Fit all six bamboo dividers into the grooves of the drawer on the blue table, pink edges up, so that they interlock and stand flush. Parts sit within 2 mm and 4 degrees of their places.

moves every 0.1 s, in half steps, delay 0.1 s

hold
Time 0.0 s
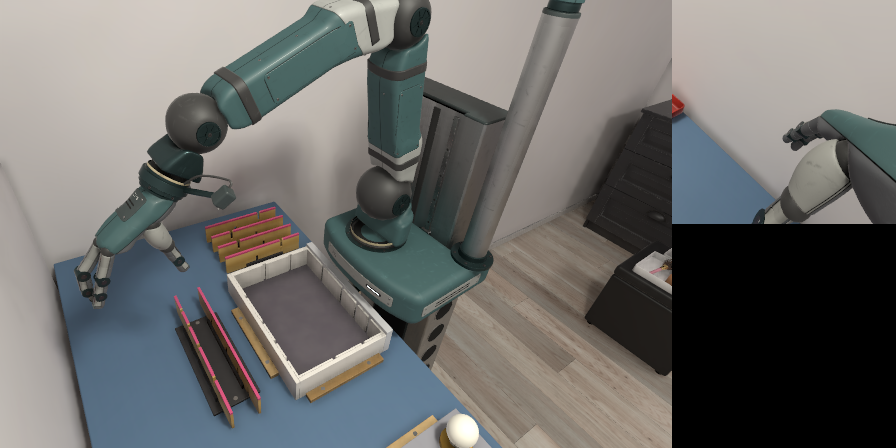C536 R440609358500600500420500439096t515488623i524605624m506606625e527530430

hold
Ri501500500
Ri502500500m501500500
Rm502500500
Rm502500500
hold
Ri501500500
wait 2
R500496500
R500486500e500486500
R500472500e500470500
R500460500e500458500
R500452500e500456500
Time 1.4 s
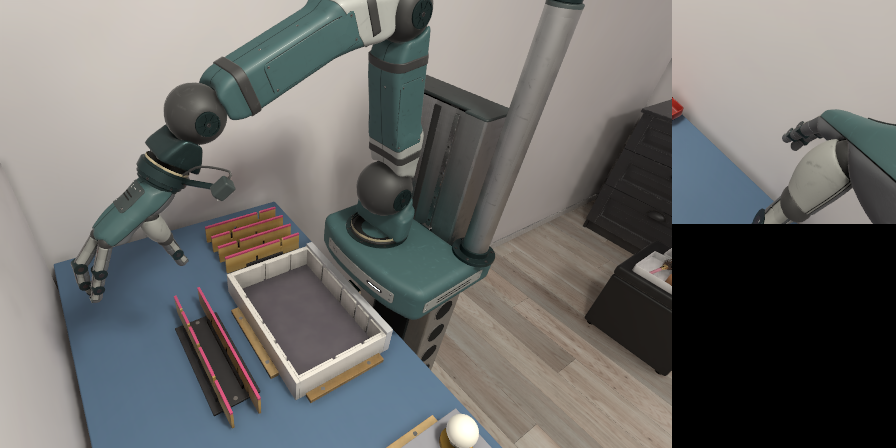C536 R440605358500600500420500439096t515488623i524605624m506606625e527527430

R500446500e502456502
R500450500e502458502
R500456500e500458500
R500458500e500458500
R500458500e500458500
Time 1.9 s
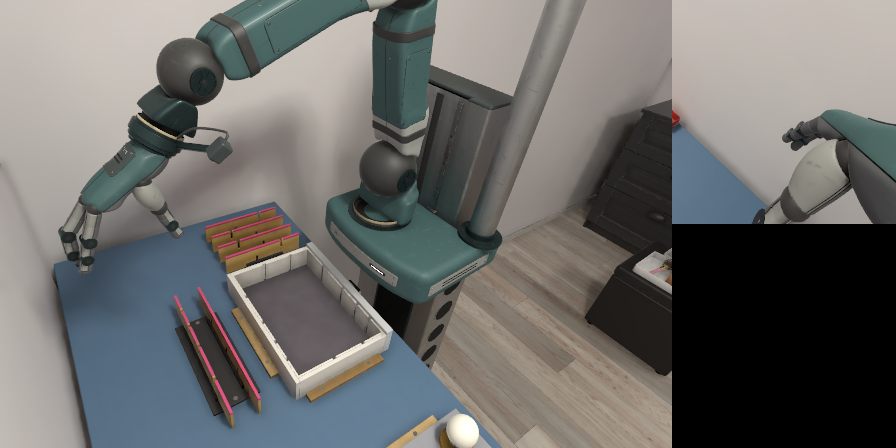C536 R440592358500600500420500439096t515488623i524605624m506606625e528515430

R500458500e500458500
R500460500e500458500
R500462500e500458500
R500460500e500458500
R500458500e500458500
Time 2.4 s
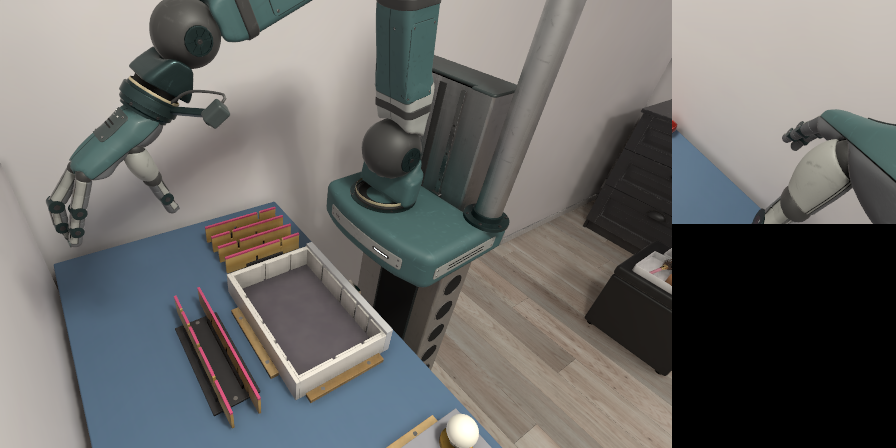C536 R440581358500600500420500439096t515488623i524605624m506606625e528504430

R500458500e500458500
R500466502e498458498
R500478502e496464498
hold
hold
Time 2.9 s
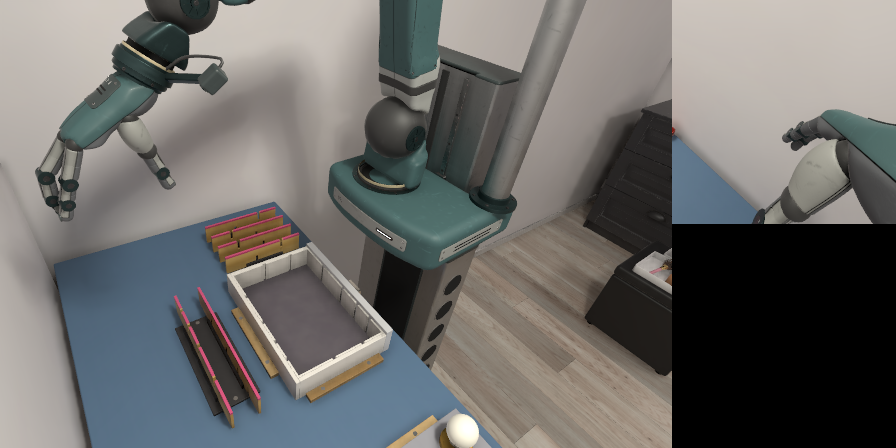C536 R440572358500600500420500439096t515488623i524605624m506606625e527493430

hold
hold
hold
hold
B499500504
R500498500 B498500511
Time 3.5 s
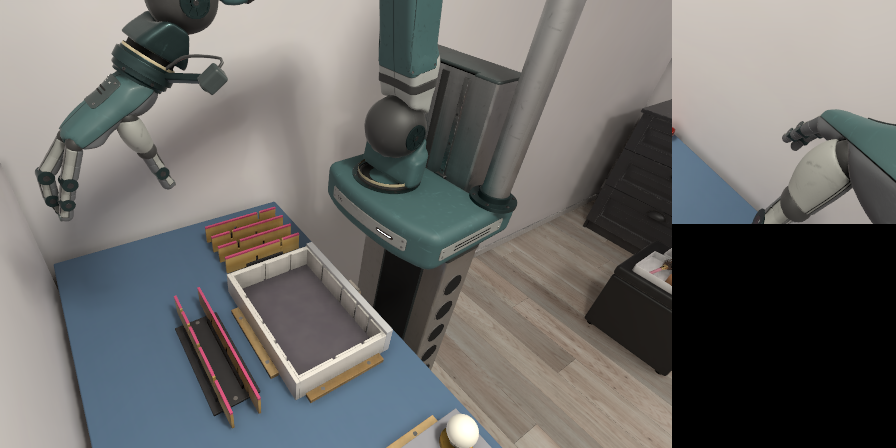C536 R440572358500600500420500439096t515488623i524605624m506606625e527493430

R500498500 B496500520
B495500528
R502500500 B493500535
B492500541
B490500548
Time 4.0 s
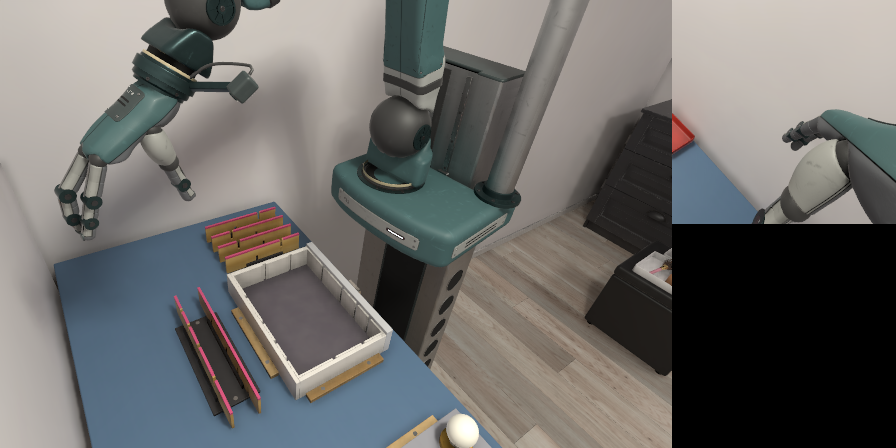C536 R450572350500600500426500432096t515488623i524605624m506606625e530493430

R500498500 B489499555
B488499561
R502500500 B487499565
B486499569
B486499574
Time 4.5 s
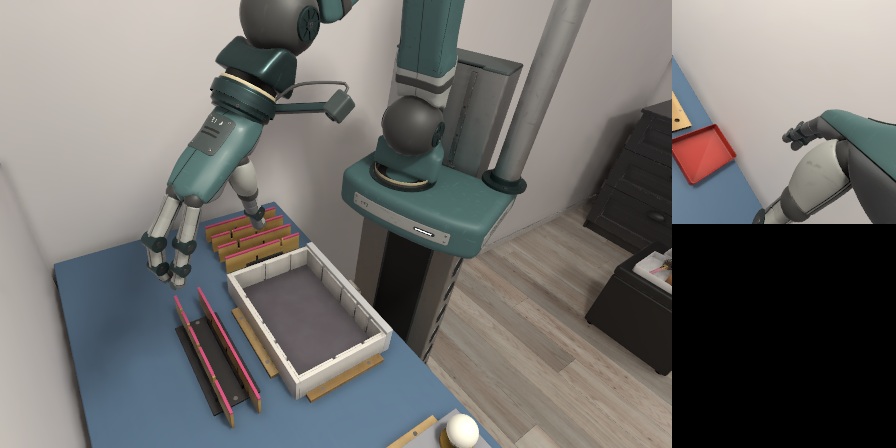C536 R478572336500600500443500418096t515488623i524605624m506606625e538493431

R500498500 B485499578
B484499581
B483499583
R502500500 B483498585
R502500500 B483498586
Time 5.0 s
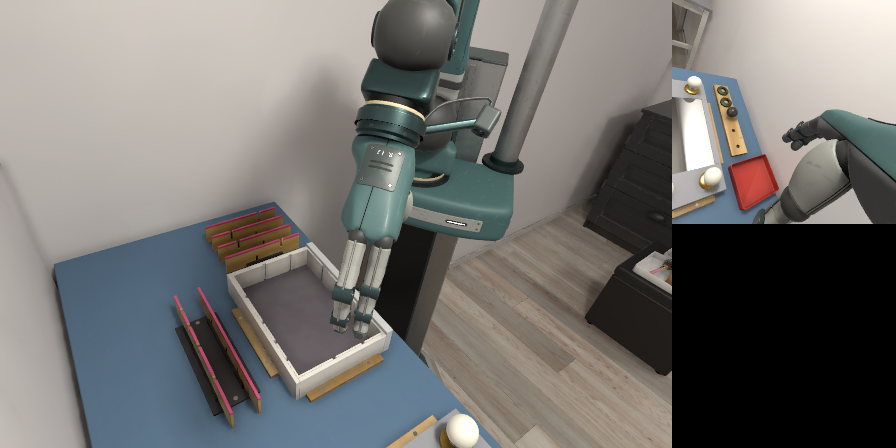C536 R518572327500600500469500405096t515488623i524605624m506606625e548493435

B483498586
B483498585
B483498584
B484498581
B485498578
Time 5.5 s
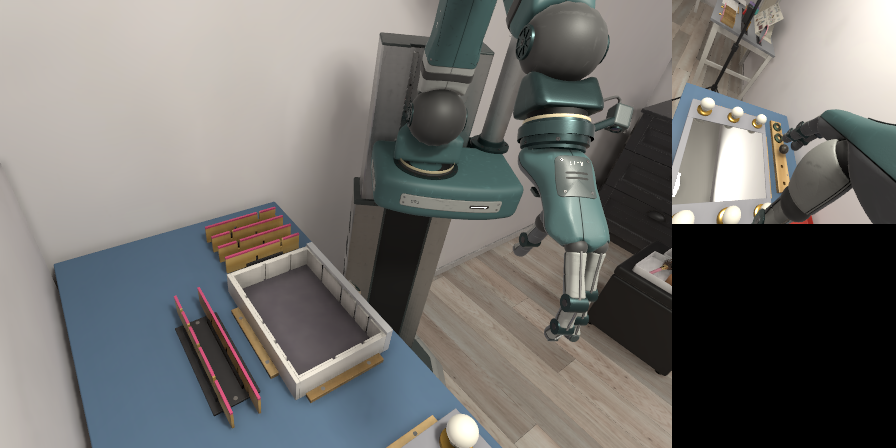C536 R568572331500600500504500400096t515488623i524605624m506606625e559493444

B485498575
B486499572
B487499567
B488499563
R500500498 B488499558
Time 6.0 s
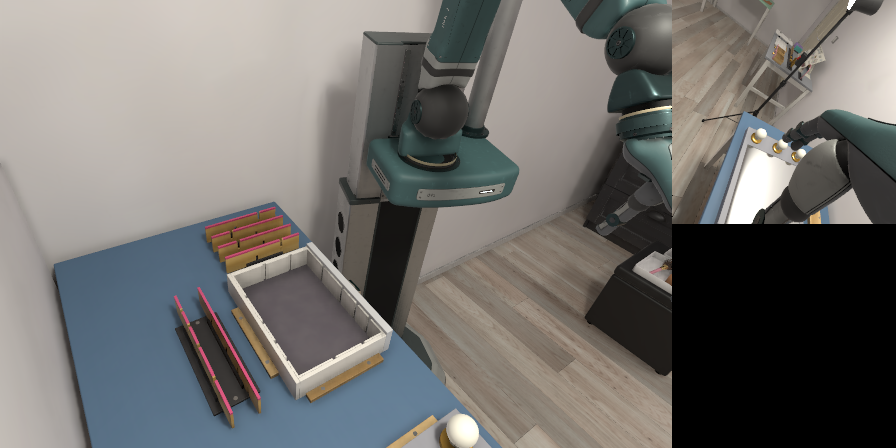C536 R599572344500600500527500404096t515488623i524605624m506606625e563493451

B490499552
R498500500 B491499545
B493499538
B494499530
B496499524
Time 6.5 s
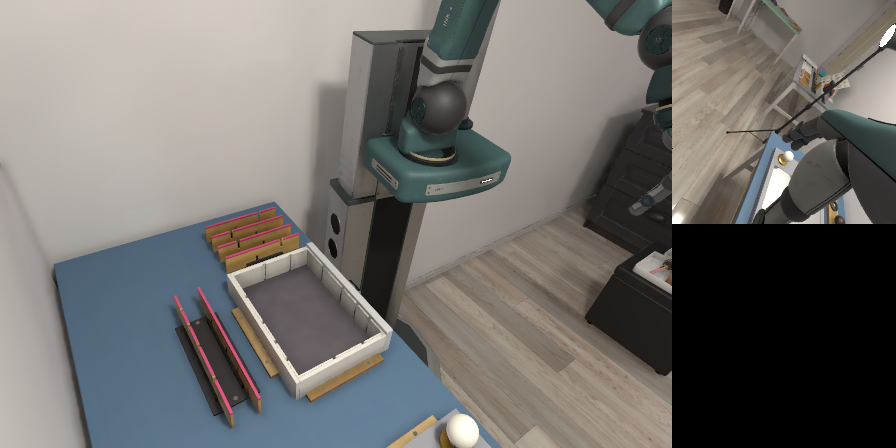C536 R618572358500600500543500410096t515488623i524605624m506606625e566493457

B497499517
R498500498 B499499509
hold
hold
hold
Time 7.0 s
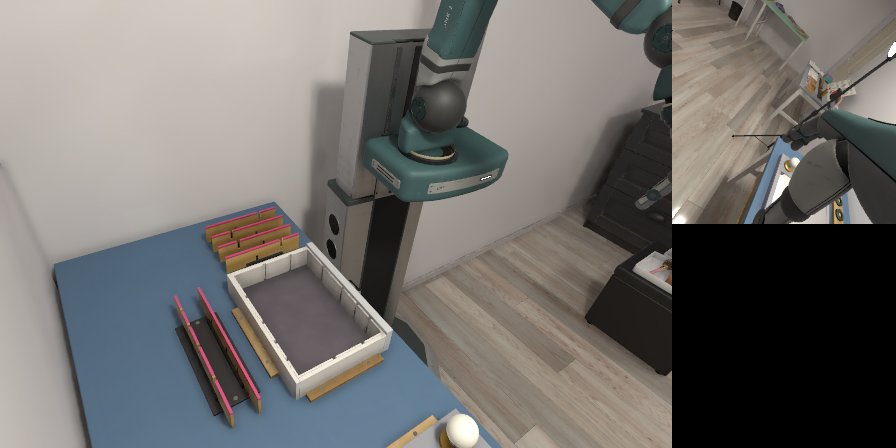C536 R622572361500600500546500411096t515488623i524605624m506606625e566493459

hold
R484508501500504500500t500506501i500491501m500493500 B500500500
R464516500500508500500t500511501i500485501m500488500
R438526502500514498500t500513501i500486501m500488500
R418536503500520498500t500513500i500489500m500488500
R404544504502524498500t500512500i500489500m500488500
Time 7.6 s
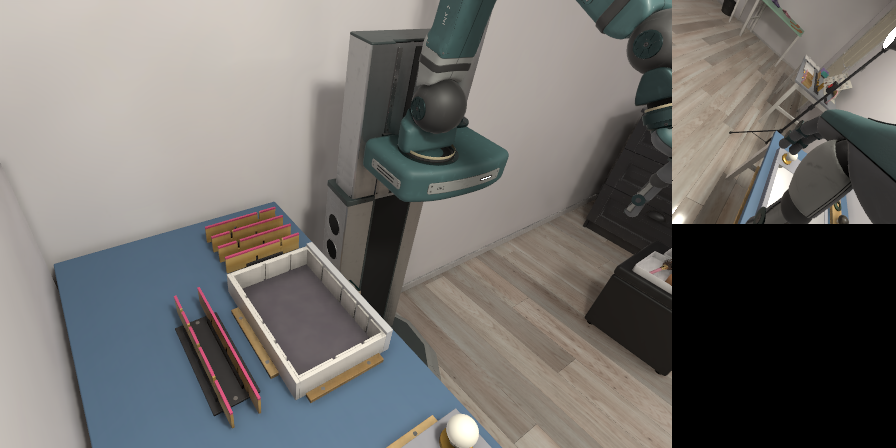C536 R616575361501600500541500409081t515498624i524592626m506596625e565493461

R398546502502528498500t500513500i500489500m500488500
R394548503500528498500t500513500i500489500m500488500
R392548503500528498500t500511500i500488500m500488500
R390548503500530500500t500510500i500488500m500488500
R390548501502530500500t500509500i500487500m500488500
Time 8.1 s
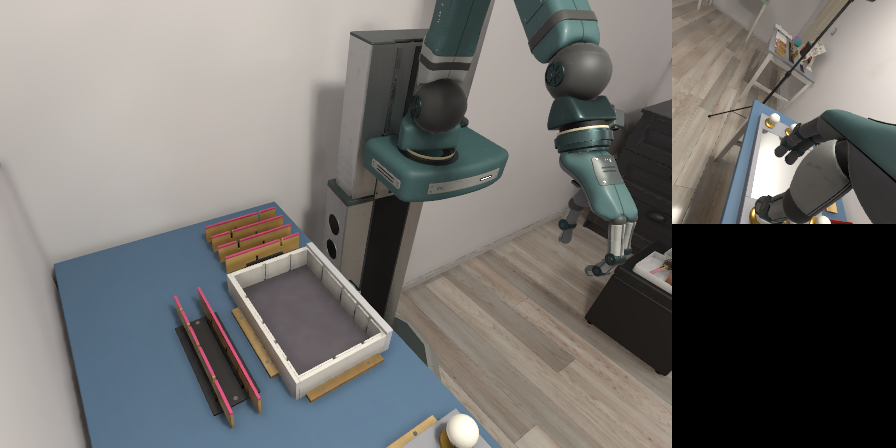C536 R590588362504600500518499402046t515516624i524576626m506578625e562492465

R390548503500532498500t500509500m500488500
R388548503500532498500t500510500i500494500m500495500
R388548503500532500500t500509500i500496500m500494500
R388548503500532500500t500504500
R388548503500532500500t500499500m500499500
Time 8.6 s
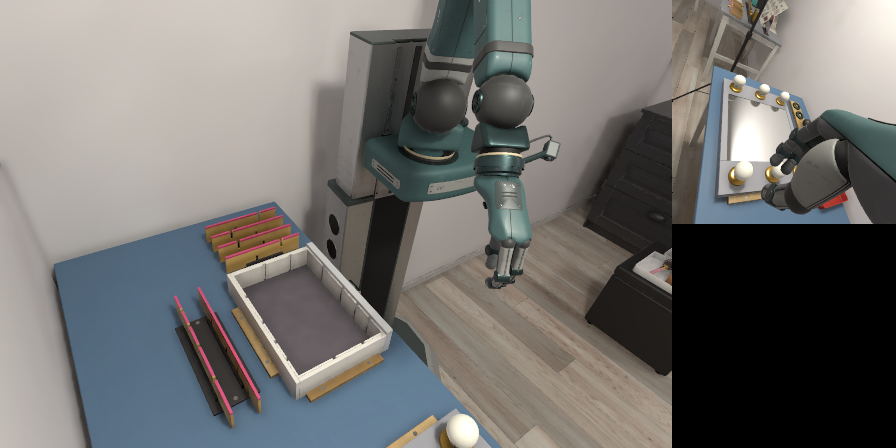C536 R564600363506600499490500401019t515529625i524563626m506565626e562493461

R388546505500532500500t500506498i499496498m500496498
R390548505498532500500t500502500i500500499m500499500
R390548505498530500500
R388548505500530500500i500502501
R388548505500530500500
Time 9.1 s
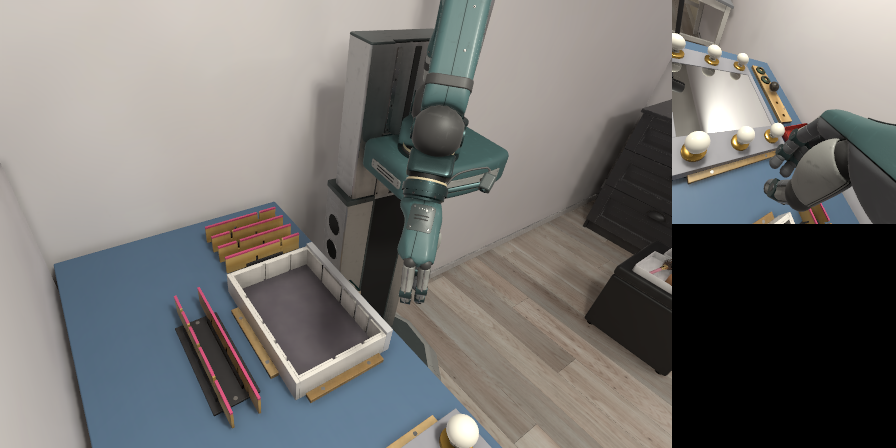C536 R537613364507600497462500407012t515533624i524560625m506561625e557494450

R388548505498530500500
R390548507498528500500
R388548507498528500500
R390548507498526500500
R390548507498524500500
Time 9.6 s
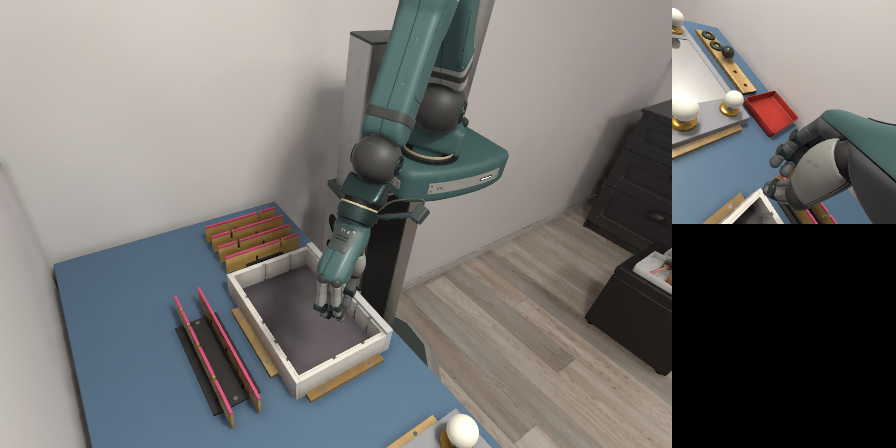C536 R509625365508599494440500420014t515532625i523561626m506561626e544500436

R390548507498524500500
R390548507498524498500
R390548507498522498500
R392548507498520500500
R392548507498520500500
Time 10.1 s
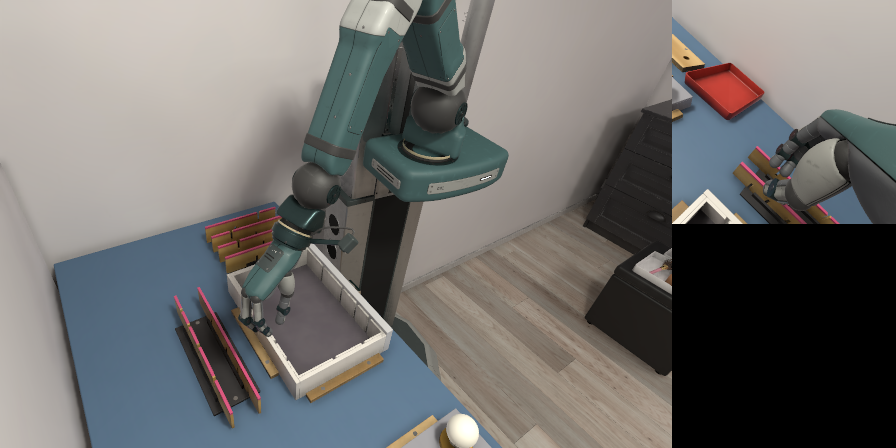C536 R482638365508599491424500435014t515532625i523561625m506561626e527511427

R392548507498520500500
R398548506498518500500
R416550505498514500500
R440552504498510500500
R466550502
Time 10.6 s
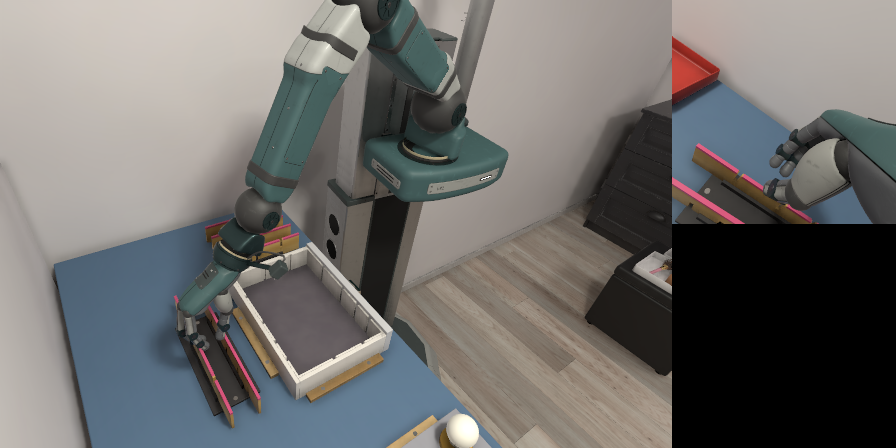C536 R457650366508599488414501448014t515532625i523561625m506561626e512525423

R486544503
R496526502
hold
hold
hold
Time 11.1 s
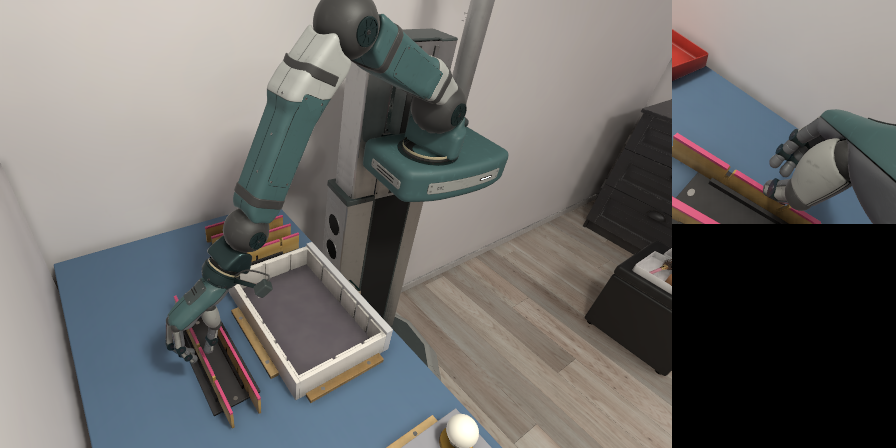C536 R452659367507599488413500450014t515532625i523561625m506561626e507532420

R502512502
R502524502
R502532502
R500532500
R500530500
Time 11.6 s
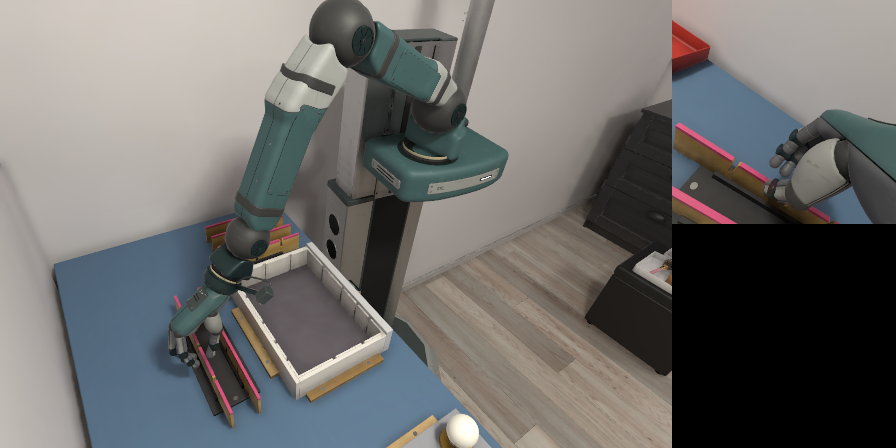C536 R453664367507599488413500450014t515532625i523561625m506561626e505535419

R500526500
R500516500
hold
hold
Rt500506500i500495500m500495500
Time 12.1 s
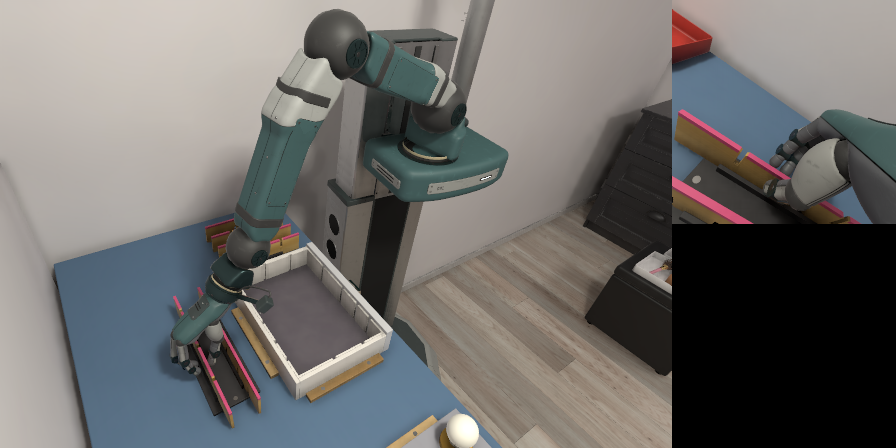C536 R453669367507599488413500450014t515532625i523561625m506561626e504540418

hold
Rt500506500i500494500m500494500
Rt500502500i500494500m500494500
R500500500t500500499i500494500m500494500
Rt500505498i500498499m500498499
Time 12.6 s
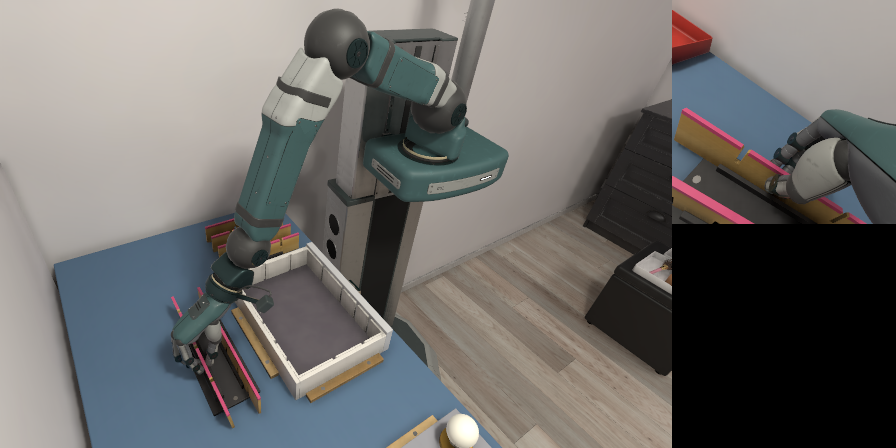C536 R453669367507599488413500450003t515536625i524554626m506554626e504539418

R500498500t501514496i499496498m500496497
R500484500t502521492i498495496m500494495
R500466500t502521492i498492496m499492495
R500446502i498491496m499490495
R500434500t502518493i498490496
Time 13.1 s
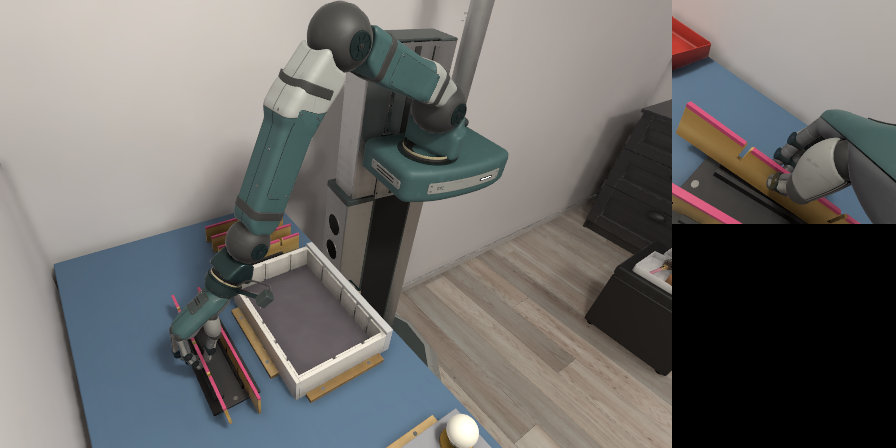C536 R453664367507599488413500450000t515540624i524554625m506555625e505537419

R500438500
R500452500
R500472500
hold
hold
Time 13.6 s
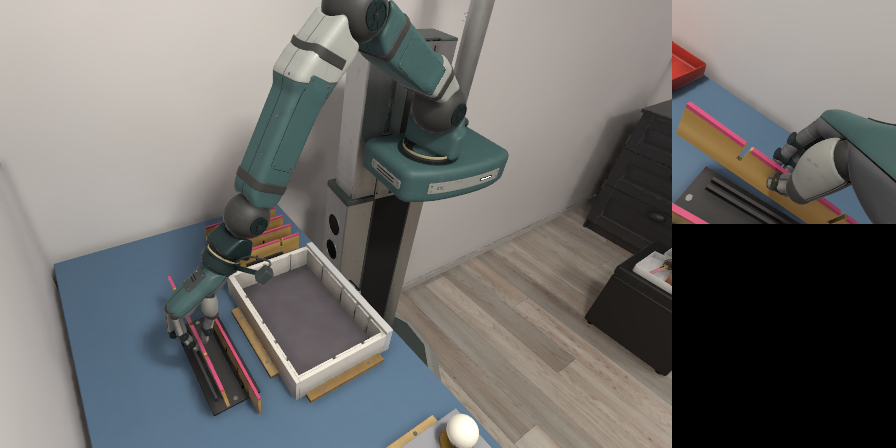C536 R453652367507599488413500450000t515540624i524554625m506555625e509527423

hold
R504488506506494500500
R511476513512486501500
R526476526524472503500
R536484538536458500500
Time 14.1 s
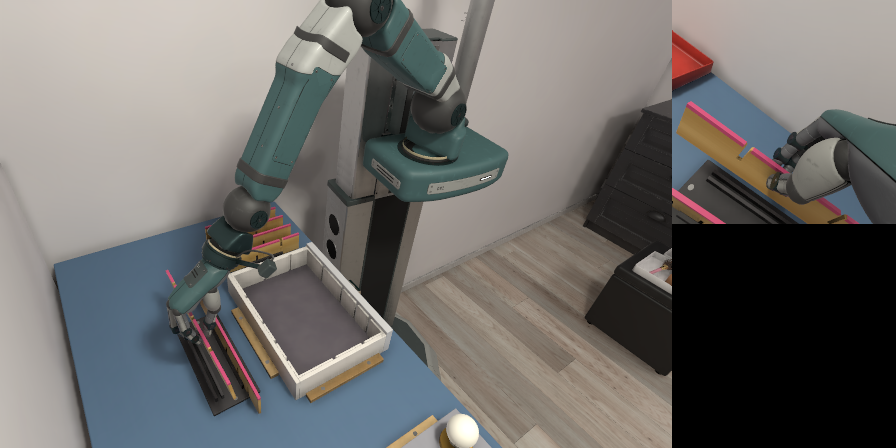C536 R454649369507600494417503444000t515540624i524554625m506555625e511525424

R543488543542448499500
R543490543542442497500
R543494543542438495500
R541496542540436494500
R541498542538434492500
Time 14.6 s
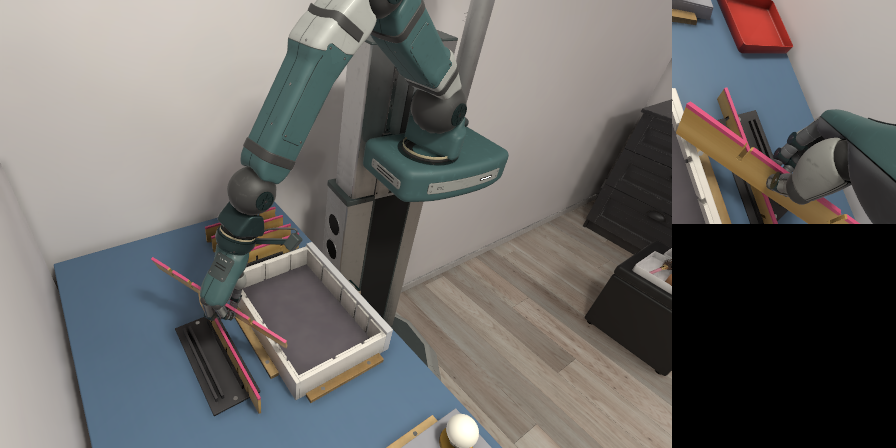C536 R466646383499593536459532415000t515540624i524554625m506555625e516518427

R539500540533434490500
R536500536531434486500
R534502534529432484500
R532500532527432482500
R530498532523432481500
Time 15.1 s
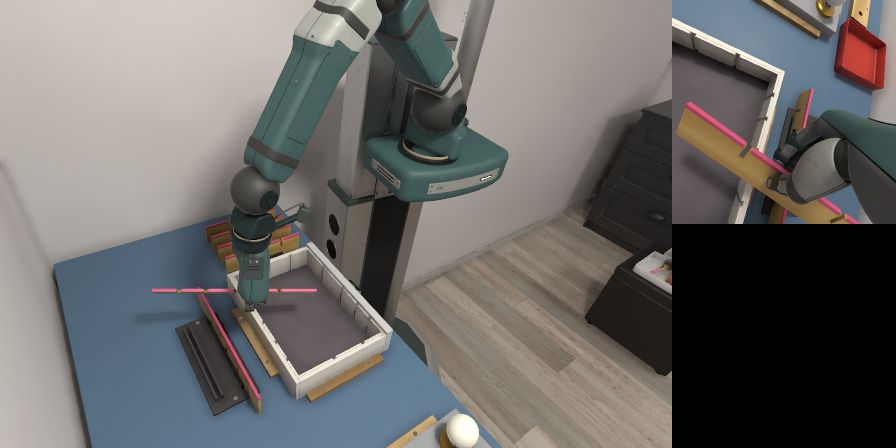C536 R474646393482583553512556418000t515540624i524554625m506555625e517518426

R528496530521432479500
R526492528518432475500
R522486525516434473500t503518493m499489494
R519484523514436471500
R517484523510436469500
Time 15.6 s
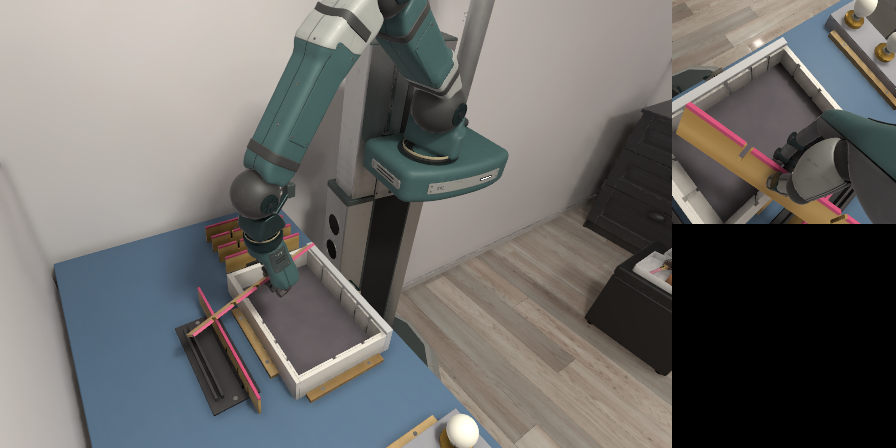C536 R480644400466579551566559453000t515540624i524554625m507554625e518518425

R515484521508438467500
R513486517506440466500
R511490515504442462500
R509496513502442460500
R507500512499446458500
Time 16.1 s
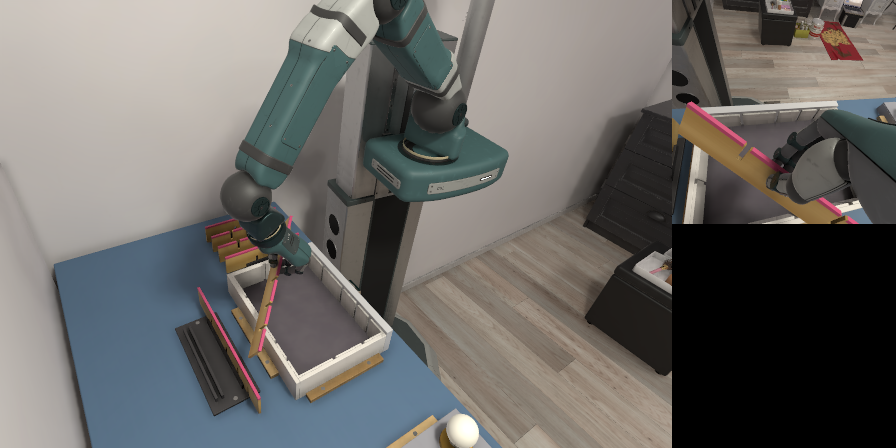C536 R483641405468588536594533502000t516540624i524554625m507554625e516520424

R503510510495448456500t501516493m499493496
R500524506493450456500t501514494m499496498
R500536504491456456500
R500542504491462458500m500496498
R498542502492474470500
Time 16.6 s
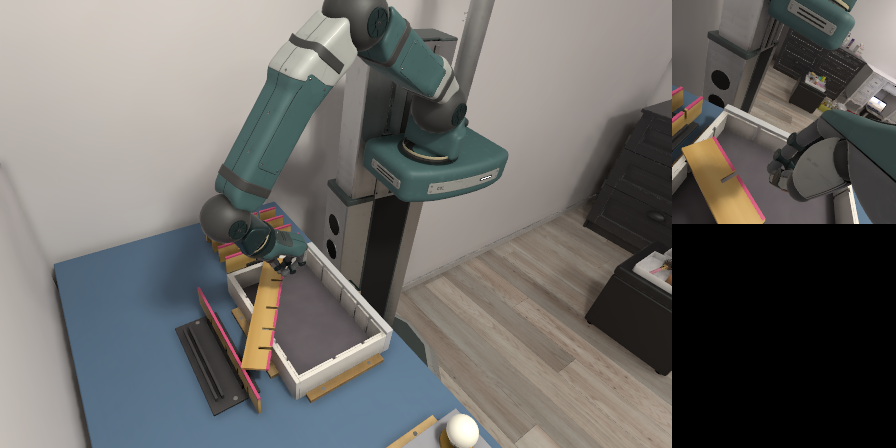C536 R485646407493597521590497544000t516545622i523552624m505550623e510529420

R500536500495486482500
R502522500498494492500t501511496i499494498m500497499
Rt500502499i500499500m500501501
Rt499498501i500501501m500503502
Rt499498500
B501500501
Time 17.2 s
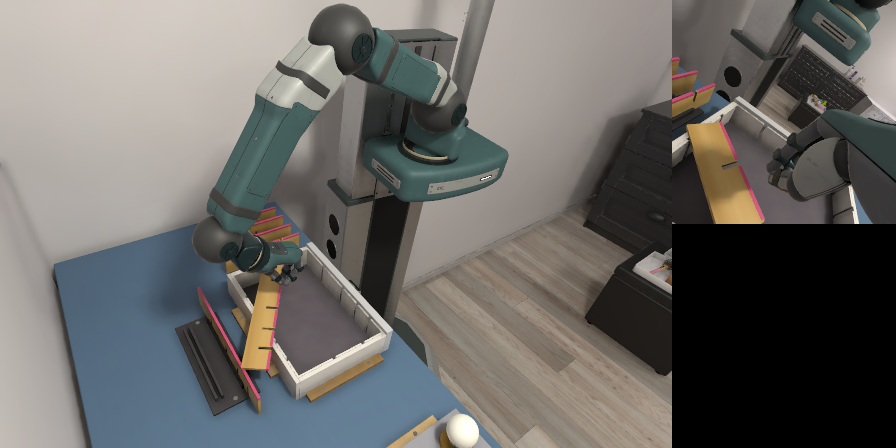C536 R485653407502598518584488553000t516544623i524553625m506551624e505538418

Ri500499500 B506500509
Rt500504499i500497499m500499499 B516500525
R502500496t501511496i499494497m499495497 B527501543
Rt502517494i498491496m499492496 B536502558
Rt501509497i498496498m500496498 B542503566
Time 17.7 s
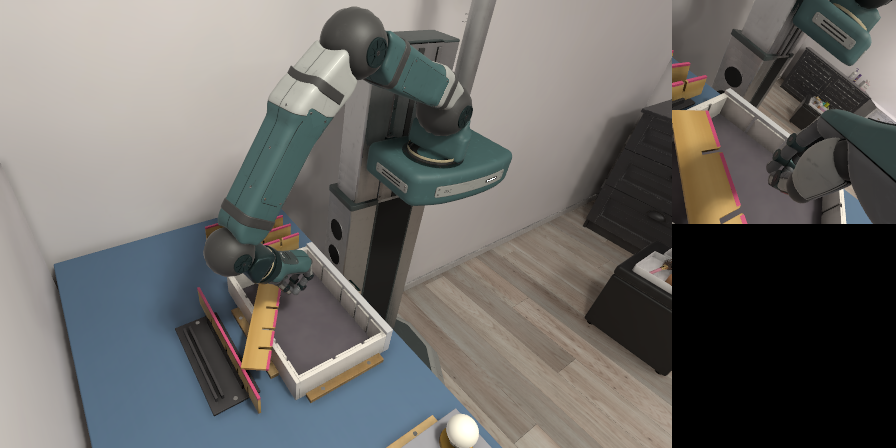C536 R492653398501598518580488558000t515544623i524552625m506552624e512537409

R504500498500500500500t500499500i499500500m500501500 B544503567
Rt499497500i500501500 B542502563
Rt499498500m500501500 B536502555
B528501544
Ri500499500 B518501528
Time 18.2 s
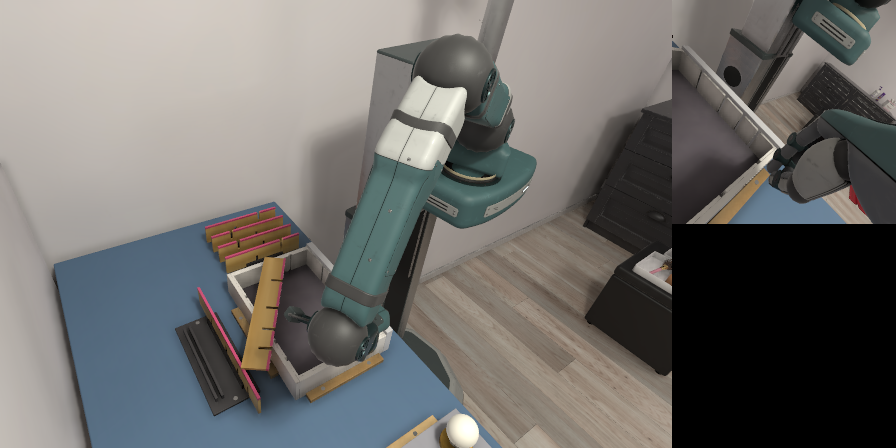C536 R526653367497598518565488575000t515543623i524553625m506552624e542538383

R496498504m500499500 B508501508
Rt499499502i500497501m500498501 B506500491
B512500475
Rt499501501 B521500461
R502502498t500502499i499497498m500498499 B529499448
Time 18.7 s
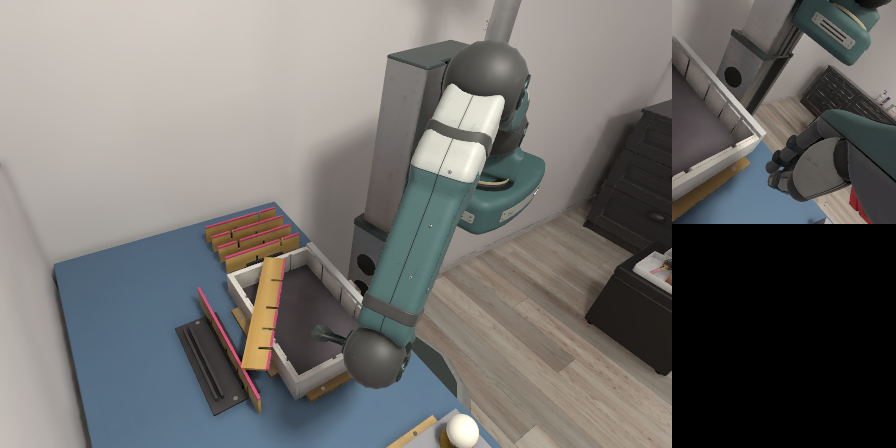C536 R532652362497598518563488577000t515542624i525552626m506551625e549537378

Rt500503499m500498499 B536498437
R496500500 B540498429
B543498426
Rt500503499 B543497424
Ri500501500 B542497425
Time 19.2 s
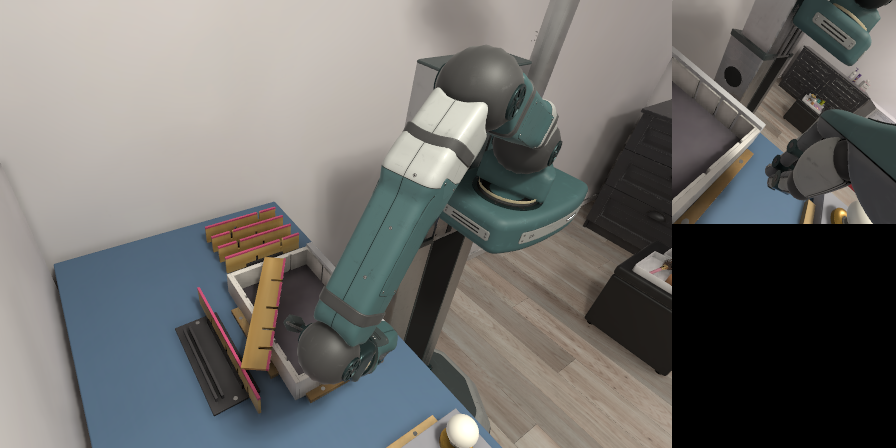C536 R525652359501598518579488560000t514541624i523548625m506550625e544538372

B540497431
B535498440
B529499450
B522499462
B514499475
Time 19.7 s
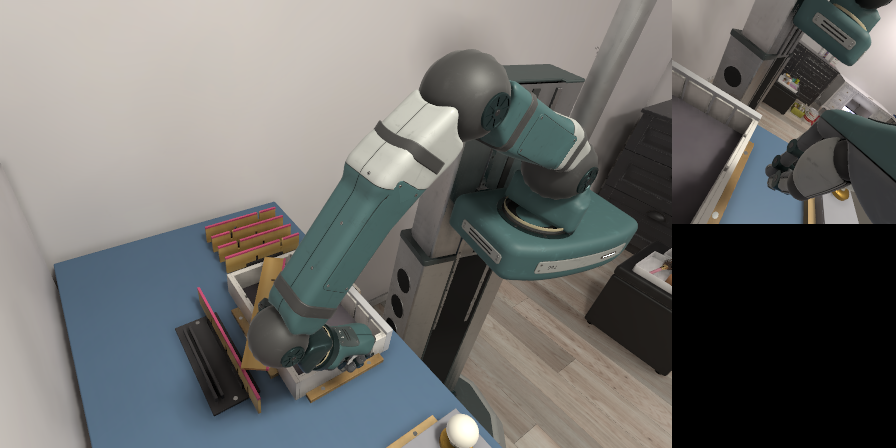C536 R516653359505598517591488540000t514541624i523548625m506550625e538538367

R502500500
R502500500
hold
Rt500503499i501501500
hold
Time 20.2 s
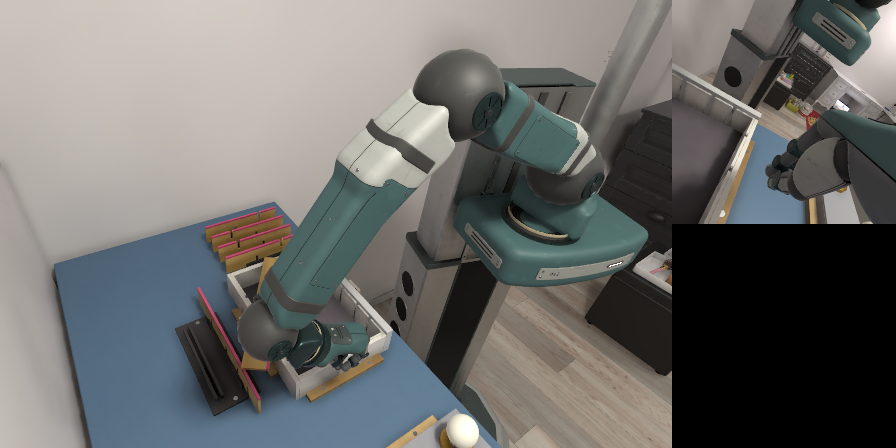C536 R515653359506598517593488536000t514541624i523548625m506550625e537538366

Ri501502500
Rt500502499
hold
hold
Rt500503499m500498500
Rm500498499
hold
Rm500499499
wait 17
R497498508496502506500i501503501
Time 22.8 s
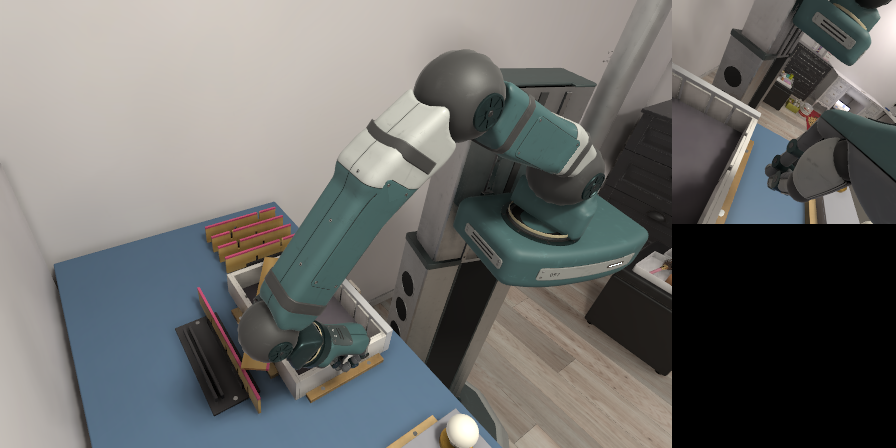C536 R515653359506598517593488536000t514541624i524548625m506550625e537538366

R493498520491506517500t499501499i501504501m500501500
R488496535486510527500t499495500i501508501m500507501
R483496545480514537500t499490500i501510500m500511500
R481496551479516543500t500490500i501512500m500511500
R481496553479516545500i500509499m500507500
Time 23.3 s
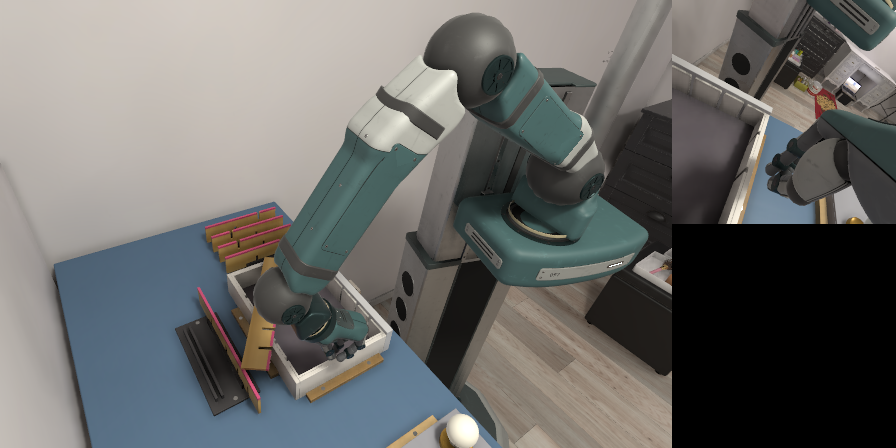C536 R512652365488599507595509530001t513537624i524552626m506555625e540528373

R479496553481516547500i500507499
R479498551481516549500i500503500
R479498549483516551500i500502500
R479498549485516551500t501500501
R477500550487516551500t501501501i499500500
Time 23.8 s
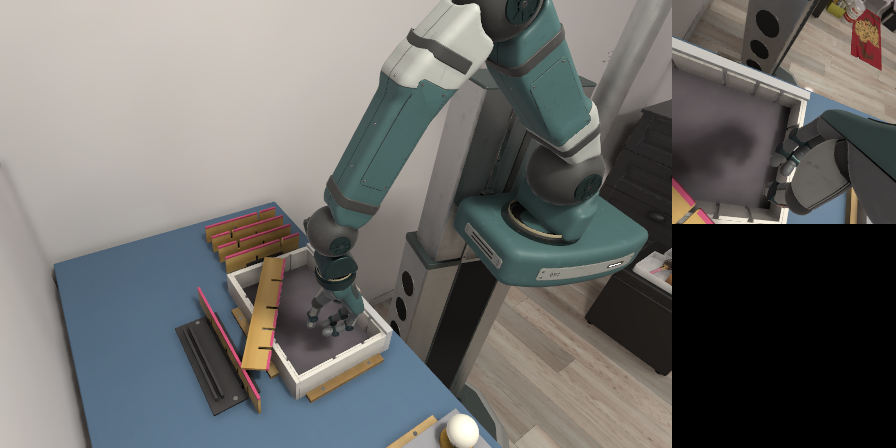C536 R504651379447585495584553511017t514531624i524562625m506562625e548514387

R477500552487516551500
R477500552489516553500
R475502554491514553500
R473504554493514553500
R471504554493514553500
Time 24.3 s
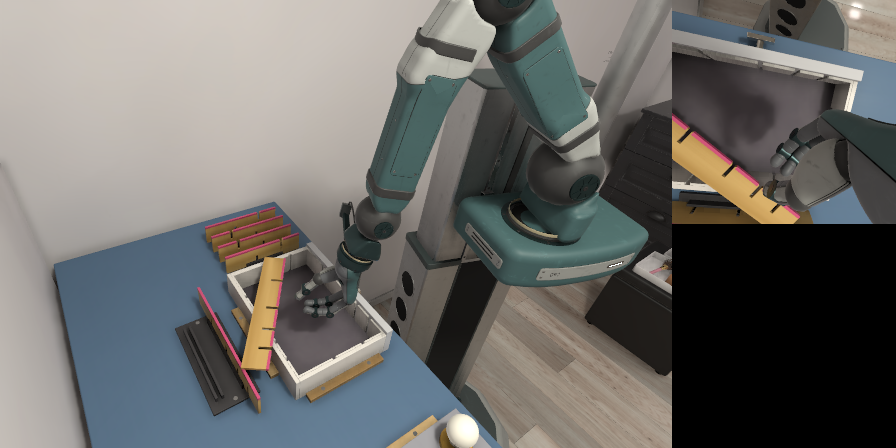C536 R497650392414551497551586493016t515531625i524562625m506562625e548512395

R473504554495514554500
R475508552497514550500
R480524539498510538500
R486542525500506526500
R493558512501504514500
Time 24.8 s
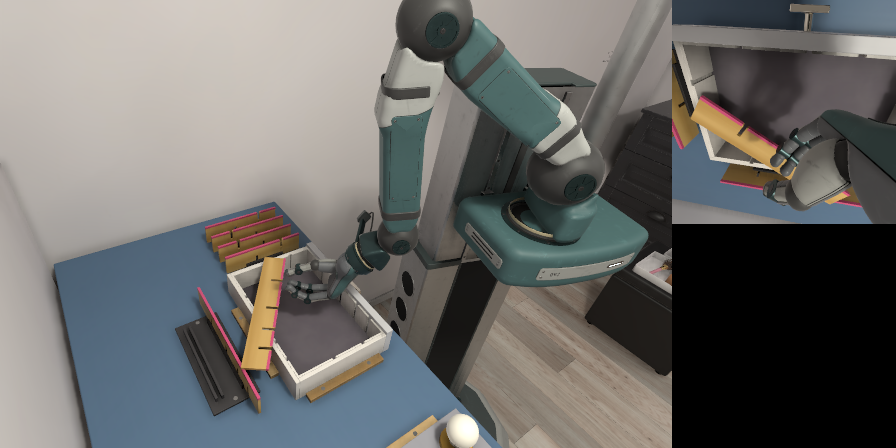C536 R490651405401510507509599486016t515532625i524562625m506562625e533528401

R498564506
R500558502
R500546500500500500500
R500526498
hold
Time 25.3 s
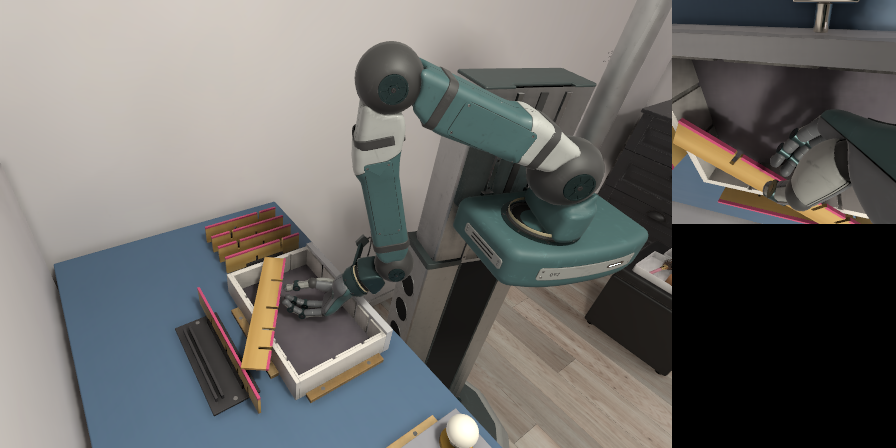C536 R489665407400504509503599486016t515532625i524562625m506562625e522546402

R500500500
hold
R498500500
R490502501
R478504503502500502500
R474504504
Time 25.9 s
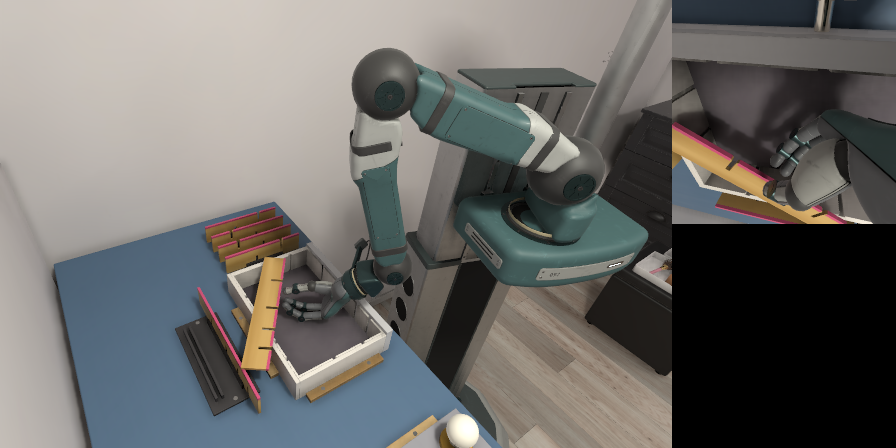C536 R488666407400504509503599486016t515532625i524562625m506562625e522548402

R476502501
R478500501
R478500501
R486500501
hold
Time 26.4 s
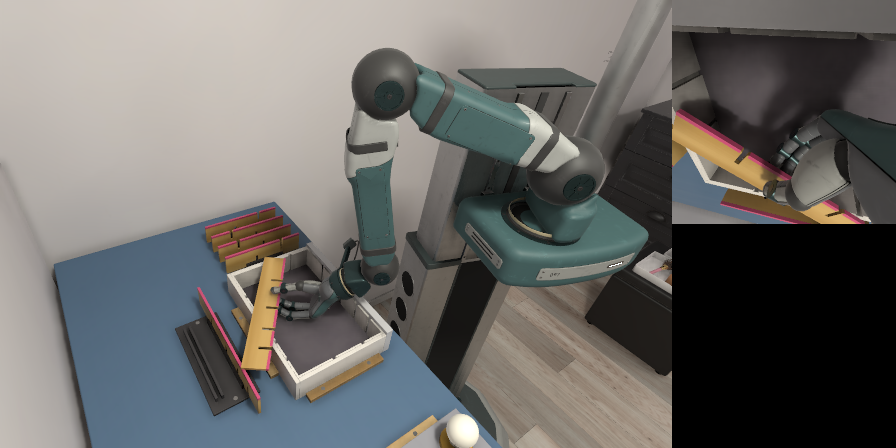C536 R482667407400503509502599487016t515532625i524562625m506562625e522548403

R500500500
Rt500506500i500496500m500495500
hold
Rt500506500i500496500m500495500
Rt500506500i500495500m500495500
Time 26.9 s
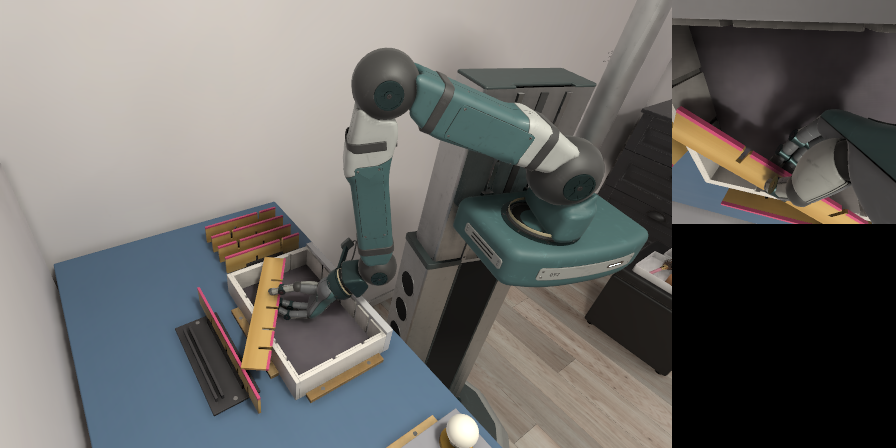C536 R481667407400503509502599487008t515536625i524559625m506558625e522548403

Rt500501499m500495500
Rt500500499i500495500m500495500
Ri500495500m500500499
Rt500503499i500499500m500498499
Rt501511497i499498498m500496497
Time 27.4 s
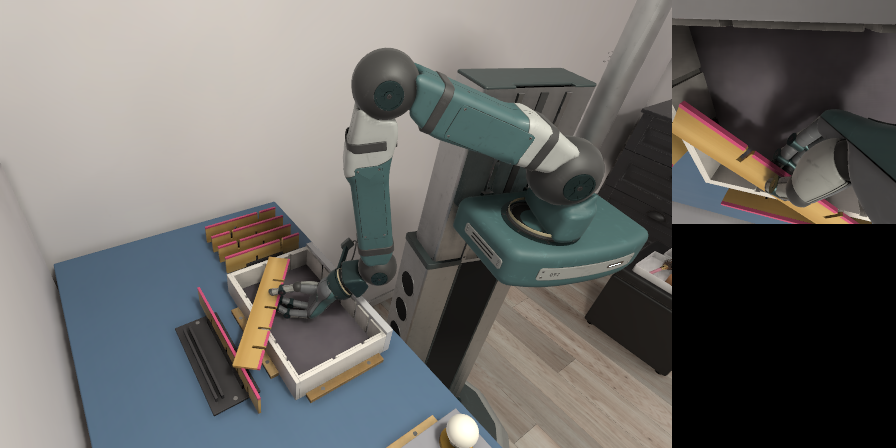C536 R481667407400503509502599487003t515536624i524553626m506555626e522548403

Rt502518494i498495497m499492496
Rt503521492i498492496m499489495
hold
Rt503519493
hold
R500498500
R500490500
R500480500
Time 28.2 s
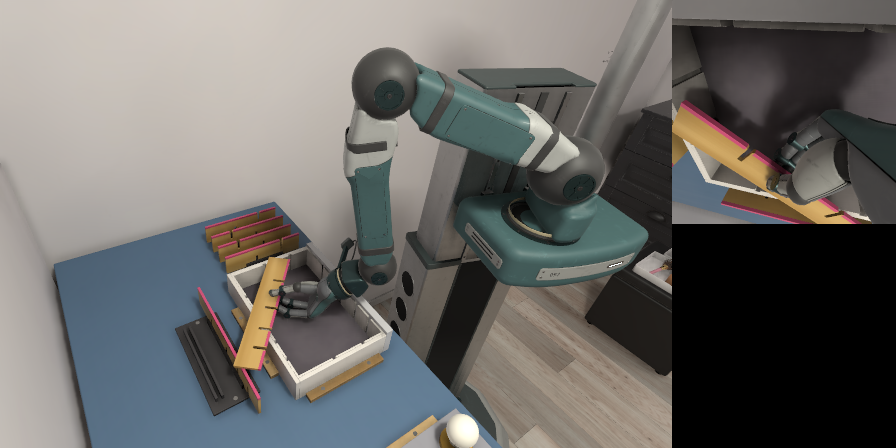C536 R481667407400503509502599487000t515539624i523553624m506555626e522548403

R500468500
R502460500
R500448498500500498500
R500442498500500494500
R500454496499498488500
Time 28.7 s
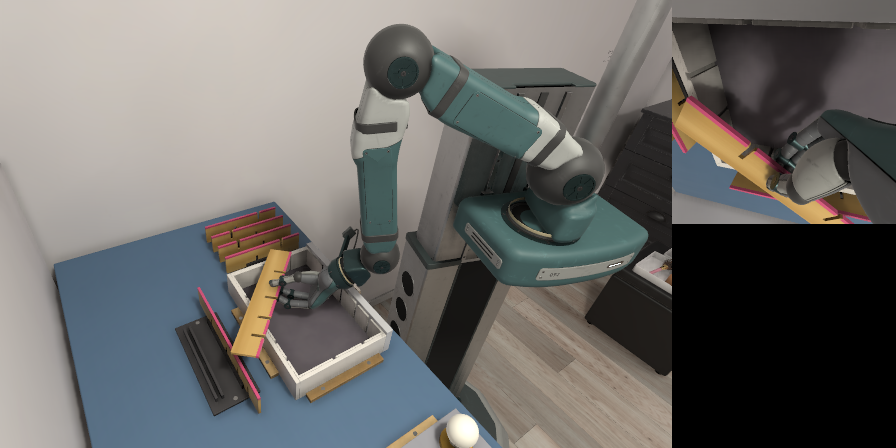C536 R481658407400504509503599487000t515539624i523553625m506554626e526538403

R500474492501498482500
R500488492501498478500
R500492492501498476500
R500492492501498476500
R500492492501498478500
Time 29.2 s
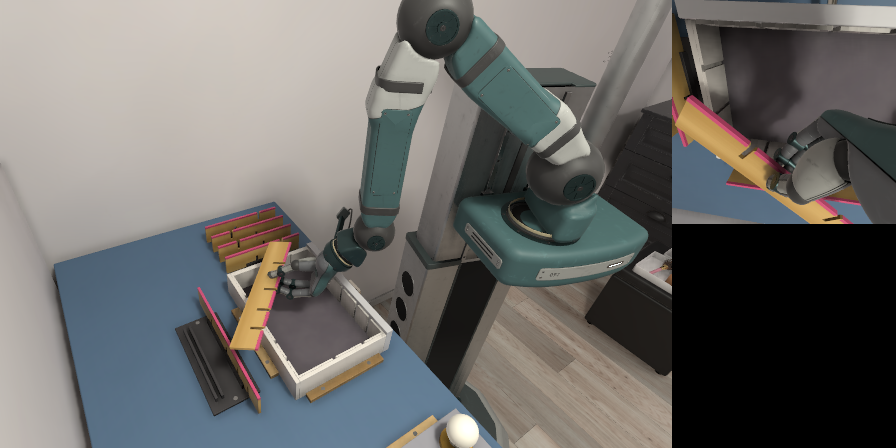C536 R482651406403523507522597487000t515539624i523553625m506554626e537522402

R497492490501498478500
R497492490501498478500
R497492490501498478500
R498492492501498478500
R500494492501498476500
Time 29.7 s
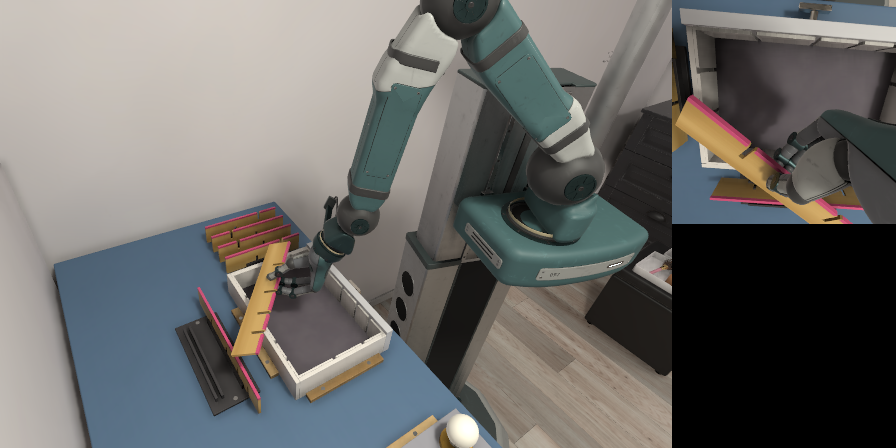C536 R481650403408540506539591489000t515539624i523553625m506554626e542517401

R498494492501498476500
R497492490501498478500
R497492490501498478500
R498494492501498478500
R498494492501498478500
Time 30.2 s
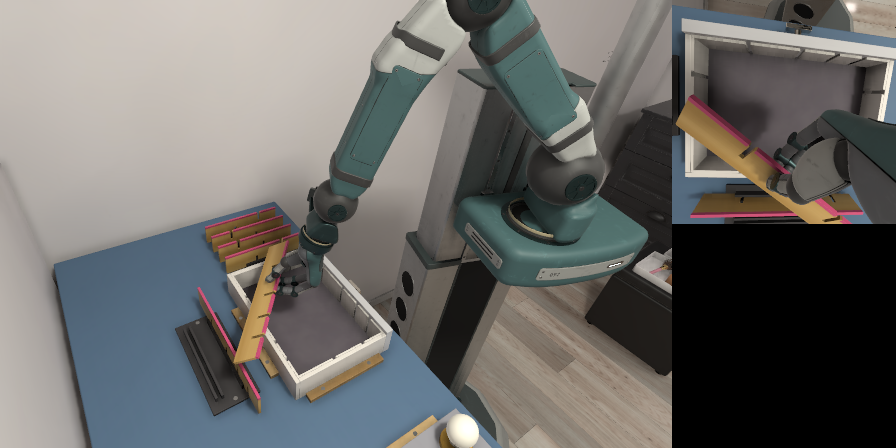C536 R482649401419558505558581490000t515539624i523553625m506554626e544515400

R497494490501498478500
R497492490501498478500
R498494492503498478500
R498494492503498478500
R498494492503498478500
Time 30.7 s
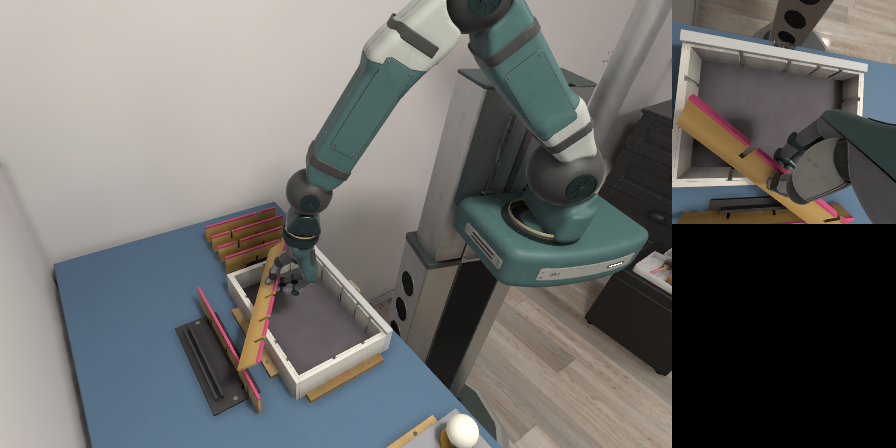C536 R481648399434575504574566493000t515539624i523553625m506554626e543516399

R497494490503498478500t501518493i499493497m499489494
R497494490503498478500
R496494492503498478500
R496494492503498478500
R498496492503498478500
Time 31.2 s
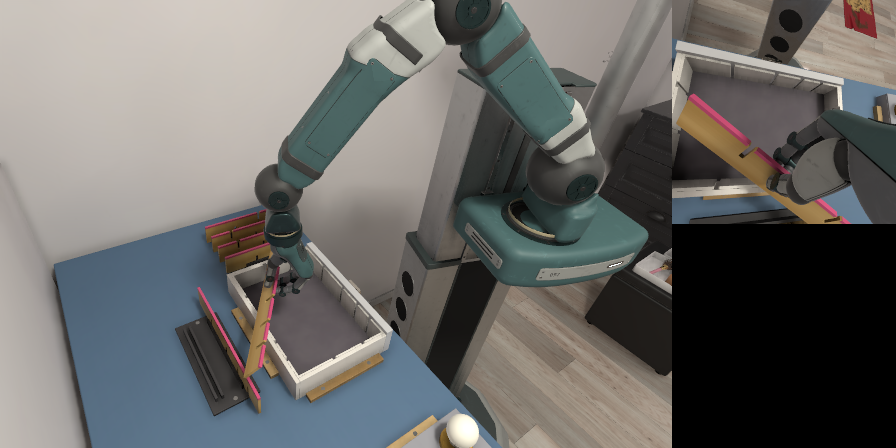C536 R481647397449586505586552495000t515539624i524553625m507554625e540519398

R498496492503498478500
R498496492503498478500
R496494492503498478500
R498496492503498478500
R497496490503498478500
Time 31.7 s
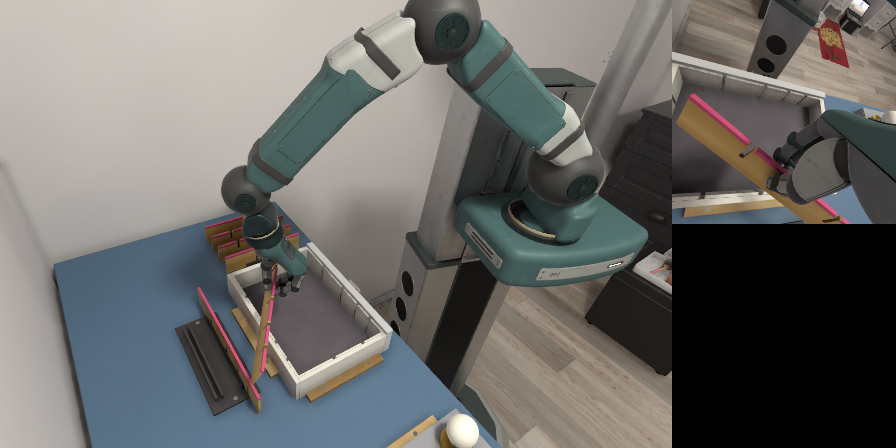C536 R481646395467594506594533498000t515539624i524553625m507554625e535526396

R497496490503498478500
R496496492503498478500
R496496492503498478500
R498496492503498478500
R497496490503498480500
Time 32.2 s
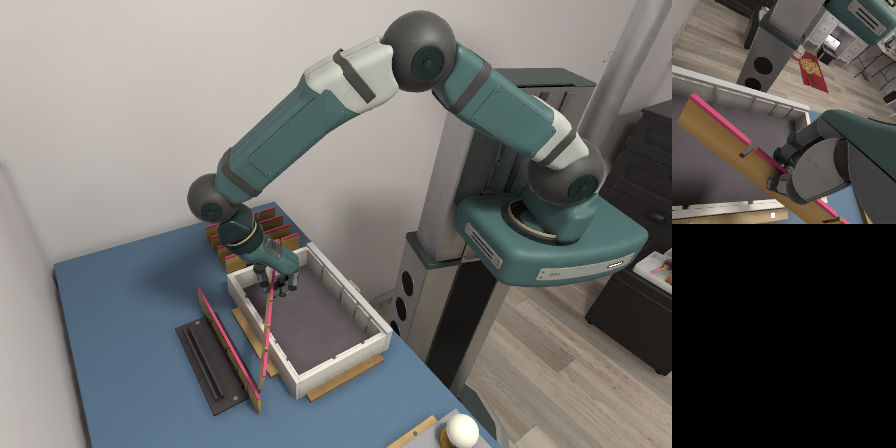C536 R481645392487599508599513500000t515539624i524553625m507554625e529535394

R498498492503498482500
R498498494501498486500
hold
R500500500500500498500
hold
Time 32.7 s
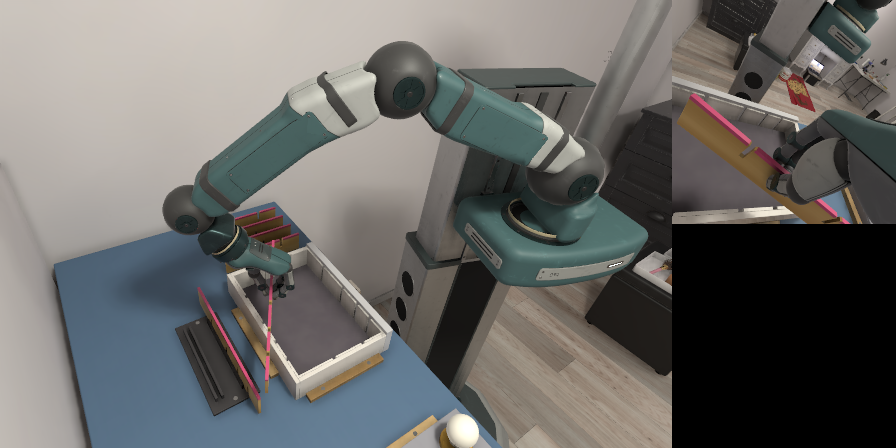C536 R481644391501599510600498502000t515539624i524553625m507554625e525543392

hold
B499500500
B494500500
B484500500
B471500497
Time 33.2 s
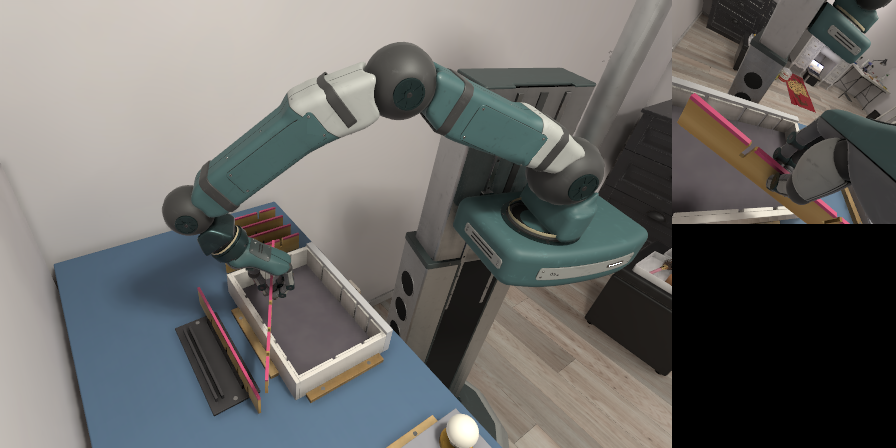C536 R481644391501599510600498503000t515539624i524553625m507554625e525543393

B459501491
B450501490
B443501492
B437502493
B433502493
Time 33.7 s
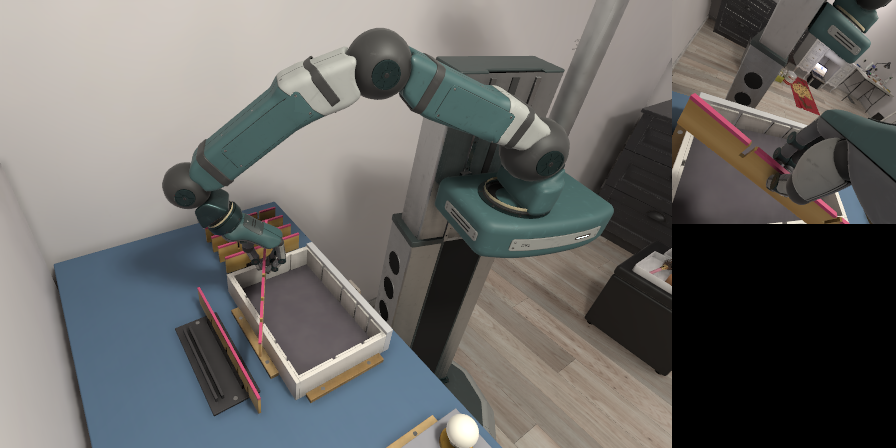C536 R475644411501599510600498503000t515539624i524553625m507554625e518543413

B433502495
B435502497
B439502498
B446502500
B454502501
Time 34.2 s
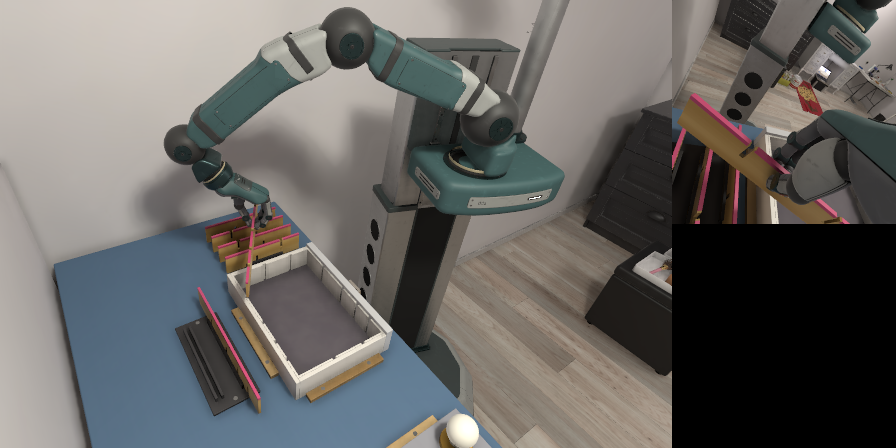C536 R464644446502599510600498502000t515539624i524553625m507554625e508543447

B464502502
B475502503
B488502504
hold
hold
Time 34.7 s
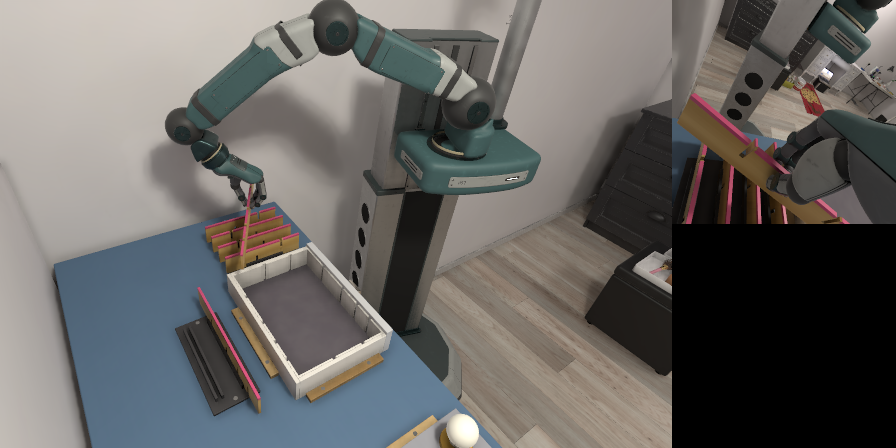C536 R460644462502599510600498502000t515539624i524553625m507554625e503543463

hold
hold
hold
hold
R509500483500496500500 B500500500
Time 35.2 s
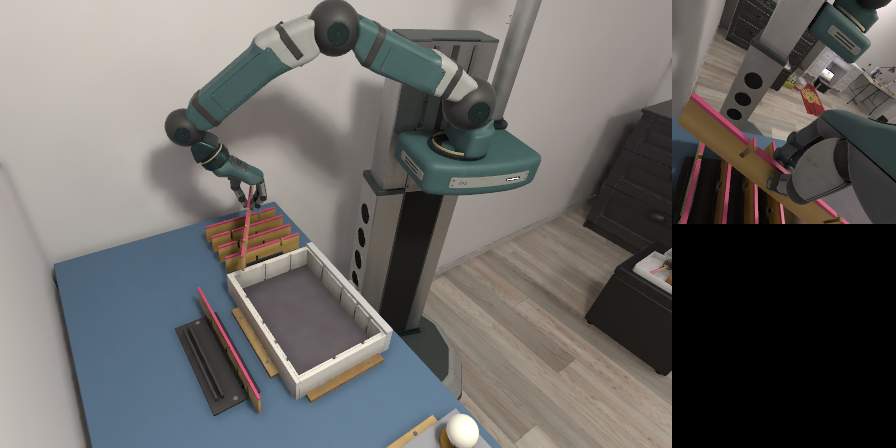C536 R460644462502599510600498502000t515539624i524553625m507554625e503543463

R520500465500492500500
R532498440502486500500
R543498421502482500500
R550500409504478498500
R552500403504476498500
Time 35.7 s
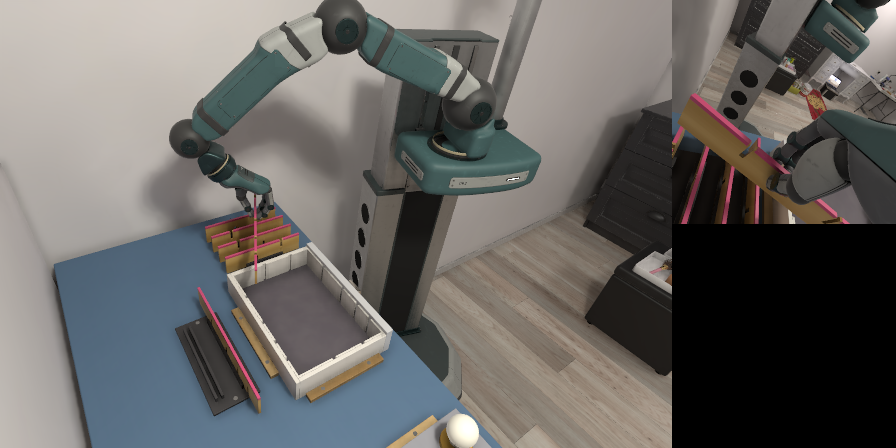C536 R466644450501599511599498512000t515539624i524553625m507554625e507540455

R554500402502474500500
R554500404502474500500
R552500405502474500500
R550500405502474500500
R548500409502476500500
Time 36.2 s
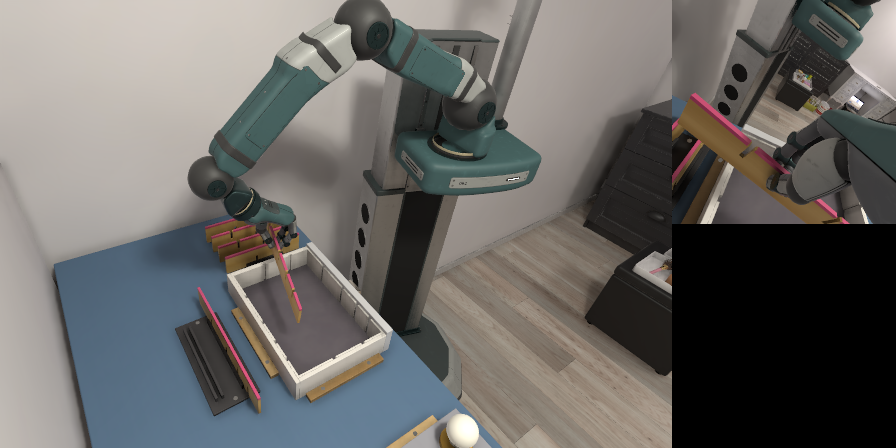C536 R481644423498599514594497534000t515539624i524553625m507554625e515537437

R547500417502478500500
R534510438502484500500
R520520463500490500500
R505530486
R498536500
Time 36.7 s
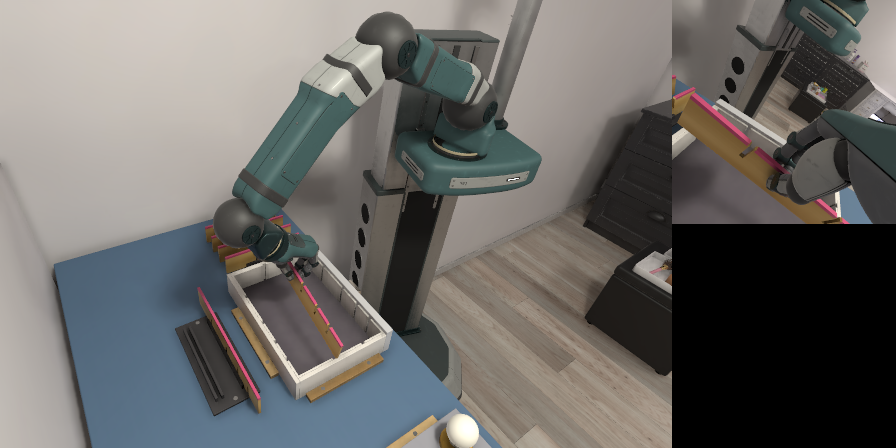C536 R492647403495599516587497550000t515539624i524553625m507554625e523542423

R496538506498500498500
R494534506
R495532508
R497532508498500500500
R496532506
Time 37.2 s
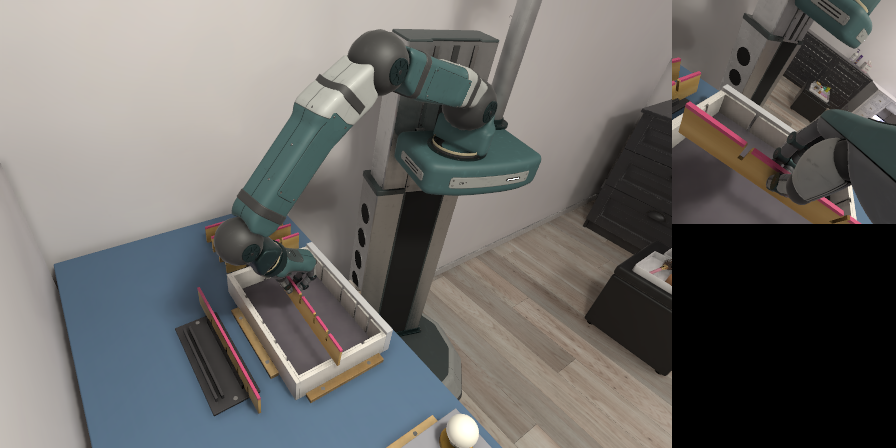C536 R491656404496599515586496550000t515539624i524553625m507554625e520547423

R496528504498500500500
R498516502
R500504500500500500500
R502486498
R502474498
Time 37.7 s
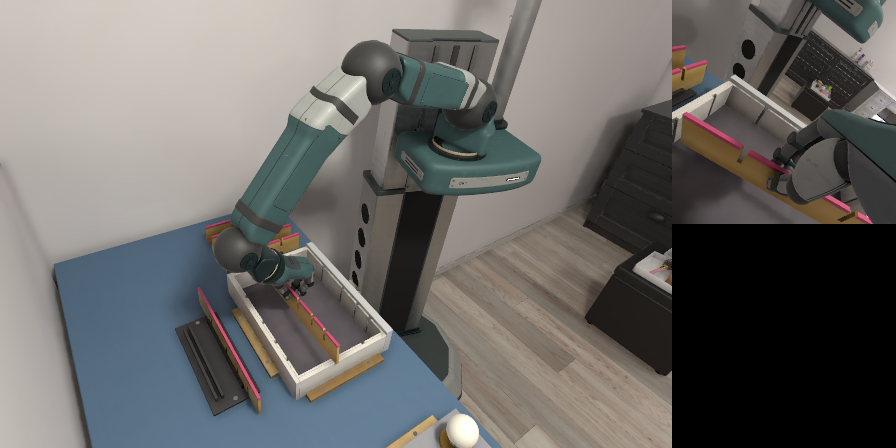C536 R490661406496599514586496550000t515539624i524553625m507554625e519550423

R500464500
R498462504500500498500
R493470512498500498500t502519493i498494498
R487484521496500496500
hold
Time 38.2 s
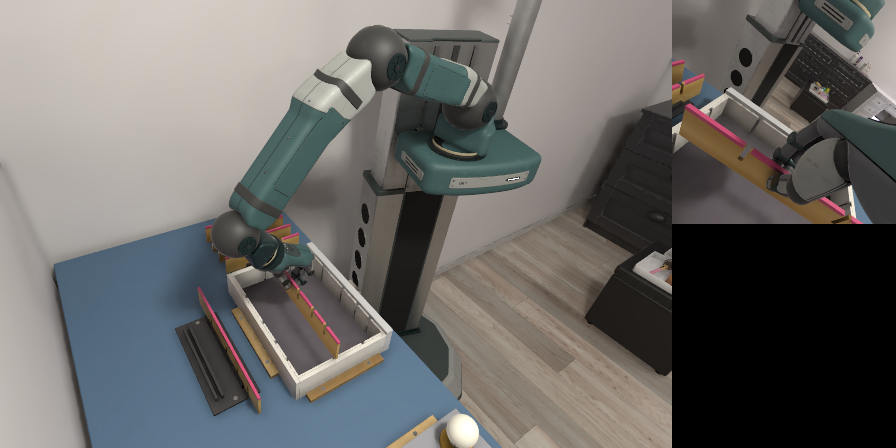C536 R489653406497599513586496550000t515539624i524553625m507554625e520544425

R496498506
hold
hold
R510510505502500498500
R517520511504500496500
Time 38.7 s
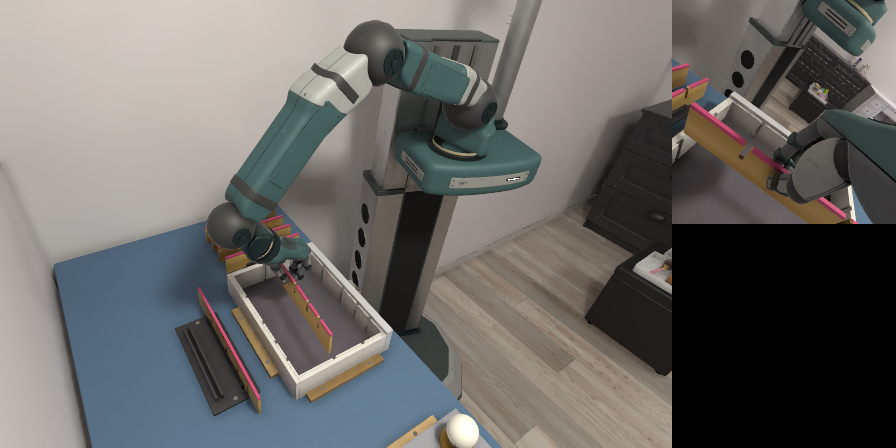C536 R488652408498599512586496551000t515539624i524554625m507554625e519544426

R512518507
R504512502
R500508500
R500506500
R500506498498498500500
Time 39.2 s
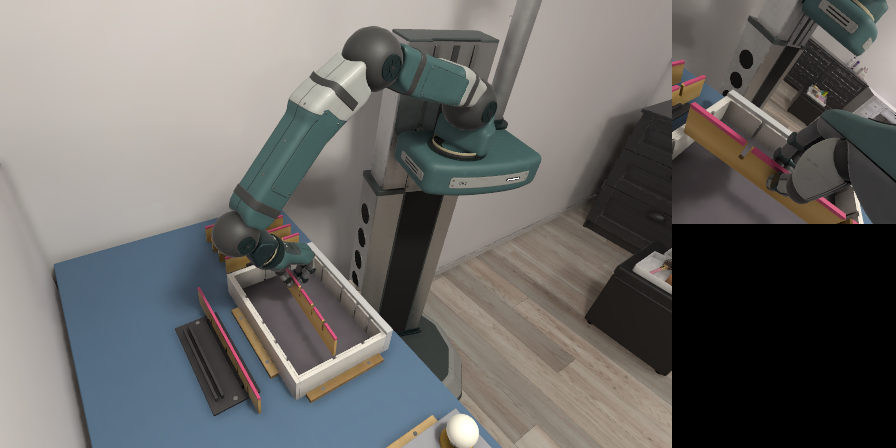C536 R490656410500599513586493550000t515539624i524554625m507554625e518546425

R502506498
R502506498
R500506498
hold
hold
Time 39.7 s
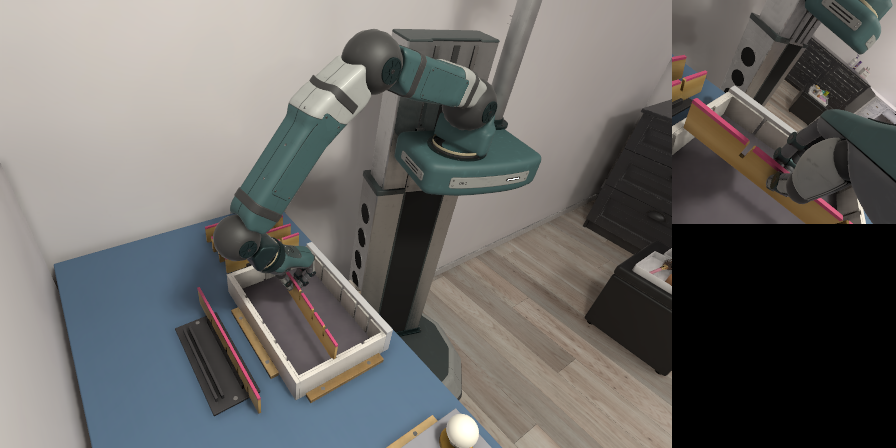C536 R491658409500599513586494551000t515539624i524554625m507554625e518547425

hold
R496498498i498492497
R492496495
R490498493
R490500493
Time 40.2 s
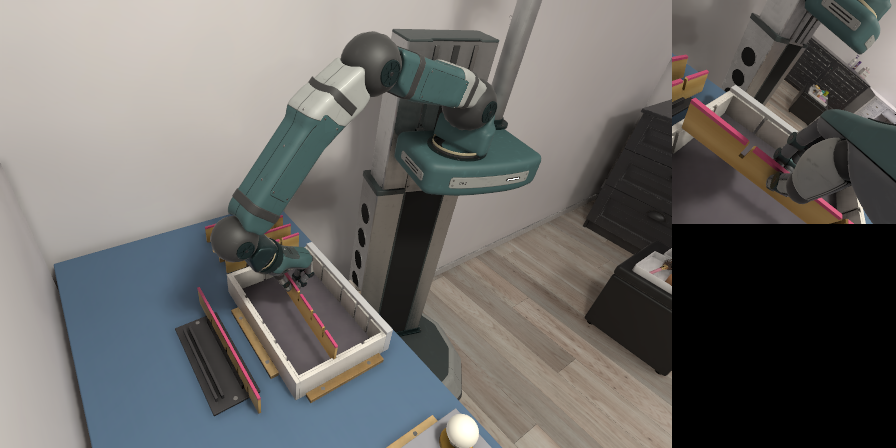C536 R490658408500599513586494551000t515539624i524554625m507554625e518547425

R496502494
R498506498
R500508500
R500508502
R500506502
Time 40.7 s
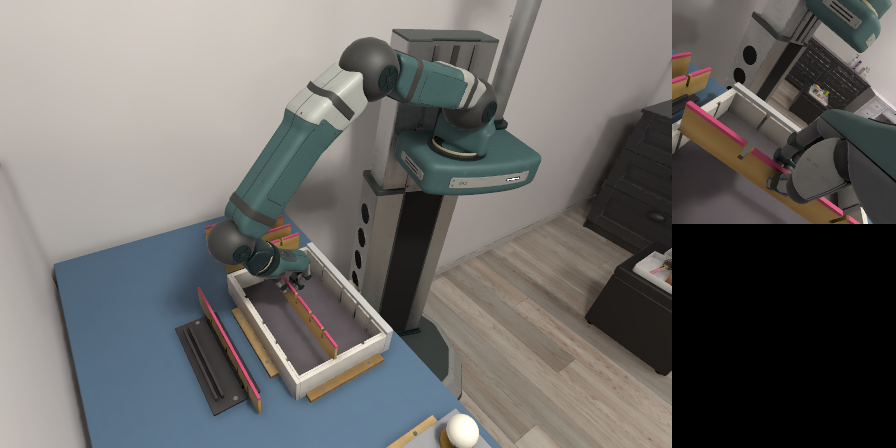C536 R489659407500599513586494551000t515539624i523554625m507554625e518549424

hold
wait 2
R500500502
R498500504
R498506502500502502500
R498516502
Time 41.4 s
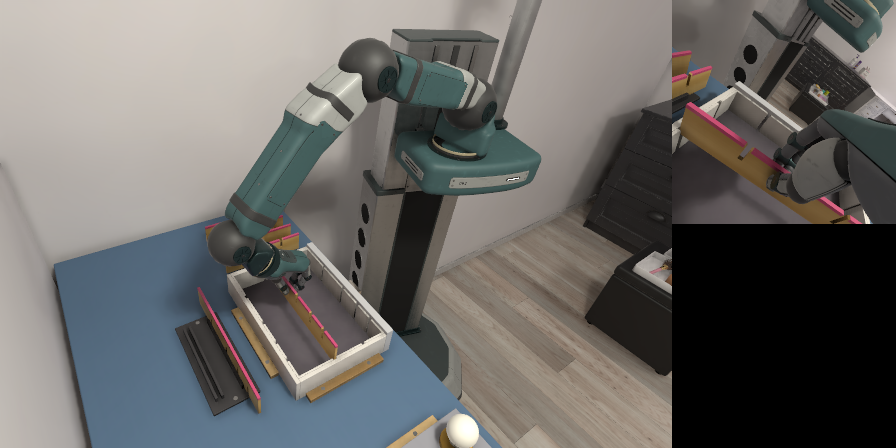C536 R489660408500599513586494551000t515539624i523554625m507554625e517550424

R500524500
R500530502502502500500
R500532502
R498530500
R500526500
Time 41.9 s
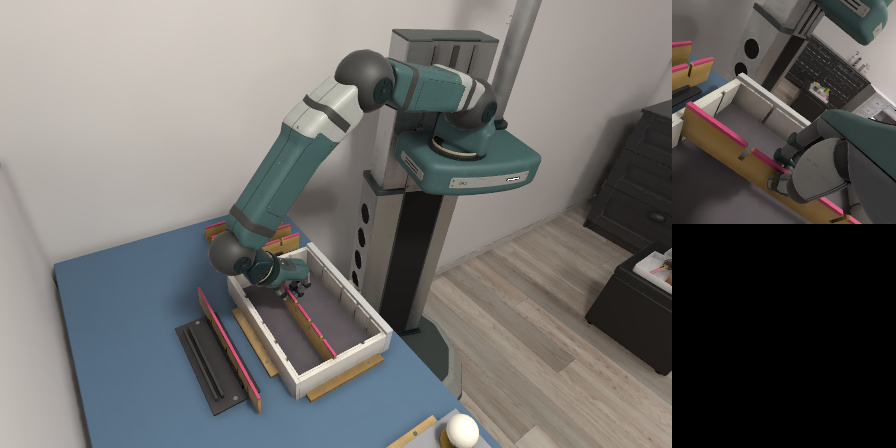C536 R488666408499599514586494550000t515539624i523554625m507554625e516555423

R500518500
R500510502
hold
hold
R500500500
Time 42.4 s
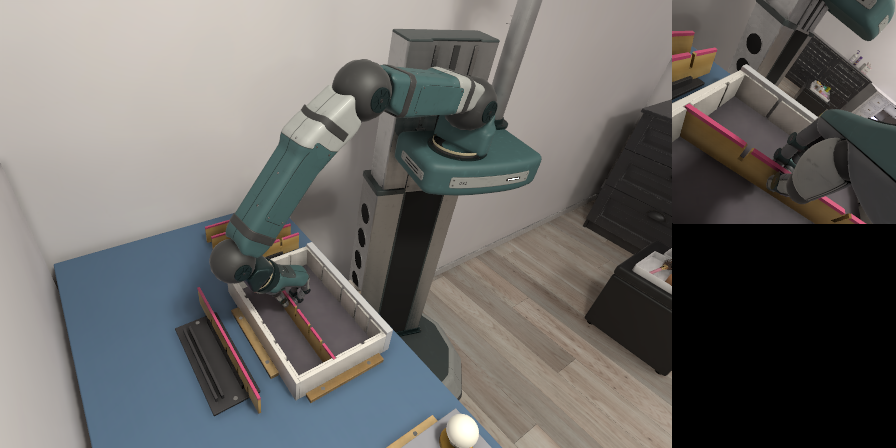C536 R488670408499599513586494550000t514539624i523554625m507554625e515558423

hold
hold
hold
R500500500
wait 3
Rt502518493i499494498m499490495
Rt501509497i499497499m499495498
Rt500499500i500501500m500501500
Rt500497500i500502500m500502500
Rt500496500i500504500m500504500
Rt500495500i500506500m500506500
hold
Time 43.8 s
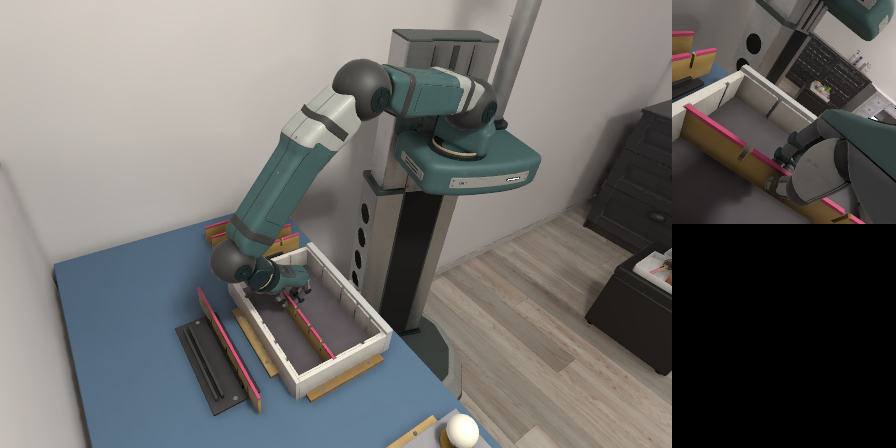C536 R488670408499599514586494550005t514536624i524556625m507556626e516558423

hold
Rt501499500m500501500
hold
hold
R500490500
R500474500
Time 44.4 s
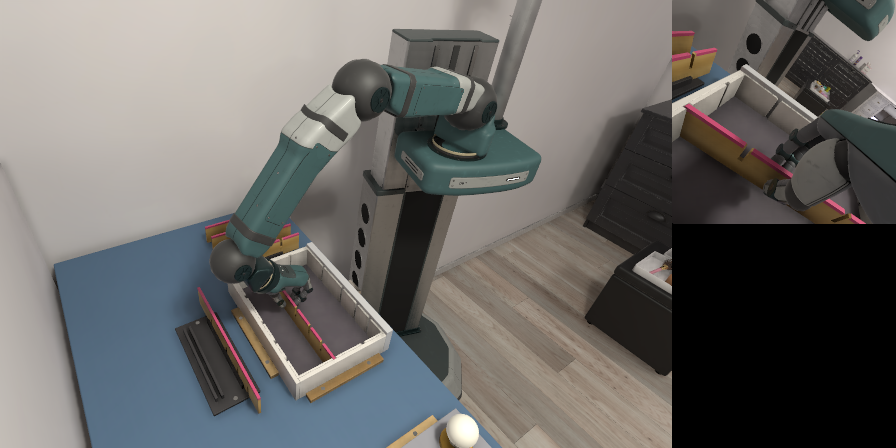C536 R488669408499599514586494550013t515533624i524561625m506561626e516558423

R500458500500502504500
R500446502502506508500
R502454502505518518500
R502474500510532529500
R502490500510544537500
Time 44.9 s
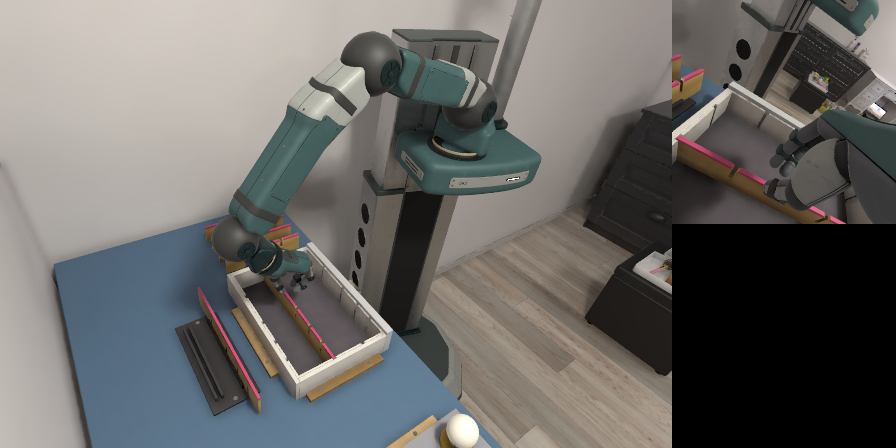C536 R488659408491598516591502542013t515533624i524561625m506561626e518547425

R500496502509550542500
R498498504507552542500
R496500506504556540500
R492502506502558536500
R491500509500558534500
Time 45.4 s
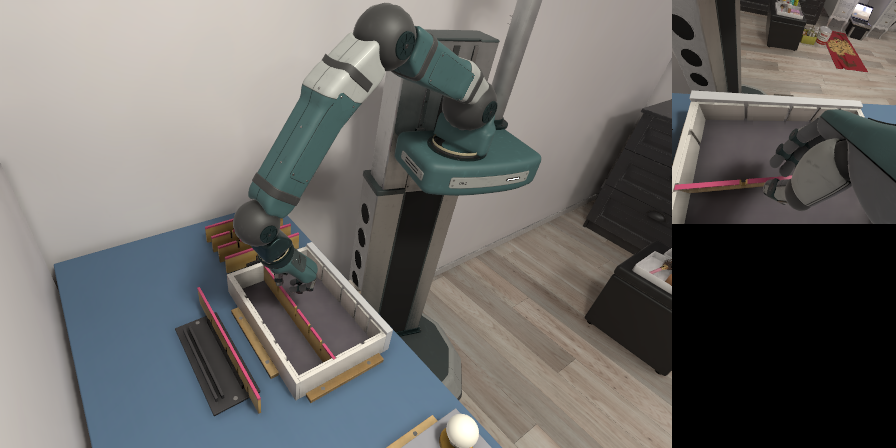C536 R487658409468589533594535497013t515533624i524561625m506561626e522537427

R489500511498560532500
R485500513496562530500
R483502515496564528500
R481500517494566526500
R479500519492566527500
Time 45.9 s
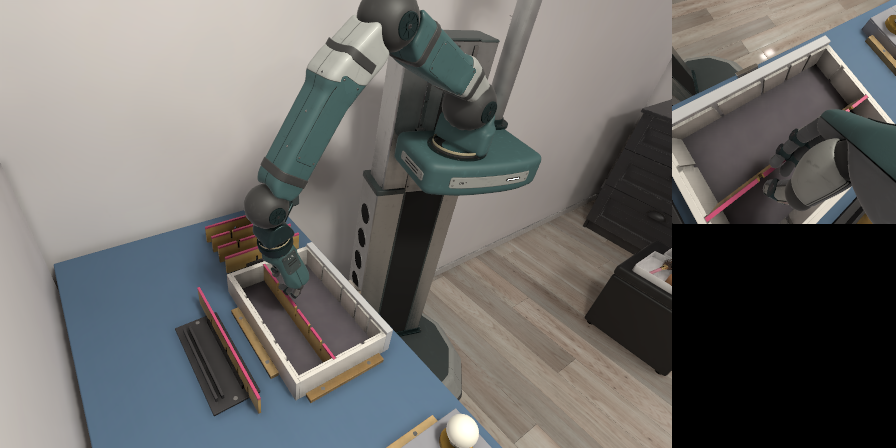C536 R484658413468580551565557450013t515533624i524561625m506561626e523531431

R479498519490566525500
R477496521487566523500
R473494524485568521500
R472494528483568519500
R472492528483568519500
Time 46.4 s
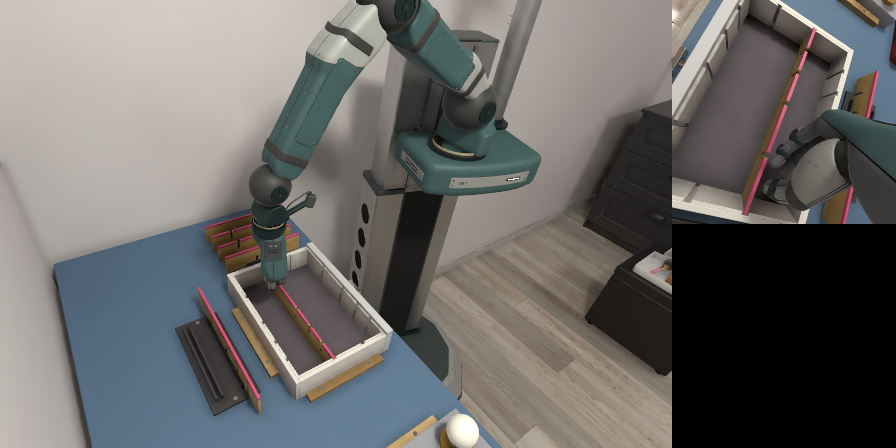C536 R477657420487582556504557418013t515533624i524561625m506561626e523525440

R472488530481568517500
R468484534479568517500
R466480536477568517500
R464474538475568516500
R464470540475566516500
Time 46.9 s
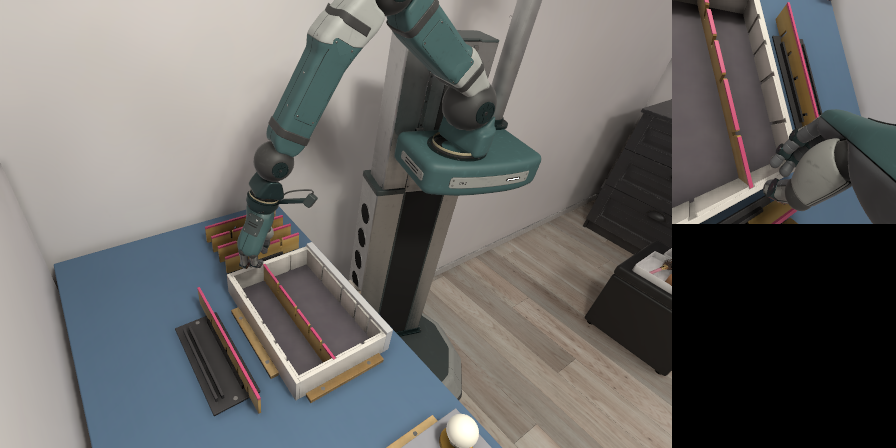C536 R470653427504590543450539423013t515533624i524561625m506561626e523521448

R465468544473566516500
R463466546471566516500
R463464548471564516500
R461464551469560516500
R463466550469558514500
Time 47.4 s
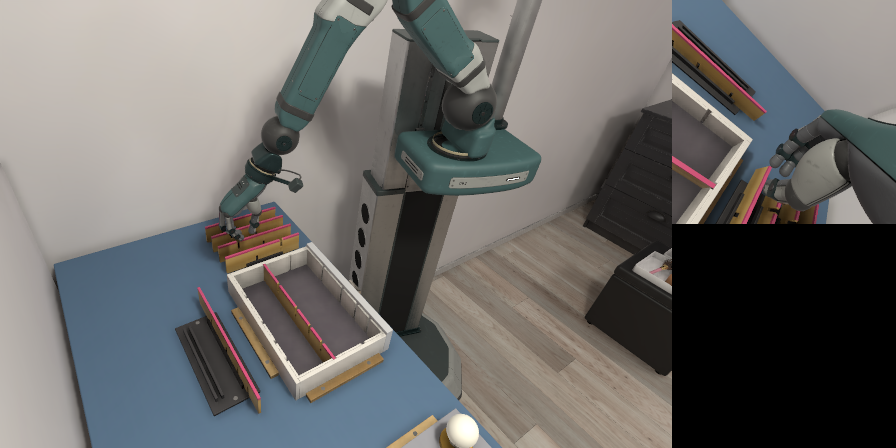C536 R461645437508599513409513460013t515533624i524561625m506561626e525515458

R469470542473548512500
R478478531481534509500
R487488521488518507500
R495496510496508502500
hold
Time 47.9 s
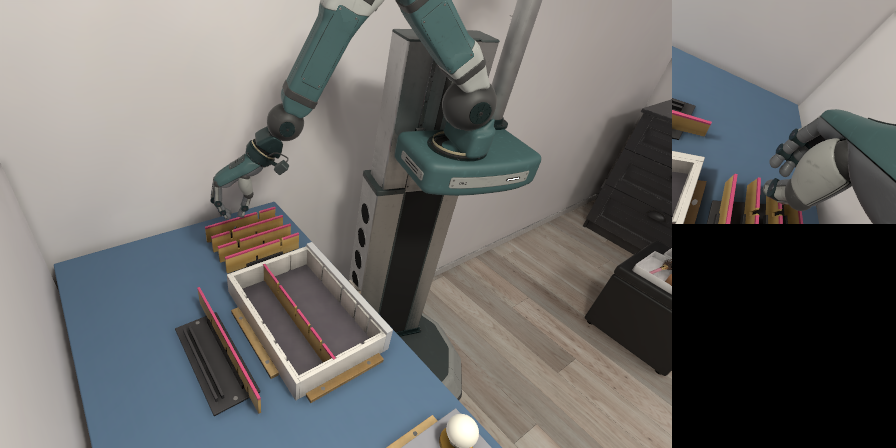C536 R454639444501600493401500490013t515533624i524561625m506561626e527512464

hold
hold
B503500500
B510500500
B520500500
B531500500
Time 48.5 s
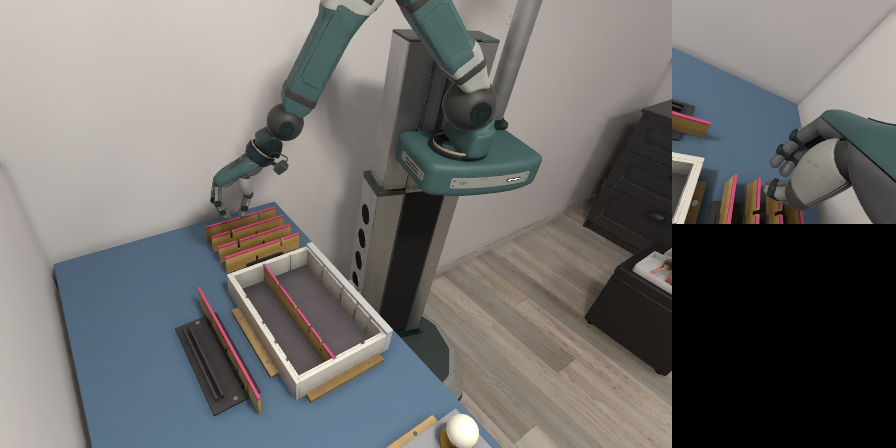C536 R455639442501600492400500490013t515533624i524561625m506561626e528512460

B541500500
B550500500
B556500500
B562500500
B566500500
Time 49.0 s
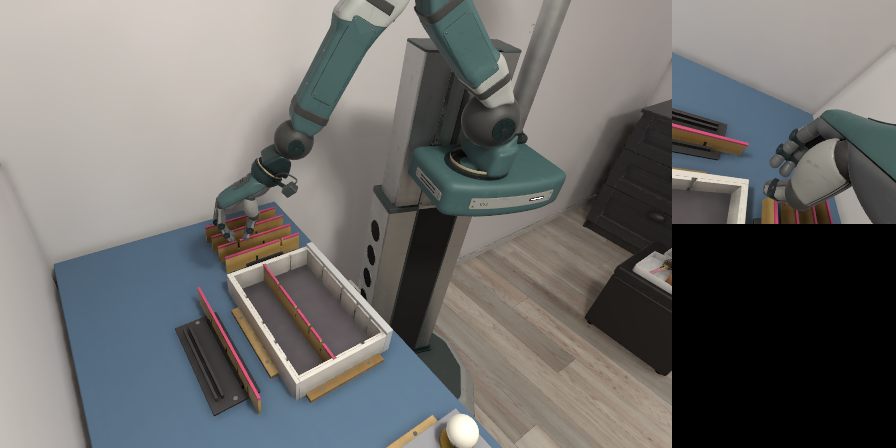C536 R461639421501600493401500490013t515533624i524561625m506561626e534512441

B569500501
B570500501
B569500501
B567500501
B563500501
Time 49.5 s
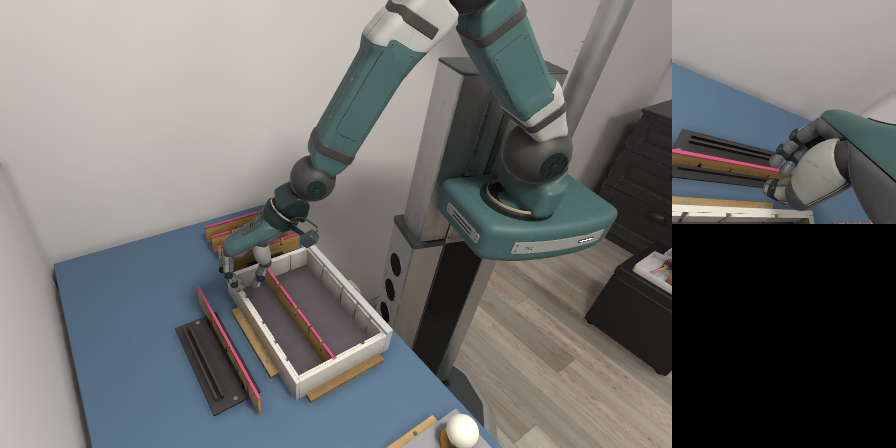C536 R472639386501600493401500490013t515533624i524561625m506561626e545512406

B557500500
B551500500
B543500500
B534500500
B523500500
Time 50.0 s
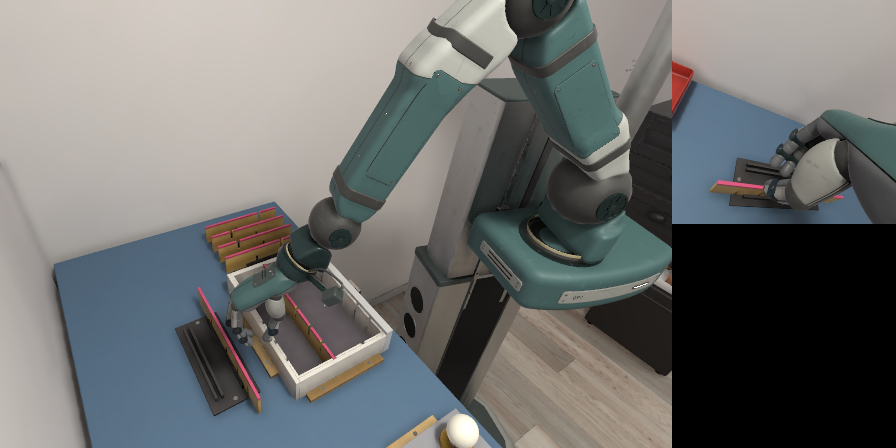C536 R480639358501600493401500490013t515533624i524561625m506561626e553512378

B513500500
B505500499
B503500493
B505500484
B510500474
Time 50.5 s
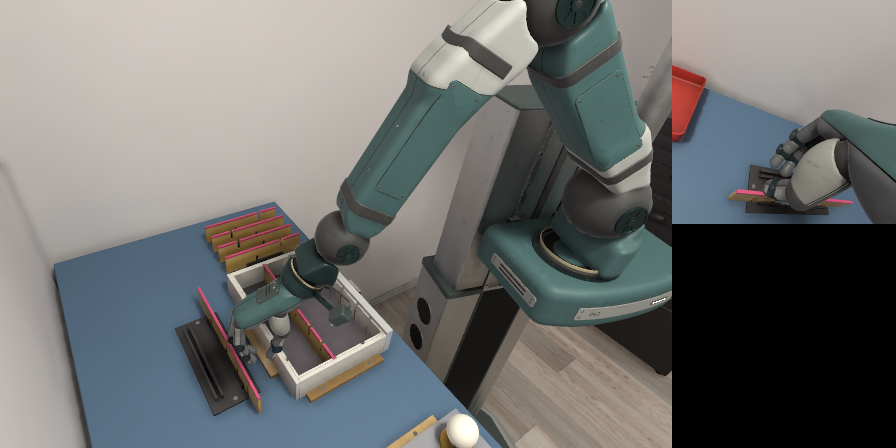C536 R482639353501600493400500490013t515533624i524561625m506561626e555512372

B514500465
R500500500 B517499456
B520499447
R500500502 B523499441
R500500500 B526499436
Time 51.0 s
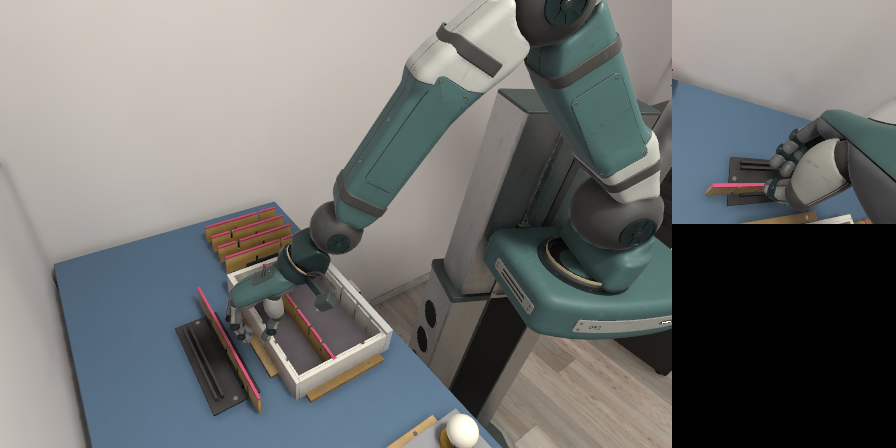C536 R479639363500600493400500504013t515533624i524561625m506561626e554512372

B528498429
B529498424
B531498421
R500500502 B532497419
B533497416
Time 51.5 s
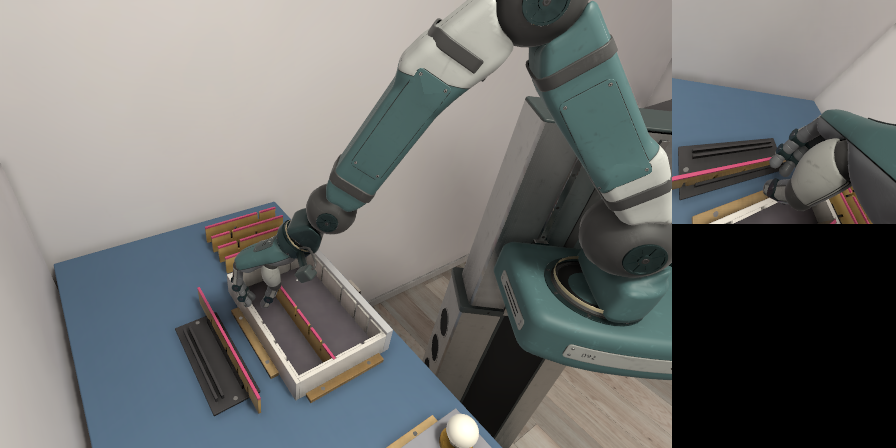C536 R476639382498600493405500530013t515533624i524561625m506561626e551512371

B533497416
B533497418
B532497419
B531497423
B529498426
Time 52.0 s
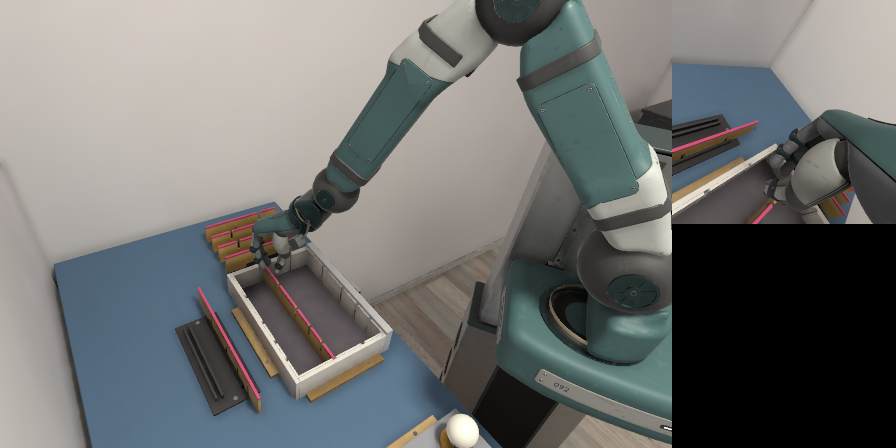C536 R480639405496600494418500558013t515533624i524561625m506561626e548512371

R500500500 B528498431
B525498436
B523498441
B520498449
B517499457
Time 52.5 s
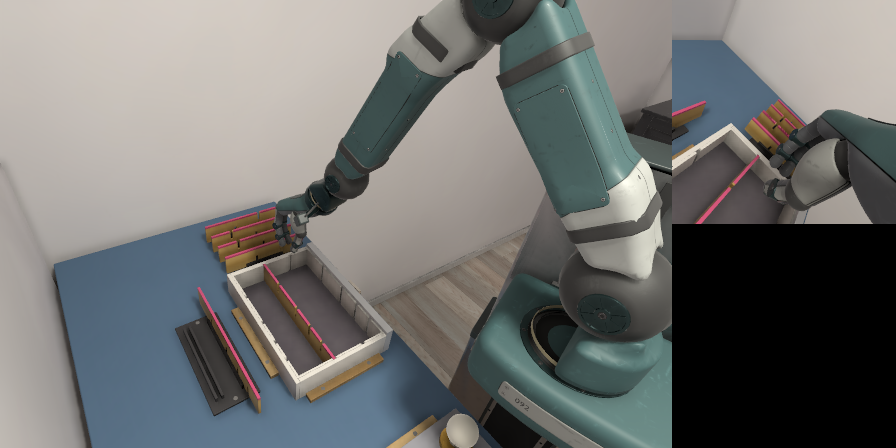C536 R488639421495600495435500576013t515533624i524561625m506561626e546512372

R500500500 B514499466
R500500500 B510499473
B507499482
R498500498 B503499491
hold
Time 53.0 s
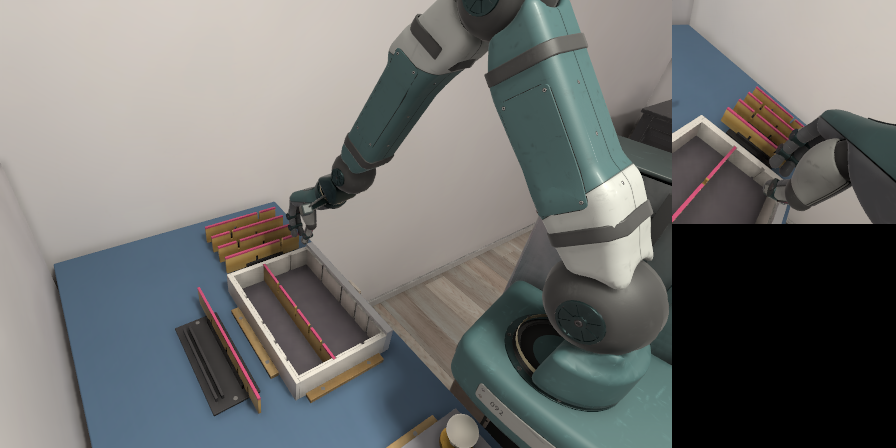C536 R493639428494600496445500583013t515533624i524561625m506561626e545512372

R500500500
hold
hold
hold
R489502513 B500500500
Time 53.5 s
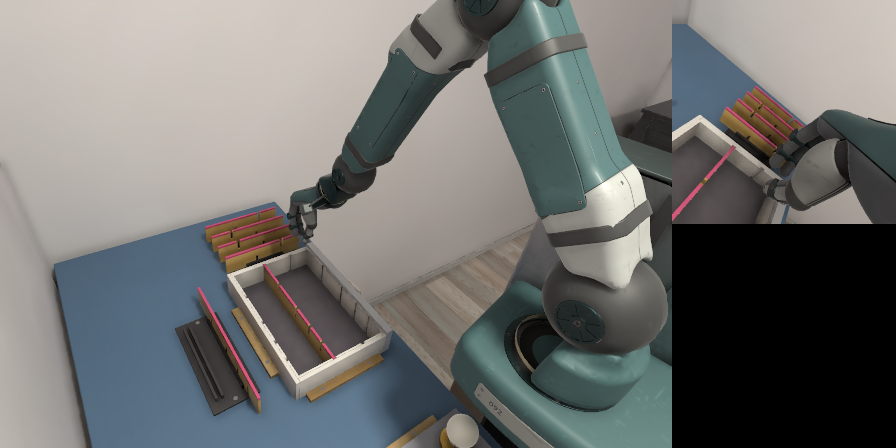C536 R493639428494600496445500584013t515533624i524561625m506561626e545512372

R478506527
R461512549
R446516565
R437518578
R433520582
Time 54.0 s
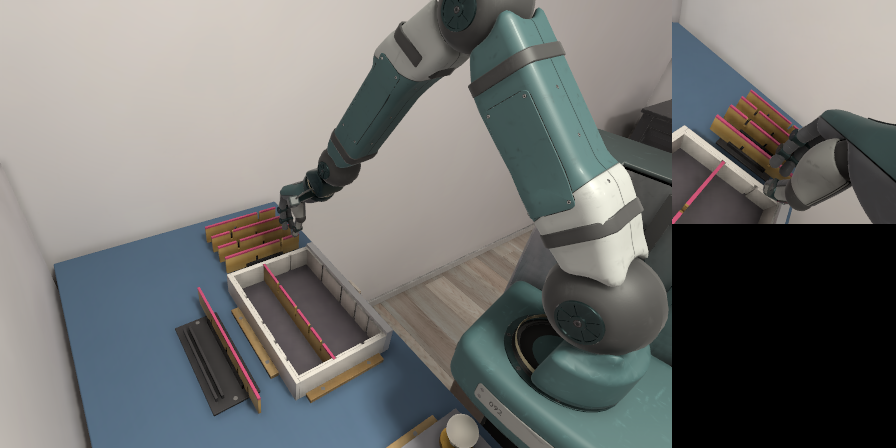C536 R486641437494600495445501584013t515533624i524561625m506561626e540518377

R431520582
R431520582
R431520584
R433520584
R433520584
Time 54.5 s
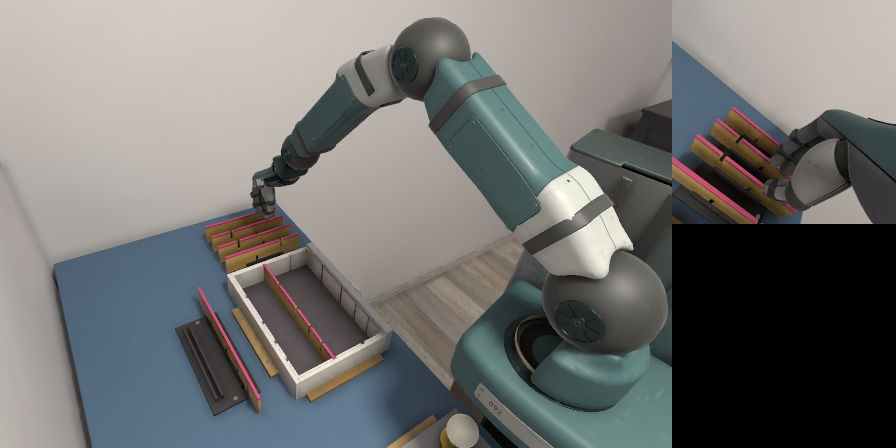C536 R467647459495600495445501584013t515533624i524561625m506561626e531536388

R435520580
R446528565
R463538546
R482542525
R495538508
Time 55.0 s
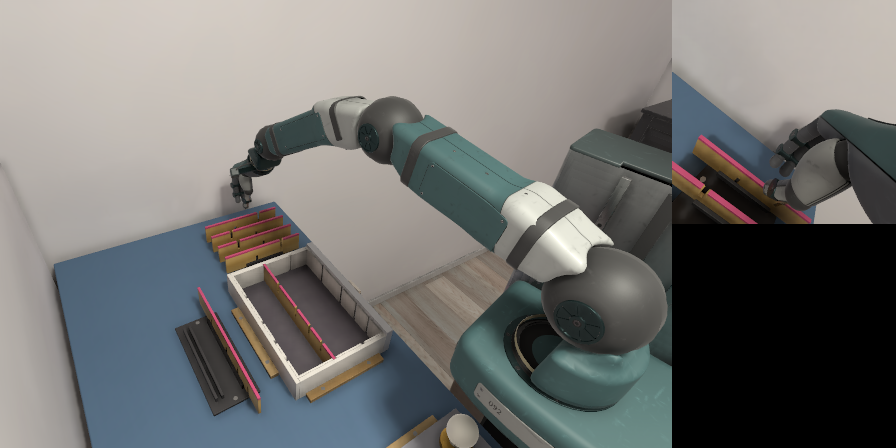C536 R453654477495600495445501583013t515533624i524561625m506561626e525565395

R500524502
hold
hold
hold
hold
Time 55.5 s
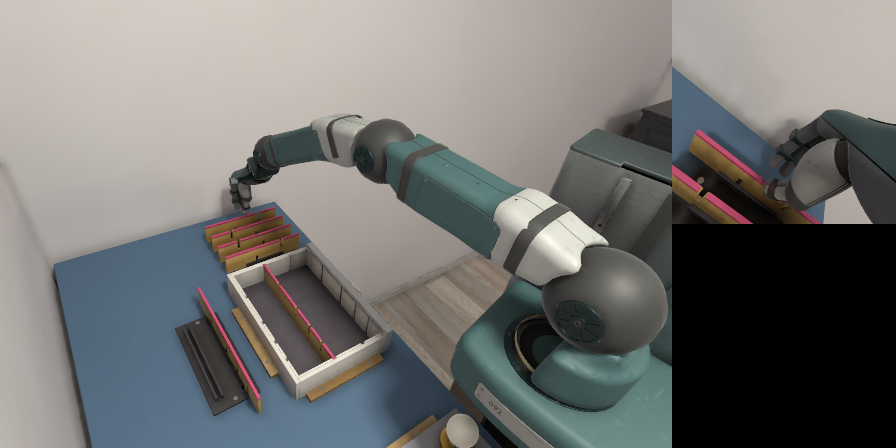C536 R452659478494600495445500584013t515533624i524561625m506561626e525571396

R500512500500498500500
R500524500
R500532500
R500534500500500500500
R500532500
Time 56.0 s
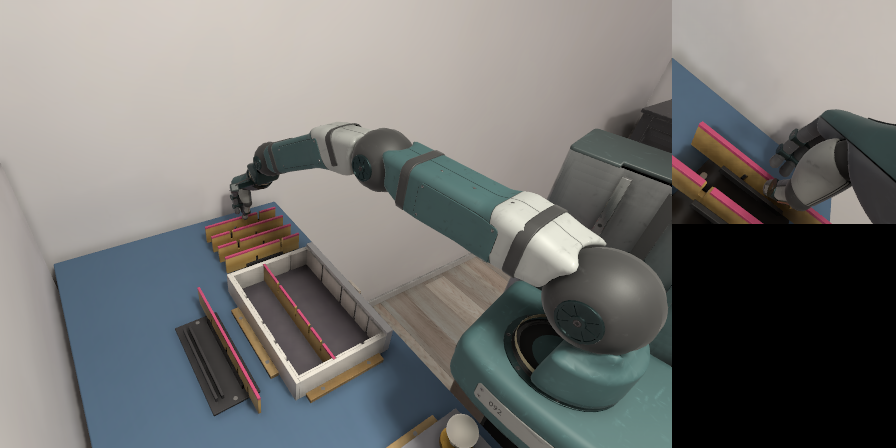C536 R452665478494600496445501583013t515533624i524561625m506561626e525577396

R500528500
R500516500
hold
R500500498
Rt500505500i500496500m500494500
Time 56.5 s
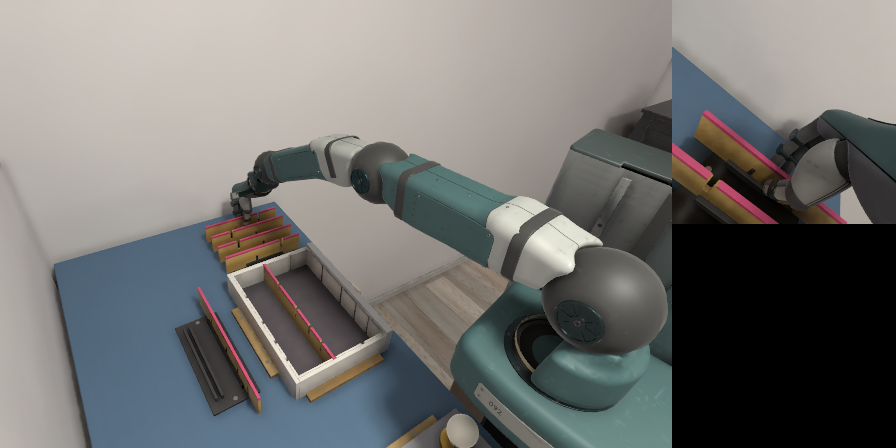C536 R452669478494600496445500583013t515533624i524561625m506561626e525581396

R500500500
Rt500505500i500496500m500494500
Rt500505500i500495500m500494499
Rt500505500i500495500m500494499
Rt499500500i500495500m500499499
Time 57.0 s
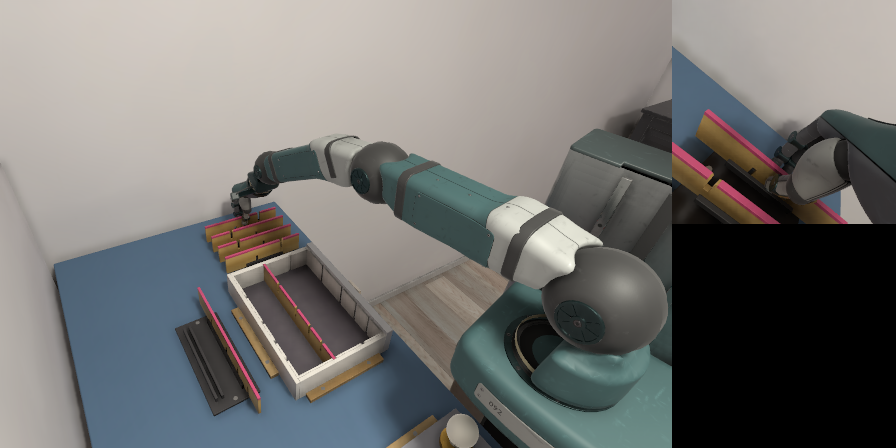C536 R452669478494600496445500583003t515537625i524556626m507555626e525581396

Rt500505498i500499499m500497498
Rt501513495i499496498m499494497
Rt502520492i498493497m499491496
Rt502521491i498491496m499490495
Rt502520492
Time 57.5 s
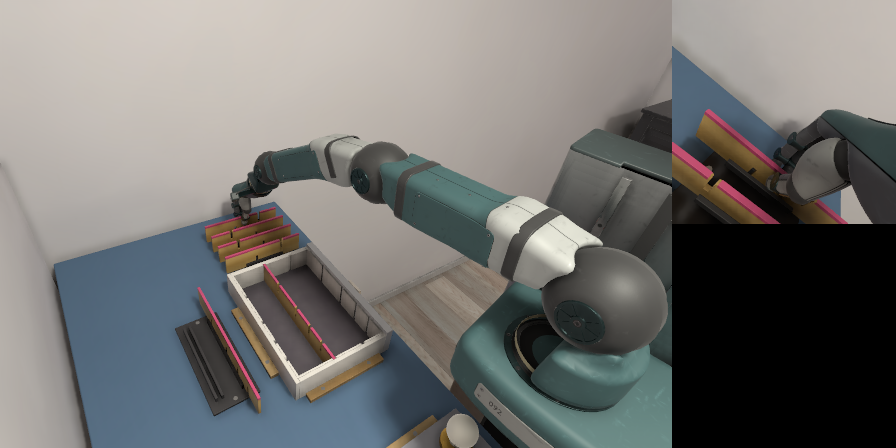C536 R452669478494600496445500583000t515539624i524554625m507554625e525581396

hold
R500490500
R500476500
R500456500
R500438500
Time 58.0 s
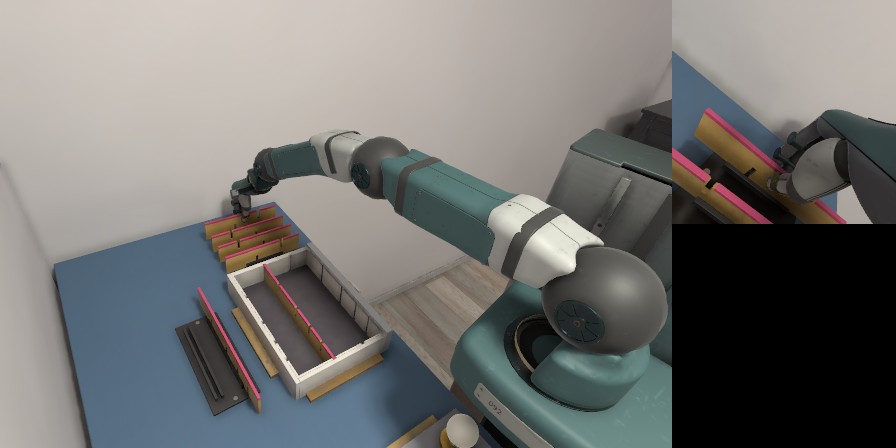C536 R452666478494600496445500583000t515539624i524554625m507554625e525578396

R500434500
R500442500
R500460498
hold
hold
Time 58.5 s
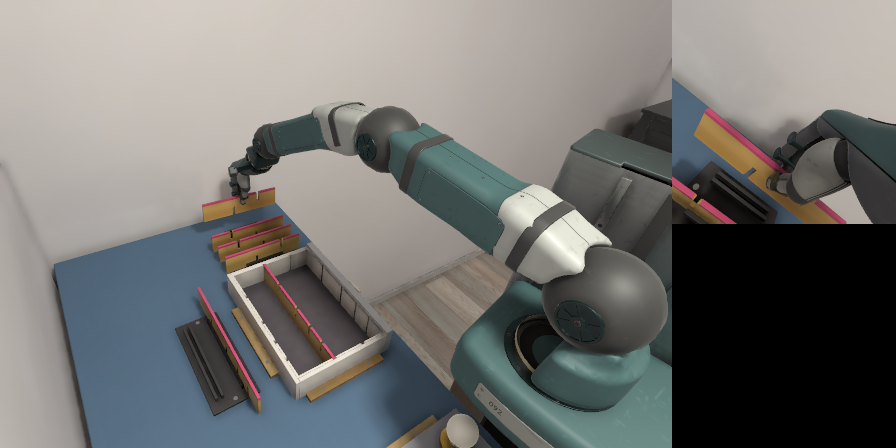C536 R452652478494600496445500583000t515539624i524554625m507554625e525566396

hold
hold
R507494490
R516492475
R527492454500500502500
R540496435
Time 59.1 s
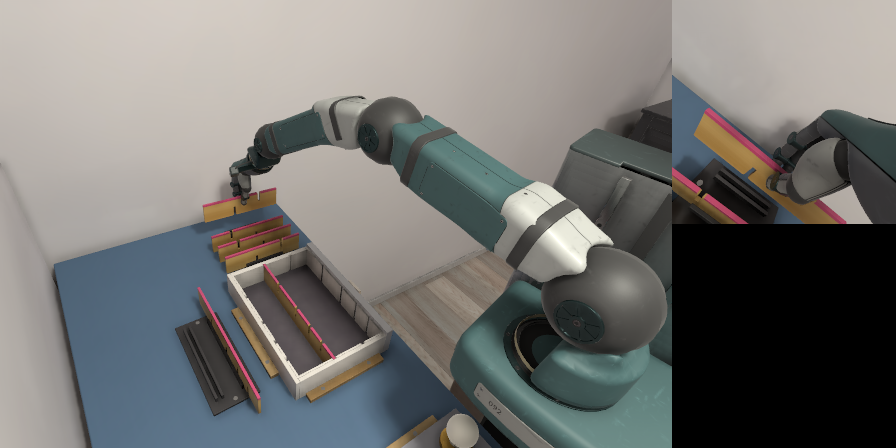C536 R453652476494600496445500583000t515539624i524554625m507554625e526560395

R549498421500500502500
R553498415500500502500
R555498410498500502500
R553500411498500502500
R553500411
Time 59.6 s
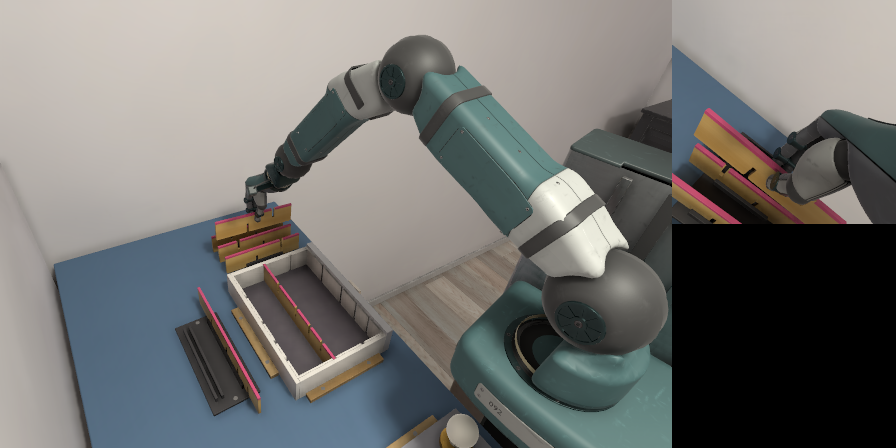C536 R466651456491600497445498583000t515539624i524554625m507554625e530538388

R553500411498500502500
R553500411
R553500413
R549498417498498500500
R544500427
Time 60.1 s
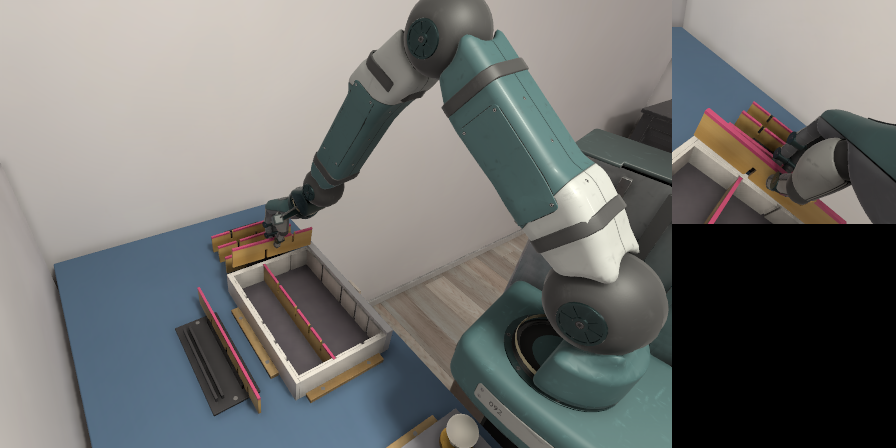C536 R480650433489599496445497583000t515539624i524554625m507554625e535524379

R531508446498500500500
R518514467t503519493m498489495
R507512486500500500500
hold
hold
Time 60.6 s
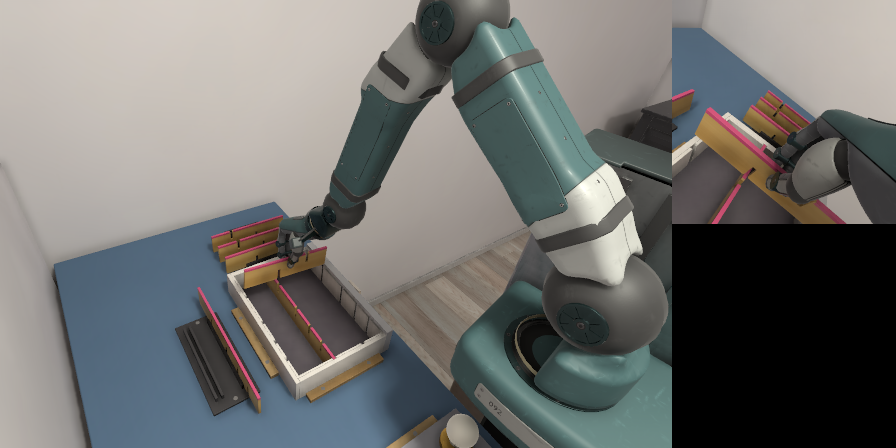C536 R487652421488599496444497583000t516539624i524554625m507553625e536520376

hold
R498508502502496498500
R498516502502494496500
R498516502502496496500
R500514500
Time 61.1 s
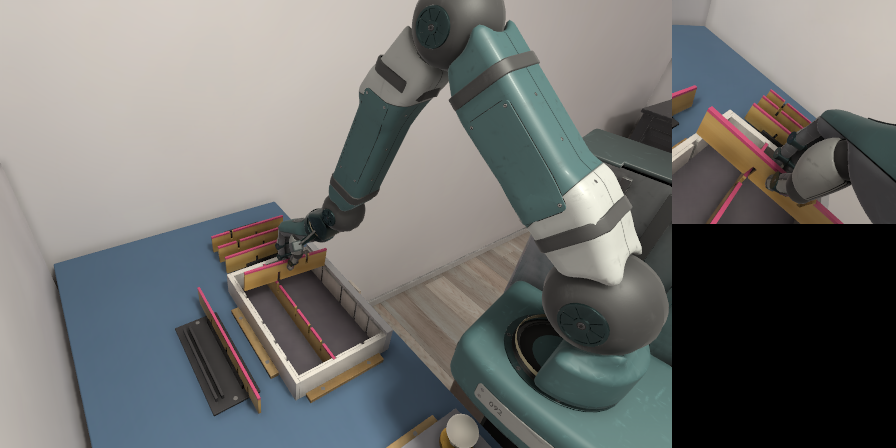C536 R487654421490599496442497582000t516539624i524554625m507553625e535521377

R500512500
R500512500
hold
R502502500502498500500
R502500500
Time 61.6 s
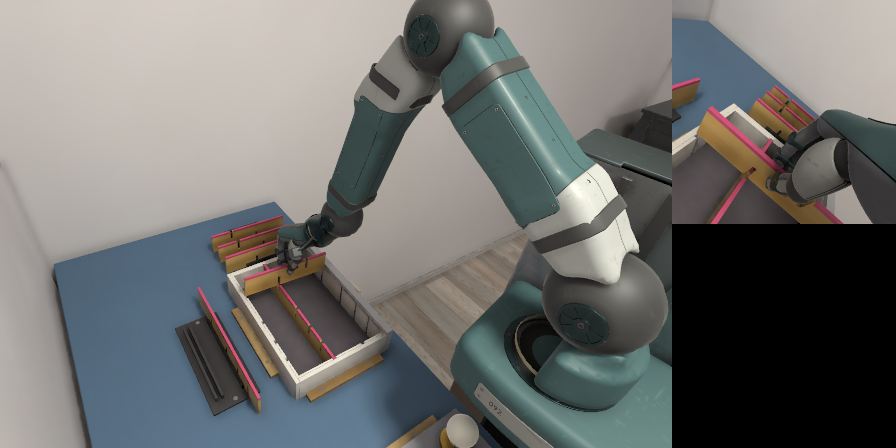C536 R487657421491599497442497581000t516539624i524554625m507553625e534524378

R500500500500500500500
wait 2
R502500500
hold
R500504500
R500506500500498498500
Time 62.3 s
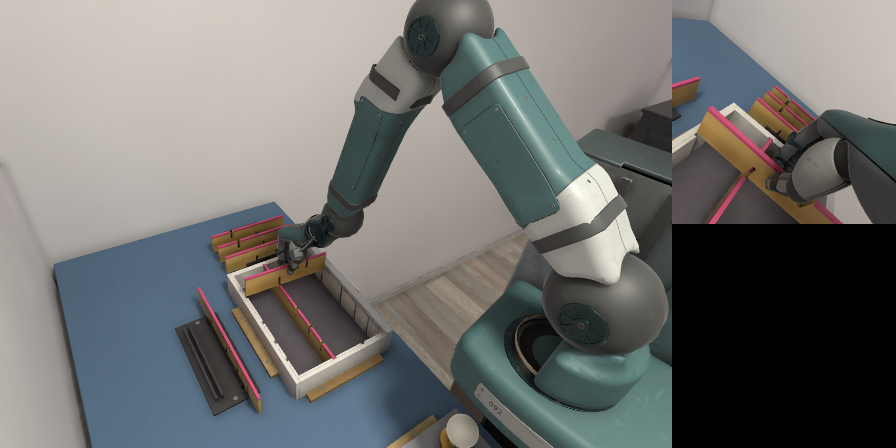C536 R487657421491600497441497581000t516539624i524554625m507553625e534524379

R498508498506488494500
R496510496509480489500
R496508498505486492500
R498504500502494496500
hold
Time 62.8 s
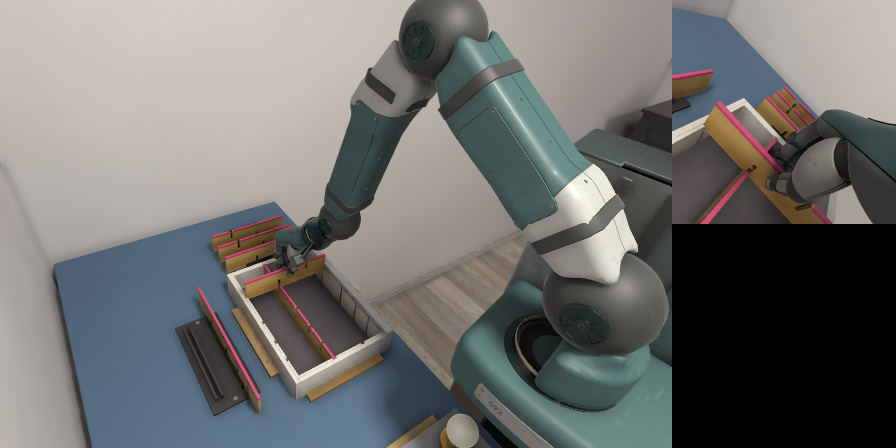C536 R487659421496600501434497575000t516539624i524554625m507552625e532525379

hold
R500500498502498500500
R502500498506494498500
R502502500506492498500t501520492m499492495
R500506500504492496500
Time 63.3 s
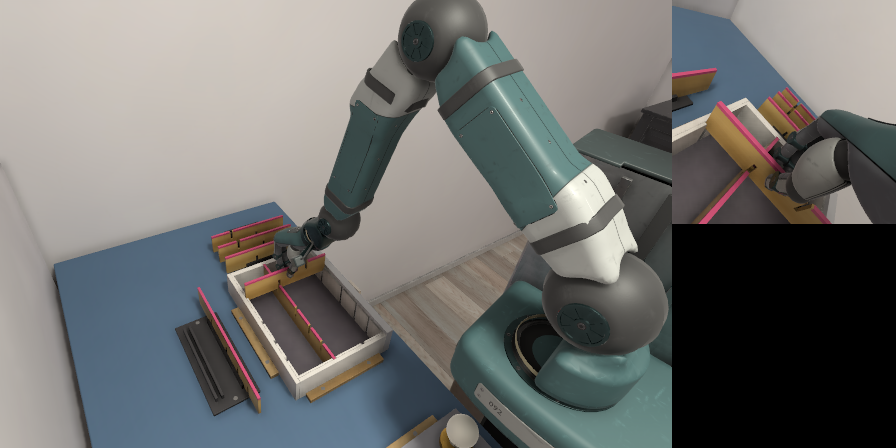C536 R487659421497600502432496573000t517539624i524555625m507552625e532525379

R498512500502494496500
R498516500502496498500
R500516498502496498500
R500516498502496498500
R500518500502496498500
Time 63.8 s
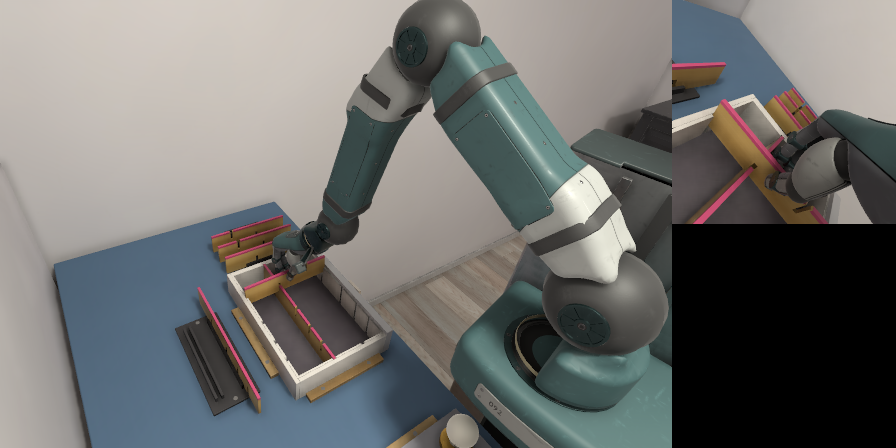C536 R487662421500600505428496569000t517539624i524555625m506552625e531527380

R498518500502496498500
R498516500502496498500t499520492i497489496m499493496
R500516500502496498500
R500518500
R500518500
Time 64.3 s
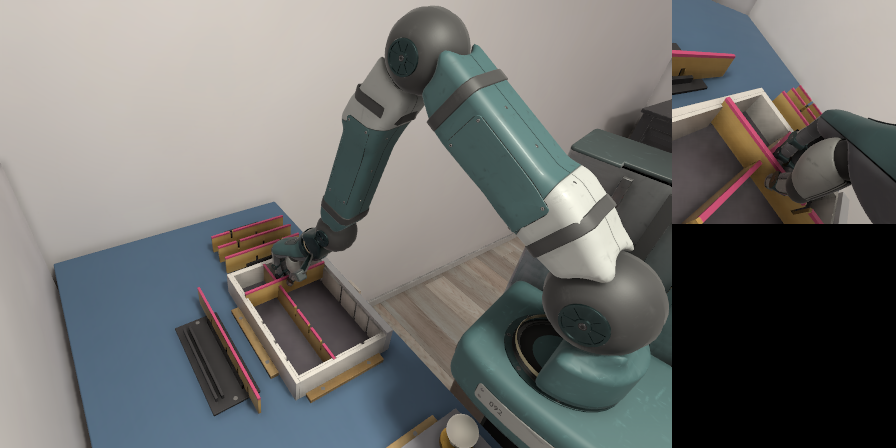C536 R487666421501600506426497567000t517539624i524555625m506552625e529531381

R500516500
R500516500
R500512500
hold
Rt498519492m500494497
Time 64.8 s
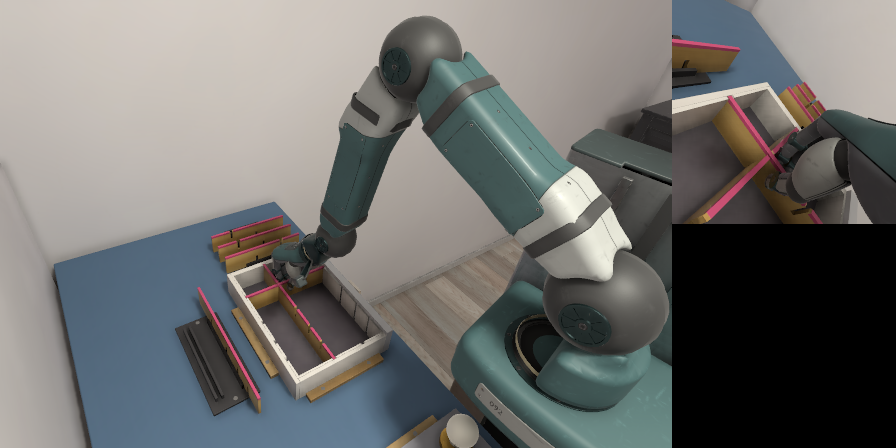C536 R487669421501600506426496567000t517539624i523555625m506552624e528533382

hold
R500500500500500500500
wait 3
R500500500500500500500
hold
hold
Rt497519492
Rt497518493m500494498
Rt498509497i499495498m500497499
Rt500499500i500501500m500500499
Rt500498500i500502500m500502500
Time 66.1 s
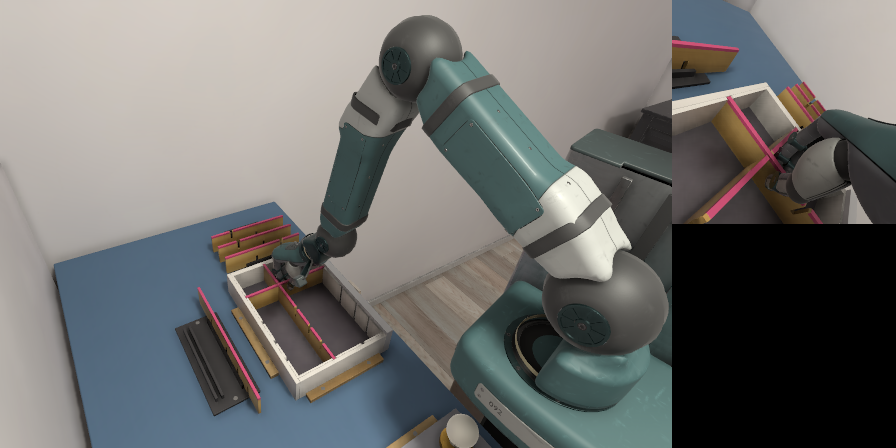C536 R487669421501600506426496567000t516539624i523556626m507552625e528533382

Rt500496500i500504500m500504500
Rt499495500i500506500m500508500
Rt499495500i500506500
Rt499497500i501506500
Ri501505500
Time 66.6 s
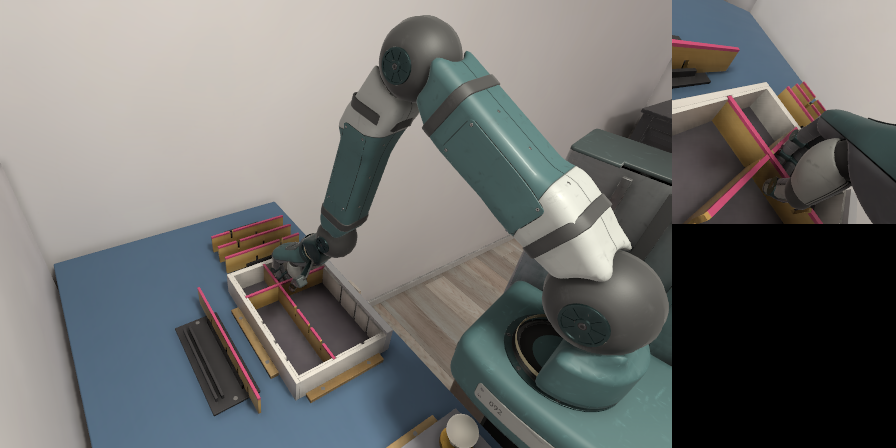C536 R487669421501600506426496567012t516533625i523560625m507560625e528533382

Rt499500500
Ri501504501
R498492500
R498482500500498498500i501503501
R496464502
R496450504500500500500i501499500
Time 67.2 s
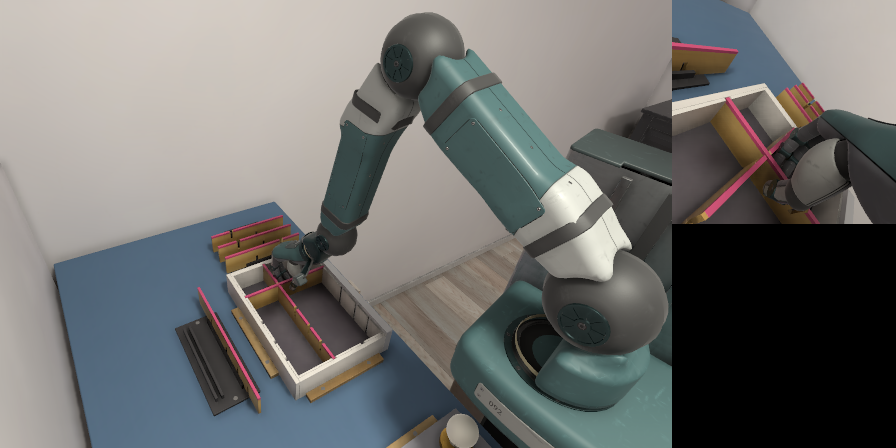C536 R487667421501600506426497567015t515532625i524564625m507561625e529532382

R485454523498504502500i500497500
R467474552496508502500
R453492575494512504500i499497500
R447500585494514504500
R447500587494514504500
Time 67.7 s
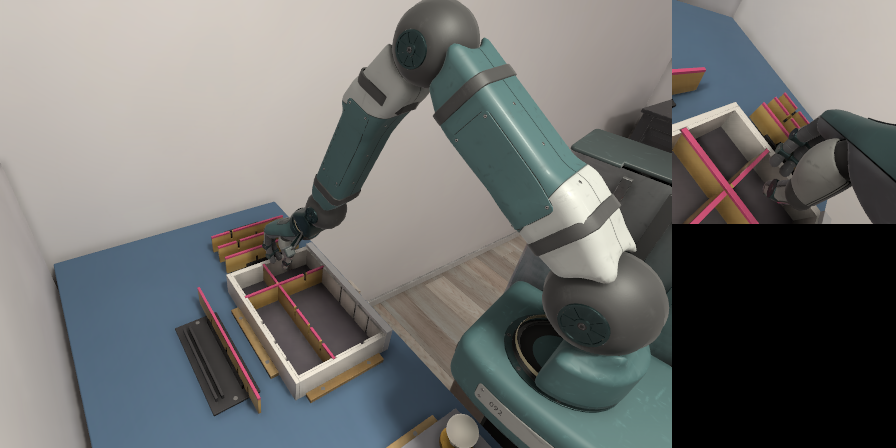C536 R480659430500600504429497571014t515532625i524562626m507561625e531529381

R445498588494514504500
R445500588494514506500
R445500588496512506500
R449500585496512504500
R451498581496512504500
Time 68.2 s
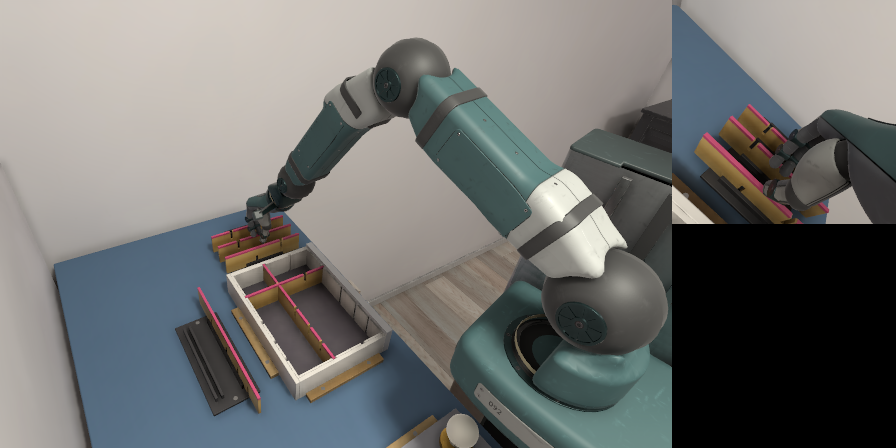C536 R465659453496600498439499579014t515532625i524561626m507561625e528542388

R460500567496510504500
R471500546498506504500
R486500525500504502500
R495500510
hold
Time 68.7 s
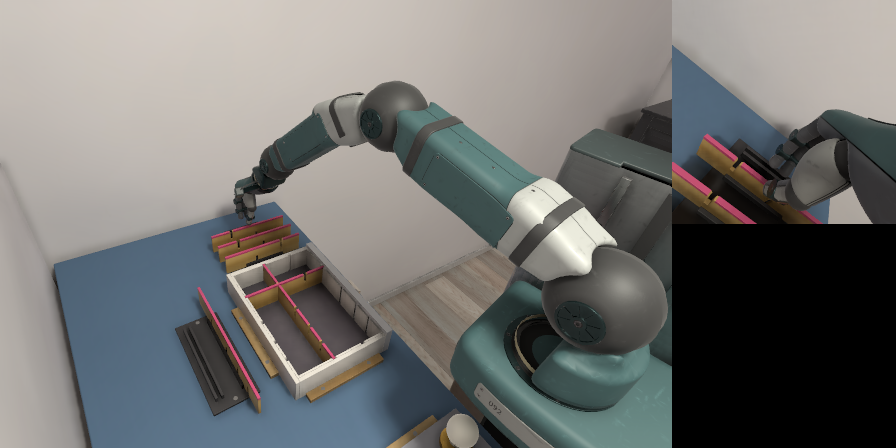C536 R456659468493600495445501583014t515532625i524561626m507561625e525556393

hold
hold
R500512500
R502524500
R502532500
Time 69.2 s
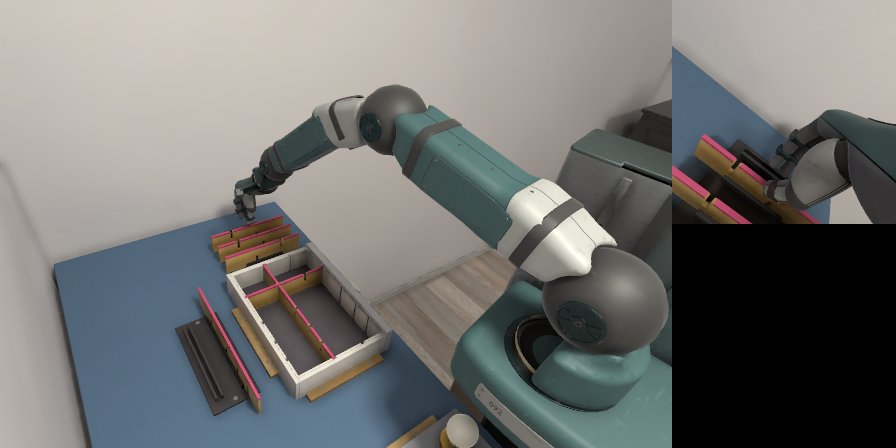C536 R456661468493600495445500583014t515532625i524561626m507561625e525557393

R500532500
R500532498
R500528498
R500518500
hold
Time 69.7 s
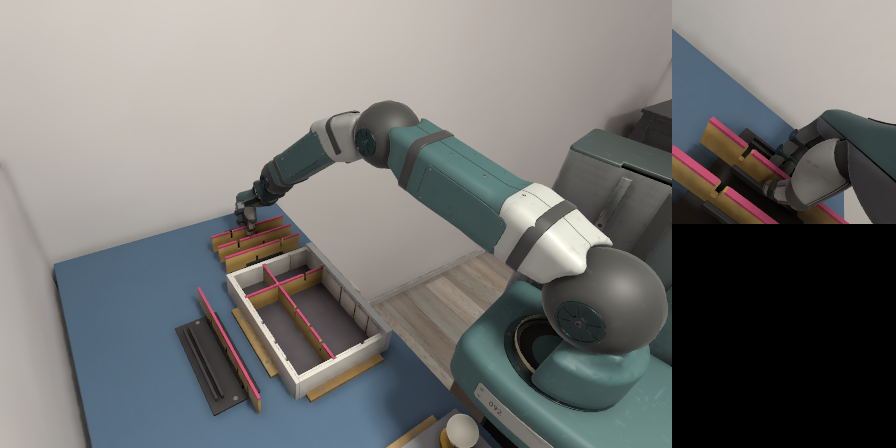C536 R456669468493600495445500583014t515532625i524561626m507561625e524563394

hold
Rt500506500i500495500m500496501
hold
Rt500506500i500494500m500495500
Rt500506500i500494500m500494500
Rt500506500i500494500m500494500
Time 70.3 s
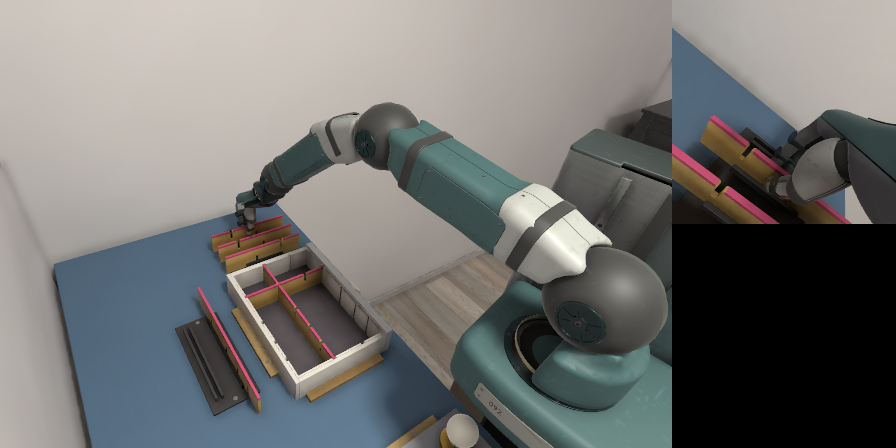C536 R456669468493600495445500583004t515537625i524556626m507557626e524564394

Rt500502499i500497499m500497499
R500498498t501510496i499495497m499497497
R500486498t502518493i498492496m499494496
R500466500t502523491i497490496m499492496
R500444500m499491496
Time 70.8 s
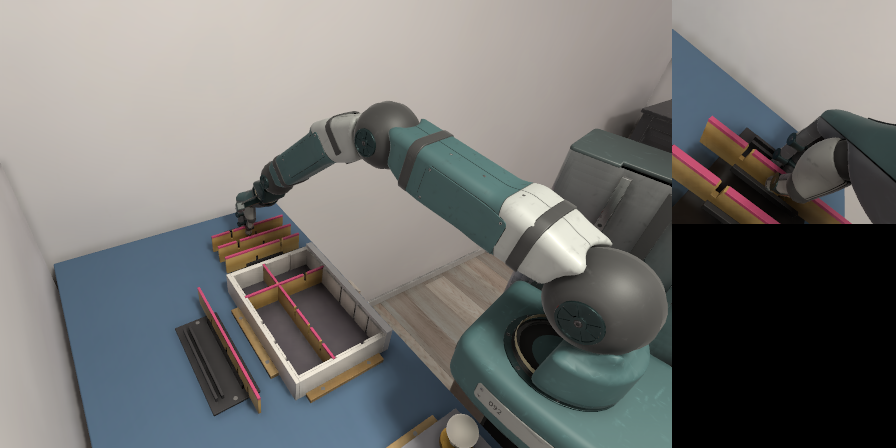C536 R456668468493600495445500583001t515539625i524554626m506555625e524563394

R500434500t502520492i497489496
R500438500500500500500m499490495
R500452500t503520492
R500472500
R500490500
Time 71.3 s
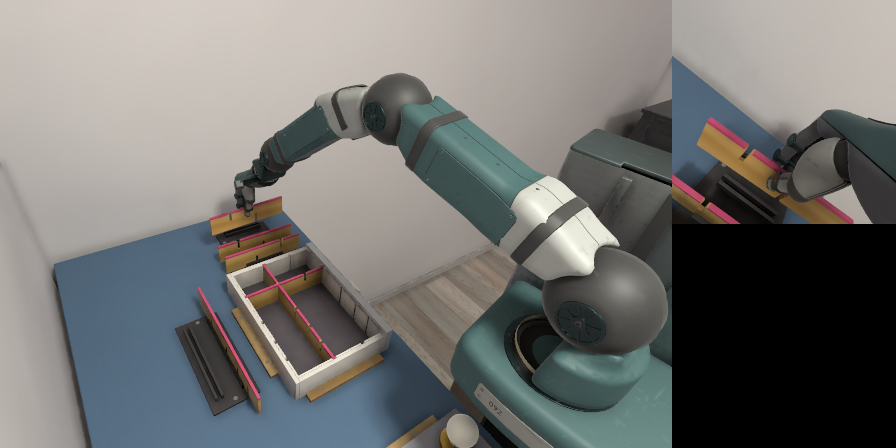C536 R456653468493600495445500583000t515540624i524554626m506555625e526552392

hold
hold
R507496484500494494500
R518490465499484488500
R530484442501472478500
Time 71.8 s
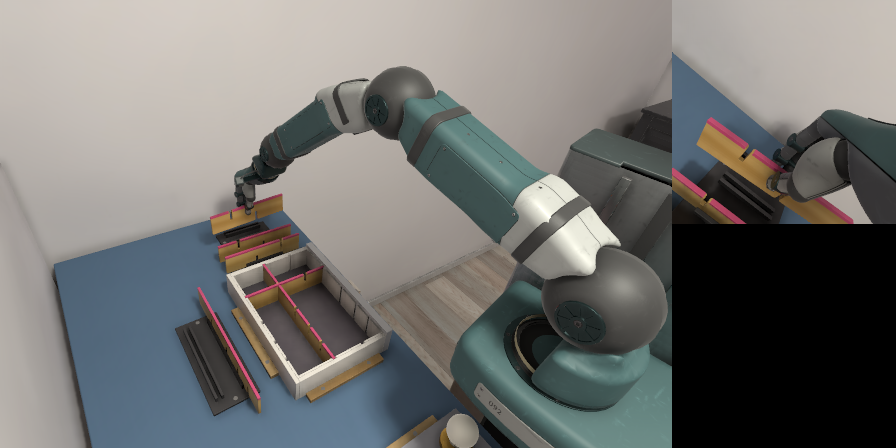C536 R457652466496600495442502582000t515540625i524554626m506555625e526550392

R539480421498462470500
R546482407496454464500
R550486401496448462500
R550492397494442462500
R550496397492438462500
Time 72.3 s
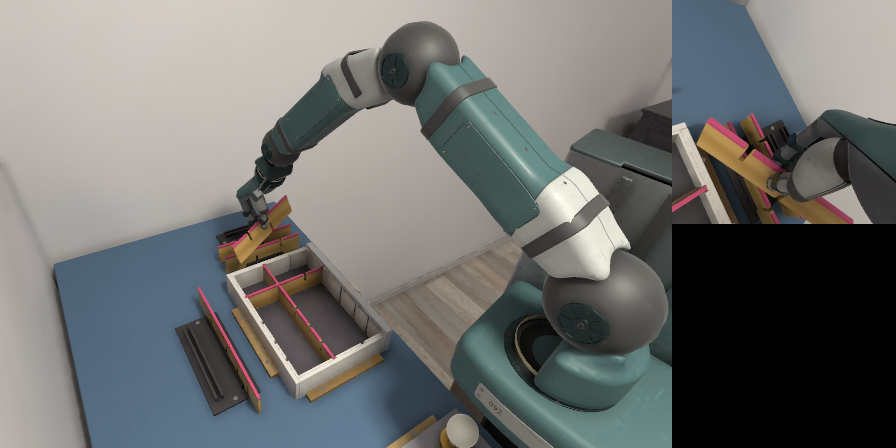C536 R471648441529596499416525549000t515540625i524554626m506555625e529532382

R548500401490436463500
R546502407488434465500
R543502413486432467500
R541502417484430469500
R539500421482432471500
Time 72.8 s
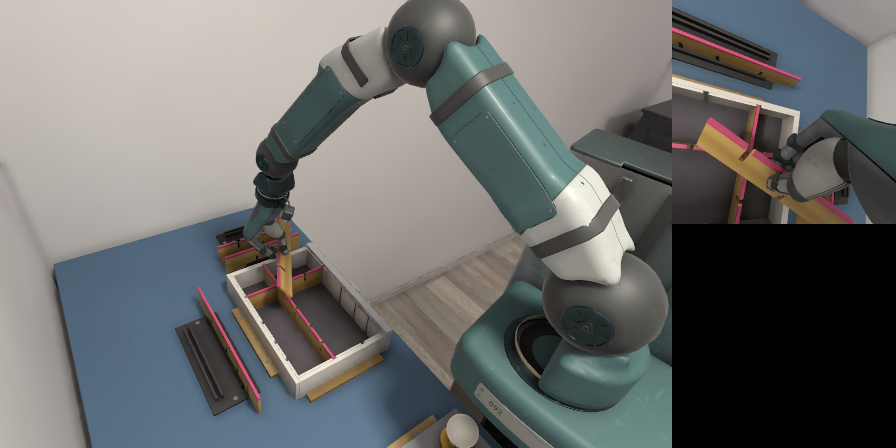C536 R483647420551585514414551498000t515540625i524554626m506555625e528526376

R538500428480432473500
R534498434478432475500
R532496440477432477500
R531494446475432480500
R529494452473432480500
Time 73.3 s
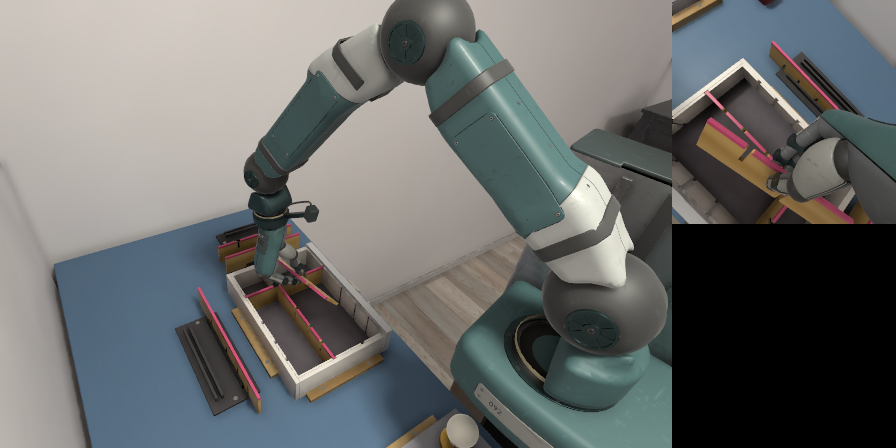C536 R493647403554577533447562442000t515540625i524554626m506555625e526524370

R525492458469434482500
R522490465467436482500
R520488471465440484500
R518486475461442486500
R515486479459442489500
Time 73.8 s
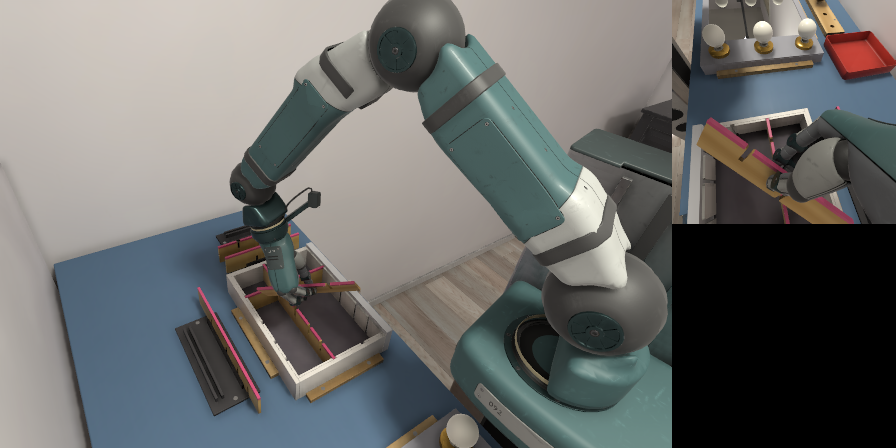C536 R499644394543581539500543410000t515540625i524554626m506555625e523525367

R511490483455446489500
R509500489455450491500
R504510496455456493500
R502518498464468496500
R502524500476480497500
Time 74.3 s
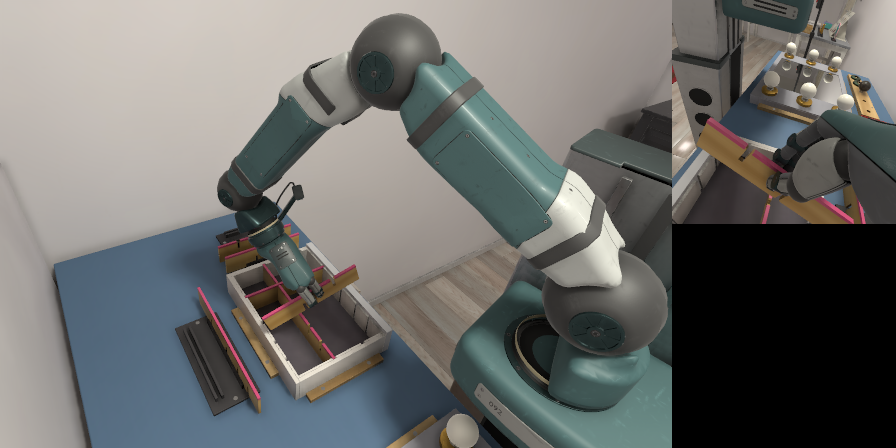C536 R501644390535591523545505411000t515540625i524554626m506555625e519531369

R502528500488490499500
R502530500
R504526502500500502500
R508522505500500504500
R510520507498500504500t504520492i497488495
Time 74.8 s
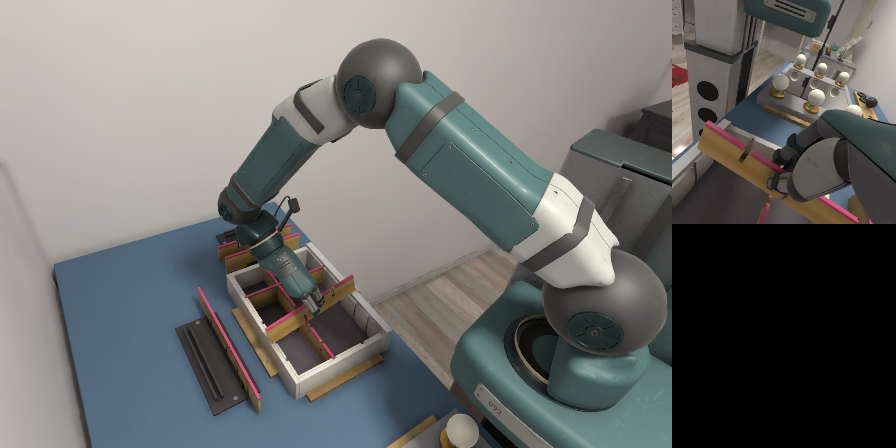C536 R502651390534593517550498414000t515540625i524554626m506554625e516538372

R510520507
R508520505498500502500
R508518503
R504512502
hold
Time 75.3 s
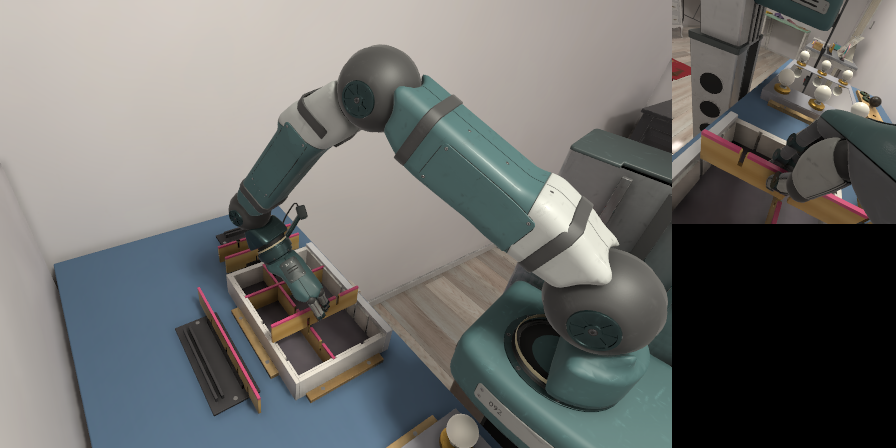C536 R504656392532594515550497414000t515539625i524553626m506554625e516540374

R500492500
R502484500500500500500
R502482500
R502484500
R502490500500500500500
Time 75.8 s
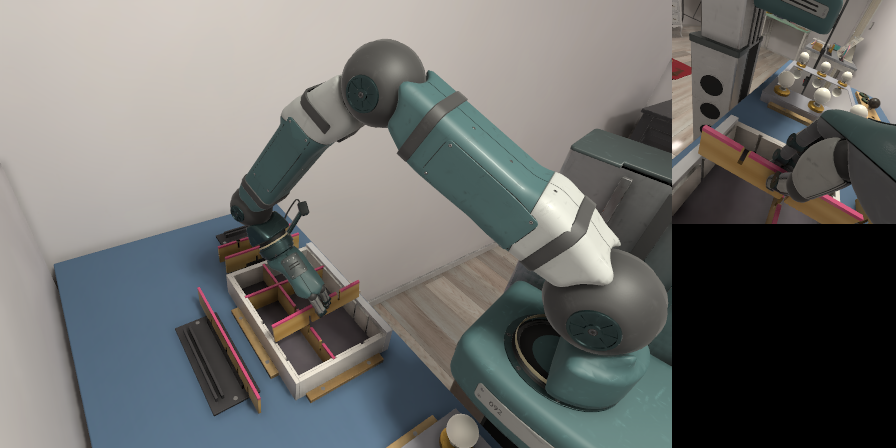C536 R505654392531594515550497414000t515539625i524553626m506554625e517539374

hold
hold
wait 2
R502502498500502498500
R502506498
R500512500500500500500
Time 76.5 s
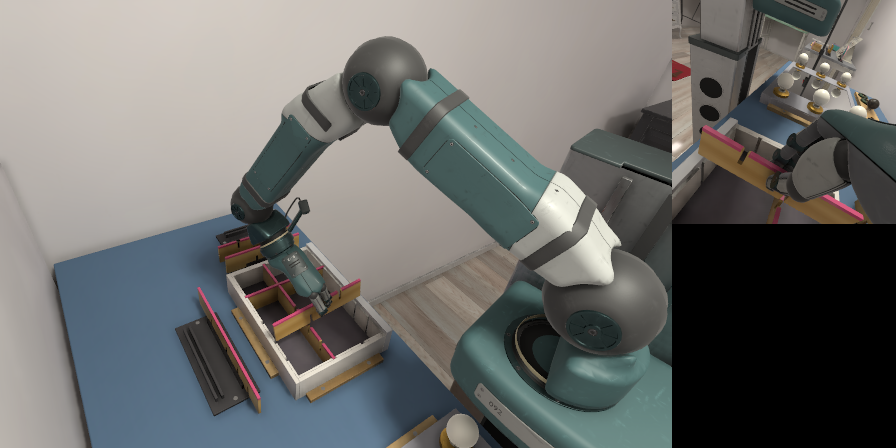C536 R505653392532593515550497413000t515539625i524553626m506554625e517538374

R500516500498496504500
R502518502496494506500
R502512502
R502504500498498502500
hold
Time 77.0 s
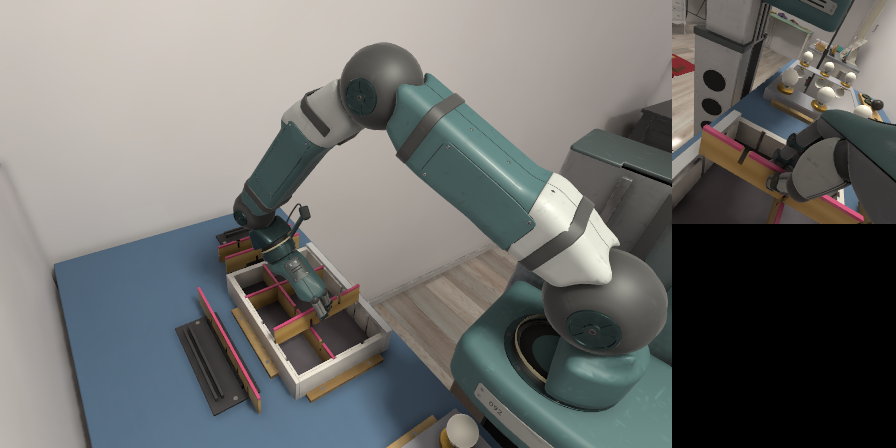C536 R505657392529595514552497415000t515539625i524553626m506554625e517540375

hold
R498500498
R496502496
R496510496500498500500
R498516498m499492496
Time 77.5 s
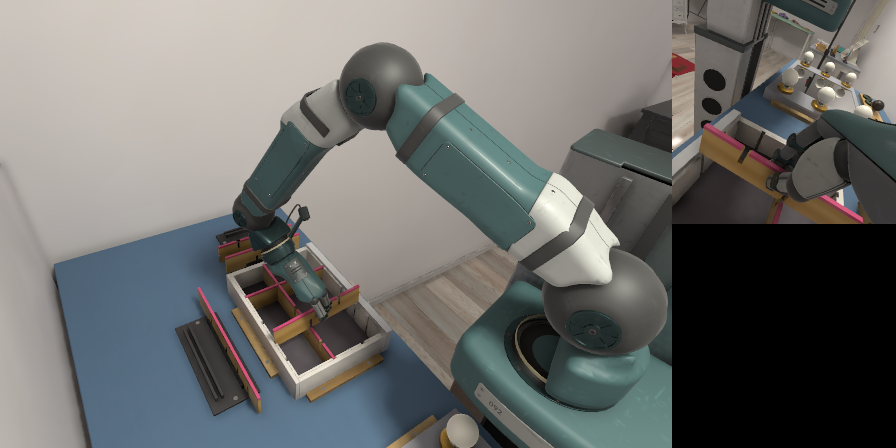C536 R505657392529595515553497415000t516539625i524553626m506554625e516540375

R500516502500500500500
R502514502
R502508502
R500504500500500500500
R500502500
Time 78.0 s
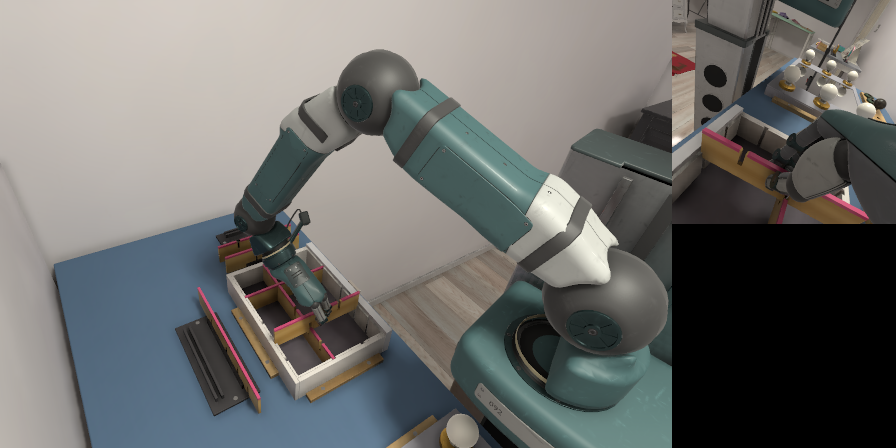C536 R505660392529595514553497415000t516539625i525553626m506554625e516542375

hold
hold
R500500500
R502500502500502498500
R502502502502504498500
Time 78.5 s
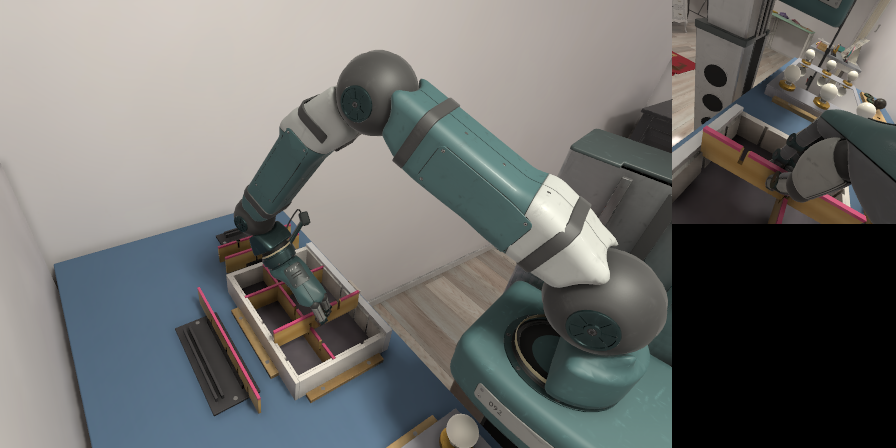C536 R505660392529595514553497415000t516539625i525553626m506554625e516542375

R500506500
R500510500502502498500
R498514500t503520492i496487494
R498518498502502498500
R498520498502502498500
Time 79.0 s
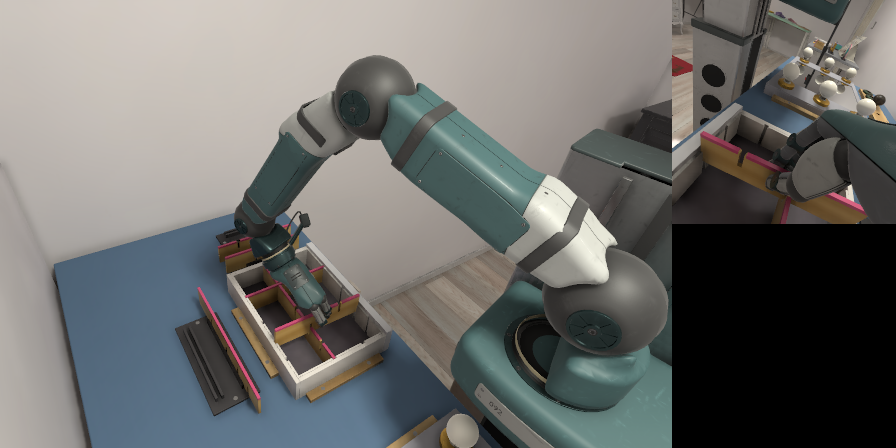C536 R505662393531594514551497414000t516539625i524553626m506554625e515544376

R498520498502502498500
R498518500502502498500
R498518500502502498500
R498520500
R498520500
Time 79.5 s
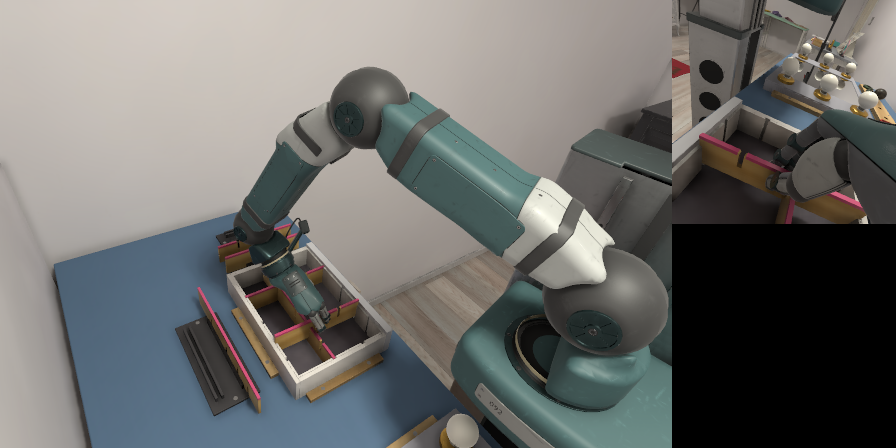C536 R505666393533593515549497413000t516539625i523553626m506554625e514547377

R498520500t501520492i497488495
R498518498
R498518500
R498514500
hold
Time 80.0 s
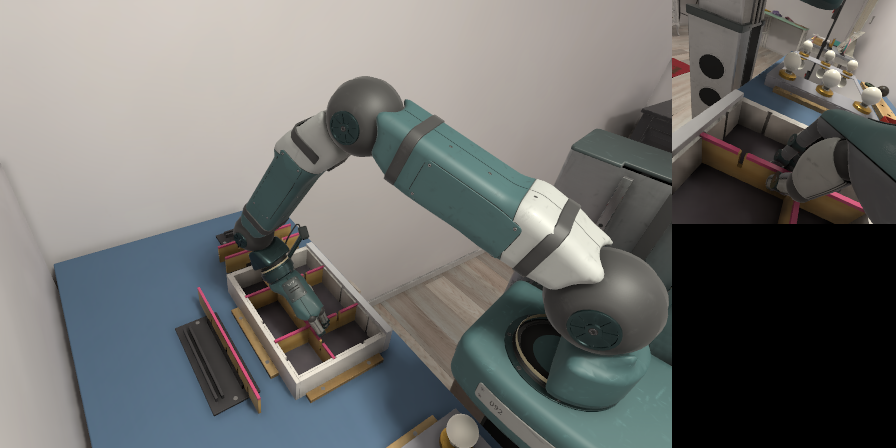C536 R505669393533593515549497413000t515539625i523553626m506554625e513550377

hold
R498500500500500500500
hold
hold
hold
R500500500500500500500
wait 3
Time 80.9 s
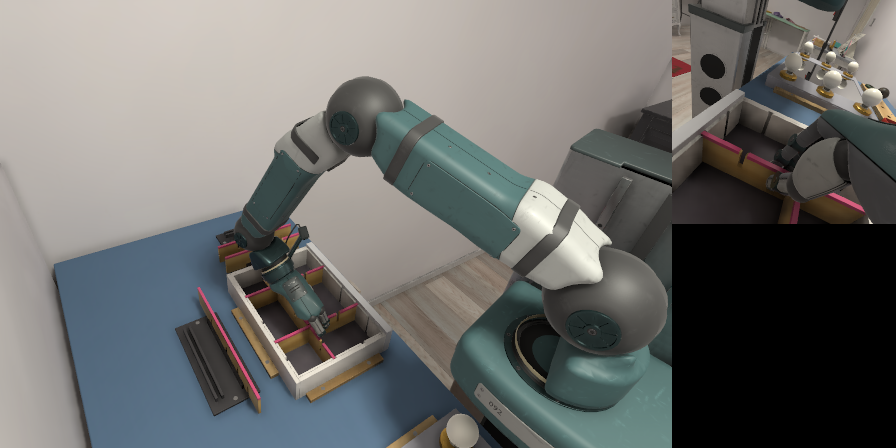C536 R505669393532594514550496413000t515539625i522553626m506554625e513551378

R500500500500500500500
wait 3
Rt501516494i499491496m500494497
Rt500506498i500496499m500497499
Rt500499500i500501500m500501500
Rt500497500i500503500m500503500
Rt500495500i500505500m500505500
Rt500494500i500507500m500507500
Rm500507500
Rt500498500i500503500m500506500
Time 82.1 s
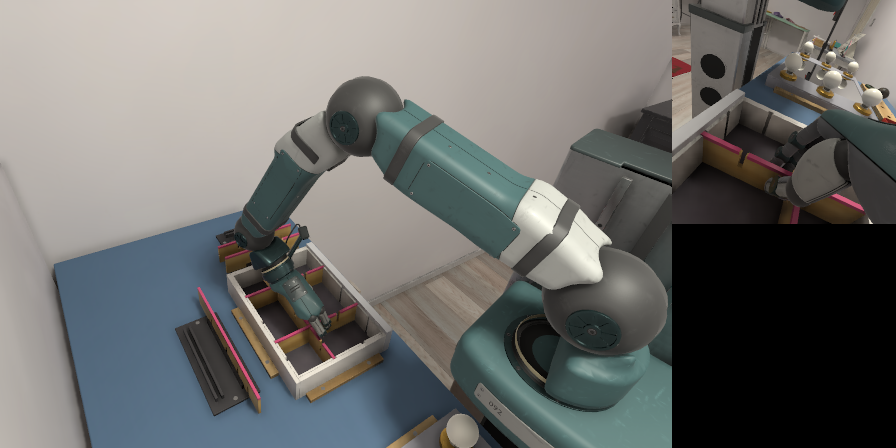C536 R505669393532594514550496413009t515534625i523558626m506559625e513551378

Rm500504500
hold
R500498500
R498488498502502498500
R498474498504504498500i501499500m500500501
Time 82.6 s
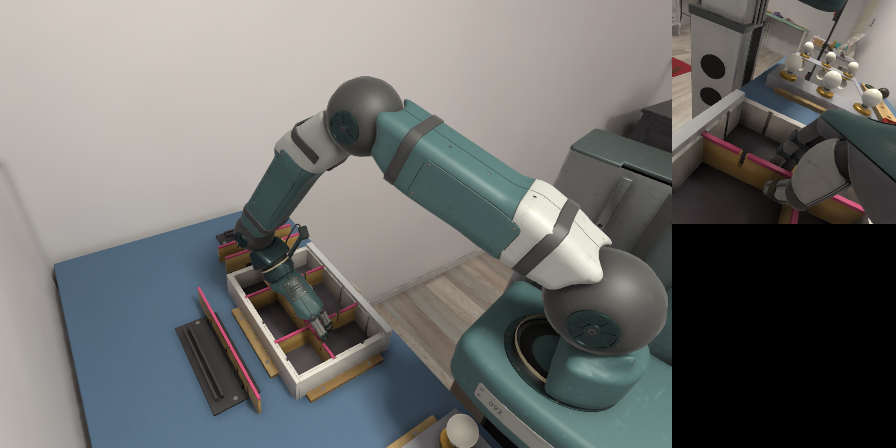C536 R505669393532594514550496413016t515532625i523562626m507565625e513550378

R498456498506506500500m500499500
R500448500510508499500m500497500
R500460500524520501500m500497500
R496480502538536502500m500497500
R494494504546546503500
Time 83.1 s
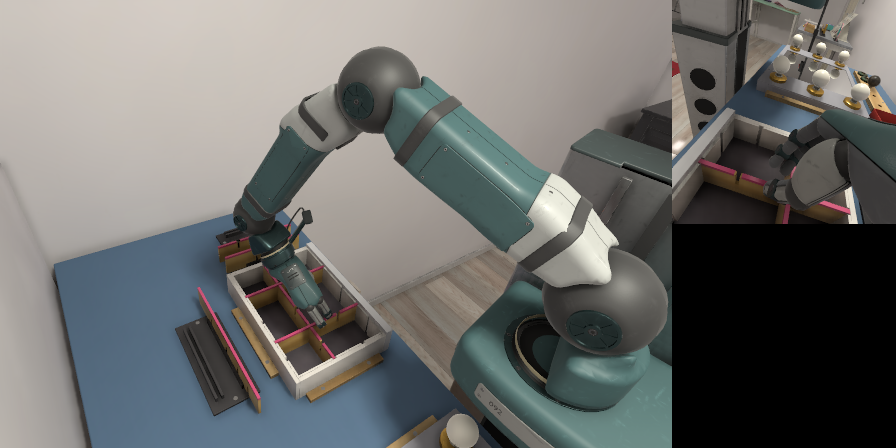C536 R505659393535591523539509408014t515532625i524561626m506562625e516541375

R493498508546550505500
R489498513543554507500
R487500517541556509500
R485502523539558512500
R484500527535560514500
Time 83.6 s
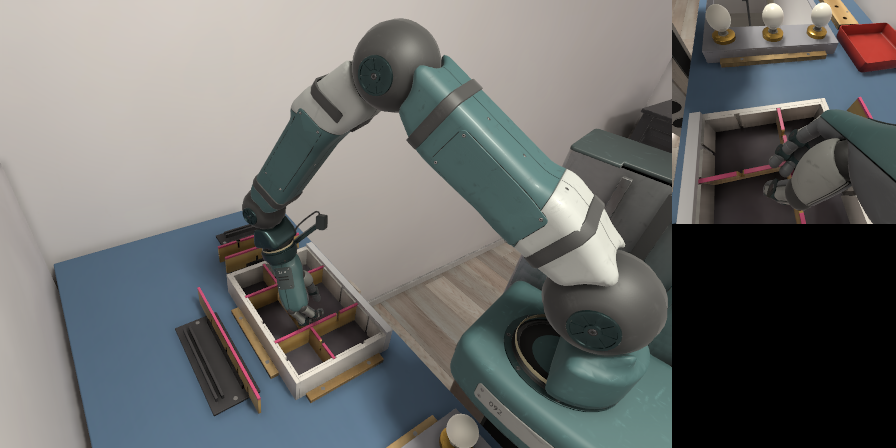C536 R502658396545581538492546412013t515532625i524561626m506561625e520533372

R480500533533562514500
R476500538529564516500
R475500542527566518500
R473500546525566520500
R471498552523566521500
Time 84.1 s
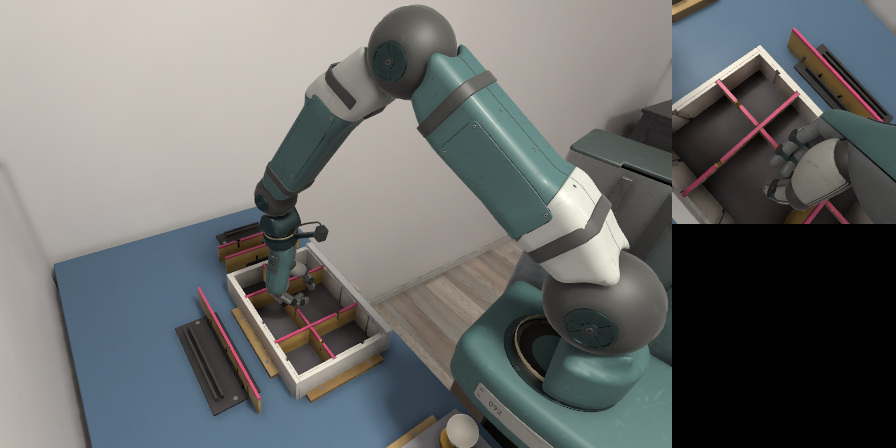C536 R497658405555578530441562448013t515532625i524561626m506561625e524529374

R467498554521566523500
R466498558520566525500
R464498562518566527500
R460498569516566529500
R458498573512566531500
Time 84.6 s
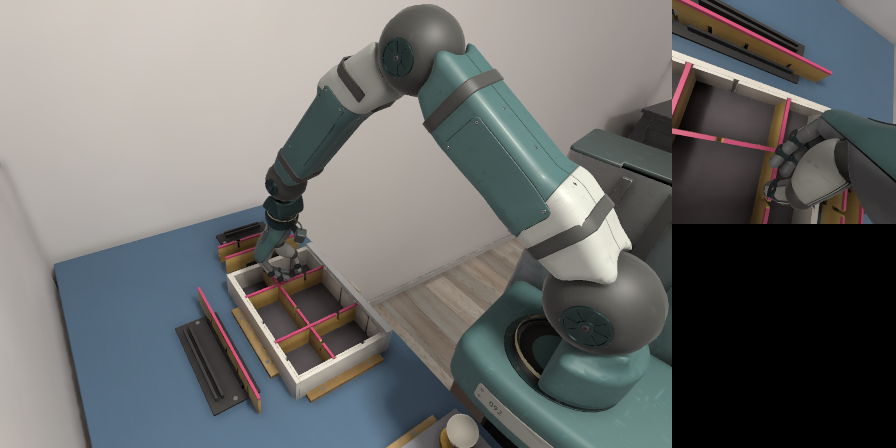C536 R487658420550586511413550505013t515532625i524561626m506561625e527530378

R457498577510566533500
R453496581510564535500
R451498587508562538500
R449500589506560540500
R451504589504556540500
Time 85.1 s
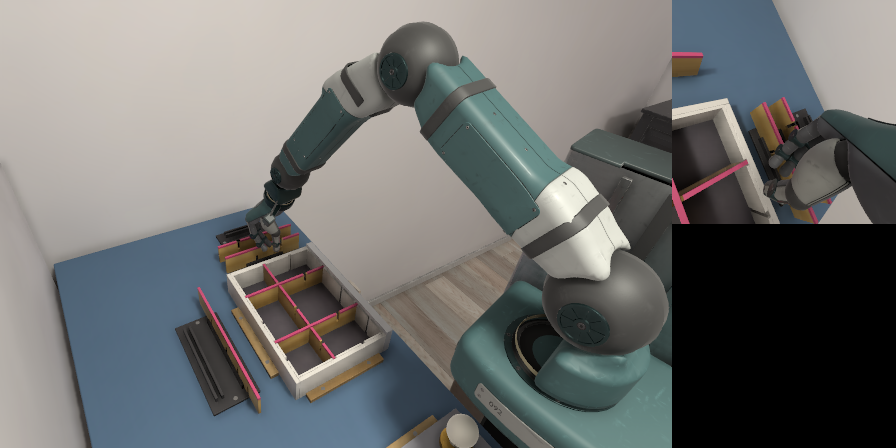C536 R474658441522597496422520559013t515532625i524561626m506561625e528535384

R453506585504550538500
R462508568502538532500
R473506546501524522500
R485504523503512512500
hold
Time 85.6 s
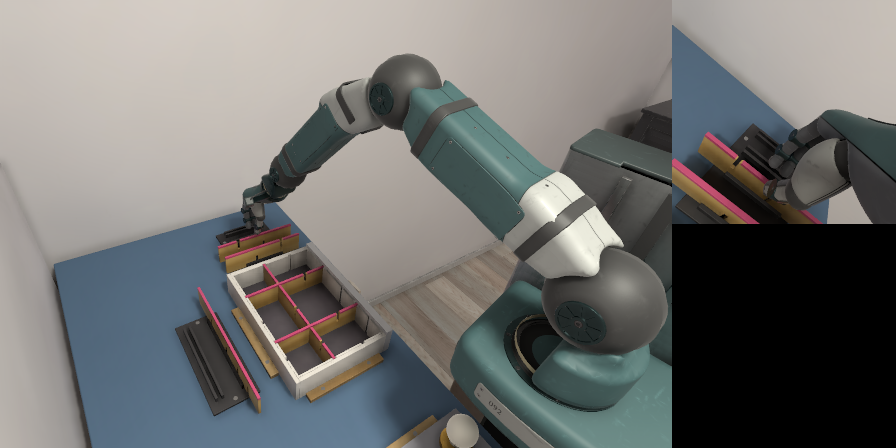C536 R462659459493600494444501583013t515532625i524561626m506561625e527546390

hold
R502500500500500500500
hold
R500510500
R500524500
R500534500
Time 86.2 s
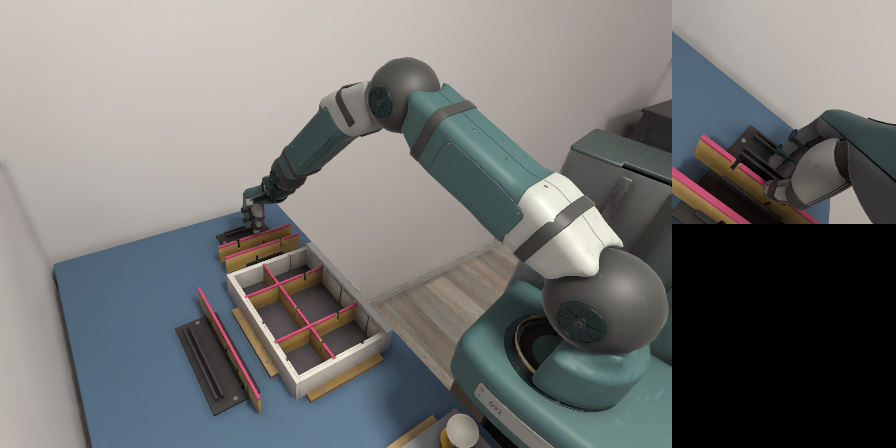C536 R462660459492600495445500583013t515532625i524561626m506561625e527547391

R500534500
R500532498
R500528498
R500518500
hold
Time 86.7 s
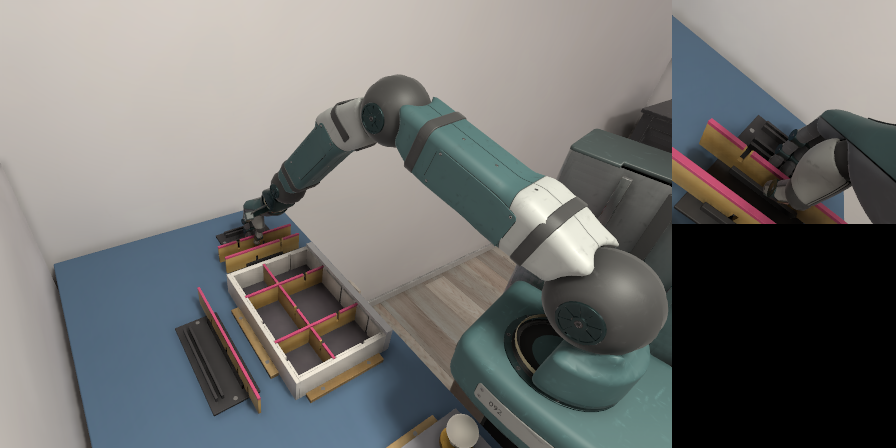C536 R462669459492600495445500583013t515532625i524561626m506561625e526554392

hold
Rt500506500i500494500m500495500
hold
Rt500506500i500493500m500495500
Rt500506500i500493500m500494500
Rt500501500i499498500m500495500
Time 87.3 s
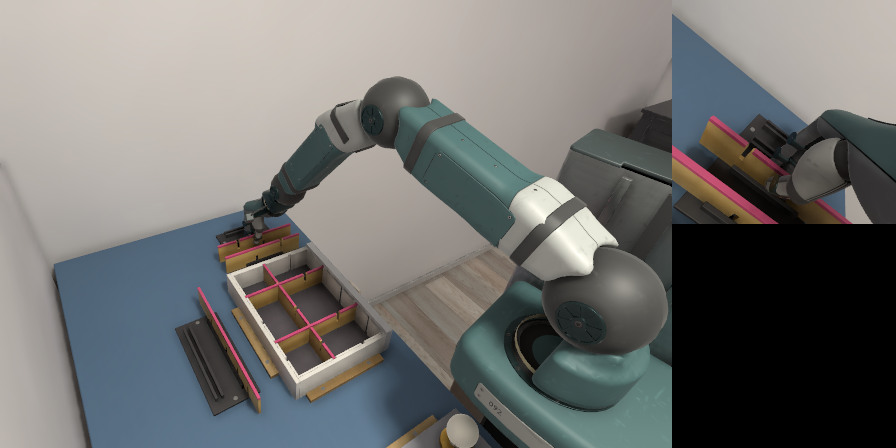C536 R462669459492600495445500583004t515537625i524556626m506557625e525554392

Rt500504499i499496499m500499500
Rt501511496i498494498m499498498
Rt502519493i498491496m499495496
Rt503523491i497489495m499491495
Ri497488495
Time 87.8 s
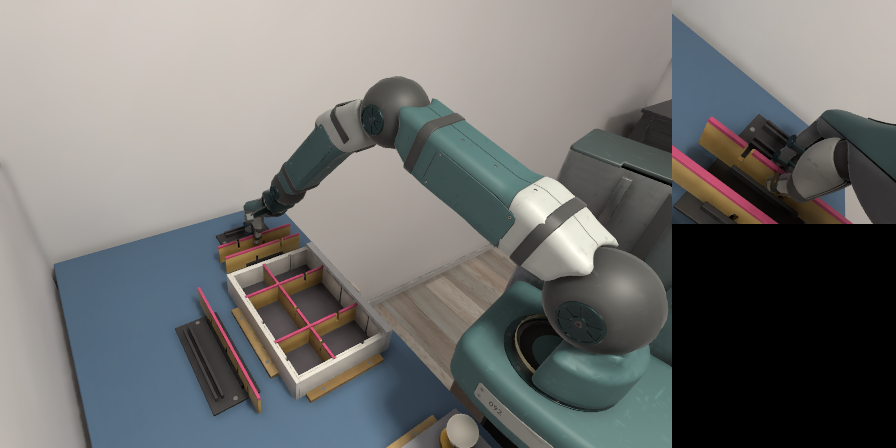C536 R462669459492600495445500583000t515539625i524554626m506554625e525554392

R500498500
R500484500
R500468500
R500448498
R500434500
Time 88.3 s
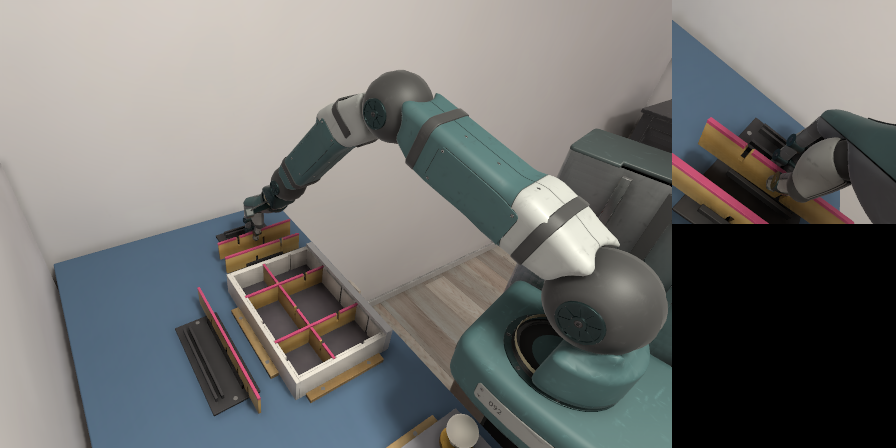C536 R462665459492600495445500583000t515539625i525553626m506554625e526552392

R500436500
R500450500
R500472498
R500490500
hold
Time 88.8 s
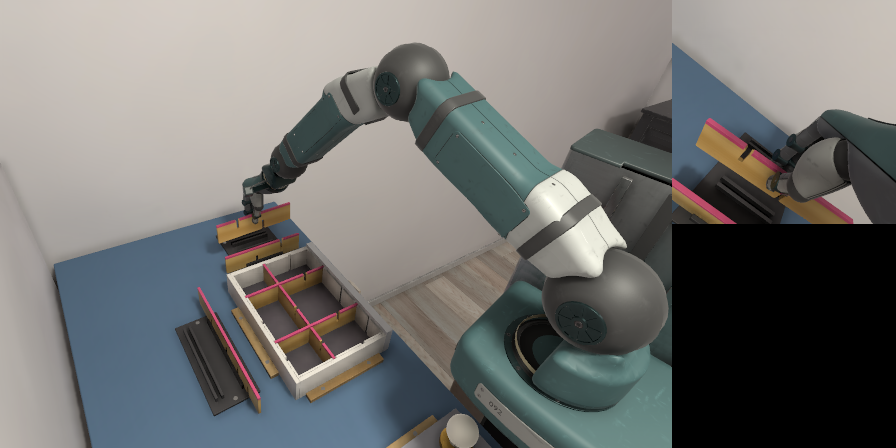C536 R462652459492600495445500583000t515539625i525553626m506554625e528542389

hold
R507494484500494494500
R516490465499486488500
R528484440499474478500
R537482422498464470500
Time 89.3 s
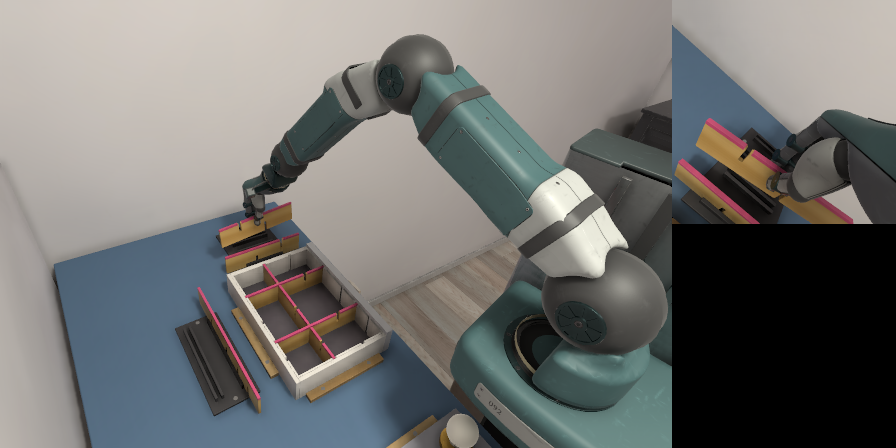C536 R465651454499600495439503579000t515539625i525553626m506554625e529539388

R544482409496456466500
R548486403496450464500
R548492399494444462500
R548496397492440462500
R546498399490436463500
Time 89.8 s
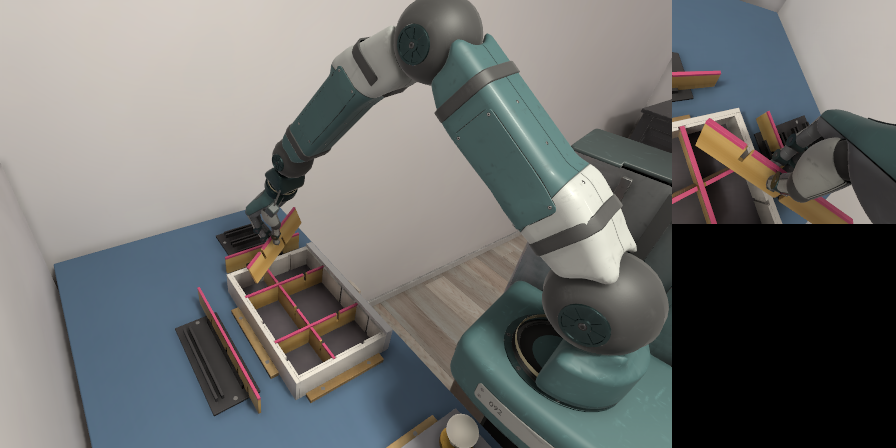C536 R478648430531595499416528546000t515539625i525553626m506554625e531526379

R544500405488434465500
R543500411486434467500
R539500415484434469500
R537500422482432471500
R535498426482432473500
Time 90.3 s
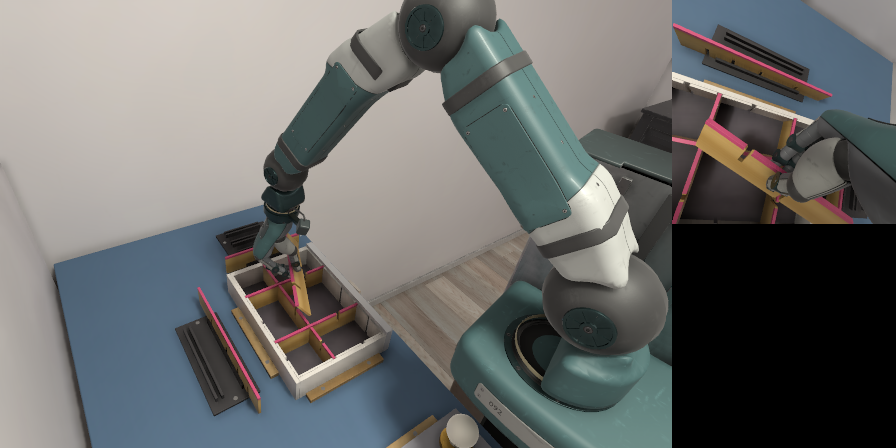C536 R491647407554583515417555489000t515539625i525553626m506554625e530520370

R534496432480432475500
R532496438476432475500
R529496444474434476500
R527496450473434478500
R525492456471436480500
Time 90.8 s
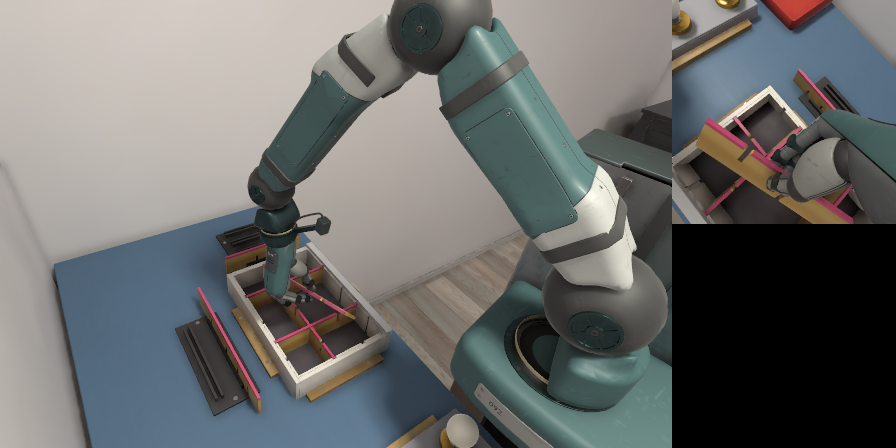C536 R499646391555576535455562436000t515539625i525553626m506554625e527519364

R524490462467436480500
R520488469465438482500
R516486473463442484500
R515486479461444484500
R513488483457446485500
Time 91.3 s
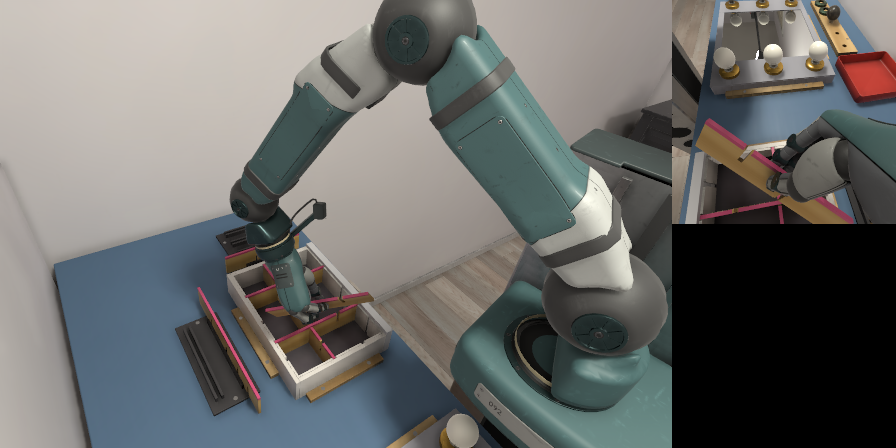C536 R504643382545580539509540409000t515539625i525553626m506554625e523521361

R509496489455450487500
R506504494455456489500
R504512496461466492500
R502520498472478494500
R502526500486488497500
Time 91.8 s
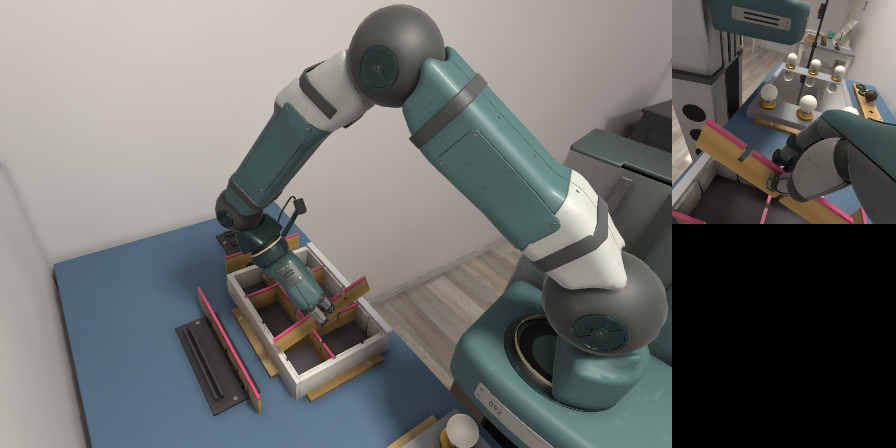C536 R506643380540588524547502412000t515539625i525553626m506554625e518528363

R502530500
R506526502500500502500
R508522505498500504500
R510520507498500504500
R510520505498500504500
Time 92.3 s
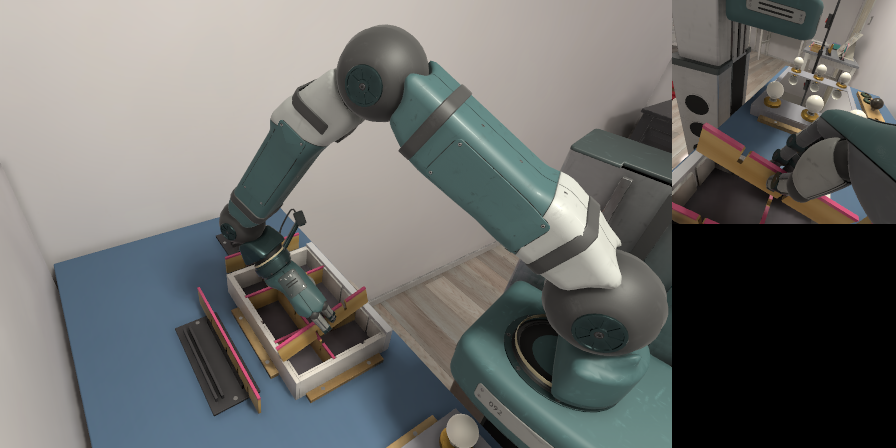C536 R507650380539590521550498414000t515539625i525553626m506554625e515533366

R508520505
R510518505498500502500
R510518507498500504500
R508518505
R504510502
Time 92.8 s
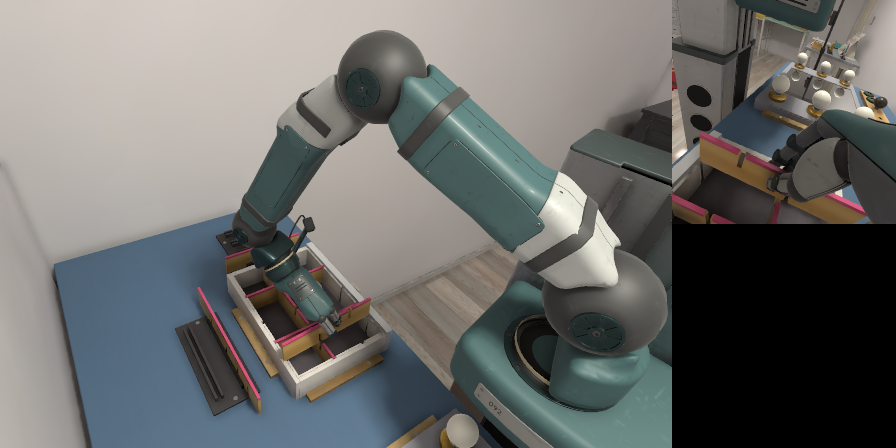C536 R510655382536591519550498414000t514539625i525553626m506554625e516535369

hold
R500494500500500500500
R502486500
R504482502
R504482502500500500500
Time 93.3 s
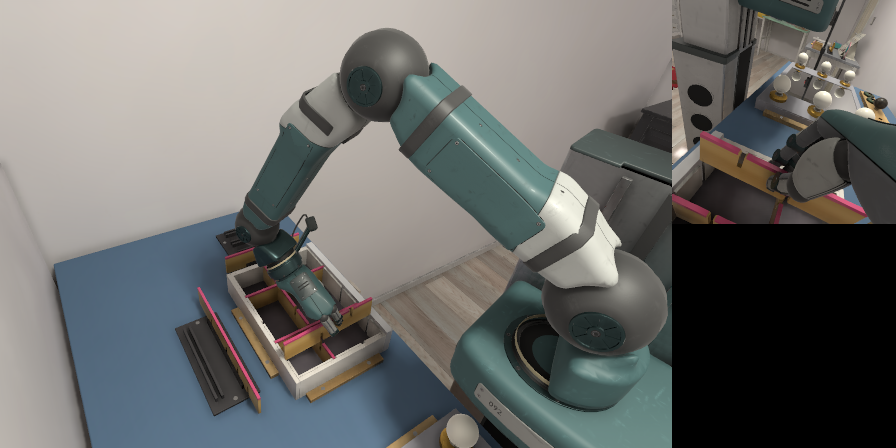C536 R511654383535592519550498413000t514539625i525553626m506554625e516535370

R502488500
hold
hold
hold
R500502500
R500504502500502498500
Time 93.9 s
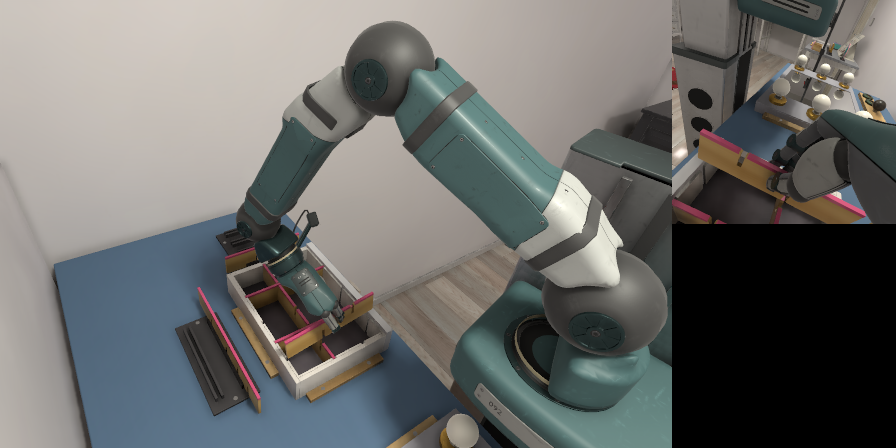C536 R511652383535592518550498413000t514539625i525553626m506554625e517533369

R500506502
R500510500
R502516498498496502500
R504520498496494506500
R504514500496494506500
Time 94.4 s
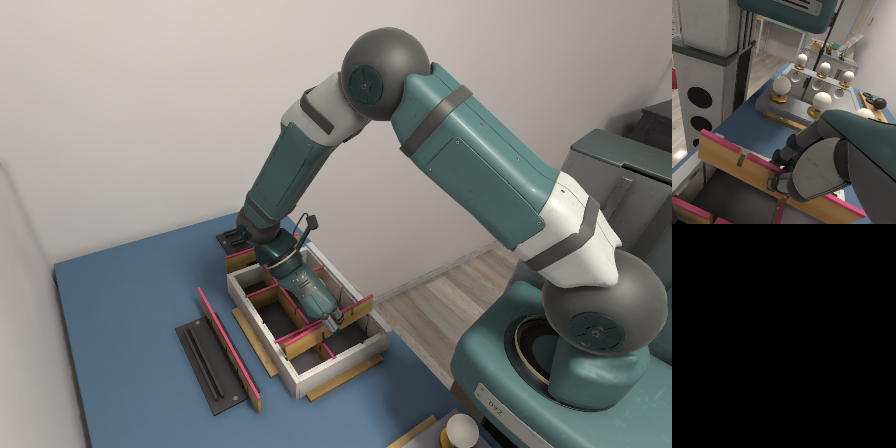C536 R511655383536592518550498413000t514539625i525553626m506554625e516535370

R502504500
hold
hold
R498500498
R496502498
R498508498
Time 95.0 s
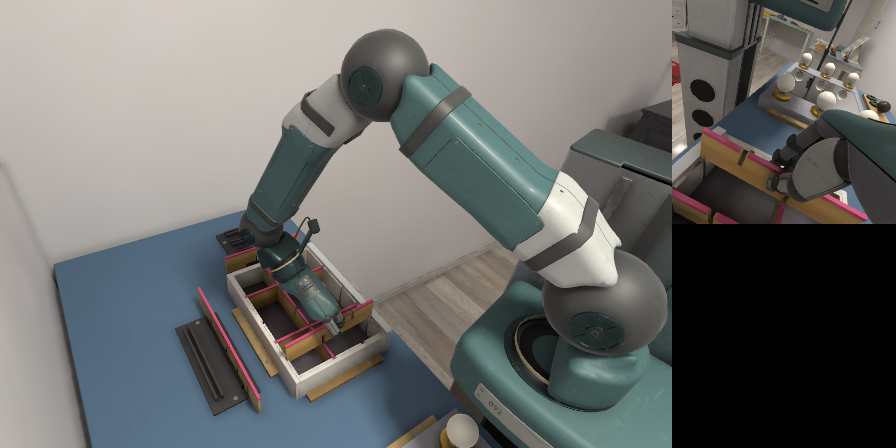C536 R511657383533593517552498415000t515539625i525553626m506554625e516535370

R500514498
R500514500
R500512502
hold
R502504500
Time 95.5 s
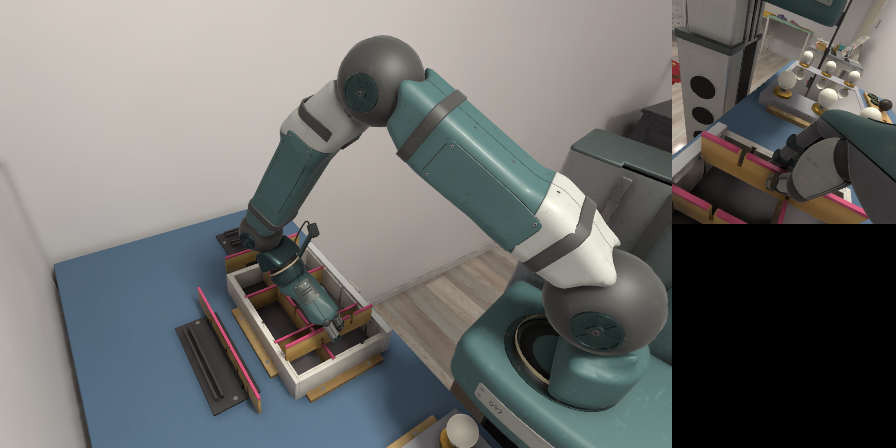C536 R511659383533593517552498415000t515539625i525553626m506554625e516537371

hold
hold
R500500500502502498500
R500500500502504496500
R498504500502504496500
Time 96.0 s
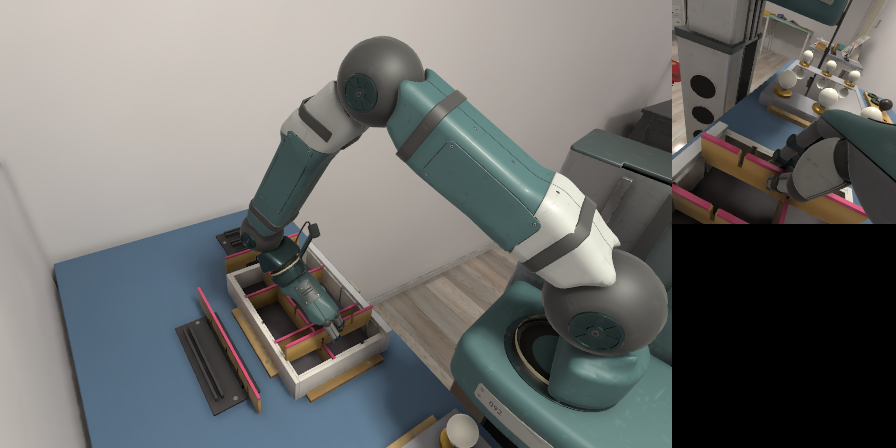C536 R512659383533593517552498414000t515539625i525553626m506554625e516537371

R498508498502504496500
R498512498502502496500
R498516498502502496500
R498518498
R500518498502502498500
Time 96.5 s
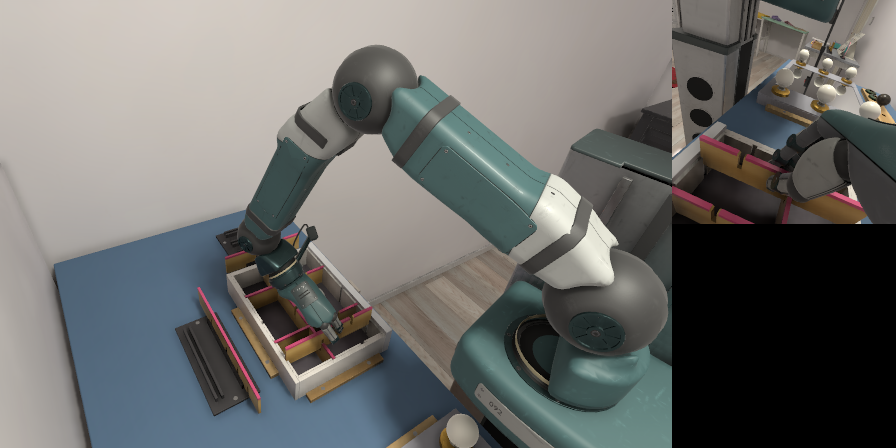C536 R511661383537591518549497413000t515539625i525553626m506554625e514540372

R500518498502502498500
R498518500502502498500
R498518500502502498500
R498518498502502498500
R500518498
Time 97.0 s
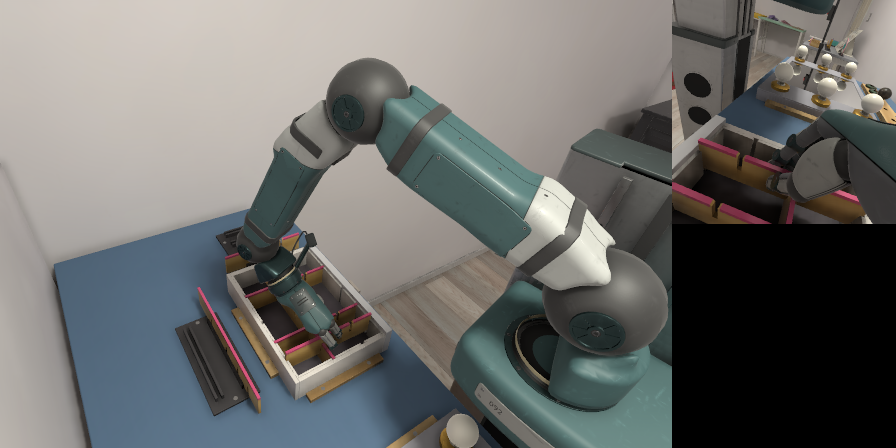C536 R511666383539590518548497412000t515539625i525553626m506554625e512545373

R500518500
R500518500
R500518500
R498514500
Ri496488495m499492497
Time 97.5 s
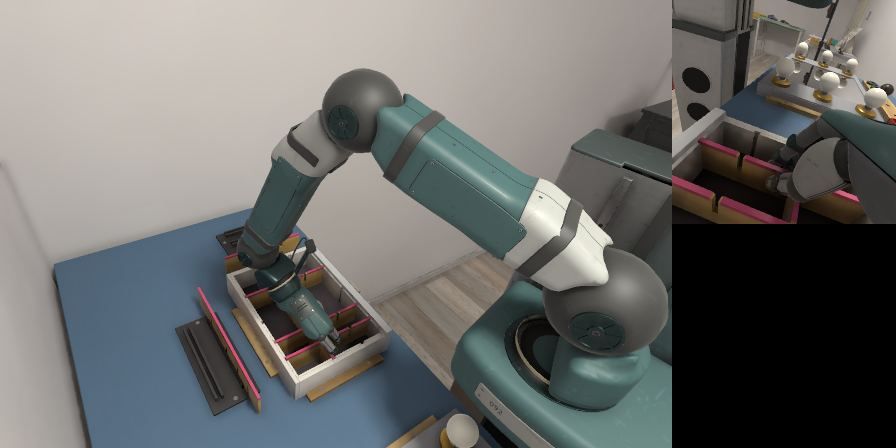C536 R511669383539590518547497412000t514539625i525553626m506554625e512547373

hold
hold
R498500500500500500500
hold
hold
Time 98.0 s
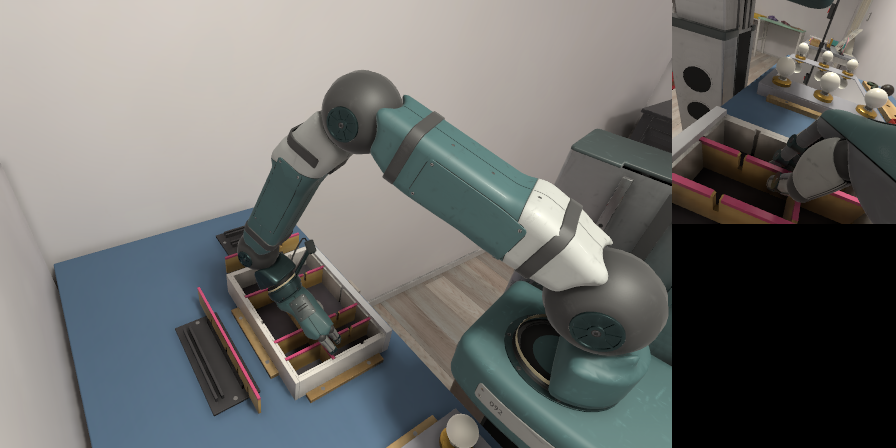C536 R511669383539591517548496412000t514540624i523553626m506555626e512547373

hold
R500500500500500500500
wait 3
Rt503515495i498491497m500494497
Rt501504499i500497499m500498499
Rt500499500i500501500m500501500
Rt500497500i500503500m500503500
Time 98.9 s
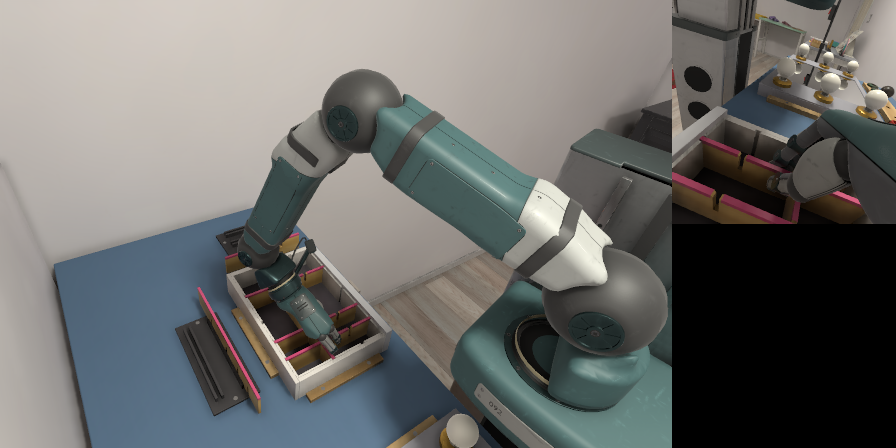C536 R511669383538591517548496412000t514539625i523554626m507555626e512547373

Rt500495500i499506500m500505500
Rt501493500i500510500m499508500
Rt501495499i500506499m499508499
Rt501498499i501502499
Rt501500500
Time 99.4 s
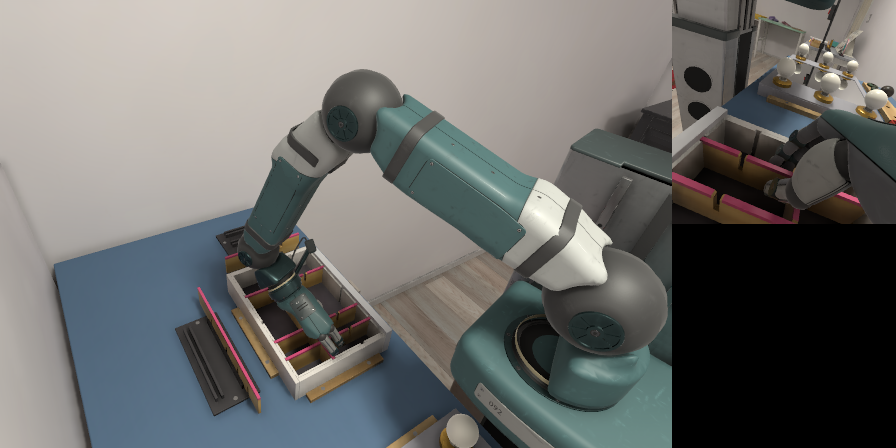C536 R511669383539591517548496412014t514532625i523562626m506561625e512547374

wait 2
Rm500502501
R500498498
R498486498504502500500
R498472496506504500500m499501501
R500456498508506500500m499499501
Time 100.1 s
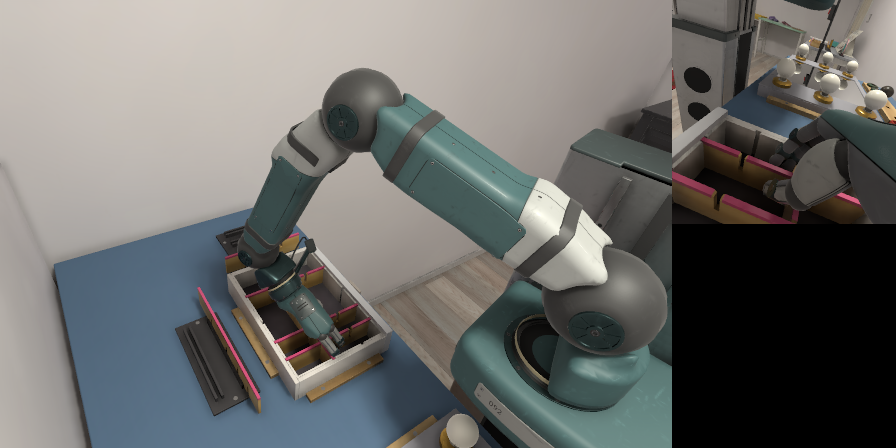C536 R511668383539591518548497412016t515532625i524562625m507565625e512546373

R500450500512510501500m500497501
R498464502526524502500m501497500
R496484502540536504500m501497499
R492494506547546507500
R491496511545550509500
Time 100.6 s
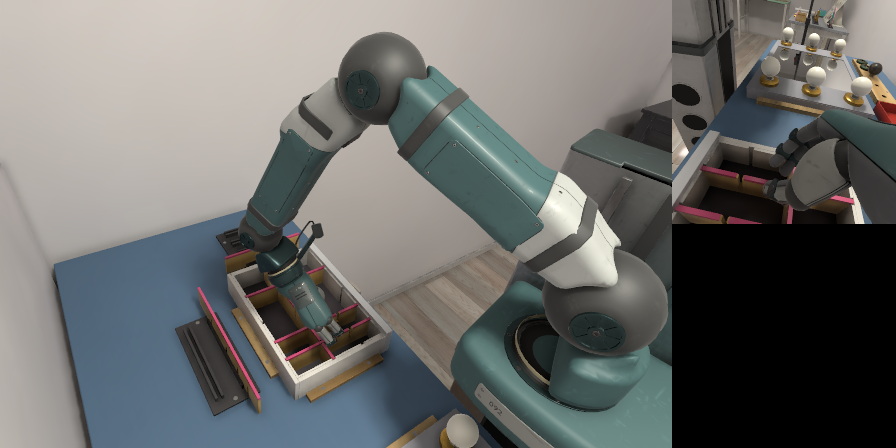C536 R511659383541587529532516407014t515532625i524561625m507562626e516535370

R491498515543554511500
R489502519541556511500
R486502525537558514500
R482500529535560514500
R478498535533562516500
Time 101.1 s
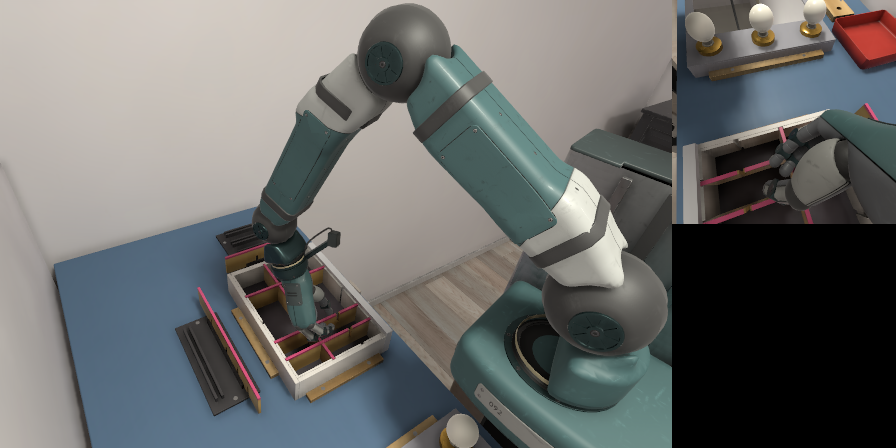C536 R507658389551577538478554419014t515532625i524561625m507561625e522527369

R478500539529562518500
R477500544527564520500
R473500548525566520500
R469498552523566523500
R467498556522566525500
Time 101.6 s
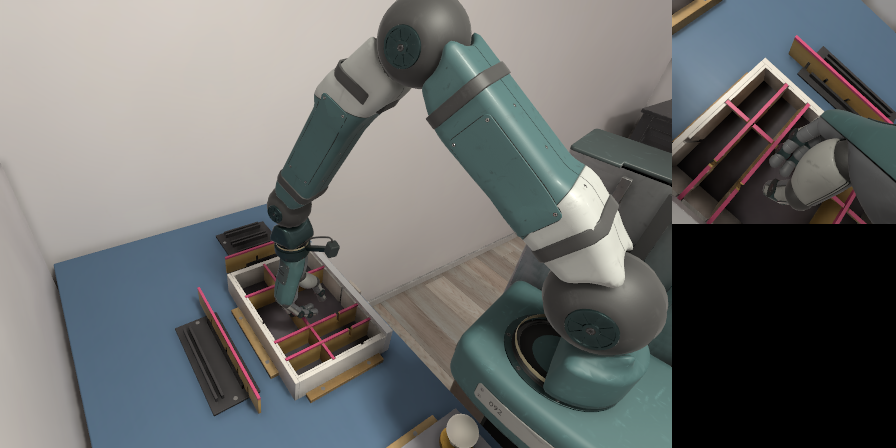C536 R502658398557578526435562457014t515532625i524561625m507561625e526525371

R468498560518566525500
R466496566516566527500
R460496571516564529500
R459498575514564531500
R459498581512564533500
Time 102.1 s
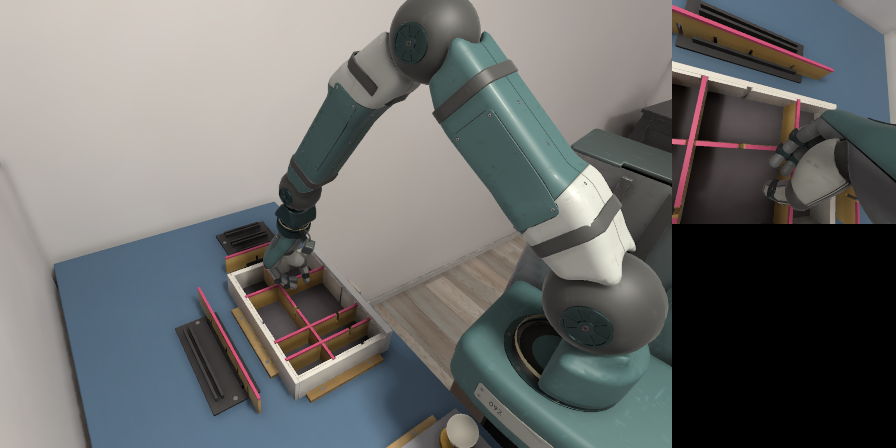C536 R492658414547588506413546515014t515532625i524561625m507561625e529525376

R457498585510562535500
R453500589508560538500
R452502591506558540500
R452504591506554540500
R455506583504546536500
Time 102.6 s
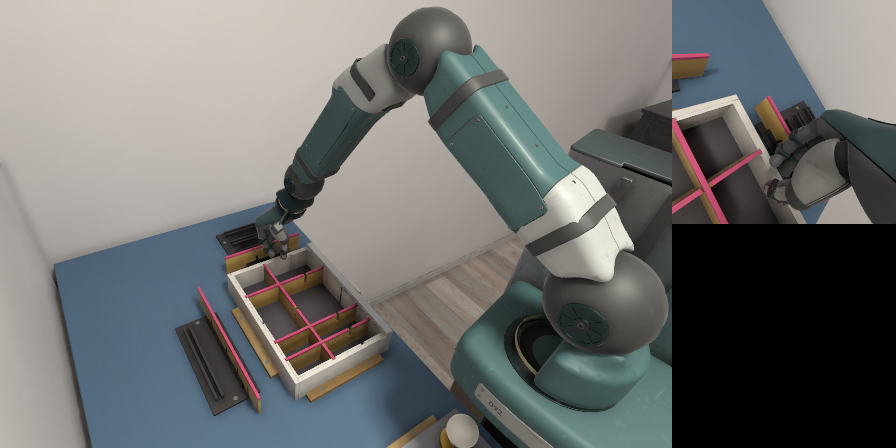C536 R479658436517598494426516565014t515532625i524561625m507561625e530532383

R466506564504534528500
R479504541503522520500
R489502519503510510500
hold
hold
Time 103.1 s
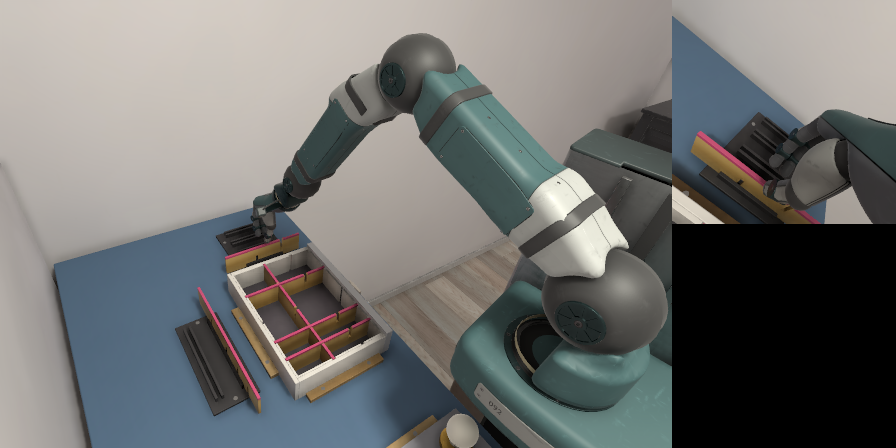C536 R470659451493600495445500583014t515532625i524561625m507561625e529539388

R502502500500500500500
R502512500
R502526502
R500534500
R500534500
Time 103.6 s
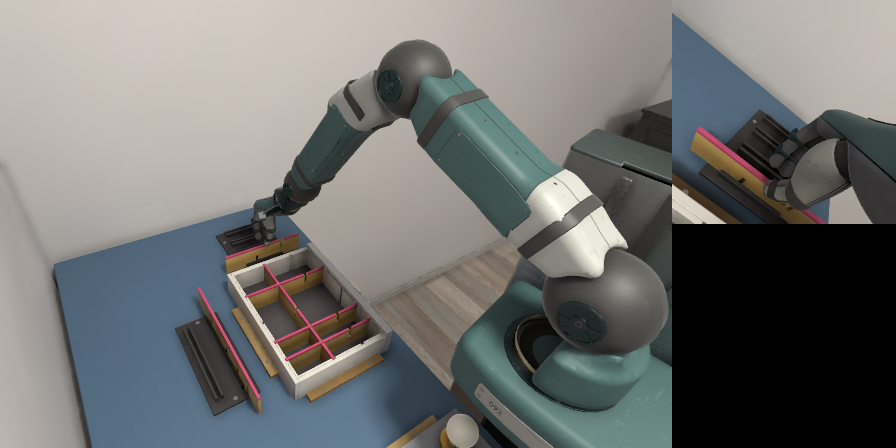C536 R470662451493600495445500583014t515532625i524561625m507561625e529541389

R500532500
R502528500
R502516500
hold
R500500500
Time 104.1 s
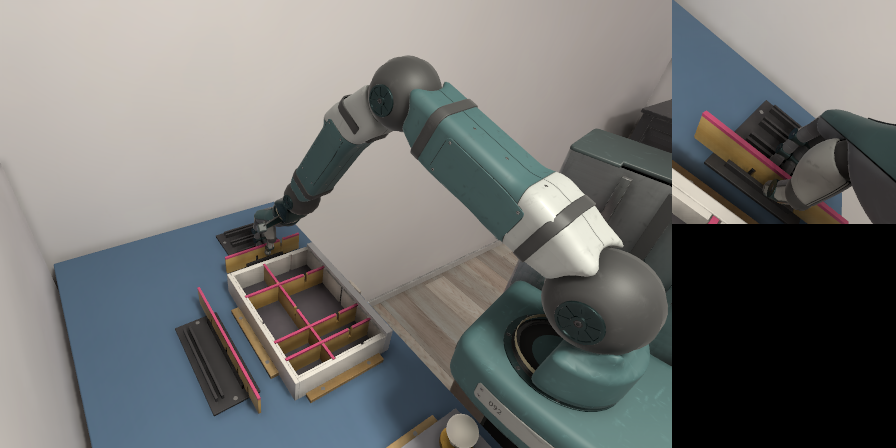C536 R470669451493600495445500583014t515532625i524561625m507561625e527547391

Rt500506500i500495500m500495500
hold
Rt500506500i500495500m500495500
Rt500506500i500495500m500495500
Rt500505500i500495500m500495500
Rt500501500i500494500m499500500
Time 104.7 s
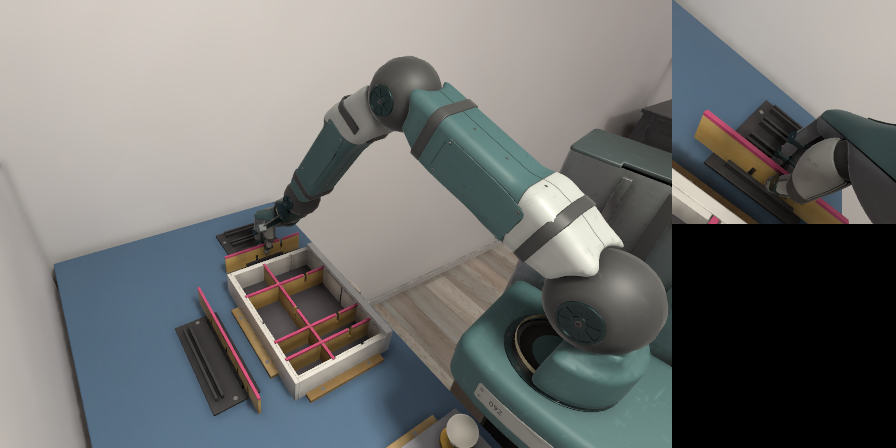C536 R470669451493600495445500583003t515538625i524556626m507556625e527547391

Rt501509497i499497499m499497498
Rt502517493i498495497m499494496
Rt502524490i497492495m499491495
Rt502521491
R500496500i497489496m499490496
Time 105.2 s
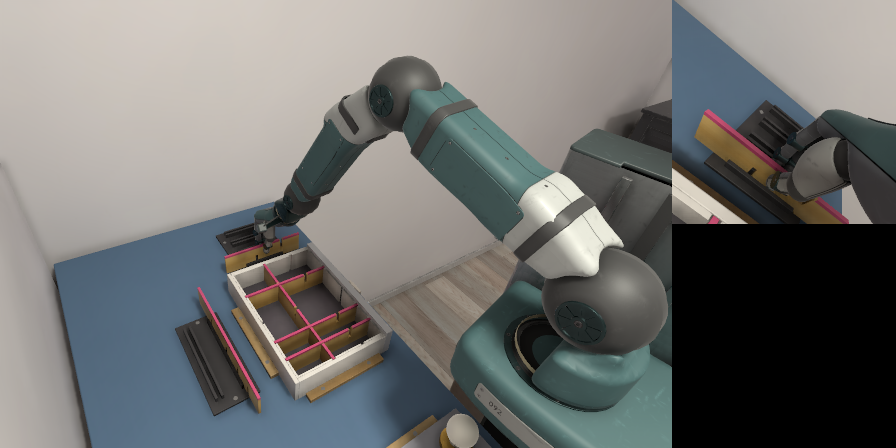C536 R470669451493600495445500583000t515540624i524555626m506555625e527547391

R500482500t502520492m500490495
R500466500
R500448498
R500434500
R500438500
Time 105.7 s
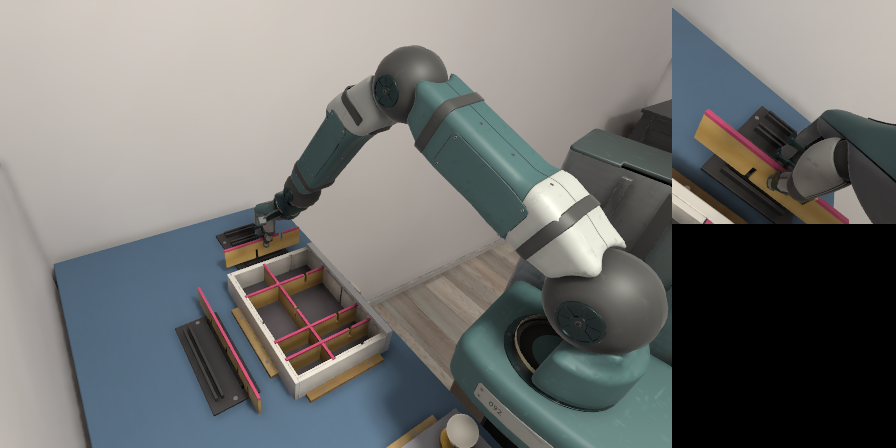C536 R470663451493600495445500583000t515540624i523555626m507555625e529542389

R500450500
R500472500
hold
hold
hold
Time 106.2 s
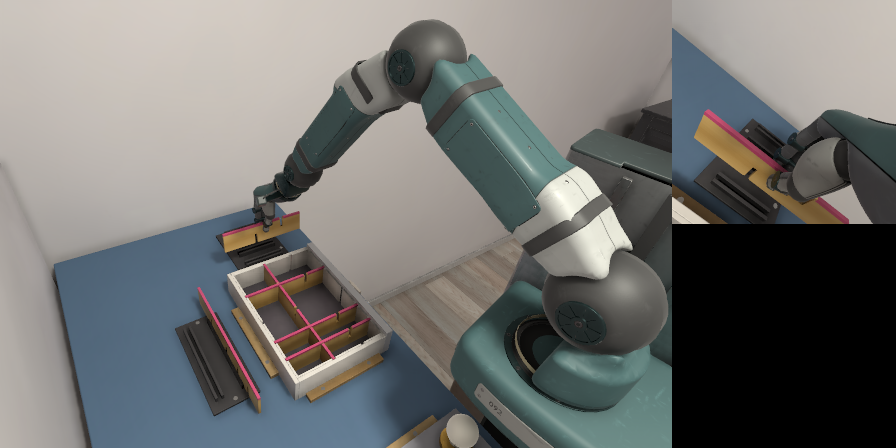C536 R470652451493600495445500583000t515540624i523555626m507555625e531535386

R509498483
R520498465500500502500
R536498440502500504500
R547496419500500504500
R554496406500502506500
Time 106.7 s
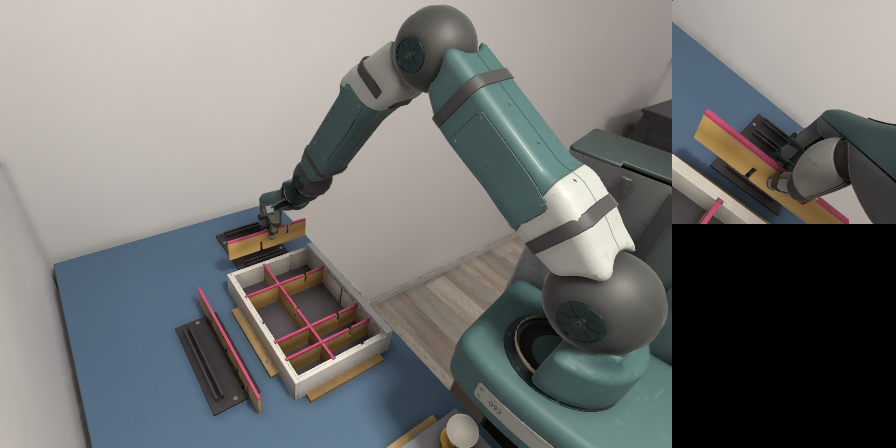C536 R476652442491600496445498583000t515540624i523555626m507555625e532530384

R558496402500502506500
R560498400500500504500
R560498400500498504500
R556498402500498504500
R551498411498500504500
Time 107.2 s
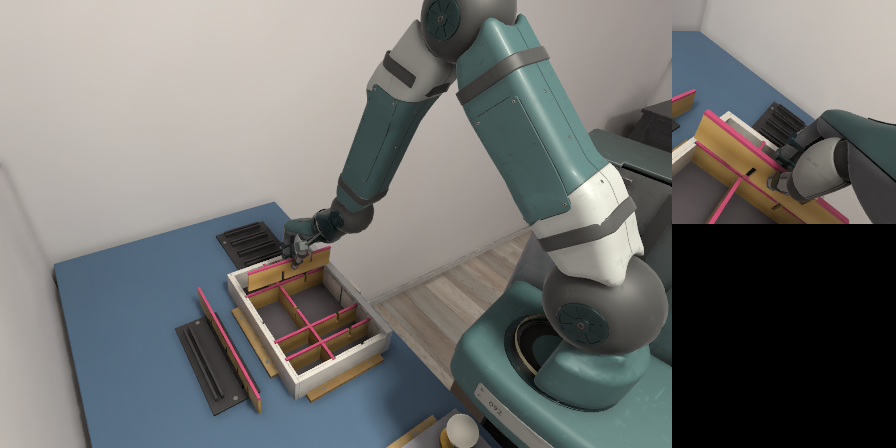C536 R491651416486599497445495583000t515540624i523555626m507555625e537519375

R536506434498500504500
R521514459
R509512481
R502504494
hold
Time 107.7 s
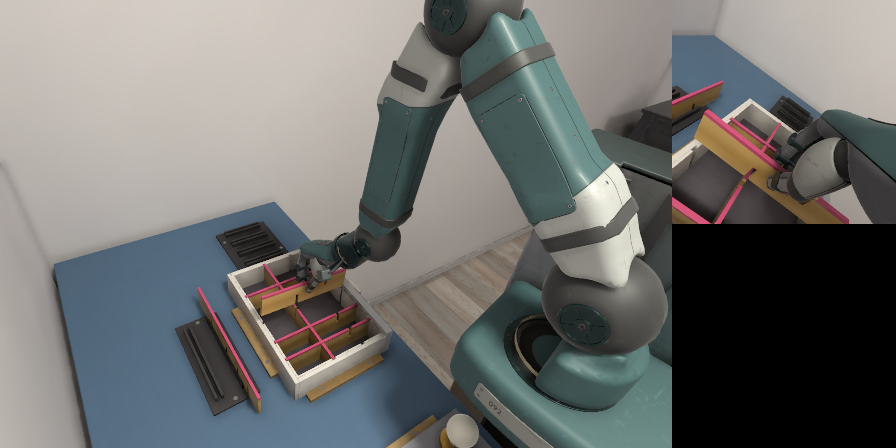C536 R498653404483599497445494583000t515540624i523555626m507555625e537517372

hold
R500506502
R502512502
R502514502
R502514502
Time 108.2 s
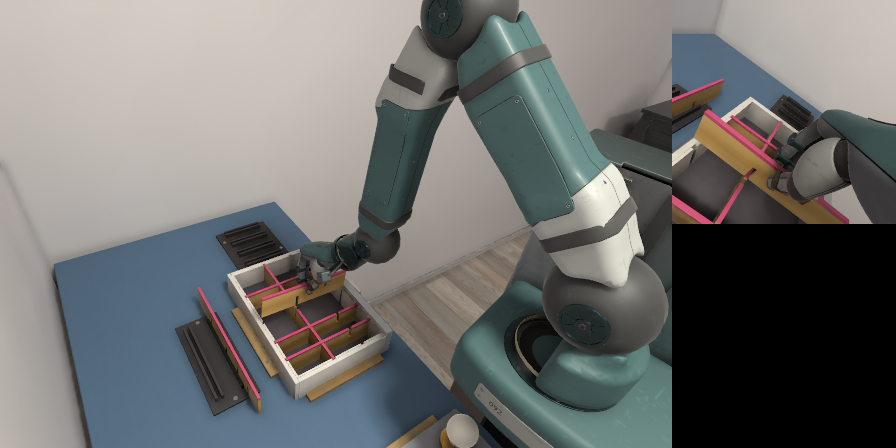C536 R498654404483599497445494583000t515540624i523555626m507555625e536517373

R502514500
R500512500
R498508500500498498500
R498504500502496498500
R500502500502496498500
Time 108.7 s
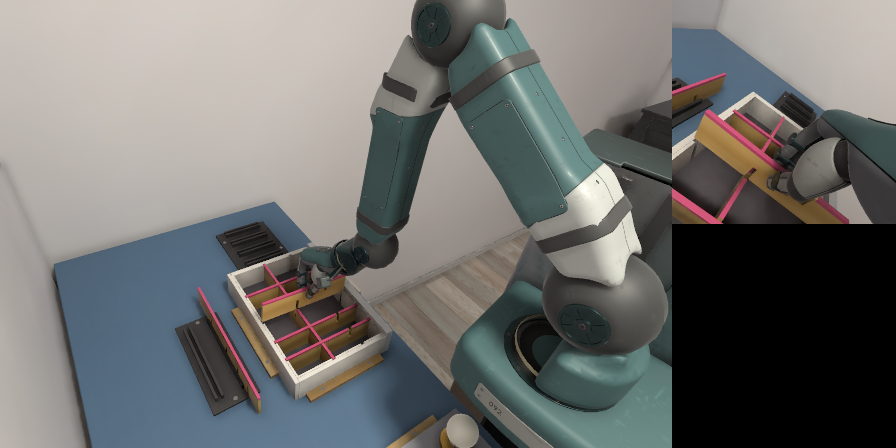C536 R498657404484599496444494583000t515540624i523555626m507555625e535520375

hold
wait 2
R500500502
R500502502
R500506500502498498500
R498510498506490494500
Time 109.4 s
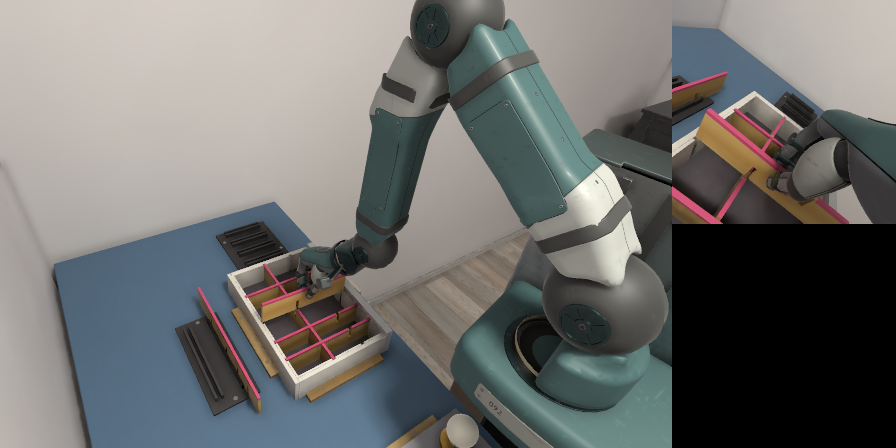C536 R498658404485599497443494582000t515540624i523555626m507554625e534521375

R496512496509482489500
hold
R498506496502494496500
hold
Rt501520492m499492496
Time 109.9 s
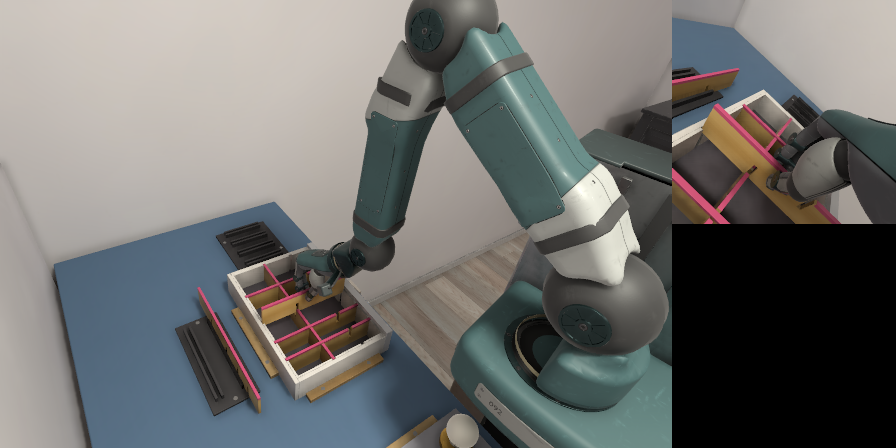C536 R498659404490600500436494577000t516540624i523555626m507554625e533522376

R500502500
hold
R500500500502498500500
R500500498
R500502498504496500500
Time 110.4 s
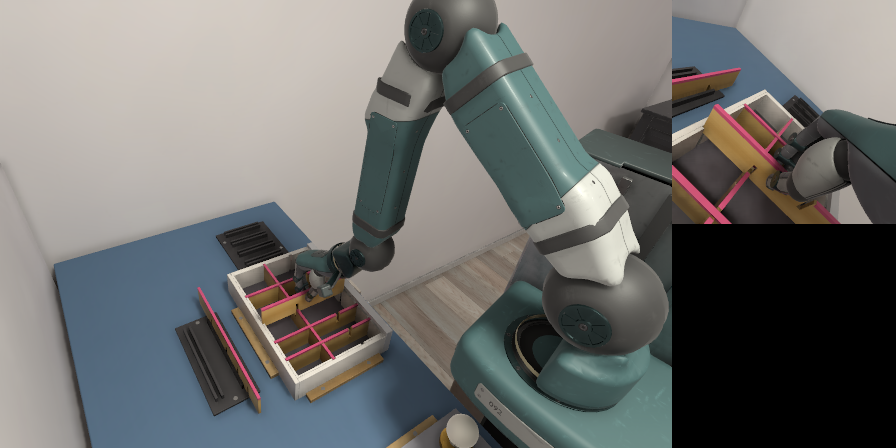C536 R498659404491600501435493576000t516540625i523555626m507554625e533522376

R500504498
R500510498502496498500
R498514500502496496500
R498518500
R500518498502496498500
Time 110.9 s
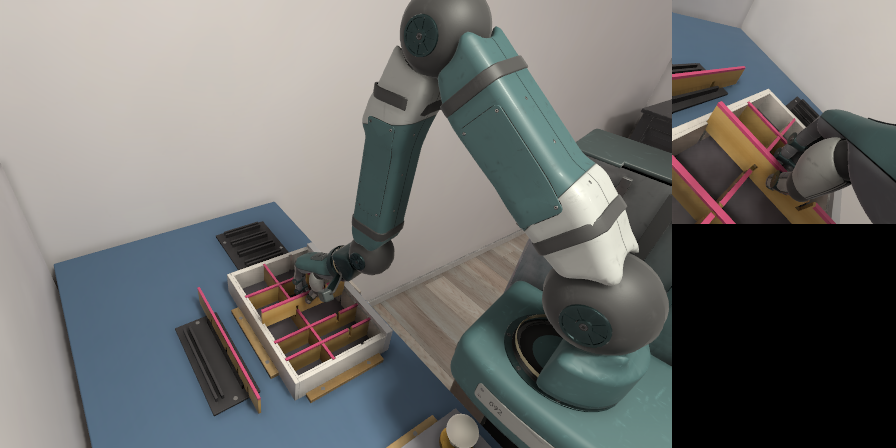C536 R498661404492600503433493574000t516540625i523556626m507554625e532523376

R500520498502496498500t500520492m498493497
R498518500502496498500
R498520500502496498500
R500520500502496496500
R500520498
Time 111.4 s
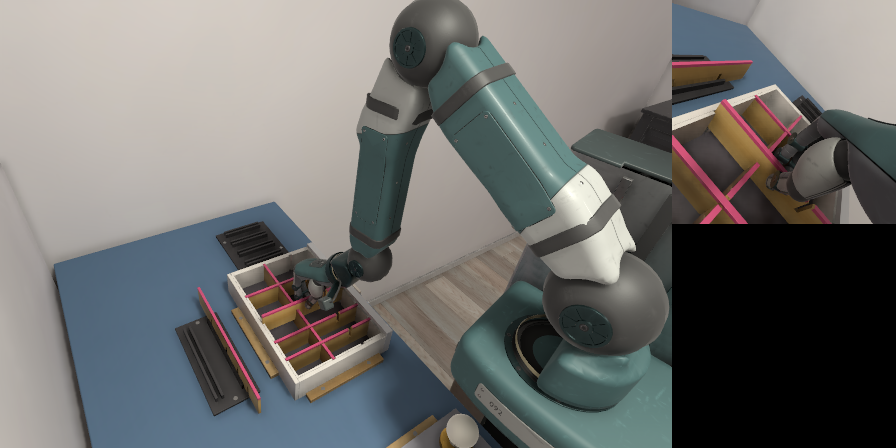C536 R498665404493600504431492572000t516540625i523556626m505553625e530527378

R500520498
R500520500t499519492i498488495
R500520500
R500516500
hold
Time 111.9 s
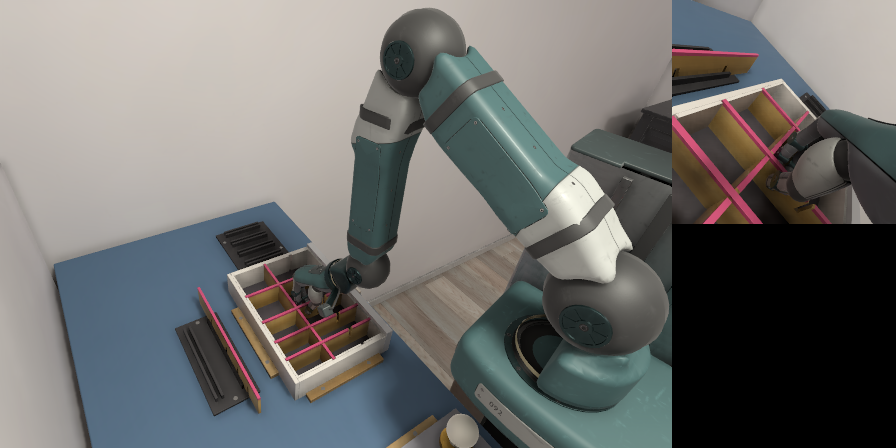C536 R498669404494600504430493571000t516540624i524556626m505553625e528531380

hold
R500500500500500500500
hold
Rt498519492m501494497
hold
R500500500
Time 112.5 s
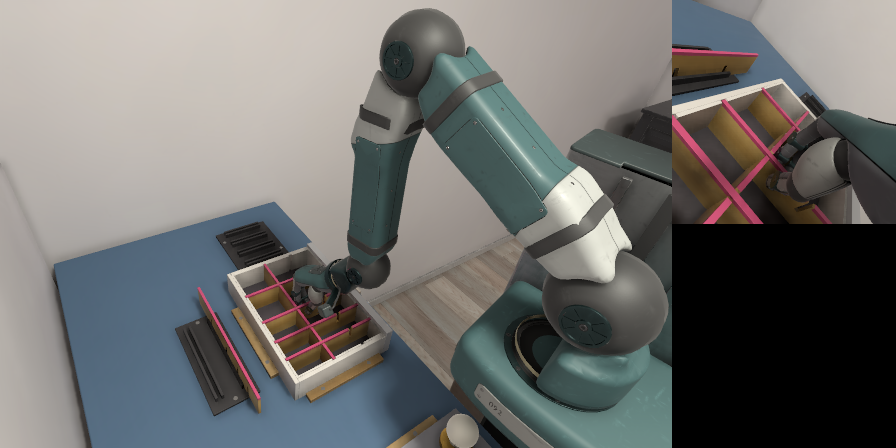C536 R498669404494600504430493571000t516540624i524556626m506553625e528531380

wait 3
R500500500
hold
hold
Rt497519492
Rt497516494i498490496m499495498
Rt499506498i499496499m500498499
Rt500499500i500501500m500501500
Rt500497500i500503500m500503500
Rt500495500i500505500m500505500
Rt499494500i500506500m500507500
Ri500503500m500505500
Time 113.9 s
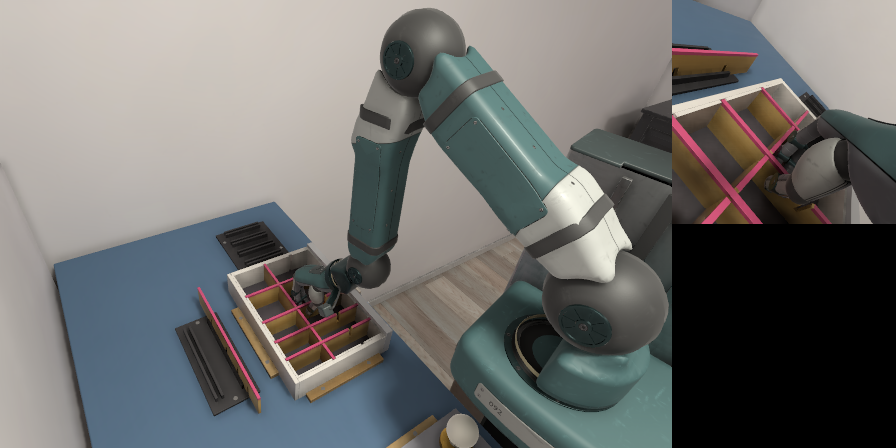C536 R498669404494600504430493571006t516537625i524559626m507556625e528531380

hold
Ri500499499
hold
R500498500
R500490500m499500500
R498480498
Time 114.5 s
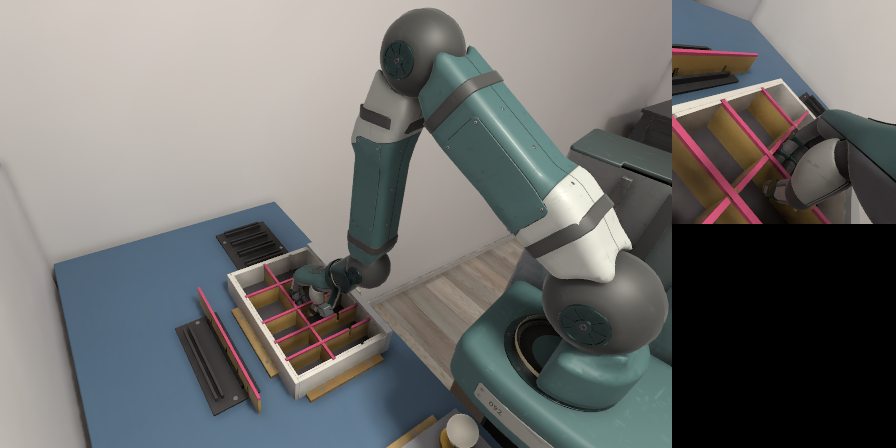C536 R498669404494600504430493571014t515532625i524561625m507561625e528531380

R498464498
R496448500500498498500
R480442505500496496500
R458442509498492496500
R441440514498488494500
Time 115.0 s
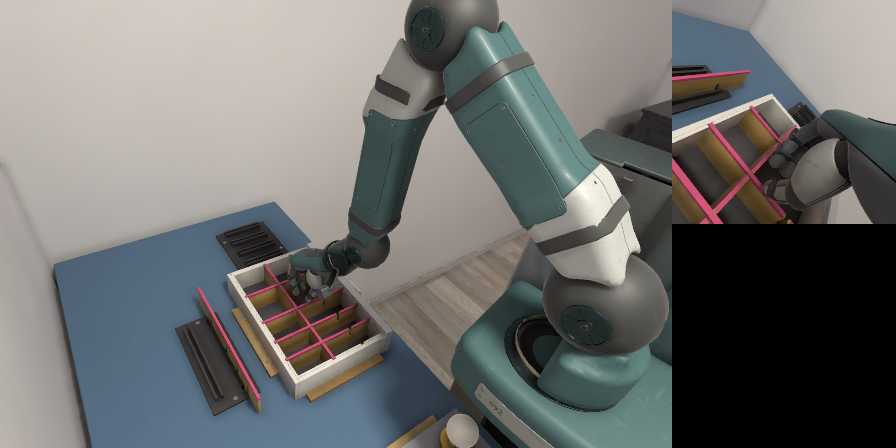C536 R495657405495600504428494570014t515532625i524561625m506561625e533521375

R431438516500488494500
R431438514500488494500
R437444512498488494500
R451456511500492494500
R464470508500494498500
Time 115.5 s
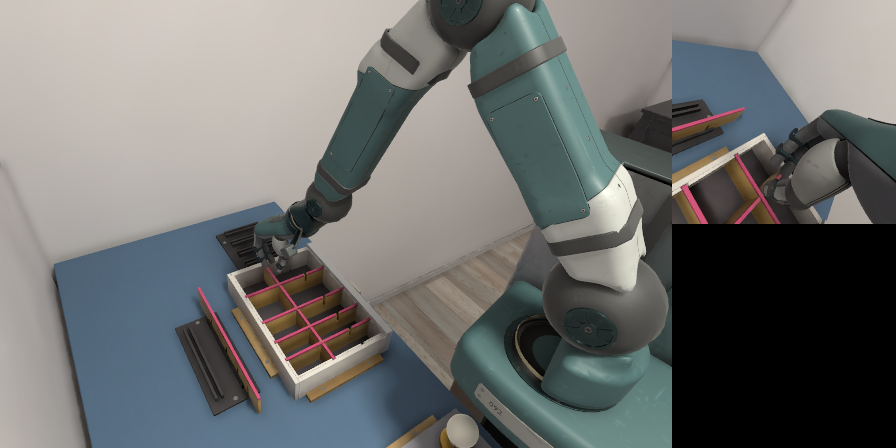C536 R479642408501600503421499561014t515532625i524561625m506561625e536513366

R480484503
hold
hold
hold
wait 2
B497500503
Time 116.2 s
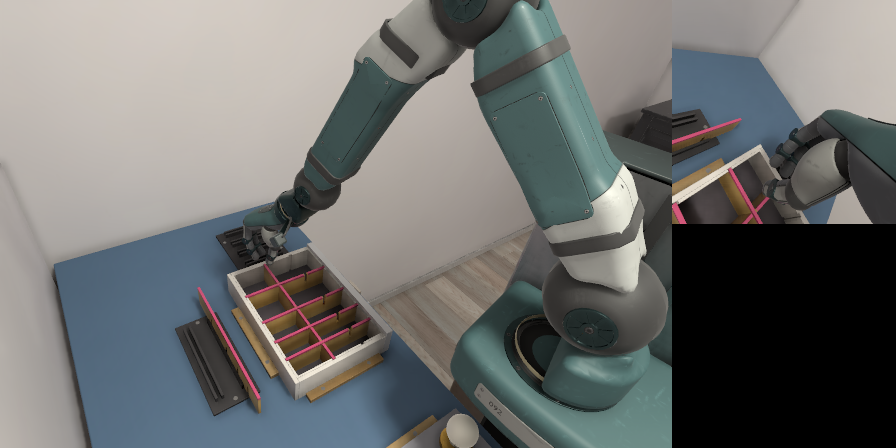C536 R475639409501600503420499560014t515532625i524561625m506561625e536512364

B491500510
B483500519
B476499527
R502500500 B469499535
B463499541
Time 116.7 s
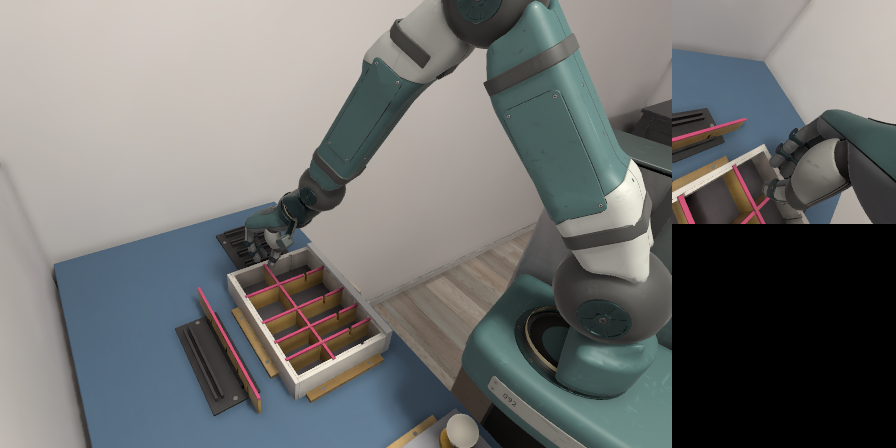C536 R477639407501600503416499555014t515532625i524561625m506561625e540512366

R500500500 B456498547
B451498555
R500500500 B445497560
B441496565
B436496570
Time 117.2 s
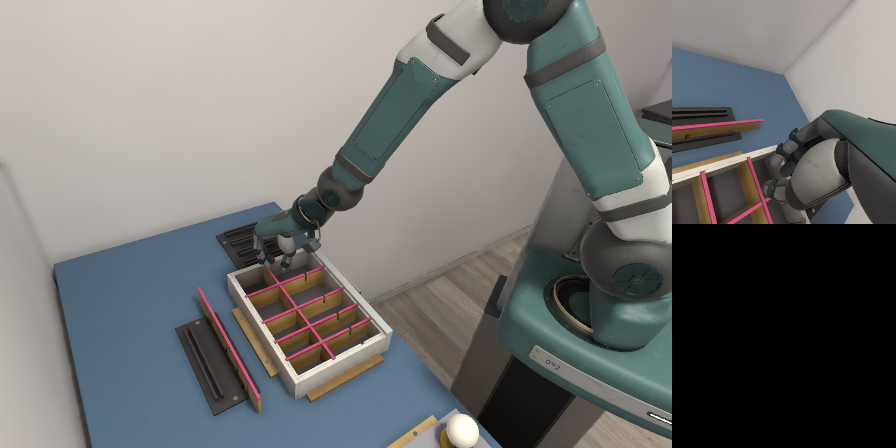C536 R482639403500600503407499538014t515532625i524561625m506561625e551512374

R500500500 B433496572
B430495576
B429494580
B427494580
B426494579
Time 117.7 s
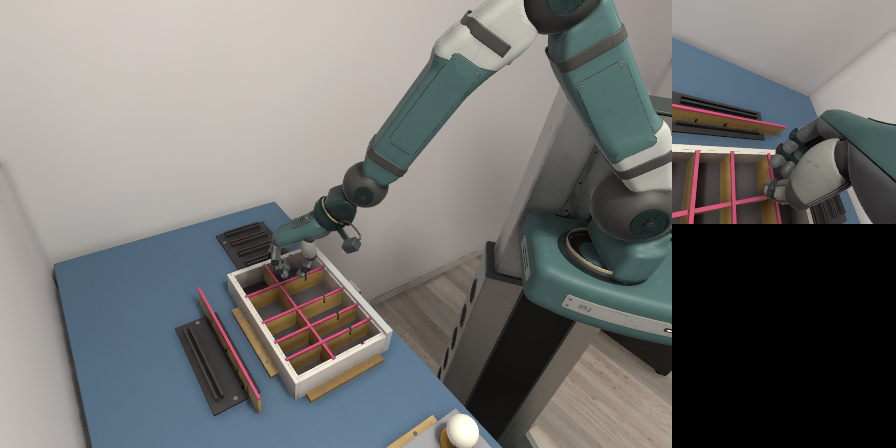C536 R492639399500600503401499510014t515532625i524561625m506561625e566512391

B425494580
B426494580
B428494577
B430495575
B433495572
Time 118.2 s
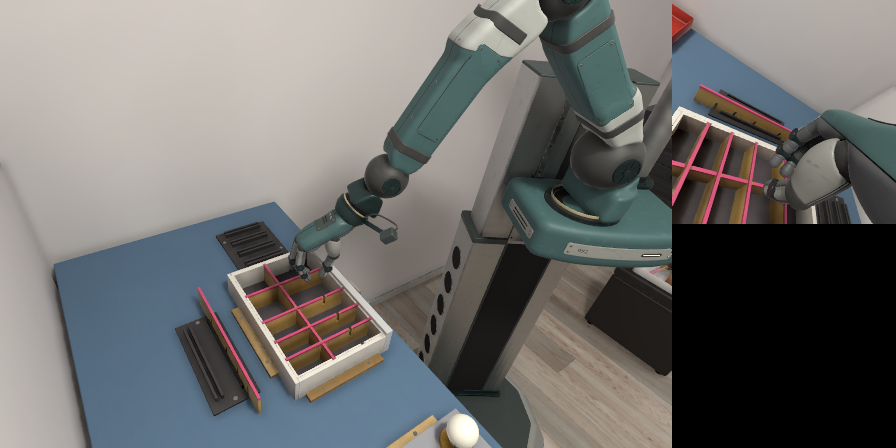C536 R502639399499600502402499480014t515532625i524561625m506561625e575512413

B436495569
B441496565
B446496558
B451497553
B456497546
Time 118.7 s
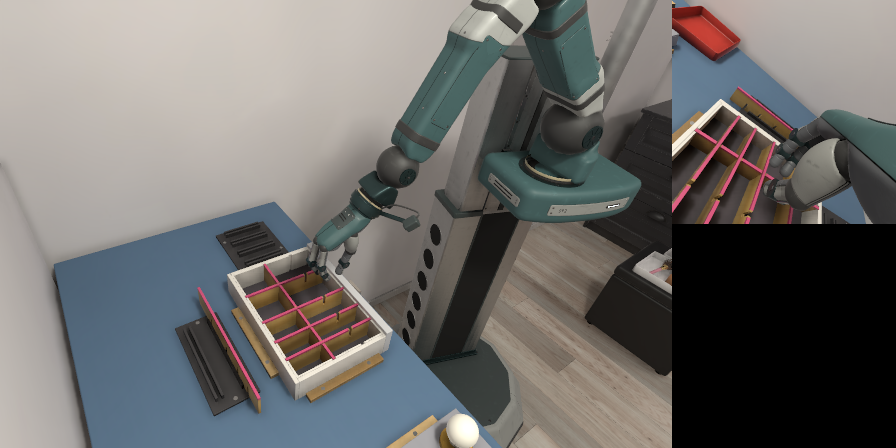C536 R510639401498600502410499457014t515532625i524561625m506561625e578512433

R500500500 B462498539
B470498532
R500500498 B476498524
R500500498 B483499516
R498500500 B491499507
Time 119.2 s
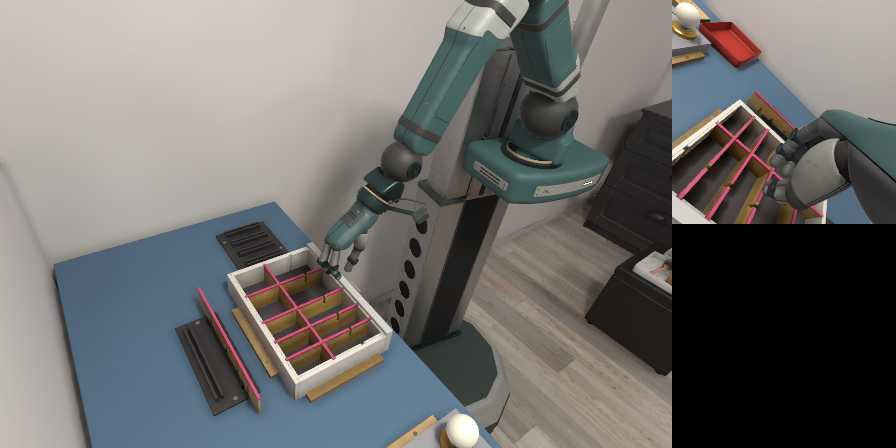C536 R515639403498600502416499445014t515532625i524561625m506561625e578512444

hold
hold
hold
R500500502
hold
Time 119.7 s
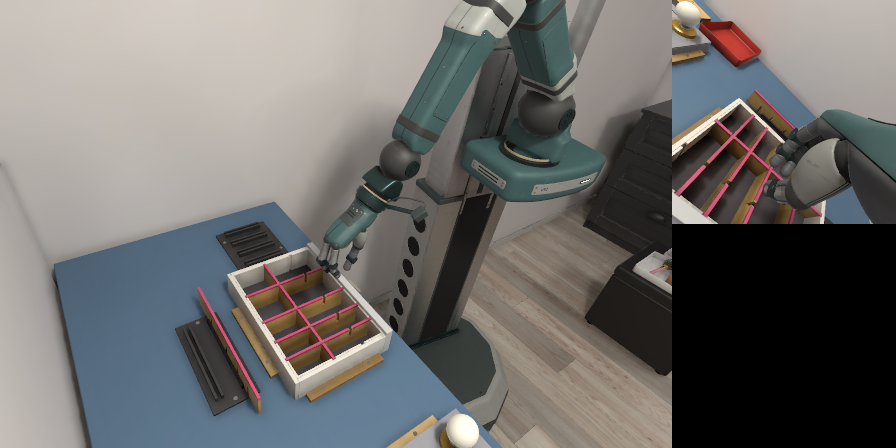C536 R514639404498600502416499445014t515532625i524561625m506561625e577512446

hold
hold
hold
R485504491 B500500500
R467508478
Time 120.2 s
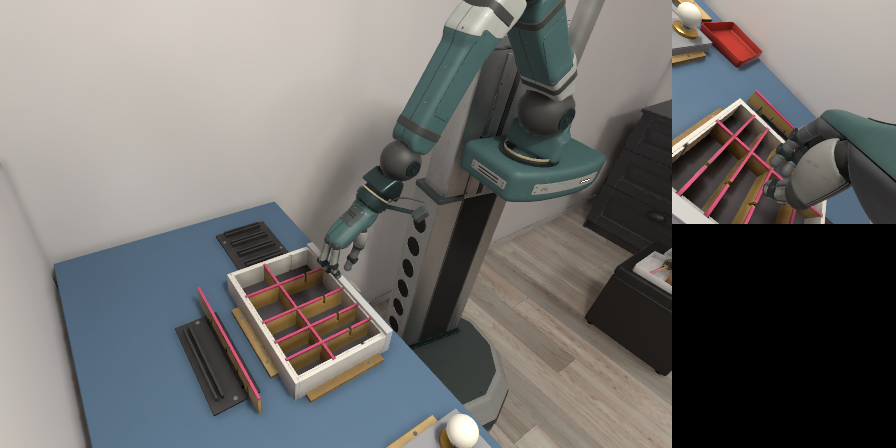C536 R514639403498600502417499445014t515532625i524561625m506561625e577512446

R440514464
R421518453
R408520446
R404522442
R404522440
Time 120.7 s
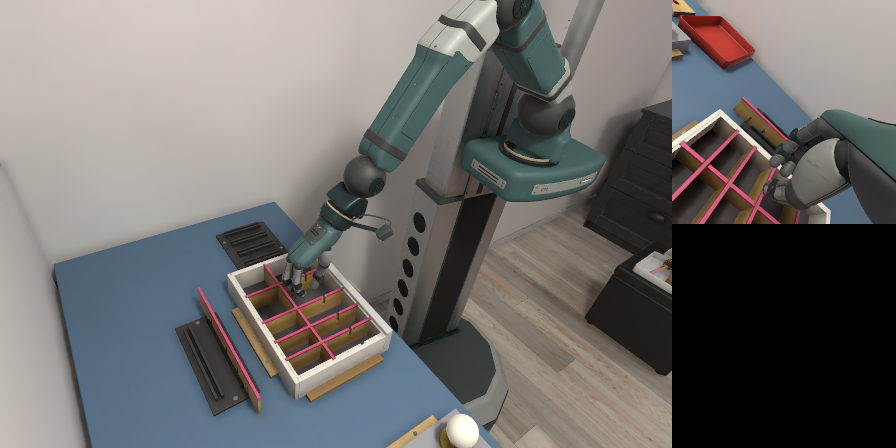C536 R493644390499600502417500445014t515532625i524561625m506561625e566526439

R402522440
R402522440
R406524444
R421530453
R440538464
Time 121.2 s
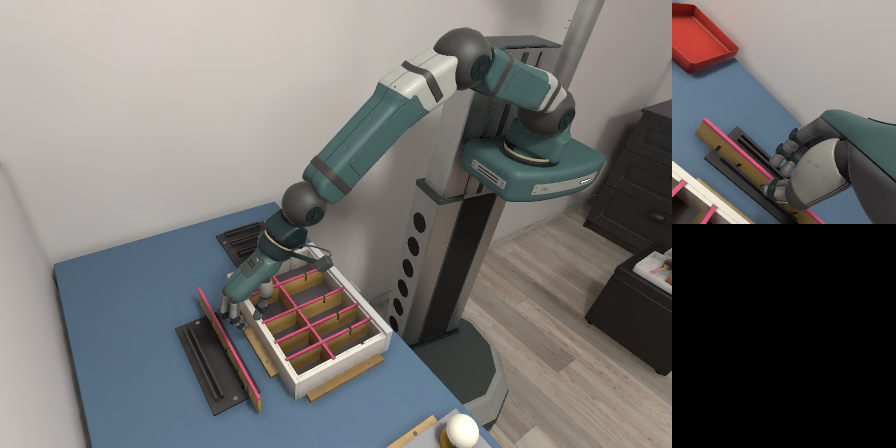C536 R471650377499600502417500445014t515532625i524561625m506561625e556545433

R467544480
R488542493
R498524500
hold
R500500500
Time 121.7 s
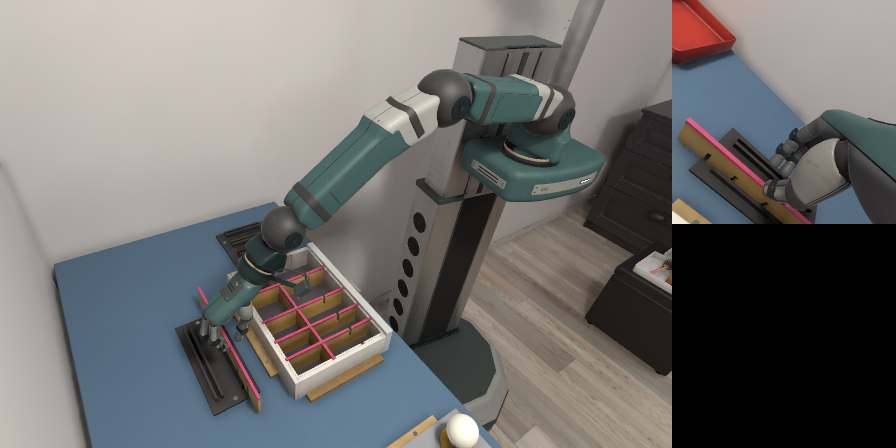C536 R465659373498600502417500445014t515532625i524561625m506561625e552561430

hold
R500502500
R502512500
R502524500
R500532498
R500536498
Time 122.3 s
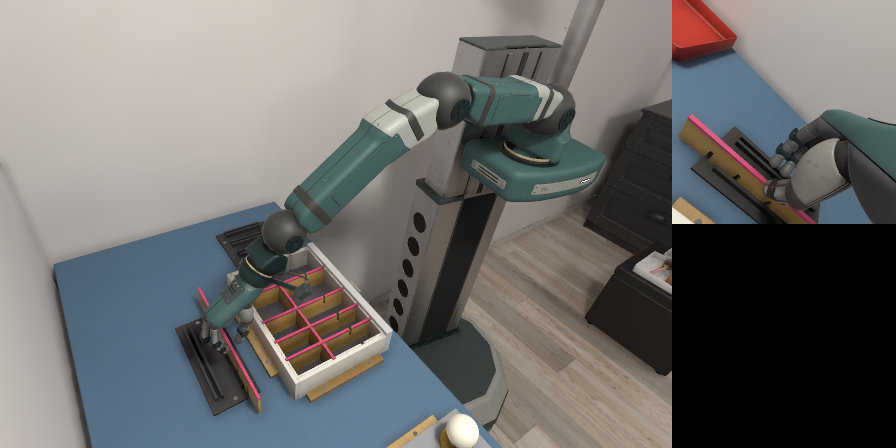C536 R465661373498600502417499445014t515532625i524561625m506561625e552562430

R502534500
R502528500
R500516500
hold
hold
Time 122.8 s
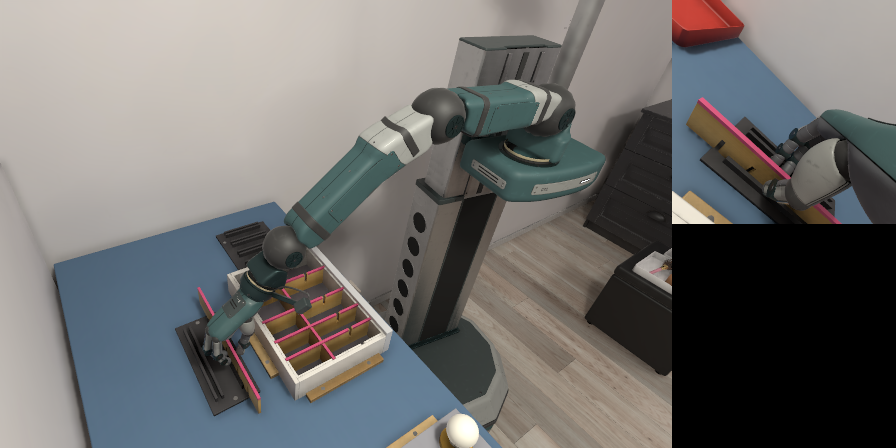C536 R465669373498600502417500445014t515532625i524561625m506561625e551569430

Rt500506499i500496500m500495500
hold
Rt500506500
Rt500504500i500496500m500495500
Rt500503500i500496500m500495500
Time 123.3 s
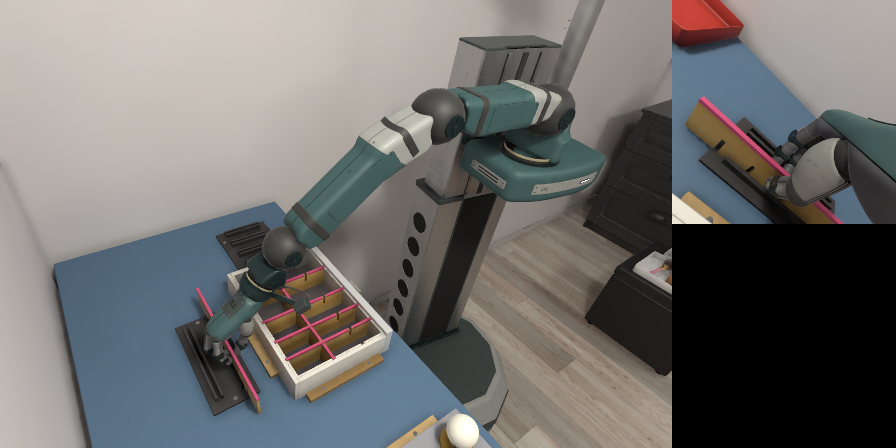C536 R465669373498600502417499445004t515537624i524557625m506556625e551569430

Rt500499500i500496500m501500500
Ri500495500m500501499
Rt500506498i499499499m500497498
Rt501515495i498496498m499493497
Rt502522492i498494497m499490496
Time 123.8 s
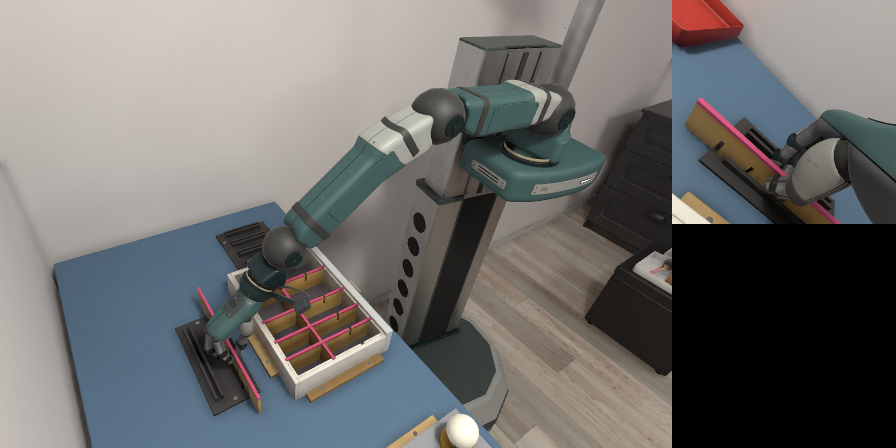C536 R465669373498600502417499445002t515537625i524554625m506554625e551569430

Ri498492497
Rm499490496
R500496500i498491496
R500484500m500490495
R500466502
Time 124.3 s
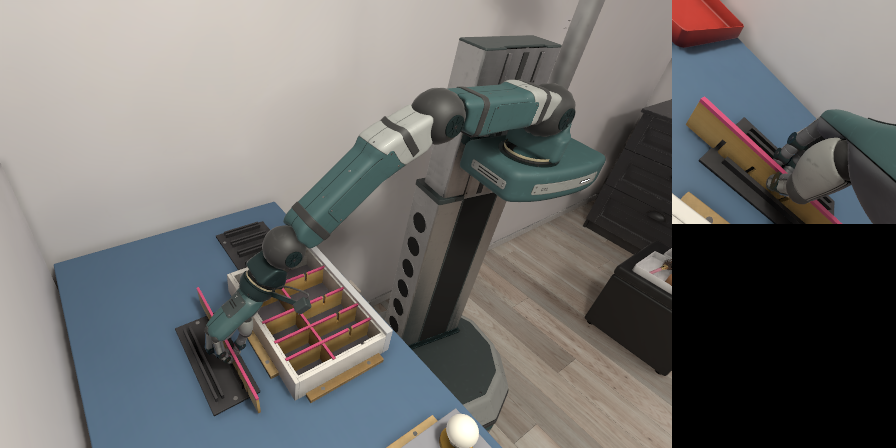C536 R465669373498600502417499445000t515539624i524554625m505554625e551569430

R500446502
R502434500
R502438500
R500452500
R500474500
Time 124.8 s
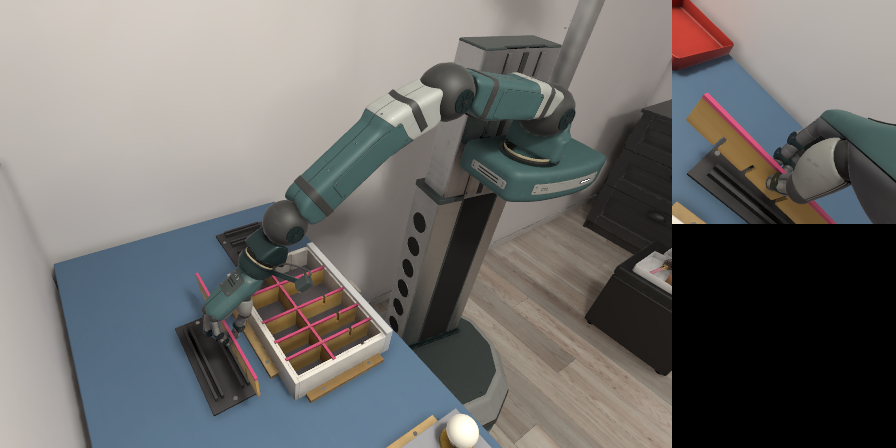C536 R465655373498600502417499445000t516539624i524554625m507554625e553558431

R500490500
hold
hold
R506488506i498493497m498490494
R519478513
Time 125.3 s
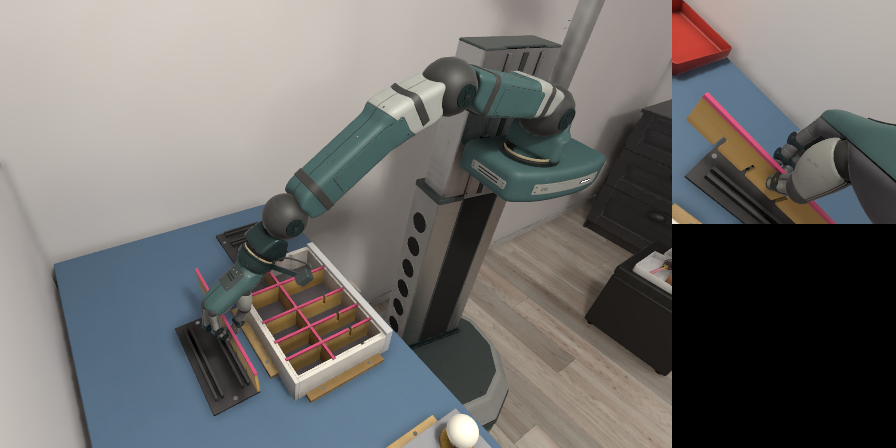C536 R465652373498600502417499445000t516539624i524554625m507554625e553556431

R542482527500498502500
R565494542
R581502553500498502500
R588502557500498504500
R592504558
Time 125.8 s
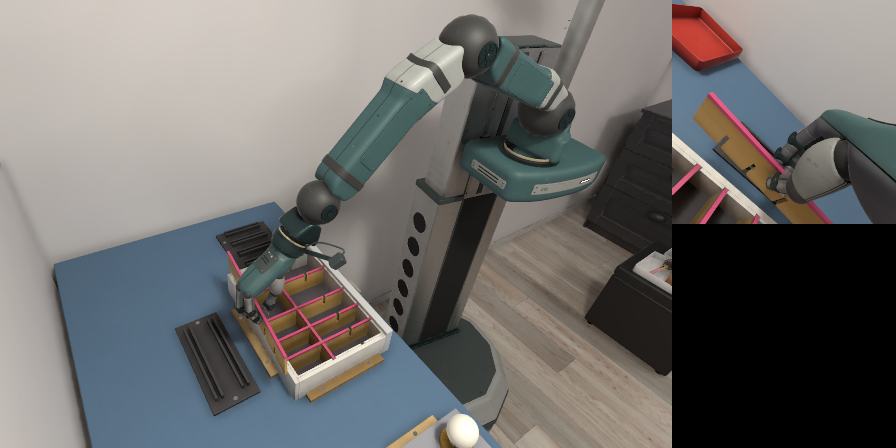C536 R480650383496600502417497444000t516539624i523555625m506553625e558540434

R592504558502498502500
R590504557502498502500
R588504557502498502500
R584504555502498502500
R575506547502498502500
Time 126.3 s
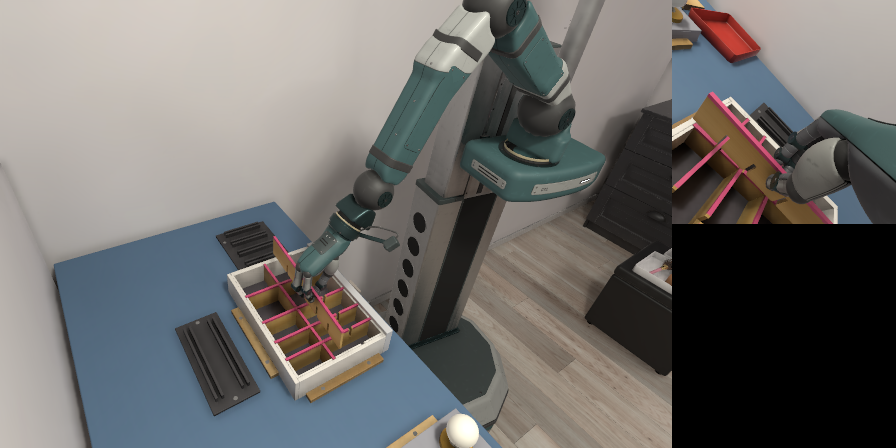C536 R503651398492600502419495442000t516539624i523555625m506553625e566525439

R552512533
R529518518500500500500
R513516509500500500500
hold
R500500500
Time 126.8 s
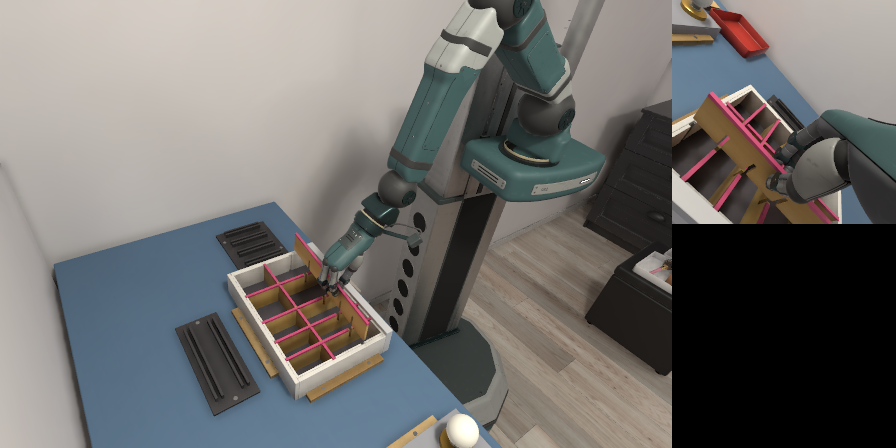C536 R513654404491600502419494442000t516539624i523555625m506553625e569521441

hold
hold
Rt501518493m499490495
R494500498
R486504495500504498500
R479506491498506496500
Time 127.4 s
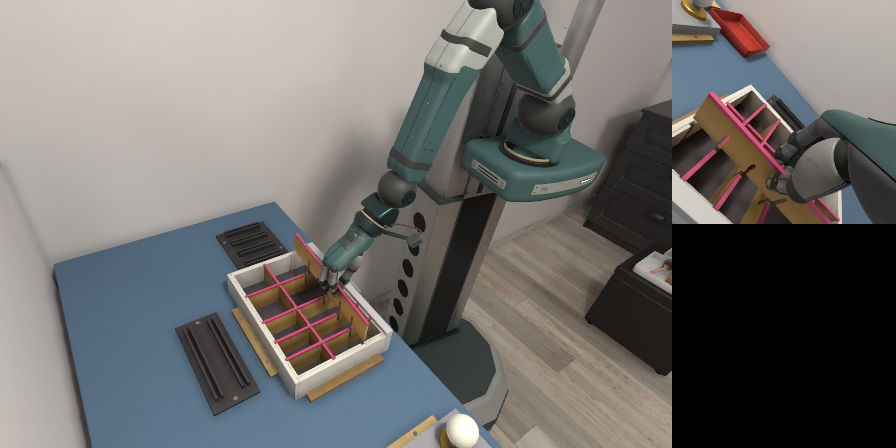C536 R512654404491600502419494442000t516539624i523555625m506553625e568522441

R475506490498506496500
R481508491
R490510497500502498500
R498510500
R500510500
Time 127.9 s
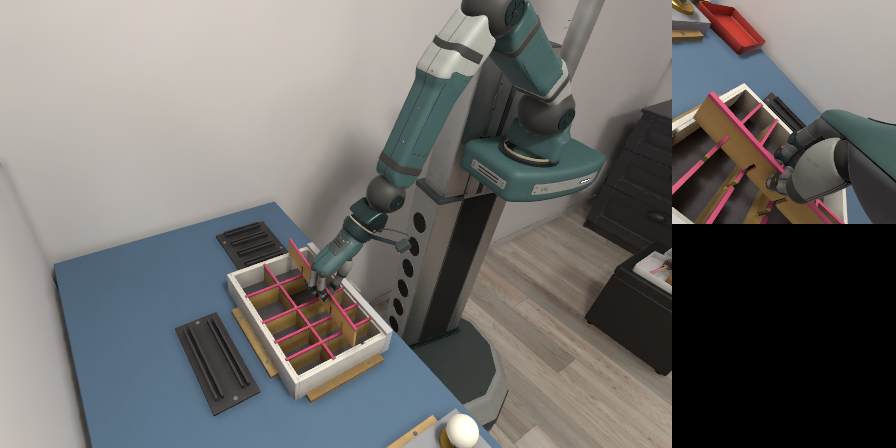C536 R508656402494600501417496445000t516539624i523555625m506553625e566525440

R500510500
R498510502
R498510502
hold
hold
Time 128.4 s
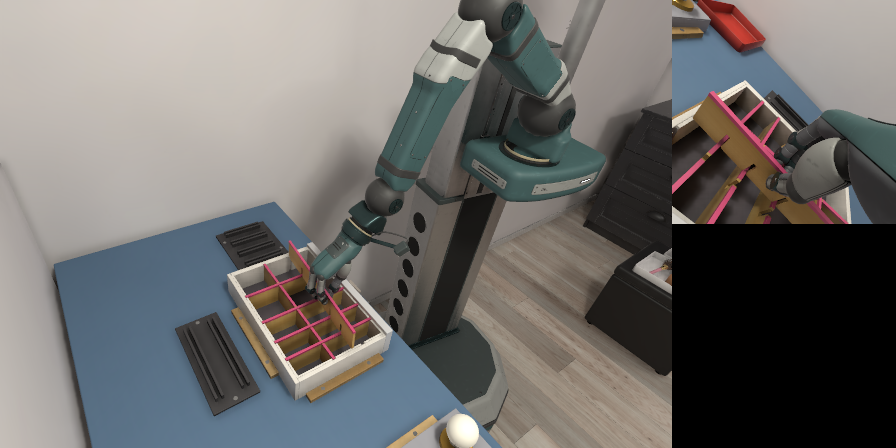C536 R508657402494600501417496445000t516539624i523554625m506553625e565526439

hold
R500498502
R500490500
R498482500t500518493
R500478500
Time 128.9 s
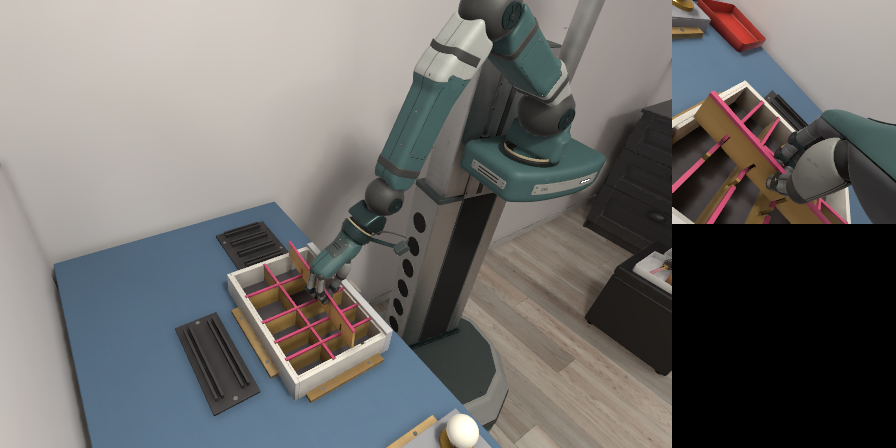C536 R508657402494600501417496445000t516539624i523555625m506553625e565526439

R500484500
hold
hold
hold
R500492500
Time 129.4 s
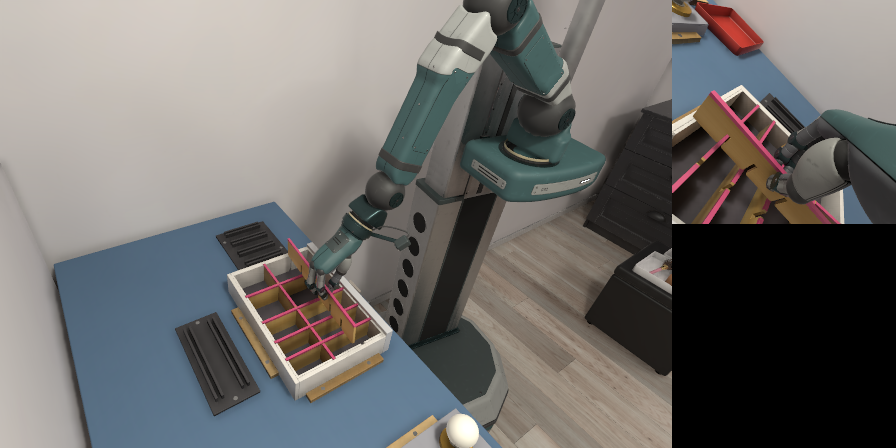C536 R508654402494600501417496445000t515539624i523555625m506553625e567524440

R500488500
R500490500
hold
hold
hold
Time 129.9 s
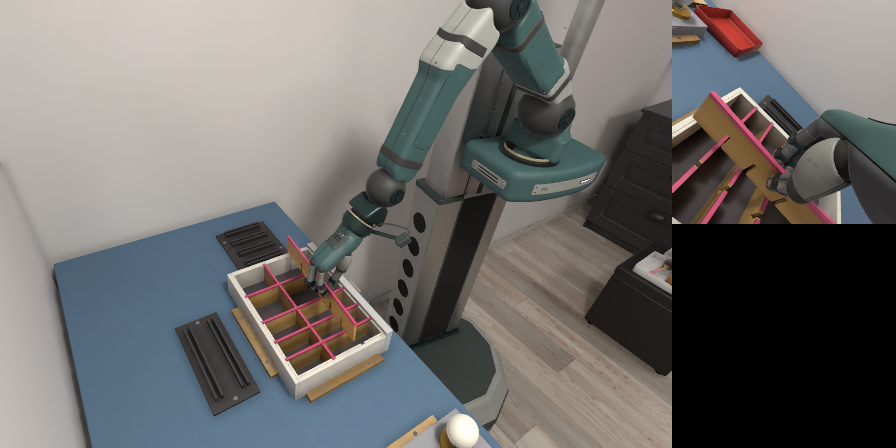C536 R508652401494600501417496445000t515539624i523555625m506553625e568522441

R504504504500498502500
R510510505502496504500
R514514505502494504500
R512514503502494504500
R506514502
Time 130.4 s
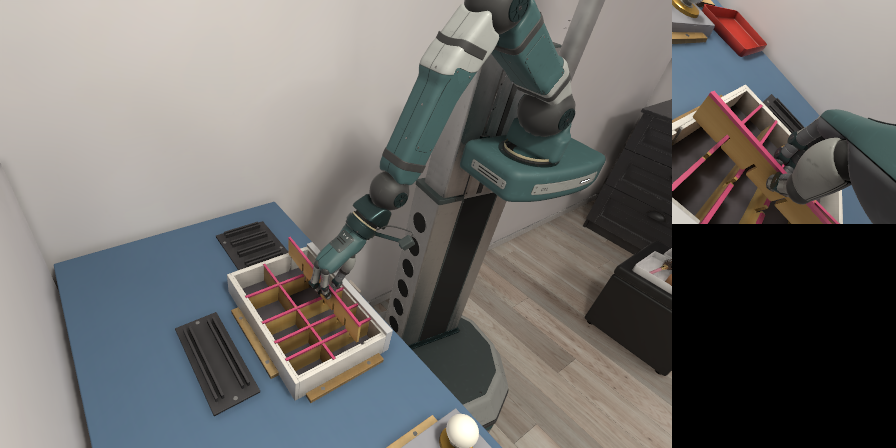C536 R510654402492600502419495442000t515539624i523555625m506553625e567523440

R502514502
R500510502
R500508500i499493498m499489494
R500508500
R498512502
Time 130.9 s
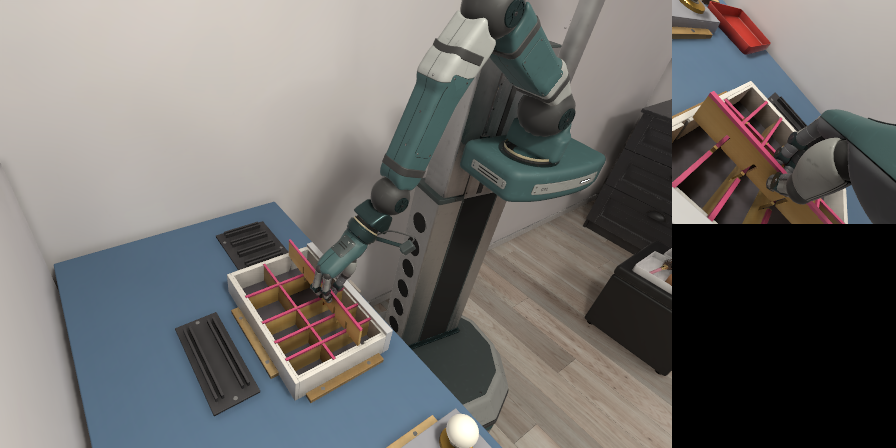C536 R510657403491600502419494442000t515539624i523555625m506553625e566525439

hold
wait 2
R500506500
R500506500500500500500
hold
hold
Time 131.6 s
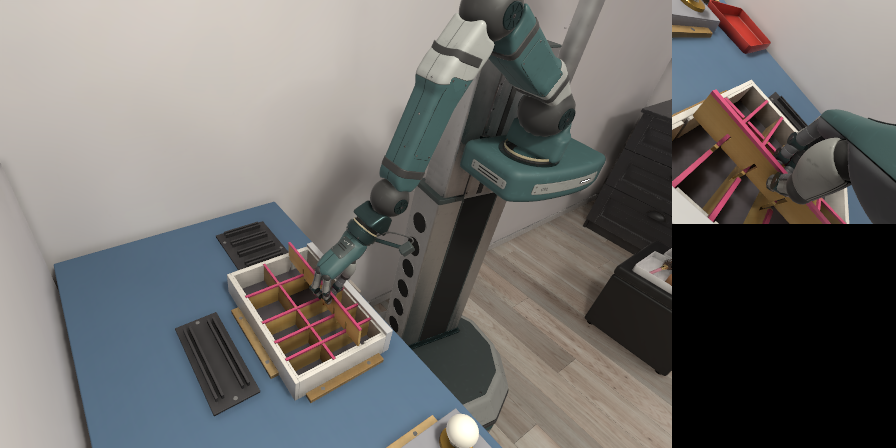C536 R510658403491600502419494442000t515539624i524554625m506553625e565526439

R502500502
R504496504
R506496506
R506498508
R504502506
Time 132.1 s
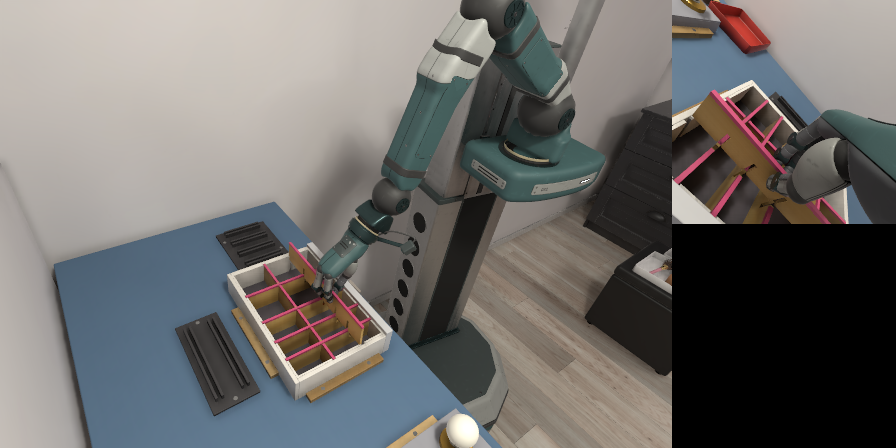C536 R511657403491600502419494442000t515539624i524555625m506553625e566525439

R500506504
R500510502
R500512500
R498510500
hold
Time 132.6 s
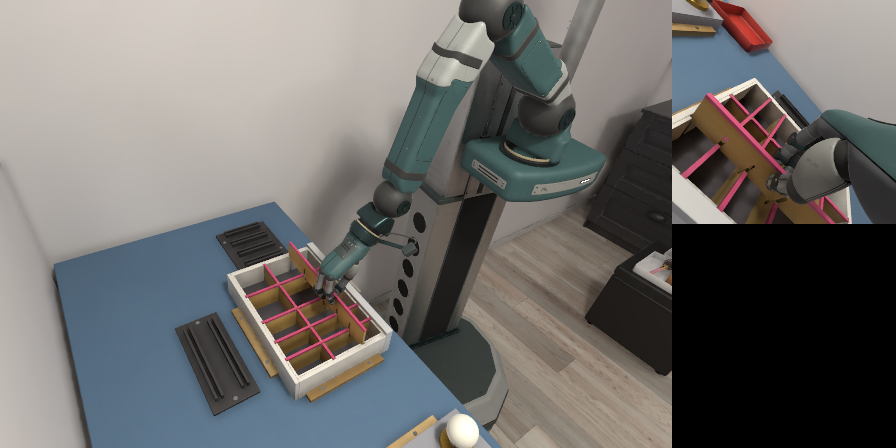C536 R511659403491600502419494441000t515539624i524554625m506553625e565526439

hold
R500500500500500502500
R502502500498500502500
R502506500
R500514500498502500500
R500524500
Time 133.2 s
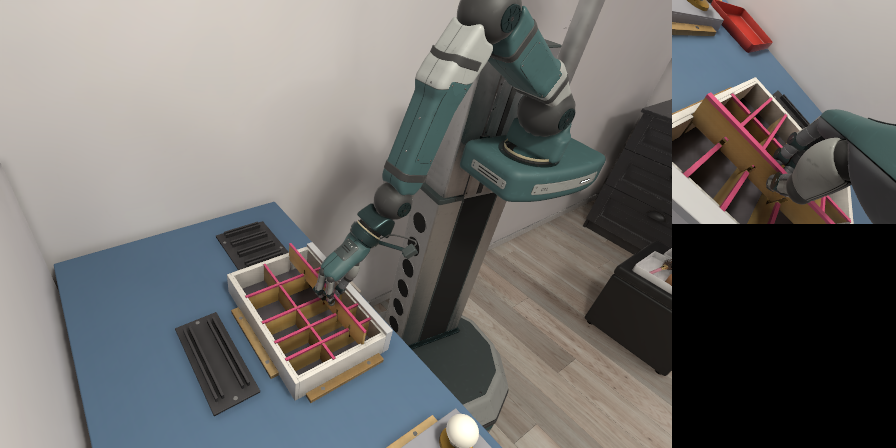C536 R512660403490600502419493442000t515539624i524554625m506553625e565527439

R500532500
R500532500500502500500
R500530500
R500526500
R500522500500500500500
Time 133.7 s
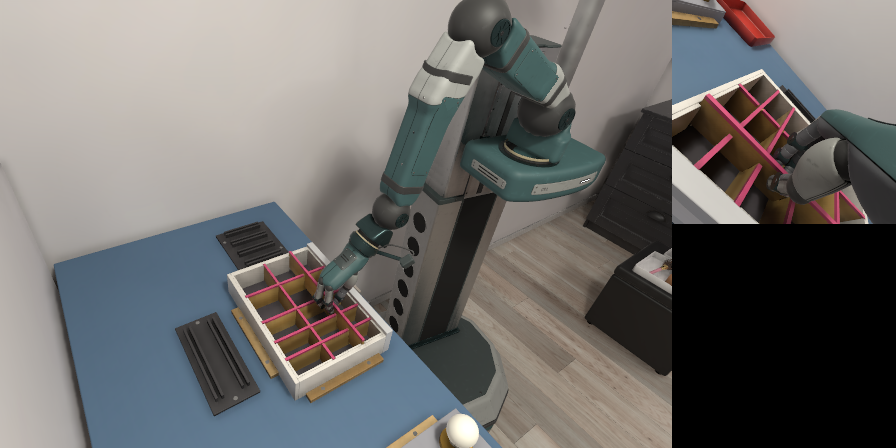C536 R512667403490600501418493443000t515539624i524554625m506553625e561534436

hold
R500506500
hold
hold
R500500500
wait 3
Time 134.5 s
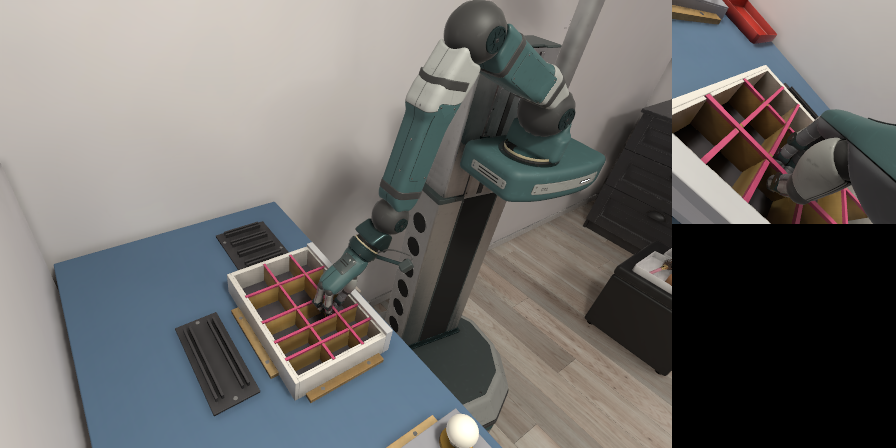C536 R512669403490600501419492442000t515539624i524554625m507553625e560534436

Rt501515495m500490495
Rt500506498i500498499m500496498
Rt500499500i500501500m500501500
Rt500498500i500503500m499503500
Rt500496500i500505500m500505500
Rt500495500i500506500m500506500
Rm500505500
Ri500502500
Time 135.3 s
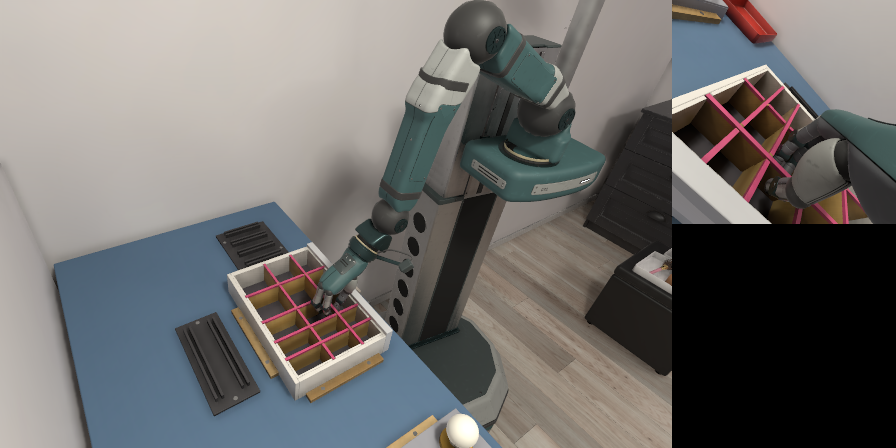C536 R512669403490600501419493443010t515534624i524560625m506559625e560535436

hold
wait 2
R500488500
R500470500
R500444500
R500424500
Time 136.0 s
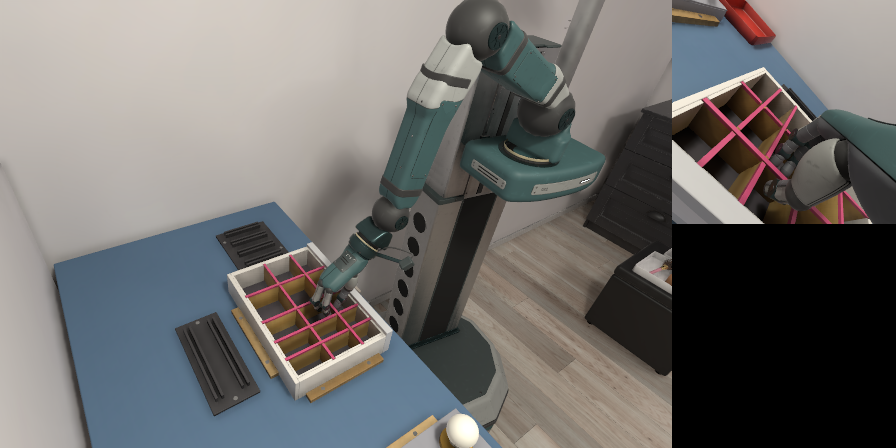C536 R512666403490600501419492443014t515532624i524561625m506561625e562532437

R500412500
R500412500
R500426502
R500446500
R500470500
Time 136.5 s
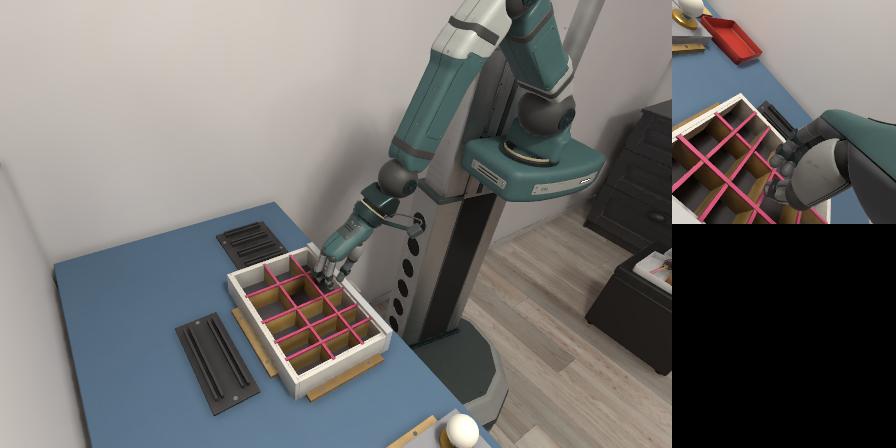C536 R512645403490600501419492443014t515532624i524561625m506561625e572517443

R500488500
hold
hold
hold
hold
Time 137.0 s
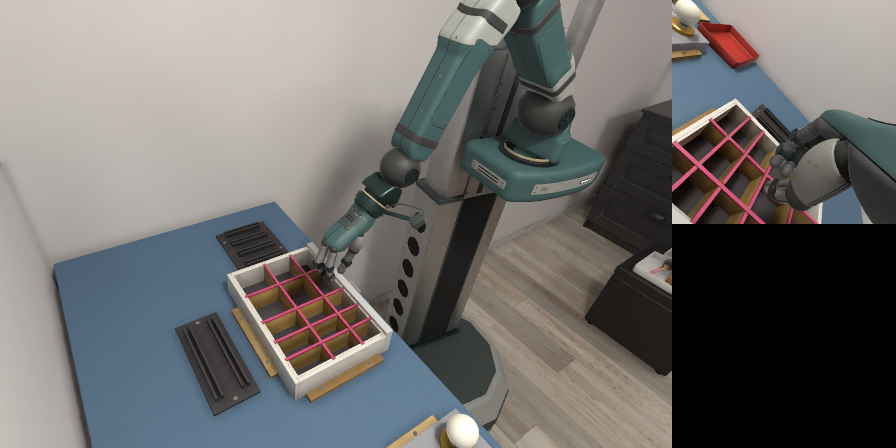C536 R512641403490600501418493443014t515532624i524561625m506561625e575514445

hold
hold
hold
hold
hold
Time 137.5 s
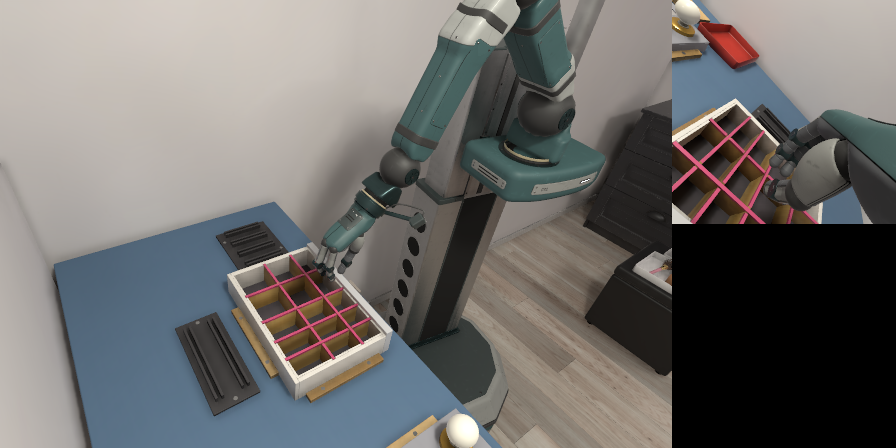C536 R512641403490600501418493443014t515532624i524561625m506561625e575514445

done
